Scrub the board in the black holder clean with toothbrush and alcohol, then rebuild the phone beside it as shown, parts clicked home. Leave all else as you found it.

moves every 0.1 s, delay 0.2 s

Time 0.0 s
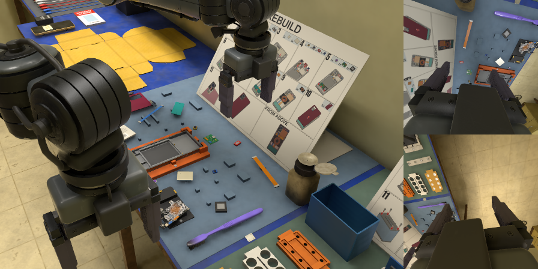C537 R475602326500600500415500447094e400555377 L525614425500600500415500447094e453565479

hold
R496500501 L499499500500501500500
R490501502 L499499499500503500500
R478503505 L497498498500506500500
R467504508 L495496496500510500500
R458506510 L492493495500514500500
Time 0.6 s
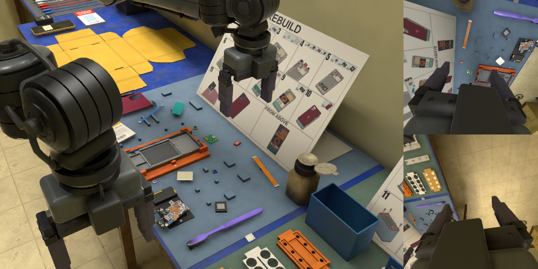C537 R470603327500600500416500446094e396558379 L525614425500600500413500451094e453565479

R454506511 L490492494500517500500
R453505511 L490491493500520500500
R453505511 L490490492500521500500
R454506511 L489490492500521500500
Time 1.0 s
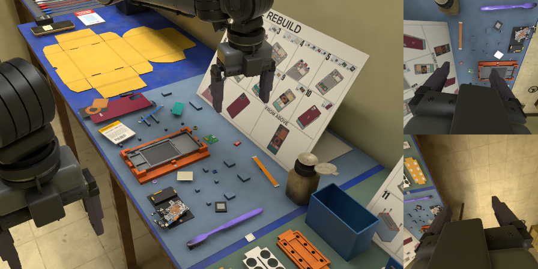C537 R450605332500600500415500447094e381565388 L521610422500600500403500475094e451565479

R453506511 L489491492500521500500
R453506511 L490491493500521500500
R454506511 L490491492500520500500
R454505511e478499533 L491491493500518500500
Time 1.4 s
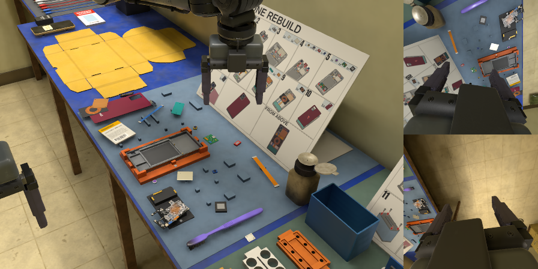C537 R429607336500600500416500446094e366567400 L516606419500600500400500507094e450565478

R453505511e483497536 L492493494500516500500
R458505510e483496530 L493494495500513500500
R465505508e484496523 L495495496500510500500
R474503506 L497496497500507500500
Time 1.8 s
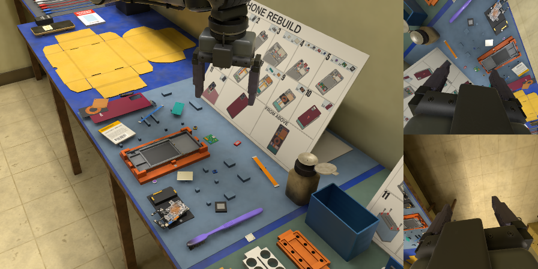C537 R410610341500600500416500446094e358566414 L512603416500600500405500531094e448564477

R484502504 L498498498500505500500
R492501502 L499499499
hold
hold
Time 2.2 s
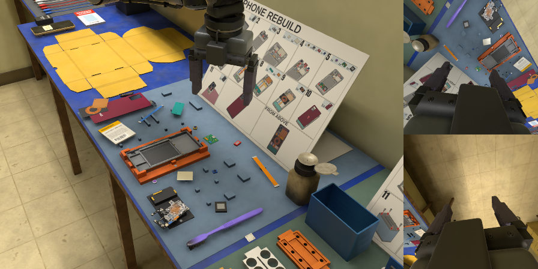C537 R401611343500600500416500446094e355565420 L511601415500600500408500539094e448564477

hold
B500500502
B499500507
B498499513
B497498520
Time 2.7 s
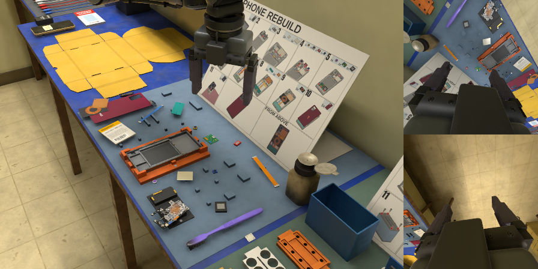C537 R402611343500600500416500446094e355565420 L512601416500600500407500538094e448564477

B496498527
B495498533
B494498539
B493497545
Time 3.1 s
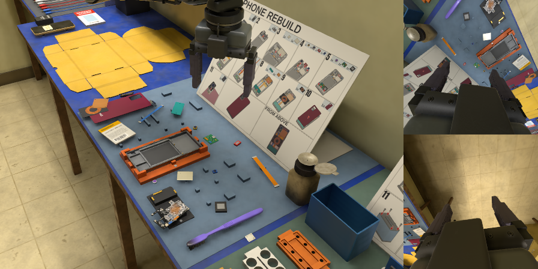C537 R409611343500600500420500439094e355565416 L512601425500600500405500530094e443564481

B493496551
B492496556
B491496561
B490496565
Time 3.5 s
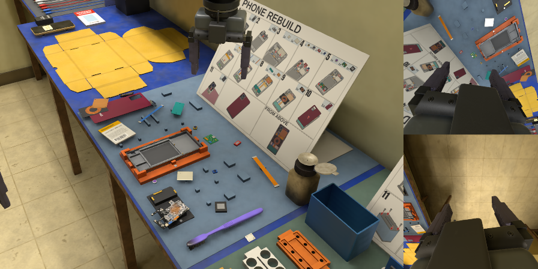C537 R421611346500600500431500428094e357565410 L510601442500600500401500515094e434564487

B490495569
B490495573
B489495576
B489495578
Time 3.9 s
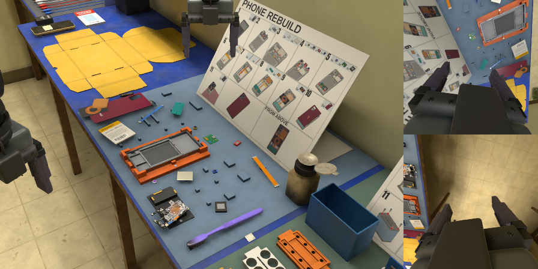C537 R437611353500600500447500415094e361565401 L504601466500600500400500494094e420564493

B488494580
B488494582
B488494583
B488494584
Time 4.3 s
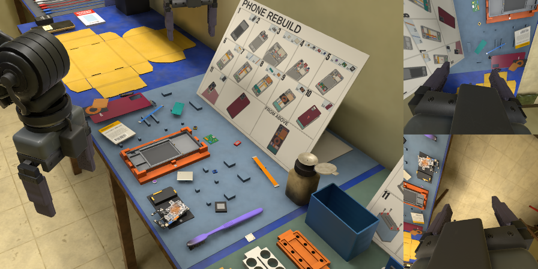C537 R453611365500600500470500405094e368565393 L491601491500600500405500470094e403564497

B488494584
B488494583
B488494581
B488494580
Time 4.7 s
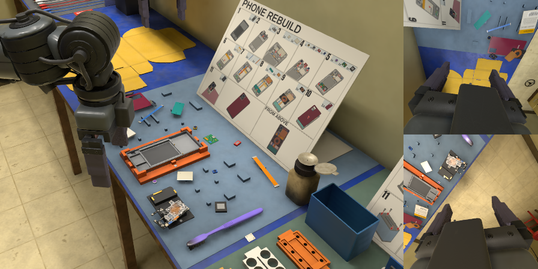C537 R467611381500600500495500400094e377565387 L471601512500600500415500447094e384564496

B489494578
B489495575
B490495572
B490495568
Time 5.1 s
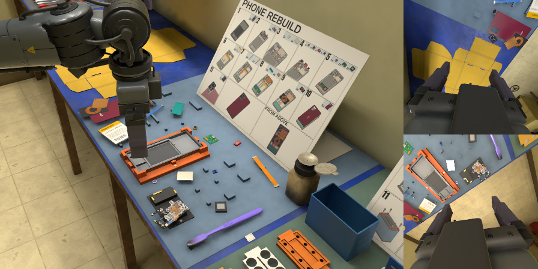C537 R475611399500600500519500402094e386565383 L448601527500600500431500428094e367564490

B491496564
B491496560
B492496555
B493497549
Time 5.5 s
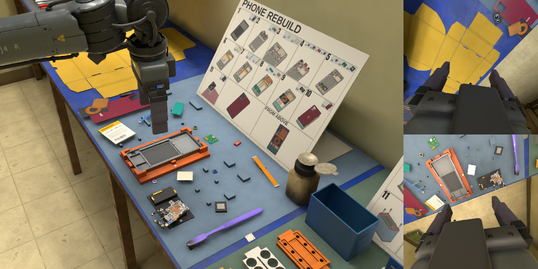C537 R479611415500600500538500408094e395565382 L426601535500600500446500416094e355564483

B494497543
B494497538
B495498532
B496499525
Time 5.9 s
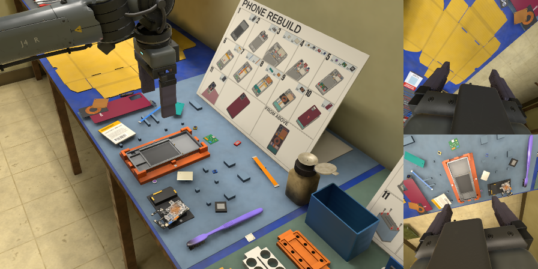C537 R479611426500600500550500414094e401565381 L411601538500600500458500409094e347564477

B497499519
B498499512
B500500505
hold
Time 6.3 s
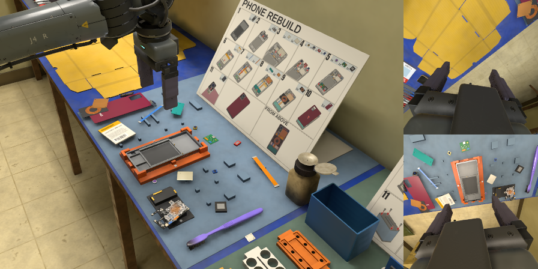C537 R479611431500600500556500417094e403565382 L404601539500600500464500407094e344564474

hold
hold
hold
B493500500
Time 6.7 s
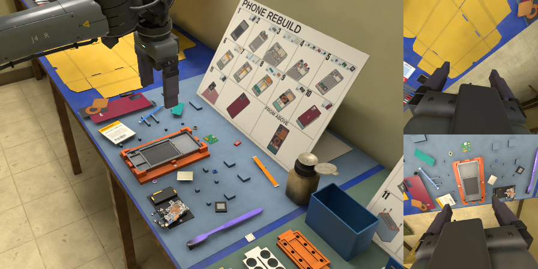C537 R479611431500600500556500417094e403565382 L404601539500600500464500407094e344564474

B480500500
B468501500
B466501500
B475501500
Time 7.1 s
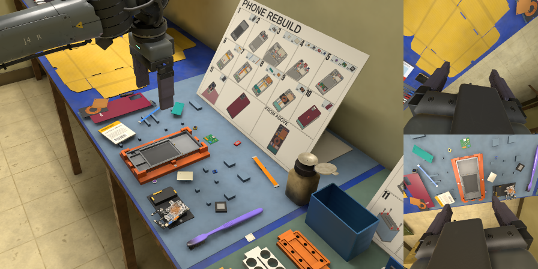C537 R473611427500600500556500417094e397565378 L398601535500600500464500407094e338564470

hold
hold
hold
hold
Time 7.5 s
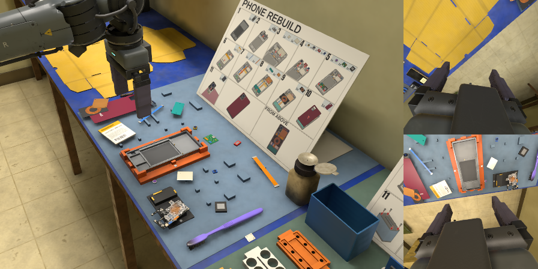C537 R467611424500600500556500417094e391565375 L392601532500600501464501407094e332564466

hold
hold
R503502495500499500460
R506505488500498500460
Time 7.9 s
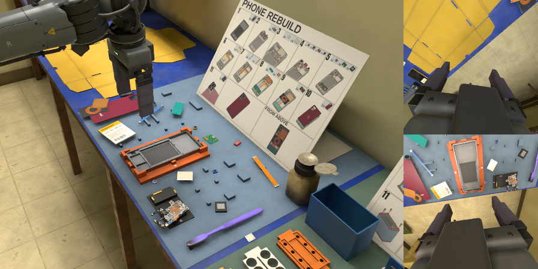C537 R467611424500600500556500417094e391565375 L392601532500600500464500407094e332564467

R512509477500496500460
R518513467500494500500
R523516460500493500470
R525517456500493500500
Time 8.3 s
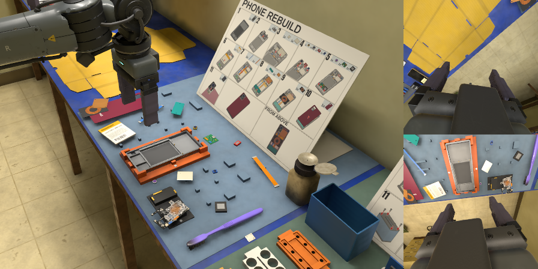C537 R472614414500600500561500420069e390565378 L392601532500600500464500407094e332564467

R525517455500493499500
R524516458499492499500
R520514464499493500500
R516510472499495500500
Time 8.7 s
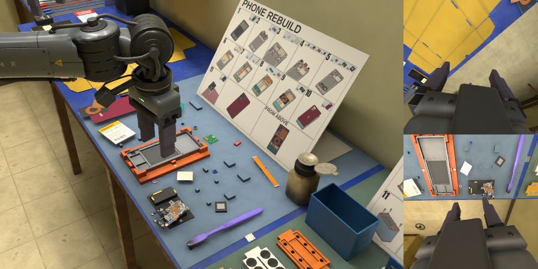C537 R483622395500600501569501428053e393566385 L392601532500600500464500407094e332564467

R511507482
R506504488500499499500
R502502494500499499500
hold
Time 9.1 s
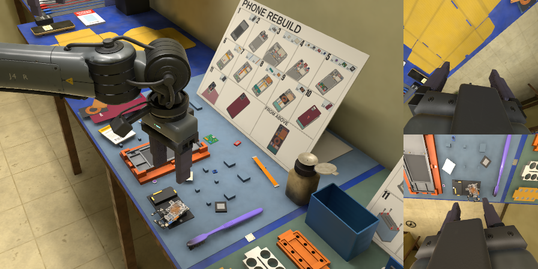C537 R488625386500600500573500431053e398567386 L392601532500600500464500407094e332564467

hold
hold
R501502500 L500502500
R501508500e501509500 L500509500e500509500
R500517500e501518500 L500517500e500518500
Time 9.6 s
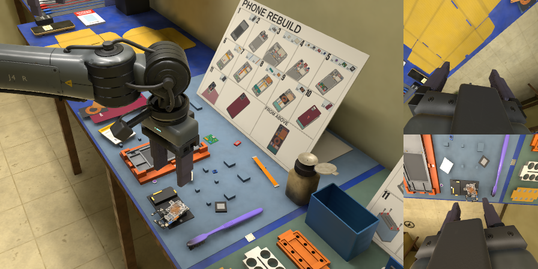C537 R488626386500600500573500432053e398567386 L392602532500600500464500407094e332564467

R499522500e500522500 L500522500e500522500
R500523500e501521499 L500523500e499521500
R500522500e501521499 L500522500e499520500
R500517500e500520501 L500517500e501520500
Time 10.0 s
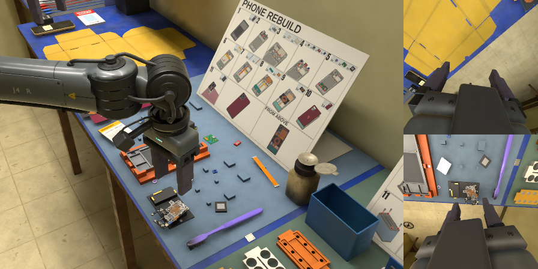C537 R488634386500600500573500432053e398575386 L392610532500600500464500407094e332573467

R500508500e500513501 L500508500e502513500
hold
hold
L500501500
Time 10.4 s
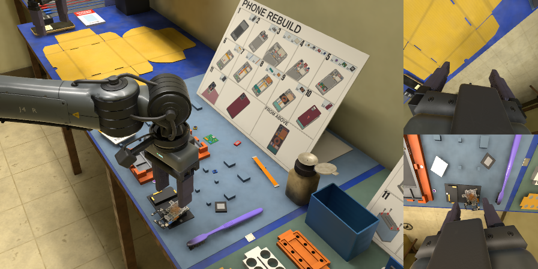C537 R488639386500600500573500432053e398581386 L392615532500600500464501407094e332579467

hold
R500501500
R499503500
R498506499
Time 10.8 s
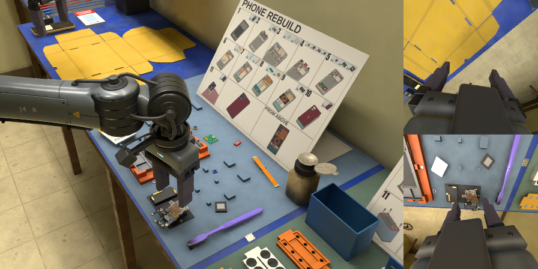C537 R488640386500600500573500432053e398581386 L392615532500600500464500407094e332578467

R496512498
R495517497499500500500
R496518498
R498516499
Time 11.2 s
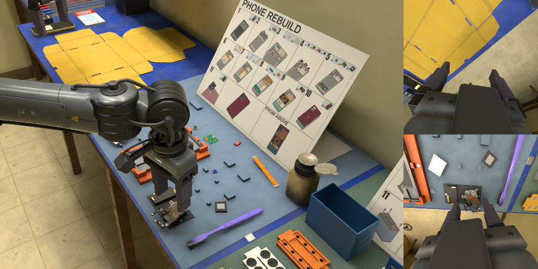C537 R487645385500600500573499432053e397580384 L392615532500600500464500407094e332578467

R500512500
R500508500
R500504500
hold
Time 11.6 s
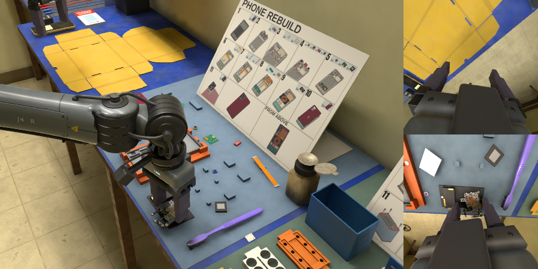C537 R487650385500600499573499432053e397580383 L392615532500600500464500407094e332578467

hold
R500500500500500500495
hold
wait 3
R500500500500500500495
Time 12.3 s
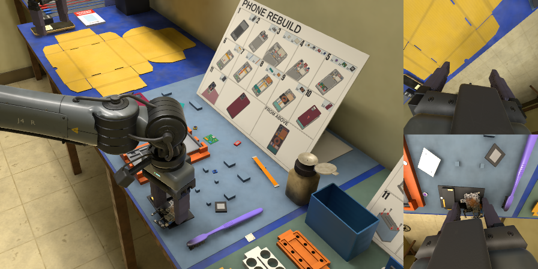C537 R486650385500600499573499432048e397580383 L392615532500600500464500407094e332578467

hold
R500500500500500500495
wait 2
R500499500
R500495500
R500489500500501500500
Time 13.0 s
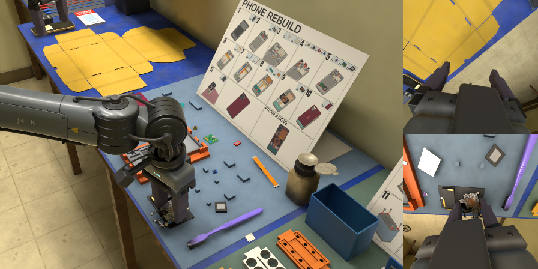C537 R486650385500600499573499432045e397580383 L392615532500600500464500407094e332578467

R500481501500506500500
R500476502500514500500
R500483502500525500500
R500493503500534500500
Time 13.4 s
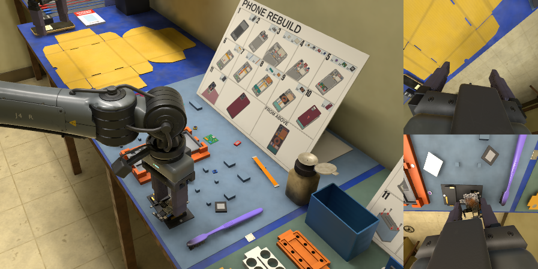C537 R487643385501600499566499425045e396580384 L392615532500600500464500407094e332578467

R500499503500538500500
R499500504501539500500
R499500504501539500500
R499500504500538500500
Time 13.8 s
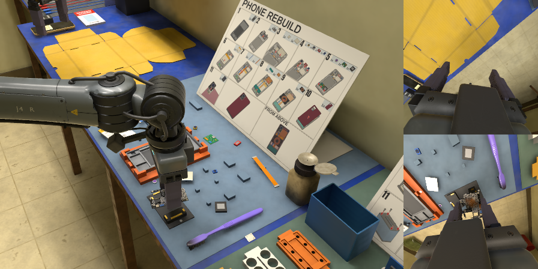C537 R486641387500600500516500401045e396580383 L392615532500600500464500407094e332578467

R500500503500538501500
R500500503500539500500
R500500504500537500500
R499501503500535500500
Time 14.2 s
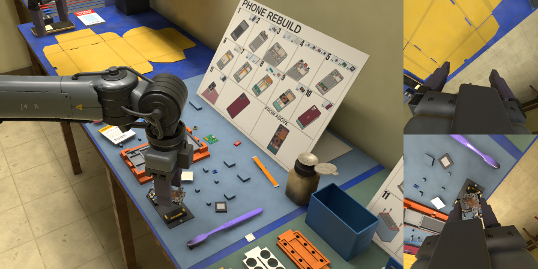C537 R486641388500600500457500409045e397580382 L392615532500600500464500407094e332578467

R500500503500530500500
R500499503500524500500
R500500501500517500500
R500500501500510500500
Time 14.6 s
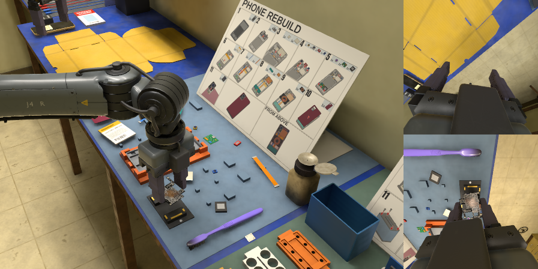C537 R486641390500600500421500438045e399581381 L392615532500600500464500407094e332578467

R500500501500505500500
hold
hold
R500503499
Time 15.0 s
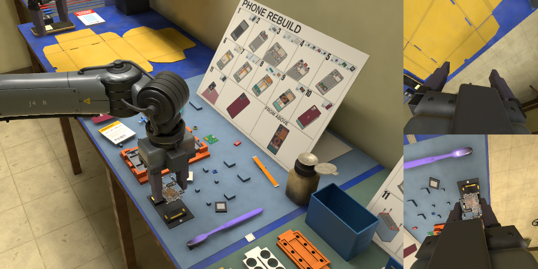C537 R486641390500600500416500446045e399581380 L392615532500600500464500407094e332578467

R500507500
R500512500499500501500
R501516500
R501515499
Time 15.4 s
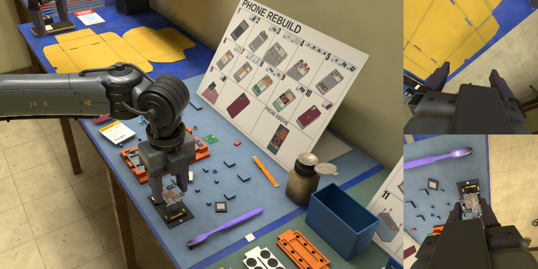C537 R486644390499600499416499446045e399581382 L392615532500600500464500407094e332578467

R500513500
R500510500
R500506501
R500502500
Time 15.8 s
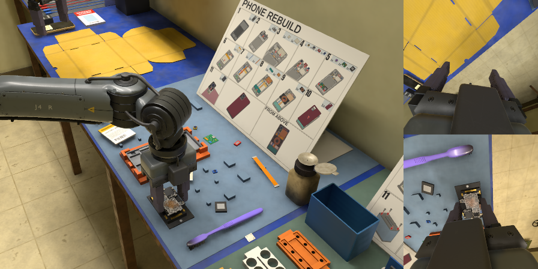C537 R486650390499600499416499446045e400581386 L392615532500600500464500407094e332578467

hold
hold
hold
R500500500500500500510
R500500500500500500504
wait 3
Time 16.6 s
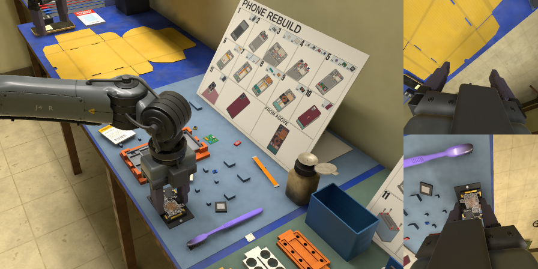C537 R486650390499600499416499446045e400581386 L392615532500600500464500407094e332578467

hold
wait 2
R500497500
R500492500
R500486500
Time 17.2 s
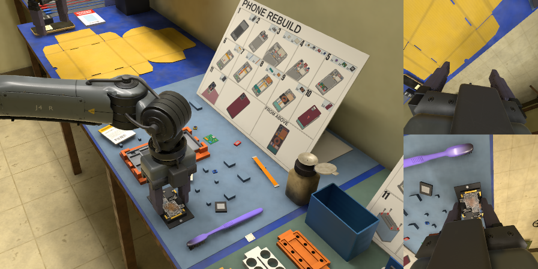C537 R486650390499600499416499446049e400581386 L392615532500600500464500407094e332578467

R500481500
R500481500501500500500
R500486500
R500493501
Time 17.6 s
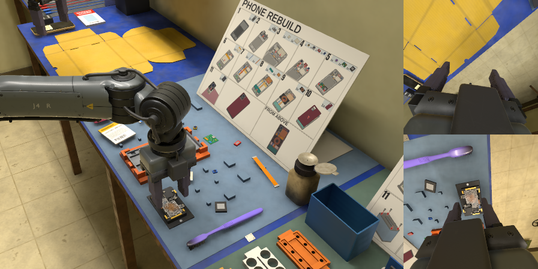C537 R486644390499600499416499446049e399581381 L392615532500600500464500407094e332578467

R500498500
hold
R500500500
hold
R501500499500498500472
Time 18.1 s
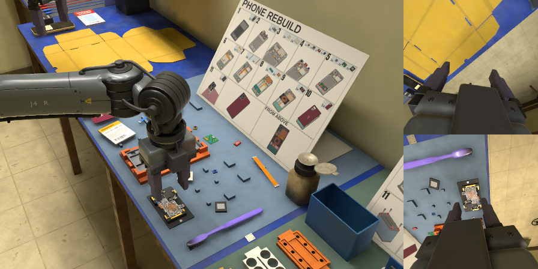C537 R486641390499600500416499446049e400581380 L392615532500600500464500407094e332578467

R503500497500494500500
R506499495500487500500
R509499492500479500500
R513499489500472499500
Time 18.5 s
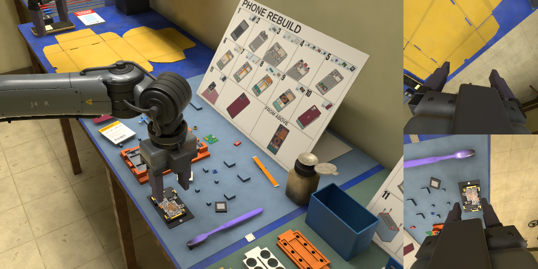C537 R487641389499600500422499438049e400581381 L392615532500600500464500407094e332578467

R515498487500467499500
R516498486500464500500
R517498485500463500500
R517498485500463500500
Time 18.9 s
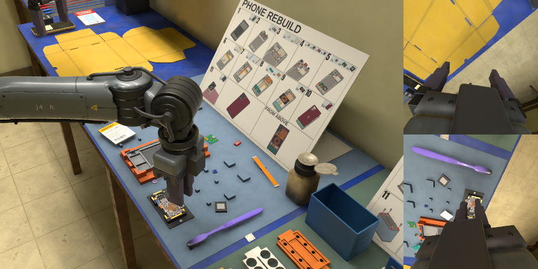C537 R494640383500600500460500408021e404581383 L392615532500600500464500407094e332578467

R516498485500463500500
R516498486500464500500
R515498486500466500500
R513498488500471500500
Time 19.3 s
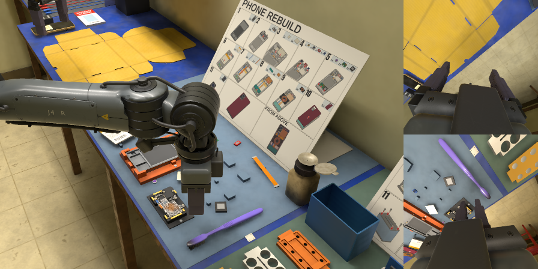C537 R501639377500600500515500401021e411581384 L392615532500600500464500407094e332578467

R510499491500476500500
R507500494500483500500
R505500496500489500500
R503499497500494499500
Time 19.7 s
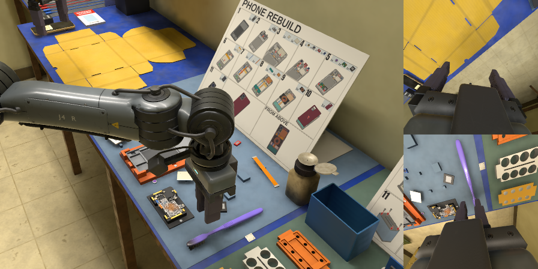C537 R506639373499600500550500414021e416581384 L392615532500600500464500407094e332578467

hold
hold
hold
hold
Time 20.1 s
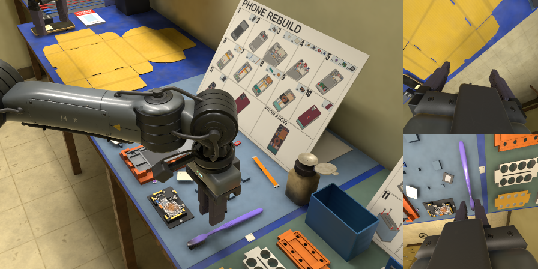C537 R506639372500600500555500416021e417581384 L392615532500600500464500407094e332578467

R498502499
R496505497
R492510495500500501500
R489513493
R487516492
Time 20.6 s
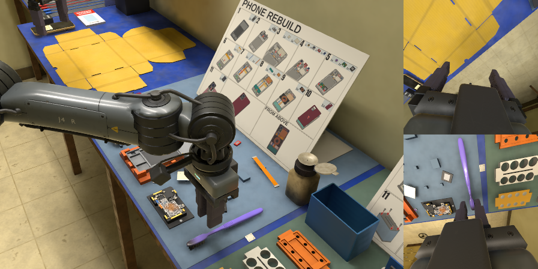C537 R505641371500600500555500416021e415581384 L392615532500600500464500407094e332578467

R487517492500501500500
R492516495
R497514498
R499510499
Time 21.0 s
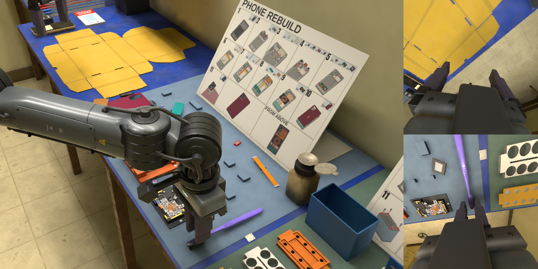C537 R500648368499600500554500416021e412581383 L392615532500600500464500407094e332578467

R500506500
R500503500
hold
hold
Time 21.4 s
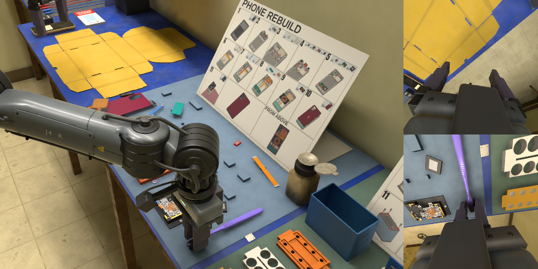C537 R499651367499600500554500416021e412581383 L392615532500600500464500407094e332578467

R500500500500500500480
hold
hold
hold
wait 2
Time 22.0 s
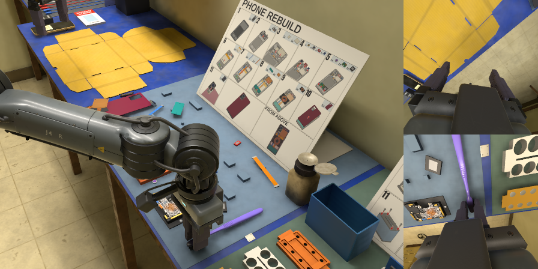C537 R500651367499600500554500416012e412581383 L392615532500600500464500407094e332578467

R500496500
R500490500
R500479500
R500466500
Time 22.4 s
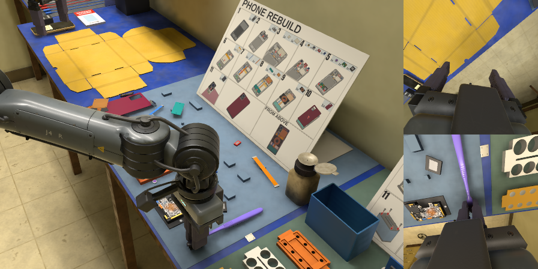C537 R500650367499600500554500416012e412581383 L392615532500600500464500407094e332578467

R505456503
R512451507
R524456513
R538469521
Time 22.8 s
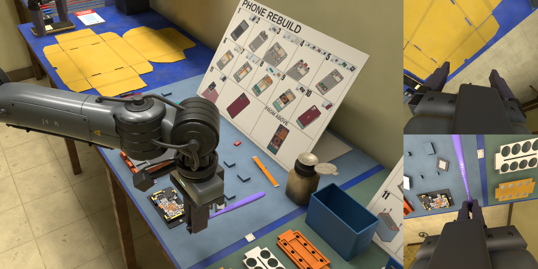C537 R501634368500600500554500416012e413581386 L392615532500600500464500407094e332578467

R547481526
R550488528
R550493529
R550497529
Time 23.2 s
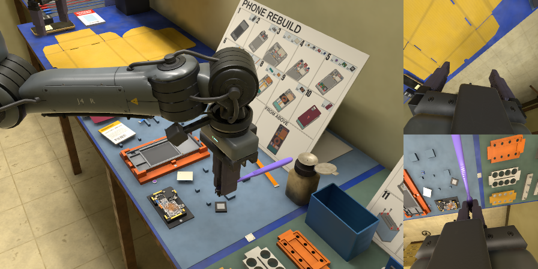C537 R518622378499600500554500416012e432578385 L392615532500600500464500407094e332578467

R550499528
R548499527
R542500524
R534500520
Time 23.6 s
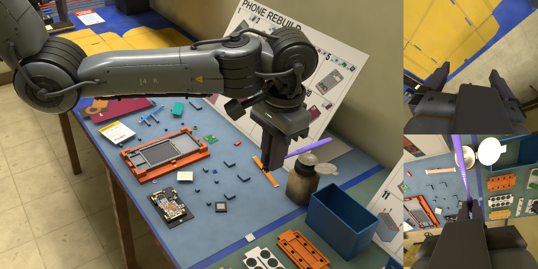C537 R540620390499600499554500416012e452569387 L392615532500600501464501407094e332578467

R525500515
R516500510
R509500505
hold
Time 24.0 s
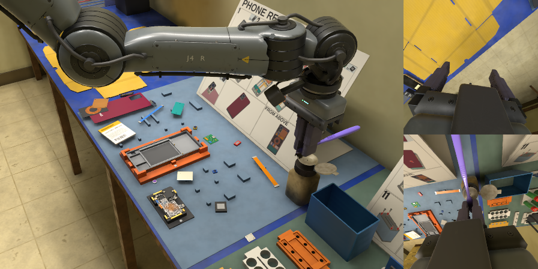C537 R553620398499600500554500416012e464561389 L392615532500600501464501407094e332578467

hold
hold
R500504500
R501507500
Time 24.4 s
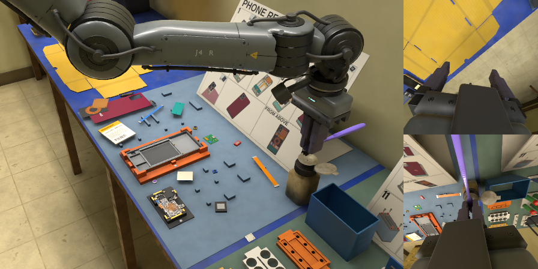C537 R554620399499600500554500416012e465560390 L392615532500600500464500407094e332578467

R501509500
R500510500
R500510500
R500509500
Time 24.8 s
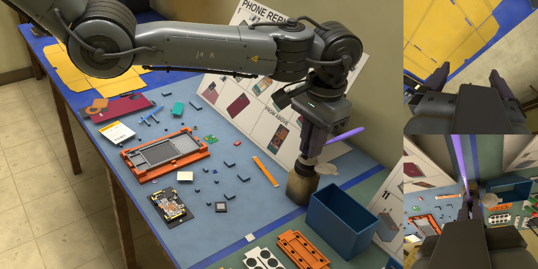C537 R555624399499600500554500416012e465560390 L392615532500600500464500407094e332578467

R500507500
R500506500
R499506500500500499500
R498505500
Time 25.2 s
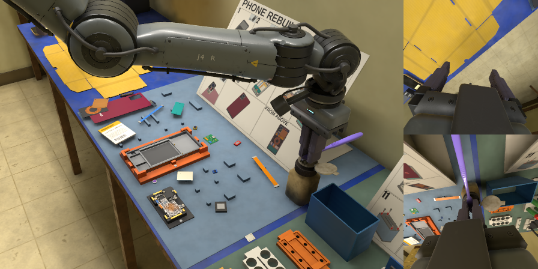C537 R555626399500600500554500416012e466559390 L392615532500600500464500407094e332578467

R498502499
R498497499
R499491499
R500486500
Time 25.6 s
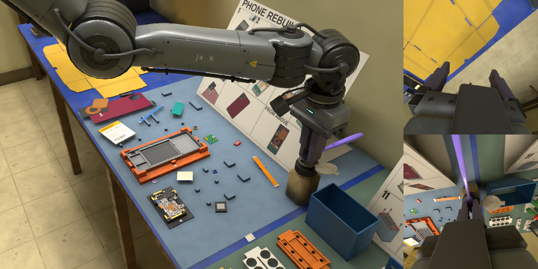C537 R555626399500600500554500416012e465560389 L392615532500600500464500407094e332578467

R500487500
R500492500
R499497500
hold
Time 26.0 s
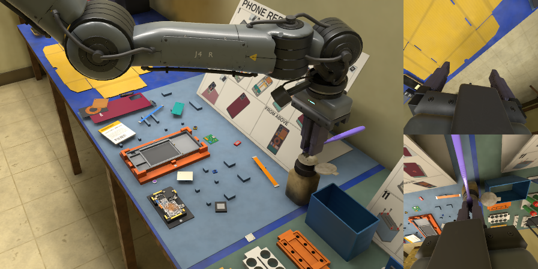C537 R555621399500600500554500416012e465561389 L392615532500600500464500407094e332578467

hold
R495500500
R487500500
R474501499
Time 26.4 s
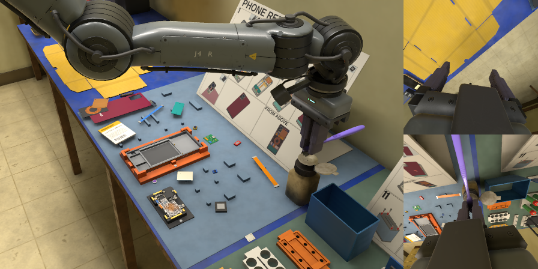C537 R554620399500600500554500416012e464561389 L392615532500600500464500407094e332578467

R462501497
R452504496
R447508496
R446513496
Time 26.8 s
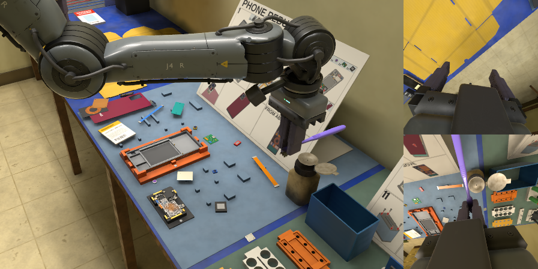C537 R539621398501600500554499416012e448572389 L392615532500600500464500407094e332578467

R447517496500500501500
R448519496
R450520496
R453521496
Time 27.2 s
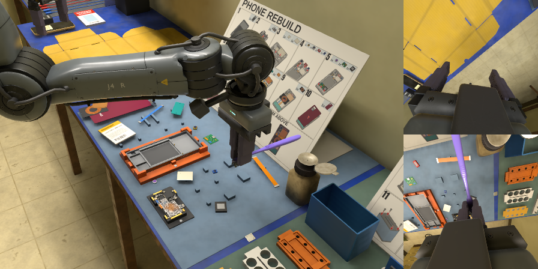C537 R515628396500600500554500416012e425580387 L392615532500600500464500407094e332578467

R456520497
R464517497
R472514498
R482509499
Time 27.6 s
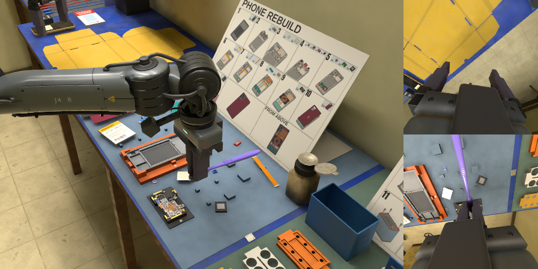C537 R496636394500600500554500416012e406581385 L392615532500600500464500407094e332578467

R489505499
R495503500
hold
hold
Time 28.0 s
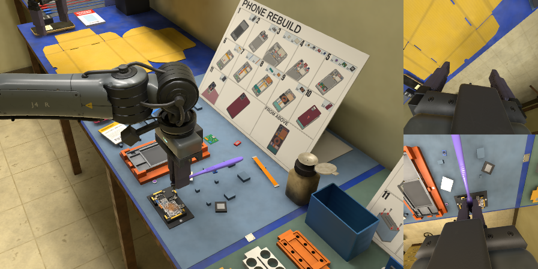C537 R490639394500600500554500416012e400581385 L392615532500600500464500407094e332578467

hold
R496503496
R491508492
R486513488
R484516486
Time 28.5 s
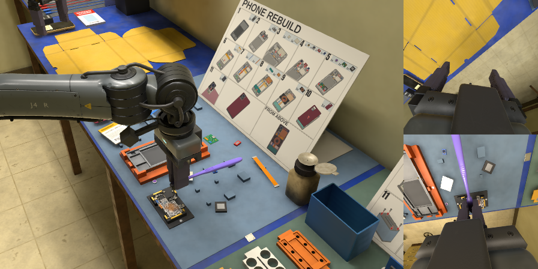C537 R489640393500600500554500416012e399581384 L392615532500600500464500407094e332578467

R489514490
R495511495
R499509499
R501507500
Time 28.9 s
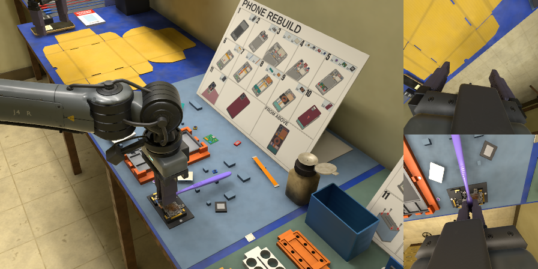C537 R484646388500600500554500416012e394580384 L392615532500600500464500407094e332578467

R505504500
R509504501
R509504505
R506504508
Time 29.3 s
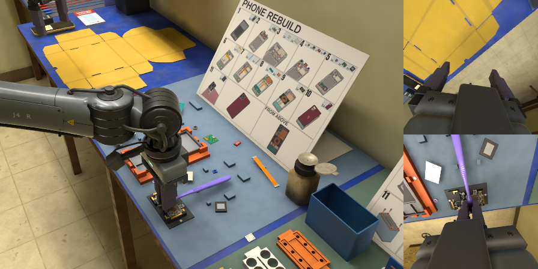C537 R485648388500600500554500416012e396580384 L392615532500600500464500407094e332578467

R498504507
R491504503
R488504497
R490504493
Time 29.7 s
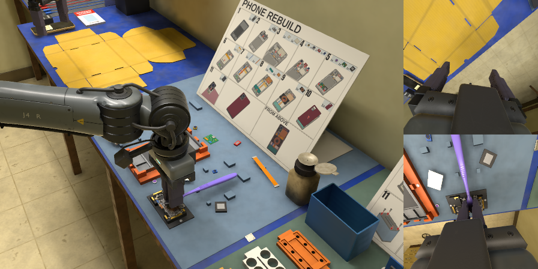C537 R487648390501600500554500416012e397580383 L392615532500600500464500407094e332578467

R498504494
R506504498
R508504503
R506504507
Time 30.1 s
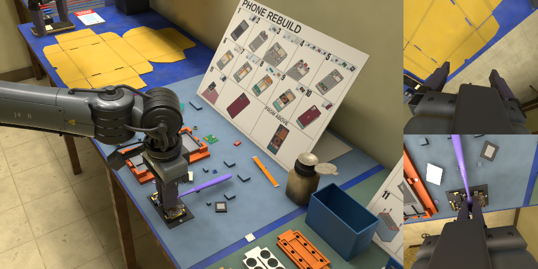C537 R485648388500600500554500416012e396580384 L392615532500600500464500407094e332578467

R498504506
R491504503
R489504497
R491504493
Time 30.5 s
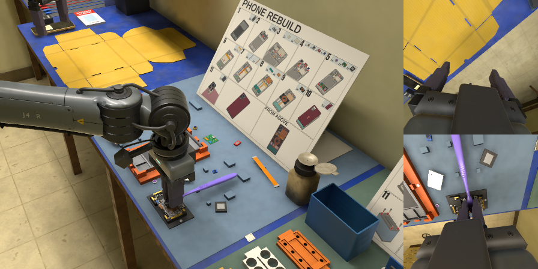C537 R487648390501600500554500416012e396580383 L393615532500600500464500407094e332578467

R498504494
R504504497
R507504502
R506504506
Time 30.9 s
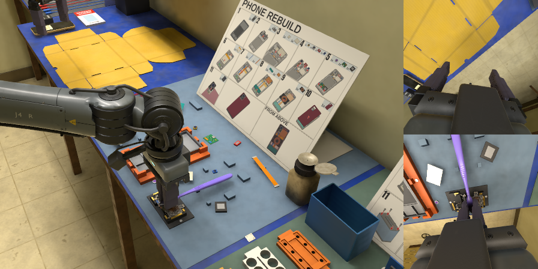C537 R486648389500600500554500416012e396580384 L392615532500600500464500407094e332578467

R499504506
R492504503
R489504497
R490504492
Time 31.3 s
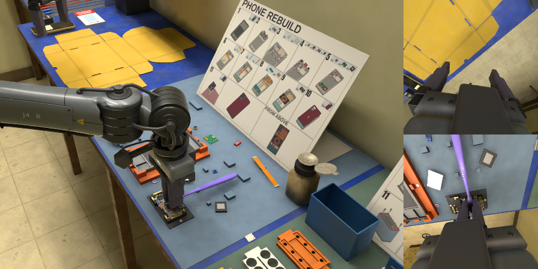C537 R487648390501600500554500416012e397580383 L393615532500600500464500407094e332578467

R497504493
R505504497
R508504502
R506504507
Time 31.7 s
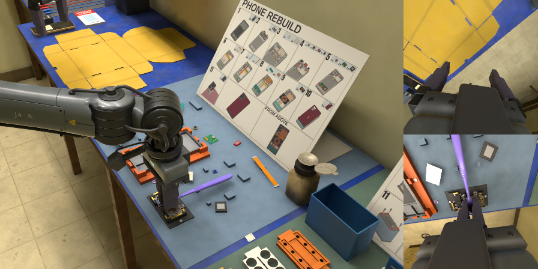C537 R486648388500600500554500416012e396580384 L392615532500600500464500407094e332578467

R499504507
R491504503
R489504497
R491504492
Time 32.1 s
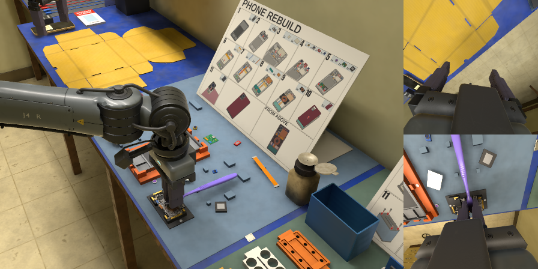C537 R487648390501600500554500416012e397580383 L392615532500600500464500407094e332578467

R498504493
R505504497
R508504503
R506504507
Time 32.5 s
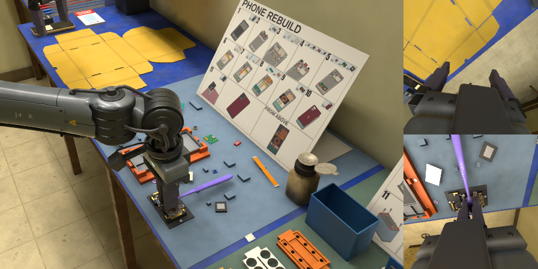C537 R486648388500600500554500416012e396580384 L392615532500600500464500407094e332578467

R498504507
R492504503
R491504501
hold
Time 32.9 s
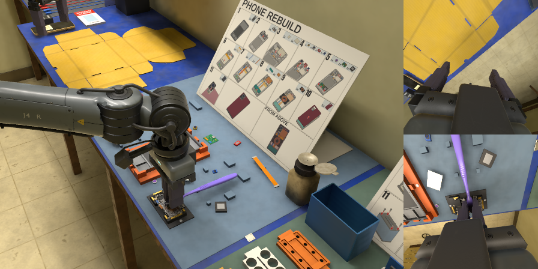C537 R487648390501600500554500416012e397580383 L392615532500600500464500407094e332578467

hold
hold
R495503496
R493503492
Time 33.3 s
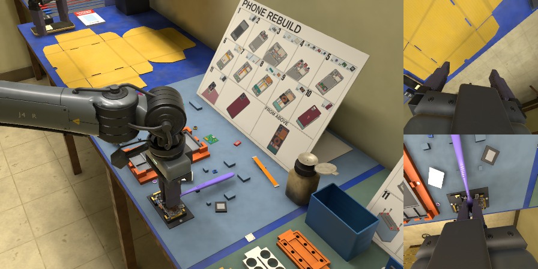C537 R486648390501600500554500416012e396580384 L392615532500600500464500407094e332578467

R498503493
R505503497
R509503503
R507503508
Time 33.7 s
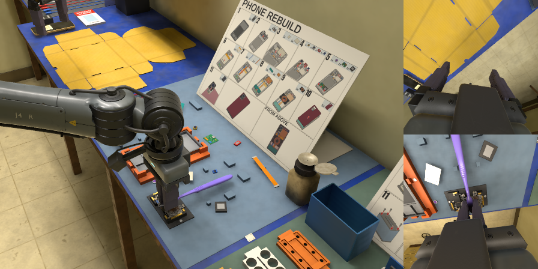C537 R486648388500600500554500416012e396580384 L392615532500600500464500407094e332578467

R499503507
R491503502
R489503496
R491503492
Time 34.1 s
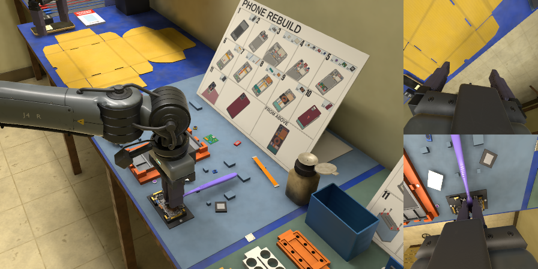C537 R487648390500600500554500416012e397580384 L392615532500600500464500407094e332578467

R499503494
R506503498
R508503503
R506503507
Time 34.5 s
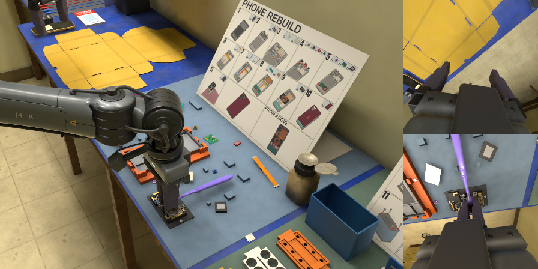C537 R486648388500600500554500416012e397580384 L392615532500600500464500407094e332578467

R499503507
R492503502
R490503496
R492503492
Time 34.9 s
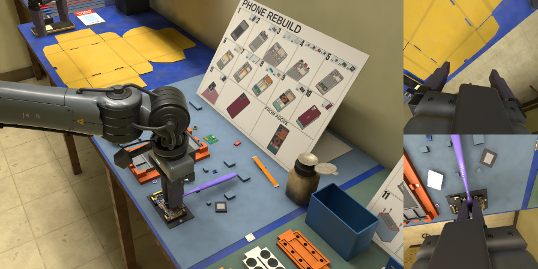C537 R487648390500600500554500416012e397580383 L392615532500600500464500407094e332578467

R499503494
R506503498
R508503503
R506503507
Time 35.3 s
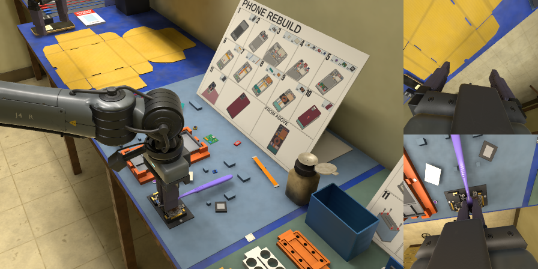C537 R486648388500600500554500416012e397580384 L392615532500600500464500407094e332578467

R499503506
R492503503
R490503497
R492503492
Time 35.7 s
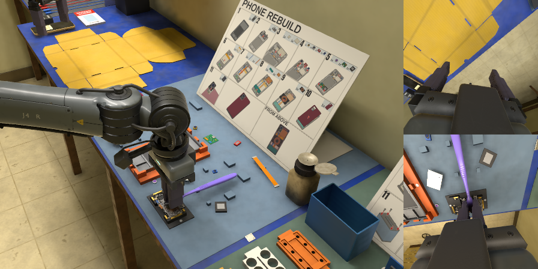C537 R487648390500600500554500416012e397580383 L392615532500600500464500407094e332578467

R499503493
R506503497
R509503502
R507503507
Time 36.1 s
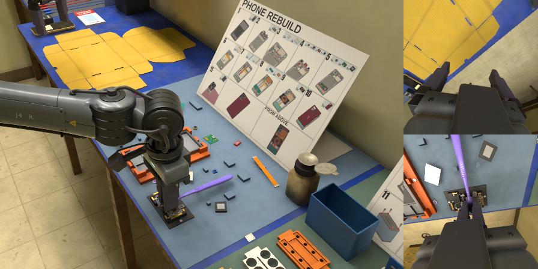C537 R486648388500600500554500416012e396580384 L392615532500600500464500407094e332578467

R500503506
R492503502
R489503496
R491503492
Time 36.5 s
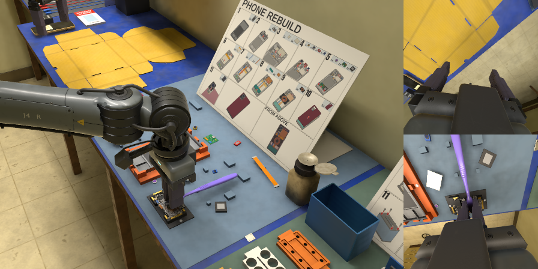C537 R487648389500600500554500416012e397580384 L393615532500600500464500407094e332578467

R499503494
R506503498
R509503503
R507503507
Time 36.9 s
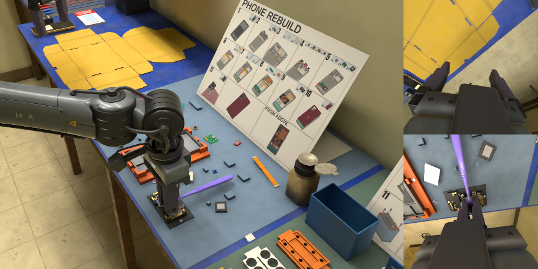C537 R486648388500600500554500416012e397580384 L392615532500600500464500407094e332578467

R499503507
R492503503
R489503497
R491503492
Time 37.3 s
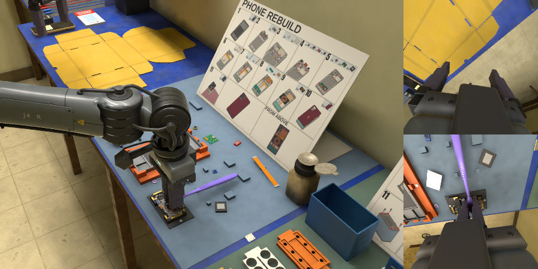C537 R487648389500600500554500416012e397580384 L392615532500600500464500407094e332578467

R499503493
R506503498
R509503503
R507503507
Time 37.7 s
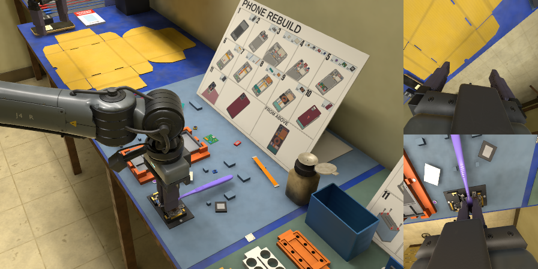C537 R486648388500600500554500416012e397580384 L392615532500600500464500407094e332578467

R504503507
hold
hold
hold
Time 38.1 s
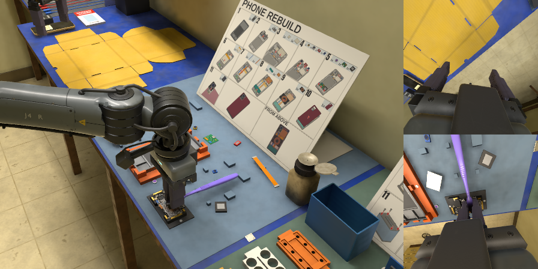C537 R488648389500600500554500416012e399581384 L392615531500600500464500407094e332578467

R495503501
R490502500
R488502496
R492503492
R501503493
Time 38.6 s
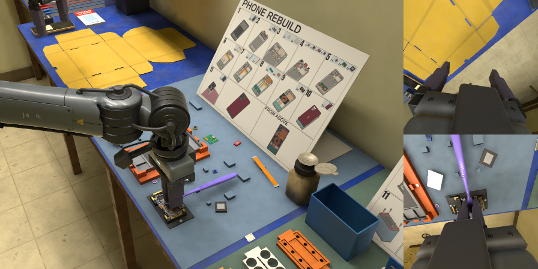C537 R486648389500600500554500416012e396580384 L392615532500600500464500407094e332578467

R507502497
R508503503
R506503508
R499503507
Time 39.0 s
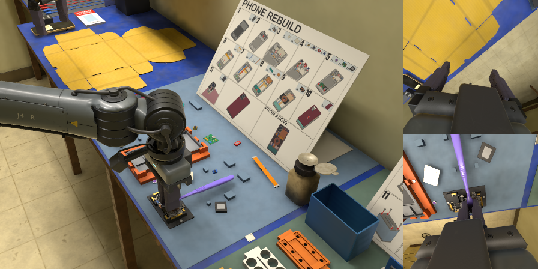C537 R487648387500600500554500416012e398581384 L392615532500600500464500407094e332578467

R492503503
R489503497
R491503492
R499503493
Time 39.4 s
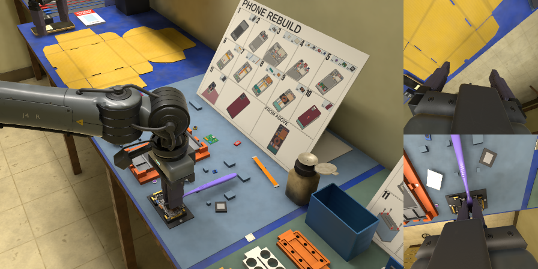C537 R486648389501600500554500416012e396580384 L392615532500600500464500407094e332578467

R506503498
R509503503
R507503507
R499503507
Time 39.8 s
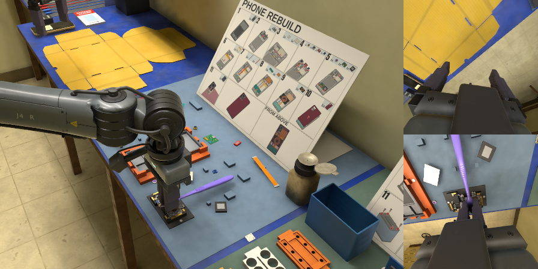C537 R487648388500600500554500416012e398581384 L392615532500600500464500407094e332578467

R492503503
R490503497
R492503492
R499503493
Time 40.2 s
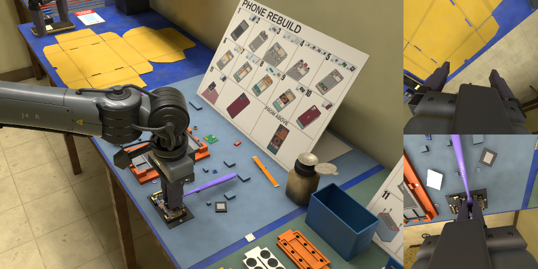C537 R486648389501600500554500416012e396580384 L392615532500600500464500407094e332578467

R506503498
R508503503
R507503507
R499503507
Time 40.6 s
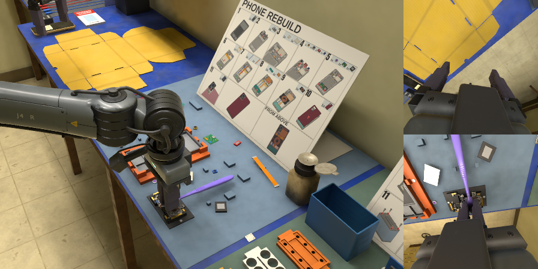C537 R487648388500600500554500416012e398581384 L392615532500600500464500407094e332578467

R492503503
R489503497
R492503492
R499503493
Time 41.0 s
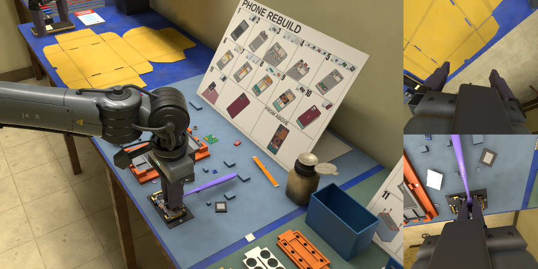C537 R486648389500600500554500416012e396580384 L392615532500600500464500407094e332578467

R506503498
R508503503
R507503507
R499503507
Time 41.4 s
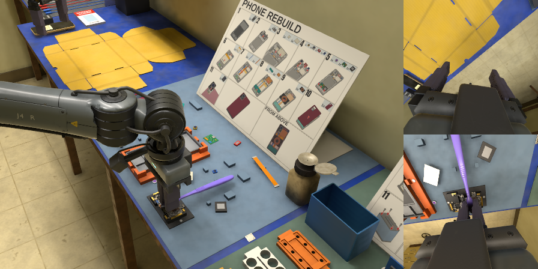C537 R487648388500600500554500416012e398581384 L392615532500600500464500407094e332578467

R492503504
R490503496
R492503492
R499503494
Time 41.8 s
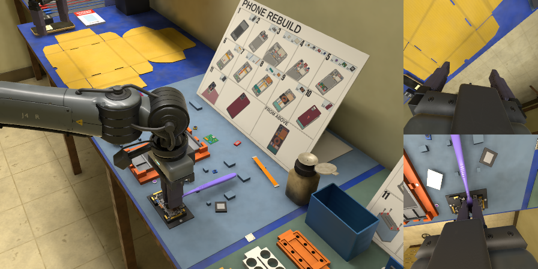C537 R486648389501600500554500416012e396580384 L392615532500600500464500407094e332578467

R506503498
R509503502
R508503506
R500503505
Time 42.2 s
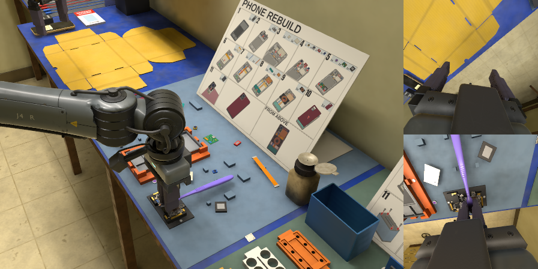C537 R487648388500600500554500416012e398581384 L392615532500600500464500407094e332578467

R493503501
R491503495
R493503491
R500503492
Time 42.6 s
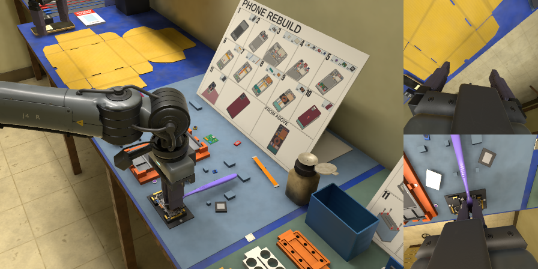C537 R487648389500600500554500416012e396580384 L392615532500600500464500407094e332578467

R506503495
R507503498
hold
hold
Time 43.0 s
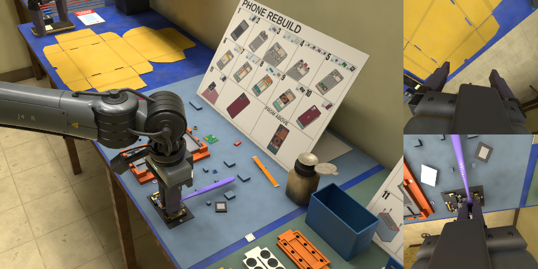C537 R487648386500600500554500416012e398581384 L392615532500600500464500407094e332578467

hold
R503503504
R504502507
R499502506
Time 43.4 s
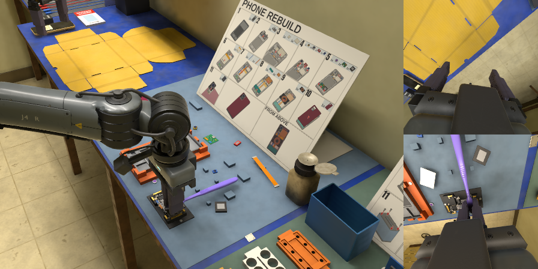C537 R488648386500600500554500416012e399581384 L392615531500600500464500407094e332578467

R492502503
R490502496
R493502492
R500502494
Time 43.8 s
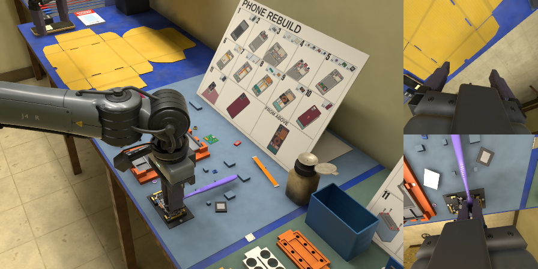C537 R487648387500600500554500416012e397580384 L392615532500600500464500407094e332578467

R507502499
R509502504
R507503508
R499503506
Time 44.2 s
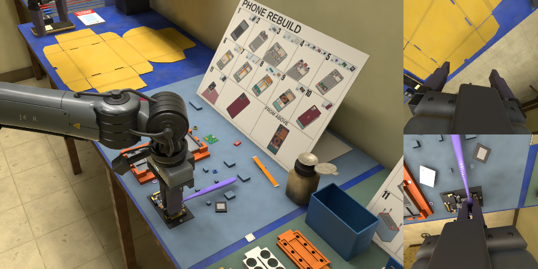C537 R488648386500600500554500416012e399581384 L392615532500600500464500407094e332578467

R492503503
R490503497
R492503492
R499503493
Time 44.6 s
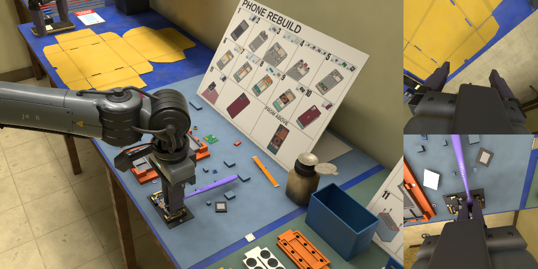C537 R487648387500600500554500416012e397580384 L392615532500600500464500407094e332578467

R505503498
R508503504
R507503507
R499503506
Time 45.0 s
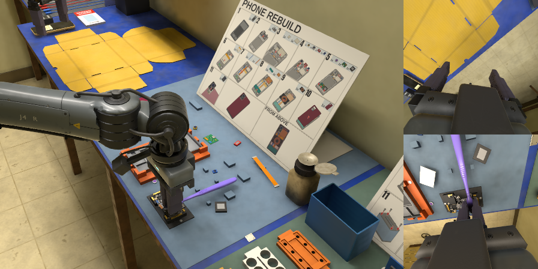C537 R488648386500600500554500416012e399581384 L392615531500600500464500407094e332578467

R492503502
R490503496
R492503492
R499503493
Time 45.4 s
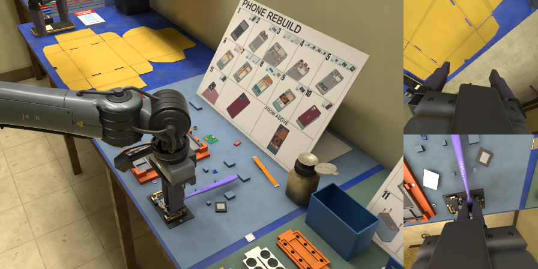C537 R487648387500600500554500416012e397580384 L392615532500600500464500407094e332578467

R507503498
R509503503
R506503507
R498503506
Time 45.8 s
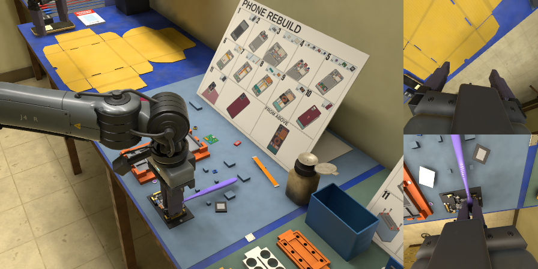C537 R489648386500600500554500416012e399581384 L392615531500600500464500407094e332578467

R492503503
R490503497
R492503493
R499503494
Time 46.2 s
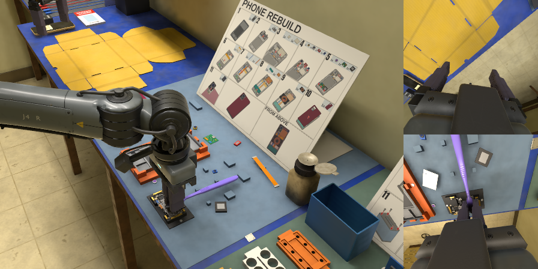C537 R487648387500600500554500416012e397581384 L392615532500600500464500407094e332578467

R506503498
R509503503
R507503507
R499503506
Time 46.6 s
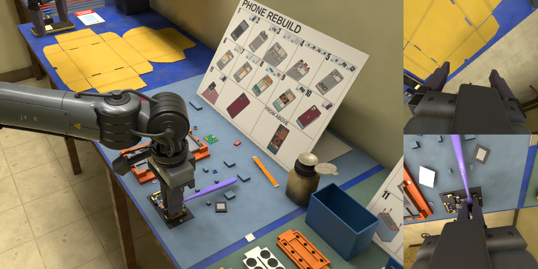C537 R488648386500600500554500416012e399581384 L392615532500600500464500407094e332578467

R492503502
R489503497
R491503492
R500503494
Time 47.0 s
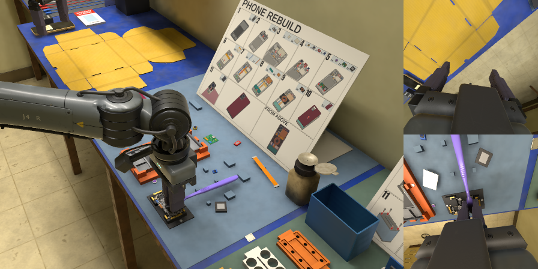C537 R487648387500600500554500416012e397580384 L392615532500600500464500407094e332578467

R507503498
R509503503
R506503507
R498503507
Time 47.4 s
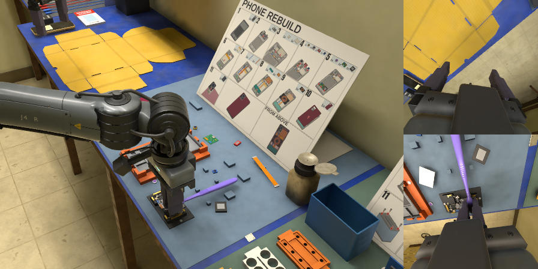C537 R489648386500600500554500416012e399581384 L392615532500600500464500407094e332578467

R492503503
R490503496
R491503492
R494503493
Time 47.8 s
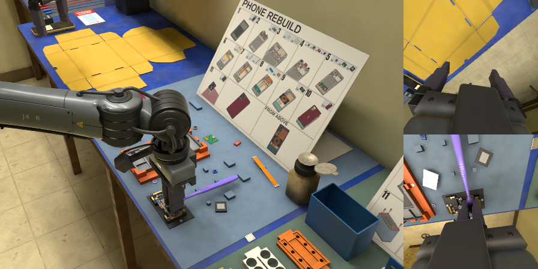C537 R487648387501600500554500416012e397580384 L392615532500600500464500407094e332578467

hold
hold
hold
R504503499
R508502500
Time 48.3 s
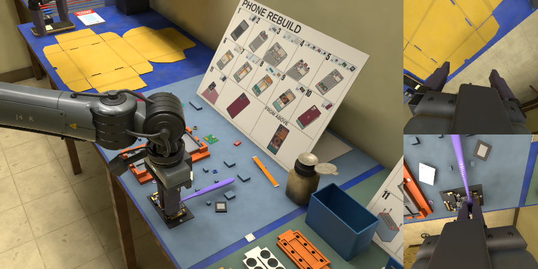C537 R486648386500600500554500416012e396580384 L392615532500600500464500407094e332578467

R510502504
R507502508
R499502507
R492502502
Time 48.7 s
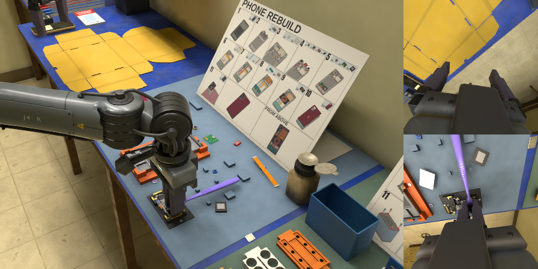C537 R489648387500600500554500416012e400581384 L392615531500600500464500407094e332578467

R490502496
R492503492
R500502494
R506502498
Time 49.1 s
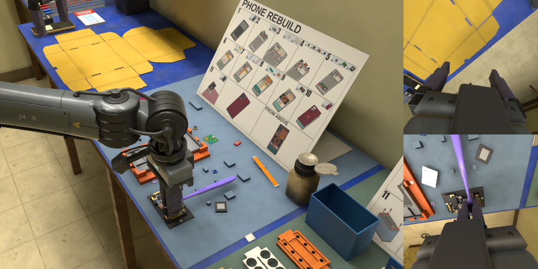C537 R486648386500600500554500416012e397580384 L392615532500600500464500407094e332578467

R509503503
R507503508
R499503507
R492503502
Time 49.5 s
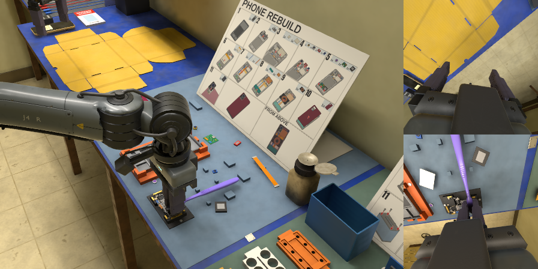C537 R489648387500600500554500416012e399581384 L392615531500600500464500407094e332578467

R489503496
R492503492
R500503494
R507503498
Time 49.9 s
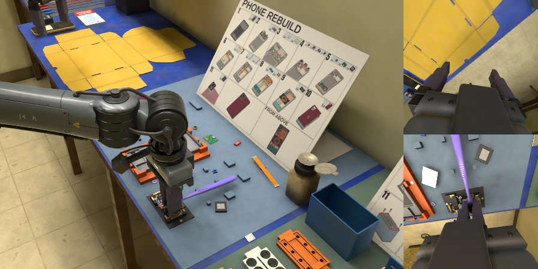C537 R486648386501600500554500416012e396580384 L392615532500600500464500407094e332578467

R509503503
R506503507
R498503506
R492503502
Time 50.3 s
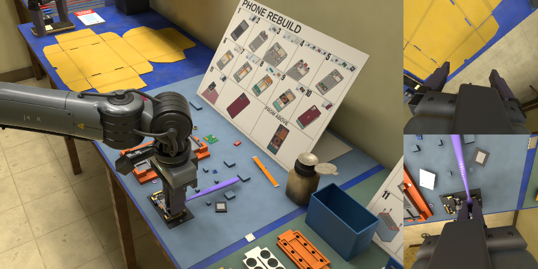C537 R489648387500600500554500416012e399581384 L392615531500600500464500407094e332578467

R490503497
R492503493
R499503494
R506503498
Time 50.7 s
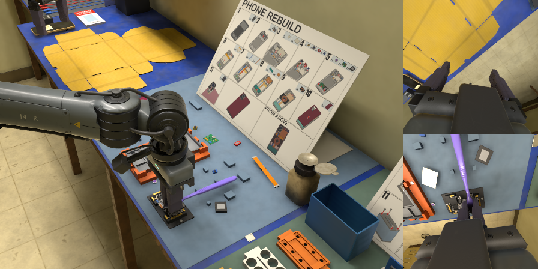C537 R487648386500600500554500416012e397580384 L392615532500600500464500407094e332578467

R508503503
R506503507
R499503506
R492503503
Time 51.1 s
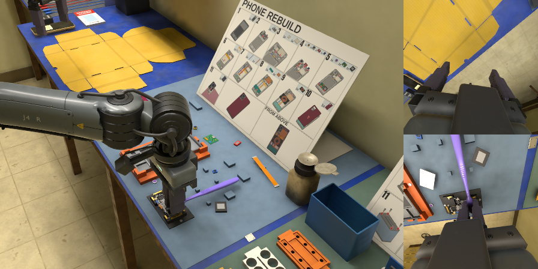C537 R489648387500600500554500416012e399581384 L392615531500600500464500407094e332578467

R490503497
R491503492
R499503493
R506503498
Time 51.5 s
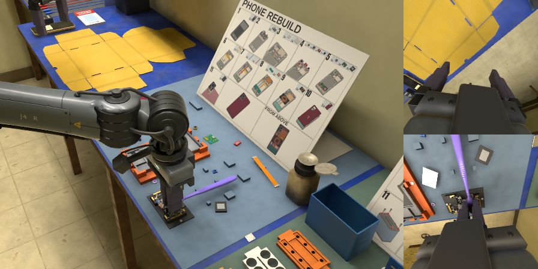C537 R487648386501600500554500416012e397580384 L392615532500600500464500407094e332578467

R509503504
R506503508
R499503506
R492502503
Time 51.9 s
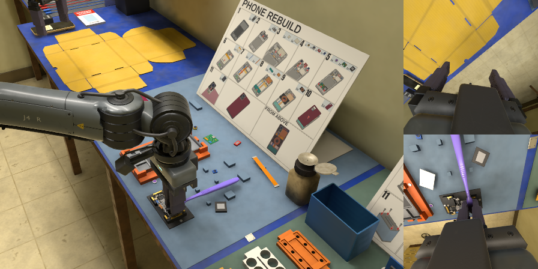C537 R489648387500600500554500416012e399581384 L392615531500600500464500407094e332578467

R492499501
R496494501
R503486506
R507481511
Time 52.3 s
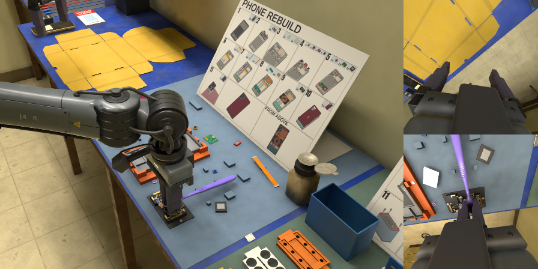C537 R487648388500600500554500416012e397581384 L392615532500600500464500407094e332579467

R508483513
R507486512
R506491508
R504495505
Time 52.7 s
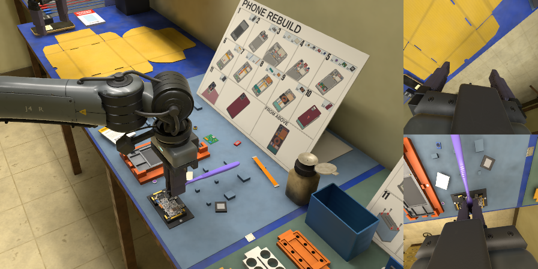C537 R490640393500600500554500416012e400581384 L392615532500600500464500407094e332578467

R501498503
hold
R500500500
hold
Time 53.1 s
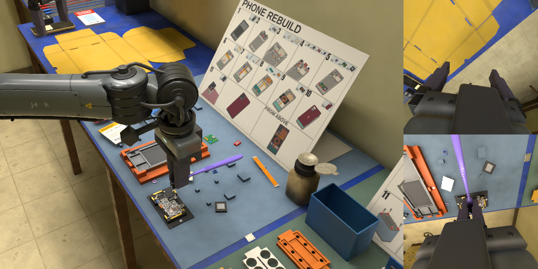C537 R491639394500600500554500416012e401581385 L392615532500600500464500407094e332578467

R501499500
R505498501
R512495501
R524489501
R534484502
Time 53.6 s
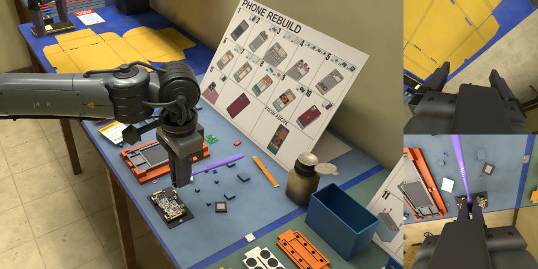C537 R493638394500600500554500416012e403581385 L392615532500600500464500407094e332578467

R543480503
R549479504
R551479504
R551481504
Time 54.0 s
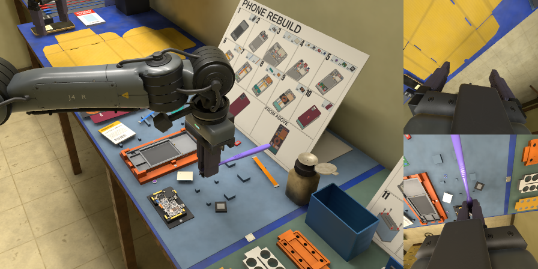C537 R511630396500600500554500416012e421580387 L392615532500600500464500407094e332578467

R552483504
R553486504
R551490503
R547494503
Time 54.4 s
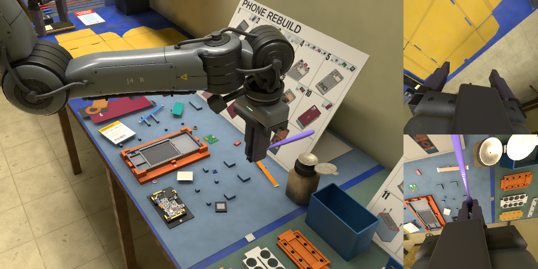C537 R534622398499600500554500416012e444574389 L392615532500600500464501407094e332578467

R539498503
R531500503
R521500502
R512500501
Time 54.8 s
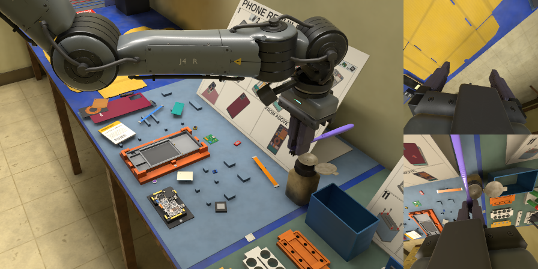C537 R552621399499600500554500416012e462563389 L392615532500600500464501407094e332578467

hold
R501500501
hold
R500500500
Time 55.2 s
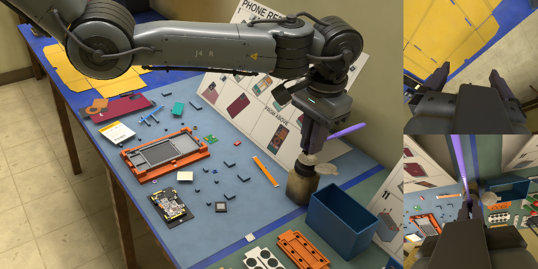C537 R555621399500600500554500416012e465560390 L392615532500600500464500407094e332578467

R500501499
R500504499
R500506500
R500508500
R500510499
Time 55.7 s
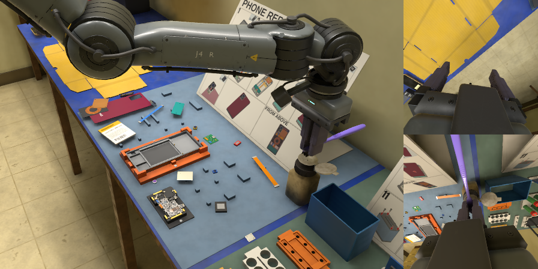C537 R555622399500600500554500416012e465560389 L392615532500600500464500407094e332578467

R500510499
R500509500
R501507500
R500506500
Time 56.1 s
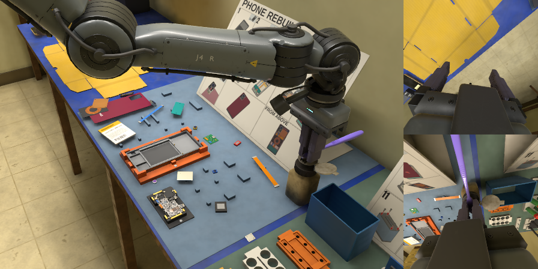C537 R555626399500600500554500416012e466560389 L392615532500600500464500407094e332578467

hold
hold
R499501500
R499496500
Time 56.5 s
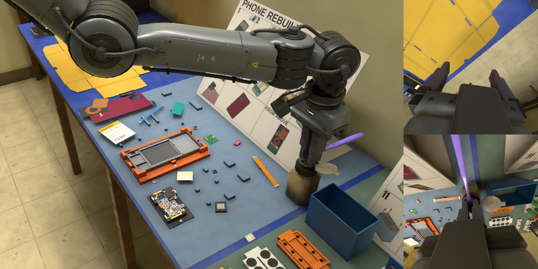C537 R555627399500600500554500416012e466559389 L392615532500600500464500407094e332578467

R499489500
R500485500
R500488500
R500492500
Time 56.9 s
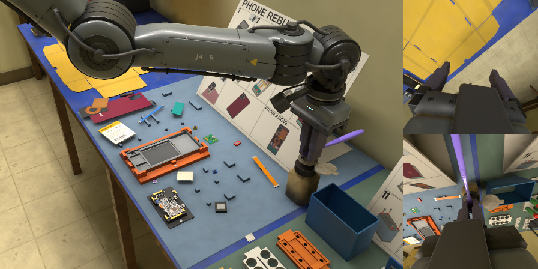C537 R555623399500600500554500416012e465560389 L392615532500600500464500407094e332578467

hold
R500499500
hold
hold
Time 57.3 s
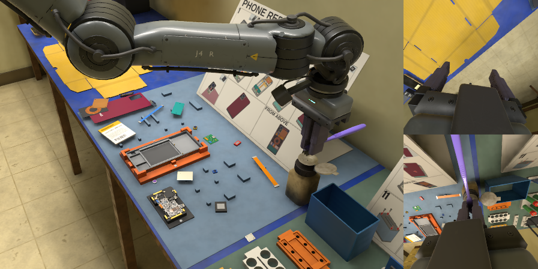C537 R555621399500600500554500416012e465560389 L392615532500600500464500407094e332578467

R494500500
R486500499
R474501499
R463501497
R453504496
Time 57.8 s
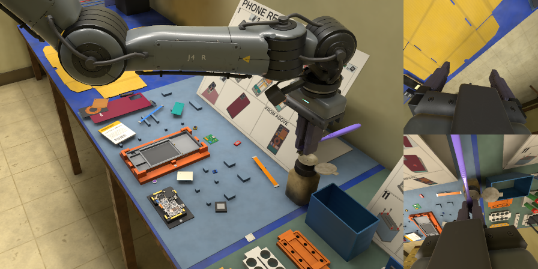C537 R549621398500600500554500416012e459565389 L392615532500600500464500407094e332578467

R448508496
R446513496
R447516496
R448518496
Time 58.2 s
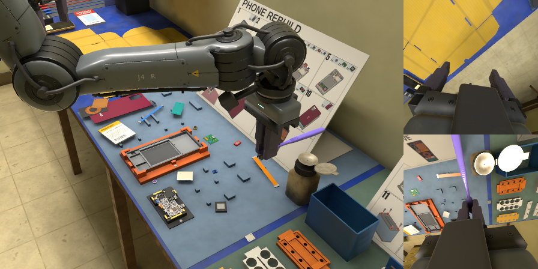C537 R527624397501600500554500416012e437577388 L392615532500600500464500407094e332578467

R449520497
R452521497
R457520497
R465516497
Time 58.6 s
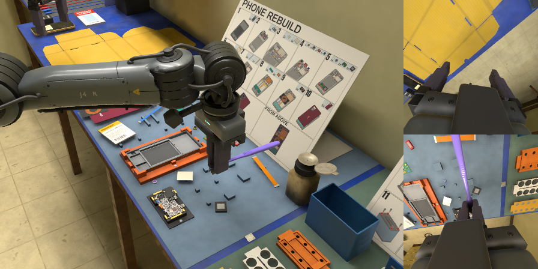C537 R505632395500600500554500416012e415581386 L392615532500600500464500407094e332578467

R472513498
R481509499
R489505499
R496502500
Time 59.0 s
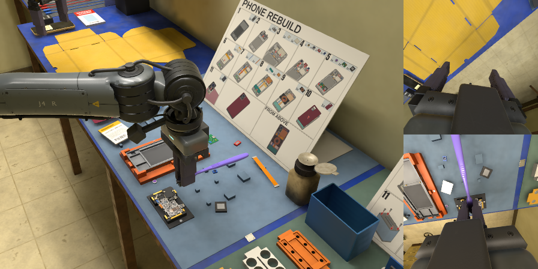C537 R492638394500600500554500416012e402581385 L392615532500600500464500407094e332578467

hold
R500500500
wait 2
R499502497
R497505493
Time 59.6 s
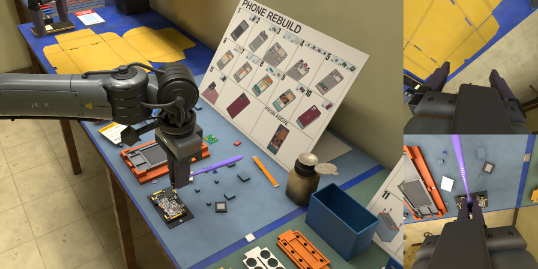C537 R491639394500600500554500416012e401581385 L392615532500600500464500407094e332578467

R494509488
R493513484
R493514484
R495513487
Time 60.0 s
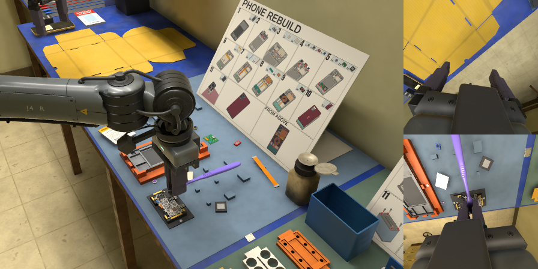C537 R489643389500600500554500416012e399581385 L392615532500600500464500407094e332578467

R497510492
R499508497
R500507499
R501507500
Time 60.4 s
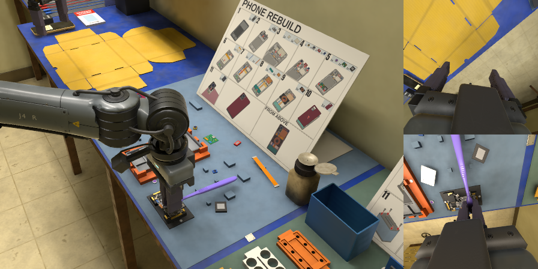C537 R487647385500600500554500416012e398581384 L392615532500600500464500407094e332578467

R505504501
R509503502
R509503505
R505503508
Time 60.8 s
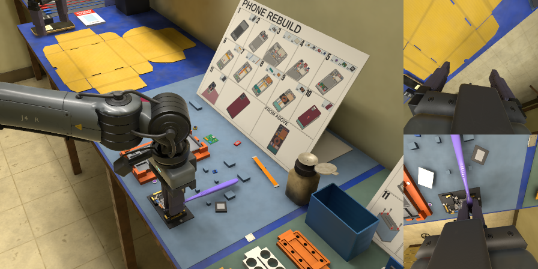C537 R489648385500600500554500416012e400581384 L392615532500600500464500407094e332578467

R498503507
R492503503
R489503496
R491503492
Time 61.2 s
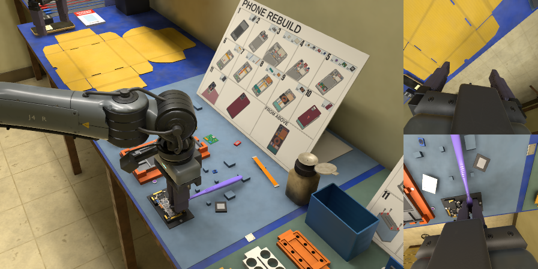C537 R490648387500600500554500416012e400581384 L392615532500600500464500407094e332578467

R499503494
R506503498
R509503503
R506503507
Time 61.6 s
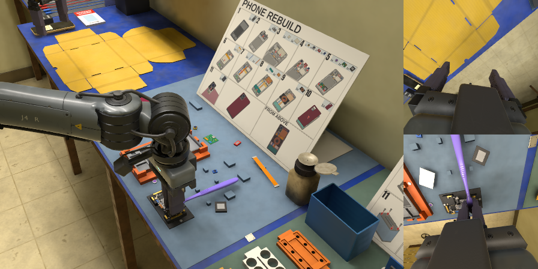C537 R489648386500600500554500416012e399581384 L392615532500600500464500407094e332578467

R498503507
R492503503
R489503497
R492503493
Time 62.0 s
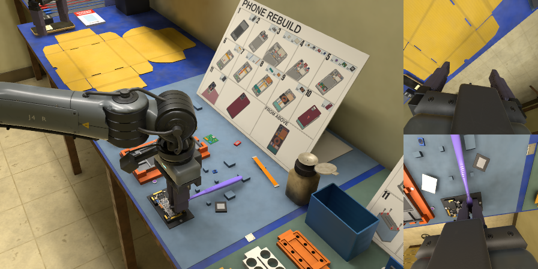C537 R490648387501600500554500416012e399581384 L392615532500600500464500407094e332578467

R499503494
R506503498
R508503503
R506504507
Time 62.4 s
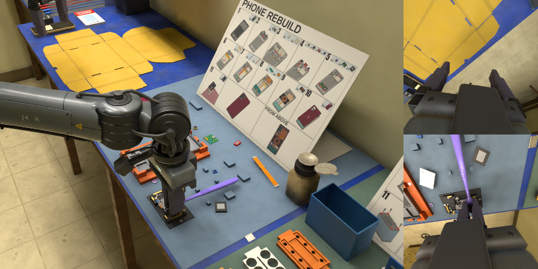C537 R489648386500600500554500416012e399581384 L392615532500600500464500407094e332578467

R499504506
R492503503
R489503498
R491504493
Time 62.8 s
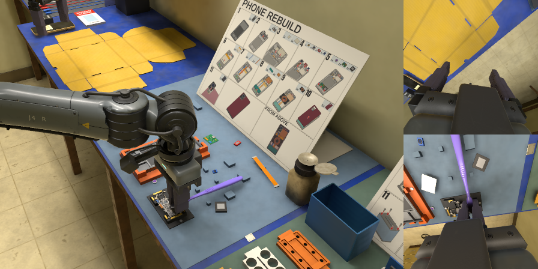C537 R490648387501600500554500416012e399581384 L392615532500600500464500407094e332578467

R499504493
R506503498
R508504503
R506504507
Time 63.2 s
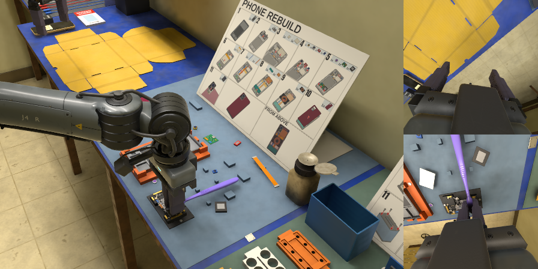C537 R489648386500600500554500416012e399581384 L392615532500600500464500407094e332578467

R499504507
R492504503
R489504497
R491504493
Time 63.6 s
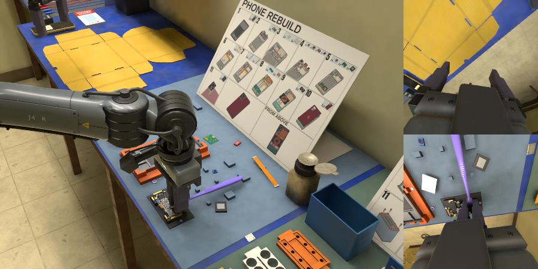C537 R490648387501600500554500416012e400581384 L392615532500600500464500407094e332578467

R498504494
R505504497
hold
R503504499
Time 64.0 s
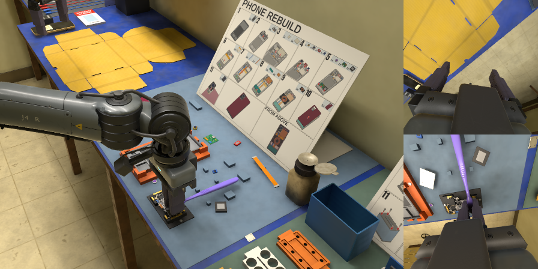C537 R489648386500600500554500416012e399581384 L392615532500600500464500407094e332578467

hold
hold
R503503504
R504503508
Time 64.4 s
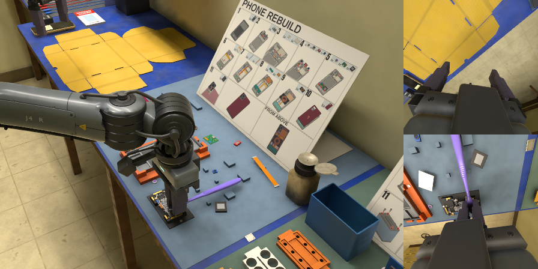C537 R490648385500600500554500416012e400581384 L392615532500600500464500407094e332578467

R499503507
R492502503
R489502497
R492503493
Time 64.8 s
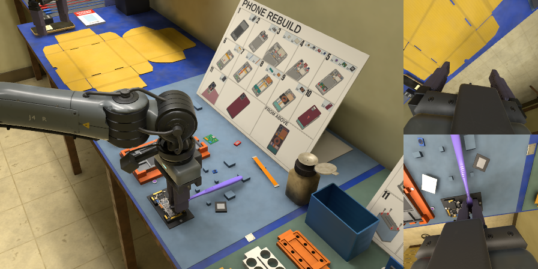C537 R489648387500600500554500416012e399581384 L392615532500600500464500407094e332578467

R500503494
R506502498
R509503503
R507503507
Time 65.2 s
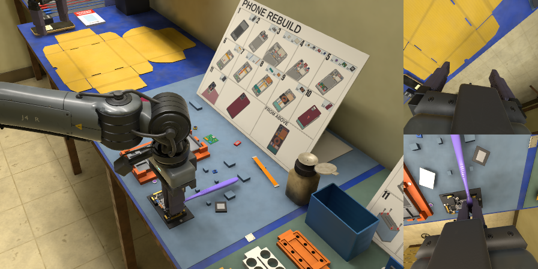C537 R489648386500600500554500416012e399581384 L392615532500600500464500407094e332578467

R499503506
R492503503
R490503497
R492503492
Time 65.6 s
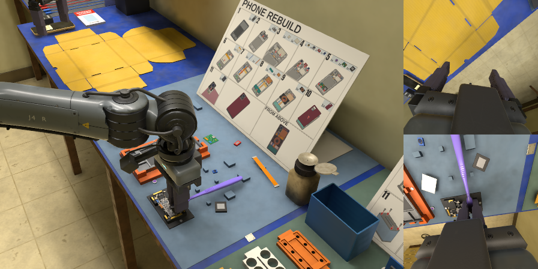C537 R490648387501600500554500416012e399581384 L392615532500600500464500407094e332578467

R499503493
R506503498
R509503503
R507503507
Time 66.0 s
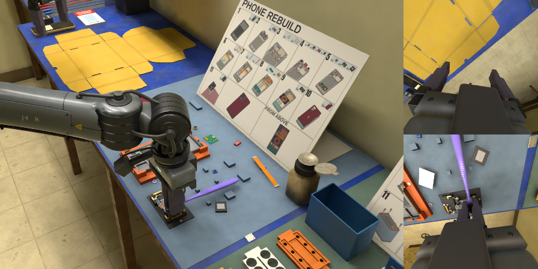C537 R489648385500600500554500416012e399581384 L392615532500600500464500407094e332578467

R499503506
R492503503
R489503497
R492503493
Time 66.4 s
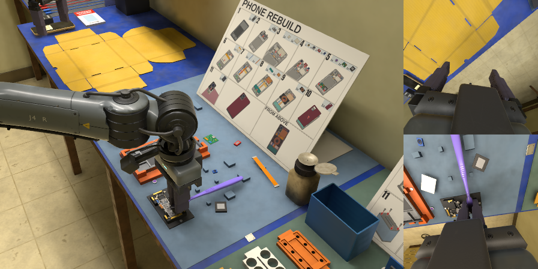C537 R490648387500600500554500416012e400581384 L392615532500600500464500407094e332578467

R499503494
R506503498
R508503503
R507503507
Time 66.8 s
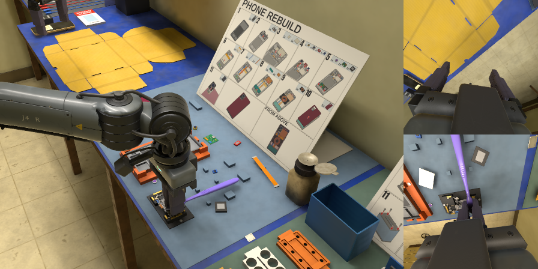C537 R489648385500600500554500416012e400581384 L392615532500600500464500407094e332578467

R499503506
R492503503
R490503497
R492503493
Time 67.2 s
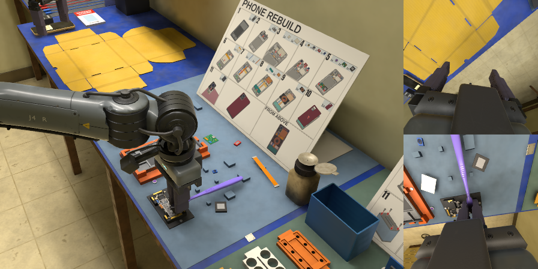C537 R490648387500600500554500416012e400581384 L392615532500600500464500407094e332578467

R499503494
R506503498
R509503503
R507503507
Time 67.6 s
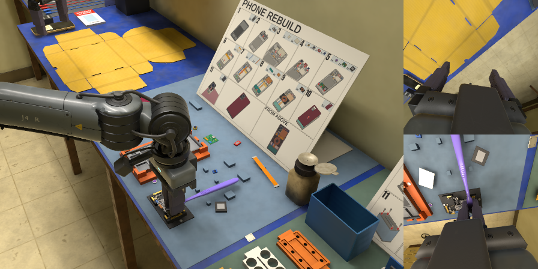C537 R489648385500600500554500416012e399581384 L392615532500600500464500407094e332578467

R499503507
R492503504
R492499501
R495495501
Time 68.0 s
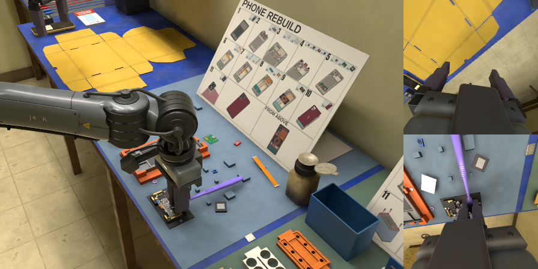C537 R490648387500600500554500416012e400581384 L392615532500600500464500407094e332578467

R502486505
R505480510
R505482513
R504486513
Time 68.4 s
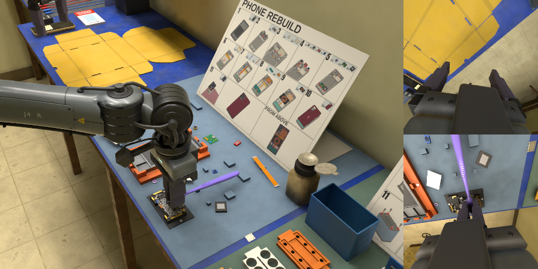C537 R489643389500600500554500416012e399581385 L392615532500600500464500407094e332578467

R504490509
R503494506
hold
hold
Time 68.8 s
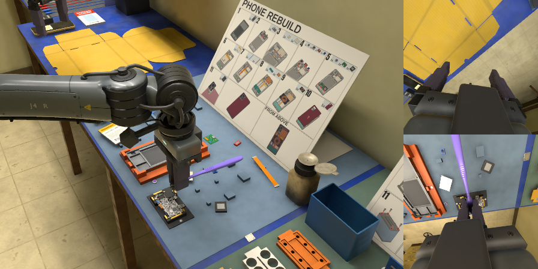C537 R491639394500600500554500416012e401581385 L392615532500600500464500407094e332578467

hold
R499504496
R497509491
R495515485
R495518483
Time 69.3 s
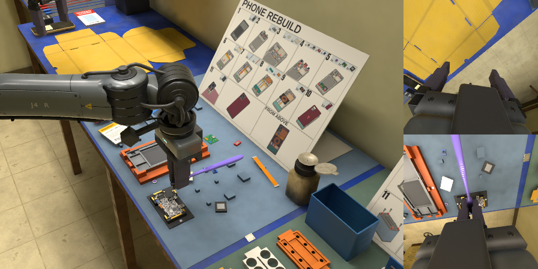C537 R491640393500600500554500416012e400581385 L392615532500600500464500407094e332578467

R496516488
R498512495
R500509499
R501507500
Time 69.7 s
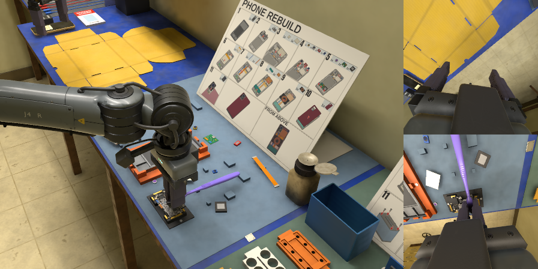C537 R489647387500600500554500416012e399581384 L392615532500600500464500407094e332578467

R505504500
R509504501
R509504505
R506504508
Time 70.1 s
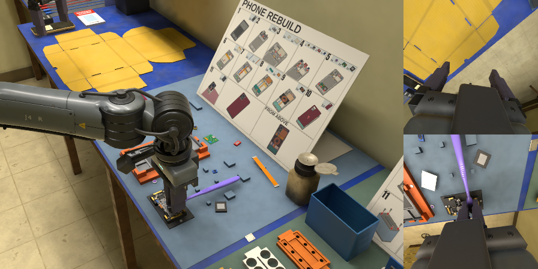C537 R490648387500600500554500416012e401581384 L392615532500600500464500407094e332578467

R497504507
R491503503
R489503497
R491504493
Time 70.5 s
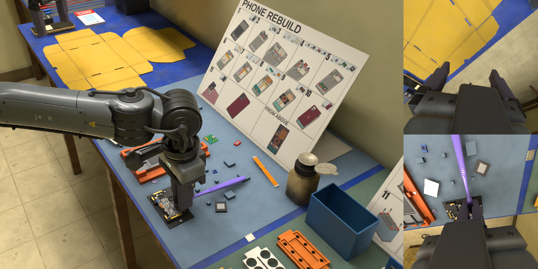C537 R492649389501600500554500416012e401581384 L392615532500600500464500407094e332578467

R499504494
R505504497
R507504503
R505504508
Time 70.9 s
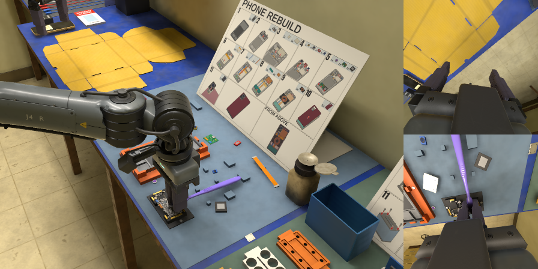C537 R490648387501600500554500416012e401581384 L392615532500600500464500407094e332578467

R498504506
R491503502
R488503497
R491504493
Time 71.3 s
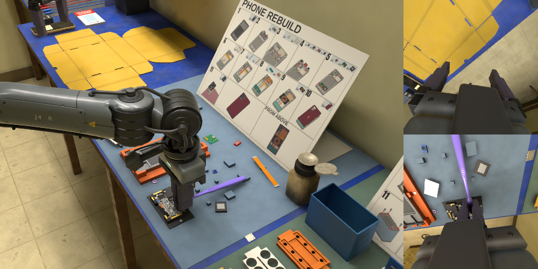C537 R492649389501600500554500416012e401581384 L392615532500600500464500407094e332578467

R498504494
R504504497
R507504502
R506504507
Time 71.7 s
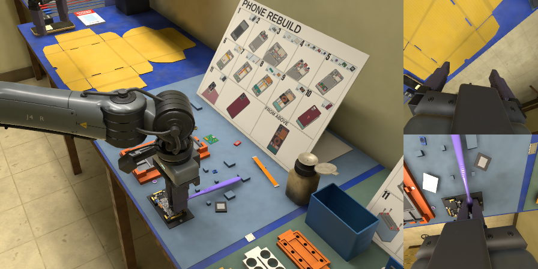C537 R490648387501600500554500416012e401581384 L392615532500600500464500407094e332578467

R499504506
R492504501
R489504495
R491504491
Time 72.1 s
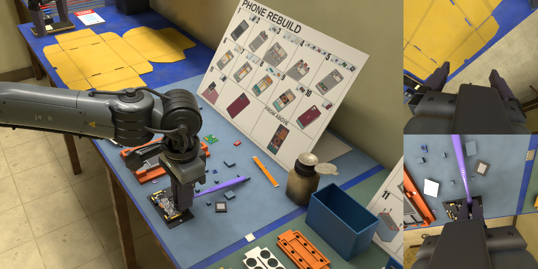C537 R492649389501600500554500416012e401581384 L392615532500600500464500407094e332578467

R498504493
R505504497
R508504502
R507504506
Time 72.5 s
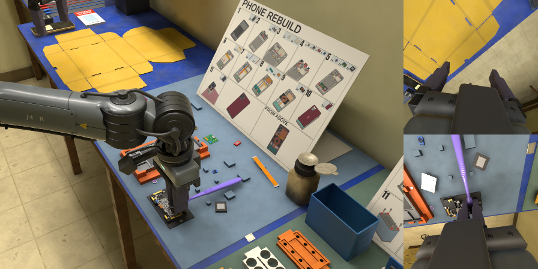C537 R491648387500600500554500416012e401581384 L392615532500600500464500407094e332578467

R503504506
hold
hold
hold
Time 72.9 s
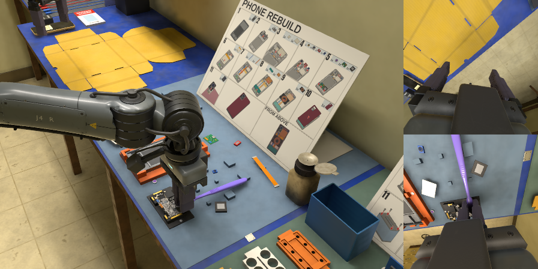C537 R493649388500600500554500416012e403581384 L392616531500600500464500407094e332578467

R494503502
R490502501
R489502496
R492503492
R499503494
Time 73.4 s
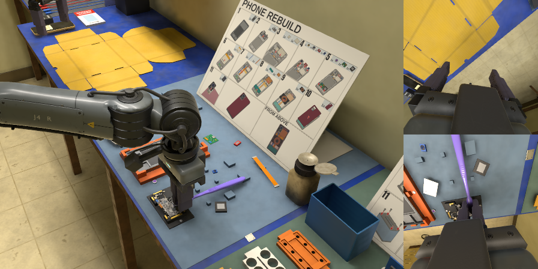C537 R491649388501600500554500416012e401581384 L392615532500600500464500407094e332578467

R505503498
R508503503
R506503507
R498503506
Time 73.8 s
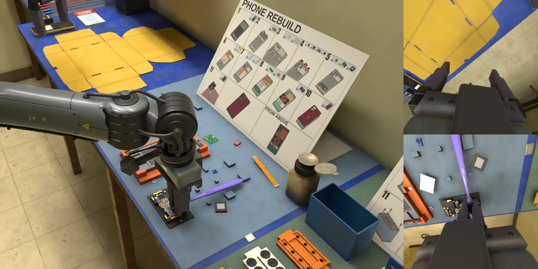C537 R492649386500600500554500416012e403581384 L392615532500600500464500407094e332578467

R491503502
R489503497
R492503493
R499503494
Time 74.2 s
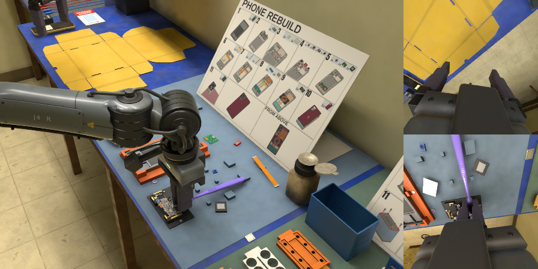C537 R491649388501600500554500416012e401581384 L392615532500600500464500407094e332578467

R506503498
R508503503
R506503507
R498503506
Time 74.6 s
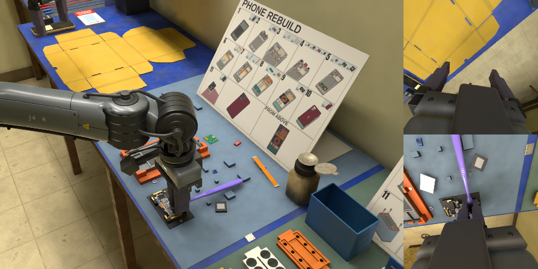C537 R492649386500600500554500416012e403581384 L392615532500600500464500407094e332578467

R491503502
R489503497
R492503492
R499503493
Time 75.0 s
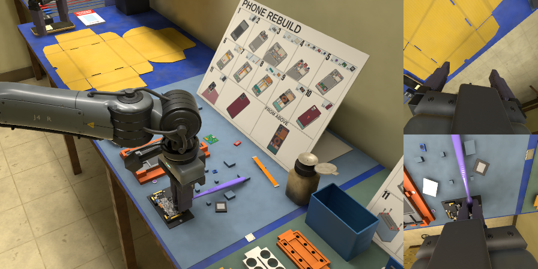C537 R491649388501600500554500416012e401581384 L392615532500600500464500407094e332578467

R505503498
R508503503
R506503507
R498503507
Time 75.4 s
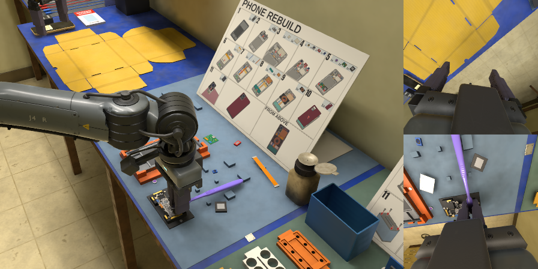C537 R492649386500600500554500416012e403581384 L392615532500600500464500407094e332578467

R492502504
R492497501
R496490502
R500481509
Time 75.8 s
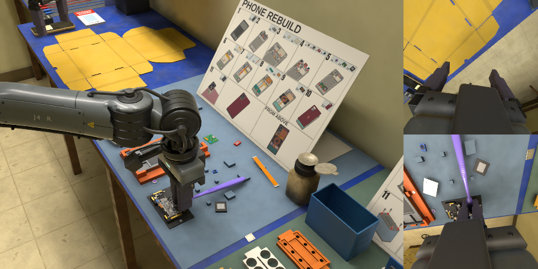C537 R491649388500600500554500416012e401581384 L392615532500600500464500407094e332578467

R501477516
R500482515
R500489509
hold
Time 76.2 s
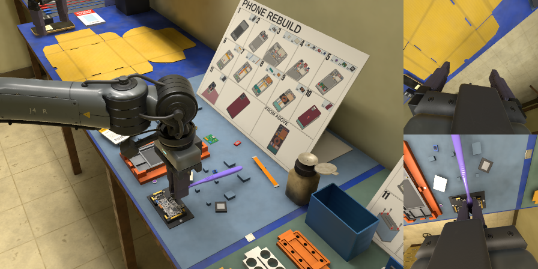C537 R491641393500600500554500416012e400581384 L392615532500600500464500407094e332578467

R500499501
R500500501
hold
hold
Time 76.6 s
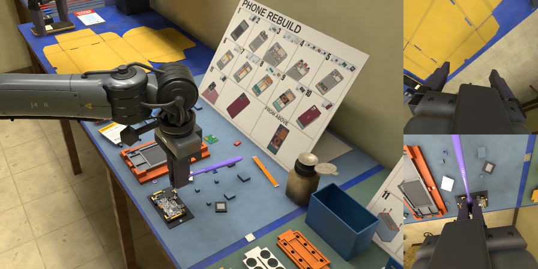C537 R490639394500600500554500416012e401581385 L392615532500600500464500407094e332578467

hold
R502501494
R504501486
R508502475
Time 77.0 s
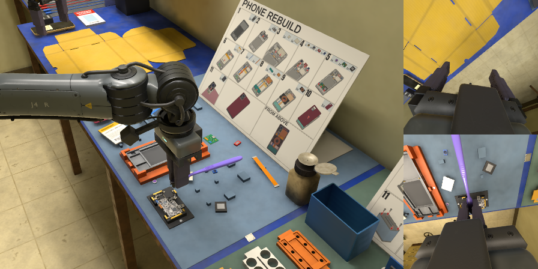C537 R491639393500600500554500416012e401581385 L392615532500600500464500407094e332578467

R512503465
R515503457
R515504455
R512509464
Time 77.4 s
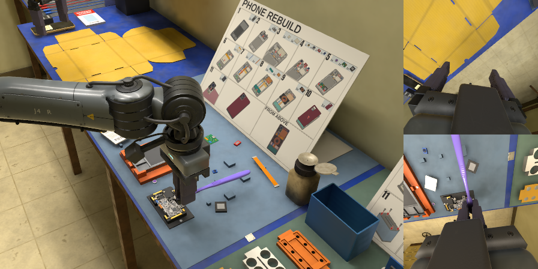C537 R496640379500600500554500416012e406581386 L392615532500600500464500407094e332578467

R508513476
R504514488
R501512496
R500513500
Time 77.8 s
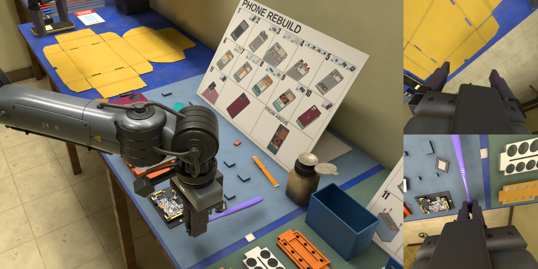C537 R500645368500600500554500416012e411581384 L392615532500600500464500407094e332578467

R500515500
R500513500
R500508500
R499504501
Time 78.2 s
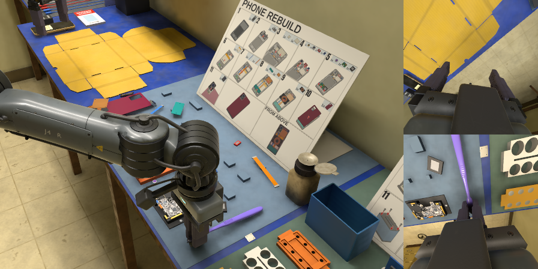C537 R500651367500600500554500416012e412581383 L392615532500600500464500407094e332578467

hold
hold
hold
R500500499500499500510
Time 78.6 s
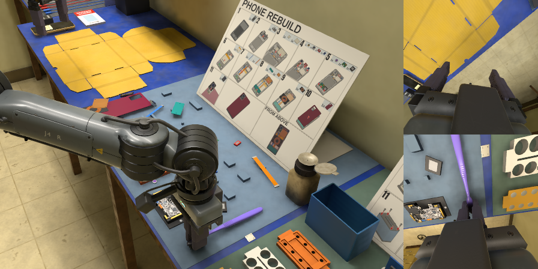C537 R500652368500600500554500416012e412581383 L392615532500600500464500407094e332578467

hold
hold
hold
hold
hold
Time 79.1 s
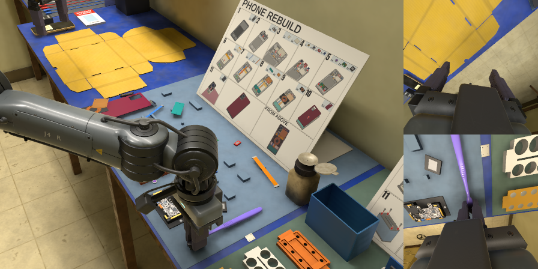C537 R499652367500600500555500416021e412581383 L392615532500600500464500407094e332578467

R500499500
R500494500
R500488500
R500481500
R500476501
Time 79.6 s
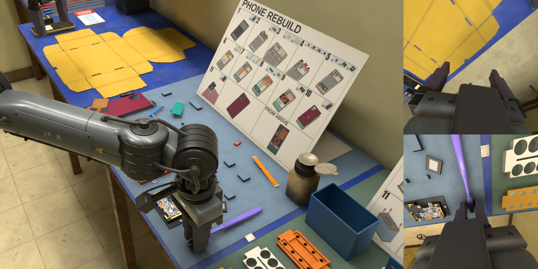C537 R500650367500600500555500416022e411581383 L392615532500600500464500407094e332578467

R500480500
R500488500
R500495500
hold
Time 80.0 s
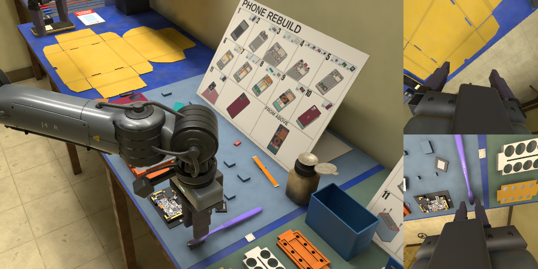C537 R499641367500600500555500416022e411581385 L392615532500600500464500407094e332578467

hold
R499500502500497500532
R497499505500492500500
R494499509500483501500
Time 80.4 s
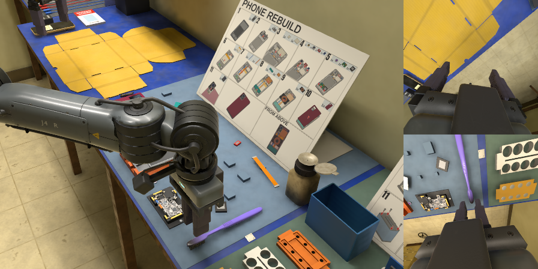C537 R499641368500600500555500416022e411581385 L392615532500600500464500407094e332578467

R492499513500475500500
R491498516500469500500
R489498518500465500500
R488499520500464500500
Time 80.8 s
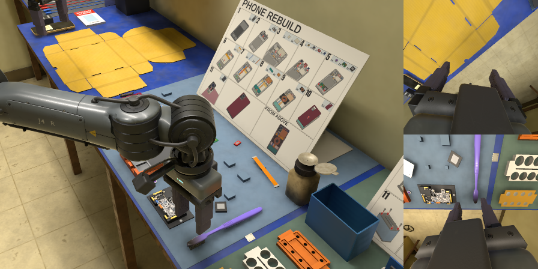C537 R497640372500600500577500436054e408581387 L392615532500600500464500407094e332578467

R488499520500463500500
R488498520500463500500
R488498519500464501500
R489498518500466501500
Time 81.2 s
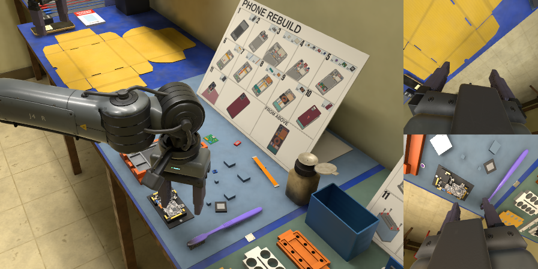C537 R492639381500600500599499487054e403581389 L392615532500600500464500407094e332578467

R491498517501468500500
R492499514501474500500e493499504
R494499511500480500500
R496499507500486500500
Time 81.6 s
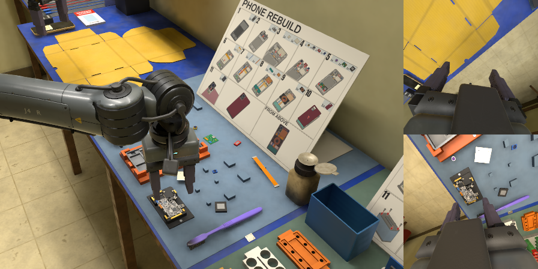C537 R487638389500600500593500537054e400581391 L392615532500600500464500407094e332578467

R497500504500492500500
hold
hold
hold
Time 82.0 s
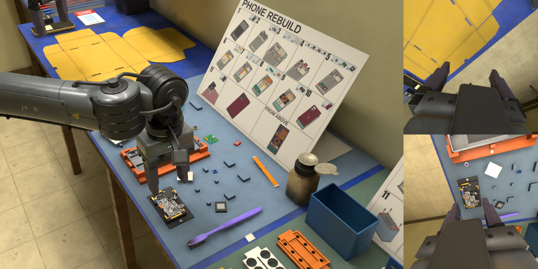C537 R485638391500600500584500554054e399581391 L392615532500600500464500407094e332578467

hold
R501503500
R501508499
R502515497
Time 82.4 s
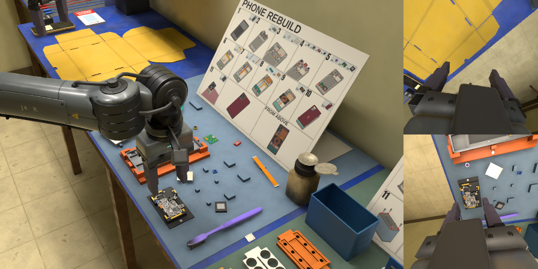C537 R485639391500600500585500553054e400581390 L392615532500600500464500407094e332578467

R503520496
R502521496
R500518498
R500513500
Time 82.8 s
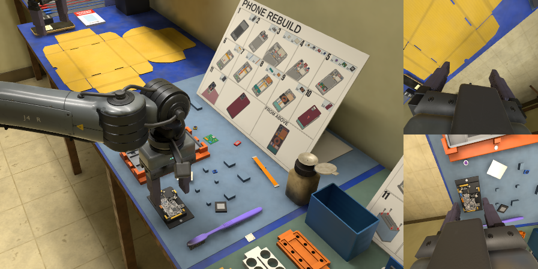C537 R486647390500600500585500553054e401581382 L392615532500600500464500407094e332578467

R501508500
hold
hold
R499500500
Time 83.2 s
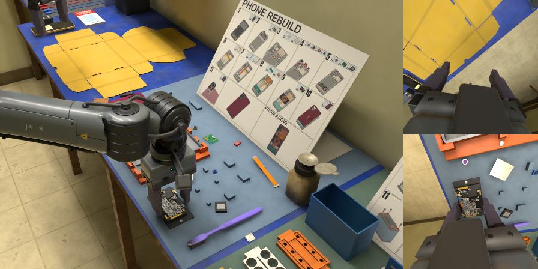C537 R486651390500600500585500553054e402581379 L392615532500600500464500407094e332578467

hold
R500500500500499500495
hold
hold
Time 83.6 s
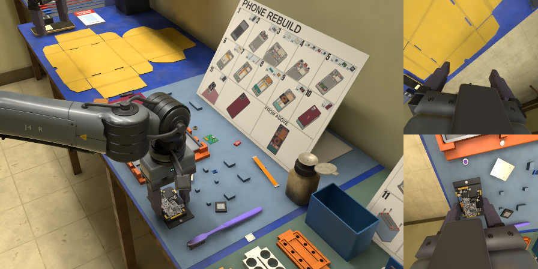C537 R486651390500600500584500554054e402581379 L392615532500600500464500407094e332578467

hold
hold
R500500500500500500495
hold
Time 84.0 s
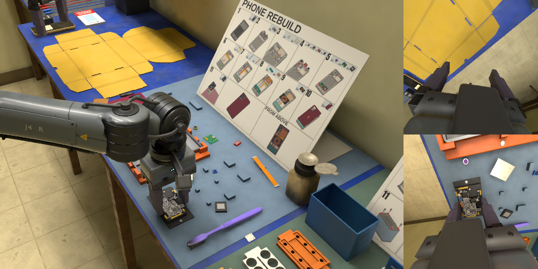C537 R486651390500600500584500554049e402581379 L392615532500600500464500407094e332578467

R500500500500500500495
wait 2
R500499500
R500494500
R500487502
R501480509
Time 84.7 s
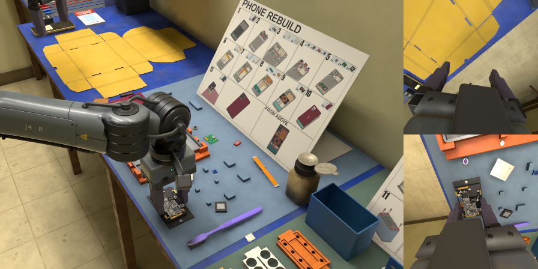C537 R486649390500600500584500554045e402581380 L392615532500600500464500407094e332578467

R503476519
R505482535
R507491549
R508497554
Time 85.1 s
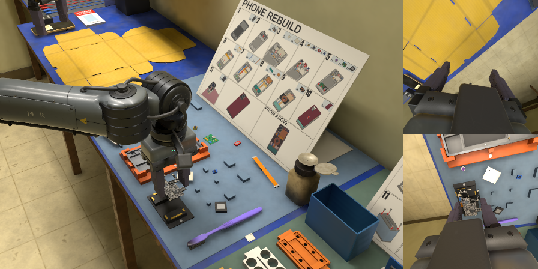C537 R487641398500600500584500554045e402581387 L392615532500600500464500407094e332578467

R508498554
R508499552
R507499549
R506499541
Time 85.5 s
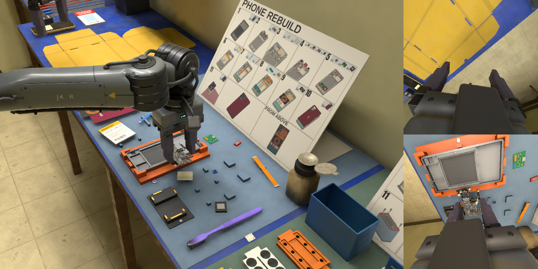C537 R491640422500600499584500554045e411581388 L392615532500600500464500407094e332578467

R504499531
R502500520
R501500512
R501500506
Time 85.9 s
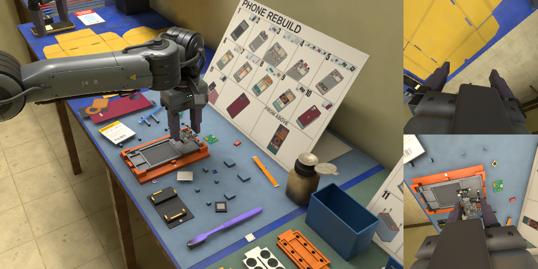C537 R492640436500600499584500554045e418581391 L392615532500600501464501407094e332578467

hold
hold
hold
R500503500
R500506500500501500500
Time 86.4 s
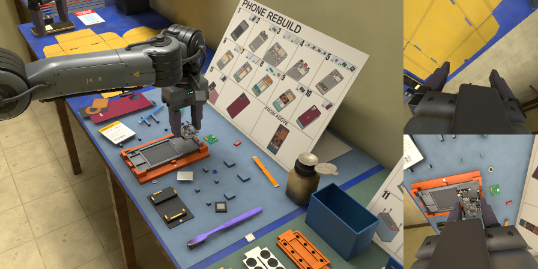C537 R493640438500600500584500554045e418580391 L392615532500600500464500407094e332578467

R500511499
R500515500500501500500
R500515500500501500500
R501512500
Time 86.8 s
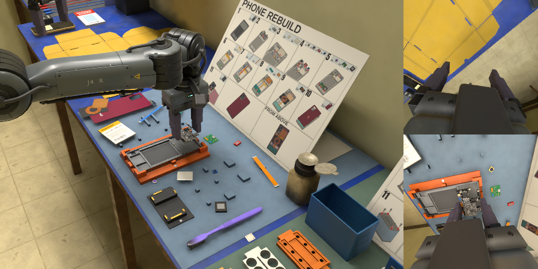C537 R493643437500600499585500553045e420580389 L392615532500600500464500407094e332578467

R500509500
R500506500
hold
hold
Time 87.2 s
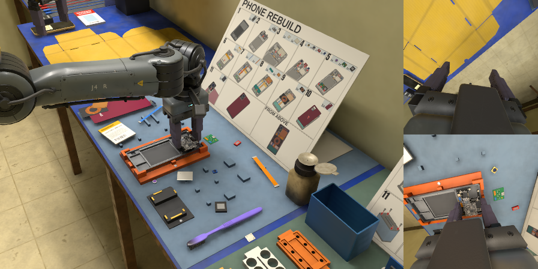C537 R493648438500600500585500552045e422580388 L392615532500600500464500407094e332578467

hold
R500500500499500501500
R499500500
R500500500500500501500
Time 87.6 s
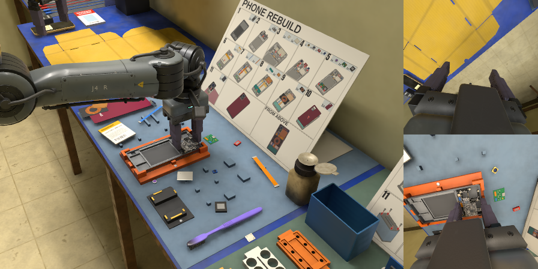C537 R493649437500600499585501552045e422580388 L392615532500600500464500407094e332578467

hold
R500500500
hold
R500500500500500500510
R500500500500500500504
hold
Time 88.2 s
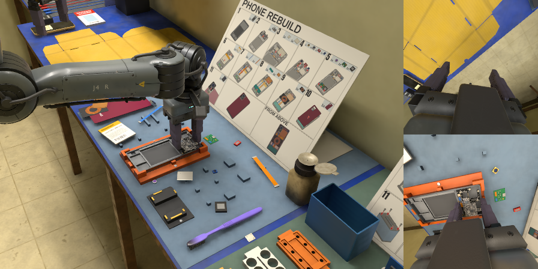C537 R493649438499600499585502552045e422580388 L392615532500600500464500407094e332578467

hold
hold
hold
R500499500
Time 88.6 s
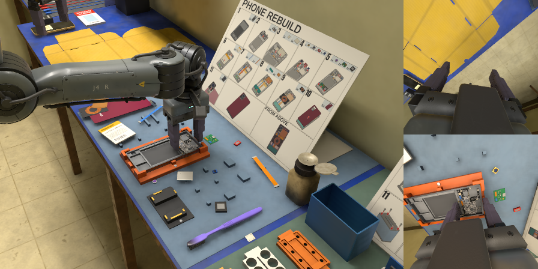C537 R493649438499600499585502552050e422580389 L392615532500600500464500407094e332578467

R500496500
R500492500
R500487500
R500483500501500499500
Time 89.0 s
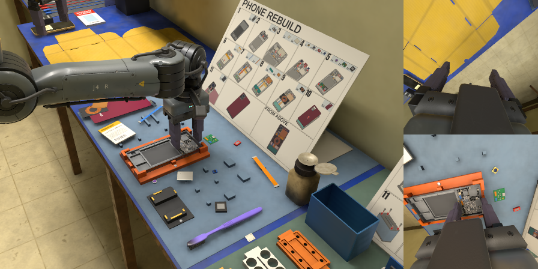C537 R493647437499600499585502552049e421580389 L392615532500600500464500407094e332578467

R500486500
R499492500
R500496500
hold
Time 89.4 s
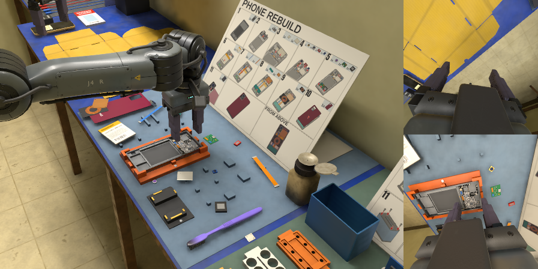C537 R493641437500600500585500552049e419581391 L392615532500600500464500407094e332578467

hold
hold
R503500494500500500475
R507500486
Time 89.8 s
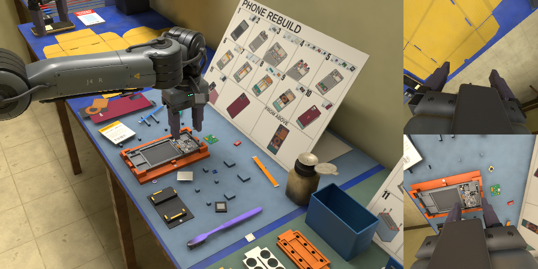C537 R493641437500600500585500552049e419580391 L392615532500600500464500407094e332578467

R513500474
R518500463
R523500454
R525500449500499500500
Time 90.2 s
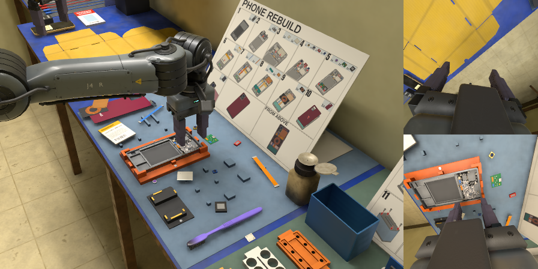C537 R498641427500600500585500552032e419580390 L392615532500600500464500407094e332578467

R526500448
R526500448
R526500448
R525500448
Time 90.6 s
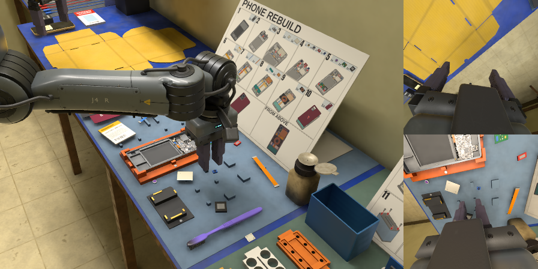C537 R509641404499600500585500553024e425580387 L392615532500600500464500407094e332578467

R525499449
R523499452499499499500
R520499460
R515500469500500500500
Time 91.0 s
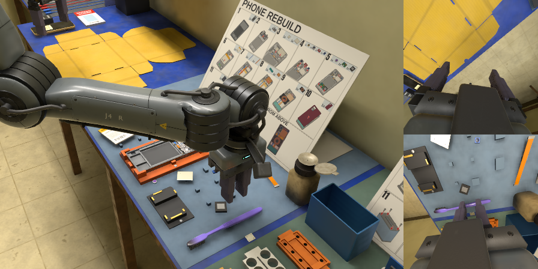C537 R521641382500600500584500554024e435577380 L392615532500600500464500407094e332578467

R510500480
R506500488
R502500494
R501500498
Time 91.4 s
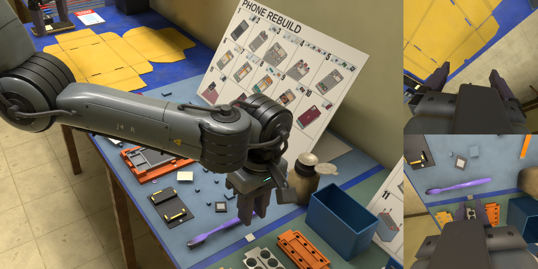C537 R525641372500600500584500554024e441575375 L392615532500600500464500407094e332578467

hold
hold
R499502501501500501500
R499505501502500501500
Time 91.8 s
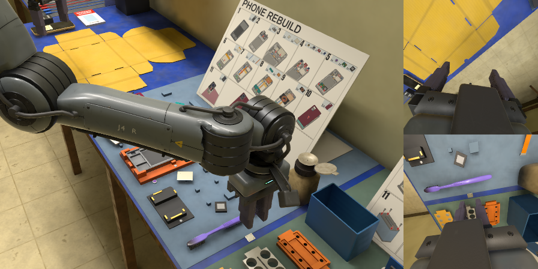C537 R526641372500600500584500554024e441574375 L392615532500600500464500407094e332578467

R499509502504500502500
R498513502506500504500
R498516503507500505500
R498517503507500504500e511495500
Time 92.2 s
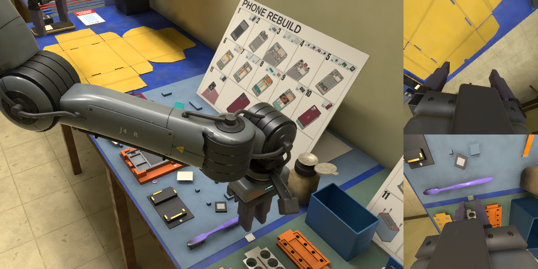C537 R525645372496600506584500554024e444573375 L392615532500600500464500407094e332578467

R498517502505500503500e507497498
R498516502
R499511502
R500506500
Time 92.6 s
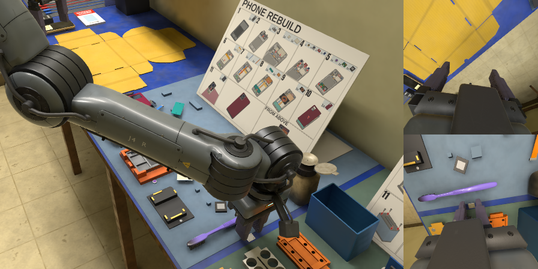C537 R524652373491599513584500554024e448572374 L392615532500600500464500407094e332579467

R500503500
hold
hold
R500501500500500500497
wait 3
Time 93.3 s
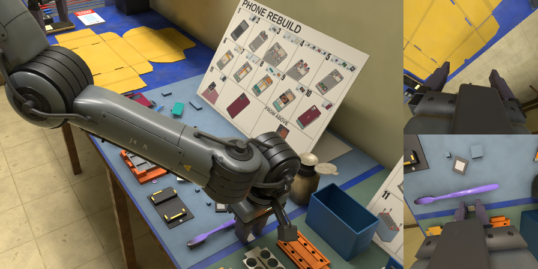C537 R524654374491599514584500554024e448571374 L392615532500600500464500407094e332579467

R499501500500500500497
hold
R499501500499500500497
hold
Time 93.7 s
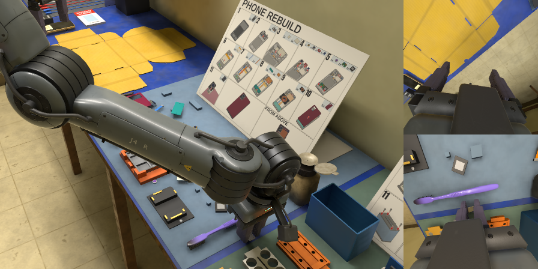C537 R524654374491599514584500554018e448571374 L392615532500600500464500407094e332579467

hold
hold
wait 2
R500495499
R499486500
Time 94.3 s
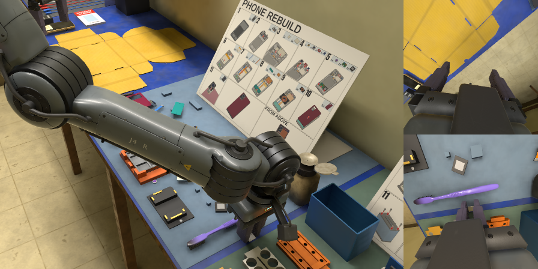C537 R524654374492599513584500554016e447572374 L392615532500600500464500407094e332579467

R498474506
R493469515
R484476531499500499500
R475488545497500499500
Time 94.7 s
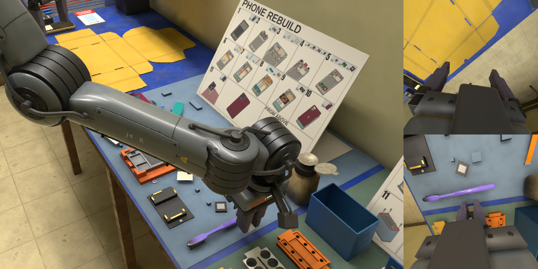C537 R523644376492599513584500554016e445574380 L392615532500600500464500407094e332579467

R470497552497501499500
R471499553497501499500
R473499552497500499500
R473500552497500498500
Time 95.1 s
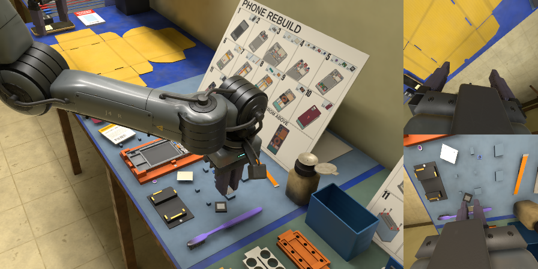C537 R511640397494599508585500553016e430579392 L392615532500600500464500407094e332579467

R472500552498500498500
R472500552498500499500
R474499550498500499500
R475499547498501498500
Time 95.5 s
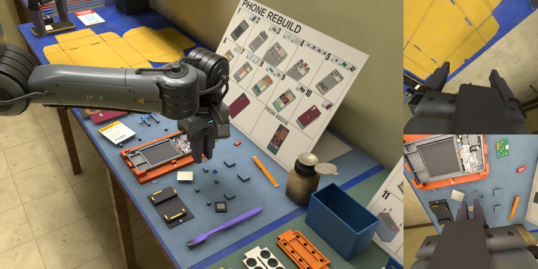C537 R499640420497600504585500553016e419580394 L392615532500600500464500407094e332579467

R478500540498501498500
R483500531
R490500520499500500500
R494500512
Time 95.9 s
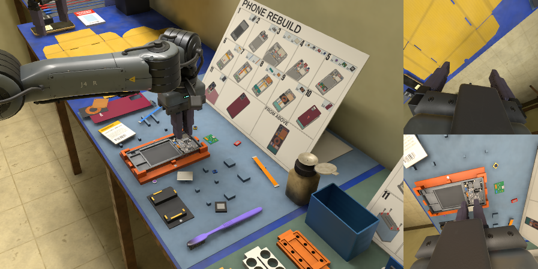C537 R489640438500600501585500552016e416581392 L392615532500600500464500407094e332579467

R497500505
R499500502
hold
hold
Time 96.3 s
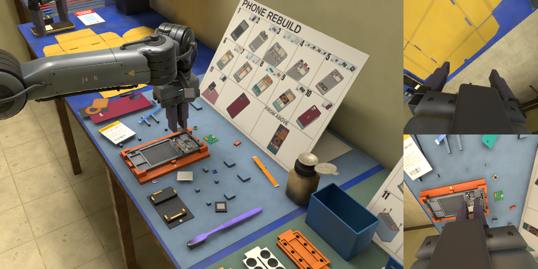C537 R487640441500600500585500552016e416581392 L392615532500600500464500407094e332579467

R500503500
R500506500
R501511500
R501515500
R501515500
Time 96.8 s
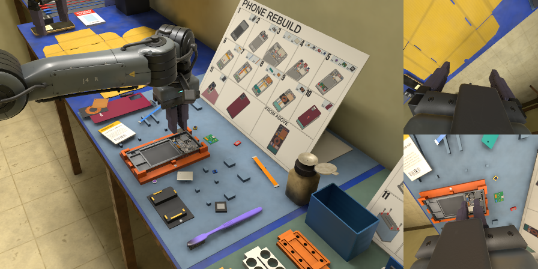C537 R488642441500600500585500552016e418581391 L392615532500600500464500407094e332579467

R500512500
R500508500
R500506500
R500503500
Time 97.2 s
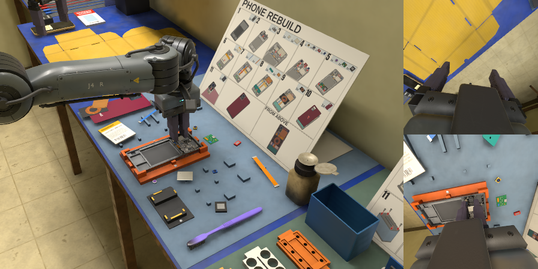C537 R488648441500600500585500552016e420581388 L392615532500600500464500407094e332579467

hold
hold
R500500500499500500500
R500500500498500501500
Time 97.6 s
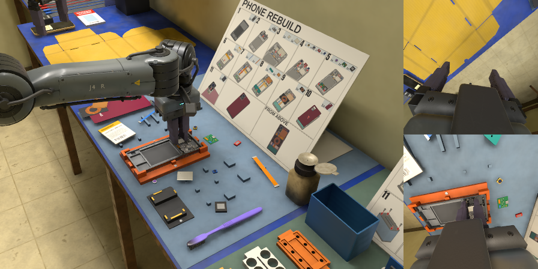C537 R488649441500600500585500552016e421581388 L392615532500600500464500407094e332579467

hold
R500499500
hold
hold
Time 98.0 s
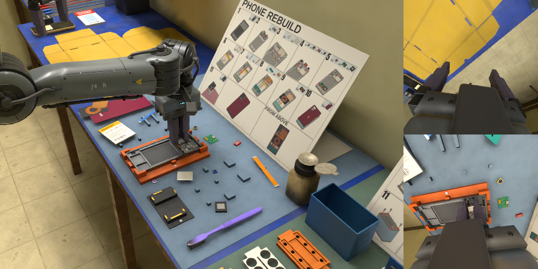C537 R488649441499600498585502552016e421581388 L392615532500600500464500407094e332579467

R500500500500500500504
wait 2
R500496500
R500491500
R500486500
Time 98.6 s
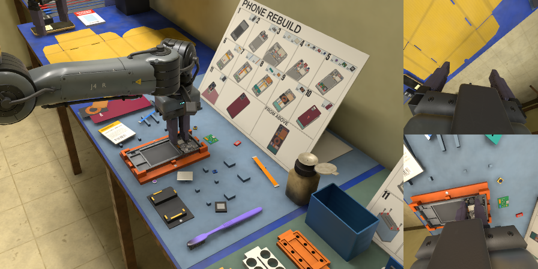C537 R488648441499600498585502552020e421581388 L392615532500600500464500407094e332579467

R500483500501500499500
R500486500
R499492500501500500500
R500497500
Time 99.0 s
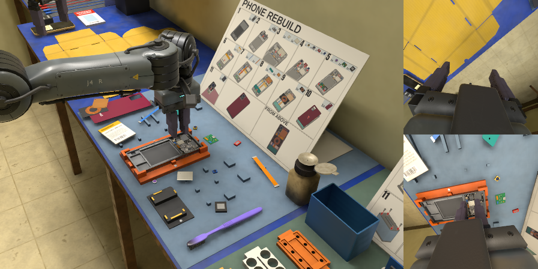C537 R488642441500600499585501552020e418581391 L392615532500600500464500407094e332579467

hold
hold
hold
R500502500500500500480
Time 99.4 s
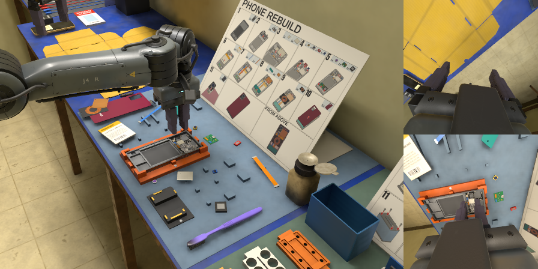C537 R488641441499600500585500552020e417581392 L392615532500600500464500407094e332579467

R501505499
R502509497
R503513496
R503514496
R502513498
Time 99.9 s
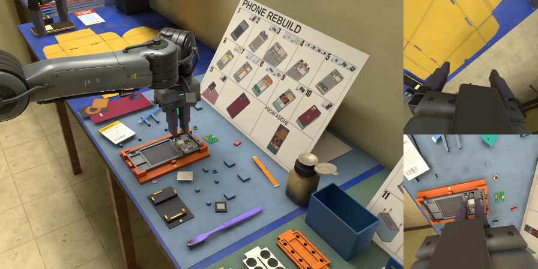C537 R488644440499600500585501552019e419581389 L392615532500600500464500407094e332579467

R501510499500500499500
R500508499
R500507499
R500506500
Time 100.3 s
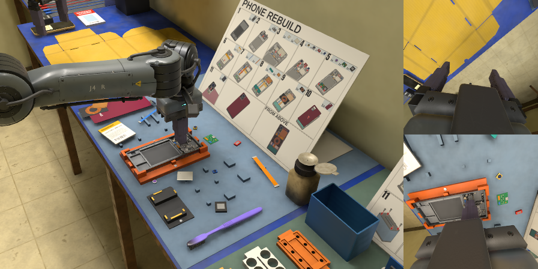C537 R489649439500600500585500553000e421581386 L392615532500600500464500407094e332579467

R499508500
R499509500
hold
R499507500
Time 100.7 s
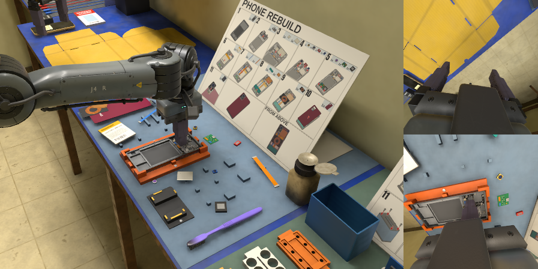C537 R489650439500600500585500553000e422580386 L392615532500600500464500407094e332578467

R499503500
R499496500
R498487501
R498480503
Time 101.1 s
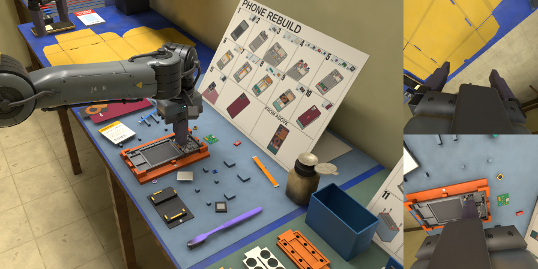C537 R489649439500600500585500552000e421581387 L392616532500600500464500407094e332579467

R498482503
R498488503
R499494501
hold
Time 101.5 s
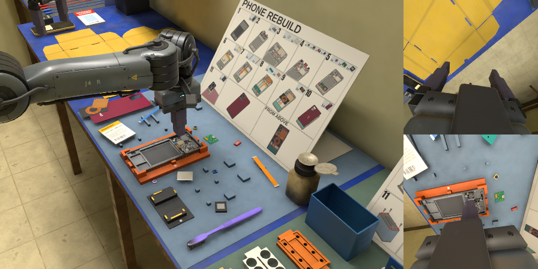C537 R488642441500600500585500553000e418581390 L392615532500600500464500407094e332579467

hold
hold
R500499499500503500536
R501497497500508500500
R502497493500516500500
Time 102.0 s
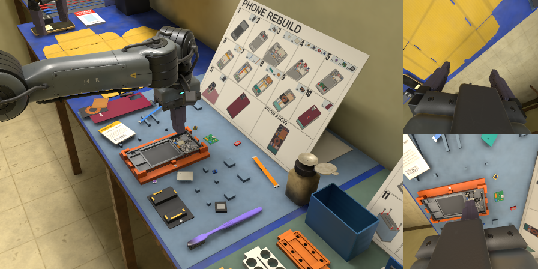C537 R488641440500600500585500552000e417581391 L392615532500600500464500407094e332579467

R502499489500524500500
R502500485500531500500
R503499483500535500500
R503499483500536500500
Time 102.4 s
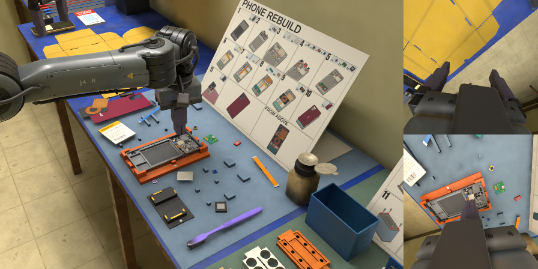C537 R489641437500600500597500526015e414581389 L392615532500600500464500407094e332579467

R503499483500537500500
R503500483500537500500
R503499483500537500500
R503499482500537500500
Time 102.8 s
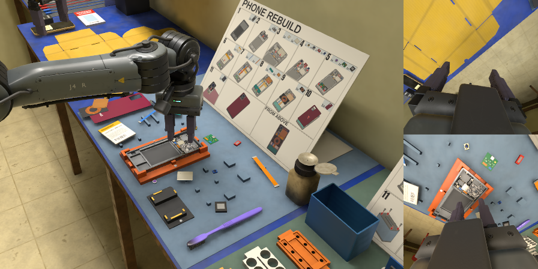C537 R490640429500600500595500470036e411581387 L392615532500600500464500407094e332579467

R503500482500537500500
R504499483499536500500
R504499483499536500500
R503499484500534500500
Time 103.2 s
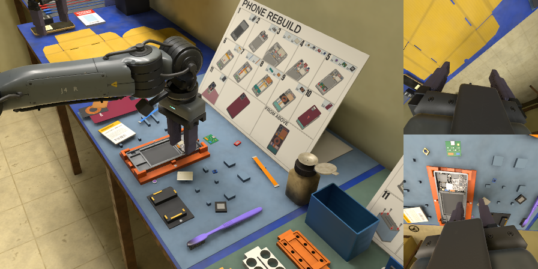C537 R492640421500600500564500423036e409581385 L392615532500600500464500407094e332579467

R502500485500531500500
R502500488500526500500
R502499490500520500500
R501499494500514500500
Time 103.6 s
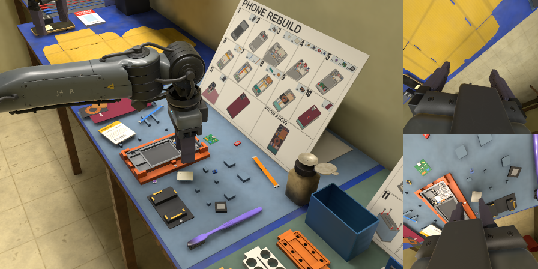C537 R493640415500600500519500402036e408581384 L392615532500600500464500407094e332579467

R501500496499508500500
R501500498499503500500
hold
hold
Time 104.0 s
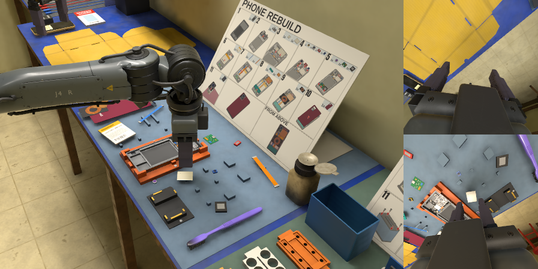C537 R494639412500600500501500400036e408581384 L392615532500600500464500407094e332579467

R500504500
R500508500
R499515500
R499521500
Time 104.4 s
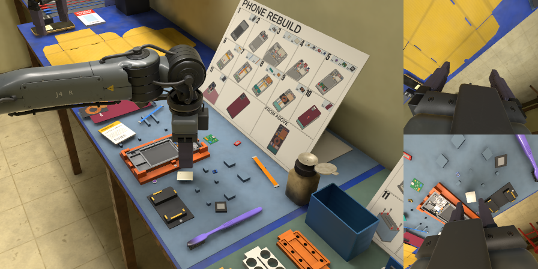C537 R494640412500600500501500400036e408581384 L392615532500600500464500407094e332579467

R499521500
R500517501
R500512500
R500508500
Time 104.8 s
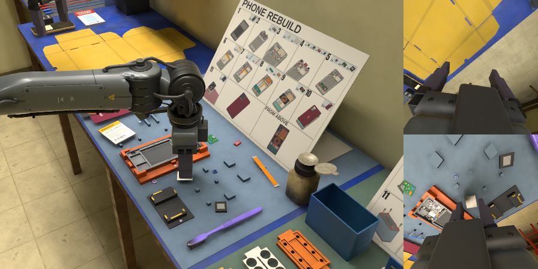C537 R493649412500600500501500400036e408581385 L392615532500600500464500407094e332579467

R500504500
hold
hold
R500500500500500500497
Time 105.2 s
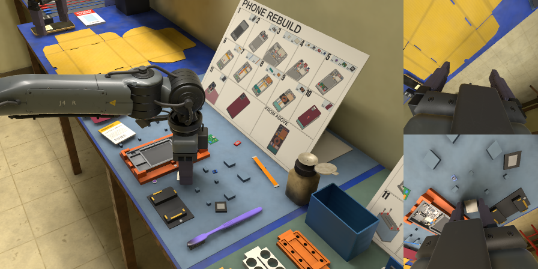C537 R493652412500600500501500400036e408581385 L392615532500600500464500407094e332579467

hold
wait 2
R500500500500500500497
hold
R500500500500500500497
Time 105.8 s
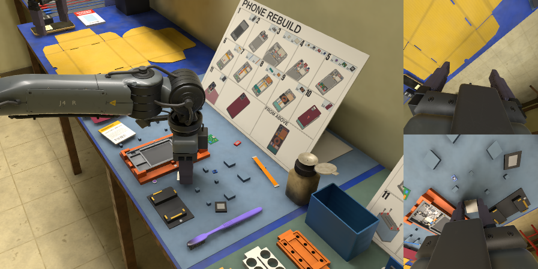C537 R493652412500600500501500400030e408581385 L392615532500600500464500407094e332579467

hold
R500500500500500500497
hold
R500499500
R500494500
R500487500500499500500
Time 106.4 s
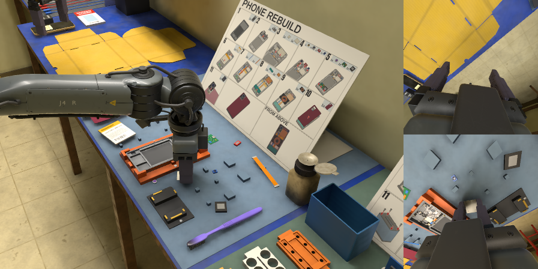C537 R493652412500600500501500400028e408581385 L392615532500600500464500407094e332579467

R500478502500493500500
R500472505500486500500
R500480510500475500500
R500492514500465500500
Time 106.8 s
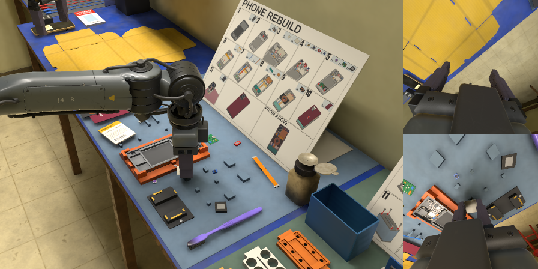C537 R493644413500600500508500400028e408581384 L392615532500600500464500407094e332579467

R500498515500461500500
R500500515500461500500
R500500515500461500500
R501500515501461501500
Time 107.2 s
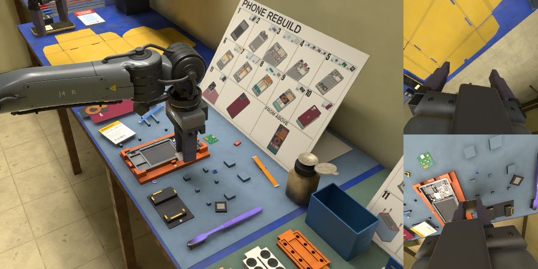C537 R493641419500600500557499418028e410581385 L392615532500600500464500407094e332579467

R501500515501461501500
R500500515500461500500
R499500515500461500500
R500500515500461500500
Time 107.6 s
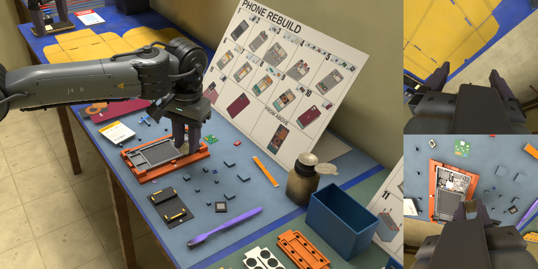C537 R493641425500600500593500464028e413581388 L392615532500600500464500407094e332579467

R500500515501462500500
R500500513501465500500
R500500511500471500500
R500500509500478500500
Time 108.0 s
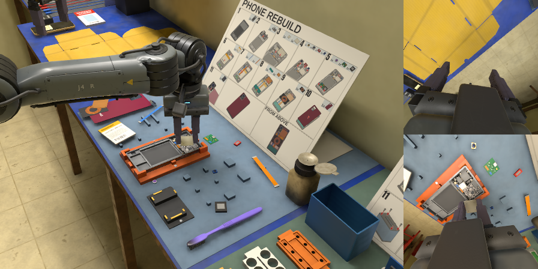C537 R493641432500600500597500522028e417581390 L392615532500600500464500407094e332579467

R500500506500485500500
R500500503500491500500
R500500501500496500500
hold
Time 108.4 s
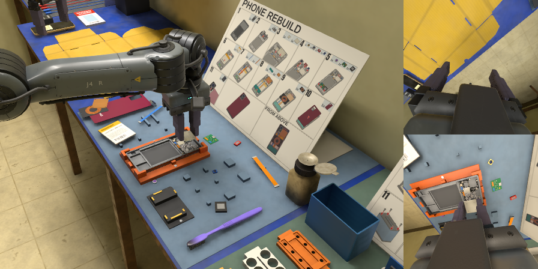C537 R493641435500600500586500551028e419581391 L392615532500600500464500407094e332579467

hold
R500503501
R500506501
R500511500
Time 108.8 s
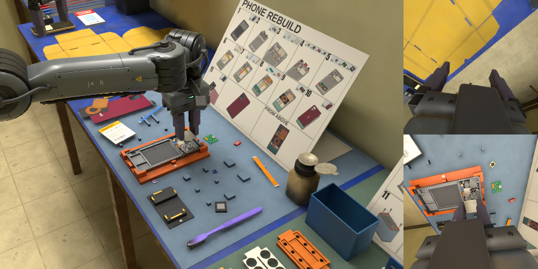C537 R493641435500600500585500553028e419581391 L392615532500600500464500407094e332579467

R500515500501499500500
R500515500
R500512500500500500500
R500508500
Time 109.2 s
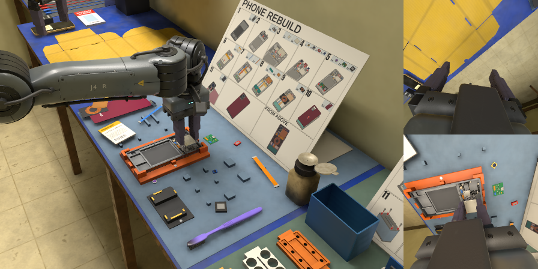C537 R493646435500600501585500553028e422581388 L392615532500600500464500407094e332579467

R500505500
R500503500
hold
hold
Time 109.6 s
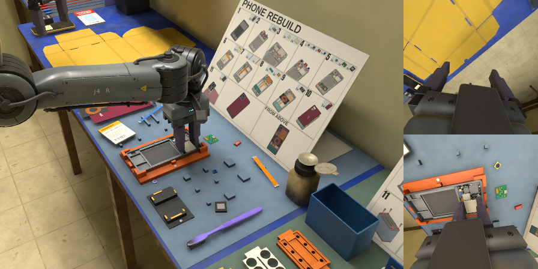C537 R493649435500600500585500553028e423580386 L392615532500600500464500407094e332579467

hold
R500500500500500500504
hold
R500497500
R500493500
R500488500
R500482500
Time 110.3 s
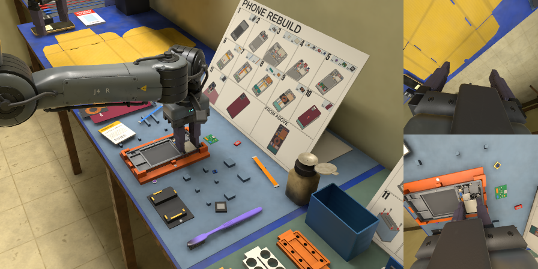C537 R493648435500600500585500553032e422580387 L392615532500600500464500407094e332579467

R500482500
R500487500
R500493500
hold
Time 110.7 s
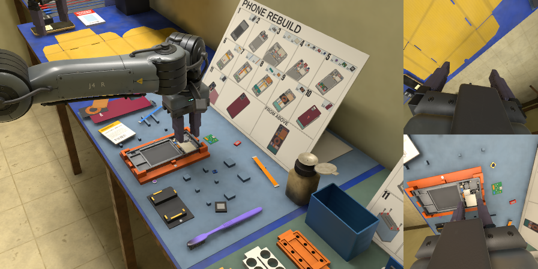C537 R493641435500600501585500553032e419581391 L392615532500600500464500407094e332579467

hold
hold
R500502500500500500469
R500504500
R501507499
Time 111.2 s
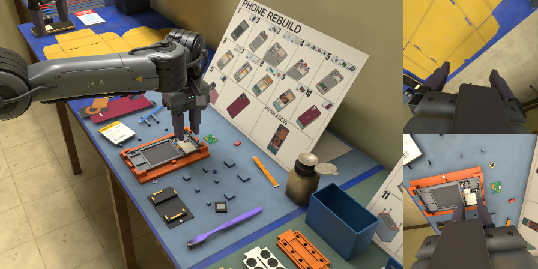C537 R493641435500600500585500553032e419581391 L392615532500600500464500407094e332579467

R501510498
R501512498
R501513499
R500511499
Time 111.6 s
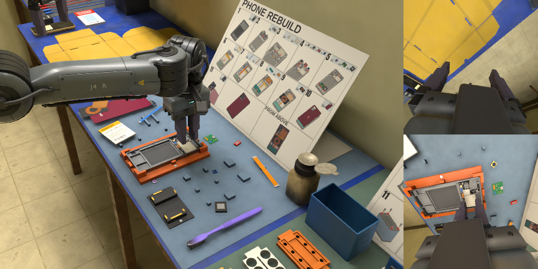C537 R494645435500600500585500553007e421581389 L392615532500600500464500407094e332579467

R500509499
R500507500
R500505500
R500505501
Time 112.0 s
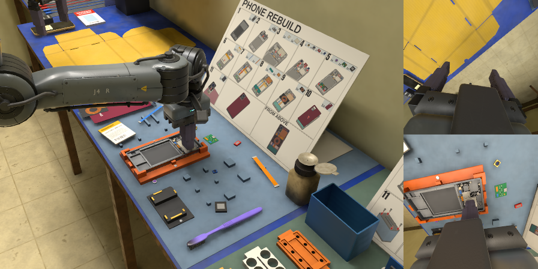C537 R494649434500600500585500553000e423580386 L392615532500600500464500407094e332579467

R499507500
R499508500
R499508500
R500508501
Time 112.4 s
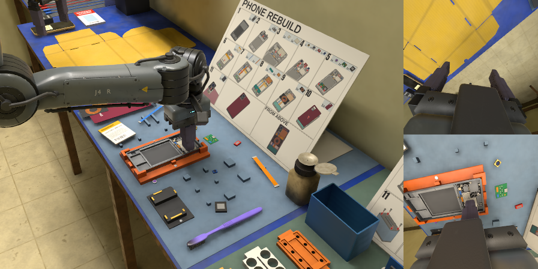C537 R494650434500600500585500553000e423580386 L392616532500600500464500407094e332579467

hold
R499504501
R499500501
R498493502
R497487504
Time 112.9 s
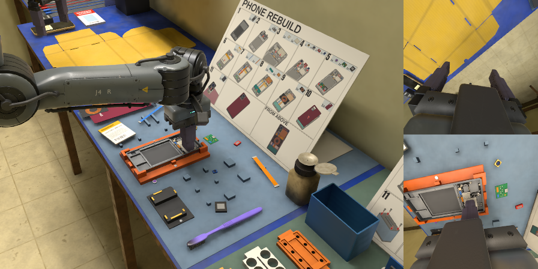C537 R494650434500600500585500553000e423580386 L392616532500600500464500407094e332579467

R497484506
R496485508
R496488507
R497493504
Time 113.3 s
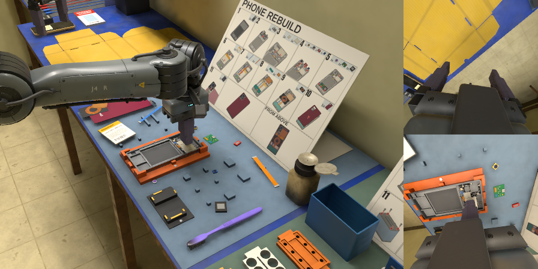C537 R492644437500600500585500553000e420581390 L392615532500600500464500407094e332579467

R499497502
hold
R500500500
hold
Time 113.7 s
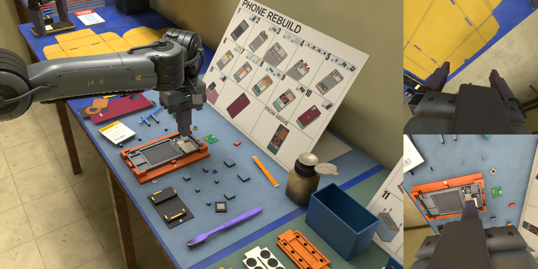C537 R491641438500600500585500553000e419581391 L392615532500600500464500407094e332579467

R500500501500501500517
R501498503500504500500
R503497507500508500500
R505498516500516500500
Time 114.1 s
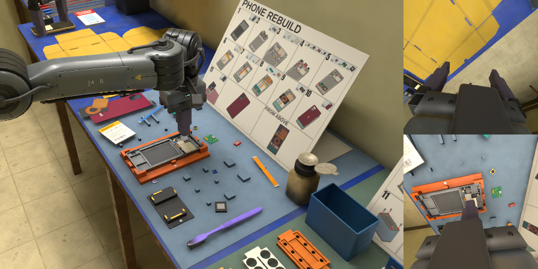C537 R491641439500600500586500551000e419581392 L392615532500600500464500407094e332579467

R507499524499524500500
R509500528499529500500
R509500529500531500500
R507499525501527500500
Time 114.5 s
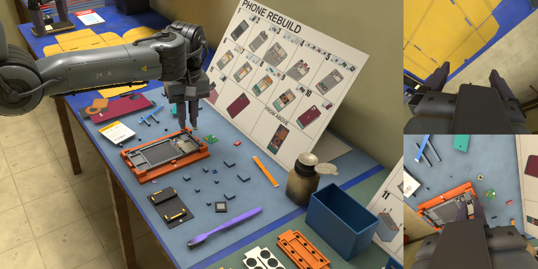C537 R494641448500600499598500520017e424579395 L392615532500600500464500407094e332579467

R505499520500521500500
R504500514500514500500
R503500508500508499500
R501500503500504499500
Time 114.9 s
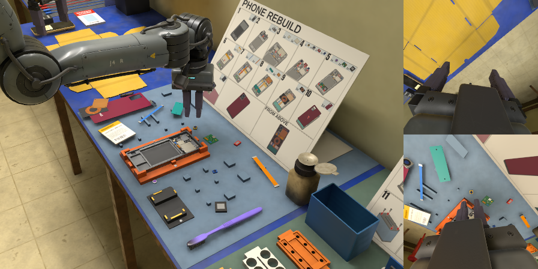C537 R497640457499600500599501487017e429578400 L392615532500600501464501407094e332579467

hold
hold
R500504500
R500509500
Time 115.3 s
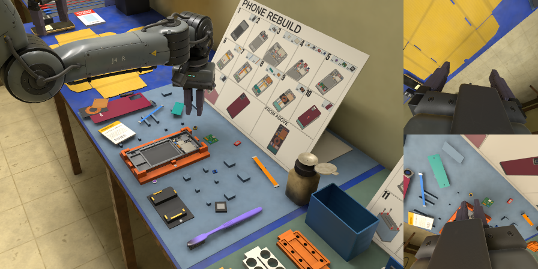C537 R497640458500600500599500483017e429578400 L392615532500600500464500407094e332579467

R501515500
R501520500
R500521500
R500518499
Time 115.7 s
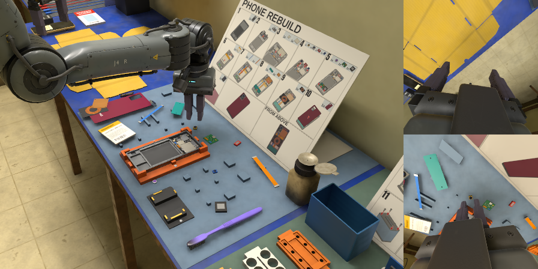C537 R498647458500600500599500483017e431577399 L392615532500600500464500407094e332579467

R500512499
R500507500
R500504501
hold
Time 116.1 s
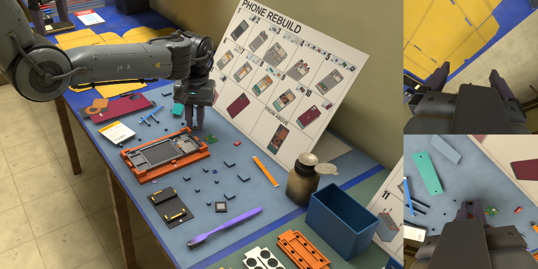C537 R498653458500600500599500483017e433577399 L392615532500600500464500407094e332579467

hold
hold
R500500500500500500497
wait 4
R500500500500500500497
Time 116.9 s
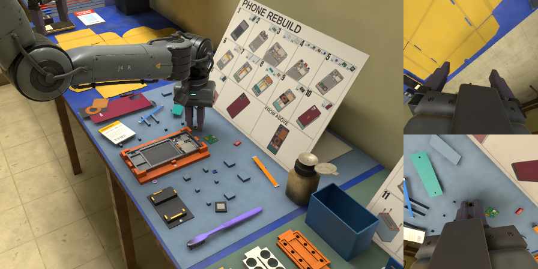C537 R498653458500600500599500483016e433577399 L392615532500600500464500407094e332579467

hold
R500500500500500500497
hold
hold
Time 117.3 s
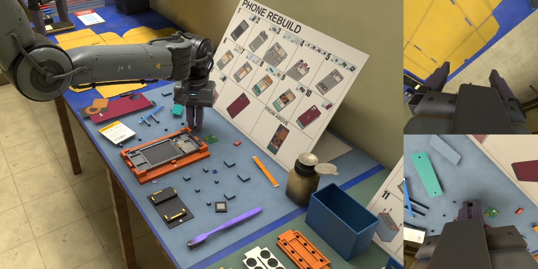C537 R498653458500600500599500483009e433577399 L392615532500600500464500407094e332579467

R500497500
R500492500
R499484499500498500500
R498474497500496500500
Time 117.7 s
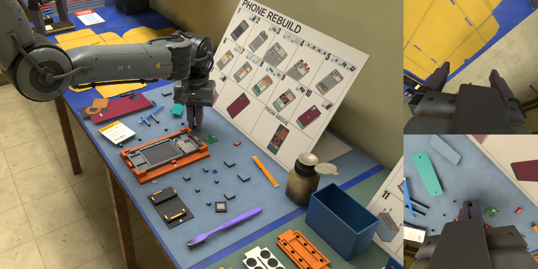C537 R498651458500600500599500483009e432577399 L392615532500600500464500407094e332579467

R494473490500488501500
R489482480500475501500
R486492474500468500500
R485498474500468500500
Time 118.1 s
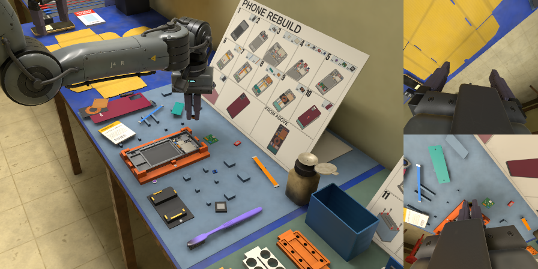C537 R495641454500600500600500504009e427579397 L392615532500600500464500407094e332579467

R487500479500472500500
R491500484499477500500
R494500488499484500500
R496500492500490501500
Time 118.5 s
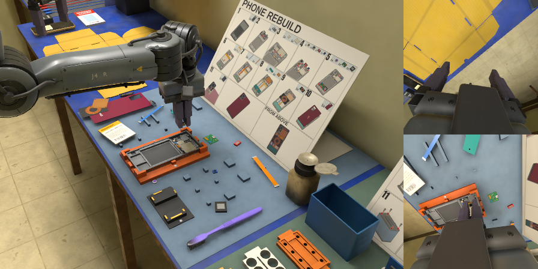C537 R490640444500600500589500545009e420580392 L392615532500600500464500407094e332579467

R497500496500495501500
R499500499
hold
R500500500500500500500
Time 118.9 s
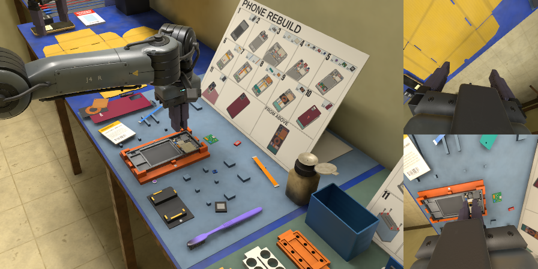C537 R488640442500600500584500554009e418581392 L392615532500600500464500407094e332579467

R500500500
R500501500
R500504500
R500509500
R499513501500501500500
R499515501
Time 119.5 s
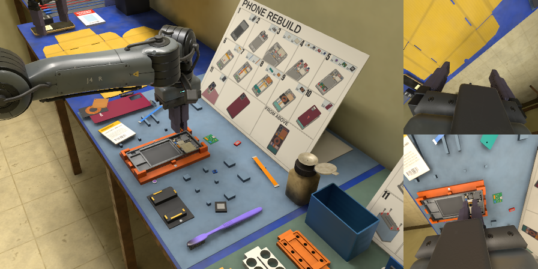C537 R488643442500600500584500554009e419581391 L392615532500600500464500407094e332579467

R500514501
R500511500
R500507500
R500504500
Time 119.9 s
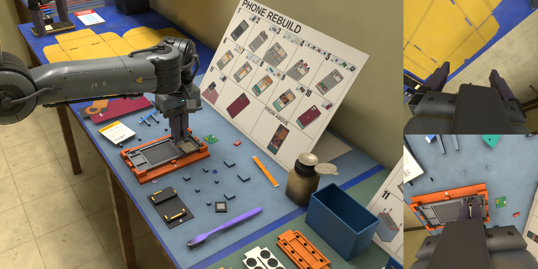C537 R488648442500600500585500553009e422580388 L392615532500600500464500407094e332579467

hold
hold
R500500500500500500504
hold
hold
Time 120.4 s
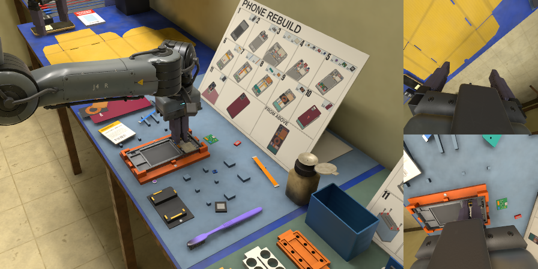C537 R488649442500600500585500553009e422580388 L392615532500600500464500407094e332579467

hold
R500499500
R500495500
R500490500
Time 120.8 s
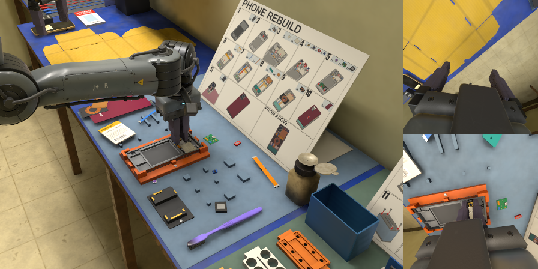C537 R488649442500600500585500553013e422580388 L392615532500600500464500407094e332579467

R500485500
R499482500
R500485500
R500491500
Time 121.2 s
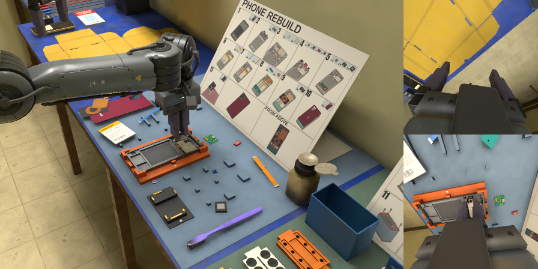C537 R488643442500600500585500553013e419581391 L392615532500600500464500407094e332579467

R500496500
R500499500
hold
hold
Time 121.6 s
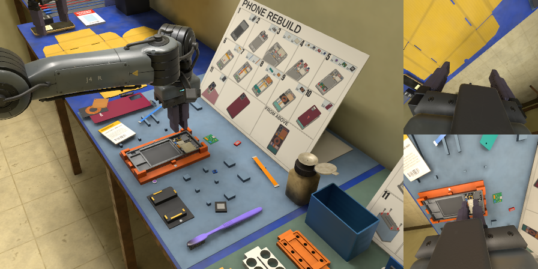C537 R488641442500600500585500553013e418581392 L392615532500600500464500407094e332579467

R499500504500505500511
R497499509500511500500
R493499518500519500500
R490499526500527500500
R488499532500534500500
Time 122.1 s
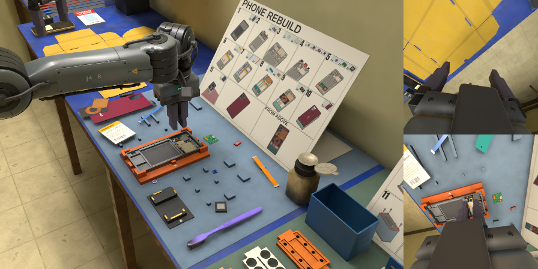C537 R487640446500600500592500538024e418581393 L392615532500600500464500407094e332579467

R487499535500538499500
R487499536500540499500
R486499535500540500500
R486498536501540500500
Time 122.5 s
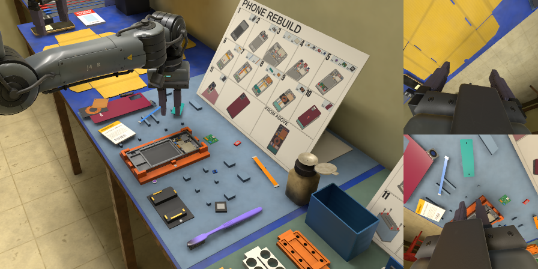C537 R481640461500600499599500483024e420580396 L392615532500600500464500407094e332579467

R486499536501539500500
R487499535500538500500
R488499532500536500500
R490499527500530500500
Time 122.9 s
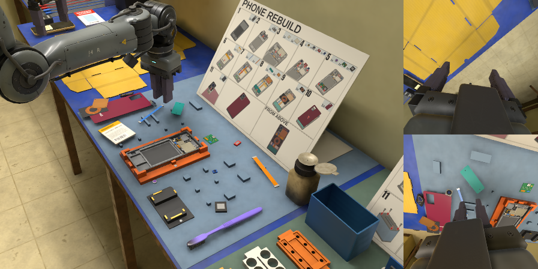C537 R475640476500600500572500430024e422578403 L392615532500600501464500407094e332579467

R492499521500523500500
R495499514500516500500
R497499509500509500500
R498500504500504500500
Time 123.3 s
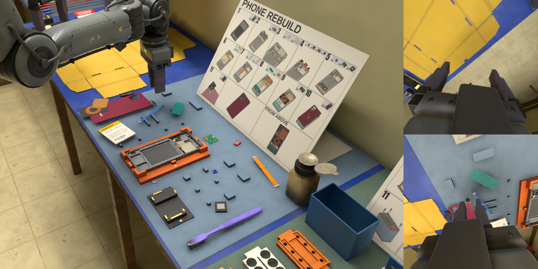C537 R471639486500600500541500409024e424576410 L392615532500600501464501407094e332579467

hold
hold
R500503500
R499508499
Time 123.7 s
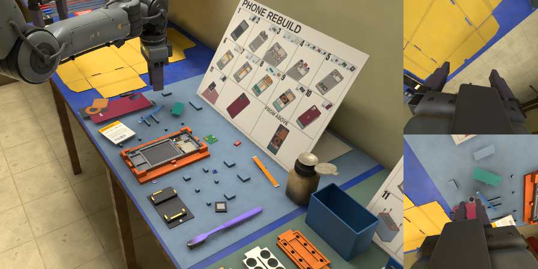C537 R471639487500600500538500407024e424576411 L392615532500600500464500407094e332579467

R498515498
R497520498500501500500
R497520499
R498517500
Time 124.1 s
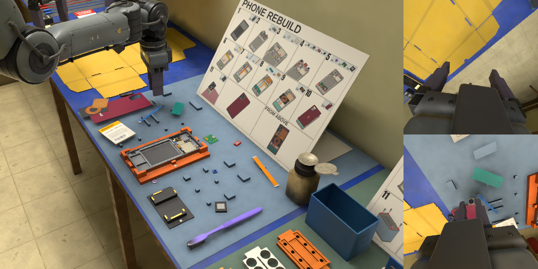C537 R470645486500600499537500407024e423576411 L392615532500600500464500407094e332579467

R500512500
R500507500
R500503500
hold
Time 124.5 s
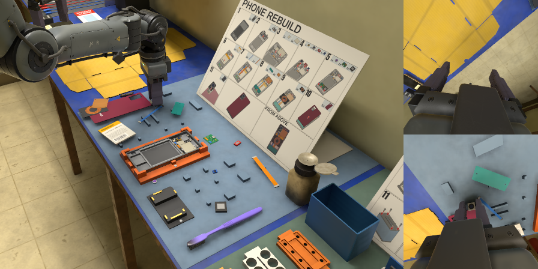C537 R470651487500600500537500407024e423576412 L392615532500600500464500407094e332579467

hold
R501500500500500500497
hold
R500500500
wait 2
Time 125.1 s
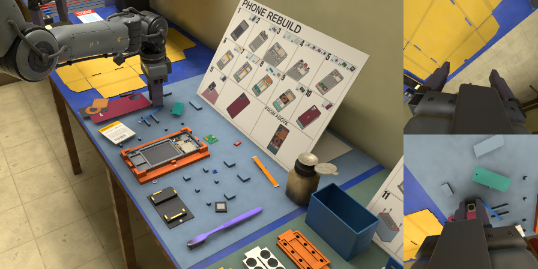C537 R470651486500600500537500407024e423576412 L392615532500600500464500407094e332579467

hold
hold
R500500500500500500497
hold
R500500500500500500497
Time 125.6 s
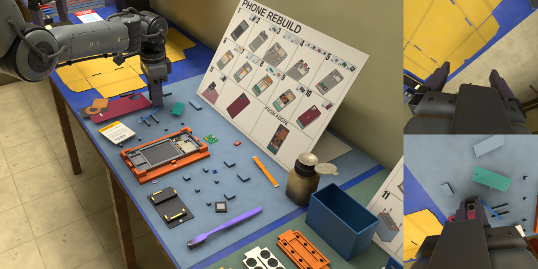C537 R470651486500600500537500407018e423576412 L392615532500600500464500407094e332579467

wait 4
R501496501501500499500
R502494501501500498500
R502495502502499495500
R502498503504498491500
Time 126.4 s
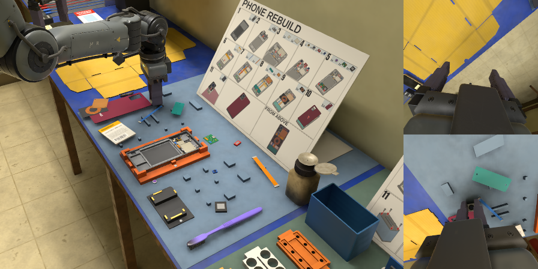C537 R470650487501600501537500407017e422576412 L392615532500600500464500407094e332579467

R502500503507498487500
R502500504508498484500e497506477
R502499505509497482500
R502499507509497481500
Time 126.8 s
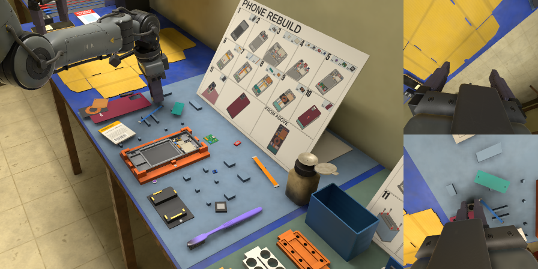C537 R471649488516598508539501408017e422578404 L392615532500600500464500407094e332579467

R503500505508497482500
R503499505507497483500
R502499504506498486500
R501499503505498489500
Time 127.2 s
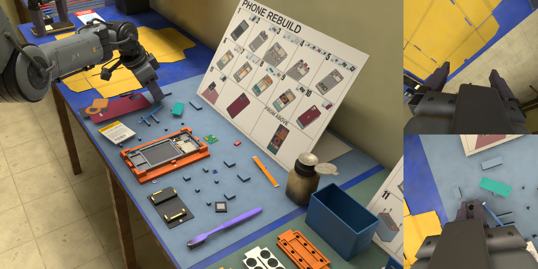C537 R472649490541588521544501410017e425579396 L392615532500600500464500407094e332579467

R501501502504499491500
R501503502503499493500
R501505502
R500505501
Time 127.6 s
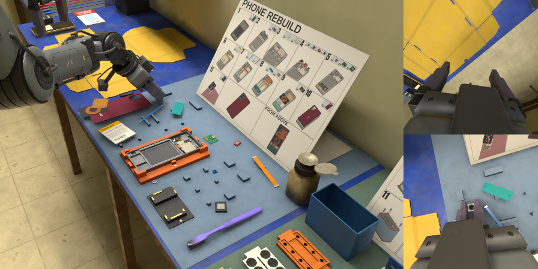C537 R473649491554579528546500411017e426579394 L392615532500600500464500407094e332579467

R500503500
hold
hold
R500500500500500500508
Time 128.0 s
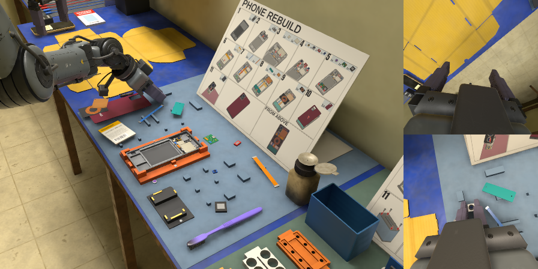C537 R473651492556578529547500412017e426579395 L392615532500600500464500407094e332579467

hold
hold
hold
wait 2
R500498500
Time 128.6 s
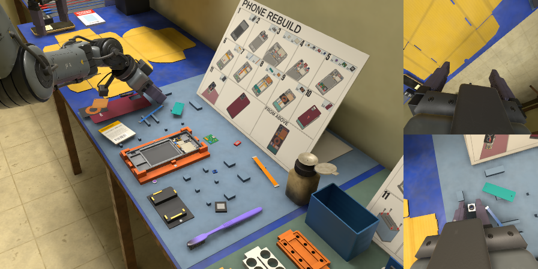C537 R473651492556578529547500411025e426579395 L392615532500600500464500407094e332579467

R500493500
R500490499497499502500
R500491499493495506500
R500492500489492510500
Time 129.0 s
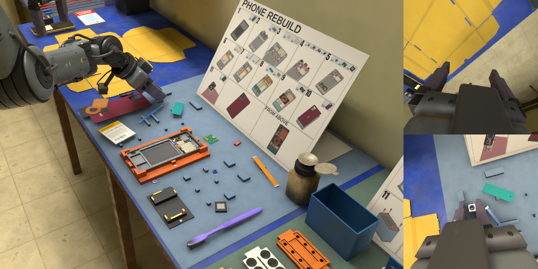C537 R472648492554579528547499412025e426579394 L392615532500600500464500407094e332579467

R500494499485489514500
R500494499484487516500
R500493498485486517500
R499494497486485518500
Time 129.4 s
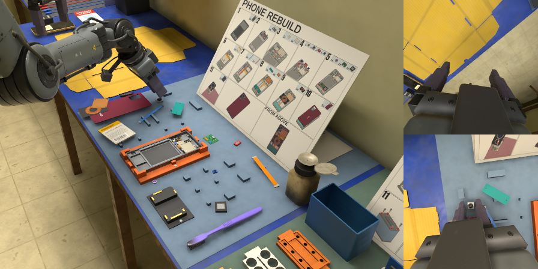C537 R472645491534592518561492421025e427578397 L392615532500600500464500407094e332579467

R499494498487485519500
R499494499488480516500
R499495499491471511500
R500496499495463506500
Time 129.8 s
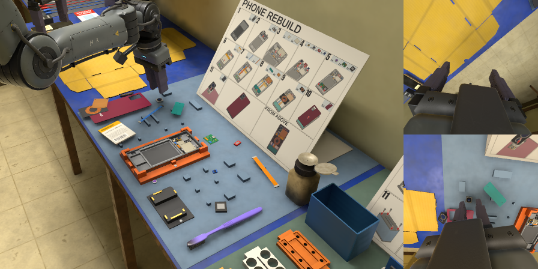C537 R472642491506600503581497442025e426576410 L392615532500600501464501407094e332579467

R500497499498457503500
R500497500500456501500
R500498499500460500500
R500498500500467500500
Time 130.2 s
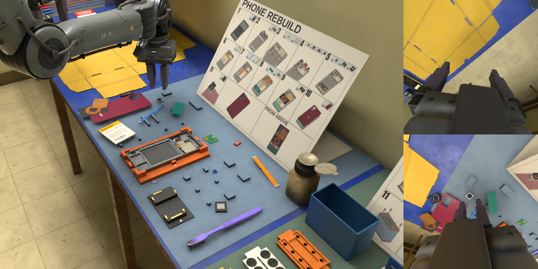C537 R472641490500600500600500500025e428574413 L392615532500600500464500407094e332579467

R500498500500474500500
R500499500500481500500
R500500500500488500500
R500500500500494500500
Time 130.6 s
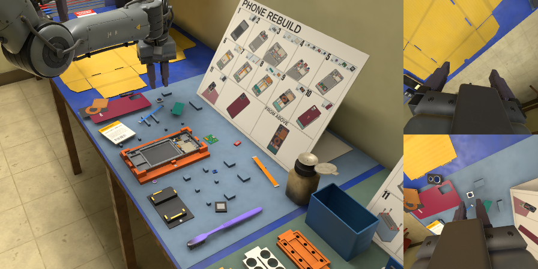C537 R472640490500600500591500541025e430574413 L392615532500600500464500407094e332579467

hold
hold
R500500500500504500500
R500500501500509500500
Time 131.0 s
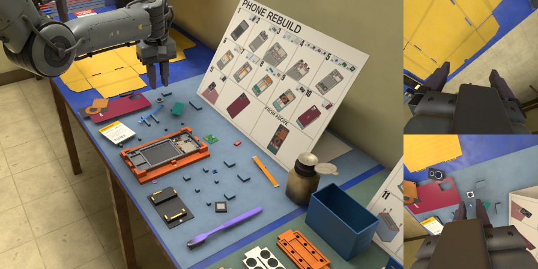C537 R472640490500600500589500546025e431574413 L392615532500600500464500407094e332579467

R499500501500516500500
R499500500500524500500
R499500500500531500500
R498500500500535500500
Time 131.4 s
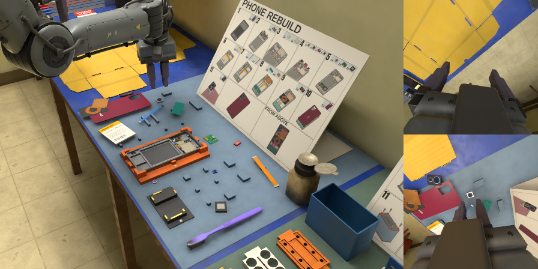C537 R472640490500600500597500523025e429574413 L392615532500600500464500407094e332579467

R498500500500537500500
R499500500500537500500
R499500501500537500500
R499500501500537500500
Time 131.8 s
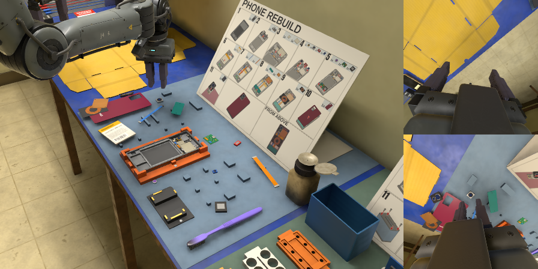C537 R471640490500600500595500468025e427575412 L392615532500600500464500407094e332579467

R498500501500534500500
R499500500500531500500
R499500500500526500500
R499500500500520500500
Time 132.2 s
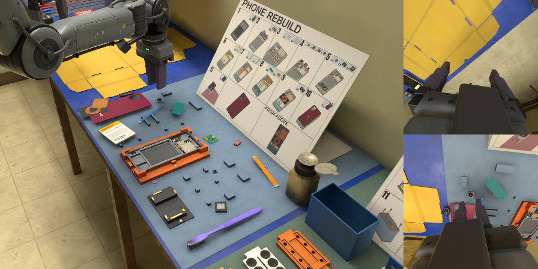C537 R471640491500600500566500425025e425575413 L392615532500600500464500407094e332579467

R499500500500513500500
R500500500500508500500
R500500500499504499500
hold
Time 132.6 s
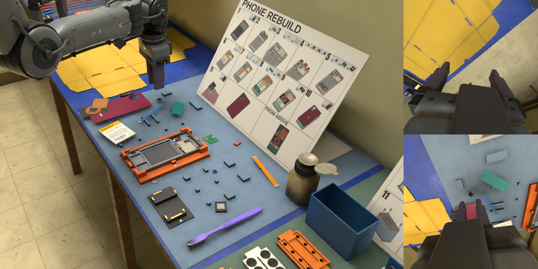C537 R470640491499600500547501412025e424575414 L392615532500600500464500407094e332579467

R501500500500500500500
hold
R500500500
R499501500
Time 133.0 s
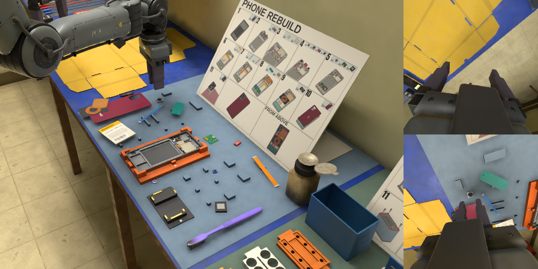C537 R471640491500600500546500411025e424575414 L392615532500600500464500407094e332579467

R499504500
R499508499
R497515498
R496521498
R497521499
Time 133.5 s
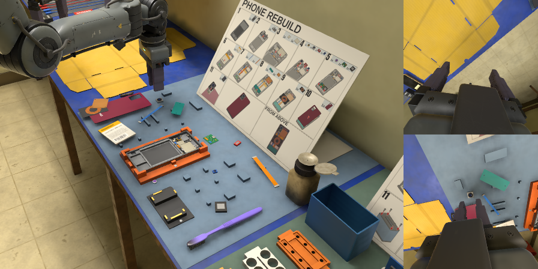C537 R470643490500600500546500411025e424575414 L392615532500600500464500407094e332579467

R499517500
R500512500
R499508500
hold
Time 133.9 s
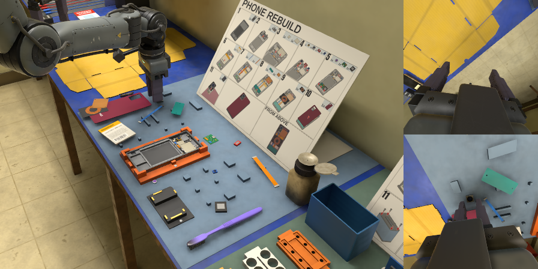C537 R469651490500600500546500411025e423574415 L392615532500600500464500407094e332579467

hold
hold
hold
R500500500500500500497
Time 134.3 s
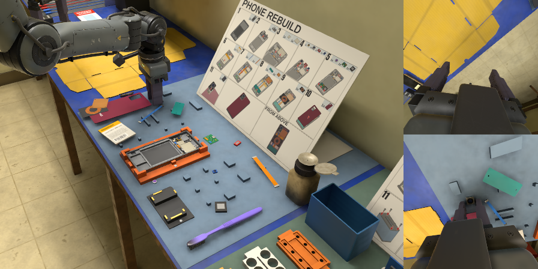C537 R469653490500600500546500411025e423574415 L392615532500600500464500407094e332579467

hold
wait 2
R500500500500500500497
hold
R500500500500500500497
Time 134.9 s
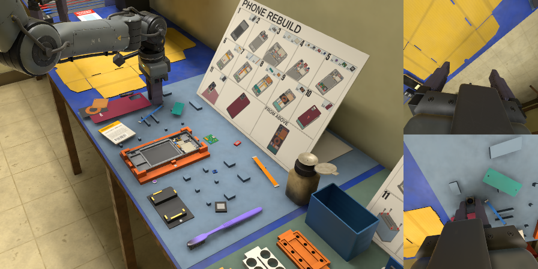C537 R469653490500600500546500411020e423574415 L392615532500600500464500407094e332579467

hold
R500500500500500500497
hold
R500497500
R500492500
R501483497500498500500
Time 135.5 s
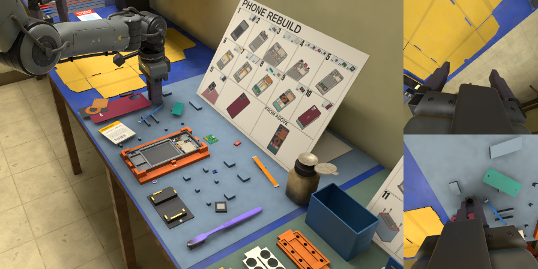C537 R469652490500600500546500411017e423574415 L392615532500600500464500407094e332579467

R503473494500494500500
R508473485500485500500
R515483473500473500500
R518493464500465500500
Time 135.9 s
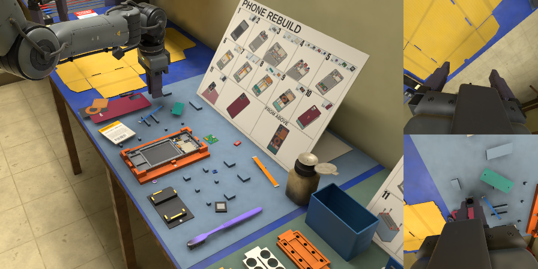C537 R470643488500600500552500415017e423576410 L392615532500600500464500407094e332579467

R519498461499463500500
R519499462499463500500
R519499463500463501500
R519500462500463501500
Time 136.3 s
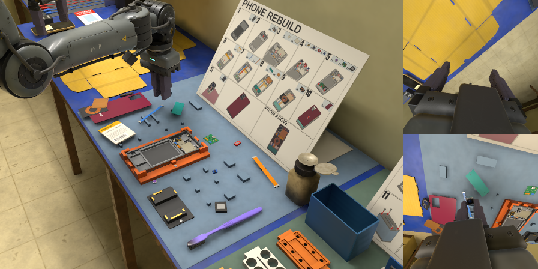C537 R478640473500600500588500452017e422579400 L392615532500600500464500407094e332579467

R519500462500463500500
R519500464500464500500
R517499466500466500500
R515499471500470500500
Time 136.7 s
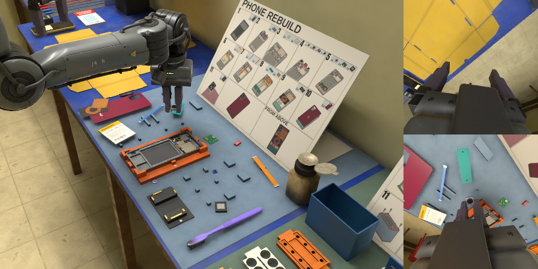C537 R486640456500600500600500507017e421580395 L392615532500600500464500407094e332579467

R512500476500476500500
R509500483500483500500
R506500489499489500500
R503500494499494500500
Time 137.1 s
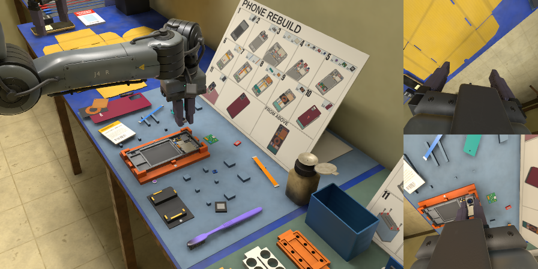C537 R492640444500600501588500547017e422580394 L392615532500600500464500407094e332579467

hold
hold
hold
R500503500
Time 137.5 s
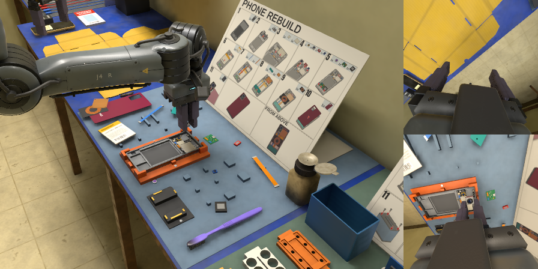C537 R493640442500600500584500554017e422580394 L392615532500600500464500407094e332579467

R499506500
R499511500500501500500
R499515500
R499515500
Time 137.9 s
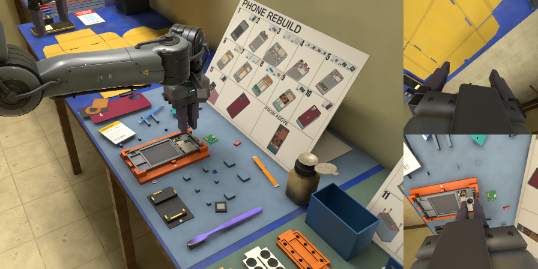C537 R493642442500600500584501554017e423580392 L392615532500600500464500407094e332579467

R500512500
R500508500
R500505500
R500503500
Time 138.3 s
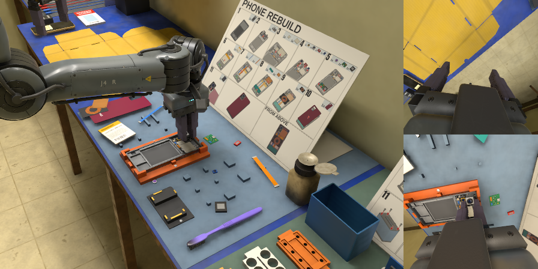C537 R493648442499600500585501553017e425580390 L392615532500600500464500407094e332579467

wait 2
R500500500500500500504
hold
R500499500
R500496500
R500492500
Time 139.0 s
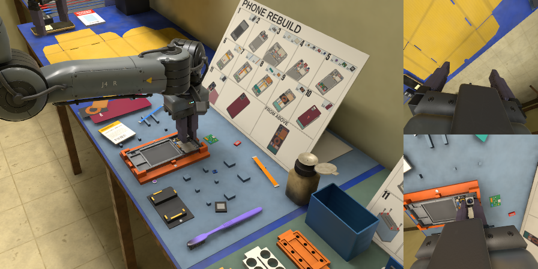C537 R493649442500600500585501553017e426580389 L392615532500600500464500407094e332579467

R500486500
R500483500
R499487500
R500492500
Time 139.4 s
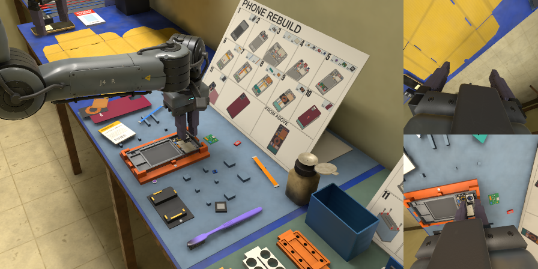C537 R493644442500600500585500553021e423580392 L392615532500600500464500407094e332579467

R500496500
hold
R500500500
hold
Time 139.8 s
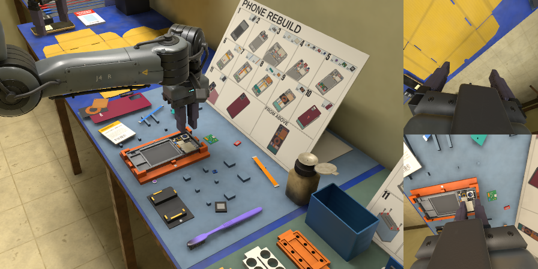C537 R493641442500600500585501553021e422580393 L392615532500600500464500407094e332579467

R501500500500500499505
R506500500500499499500
R514500500500497500500
R528499500501494500500
R539499499501491500500
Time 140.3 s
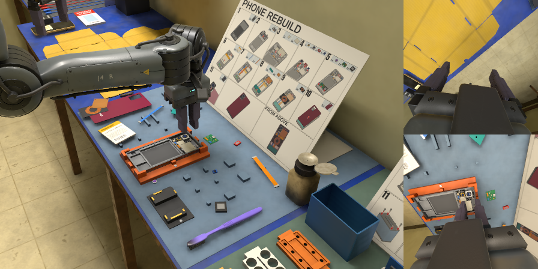C537 R496641442500600500584500555021e425579393 L392615532500600500464500407094e332579467

R547499498500490500500
R548499499500489500500
R542499500500490500500
R533499499500493500500
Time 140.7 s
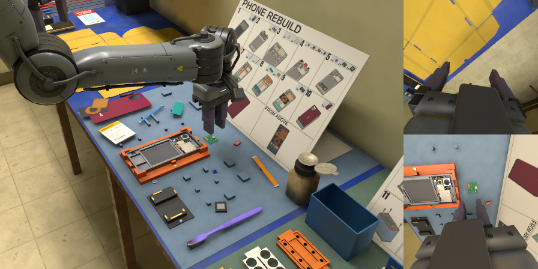C537 R515641442500600500574500567026e443573396 L392615532500600500464501407094e332579467

R521500499500495499500
R512500500500497499500
R505500500
hold
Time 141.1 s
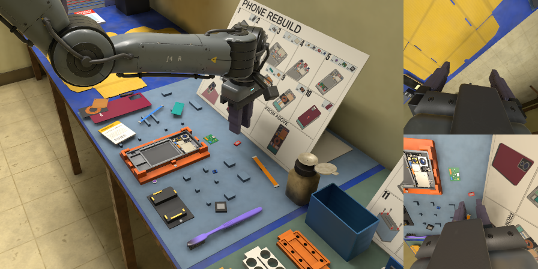C537 R525641441500600500568500573026e454567397 L392615532500600500464500407094e332579467

hold
hold
R500504500
R500509500
R500515500
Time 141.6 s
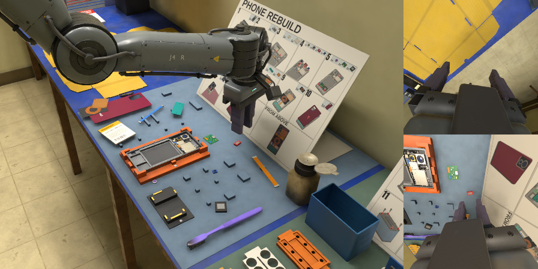C537 R526641441500600500569500573026e455567396 L392615532500600500464500407094e332579467

R500521500
R501521499
R501517499
R500512500
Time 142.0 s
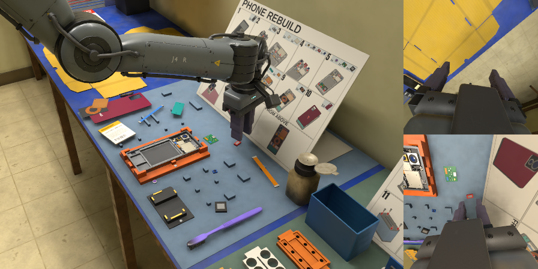C537 R526648441500600500569500573026e457565396 L392615532500600500464500407094e332579467

R499508500
R500504500
hold
hold
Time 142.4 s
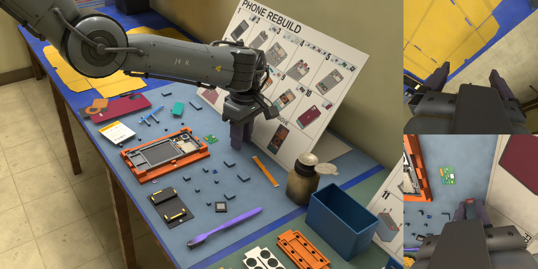C537 R526653441500600500569500573026e458565396 L392615532500600500464500407094e332579467

hold
R500500500500499500497
hold
hold
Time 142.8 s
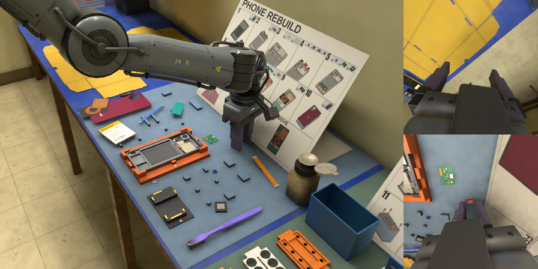C537 R526653441500600500568500573026e459565396 L392615532500600500464500407094e332579467

hold
R500500500500500500497
hold
R500500500500500500497
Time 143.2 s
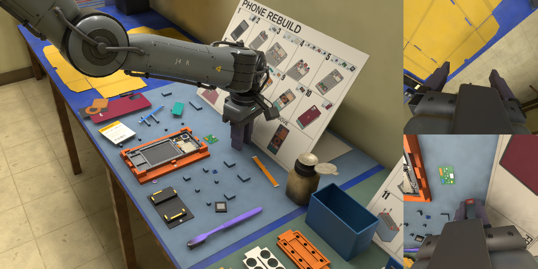C537 R526653441500600500568500573020e459564396 L392615532500600500464500407094e332579467

hold
R500500500500500500497
hold
R500499500
R500493500
R499486500500501500500
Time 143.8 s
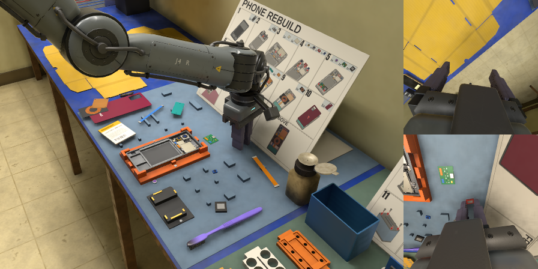C537 R526653441500600500568500573017e459564396 L392615532500600500464500407094e332579467

R496476501500506500500
R492471500500513501500
R485478498500525501500
R479490497500535500500
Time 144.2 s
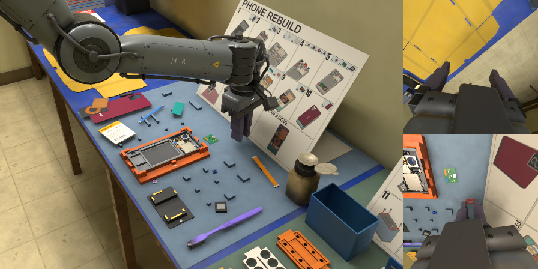C537 R524643441500600500575500566017e454568396 L392615532500600500464500407094e332579467

R475498497500540500500
R475500498500540500500
R477500498500540500500
R477500497500540501500
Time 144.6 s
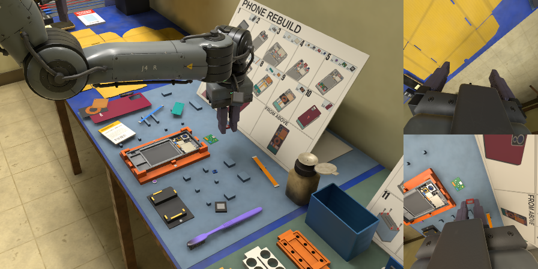C537 R515640440500600500599499516017e439575396 L392615532500600500464500407094e332579467

R476500498500540501500
R476500498499539500500
R477500498499538500500
R479500497500535500500
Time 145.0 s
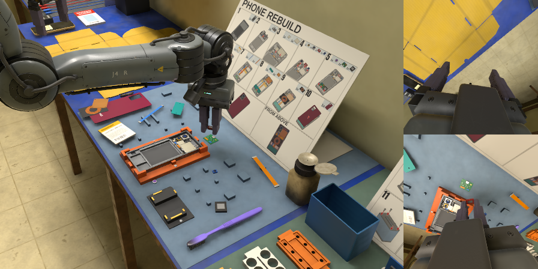C537 R504640439500600500590500456017e427579394 L392615532500600500464500407094e332579467

R482500498500529500500
R486500499500523500500
R491500500500516500500
R495500500500509501500
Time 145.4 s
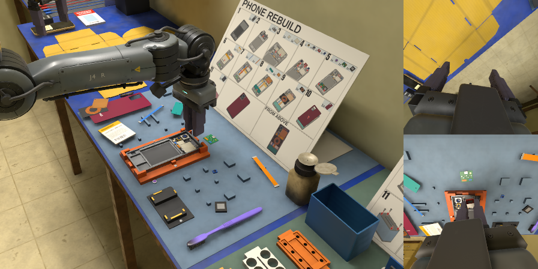C537 R496640438500600500561500421017e419581391 L392615532500600500464500407094e332579467

R498500500500504501500
R499499500500501500500
hold
hold
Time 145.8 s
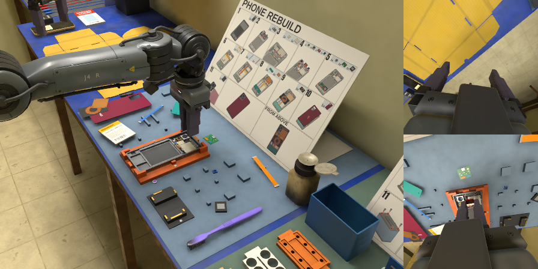C537 R495640438500600500554500416017e418581390 L392615532500600500464500407094e332579467

R501503500
R501507500
R500511500
R499515500
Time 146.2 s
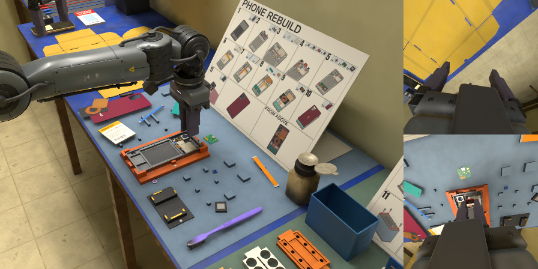C537 R495641438500600500554500416017e418581390 L392615532500600500464500407094e332579467

R499515500
R500512500
R500508500
R500506500
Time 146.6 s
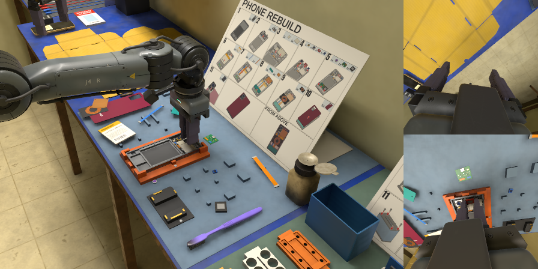C537 R495647438500600500554500416017e418581391 L392615532500600500464500407094e332579467

hold
hold
hold
R500500500500501500504
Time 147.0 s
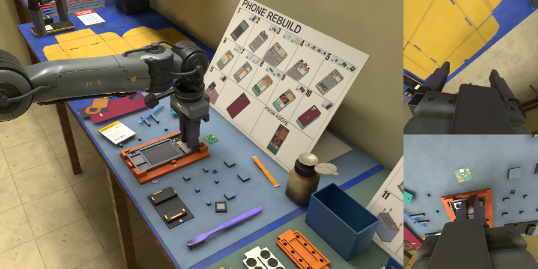C537 R495649438500600500554500416017e419581391 L392615532500600500464500407094e332579467

hold
hold
hold
R500498500
R500493500
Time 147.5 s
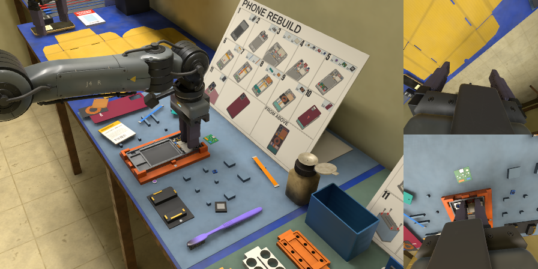C537 R495649438500600500553500415021e419581391 L392615532500600500464500407094e332579467

R500488500
R500483500
R500484500
R500488500
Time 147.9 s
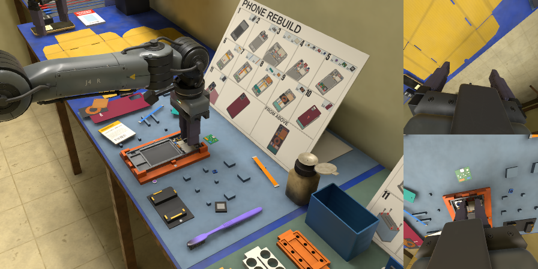C537 R495645438500600500553500415021e418581390 L392615532500600500464500407094e332579467

R500493500
hold
hold
hold
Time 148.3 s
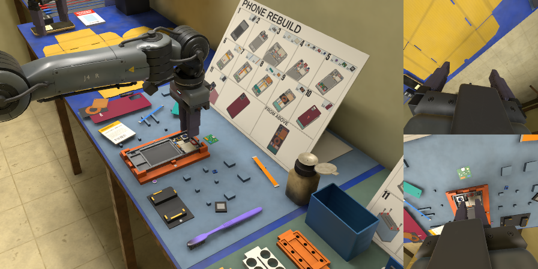C537 R495640438500600500553500415021e418581390 L392615532500600500464500407094e332579467

R503500496500501500496
R507500491500502500500
R513500483500505500500
R518500476500507500500
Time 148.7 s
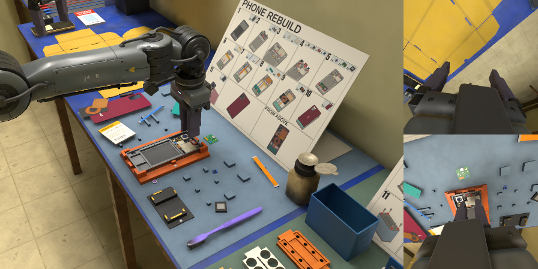C537 R496641436500600500552500415021e418581390 L392615532500600500464500407094e332579467

R522500471500508500500
R523500470500508499500
R520500474500507499500
R515500480499506500500
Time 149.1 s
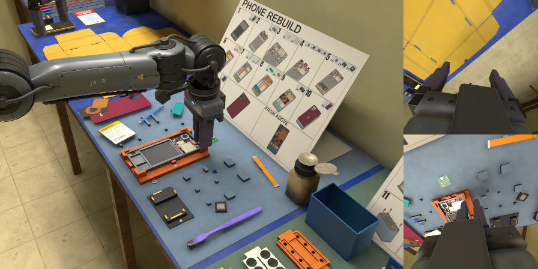C537 R505641424500600501542501409017e421580390 L392615532500600500464500407094e332579467

R510500487499504500500
R507500492500503500500
R503500496
R500500499
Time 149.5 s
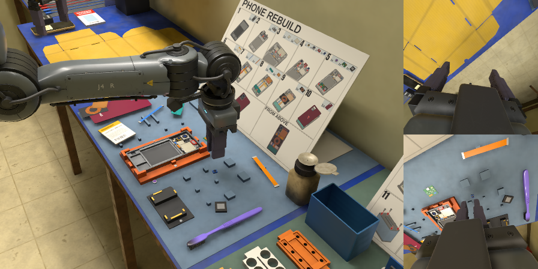C537 R510641418500600500535500406017e424580390 L392615532500600500464500407094e332579467

hold
hold
R500504500
R500509500
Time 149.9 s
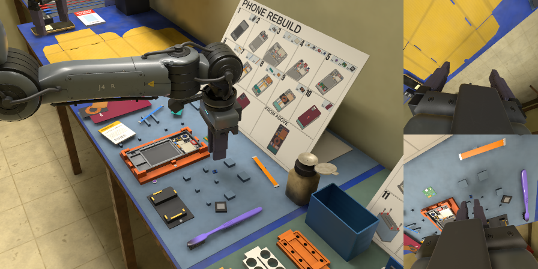C537 R510641418500600500535500406017e424580390 L392615532500600500464500407094e332579467

R500515500
R500520500
R499521500
R499518500
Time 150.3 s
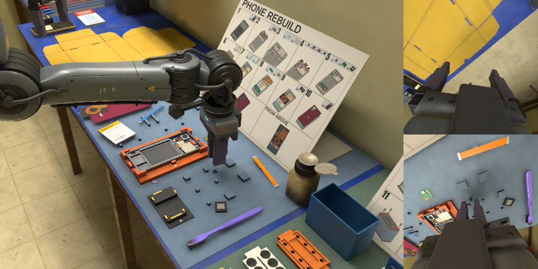C537 R510647418500600500535500406017e425580390 L392615532500600500464500407094e332579467

R500513500
R501508500
hold
hold
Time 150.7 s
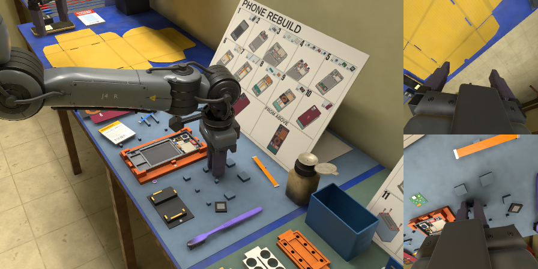C537 R510653418500600500535500406017e426580390 L392615532500600500464500407094e332579467

hold
R500500500500500500497
hold
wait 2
R500500500500500500497
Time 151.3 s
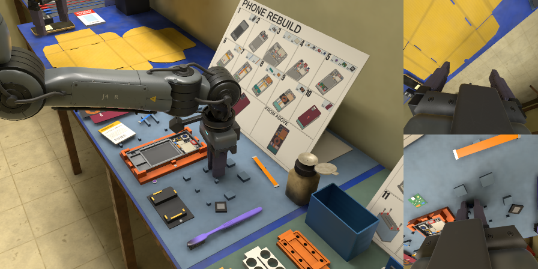C537 R510653418500600500535500406016e426580390 L392615532500600500464500407094e332579467

hold
R500500500500500500497
hold
hold
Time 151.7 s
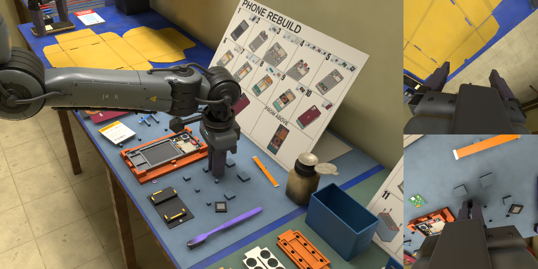C537 R510653418500600500535500406008e426580390 L392615532500600500464500407094e332579467

hold
R500497500
R500492500
R498483502
R497472505500498500500
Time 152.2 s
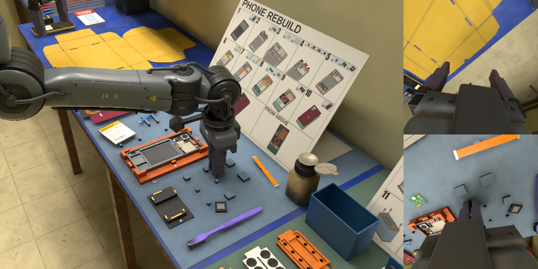C537 R510652418500600500535500406008e426580390 L392615532500600500464500407094e332579467

R492472515500495500500
R485479527500490500500
R482488533500488500500
R484494529500490500500
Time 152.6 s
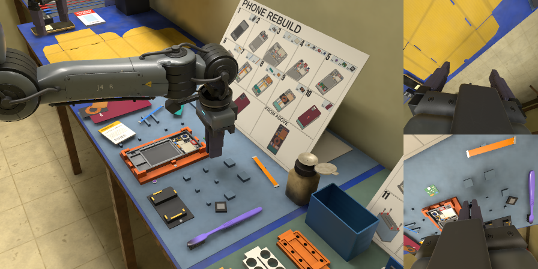C537 R507641424500600500543500410008e422580390 L392615532500600500464500407094e332579467

R488497521500493501500
R492498513500495501500
R496499508500497500500
hold
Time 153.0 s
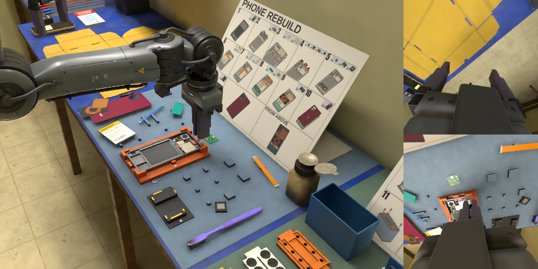C537 R501639434500600500553500415008e421580391 L392615532500600500464500407094e332579467

hold
hold
R500503500
R500506500
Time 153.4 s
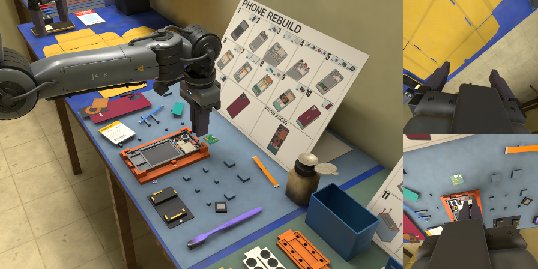C537 R501639435500600500554500416008e421580391 L392615532500600500464500407094e332579467

R501511500
R501515500500501500500
R500515500
R500512500
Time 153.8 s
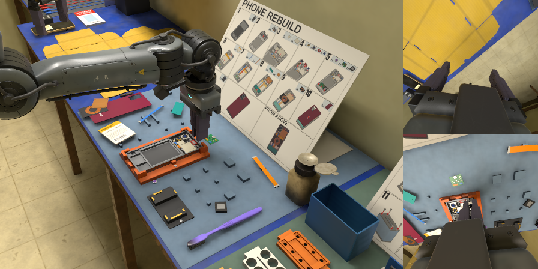C537 R501643435500600500553500415008e422580392 L392615532500600500464500407094e332579467

R500509500
R500506500
hold
hold
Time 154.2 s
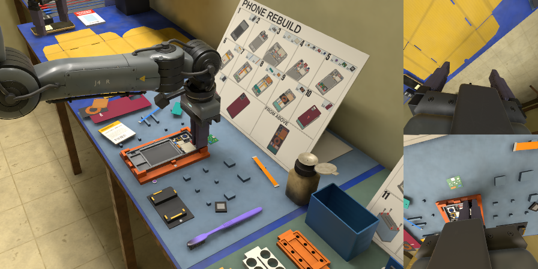C537 R501648435500600500553500415008e422580392 L392615532500600500464500407094e332579467

hold
R500500500500500500504
hold
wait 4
R500498500
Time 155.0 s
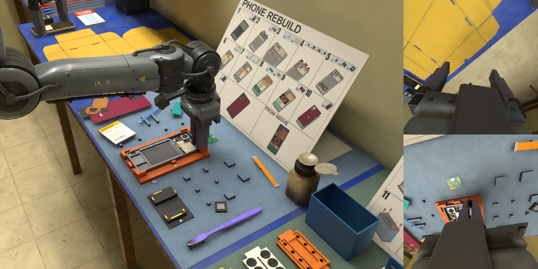C537 R501648435500600500553500415012e422580392 L392615532500600500464500407094e332579467

R500494500
R500489500
R500485500
R500486500
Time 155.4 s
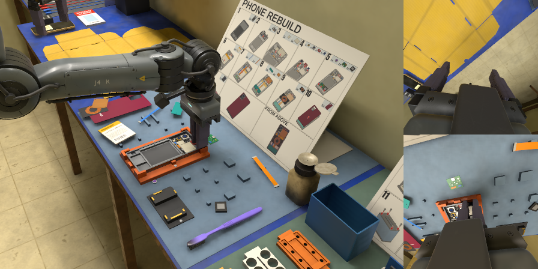C537 R501646435500600500553500415012e422580392 L392615532500600500464500407094e332579467

R500490500
R500494500
hold
hold
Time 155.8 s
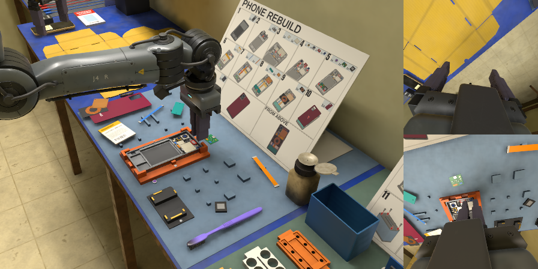C537 R501640435500600500553500415012e421580391 L392615532500600500464500407094e332579467

hold
R498500497500504500506
R494500493500510500500
R488501486500520500500
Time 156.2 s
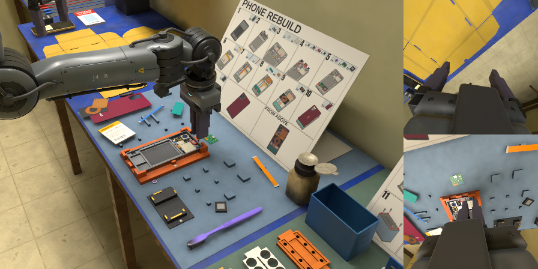C537 R501640434500600500551500414012e421580391 L392615532500600500464500407094e332579467

R484501481500529500500
R481501476500535500500
R479500474500539500500
R477501473500540500500
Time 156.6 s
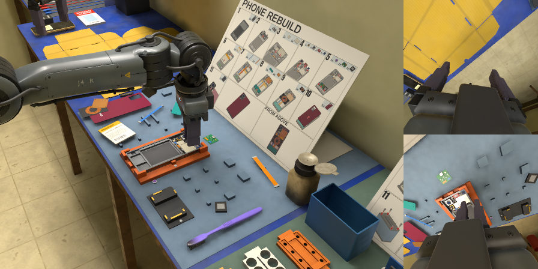C537 R494640426500600500513500401018e413581386 L392615532500600500464500407094e332579467

R477501474500540500500
R479501474500538500500
R481501476499536500500
R483500480499530501500
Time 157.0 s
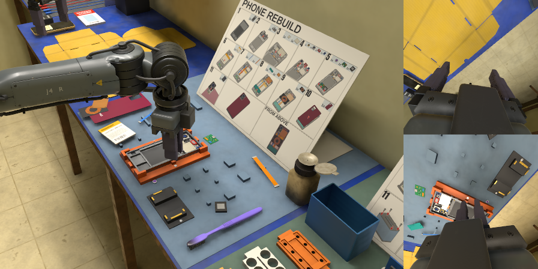C537 R484641415500600501454501411018e402581380 L392615532500600500464500407094e332579467

R487500484500524501500
R491501489500516500500
R495501493500509500500
R498500497500504500500
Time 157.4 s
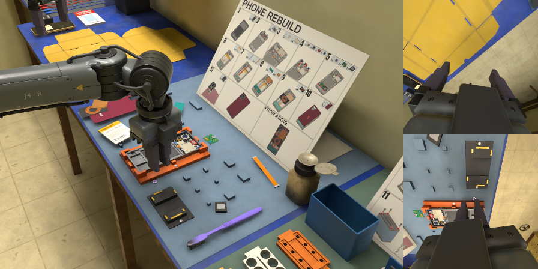C537 R478641407500600500424500435018e396580377 L392615532500600500464500407094e332579467

hold
hold
R499504500499503500500
R498508500500506500500
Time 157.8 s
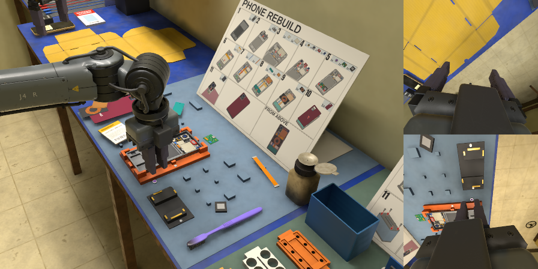C537 R478641407500600500422500437018e395580377 L392615532500600500464500407094e332579467

R498515500500510500500
R499521501500514500500
R499521501500511500500
R499518501500506500500
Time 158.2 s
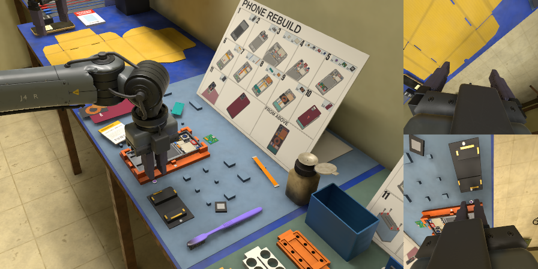C537 R477647407500600500413500450018e394580381 L392615532500600500464500407094e332579467

R499513500
R500508500
hold
R500501500
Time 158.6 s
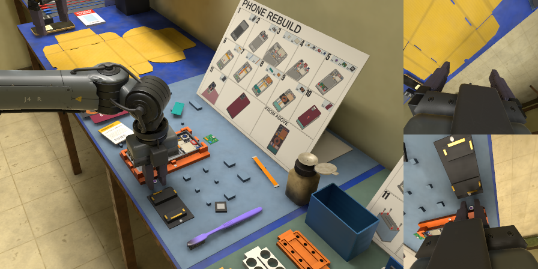C537 R477653407500600500411500455018e394580386 L392615532500600500464500407094e332579467

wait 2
R500500500500501500497
hold
R500500500500500500500
hold
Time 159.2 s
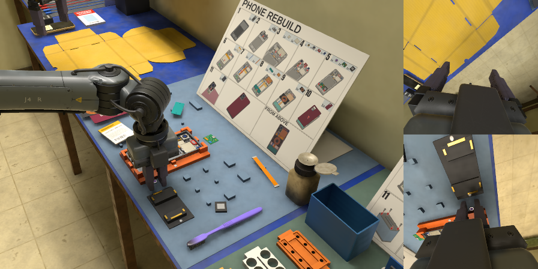C537 R477653407500600500411500455018e394580386 L392615532500600500464500407094e332579467

R500500500500500500497
hold
R500500500500500500497
hold
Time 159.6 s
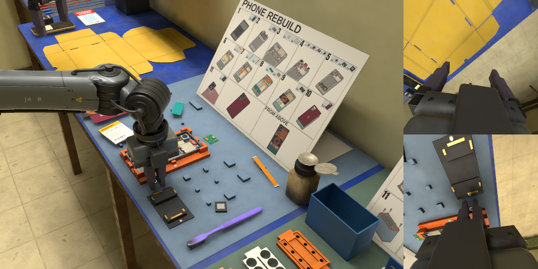C537 R477653407500600500411500455012e394580386 L392615532500600500464500407094e332579467

R500500500500500500497
hold
R500496500
R500490500
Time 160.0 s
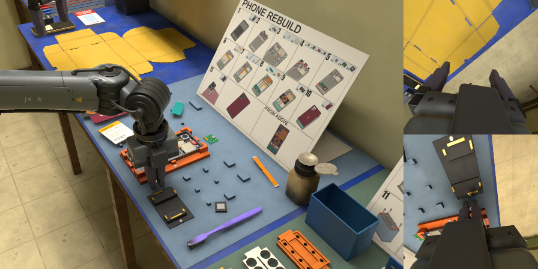C537 R477653407500600500411500455009e394580386 L392615532500600500464500407094e332579467

R499481502500499500500
R495471508
R487472519500497500500
R478482532500495500500
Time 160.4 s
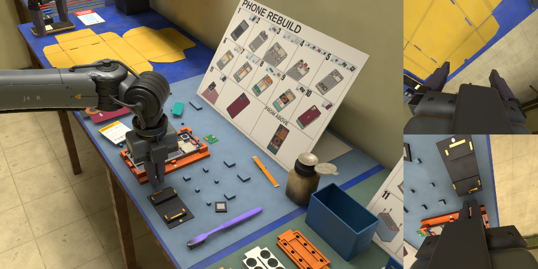C537 R476647408500600500411500454009e395580379 L392615532500600500464500407094e332579467

R474492537500495501500
R477496532500495501500
R484498523
R490499515501498500500
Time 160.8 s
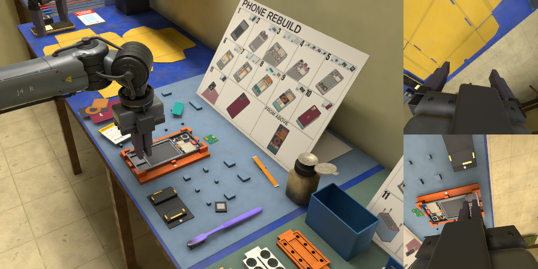C537 R467640421500600500414500449009e398579369 L392615532500600500464500407094e332579467

R494500509
hold
hold
hold
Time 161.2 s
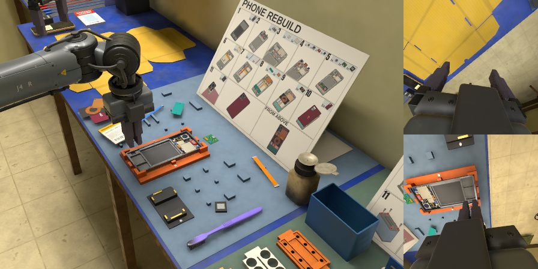C537 R463640427500600500416500446009e399579369 L392615532500600500464500407094e332579467

hold
R500503500
R500506500
R500511501
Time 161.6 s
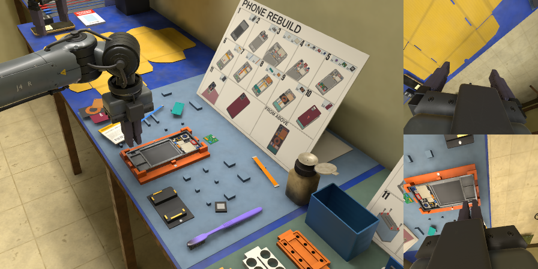C537 R463640427500600500416500446009e398579370 L392615532500600500464500407094e332579467

R500515501
R500515501
R500512500
R500509499
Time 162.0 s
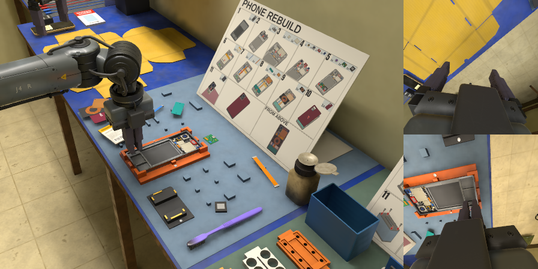C537 R463646427500600500416500446009e395580375 L392615532500600500464500407094e332579467

R500506499
hold
hold
hold
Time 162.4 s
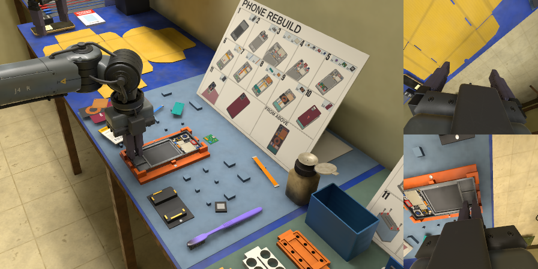C537 R463649427500600500416500446009e393580377 L392615532500600500464500407094e332579467

hold
R500500500500500500505
hold
hold
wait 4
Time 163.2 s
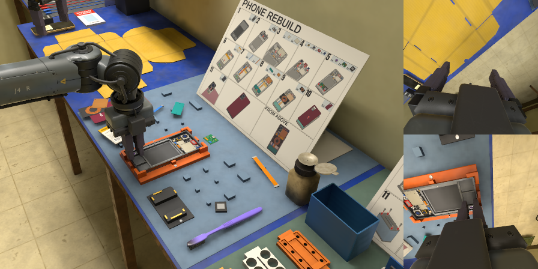C537 R463649427500600500416500446014e393580377 L392615532500600500464500407094e332579467

R500496500
R500491500
R500486500
R500484500
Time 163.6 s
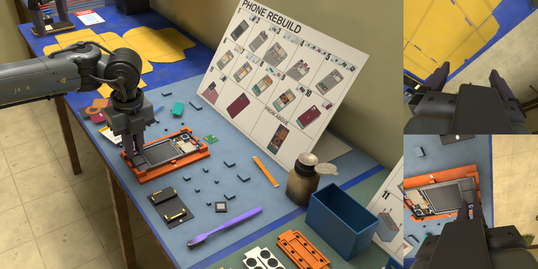C537 R463647427500600500416500446014e394580375 L392615532500600500464500407094e332579467

R500486500
R500491500
hold
hold
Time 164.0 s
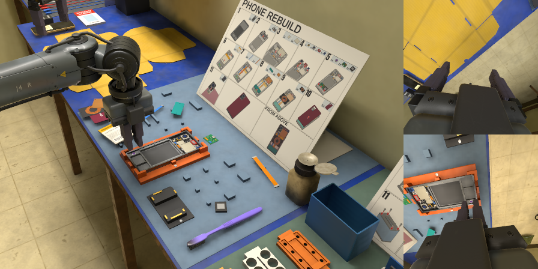C537 R463641427500600500416500446014e398579370 L392615532500600500464500407094e332579467

hold
R505500502500504500503
R512499505500510500500
R522499511500520500500
R530500515500529500500
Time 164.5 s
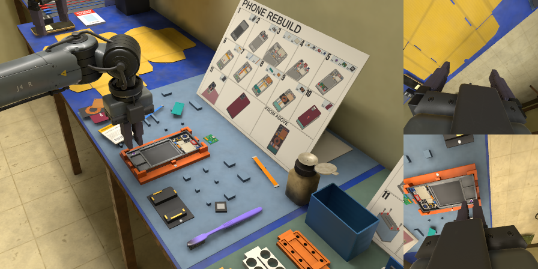C537 R464641427500600500413500450014e400580372 L392615532500600500464500407094e332579467

R538500518500536500500
R541500518500539500500
R542500519500540500500
R542500520500540500500
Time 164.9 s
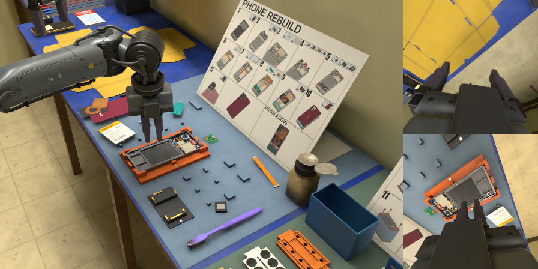C537 R479641434500600500400500495017e414581385 L392615532500600501464501407094e332579467

R541499519500539500500
R538499517499537500500
R532499515499531500500
R525499512500524499500
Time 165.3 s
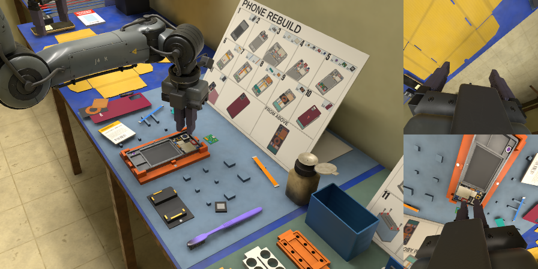C537 R497641442499600500415499553017e428577404 L392615532500600501464501407094e332579467

R517500508500516499500
R510501504500510500500
R505500501
hold
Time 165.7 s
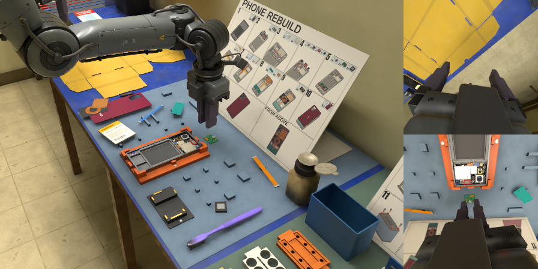C537 R506641447500600500437500577017e434572415 L392615532500600501464501407094e332579467

hold
hold
R500504500
R500508500
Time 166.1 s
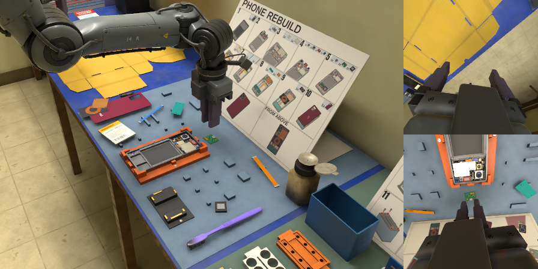C537 R507641447500600500438500579017e435572415 L392615532500600500464500407094e332579467

R500515500e495500504
R500521499499501500500
R499521499
R500517501
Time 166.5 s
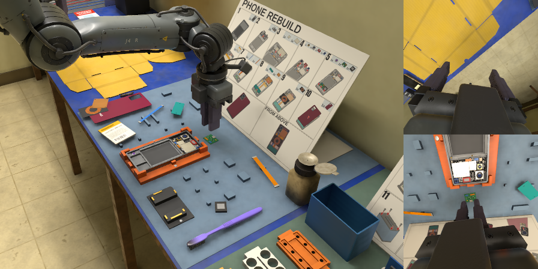C537 R507646447499600500439500579017e433571417 L392615532500600500464500407094e332579467

R500512500501500499500
R500508500
hold
hold
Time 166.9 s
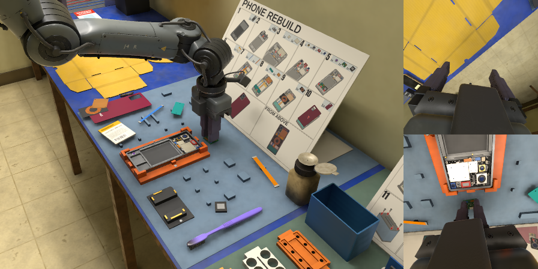C537 R507652447500600500439500579017e432570419 L392615532500600500464500407094e332579467

R500500500500500500497
R500500500
hold
hold
hold
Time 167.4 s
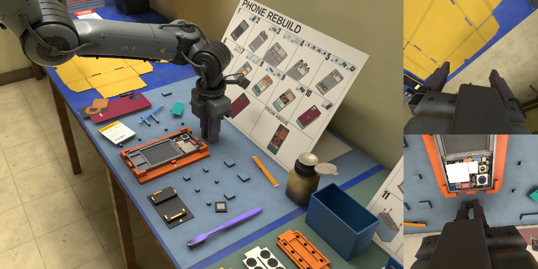C537 R507653447500600500439500579016e433570419 L392615532500600500464500407094e332579467

R500500500500500500497
hold
R500500500500500500497
hold
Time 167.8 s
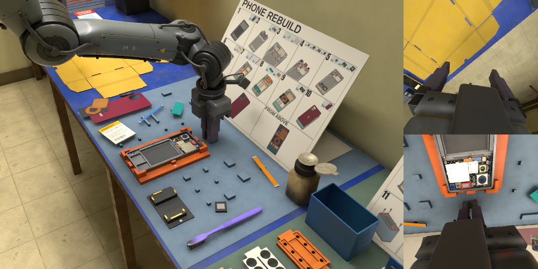C537 R507653447500600500439500579011e433570419 L392615532500600500464500407094e332579467

hold
R500499500
R500494500
R500487499500499500500
R498476498500494500500
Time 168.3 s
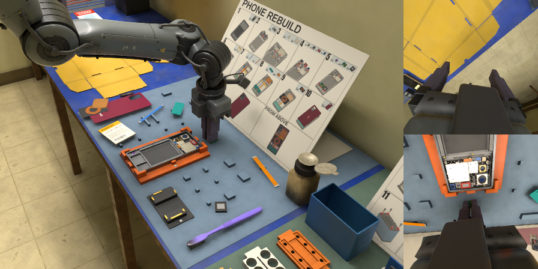C537 R507652447500600500439500579009e433571419 L392615532500600500464500407094e332579467

R494469496500487500500
R488478494500475500500
R482491491500465501500
R479498489499461501500
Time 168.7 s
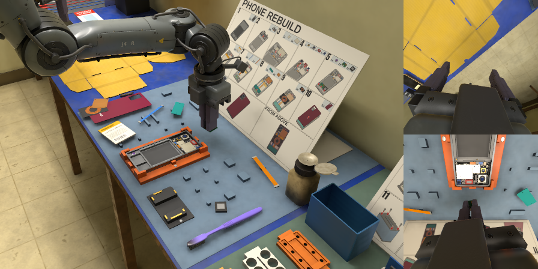C537 R505641446501600500424500565009e431574410 L392615532500600500464500407094e332579467

R480499489500460500500
R481500489500460500500
R481500489500460501500
R481500489500460501500
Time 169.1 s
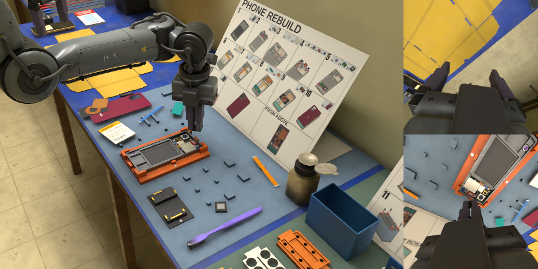C537 R496640441501600500400501510009e425579397 L392615532500600500464500407094e332579467

R482500490500460500500
R481500490500461500500
R481500489501461500500
R481500489501461501500
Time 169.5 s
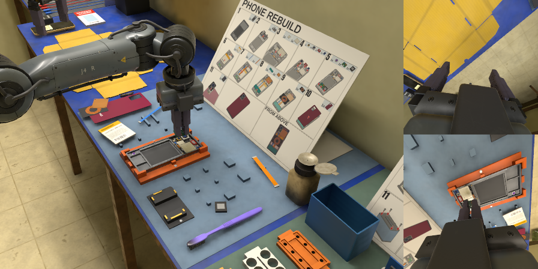C537 R488640436500600499413500450009e416581387 L392615532500600500464500407094e332579467

R481500490500460501500
R481500490500460500500
R481500489500461500500
R481500489500461500500
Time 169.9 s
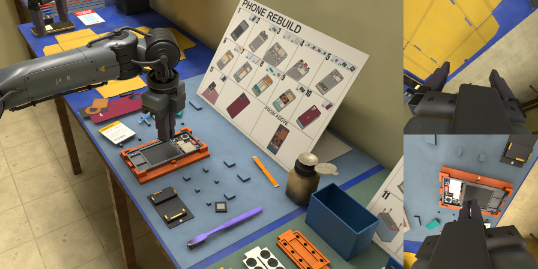C537 R479640432500600500458500409009e406581380 L392615532500600500464500407094e332579467

R482500490500461500500
R482500490500462500500
R483500490500464500500
R486500492500470500500
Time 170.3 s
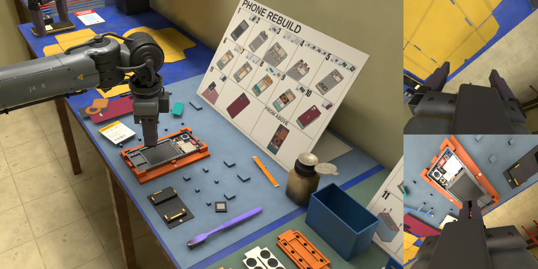C537 R471640427500600500516500401009e397580375 L392615532500600500464500407094e332579467

R489500494500477501500
R493500496500484501500
R496500498500491500500
R498500499500496500500
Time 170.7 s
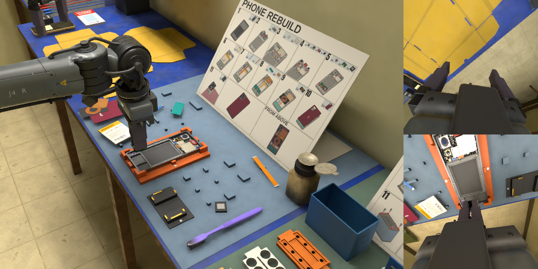C537 R466640424500600500551500414009e392579373 L392615532500600500464500407094e332579467

hold
R500500500
hold
R500501500
R500503500
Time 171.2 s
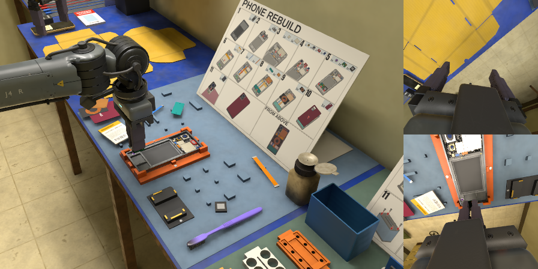C537 R466640424500600500554500416009e391579372 L392615532500600500464500407094e332579467

R500506501
R500512501
R500516501
R500515500
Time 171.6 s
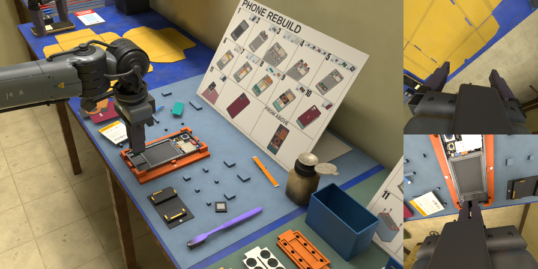C537 R466643424500600500554500416009e392579373 L392615532500600500464500407094e332579467

R500513500
R500509500
R500506500
hold
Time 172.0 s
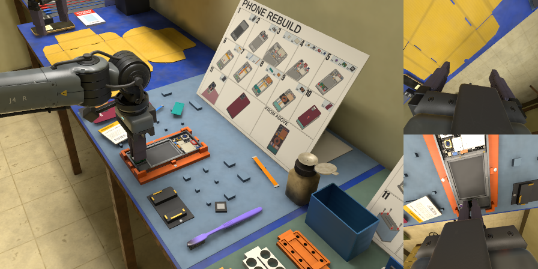C537 R465649424500600500554500416009e392579373 L392615532500600500464500407094e332579467

hold
hold
R500500500500500500504
hold
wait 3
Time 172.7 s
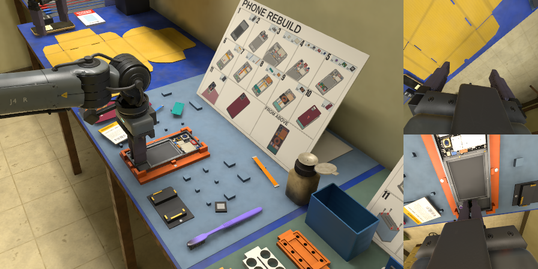C537 R466650424500600500554500416012e392579373 L392615532500600500464500407094e332579467

hold
R500497500
R500493500
R500488500
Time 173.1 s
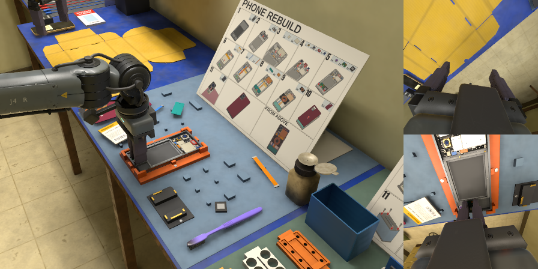C537 R466649424500600500554500416012e392579373 L392615532500600500464500407094e332579467

R500482500
R500482500
R500488500
R500494500
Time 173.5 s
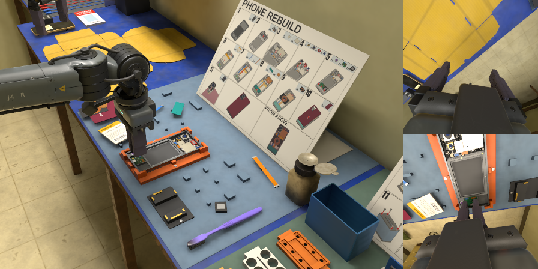C537 R466642424500600500554500416013e391579373 L392615532500600500464500407094e332579467

hold
R500499500
hold
hold
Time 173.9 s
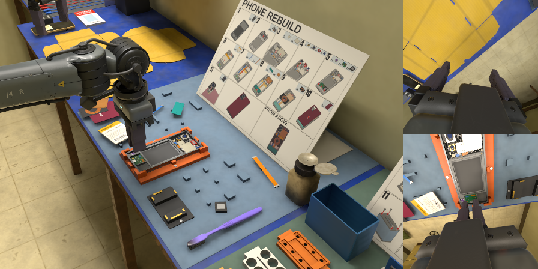C537 R466641424500600500554500416013e391579373 L392615532500600500464500407094e332579467

R503500497500505500520
R508500493500511500500
R516500488500520500500
R523500483500529500500
R528500478500535500500
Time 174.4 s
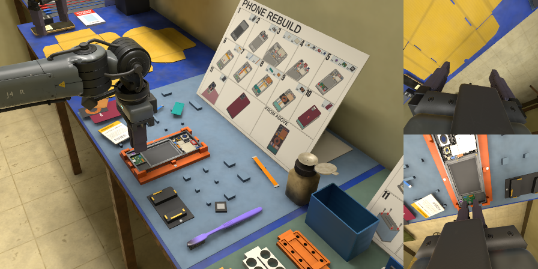C537 R468641422500600500543500410013e392579374 L392615532500600500464500407094e332579467

R530500476500539500500
R531499476500541499500
R531499475499541499500
R531500475499540500500
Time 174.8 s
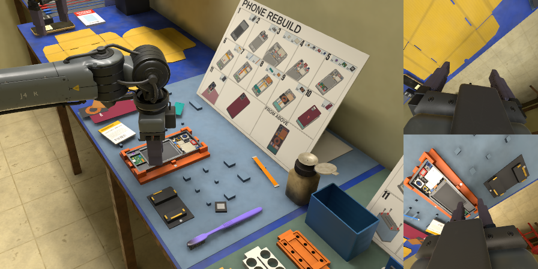C537 R480641412500600501489501401033e398581380 L392615532500600500464500407094e332579467

R532500475500540500500
R532500476500541500500
R531499475499541500500
R530499476499539500500
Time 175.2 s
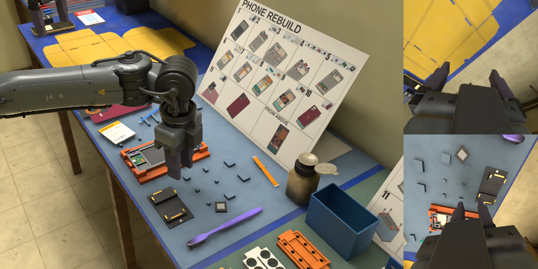C537 R494641402500600501433500426033e409581383 L392615532500600500464501407094e332579467

R528499478500536500500
R524500481500531500500
R519500485499524500500
R512500490499516499500
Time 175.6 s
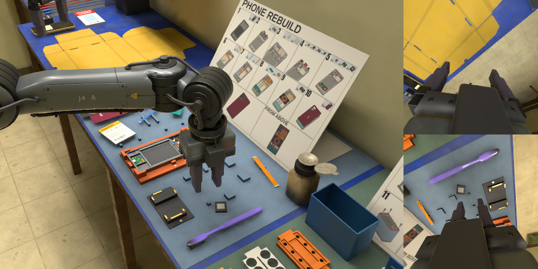C537 R507640391500600501403500475033e422580386 L392615532500600500464500407094e332579467

R507500494500510499500
R503500498
R501500500500501500500
R500500500
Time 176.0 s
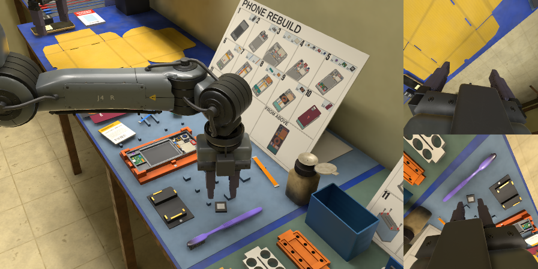C537 R512641388500600500400500497033e426580386 L392615532500600500464500407094e332579467

hold
hold
R500503500
R500508499
R500516499
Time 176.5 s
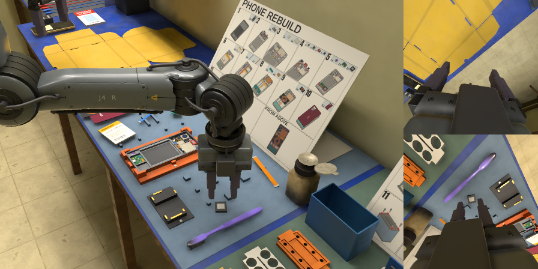C537 R512641388500600500400500497033e426580387 L392615532500600500464500407094e332579467

R500521499
R499521501e499500509
R499518501
R499513499
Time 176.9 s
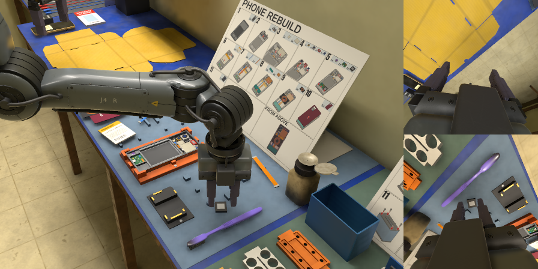C537 R512648387500600501400500497033e426579391 L392615532500600500464500407094e332579467

R500507500
R501503500
hold
hold
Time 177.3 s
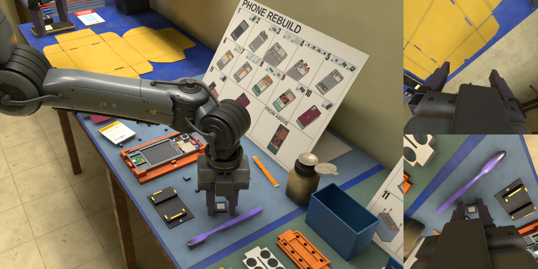C537 R512653387500600500400500497033e426579393 L392615532500600500464500407094e332579467

hold
R500500500500500500497
hold
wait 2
R500500500500500500497
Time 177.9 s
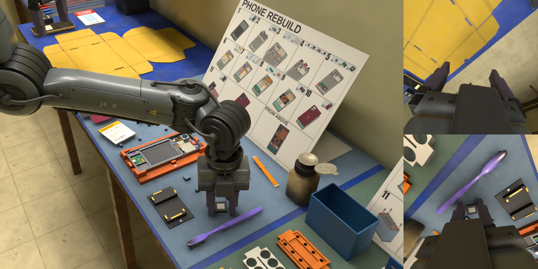C537 R512653387500600500400500497030e426579393 L392615532500600500464500407094e332579467

hold
R500500500500500500497
hold
R500500500500500500497
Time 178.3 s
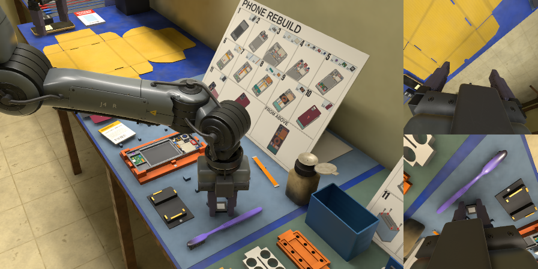C537 R512653387500600500400500497024e426579393 L392615532500600500464500407094e332579467

hold
R500496500
R500490500
R498481501499497500500
R495472504499492500500
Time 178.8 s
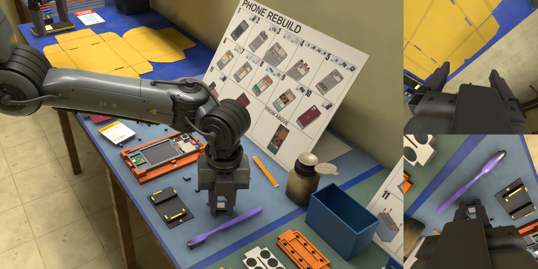C537 R512651387500600500400500497024e426580392 L392615532500600500464500407094e332579467

R488473509500482500500
R480484516501470501500
R474494520500463501500
R473499522500460500500
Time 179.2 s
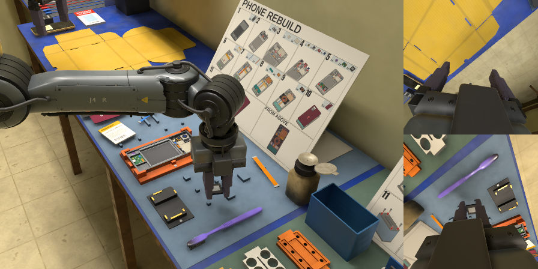C537 R507641391500600500405500470024e419581385 L392615532500600500464500407094e332579467

R473500521500460500500
R474499520500460500500
R474499520501461501500
R474500521501461501500
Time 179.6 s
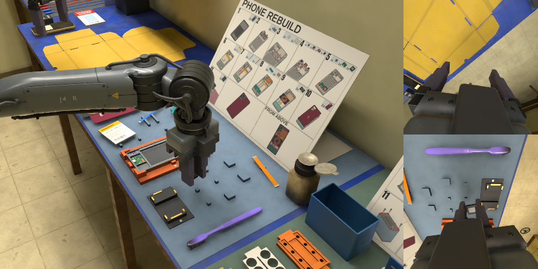C537 R495640400501600499439500421024e407581382 L392615532500600500464500407094e332579467

R474500521500461500500
R474500520500461500500
R475499520500462500500
R476499520500463501500
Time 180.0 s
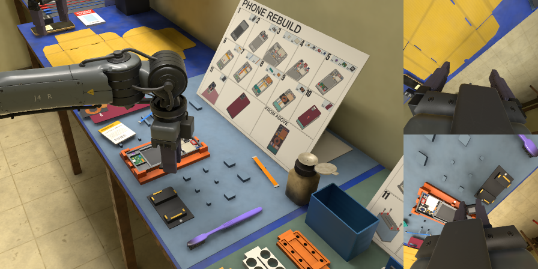C537 R483640409500600499495499400024e398581379 L392615532500600500464500407094e332579467

R479500517500467501500
R483500513501474500500
R487499510501481500500
R491500507500488500500
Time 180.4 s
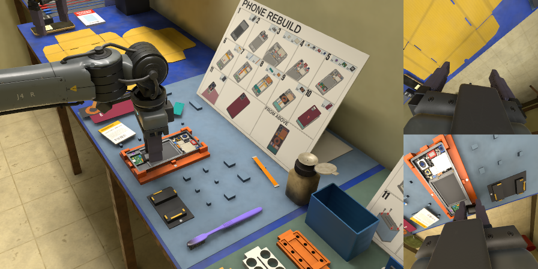C537 R474640417500600500543500410024e393580376 L392615532500600500464500407094e332579467

R496500503500494500500
hold
hold
hold
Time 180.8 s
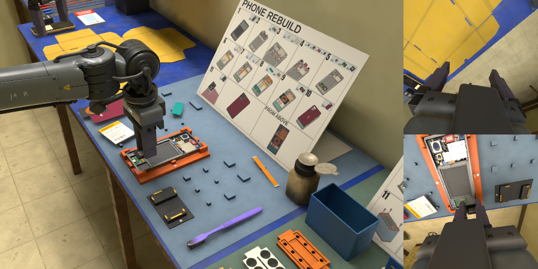C537 R472640419500600500554500416024e392579376 L392615532500600500464500407094e332579467

R500503500
R500507500
R500511501
R500515501
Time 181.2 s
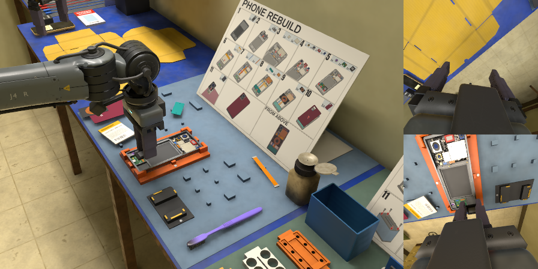C537 R472641419500600500554500416024e392579376 L392615532500600500464500407094e332579467

R500515500
R500513500
R500509500
R500505500
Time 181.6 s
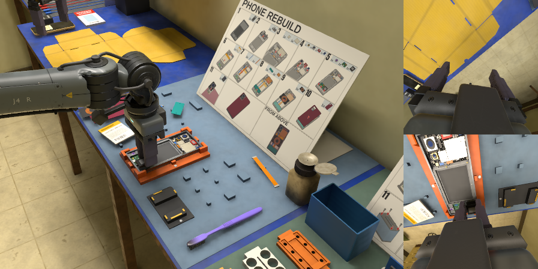C537 R472647419500600500554500416024e393579376 L392615532500600500464500407094e332579467

R500502500
hold
hold
R500500500500500500504
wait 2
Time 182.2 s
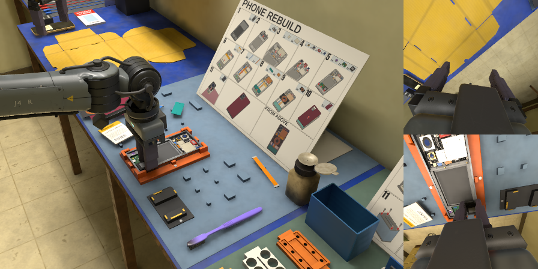C537 R472649419500600500554500416024e393580376 L392615532500600500464500407094e332579467

hold
R500498500
R500494500
R500489500
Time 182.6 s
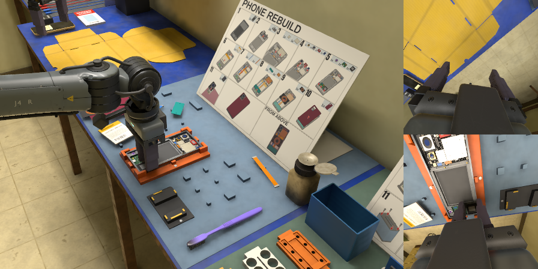C537 R472648419500600500554500416028e393580376 L392615532500600500464500407094e332579467

R500484500
R500484500
R500489500
R500494500
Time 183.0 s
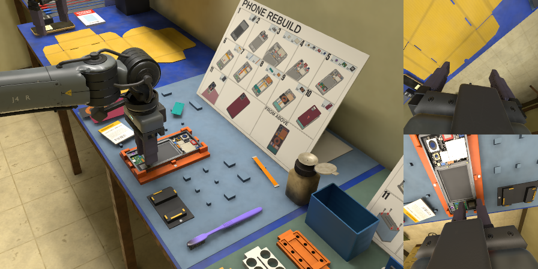C537 R472642419500600500554500416028e392579376 L392615532500600500464500407094e332579467

hold
hold
hold
R497500505500499500540
R493499511500498500540
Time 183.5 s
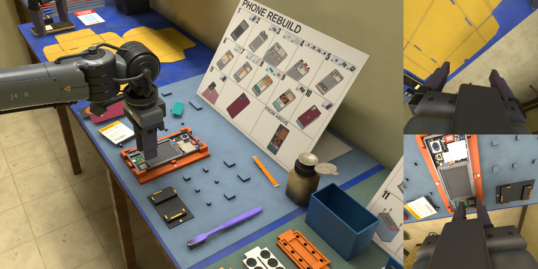C537 R472641419500600500554500416028e392579376 L392615532500600500464500407094e332579467

R488499520500496500540
R483498529500494500540
R478498538500493500539
R475498543500493501500
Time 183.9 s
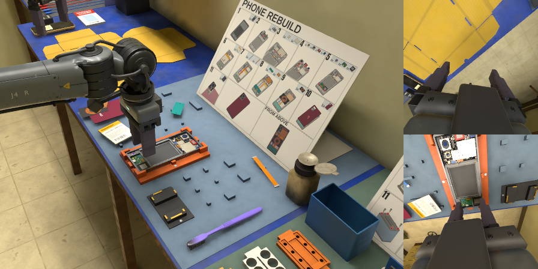C537 R468640425500600500557500418055e394579373 L392615532500600500464500407094e332579467

R475498543500493501500
R477497540501493500500
R481497532501494500500
R485498524500495500500
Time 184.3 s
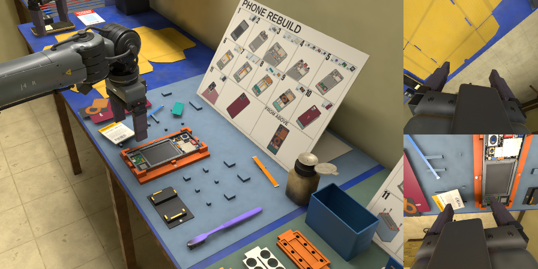C537 R457639444500600499566499425087e401580374 L392615532500600501464500407094e332579467

R490499517
R494500511500498501500
hold
hold
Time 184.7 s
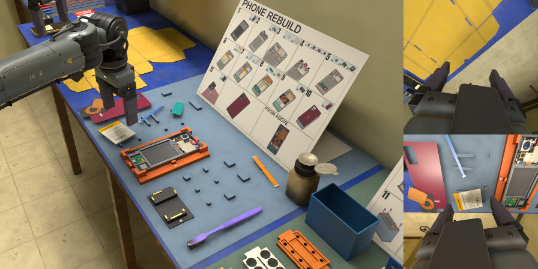C537 R451639453501600499570499429087e404581376 L392615532500600501464501407094e332579467

hold
hold
R499503500
R499508499
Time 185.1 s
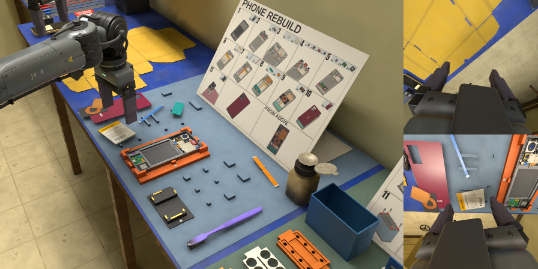C537 R451639454500600499571500430087e404581377 L392615532500600500464500407094e332579467

R498515497
R498521497
R498521498
R499518499
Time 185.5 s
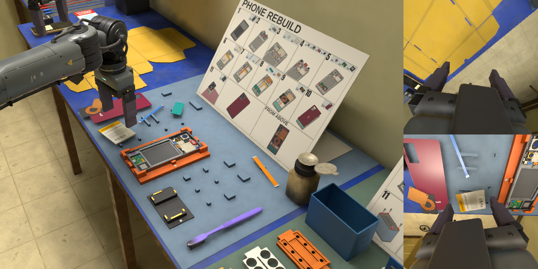C537 R450644453500600499571500430087e404581376 L392615532500600500464500407094e332579467

R500512500
R500507500
R500504500
hold
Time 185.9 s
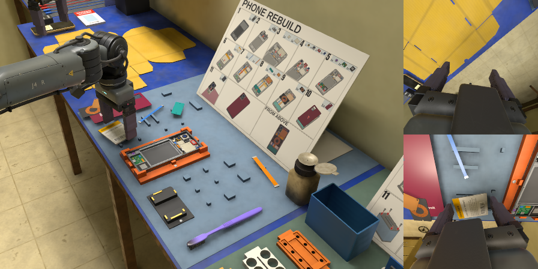C537 R450650453500600499571500430087e404581376 L392615532500600500464500407094e332579467

hold
hold
R500499500500500500497
hold
hold
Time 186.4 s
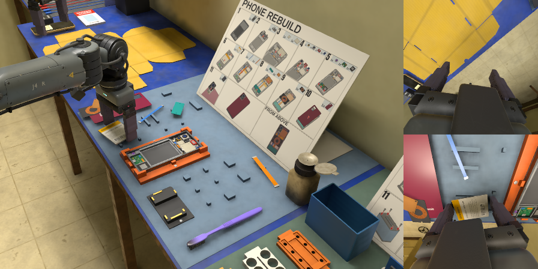C537 R450651453500600500571500430087e404581376 L392615532500600500464500407094e332579467

hold
R500500500500500500497
hold
R500500500500500500497
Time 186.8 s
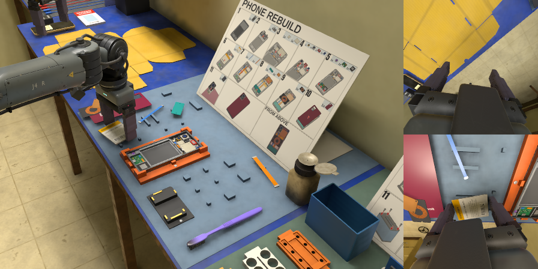C537 R450651453500600500571500430081e404581376 L392615532500600500464500407094e332579467

hold
R500500500500500500497
hold
R500497500
R499491500
R502483498500504500500
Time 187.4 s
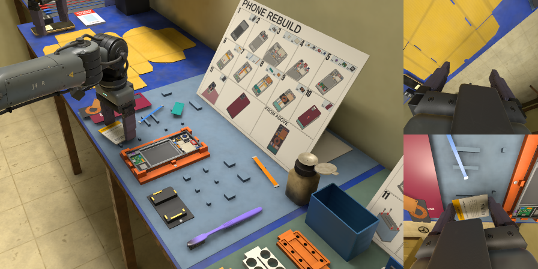C537 R450651453500600500571500430078e404581376 L392615532500600500464500407094e332579467

R506475495500510500500
R512477490500520500500
R517488485500531500500
R521496482500537500500
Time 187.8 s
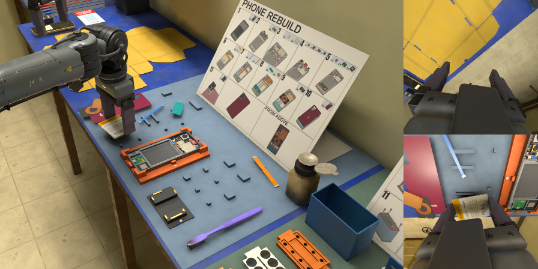C537 R452642451500600500563500422078e403581375 L392615532500600500464500407094e332579467

R522499481500538500500
R522500481500538500500
R522500481500539500500
R522499481499539499500
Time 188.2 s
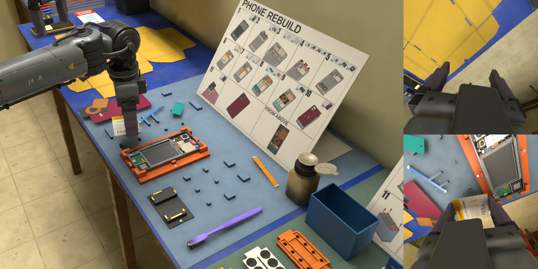C537 R461641443500600500512500401078e402581375 L392615532500600500464500407094e332579467

R522499481499538500500
R522499481500537500500
R521499483500536500500
R518500485499532500500
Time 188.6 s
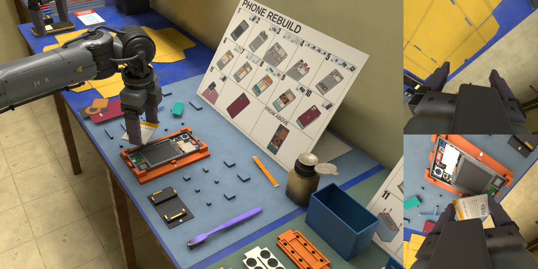C537 R470640435499600500454500411078e403581377 L392615532500600500464500407094e332579467

R515500487499525500500
R511500491500518499500
R507500494500512499500
R503500497500506500500
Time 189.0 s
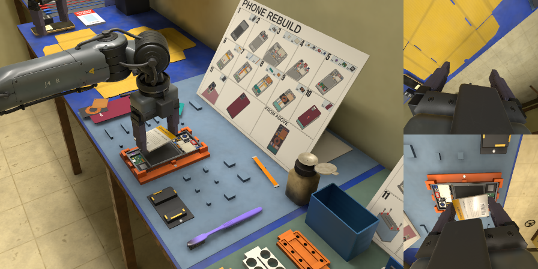C537 R478640429500600500421500439078e406581379 L392615532500600500464500407094e332579467

hold
hold
hold
R500502500499500500500
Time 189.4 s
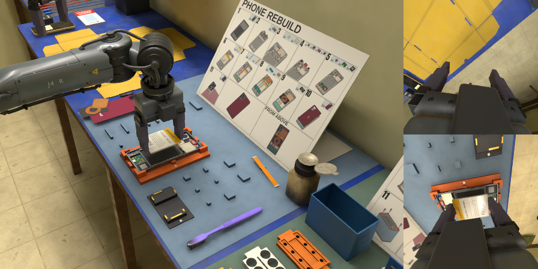C537 R479640428500600500416500446078e406581379 L392615532500600500464500407094e332579467

R500506500
R500511500498500499500
R500515501497500499500
R500515500
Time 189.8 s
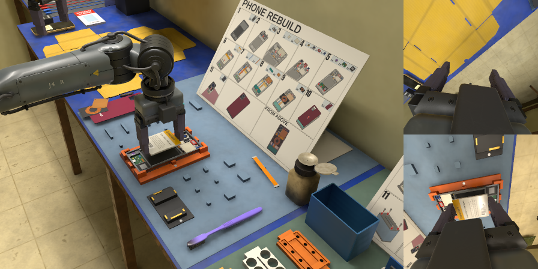C537 R479643428500600498416499446078e407581380 L392615532500600500464500407094e332579467

R500512500
R500508500
R500505500
hold
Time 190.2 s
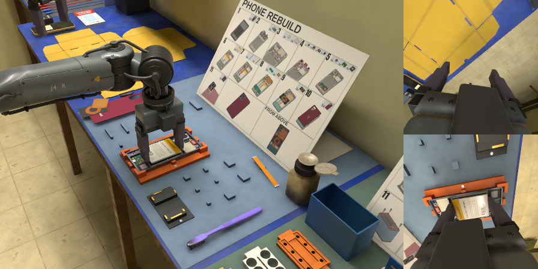C537 R479649428501600497416499446078e406581382 L392615532500600500464500407094e332579467

R500501500
hold
hold
R500500500499500500500
R500500499499500499500
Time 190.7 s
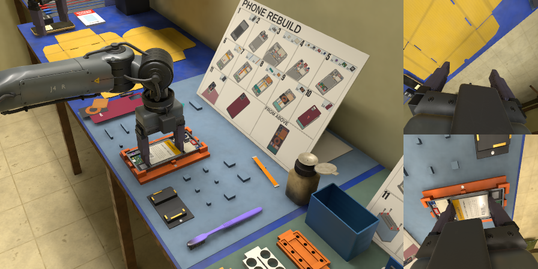C537 R479649428501600497416499446078e406581382 L392615532500600500464500407094e332579467

hold
R500500500
hold
hold
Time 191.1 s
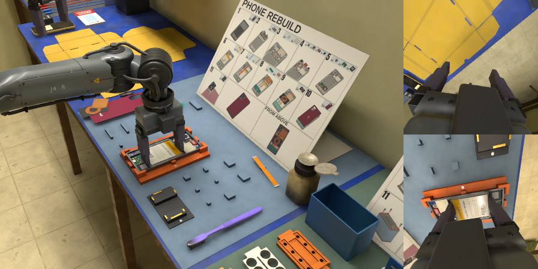C537 R479649427502600496416499446078e406581382 L392615532500600500464500407094e332579467

hold
R500500500501500501500
hold
R500500501501500500500
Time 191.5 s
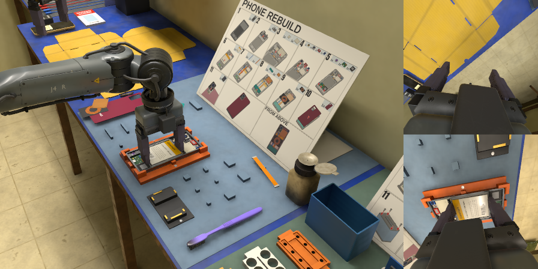C537 R479649427501600496416499446078e406581382 L392615532500600500464500407094e332579467

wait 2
R500500500500500500504
hold
R500497500
R500493500
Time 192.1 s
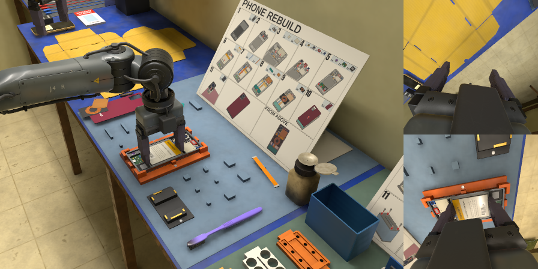C537 R479649428501600497416499446078e406581383 L392615532500600500464500407094e332579467

R500488500501500500500
R500483500502500501500
R500483500
R500488500501500501500
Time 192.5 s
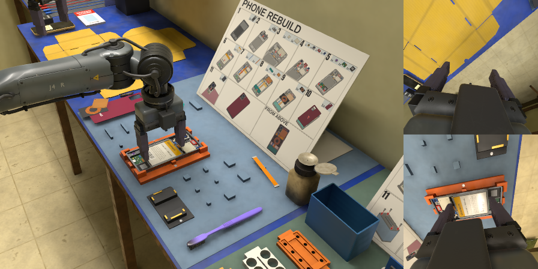C537 R479644428501600499416500446082e406581381 L392615532500600500464500407094e332579467

R500494500
hold
hold
hold
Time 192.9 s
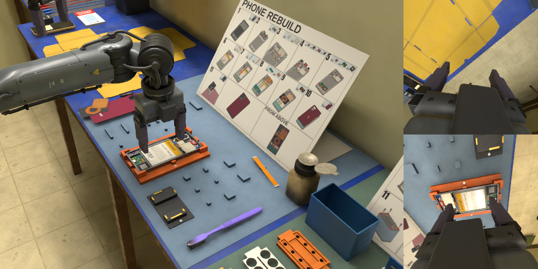C537 R479641428500600500416500446082e407581379 L392615532500600500464500407094e332579467

R499500504500496500460
R498500509500490500460
R498499517500482500460
R497499525500474500500
R496499531501467500500
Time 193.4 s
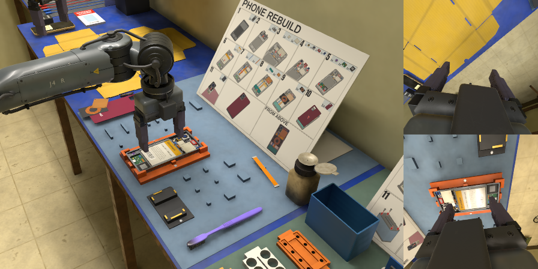C537 R479641430500600500422499438082e408581380 L392615532500600500464500407094e332579467

R496499534501463500460
R495499536500461500461
R495499537500461500500
R496499536501461500500
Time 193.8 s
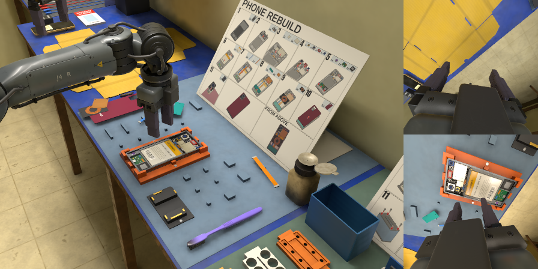C537 R477640444500600500463500407042e412581385 L392615532500600500464500407094e332579467

R496499536501461500500
R495499536500461500500
R495499536500462500500
R495499535501463500500
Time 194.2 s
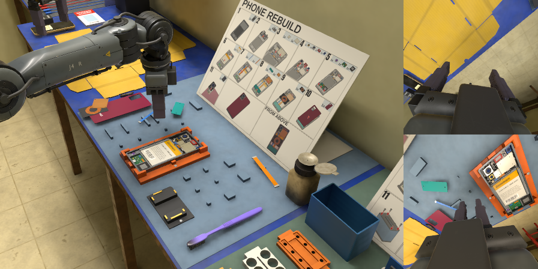C537 R475640460500600500522500403015e417581393 L392615532500600501464500407094e332579467

R496499532501466501500
R497499526500472501500
R498499521500477500500
R498500514500485500500
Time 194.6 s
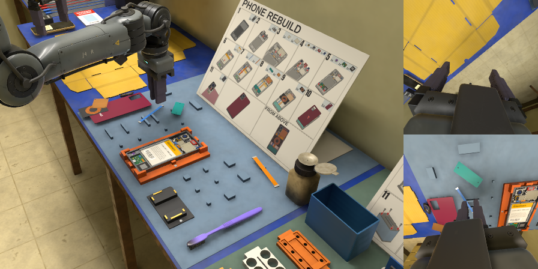C537 R473640475500600500570500428015e421579402 L392615532500600501464501407094e332579467

R498500508501491500500
hold
hold
R501500500
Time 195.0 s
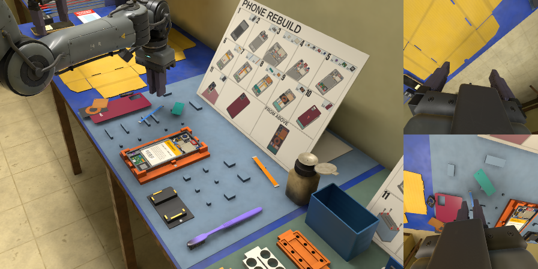C537 R472640480500600500583500444015e423578405 L392615532500600500464500407094e332579467

hold
R500500500
R499504499
R498508497
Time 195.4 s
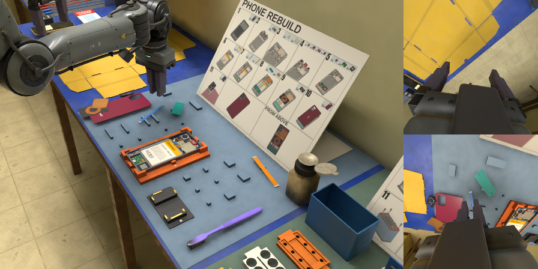C537 R472640480500600500583500444015e423578405 L392615532500600500464500407094e332579467

R498515494
R497520493
R497521494
R498518497
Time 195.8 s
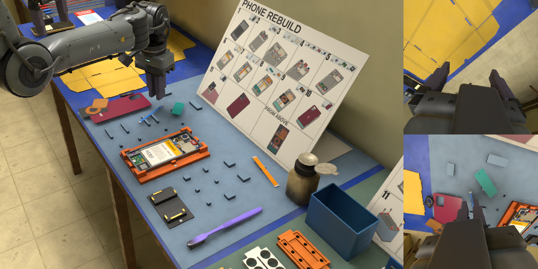C537 R471645479500600500583500444015e422578403 L392615532500600500464500407094e332579467

R499513499
R500508500
hold
R500501500
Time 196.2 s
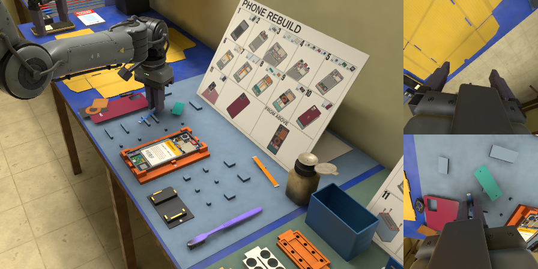C537 R471652477500600500583500444015e423578403 L392615532500600500464500407094e332579467

hold
hold
R500500500500500500497
R500500500500500500496
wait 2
R500500500500500500497
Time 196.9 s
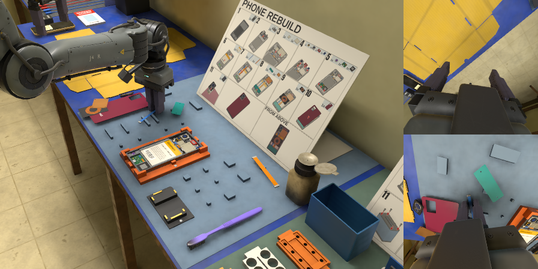C537 R471652477500600500583500444011e423578403 L392615532500600500464500407094e332579467

hold
R500500500500500500497
hold
hold
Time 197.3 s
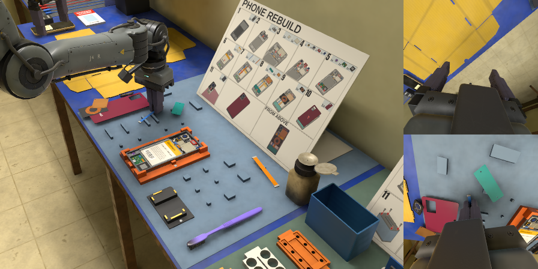C537 R471652477500600500583500444005e423578403 L392615532500600500464500407094e332579467

R500500500500500500509
R500497500
R500492500
R501484497
R502475493499502500500
R504475481499506500500
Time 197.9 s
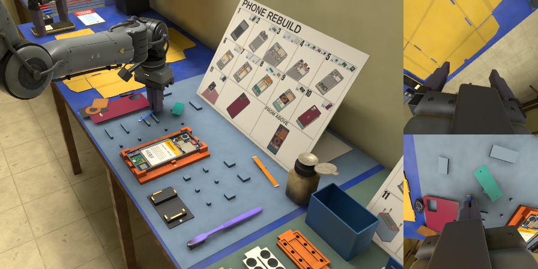C537 R471650477500600501583500444006e422579402 L392615532500600500464500407094e332579467

R508483464500510500500
R511493452500513500500
R512498448499514500500
R512500451499514500500
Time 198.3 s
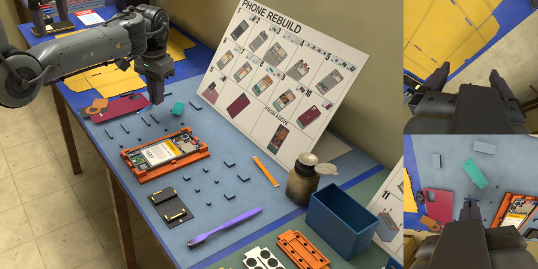C537 R473641466500600501576500435006e416581394 L392615532500600500464500407094e332579467

R511500454500513500500
R509500460500512500500
R507500468500510500500
R505500478499506500500
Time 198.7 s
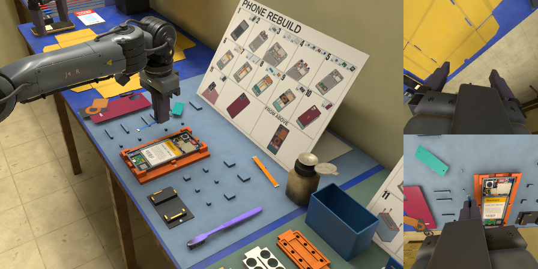C537 R478640445500600500561500421006e409582385 L392615532500600500464500407094e332579467

R503500486499504500500
R502500492
R501500497
hold
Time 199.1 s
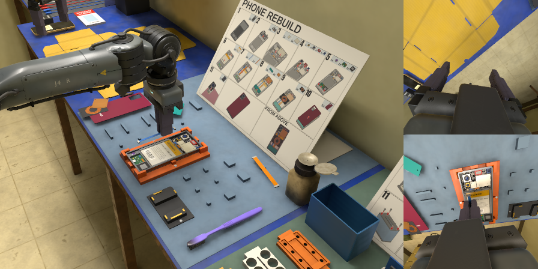C537 R480640436500600500554500416006e407581383 L392615532500600500464500407094e332579467

hold
hold
R500503500
R499506500
R499511500
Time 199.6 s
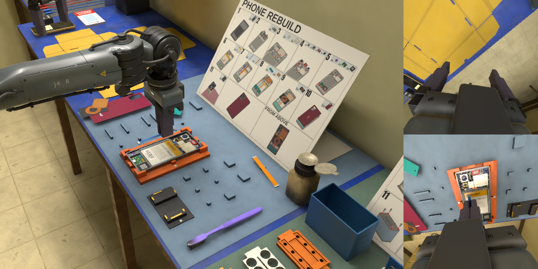C537 R481640436500600500554500416006e407581383 L392615532500600500464500407094e332579467

R499515500501501500500
R500515500
R500512500500500499500
R500508500
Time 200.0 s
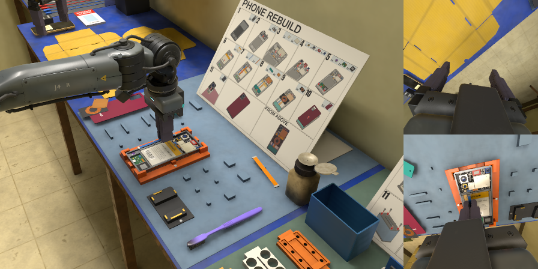C537 R480646436500600500553500415006e407581384 L392615532500600500464500407094e332579467

R500506500500500500500
hold
hold
hold
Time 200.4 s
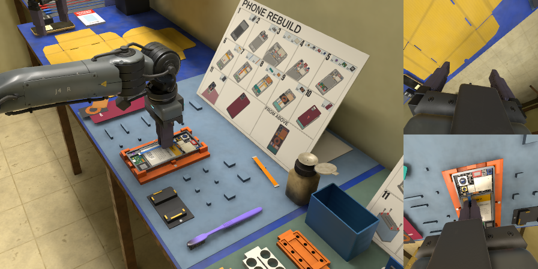C537 R480649436500600500553500415006e407581383 L392615532500600500464500407094e332579467

R500500500500500500510
R500500500500500500507
hold
hold
R500499500
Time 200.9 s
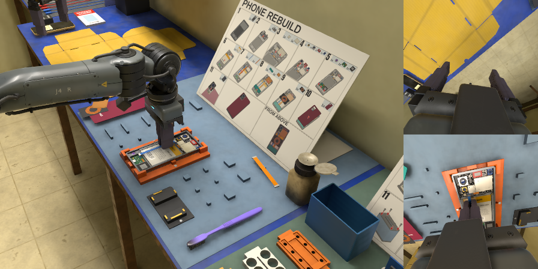C537 R480649436500600500553500416016e407581383 L392615532500600500464500407094e332579467

R500496500
R500491500
R500485500
R499482500
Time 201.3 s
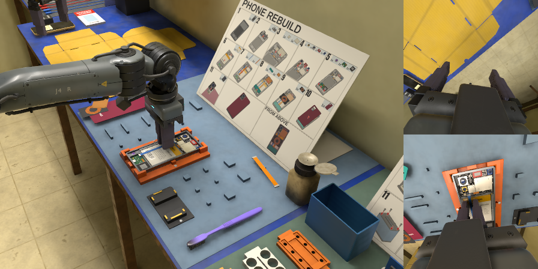C537 R480648436501600500553500416013e407581383 L392615532500600500464500407094e332579467

R500486500
R500491500
hold
hold
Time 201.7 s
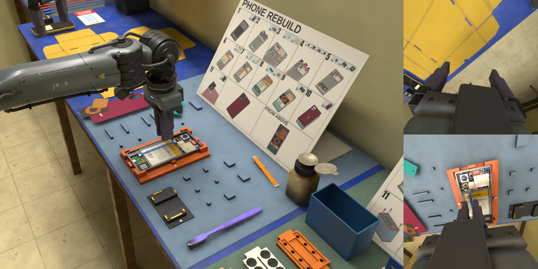C537 R480641436501600500553500415013e406581383 L392615532500600500464500407094e332579467

R500500500
hold
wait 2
R498502499500500501487
R496504498
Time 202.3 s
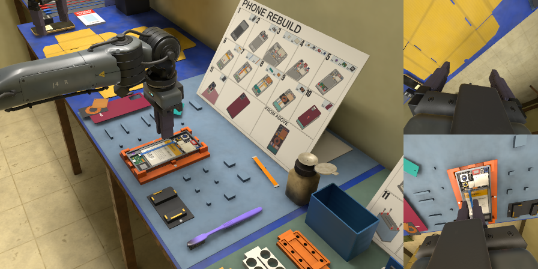C537 R480641436500600500553500416013e406581383 L392615532500600500464500407094e332579467

R493508496
R491511494
R491513494
R493513495
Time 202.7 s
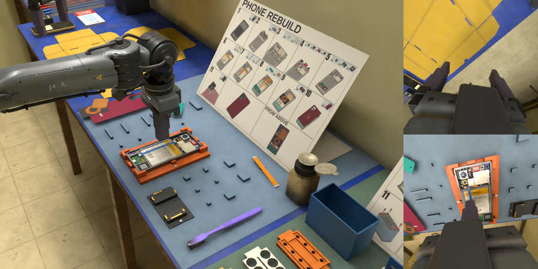C537 R478644434500600500553500416000e404581382 L392615532500600500464500407094e332579467

R496511498
R499509499
R500507500
R501506500
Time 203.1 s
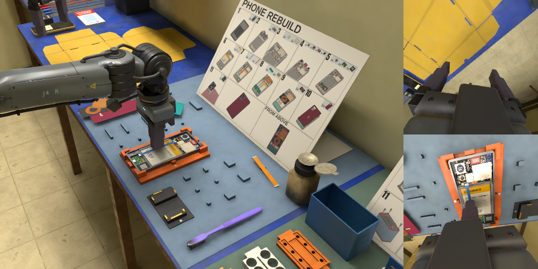C537 R476649433500600500554500416000e403581381 L392615532500600500464500407094e332579467

R500508500
R500509500
hold
R500507500
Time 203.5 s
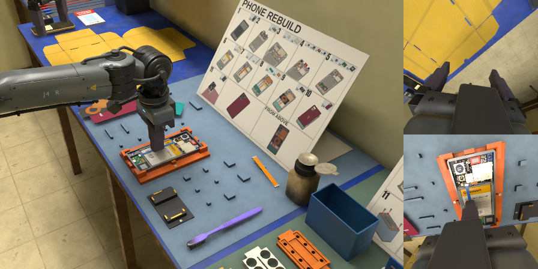C537 R476649433499600500554500416000e403581381 L392616531500600500464500407094e332578467

R500503500
R500496500
R500487500
R501480500
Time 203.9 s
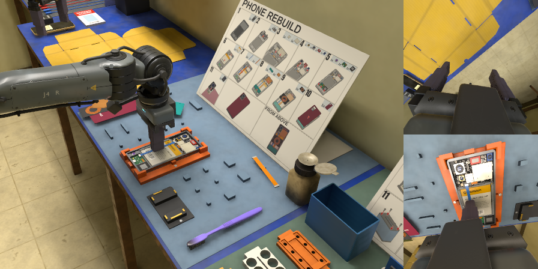C537 R476649433499600500554500416000e403581381 L392616532500600500464500407094e332579467

R500482500
R500488500
R500494500
hold
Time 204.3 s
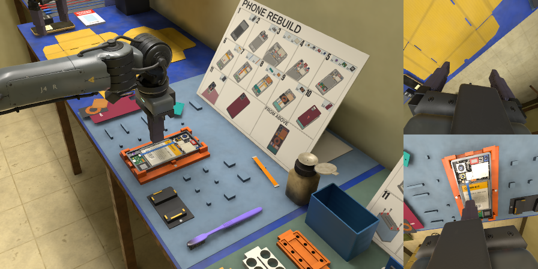C537 R476642433500600500553500415000e402581381 L392615532500600500464500407094e332579467

hold
hold
R506500499500495500518
R515500497500489500500
R529499495500480500500
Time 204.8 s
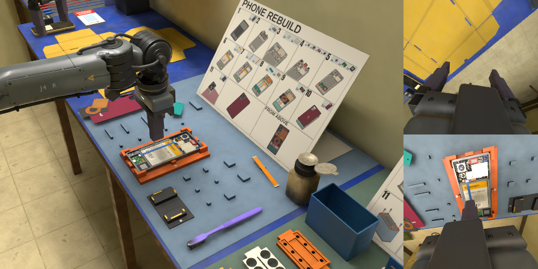C537 R476641433500600500554500416000e403581381 L392615532500600500464500407094e332579467

R542498492500472499500
R551498490500465499500
R556498489500461500500
R558498489500460500500
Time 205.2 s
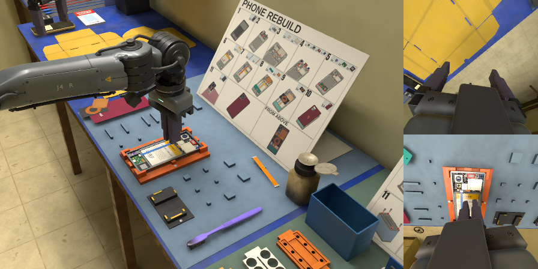C537 R490641430500600500580500440018e414581388 L392615532500600500464501407094e332579467

R558497489500460500500
R555497489500461500500
R552498490500464499500e558478495
R544498491500469499500
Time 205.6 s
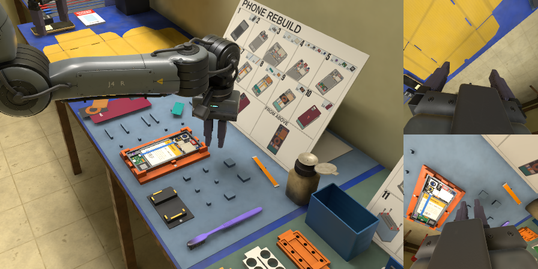C537 R516640426499600500600501496018e438576392 L392615532500600501464501407094e332579467

R534498492500476500500
R522500496500484500500
R513500498500490499500
R506500499
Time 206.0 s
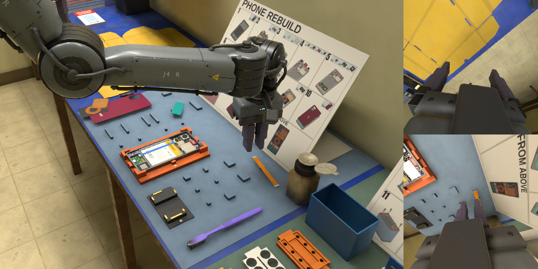C537 R533639422499600500592501538018e456567390 L392615532500600500464500407094e332578467

hold
hold
R501502498501500501500
R502505495502500501500
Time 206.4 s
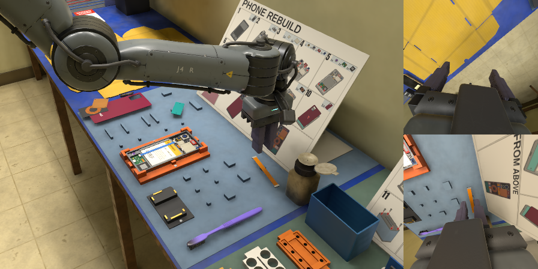C537 R536639422500600500590500544018e458566389 L392615532500600500464500407094e332578467

R504509491503500501500
R505514488504500502500
R506517486505500502500
R506518488505500502500
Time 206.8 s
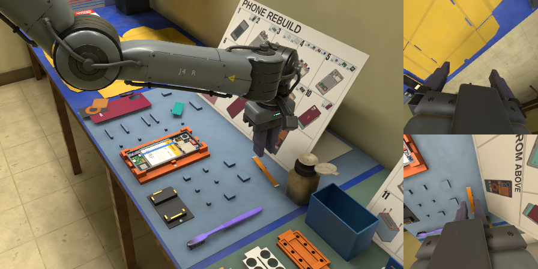C537 R537642419498600503590500544018e461564388 L392615532500600500464500407094e332578467

R504517492
R501514497501500500500
R500510500
R500507500
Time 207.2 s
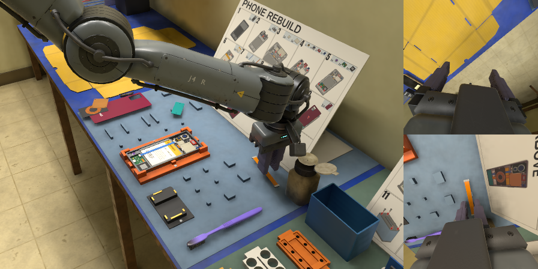C537 R539650415496600509590500544018e465560387 L392615532500600500464500407094e332578467

R501503500500500500500
hold
hold
R499500500
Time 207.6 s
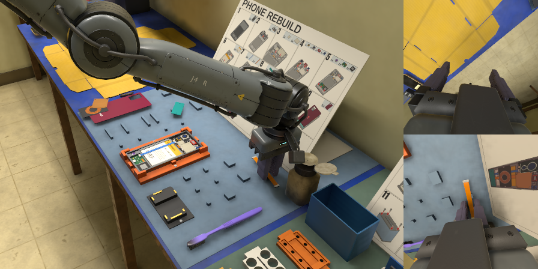C537 R539652415496600509590500544018e466559387 L392615532500600500464500407094e332578467

hold
R500500500500500500497
R500500500500500500496
hold
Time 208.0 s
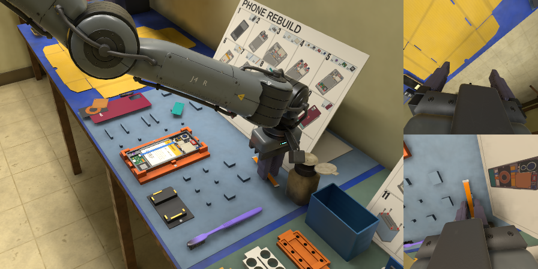C537 R539652415496600509590500544018e466559387 L392615532500600500464500407094e332578467

hold
R500500500500500500497
hold
R500500500500500500497
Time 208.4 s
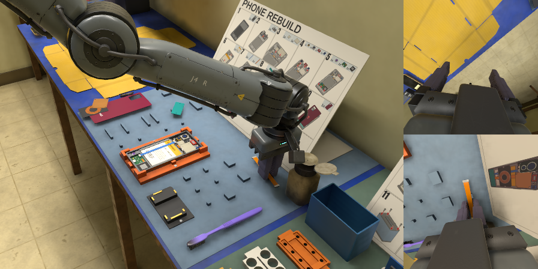C537 R539652415496600509590500544011e466559387 L392615532500600500464500407094e332578467

hold
hold
hold
R500499500
R500494500
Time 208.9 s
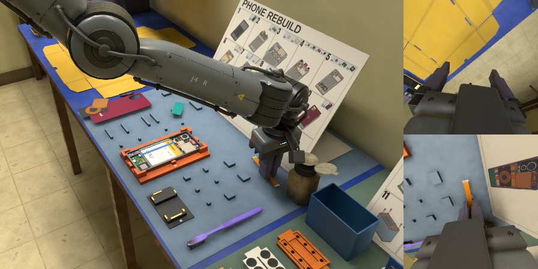C537 R539652415496600509590500544010e466559387 L392615532500600500464500407094e332578467

R499486501500501500500
R492476503500505501500
R481472505499512501500
R464481507498523501500e450533513
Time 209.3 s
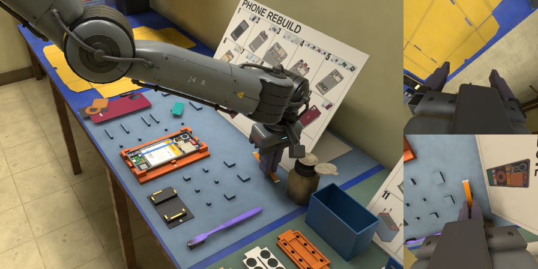C537 R538646415496600509591500541010e462563386 L392615532500600500464500407094e332578467

R449492510497533502500
R441499512496538503500
R441500512496539502500
R443500512497539501500
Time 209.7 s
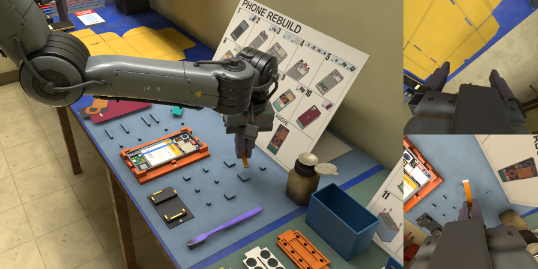C537 R518640419497600506600503498010e437576392 L392615532500600500464500407094e332578467

R442500513497539501500
R443500514497537501500
R448500513497535501500
R457500510498529500500
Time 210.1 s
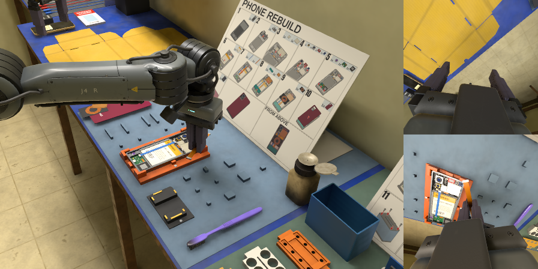C537 R493640424499600502582502443010e412581390 L392615532500600500464500407094e332578467

R466500508499523500500
R477500505499516500500
R486500503500509500500
R494500502500504500500
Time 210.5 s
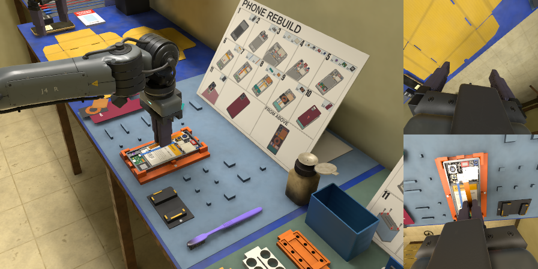C537 R478640428500600500557500418010e401581382 L392615532500600500464500407094e332578467

hold
hold
hold
R500503500
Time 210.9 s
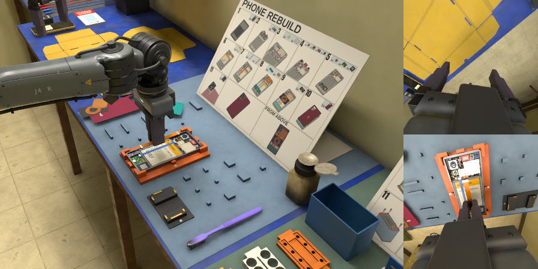C537 R476640428500600500553500415010e400581381 L392615532500600500464500407094e332578467

R500507500
R500511500500500501500
R500515501
R500515501
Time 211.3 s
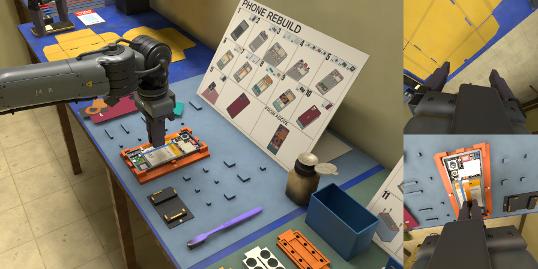C537 R476643428499600500554500416010e400581381 L392615532500600500464500407094e332578467

R500512500
R500508499
R500505500
hold
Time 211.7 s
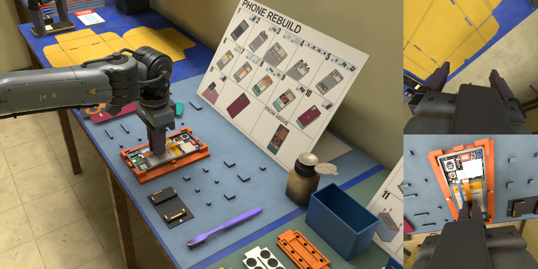C537 R476648428499600500554500416010e402581380 L392615532500600500464500407094e332578467

R500501500
hold
hold
R500500500500500500504
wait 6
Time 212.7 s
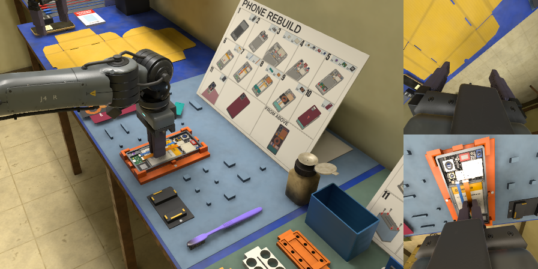C537 R476649428499600500554500416010e402581380 L392615532500600500464500407094e332578467

hold
R500499500
R500495500
R500491500
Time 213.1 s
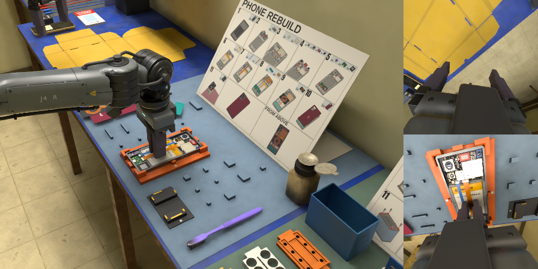C537 R476649428499600500554500416014e402581380 L392615532500600500464500407094e332578467

R500486500
R500483500
R500486500500500499500
R500491500
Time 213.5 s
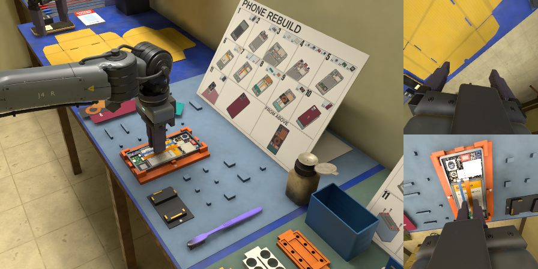C537 R476643428499600500554500416014e400581381 L392615532500600500464500407094e332578467

R500495500
hold
hold
hold
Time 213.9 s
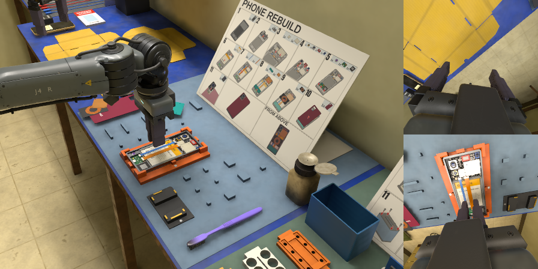C537 R476640429500600500554500416014e400581381 L392615532500600500464500407094e332578467

R500503500500500500487
R501505501
R503509502
R504512502
R504513502
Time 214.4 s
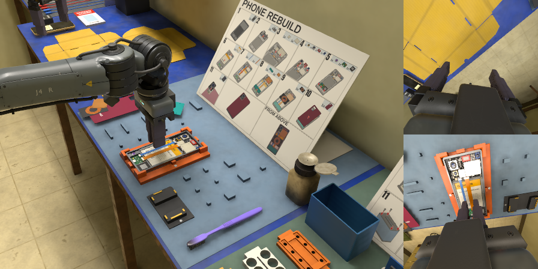C537 R476642429500600500554500416014e401581380 L392615532500600500464500407094e332578467

R502513501
R501510501
R500508500
R500506500
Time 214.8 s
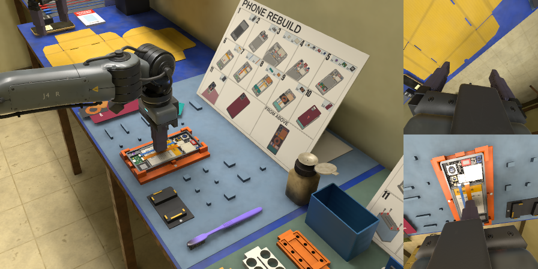C537 R478648429500600500554500416000e403581380 L392615532500600500464500407094e332578467

R500506500
R499508500
R499508500
R500508500
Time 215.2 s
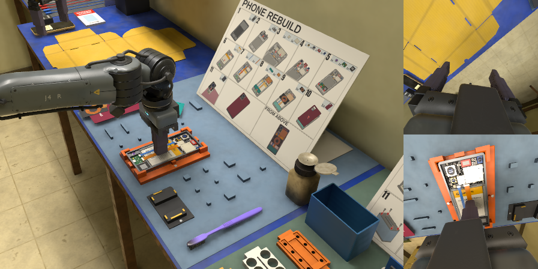C537 R478649430500600500554500416000e404581380 L392615532500600500464500407094e332578467

R500507500
R500503500
R500496500
R500487500
R500480500
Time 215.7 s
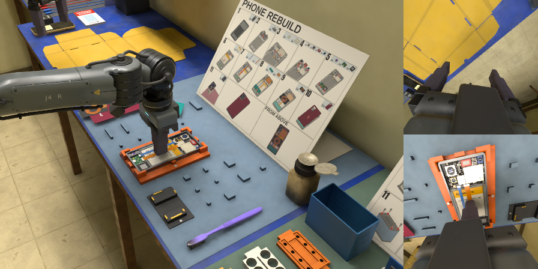C537 R478649430500600500554500416000e404581380 L392616532500600500464500407094e332579467

R500482500
R500488499
R500494499
hold
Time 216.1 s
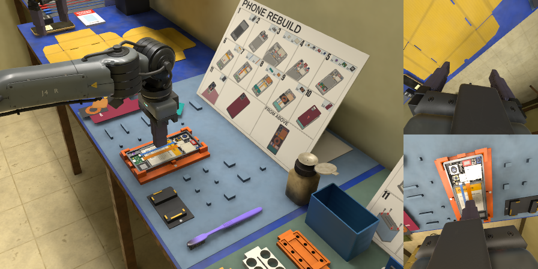C537 R478642430500600500554500416000e402581381 L392615532500600500464500407094e332578467

hold
R501500507500497500534
R503500515500493500500
R506500527500488500500
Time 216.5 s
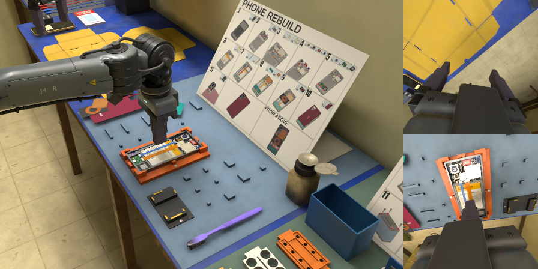C537 R478641430500600500554500416000e402581382 L392615532500600500464500407094e332578467

R508499538500483500500
R509499548500479500500
R510499554500477500500
R510499556500476500500
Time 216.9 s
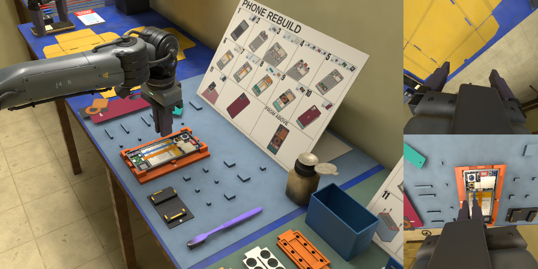C537 R480641443500600500571500429025e413581388 L392615532500600500464500407094e332578467

R510499555501476500500
R510499553501477500500
R509499550500478500500
R507499542500482500500
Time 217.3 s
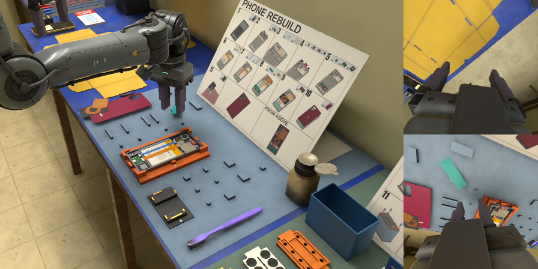C537 R485641467500600500591500459034e428577402 L392615532500600501464501407094e332578467

R506499532501486500500
R503500520501491500500
R502500512501495500500
R501500506500497500500
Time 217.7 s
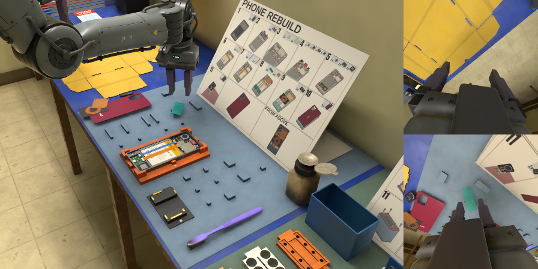C537 R488641484500600500599500483034e437571413 L392615532500600501464501407094e332578467

R501499502500499500500
R500500500
hold
hold
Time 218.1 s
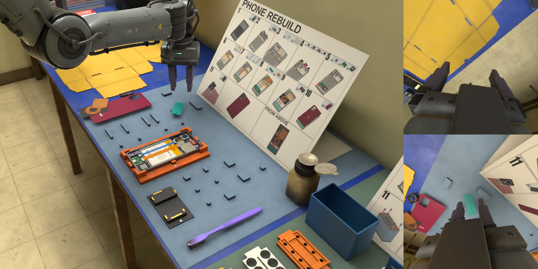C537 R488640487500600500599500487034e438571415 L392615532500600500464500407094e332578467

hold
R500502498499500501500
R499504496498500503500
R498507494497500505500
R497510491495500507500
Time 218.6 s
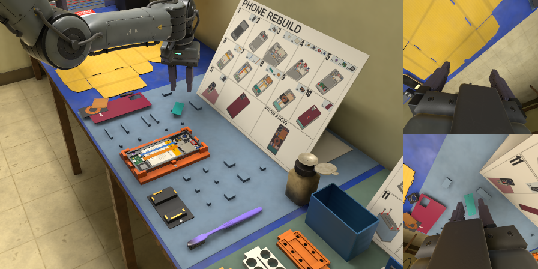C537 R488641486499600499599501487034e438570415 L392615532500600500464500407094e332578467

R497512489494500509500
R497513489495500509500
R497514491496500507500
R496515493497500504500
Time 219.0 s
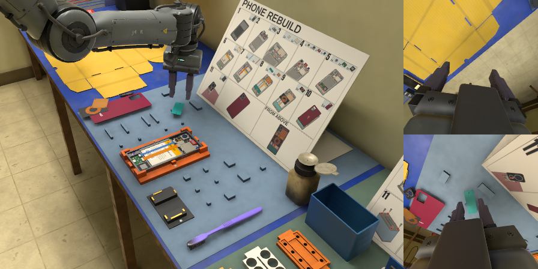C537 R487646482487599492598511486034e442567419 L392615532500600500464500407094e332578467

R497512497
R498508499
R500504500
hold
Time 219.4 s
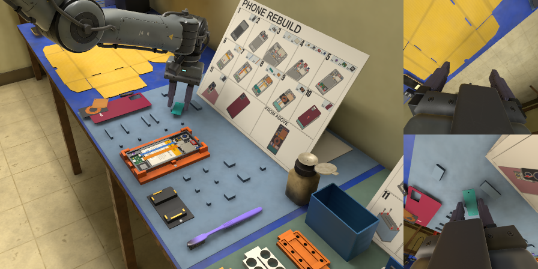C537 R485652479482598488598516486034e444565421 L392615532500600500464500407094e332578467

hold
R500500499500500500497
hold
R500500500
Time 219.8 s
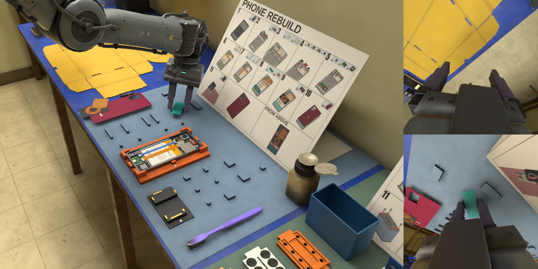C537 R485652479482598488598516486034e444565421 L392615532500600500464500407094e332578467

hold
R500500500500500500497
R500500500
R500500500500500500497
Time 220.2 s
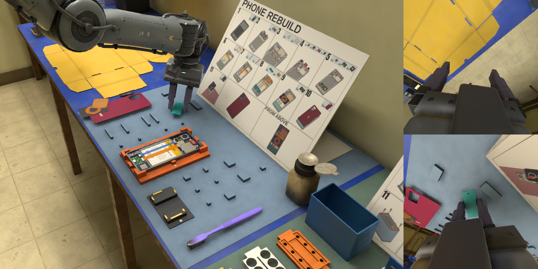C537 R485652479482598488598516486028e444565421 L392615532500600500464500407094e332578467

hold
R500500500500500500497
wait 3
R501494501
R501486500500499500500
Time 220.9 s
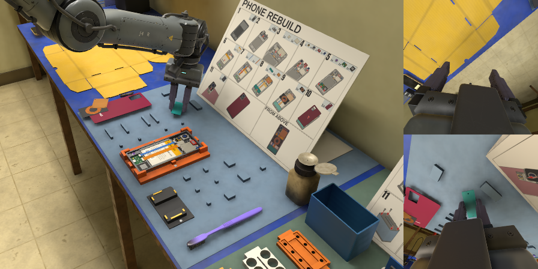C537 R485652479482598488598516486026e444565421 L392615532500600500464500407094e332578467

R498477494501497500500
R494473485502495499500
R488480467503490498500
R484491452504484498500
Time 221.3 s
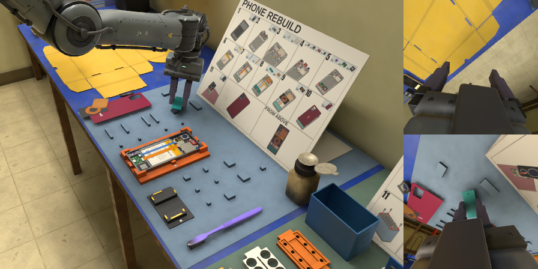C537 R485644478483598489598516489026e438570417 L392615532500600500464500407094e332578467

R482498445505482498500
R481499445505481497500
R481500446505481497500
R481500446504481497500
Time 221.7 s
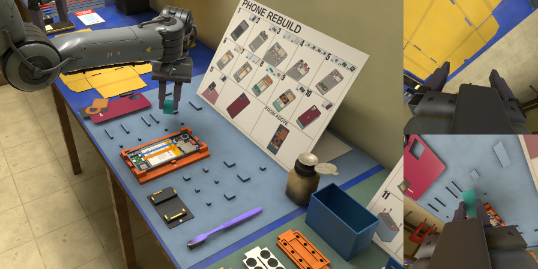C537 R478640458489599493598512513026e418579402 L392615532500600500464500407094e332578467

R482500448503482496500
R483500453503484496500
R486500460502486497500
R489500469502489498500
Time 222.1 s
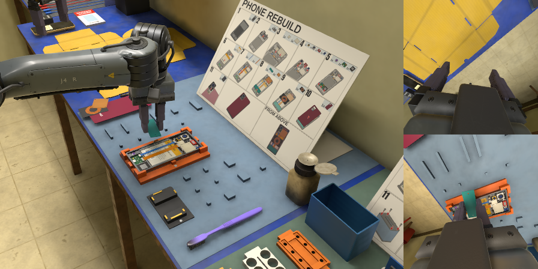C537 R470640435497600498592504540026e401581390 L392615532500600500464500407094e332578467

R494500480501493499500
R496500488500496499500
R498500495500498500500
hold
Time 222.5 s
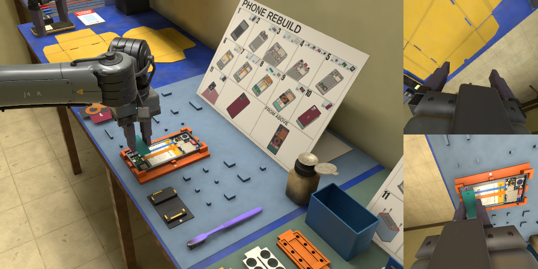C537 R466640423500600500585500553026e394580386 L392615532500600500464500407094e332578467

hold
hold
hold
R500502500
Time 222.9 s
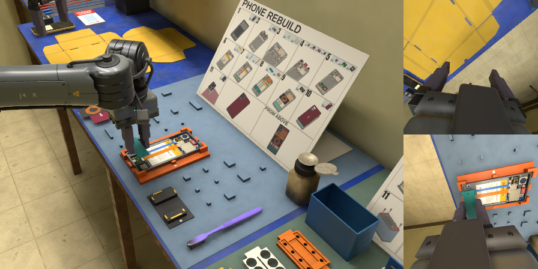C537 R466640422500600500584500554026e393580386 L392615532500600500464500407094e332578467

R500506500499500499500
R500511500
R500515500499500499500
R500515500
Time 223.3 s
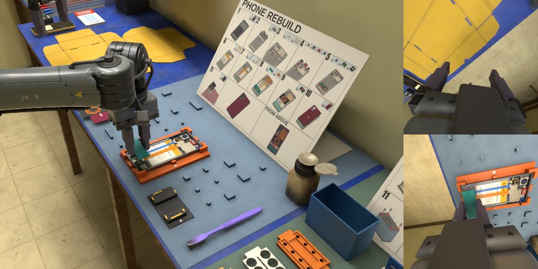C537 R466642422501600499584500554026e396580381 L392615532500600500464500407094e332578467

R499512499
R499509500
R499506500
hold
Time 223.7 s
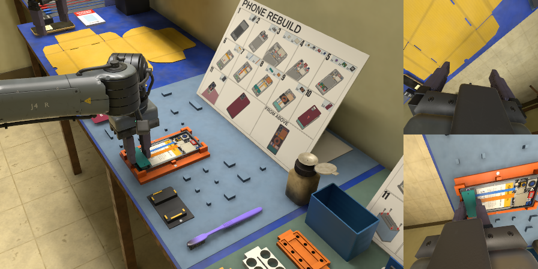C537 R466648422501600498584500554026e402580372 L392615532500600500464500407094e332578467

hold
hold
R501500501501501499500
R501500501502501498500
hold
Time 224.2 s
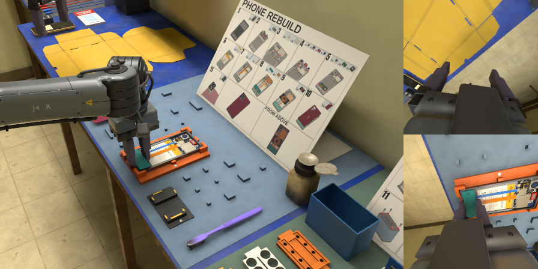C537 R466648422501600499585500553026e402580370 L392615532500600500464500407094e332578467

hold
hold
hold
hold
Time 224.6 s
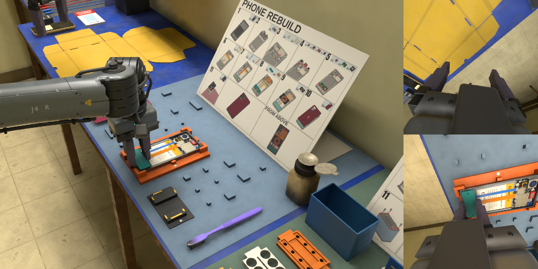C537 R466648422503600500585498553026e403579368 L392615532500600500464500407094e332578467

hold
R500500499
hold
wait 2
R500500500500499500504
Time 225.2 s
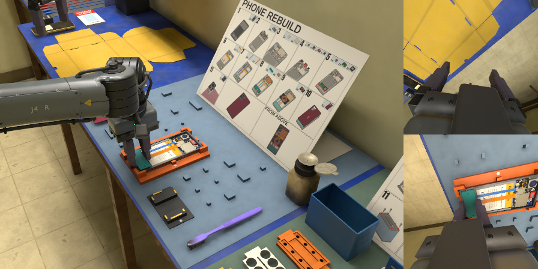C537 R466648422503600500585498553026e402579368 L392615532500600500464500407094e332578467

hold
R500500500500500500500
hold
hold
hold
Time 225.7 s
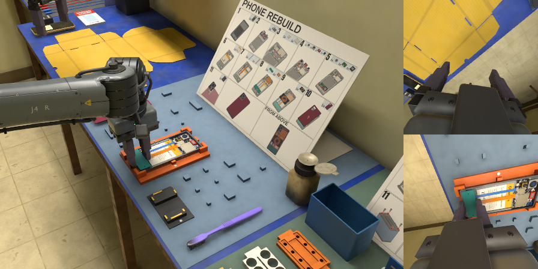C537 R466648422503600500585498553030e403579368 L392615532500600500464500407094e332578467

R500498500
R501494500
R501489500
R500484501500500502500
R500484501
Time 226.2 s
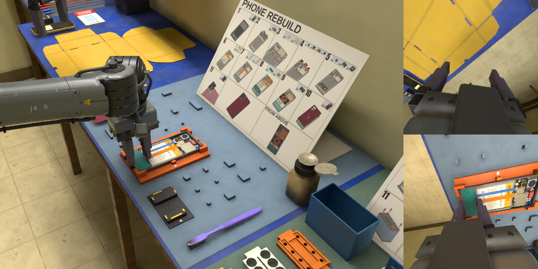C537 R466647422503600500585498553030e400580372 L392615532500600500464500407094e332578467

R499489501500500502500
R500494498e496500519
hold
hold
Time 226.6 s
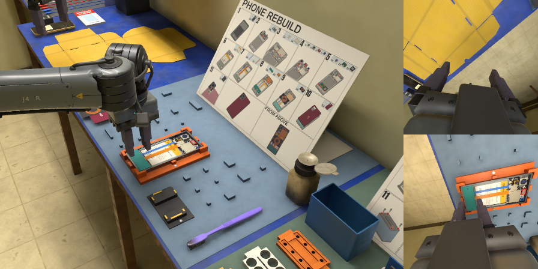C537 R466641422500600501585500553030e394580385 L392615532500600500464500407094e332578467

hold
R499502500500500500471
R500504501
R500507501
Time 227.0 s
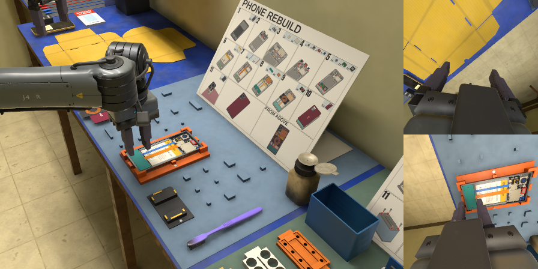C537 R466641422500600500585500553030e395580385 L392615532500600500464500407094e332578467

R500509501
R500511500
R499512500
R500510500500499500500
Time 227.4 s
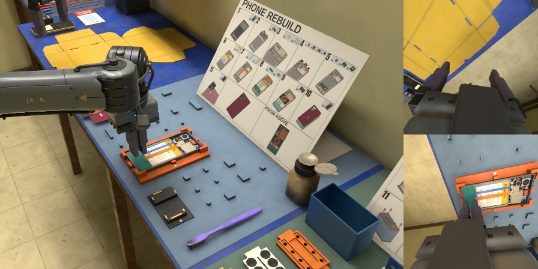C537 R466644422500600500585500553000e399580378 L392615532500600500464500407094e332578467

R500508500
R500506501
R500506500
R499506500
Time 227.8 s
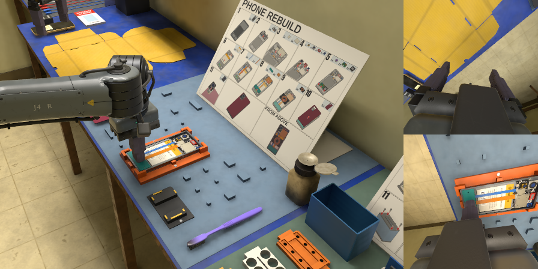C537 R466648422500600500584500554000e403580372 L392615532500600500464500407094e332578467

R499507500
R499508500
R499509500
hold
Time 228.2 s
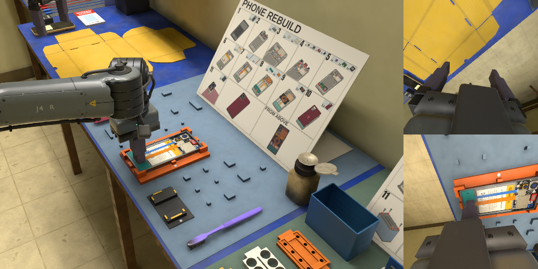C537 R466649422500600500584500554000e403580371 L392615532500600500464500407094e332578467

R499508500
R499503500
R499497500
R499488500
R500480500
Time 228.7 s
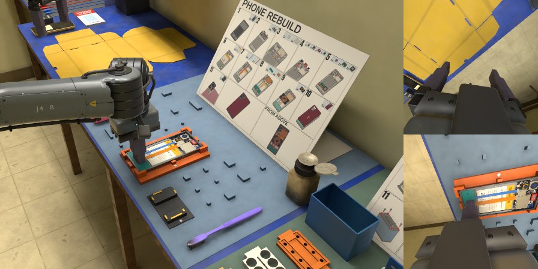C537 R466649422500600500584500554000e402580373 L392616532500600500464500407094e332579467

R500481501
R500488500
R500494499
Re497499500
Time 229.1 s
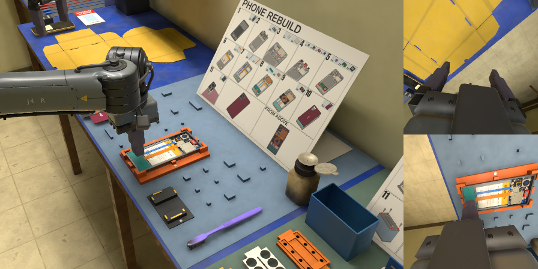C537 R466642423500600501584500554000e395580385 L392615532500600501464501407094e332578467

hold
hold
R497500506500502500540
R493500514500504500540
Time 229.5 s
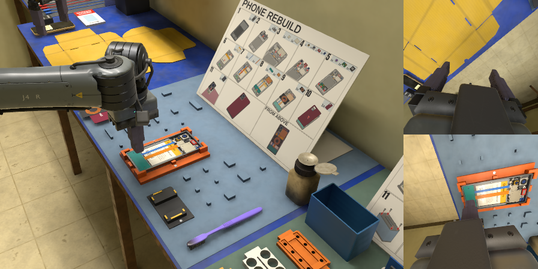C537 R466641422500600500584500554000e395580385 L392615532500600500464500407094e332578467

R486499526500506500540
R480499536500508500540
R475499545500510500540
R473499550500511500538
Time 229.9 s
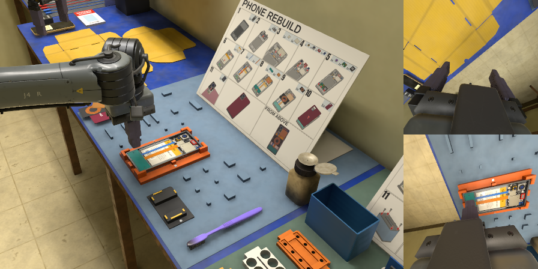C537 R461640431500600500588500548004e396580382 L392615532500600500464500407094e332578467

R473498552500512500500
R473498552501512500500
R472498552501512500500
R472498551501512501500
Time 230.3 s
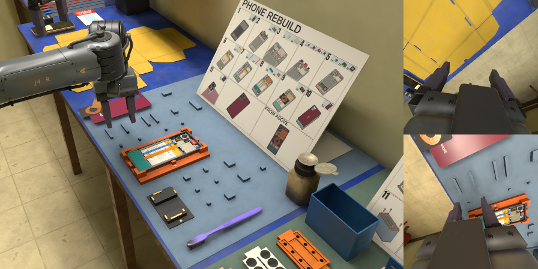C537 R450640452500600499595500532049e403581383 L392615532500600500464500407094e332578467

R473498550501511501500
R475498547500510500500
R479498540500509500500
R483498531501507500500
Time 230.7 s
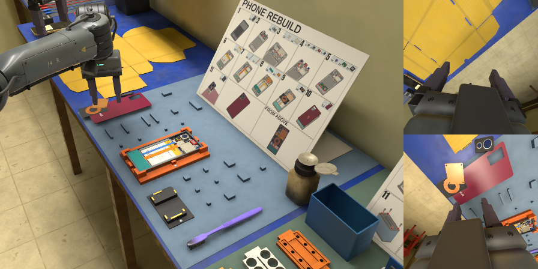C537 R437639474500600500599500515049e410581394 L392615532500600501464501407094e332578467

R488499520501505500500
R493500512
R497500506500501500500
hold
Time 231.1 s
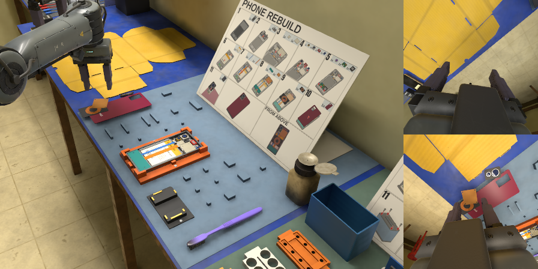C537 R431639486500600500600500505049e412580401 L392615532500600501464500407094e332578467

hold
hold
R501504500
R501509500
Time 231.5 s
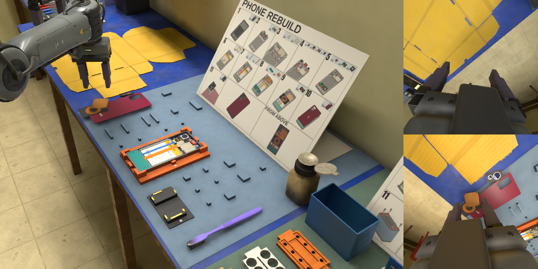C537 R430639487500600500600500505049e412580401 L392615532500600500464500407094e332578467

R501515499
R501520499
R500521500
R500518500501500501500
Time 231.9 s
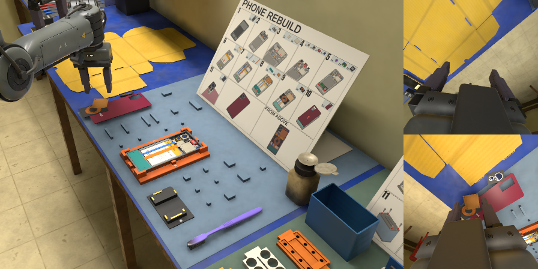C537 R431645487500600499600500505049e416579401 L392615532500600500464500407094e332578467

R500512500
R500507500
R500504500
R500501500
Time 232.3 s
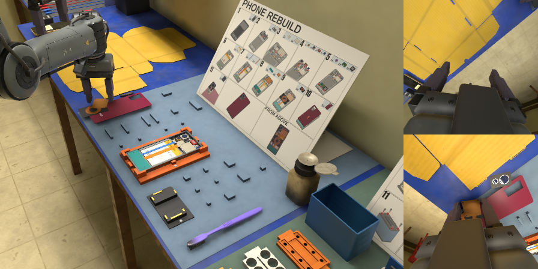C537 R431651487499600500600501505049e418579401 L392615532500600500464500407094e332578467

hold
hold
R500500500500500500497
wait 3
R500500500500500500497
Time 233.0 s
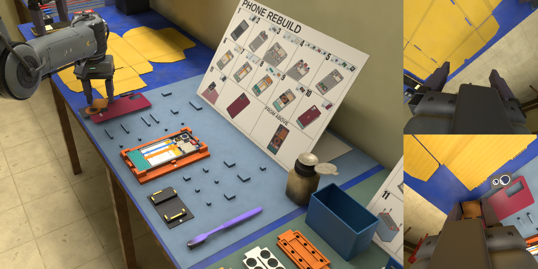C537 R431651487499600500600501505046e418579401 L392615532500600500464500407094e332578467

hold
R500500500500500500497
hold
R500500500500500500497
hold
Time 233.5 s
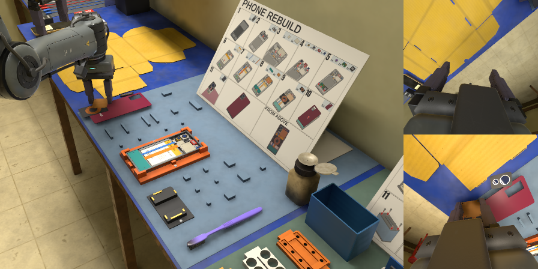C537 R431651487499600500600501505041e418579401 L392615532500600500464500407094e332578467

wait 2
R500493500
R501486499
R507478494500498500500
R517475486500495500500
R530483475500492500500
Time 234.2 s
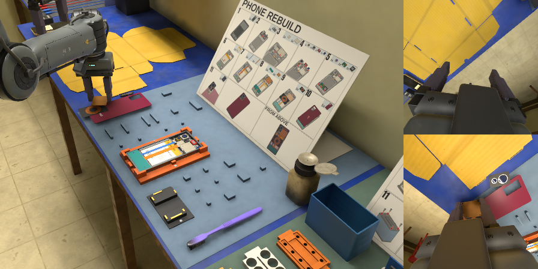C537 R431647486499600500600501505041e415580400 L392615532500600500464500407094e332578467

R540493466499490499500
R545498462499489499500
R545499463500489500500
R545499463500489500500
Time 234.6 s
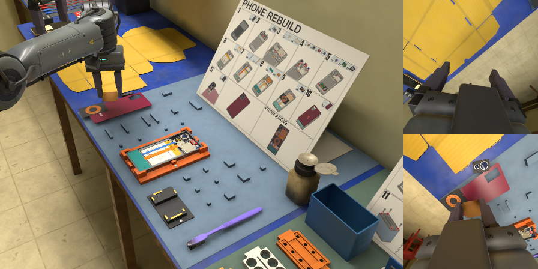C537 R445640475500600500598500518041e412581394 L392615532500600500464500407094e332578467

R544500463499489500500
R545500463499489500500
R545499463500489499500
R543499464500490499500
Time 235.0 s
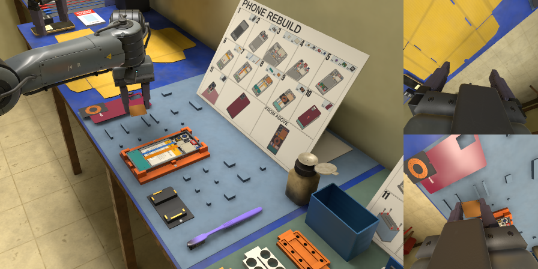C537 R465640458499600500594501534041e413581393 L392615532500600500464500407094e332578467

R539499466499490500500
R534499473499492500500
R527499479500494500500
R518500485500496500500
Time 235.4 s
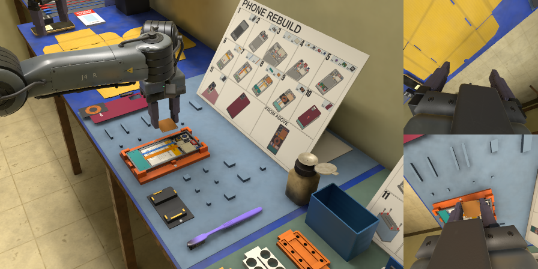C537 R483640443499600500587500549041e418580394 L392615532500600500464500407094e332578467

R510500491500497499500e510499500
R505500496e507499500
Re502499500
hold
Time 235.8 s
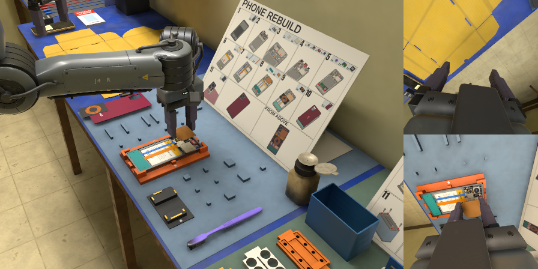C537 R491640438500600500584500554041e423580394 L392615532500600500464500407094e332579467

hold
R499503500
R499506500499500501500
R500511500
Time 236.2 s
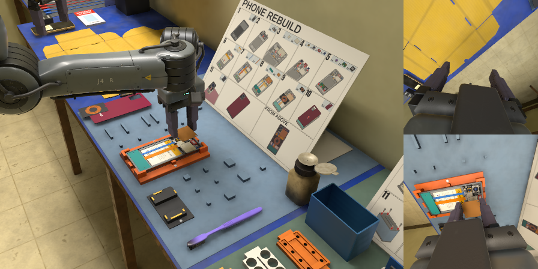C537 R491640438500600500584500554041e423580394 L392615532500600500464500407094e332579467

R500515501500500501500
R500515499
R499513499
R500509500
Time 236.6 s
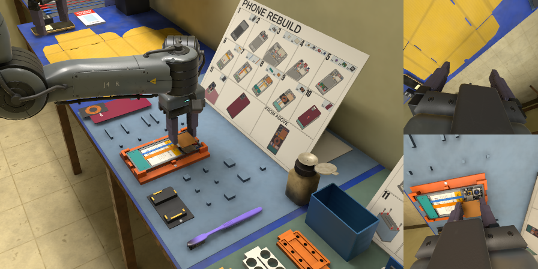C537 R490646437498600499584502554041e427580389 L392615532500600500464500407094e332579467

R500506500
hold
R500501500
hold
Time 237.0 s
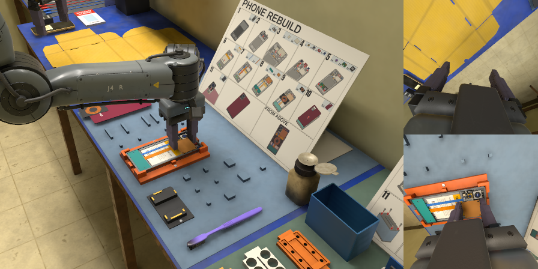C537 R490649437498600499584502554041e429579386 L392615532500600500464500407094e332579467

hold
hold
R500500500500500500504
hold
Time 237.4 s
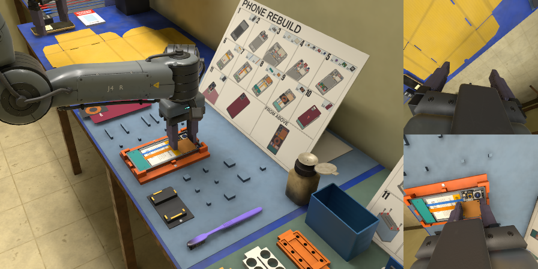C537 R490649437499600500584501554041e429579386 L392615532500600500464500407094e332579467

hold
R500496500
R500491500
R500485501
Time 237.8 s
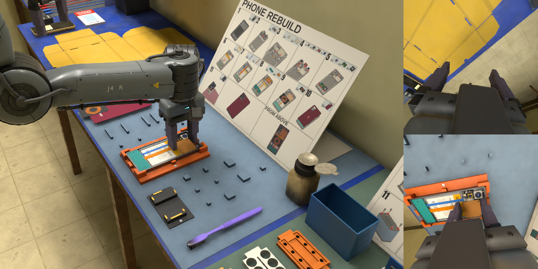C537 R490649437498600500584501554045e428579387 L392615532500600500464500407094e332579467

R500483500500500499500
R500486500
R500491499
hold
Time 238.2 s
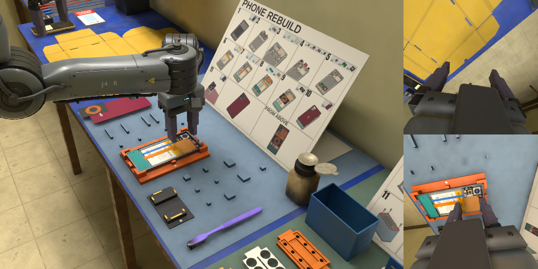C537 R490642437500600500584500554045e424580392 L392615532500600500464500407094e332579467

hold
R500500500
hold
R500500500500500500460
R500501499500500500460
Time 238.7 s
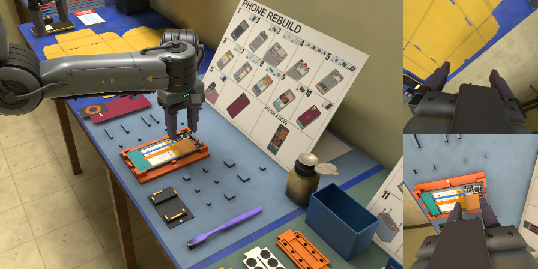C537 R490641437500600500584501554045e423580394 L392615532500600500464500407094e332579467

R501503498500500500460
R502507497
R503510497
R503511496
R503511496
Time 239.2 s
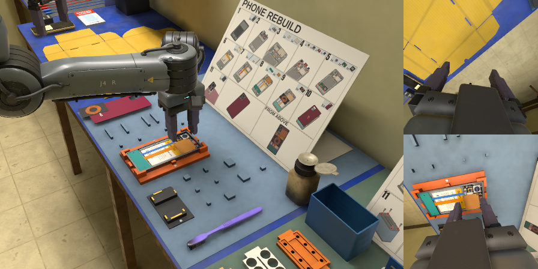C537 R491643436499600500584501554045e426580390 L392615532500600500464500407094e332579467

R501510497
R500509498500500499467
R500507500
R500506500
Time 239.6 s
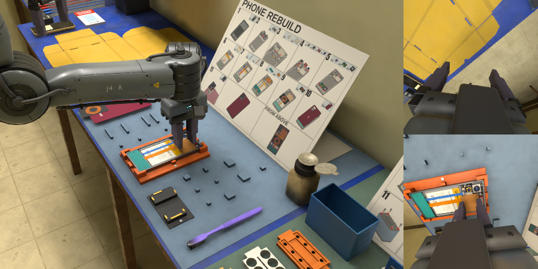C537 R492648435500600500584501554012e429579385 L392615532500600500464500407094e332579467

R500506500
R500508500
R499509500
R500509500
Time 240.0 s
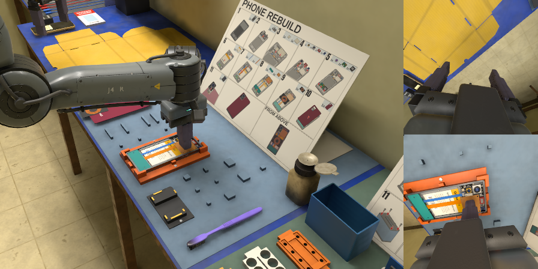C537 R492649435500600500584500554000e430579384 L392615532500600500464500407094e332579467

hold
hold
R500505500
R500501501
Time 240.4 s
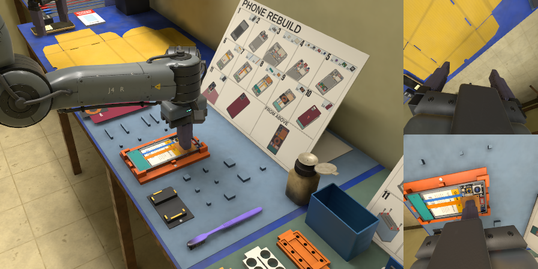C537 R492649435500600500584500554000e430579384 L392616531500600500464500407094e332579467

R499494502
R497487505501500500500
R496484507
R495485508
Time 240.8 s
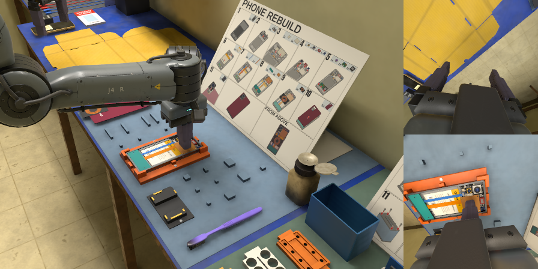C537 R492647435500600500584500554000e427580387 L392615532500600500464500407094e332579467

R496489506
R497493504
R499497502
hold
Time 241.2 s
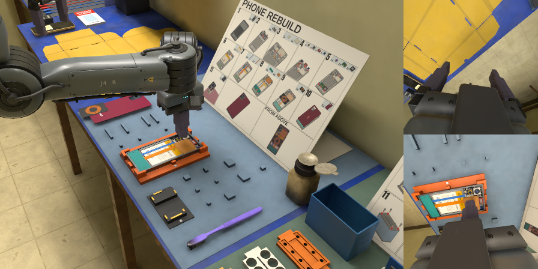C537 R490642438500600500584500554000e423580393 L392615532500600500464500407094e332579467

R500500500
hold
R499500501500501500540
R495500503500504500540
R488500507500509500540
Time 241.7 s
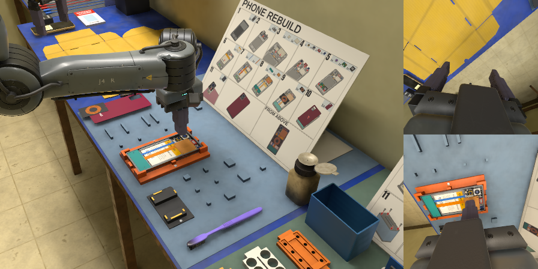C537 R489641439500600500584500554000e423580394 L392615532500600500464500407094e332579467

R475500515500518500540
R464499522500526500540
R456499527500532500540
R453499528499536500537
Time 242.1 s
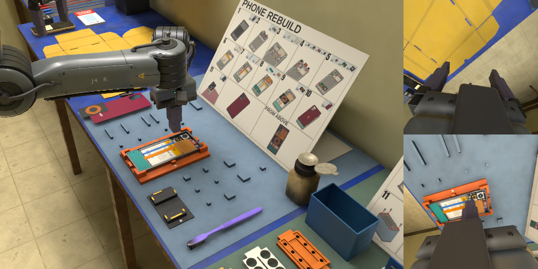C537 R482641443500600500594500535012e415581393 L392615532500600500464500407094e332579467

R451499529500537500500
R451499530500537500500
R450499531500537500500
R451498530501537500500
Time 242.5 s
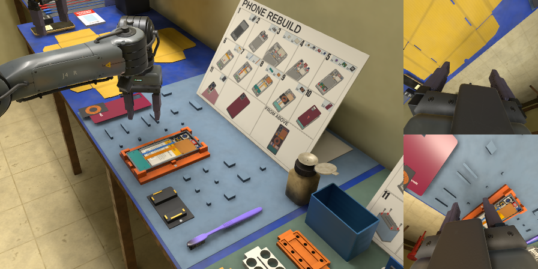C537 R461640456500600500598500482057e407581387 L392615532500600500464500407094e332579467

R453498529501536500500
R456499527500533501500
R463499523500528501500
R470499518501522500500
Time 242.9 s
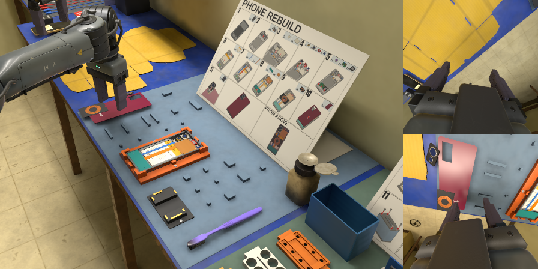C537 R439640469500600500574499433057e408582386 L392615532500600500464500407094e332579467

R480499512501515500500
R489499507500509500500
R495500504500504500500
hold
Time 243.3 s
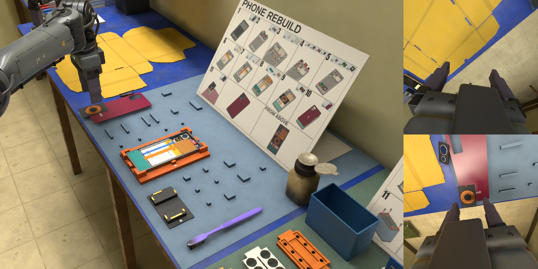C537 R428639476500600500551500414057e409581388 L392615532500600500464500407094e332579467

hold
hold
R498502499
R495505498
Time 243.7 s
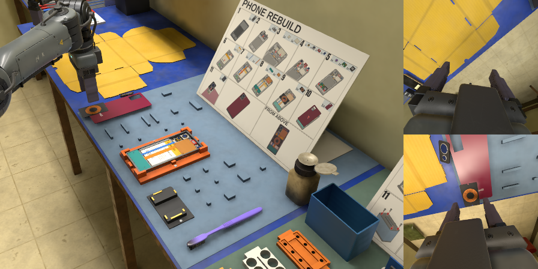C537 R427639476500600500549500413057e409581388 L392615532500600500464500407094e332579467

R491509495
R489513493
R487516492
R487517493
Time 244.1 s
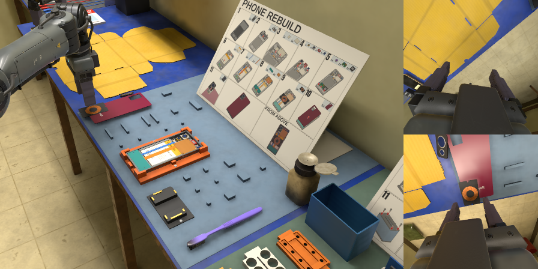C537 R424643474500600500549500413057e409582386 L392615532500600500464500407094e332579467

R491516496
R497515498
R500510500
R500506500
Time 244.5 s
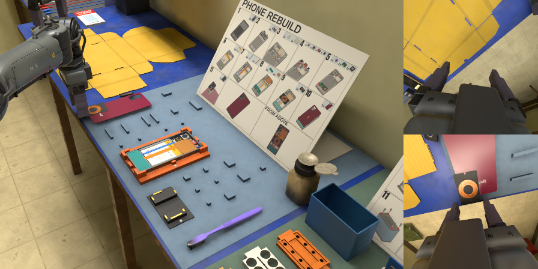C537 R420650472500600500549500413057e410582384 L392615532500600500464500407094e332579467

hold
R500501500500501500500
hold
R500500500
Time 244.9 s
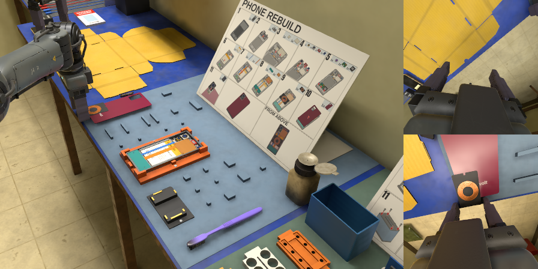C537 R420652472500600500549500413057e410582384 L392615532500600500464500407094e332579467

R500500500500500500497
hold
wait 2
R500500500500500500497
hold
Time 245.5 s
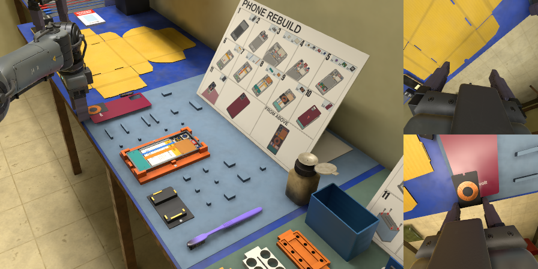C537 R420652472500600500549500413054e410582384 L392615532500600500464500407094e332579467

R500500500500500500497
hold
R500500500500500500497
hold
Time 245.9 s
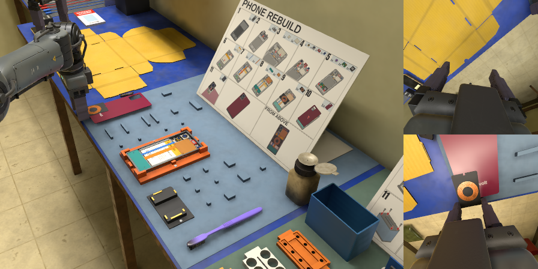C537 R420652472500600500549500413048e410582384 L392615532500600500464500407094e332579467

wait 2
R500493500
R501486499500501500500
R508477494500506500500
R517473488500514500500
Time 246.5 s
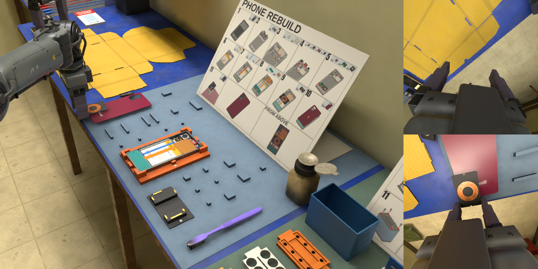C537 R420649472500600500548500412048e410582383 L392615532500600500464500407094e332579467

R531481480500525500500
R542492472500534500500
R548497468500538500500
R549499467500539500500
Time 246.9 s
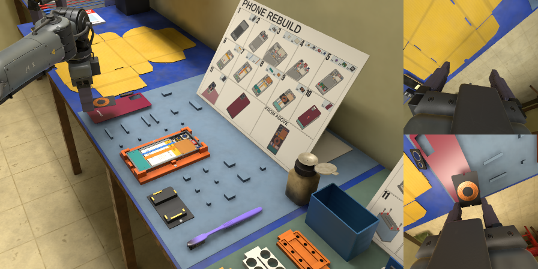C537 R433641464500600500515500401048e406581377 L392615532500600500464500407094e332579467

R548500468499540500500
R548499468499539500500
R547499469500538499500
R543499472500536499500
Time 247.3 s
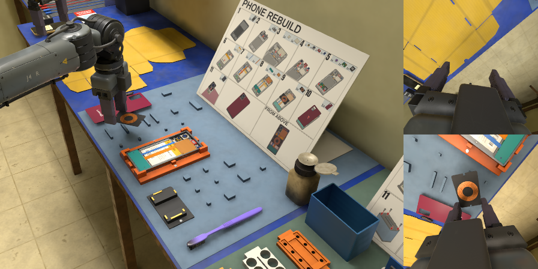C537 R454640450499600500456500410048e403581375 L392615532500600500464500407094e332579467

R537500476499530500500
R530500482499523500500
R520500488500516499500
R511500492500509499500
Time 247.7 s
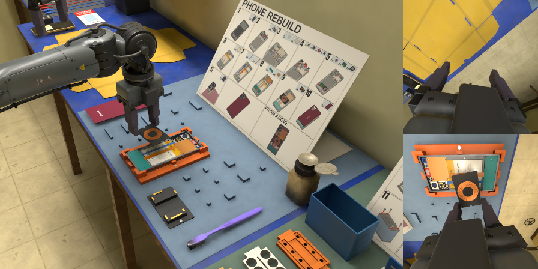C537 R470640439499600500421499439048e404581379 L392615532500600500464500407094e332579467

R505500496500504500500
hold
hold
hold
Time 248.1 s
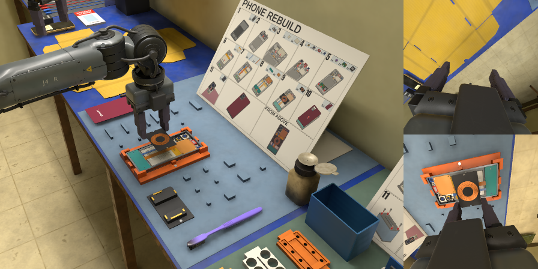C537 R474640437499600500416500446048e405581379 L392615532500600500464500407094e332579467

R500502500
R500506500
R499511501501501501500
R499515501
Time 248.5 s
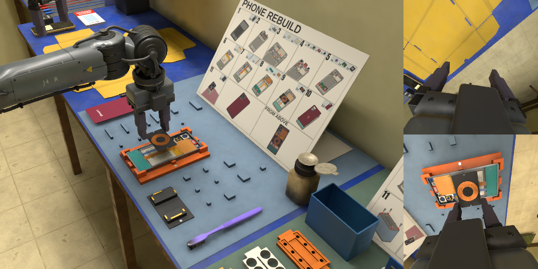C537 R474641437499600500416500446048e404581380 L392615532500600500464500407094e332579467

R499515501
R500512500
R500508500
R500505500
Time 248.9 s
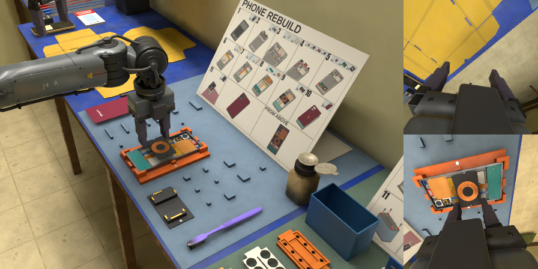C537 R473647437498600501415499447048e403581383 L392615532500600500464500407094e332579467

R500503500
hold
hold
hold
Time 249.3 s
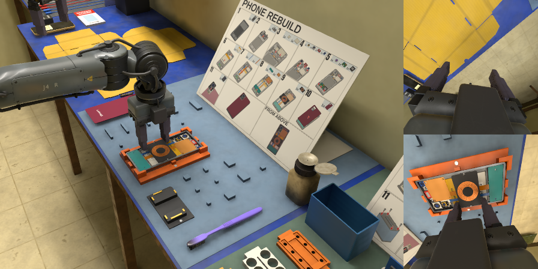C537 R473649437499600501415499447048e403581383 L392615532500600500464500407094e332579467

R500500499499500500500
R500500499498500499500
hold
R500500500
hold
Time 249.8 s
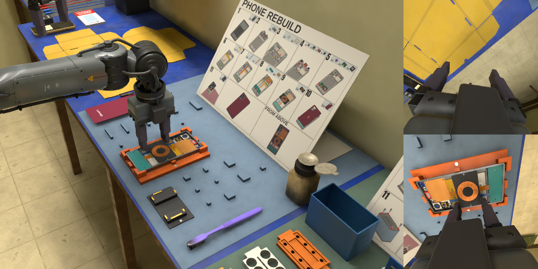C537 R473649437500600499415499447048e404581382 L392615532500600500464500407094e332579467

hold
R500500500500500500504
hold
R500498500
R500494500
R500489500
R500484500
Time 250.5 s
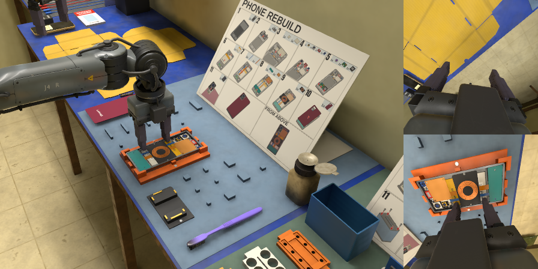C537 R473647437500600500415499447052e404581381 L392615532500600500464500407094e332579467

R500484500
R500489500
R500494500
hold
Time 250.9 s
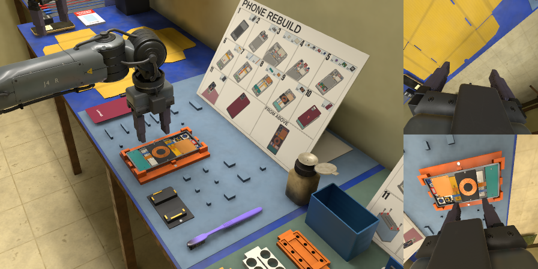C537 R473641437500600500415499447052e405581379 L392615532500600500464500407094e332579467

hold
hold
B502504500
B507516500
B512530500
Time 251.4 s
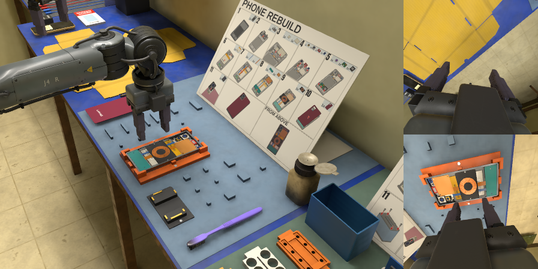C537 R473641437500600499415499447052e405581380 L392615532500600500464500407094e332579467

R499500506501500500500 B516540500
B516541500
B513532500
B507516500
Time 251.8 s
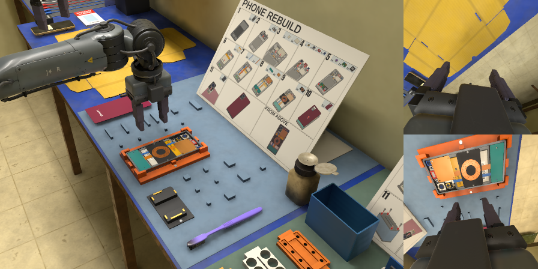C537 R470641452499600500415500447052e401581396 L389615546500600501464501407094e329579483

hold
hold
R500500498
hold
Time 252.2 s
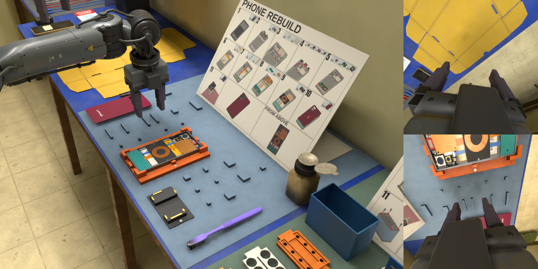C537 R469641458500600500415500447052e401581400 L388615553500600500464500407094e328579488

hold
hold
hold
hold
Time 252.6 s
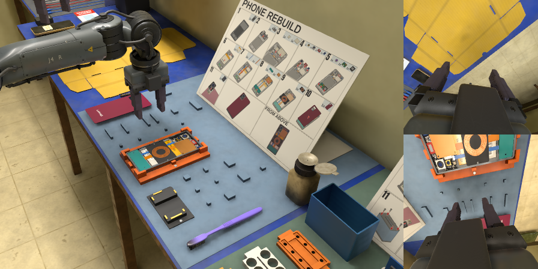C537 R469641458500600500415500447052e401581400 L388615553500600500464500407094e328579488

R497500506499502499495
R492500514497504498500
R485499527495508496500
R479499537493511495500
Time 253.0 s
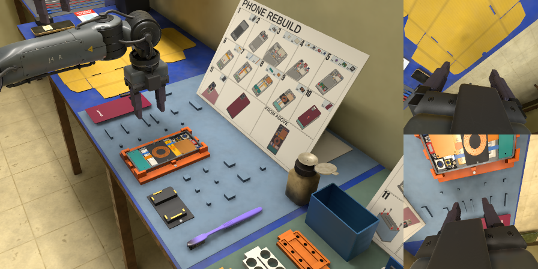C537 R468641460501600499414500449052e403581399 L388615553500600500464500407094e328579488

R474499545491513493500
R471499549490515492500
R471499549491515491500
R473499547492514491500
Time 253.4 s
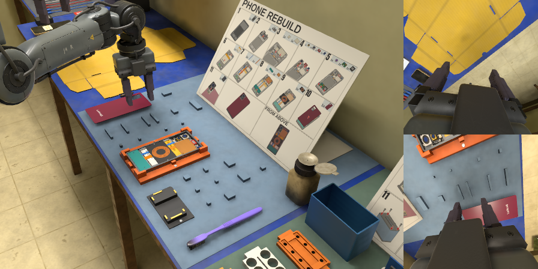C537 R458640476509599486407504464047e423580405 L388615553500600500464500407094e328579488

R477499539494512493500
R482498531495509494500
R487499520497506496500
R492499513499504497500
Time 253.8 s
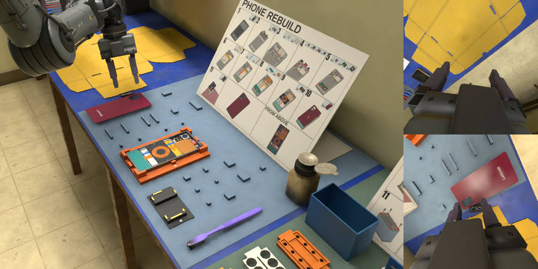C537 R448640495517594472402513483047e429575426 L388615553500600501464501407094e328579488

hold
R499500502
hold
R500500500
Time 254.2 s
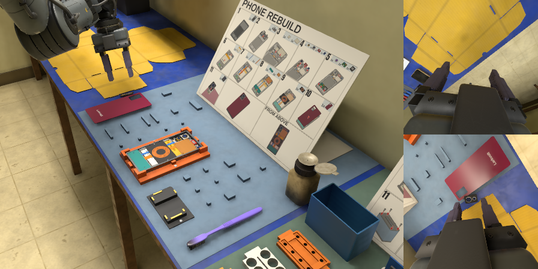C537 R445640500520593469402517487047e428574431 L388615553500600500464500407094e328579488

hold
R501504499
R502508497501500501500
R503514495503499502500
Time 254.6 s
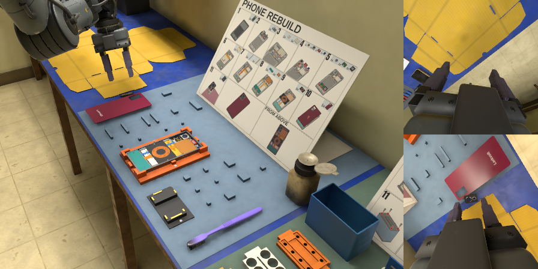C537 R445641500520593469402516487047e428574431 L388615553500600500464500407094e328579488

R505519493505499502500
R504520493504500501500
R503517494
R502512497501500500500
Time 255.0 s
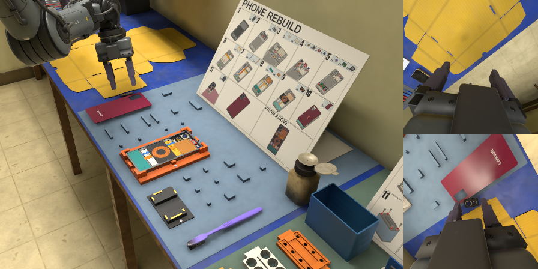C537 R447648497517595474402514487047e424577427 L388615553500600500464500407094e328579488

R502507499
R501503499
hold
hold
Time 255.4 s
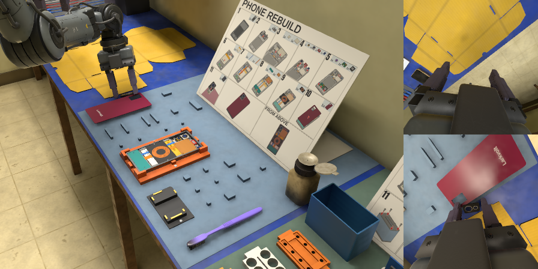C537 R447652496517595475402514488047e422577427 L388615553500600500464500407094e328579488

R500500500500500500497
hold
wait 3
R500500500500500500497
hold
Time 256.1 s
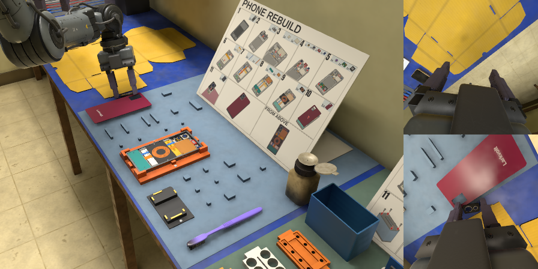C537 R447652496517595475402514488044e422577427 L388615553500600500464500407094e328579488

R500500500500500500497
hold
R500500500500500500497
hold
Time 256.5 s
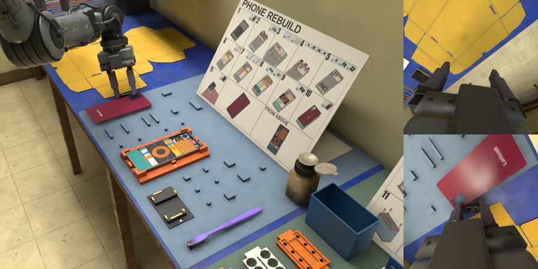C537 R447652496517595475402514488039e422577427 L388615553500600500464500407094e328579488

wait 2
R500495501
R500488502500499500500
R505479500501497501500
R513474496502495504500
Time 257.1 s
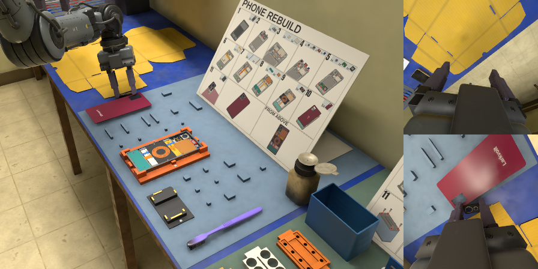C537 R447650496517595475402514487039e423577426 L388615553500600500464500407094e328579488

R528480490505489508500
R542490486508483510500
R546497483509481510500
R543500485508481509500
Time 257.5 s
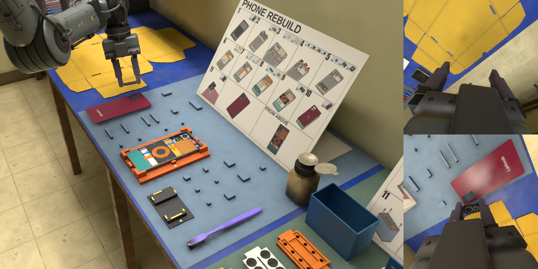C537 R456641494512598483403507475039e424578418 L388615553500600500464500407094e328579488

R536501488507484507500
R528501490506488505500
R518500493505492503500
R510500496503496501500
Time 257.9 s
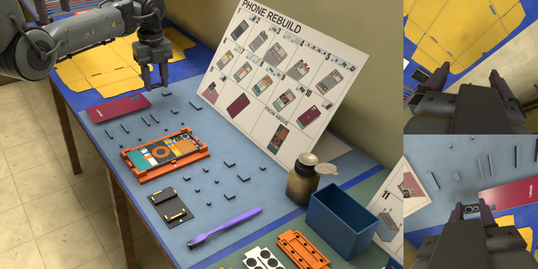C537 R474641488502600496413500451039e418579419 L388615553500600500464500407094e328579488

R505500498501498500500
hold
hold
hold
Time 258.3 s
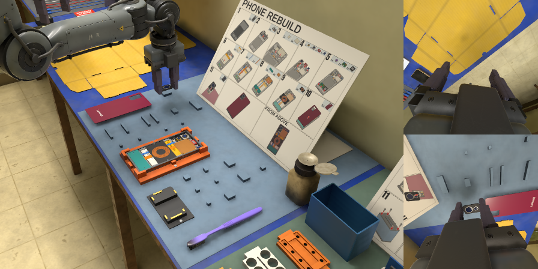C537 R478641486500600500416500446039e417579420 L388615553500600500464500407094e328579488

R500504500
R500509500501501501500
R500516500503502502500
R500521499503501502500
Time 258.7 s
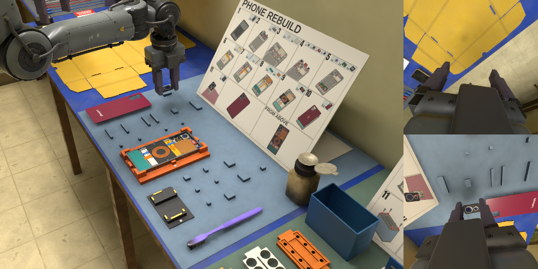C537 R478643486499600501416500447039e416579421 L388615553500600500464500407094e328579488

R500521499502501501500
R501517499
R500512500501500500500
R500508500
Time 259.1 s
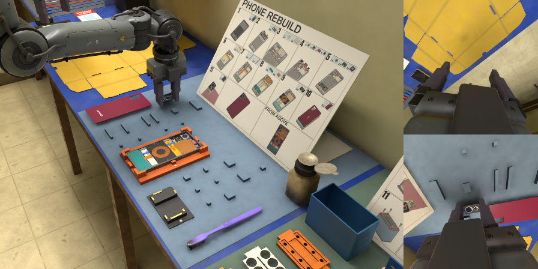C537 R478651486497600504415499448039e414579424 L388615553500600500464500407094e328579488

R500504500
hold
hold
R500500500500500500504
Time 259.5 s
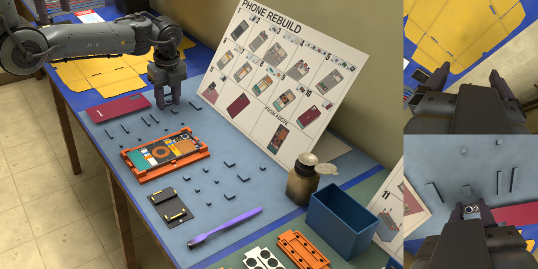C537 R478653486497600504415500448039e414579425 L388615553500600500464500407094e328579488

hold
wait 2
R500497500
R500490500
R500482500498500499500
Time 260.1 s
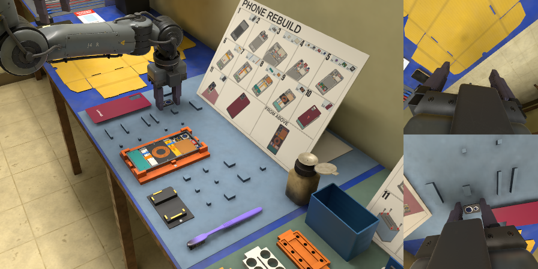C537 R478653486497600504415500448043e414579425 L388615553500600500464500407094e328579488

R500474500497500498500
R500475500497500498500
R500482500
R500490501499500500500
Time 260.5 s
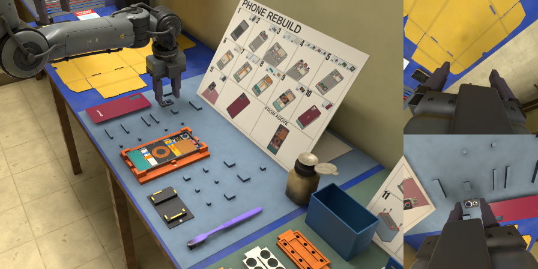C537 R478644486499600502415500448043e416579421 L388615553500600500464500407094e328579488

hold
hold
hold
R497500499500496500540
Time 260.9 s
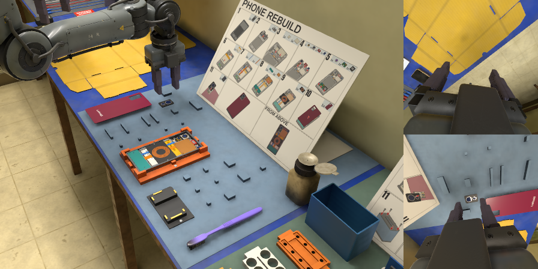C537 R478641486500600500415500448043e417579420 L388615553500600500464500407094e328579488

R494499499500491500540
R488500498500483500540
R483500498500475500540
R477499497500469500540
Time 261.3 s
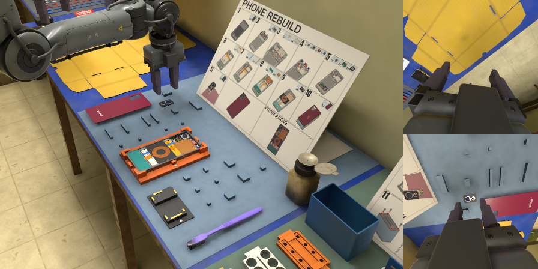C537 R476641485500600500420500440043e415580418 L388615553500600500464500407094e328579488

R475499497500465500535
R474499496500463500500
R474499497500463500500
R474499497500463500500
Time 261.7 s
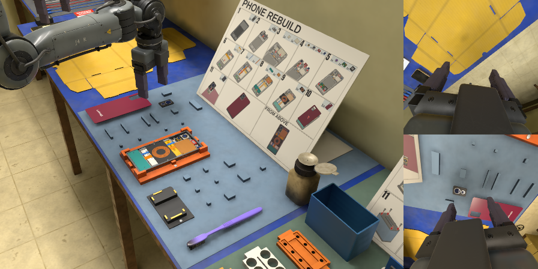C537 R466640484500600500458500409087e410581412 L388615553500600500464500407094e328579488

R474499497500463500500
R475500496500465501500
R477500497500468501500
R482499498500473500500
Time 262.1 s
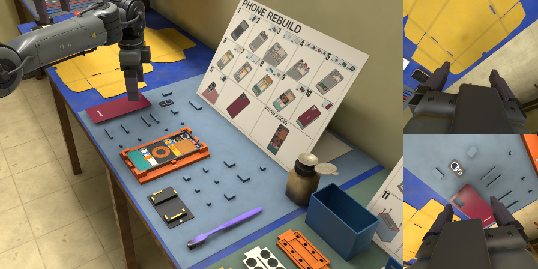C537 R454640483501600500514500401088e405582406 L388615553500600500464500407094e328579488

R486499498500479500500
R491500499500486501500
R494500499500492501500
R497500500500497500500
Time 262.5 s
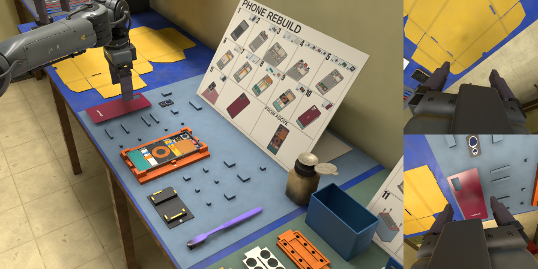C537 R447639481500600500550500413088e402581403 L388615553500600500464500407094e328579488

hold
hold
hold
R499503500
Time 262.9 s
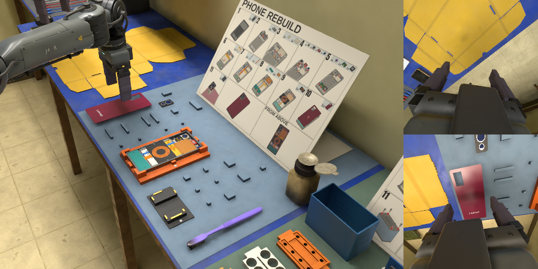C537 R446640481500600500554500416088e402581403 L388615553500600500464500407094e328579488

R498508499
R497515498
R496521497
R497521498
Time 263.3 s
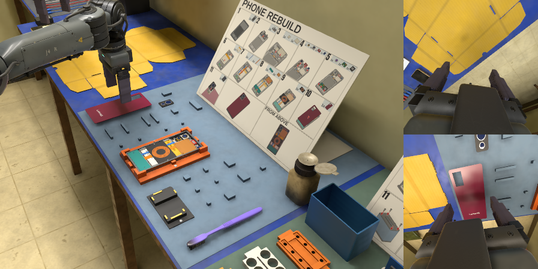C537 R445643481500600500554500416088e402581402 L388615553500600500464500407094e328579488

R499518499
R500512500
R500507500
R499504500
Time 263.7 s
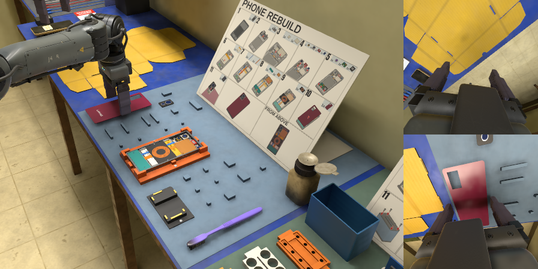C537 R444651481500600500554500416088e404581401 L388615553500600500464500407094e328579488

hold
R500500500
hold
R500500499500500500497
hold
R500500500
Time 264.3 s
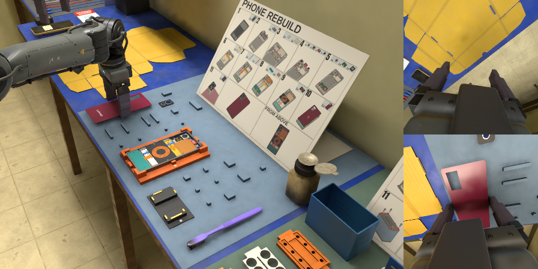C537 R444652480500600500554500416088e404581401 L388615553500600500464500407094e328579488

hold
R500500500500500500497
R500500500
R500500500500500500497
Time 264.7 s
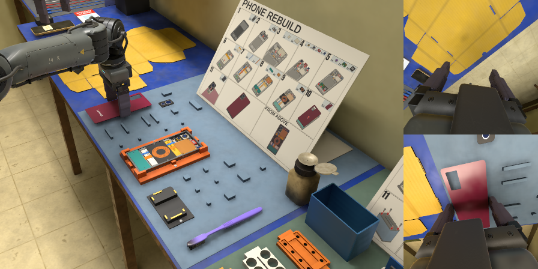C537 R444652480500600500554500416082e404581401 L388615553500600500464500407094e328579488

hold
R500500500500500500497
hold
R500499500
R500494500
R501487499
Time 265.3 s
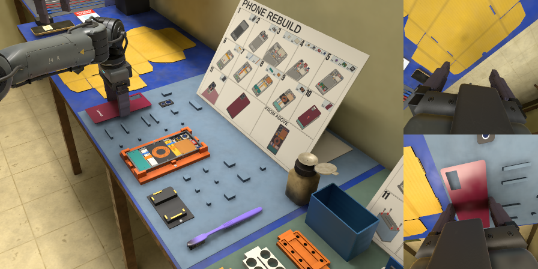C537 R444652480500600500554500416079e404581401 L388615553500600500464500407094e328579488

R505478494
R510472486
R520479472
R528490461e483499498
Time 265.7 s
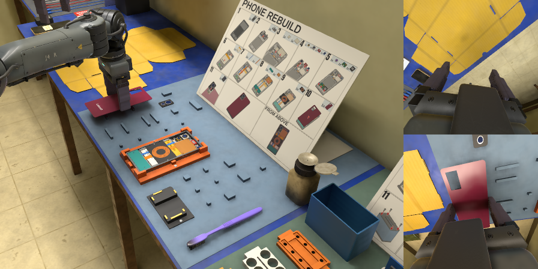C537 R446643477500600500554500416079e401581400 L388615553500600500464500407094e328579488

R532497455
R533499454
R533499454
R533499455
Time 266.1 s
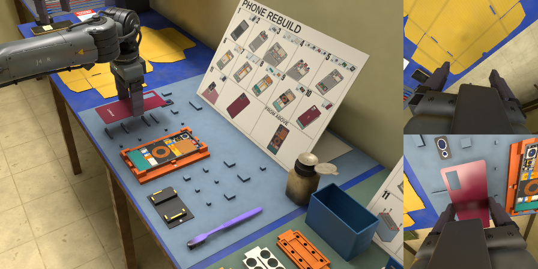C537 R460640459500600500554500416079e393581400 L388615553500600500464500407094e328579488

R532499457
R530499460
R525499467
R519499474
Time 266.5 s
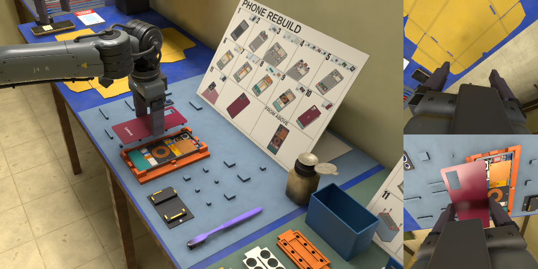C537 R474640440500600500554501416079e393581405 L388615553500600500464500407094e328579488

R513499483
R508499490
R504500495
hold
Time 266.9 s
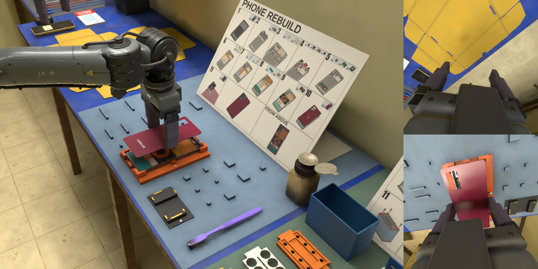C537 R480639432500600500554500416079e395581407 L388615553500600500464500407094e328579488

hold
hold
R500502500
R499506500499500499500
R499511500498500499500
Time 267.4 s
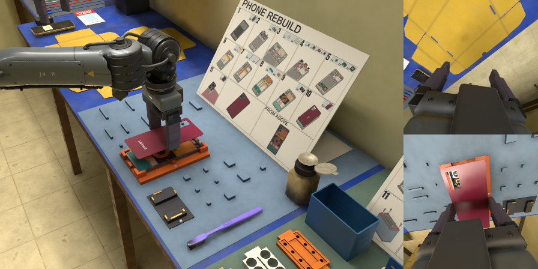C537 R480640431500600500554500416079e395581407 L388615553500600500464500407094e328579488

R499515500
R499514500499500499500
R499512500
R500509500
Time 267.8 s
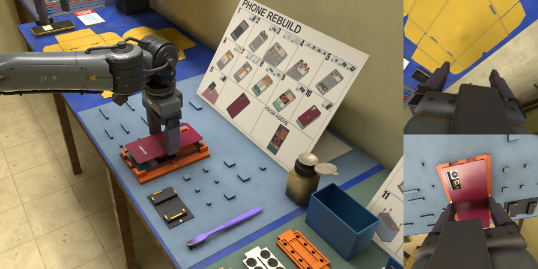C537 R480645431501600498554498416079e397581400 L388615553500600500464500407094e328579488

R501505501
R501502501
hold
hold
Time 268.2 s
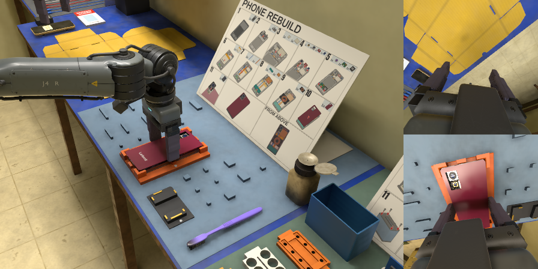C537 R480648431502600497554497416079e398581398 L388615553500600500464500407094e328579488

hold
R500500500500501500504
hold
hold
hold
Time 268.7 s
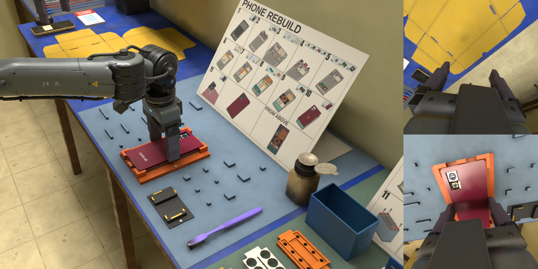C537 R480648431502600497553497415079e398581398 L388615553500600500464500407094e328579488

hold
hold
R500498500
R500494500
R500489500501500500500
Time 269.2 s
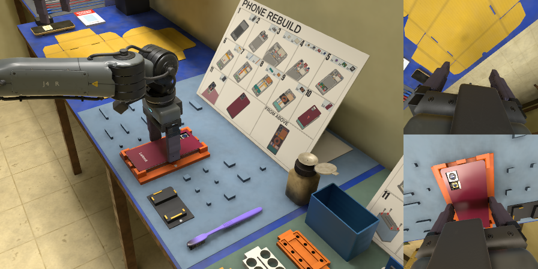C537 R480648431502600497553497415083e398581399 L388615553500600500464500407094e328579488

R500484500502499501500
R500485500
R500489501501500501500
R500494500
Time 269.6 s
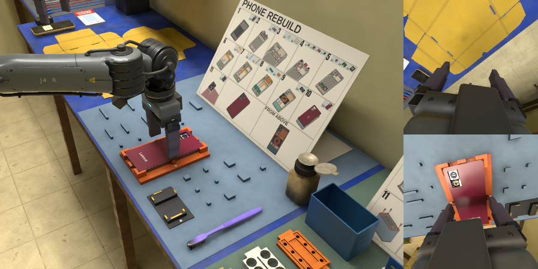C537 R480643431501600499553499416083e396581404 L388615553500600500464500407094e328579488

hold
hold
hold
R500501500500500500460
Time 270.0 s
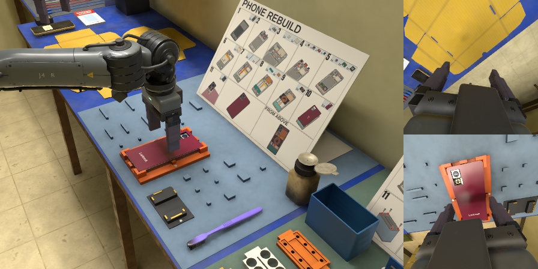C537 R480640431500600500553500415083e395581406 L388615553500600500464500407094e328579488

R500502500500500500460
R500504500500500500460
R499506500500500500460
R499508500500500500460
R500509499500500501460
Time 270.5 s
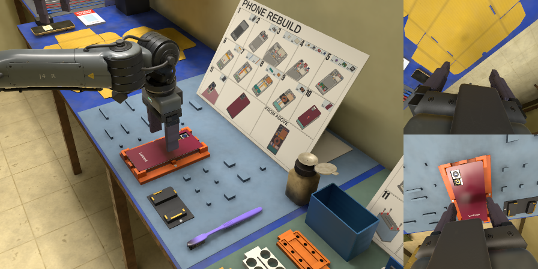C537 R480642431500600500553500415057e396581405 L388615553500600500464500407094e328579488

R500509499500500500460
R500508500500500500460
R499507500500500500466
R500505501
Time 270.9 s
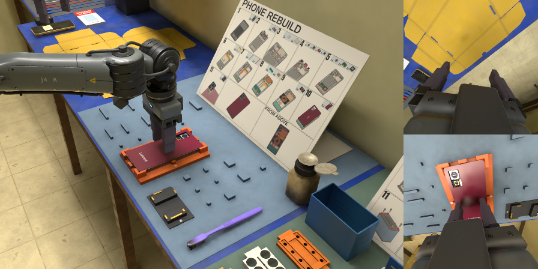C537 R480646431500600500554500416027e397581403 L388615553500600500464500407094e328579488

R500505500
R500504499
R501504500
R500504500
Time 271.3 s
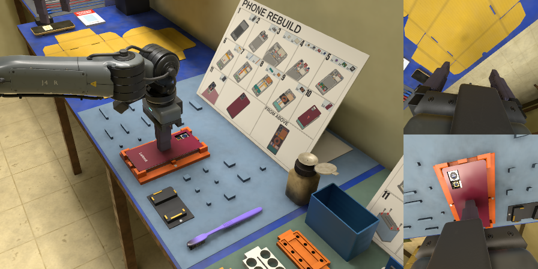C537 R480648431500600500554500416000e397581402 L388615553500600500464500407094e328579488

R500506500
R500507500
R500508500
hold
R500508500
hold
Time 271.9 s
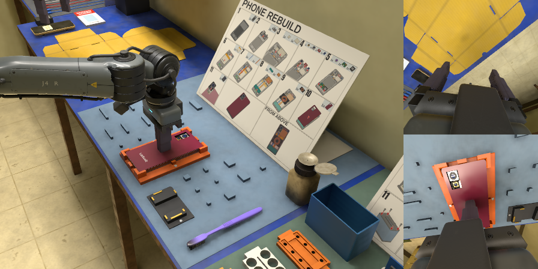C537 R480648431500600500554500416000e397581402 L388616553500600500464500407094e328579488

R500502500
R500496500
R500487500
R501479499
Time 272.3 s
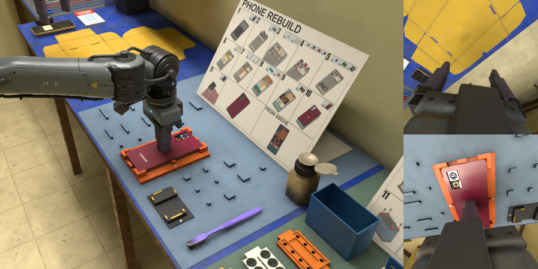C537 R480648431500600500554500416000e397581402 L388616553500600500464500407094e328579488

R501482500
R500488500
R499494500
hold
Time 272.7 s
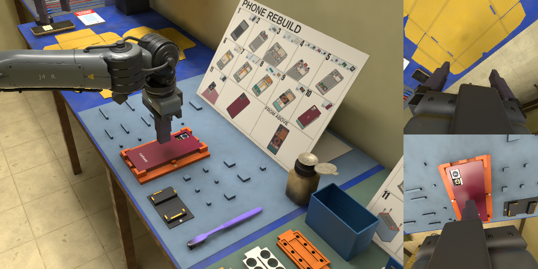C537 R480641431500600500554500416000e395581406 L388615553500600500464500407094e328579488

R500500500
hold
R500500501500500500534
R500500506
R500500514
R499500527
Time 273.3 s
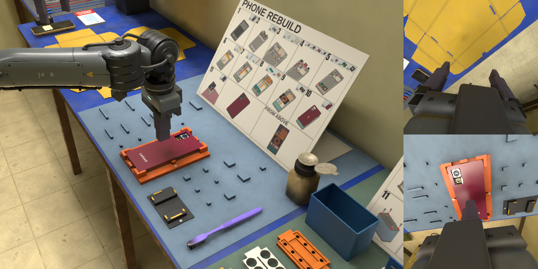C537 R480640432500600500554500416004e395581406 L388615553500600500464500407094e328579488

R498501539
R498501548
R497500553
R497500556
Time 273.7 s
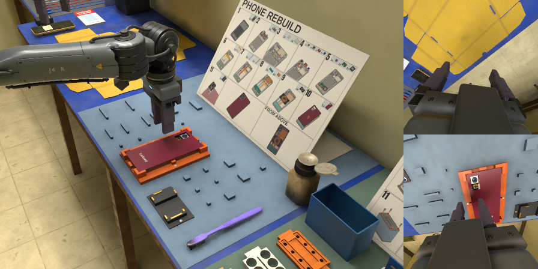C537 R479640448500600500554500416034e401582406 L388615553500600500464500407094e328579488

R497501556
R497500554
R498500549
R498500541
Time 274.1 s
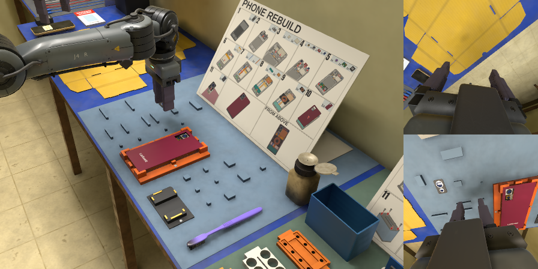C537 R477641472500600500554500416034e411581412 L388615553500600501464501407094e328579488

R498500532
R498500522
R499500513
R500500506
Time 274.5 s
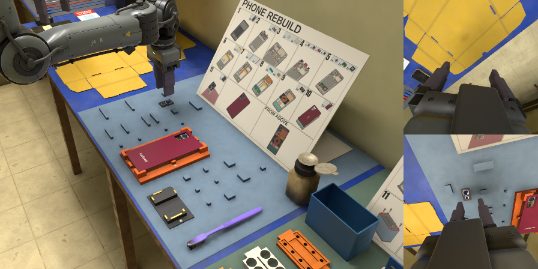C537 R477641487500600500553500415034e418580419 L388615553500600501464501407094e328579488

hold
hold
R499504499
R498509498
R497516497
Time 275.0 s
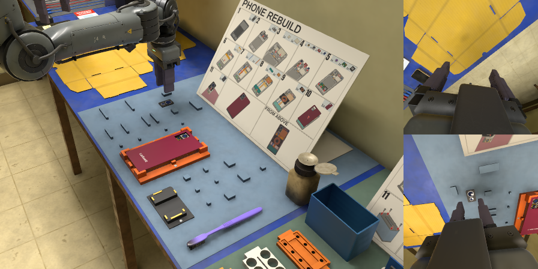C537 R477641488500600500554500416034e418579420 L388615553500600500464500407094e328579488

R497521497
R498521498
R499518499
R499513499
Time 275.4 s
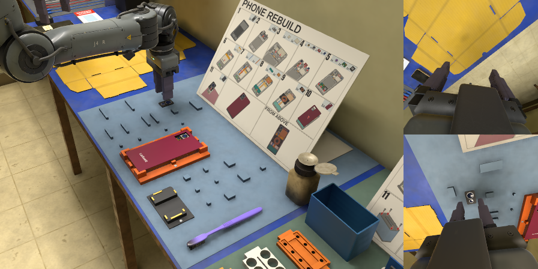C537 R475648487500600500554500416034e419579418 L388615553500600500464500407094e328579488

R500508500e506499499
hold
R501501500
hold
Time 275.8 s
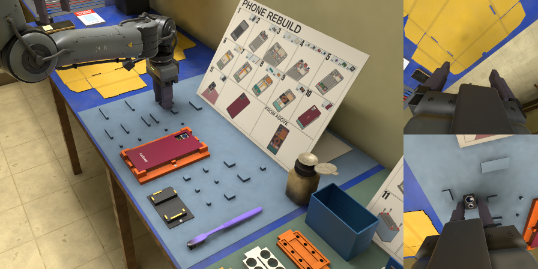C537 R475653487500600500554500416034e421579418 L388615553500600500464500407094e328579488

hold
R500499500500500500497
R500499500
hold
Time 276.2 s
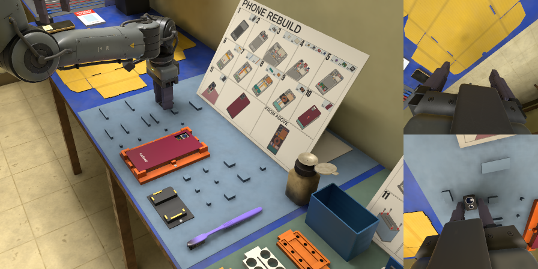C537 R475654487500600500554500416034e421579418 L388615553500600500464500407094e328579488

hold
hold
R500500500500500500497
hold
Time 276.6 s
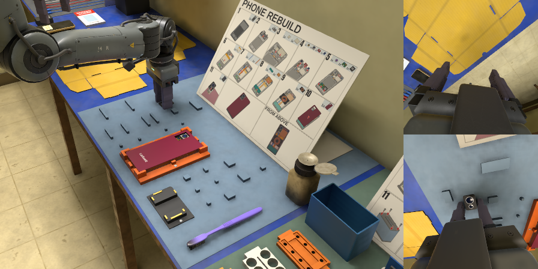C537 R475653487500600500553500416031e421579418 L388615553500600500464500407094e328579488

R500500500500500500497
hold
R500500500500500500497
hold
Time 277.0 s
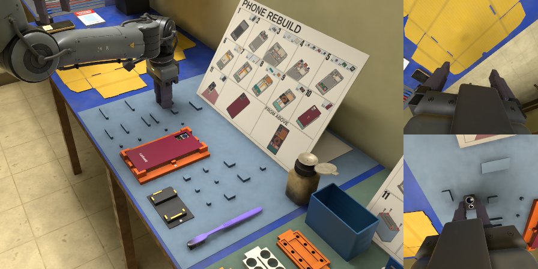C537 R475653487500600500553500416026e421579418 L388615553500600500464500407094e328579488

hold
R500499500
R500494500
R500487499
R501477495
R504470488
R509476472
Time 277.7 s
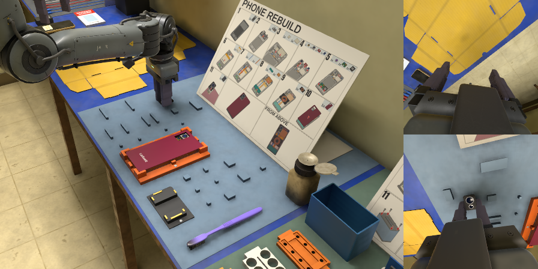C537 R475649486500600500554500416026e419580417 L388615553500600500464500407094e328579488

R513486456
R515494446
R515497446
R515498450
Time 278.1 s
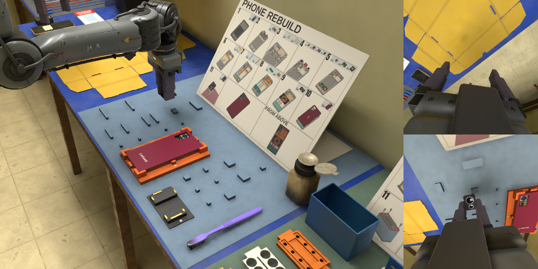C537 R480640472500600500554500416026e412581413 L388615553500600500464500407094e328579488

R514499454
R512499461
R509499470
R506499480499500500500
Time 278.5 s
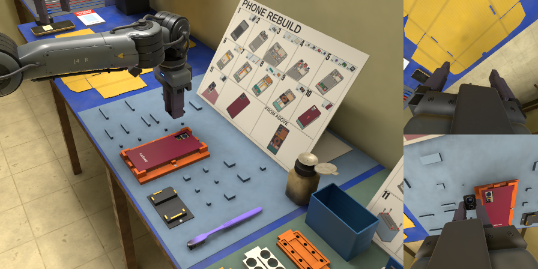C537 R486639451500600501554500416026e407581410 L388615553500600500464500407094e328579488

R503499488
R502500494
hold
hold
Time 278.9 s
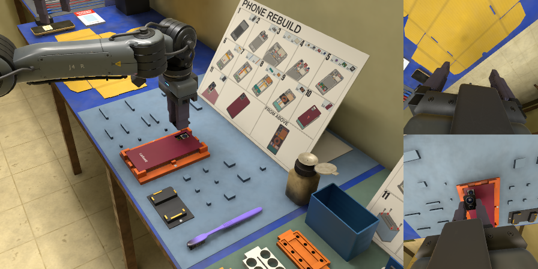C537 R488639443500600500554500416026e407582409 L388615553500600500464500407094e328579488

hold
R500502500
R500506500
R500512501
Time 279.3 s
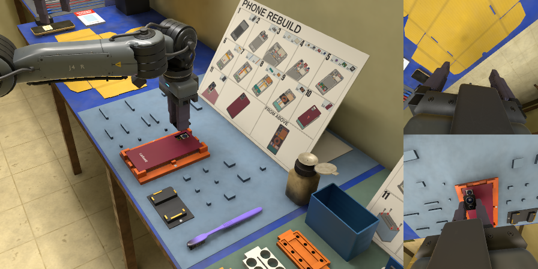C537 R488639443500600500554500416026e407582409 L388615553500600500464500407094e328579488

R499515501
R499515500
R500512499
R500509500
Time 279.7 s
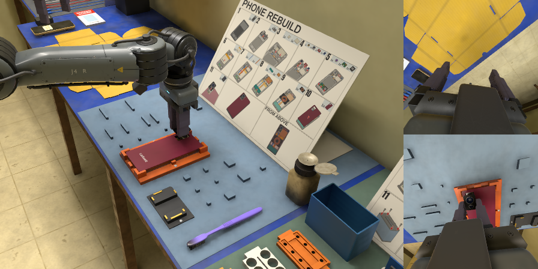C537 R488645443500600500554500416026e408582406 L388615553500600500464500407094e328579488

R500506501
hold
hold
R500500500500500500504
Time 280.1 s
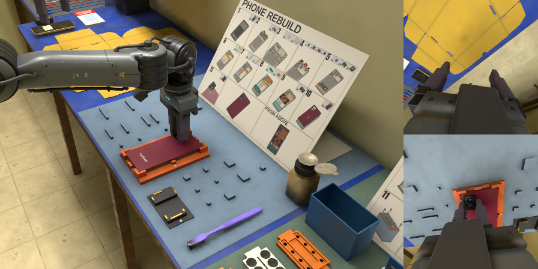C537 R488648443500600500554500416026e409581405 L388615553500600500464500407094e328579488

hold
hold
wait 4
R500496500
R500492500
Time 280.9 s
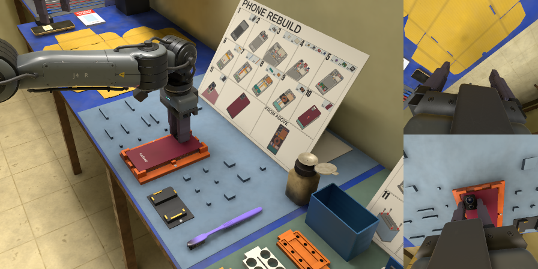C537 R488648443500600500554500416030e409582405 L388615553500600500464500407094e328579488

R500487500
R500484500
R500487500
R500492500
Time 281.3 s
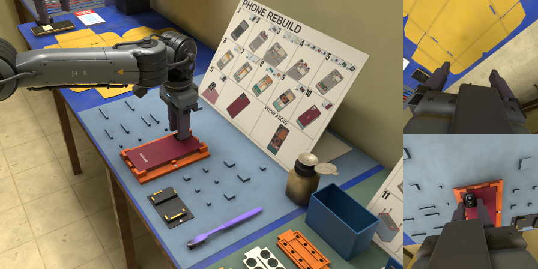C537 R488644443500600500554500416030e407582407 L388615553500600500464500407094e328579488

R500496500
hold
hold
hold
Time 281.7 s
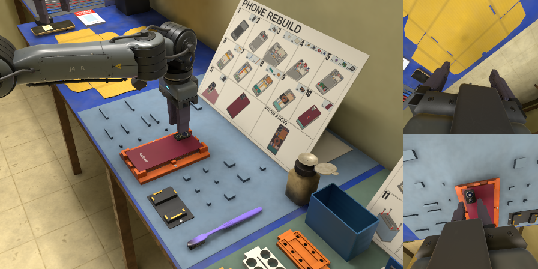C537 R488640443500600500554500416030e407582408 L388615553500600500464500407094e328579488

R501502500500500500471
R501504501
R502506501
R503508502
R503510502
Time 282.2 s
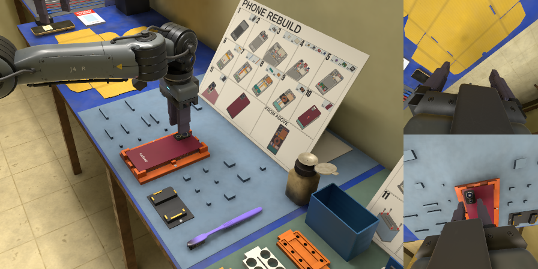C537 R489642443500600500554500416020e408582408 L388615553500600500464500407094e328579488

R502510501
R501509500
R500507500
R500506500
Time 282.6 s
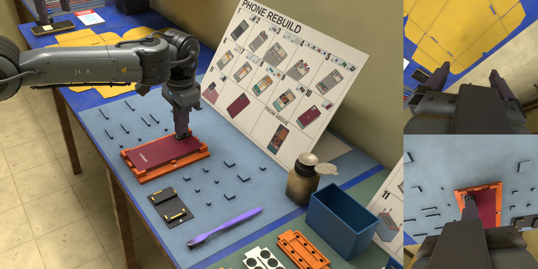C537 R490646444500600500553500415000e410581406 L388615553500600500464500407094e328579488

R500505500
R499505500
R499507500
R499508500
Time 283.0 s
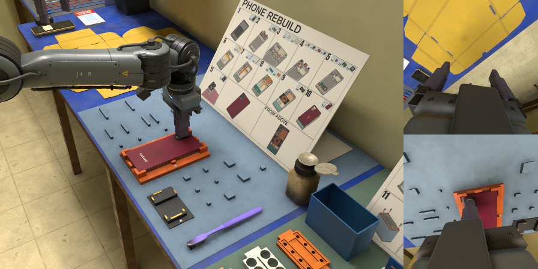C537 R490648444500600500554500416000e411581406 L388615553500600500464500407094e328579488

R499508500
hold
hold
R499504500
R500500500
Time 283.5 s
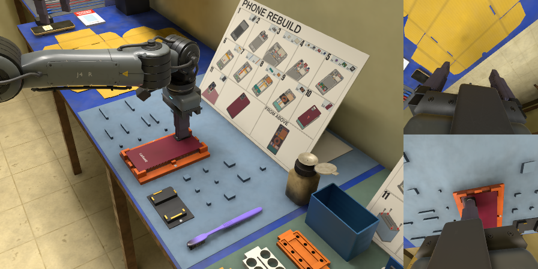C537 R490648444500600500554500416000e411581406 L388616553500600500464500407094e328579488

R501493501
R503486503
R507483505
R509485506
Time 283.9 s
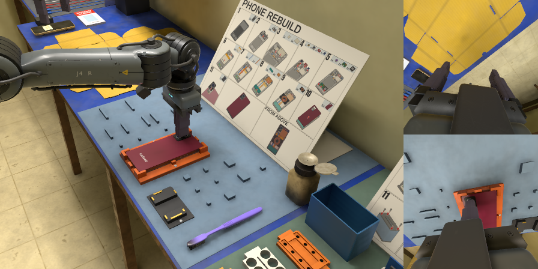C537 R490645444500600500554500416000e410582407 L388615553500600500464500407094e328579488

R507489505
R504493502
hold
R501499500
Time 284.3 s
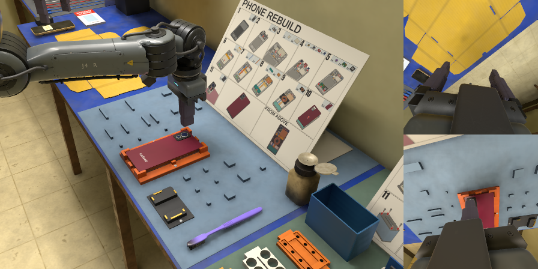C537 R493640446500600500553500416000e412581410 L388615553500600500464500407094e328579488

hold
hold
R495499499500500500540
R490496498500500500540
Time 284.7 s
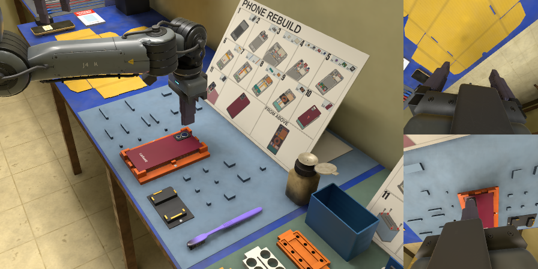C537 R493640446500600500554500416000e413581410 L388615553500600500464500407094e328579488

R481493495500500500540
R473491493500500500540
R467489492500500500540
R466488492500500500540
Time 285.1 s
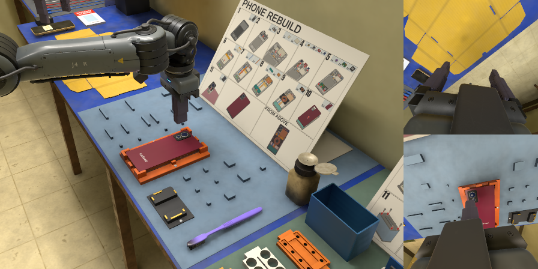C537 R486637444500600500554500416009e404582410 L388615553500600500464500407094e328579488

R471489493500500501540
R477492494500500501540e477496503
R485495497500500500540e485497502
R491497498500500500527
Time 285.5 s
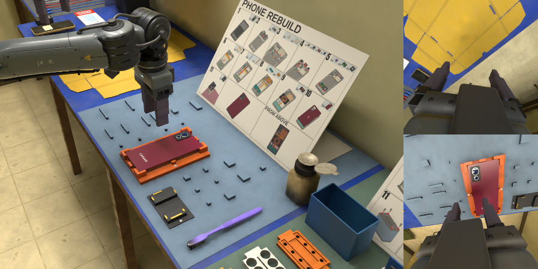C537 R473632441500600500554500416067e391580409 L388615553500600500464500407094e328579488

R496499499
hold
R500500500
hold
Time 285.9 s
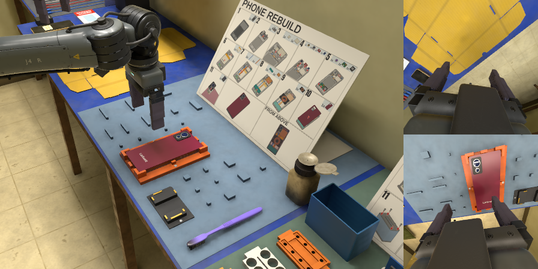C537 R470631440500600500554500416094e388580409 L388615553500600500464500407094e328579488

hold
hold
hold
hold
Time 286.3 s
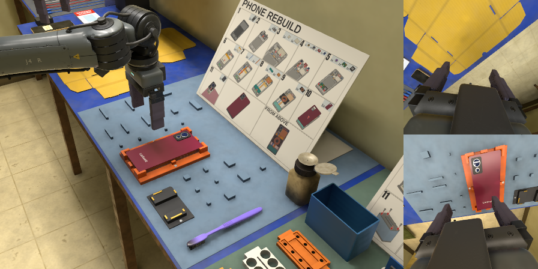C537 R470631440500600500554500416094e388580409 L388615553500600500464500407094e328579488

hold
hold
hold
hold
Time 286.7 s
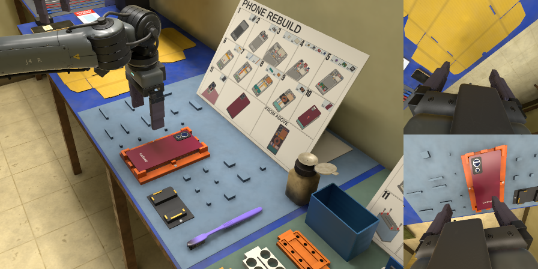C537 R470631440500600500554500416094e388580409 L388615553500600500464500407094e328579488

done
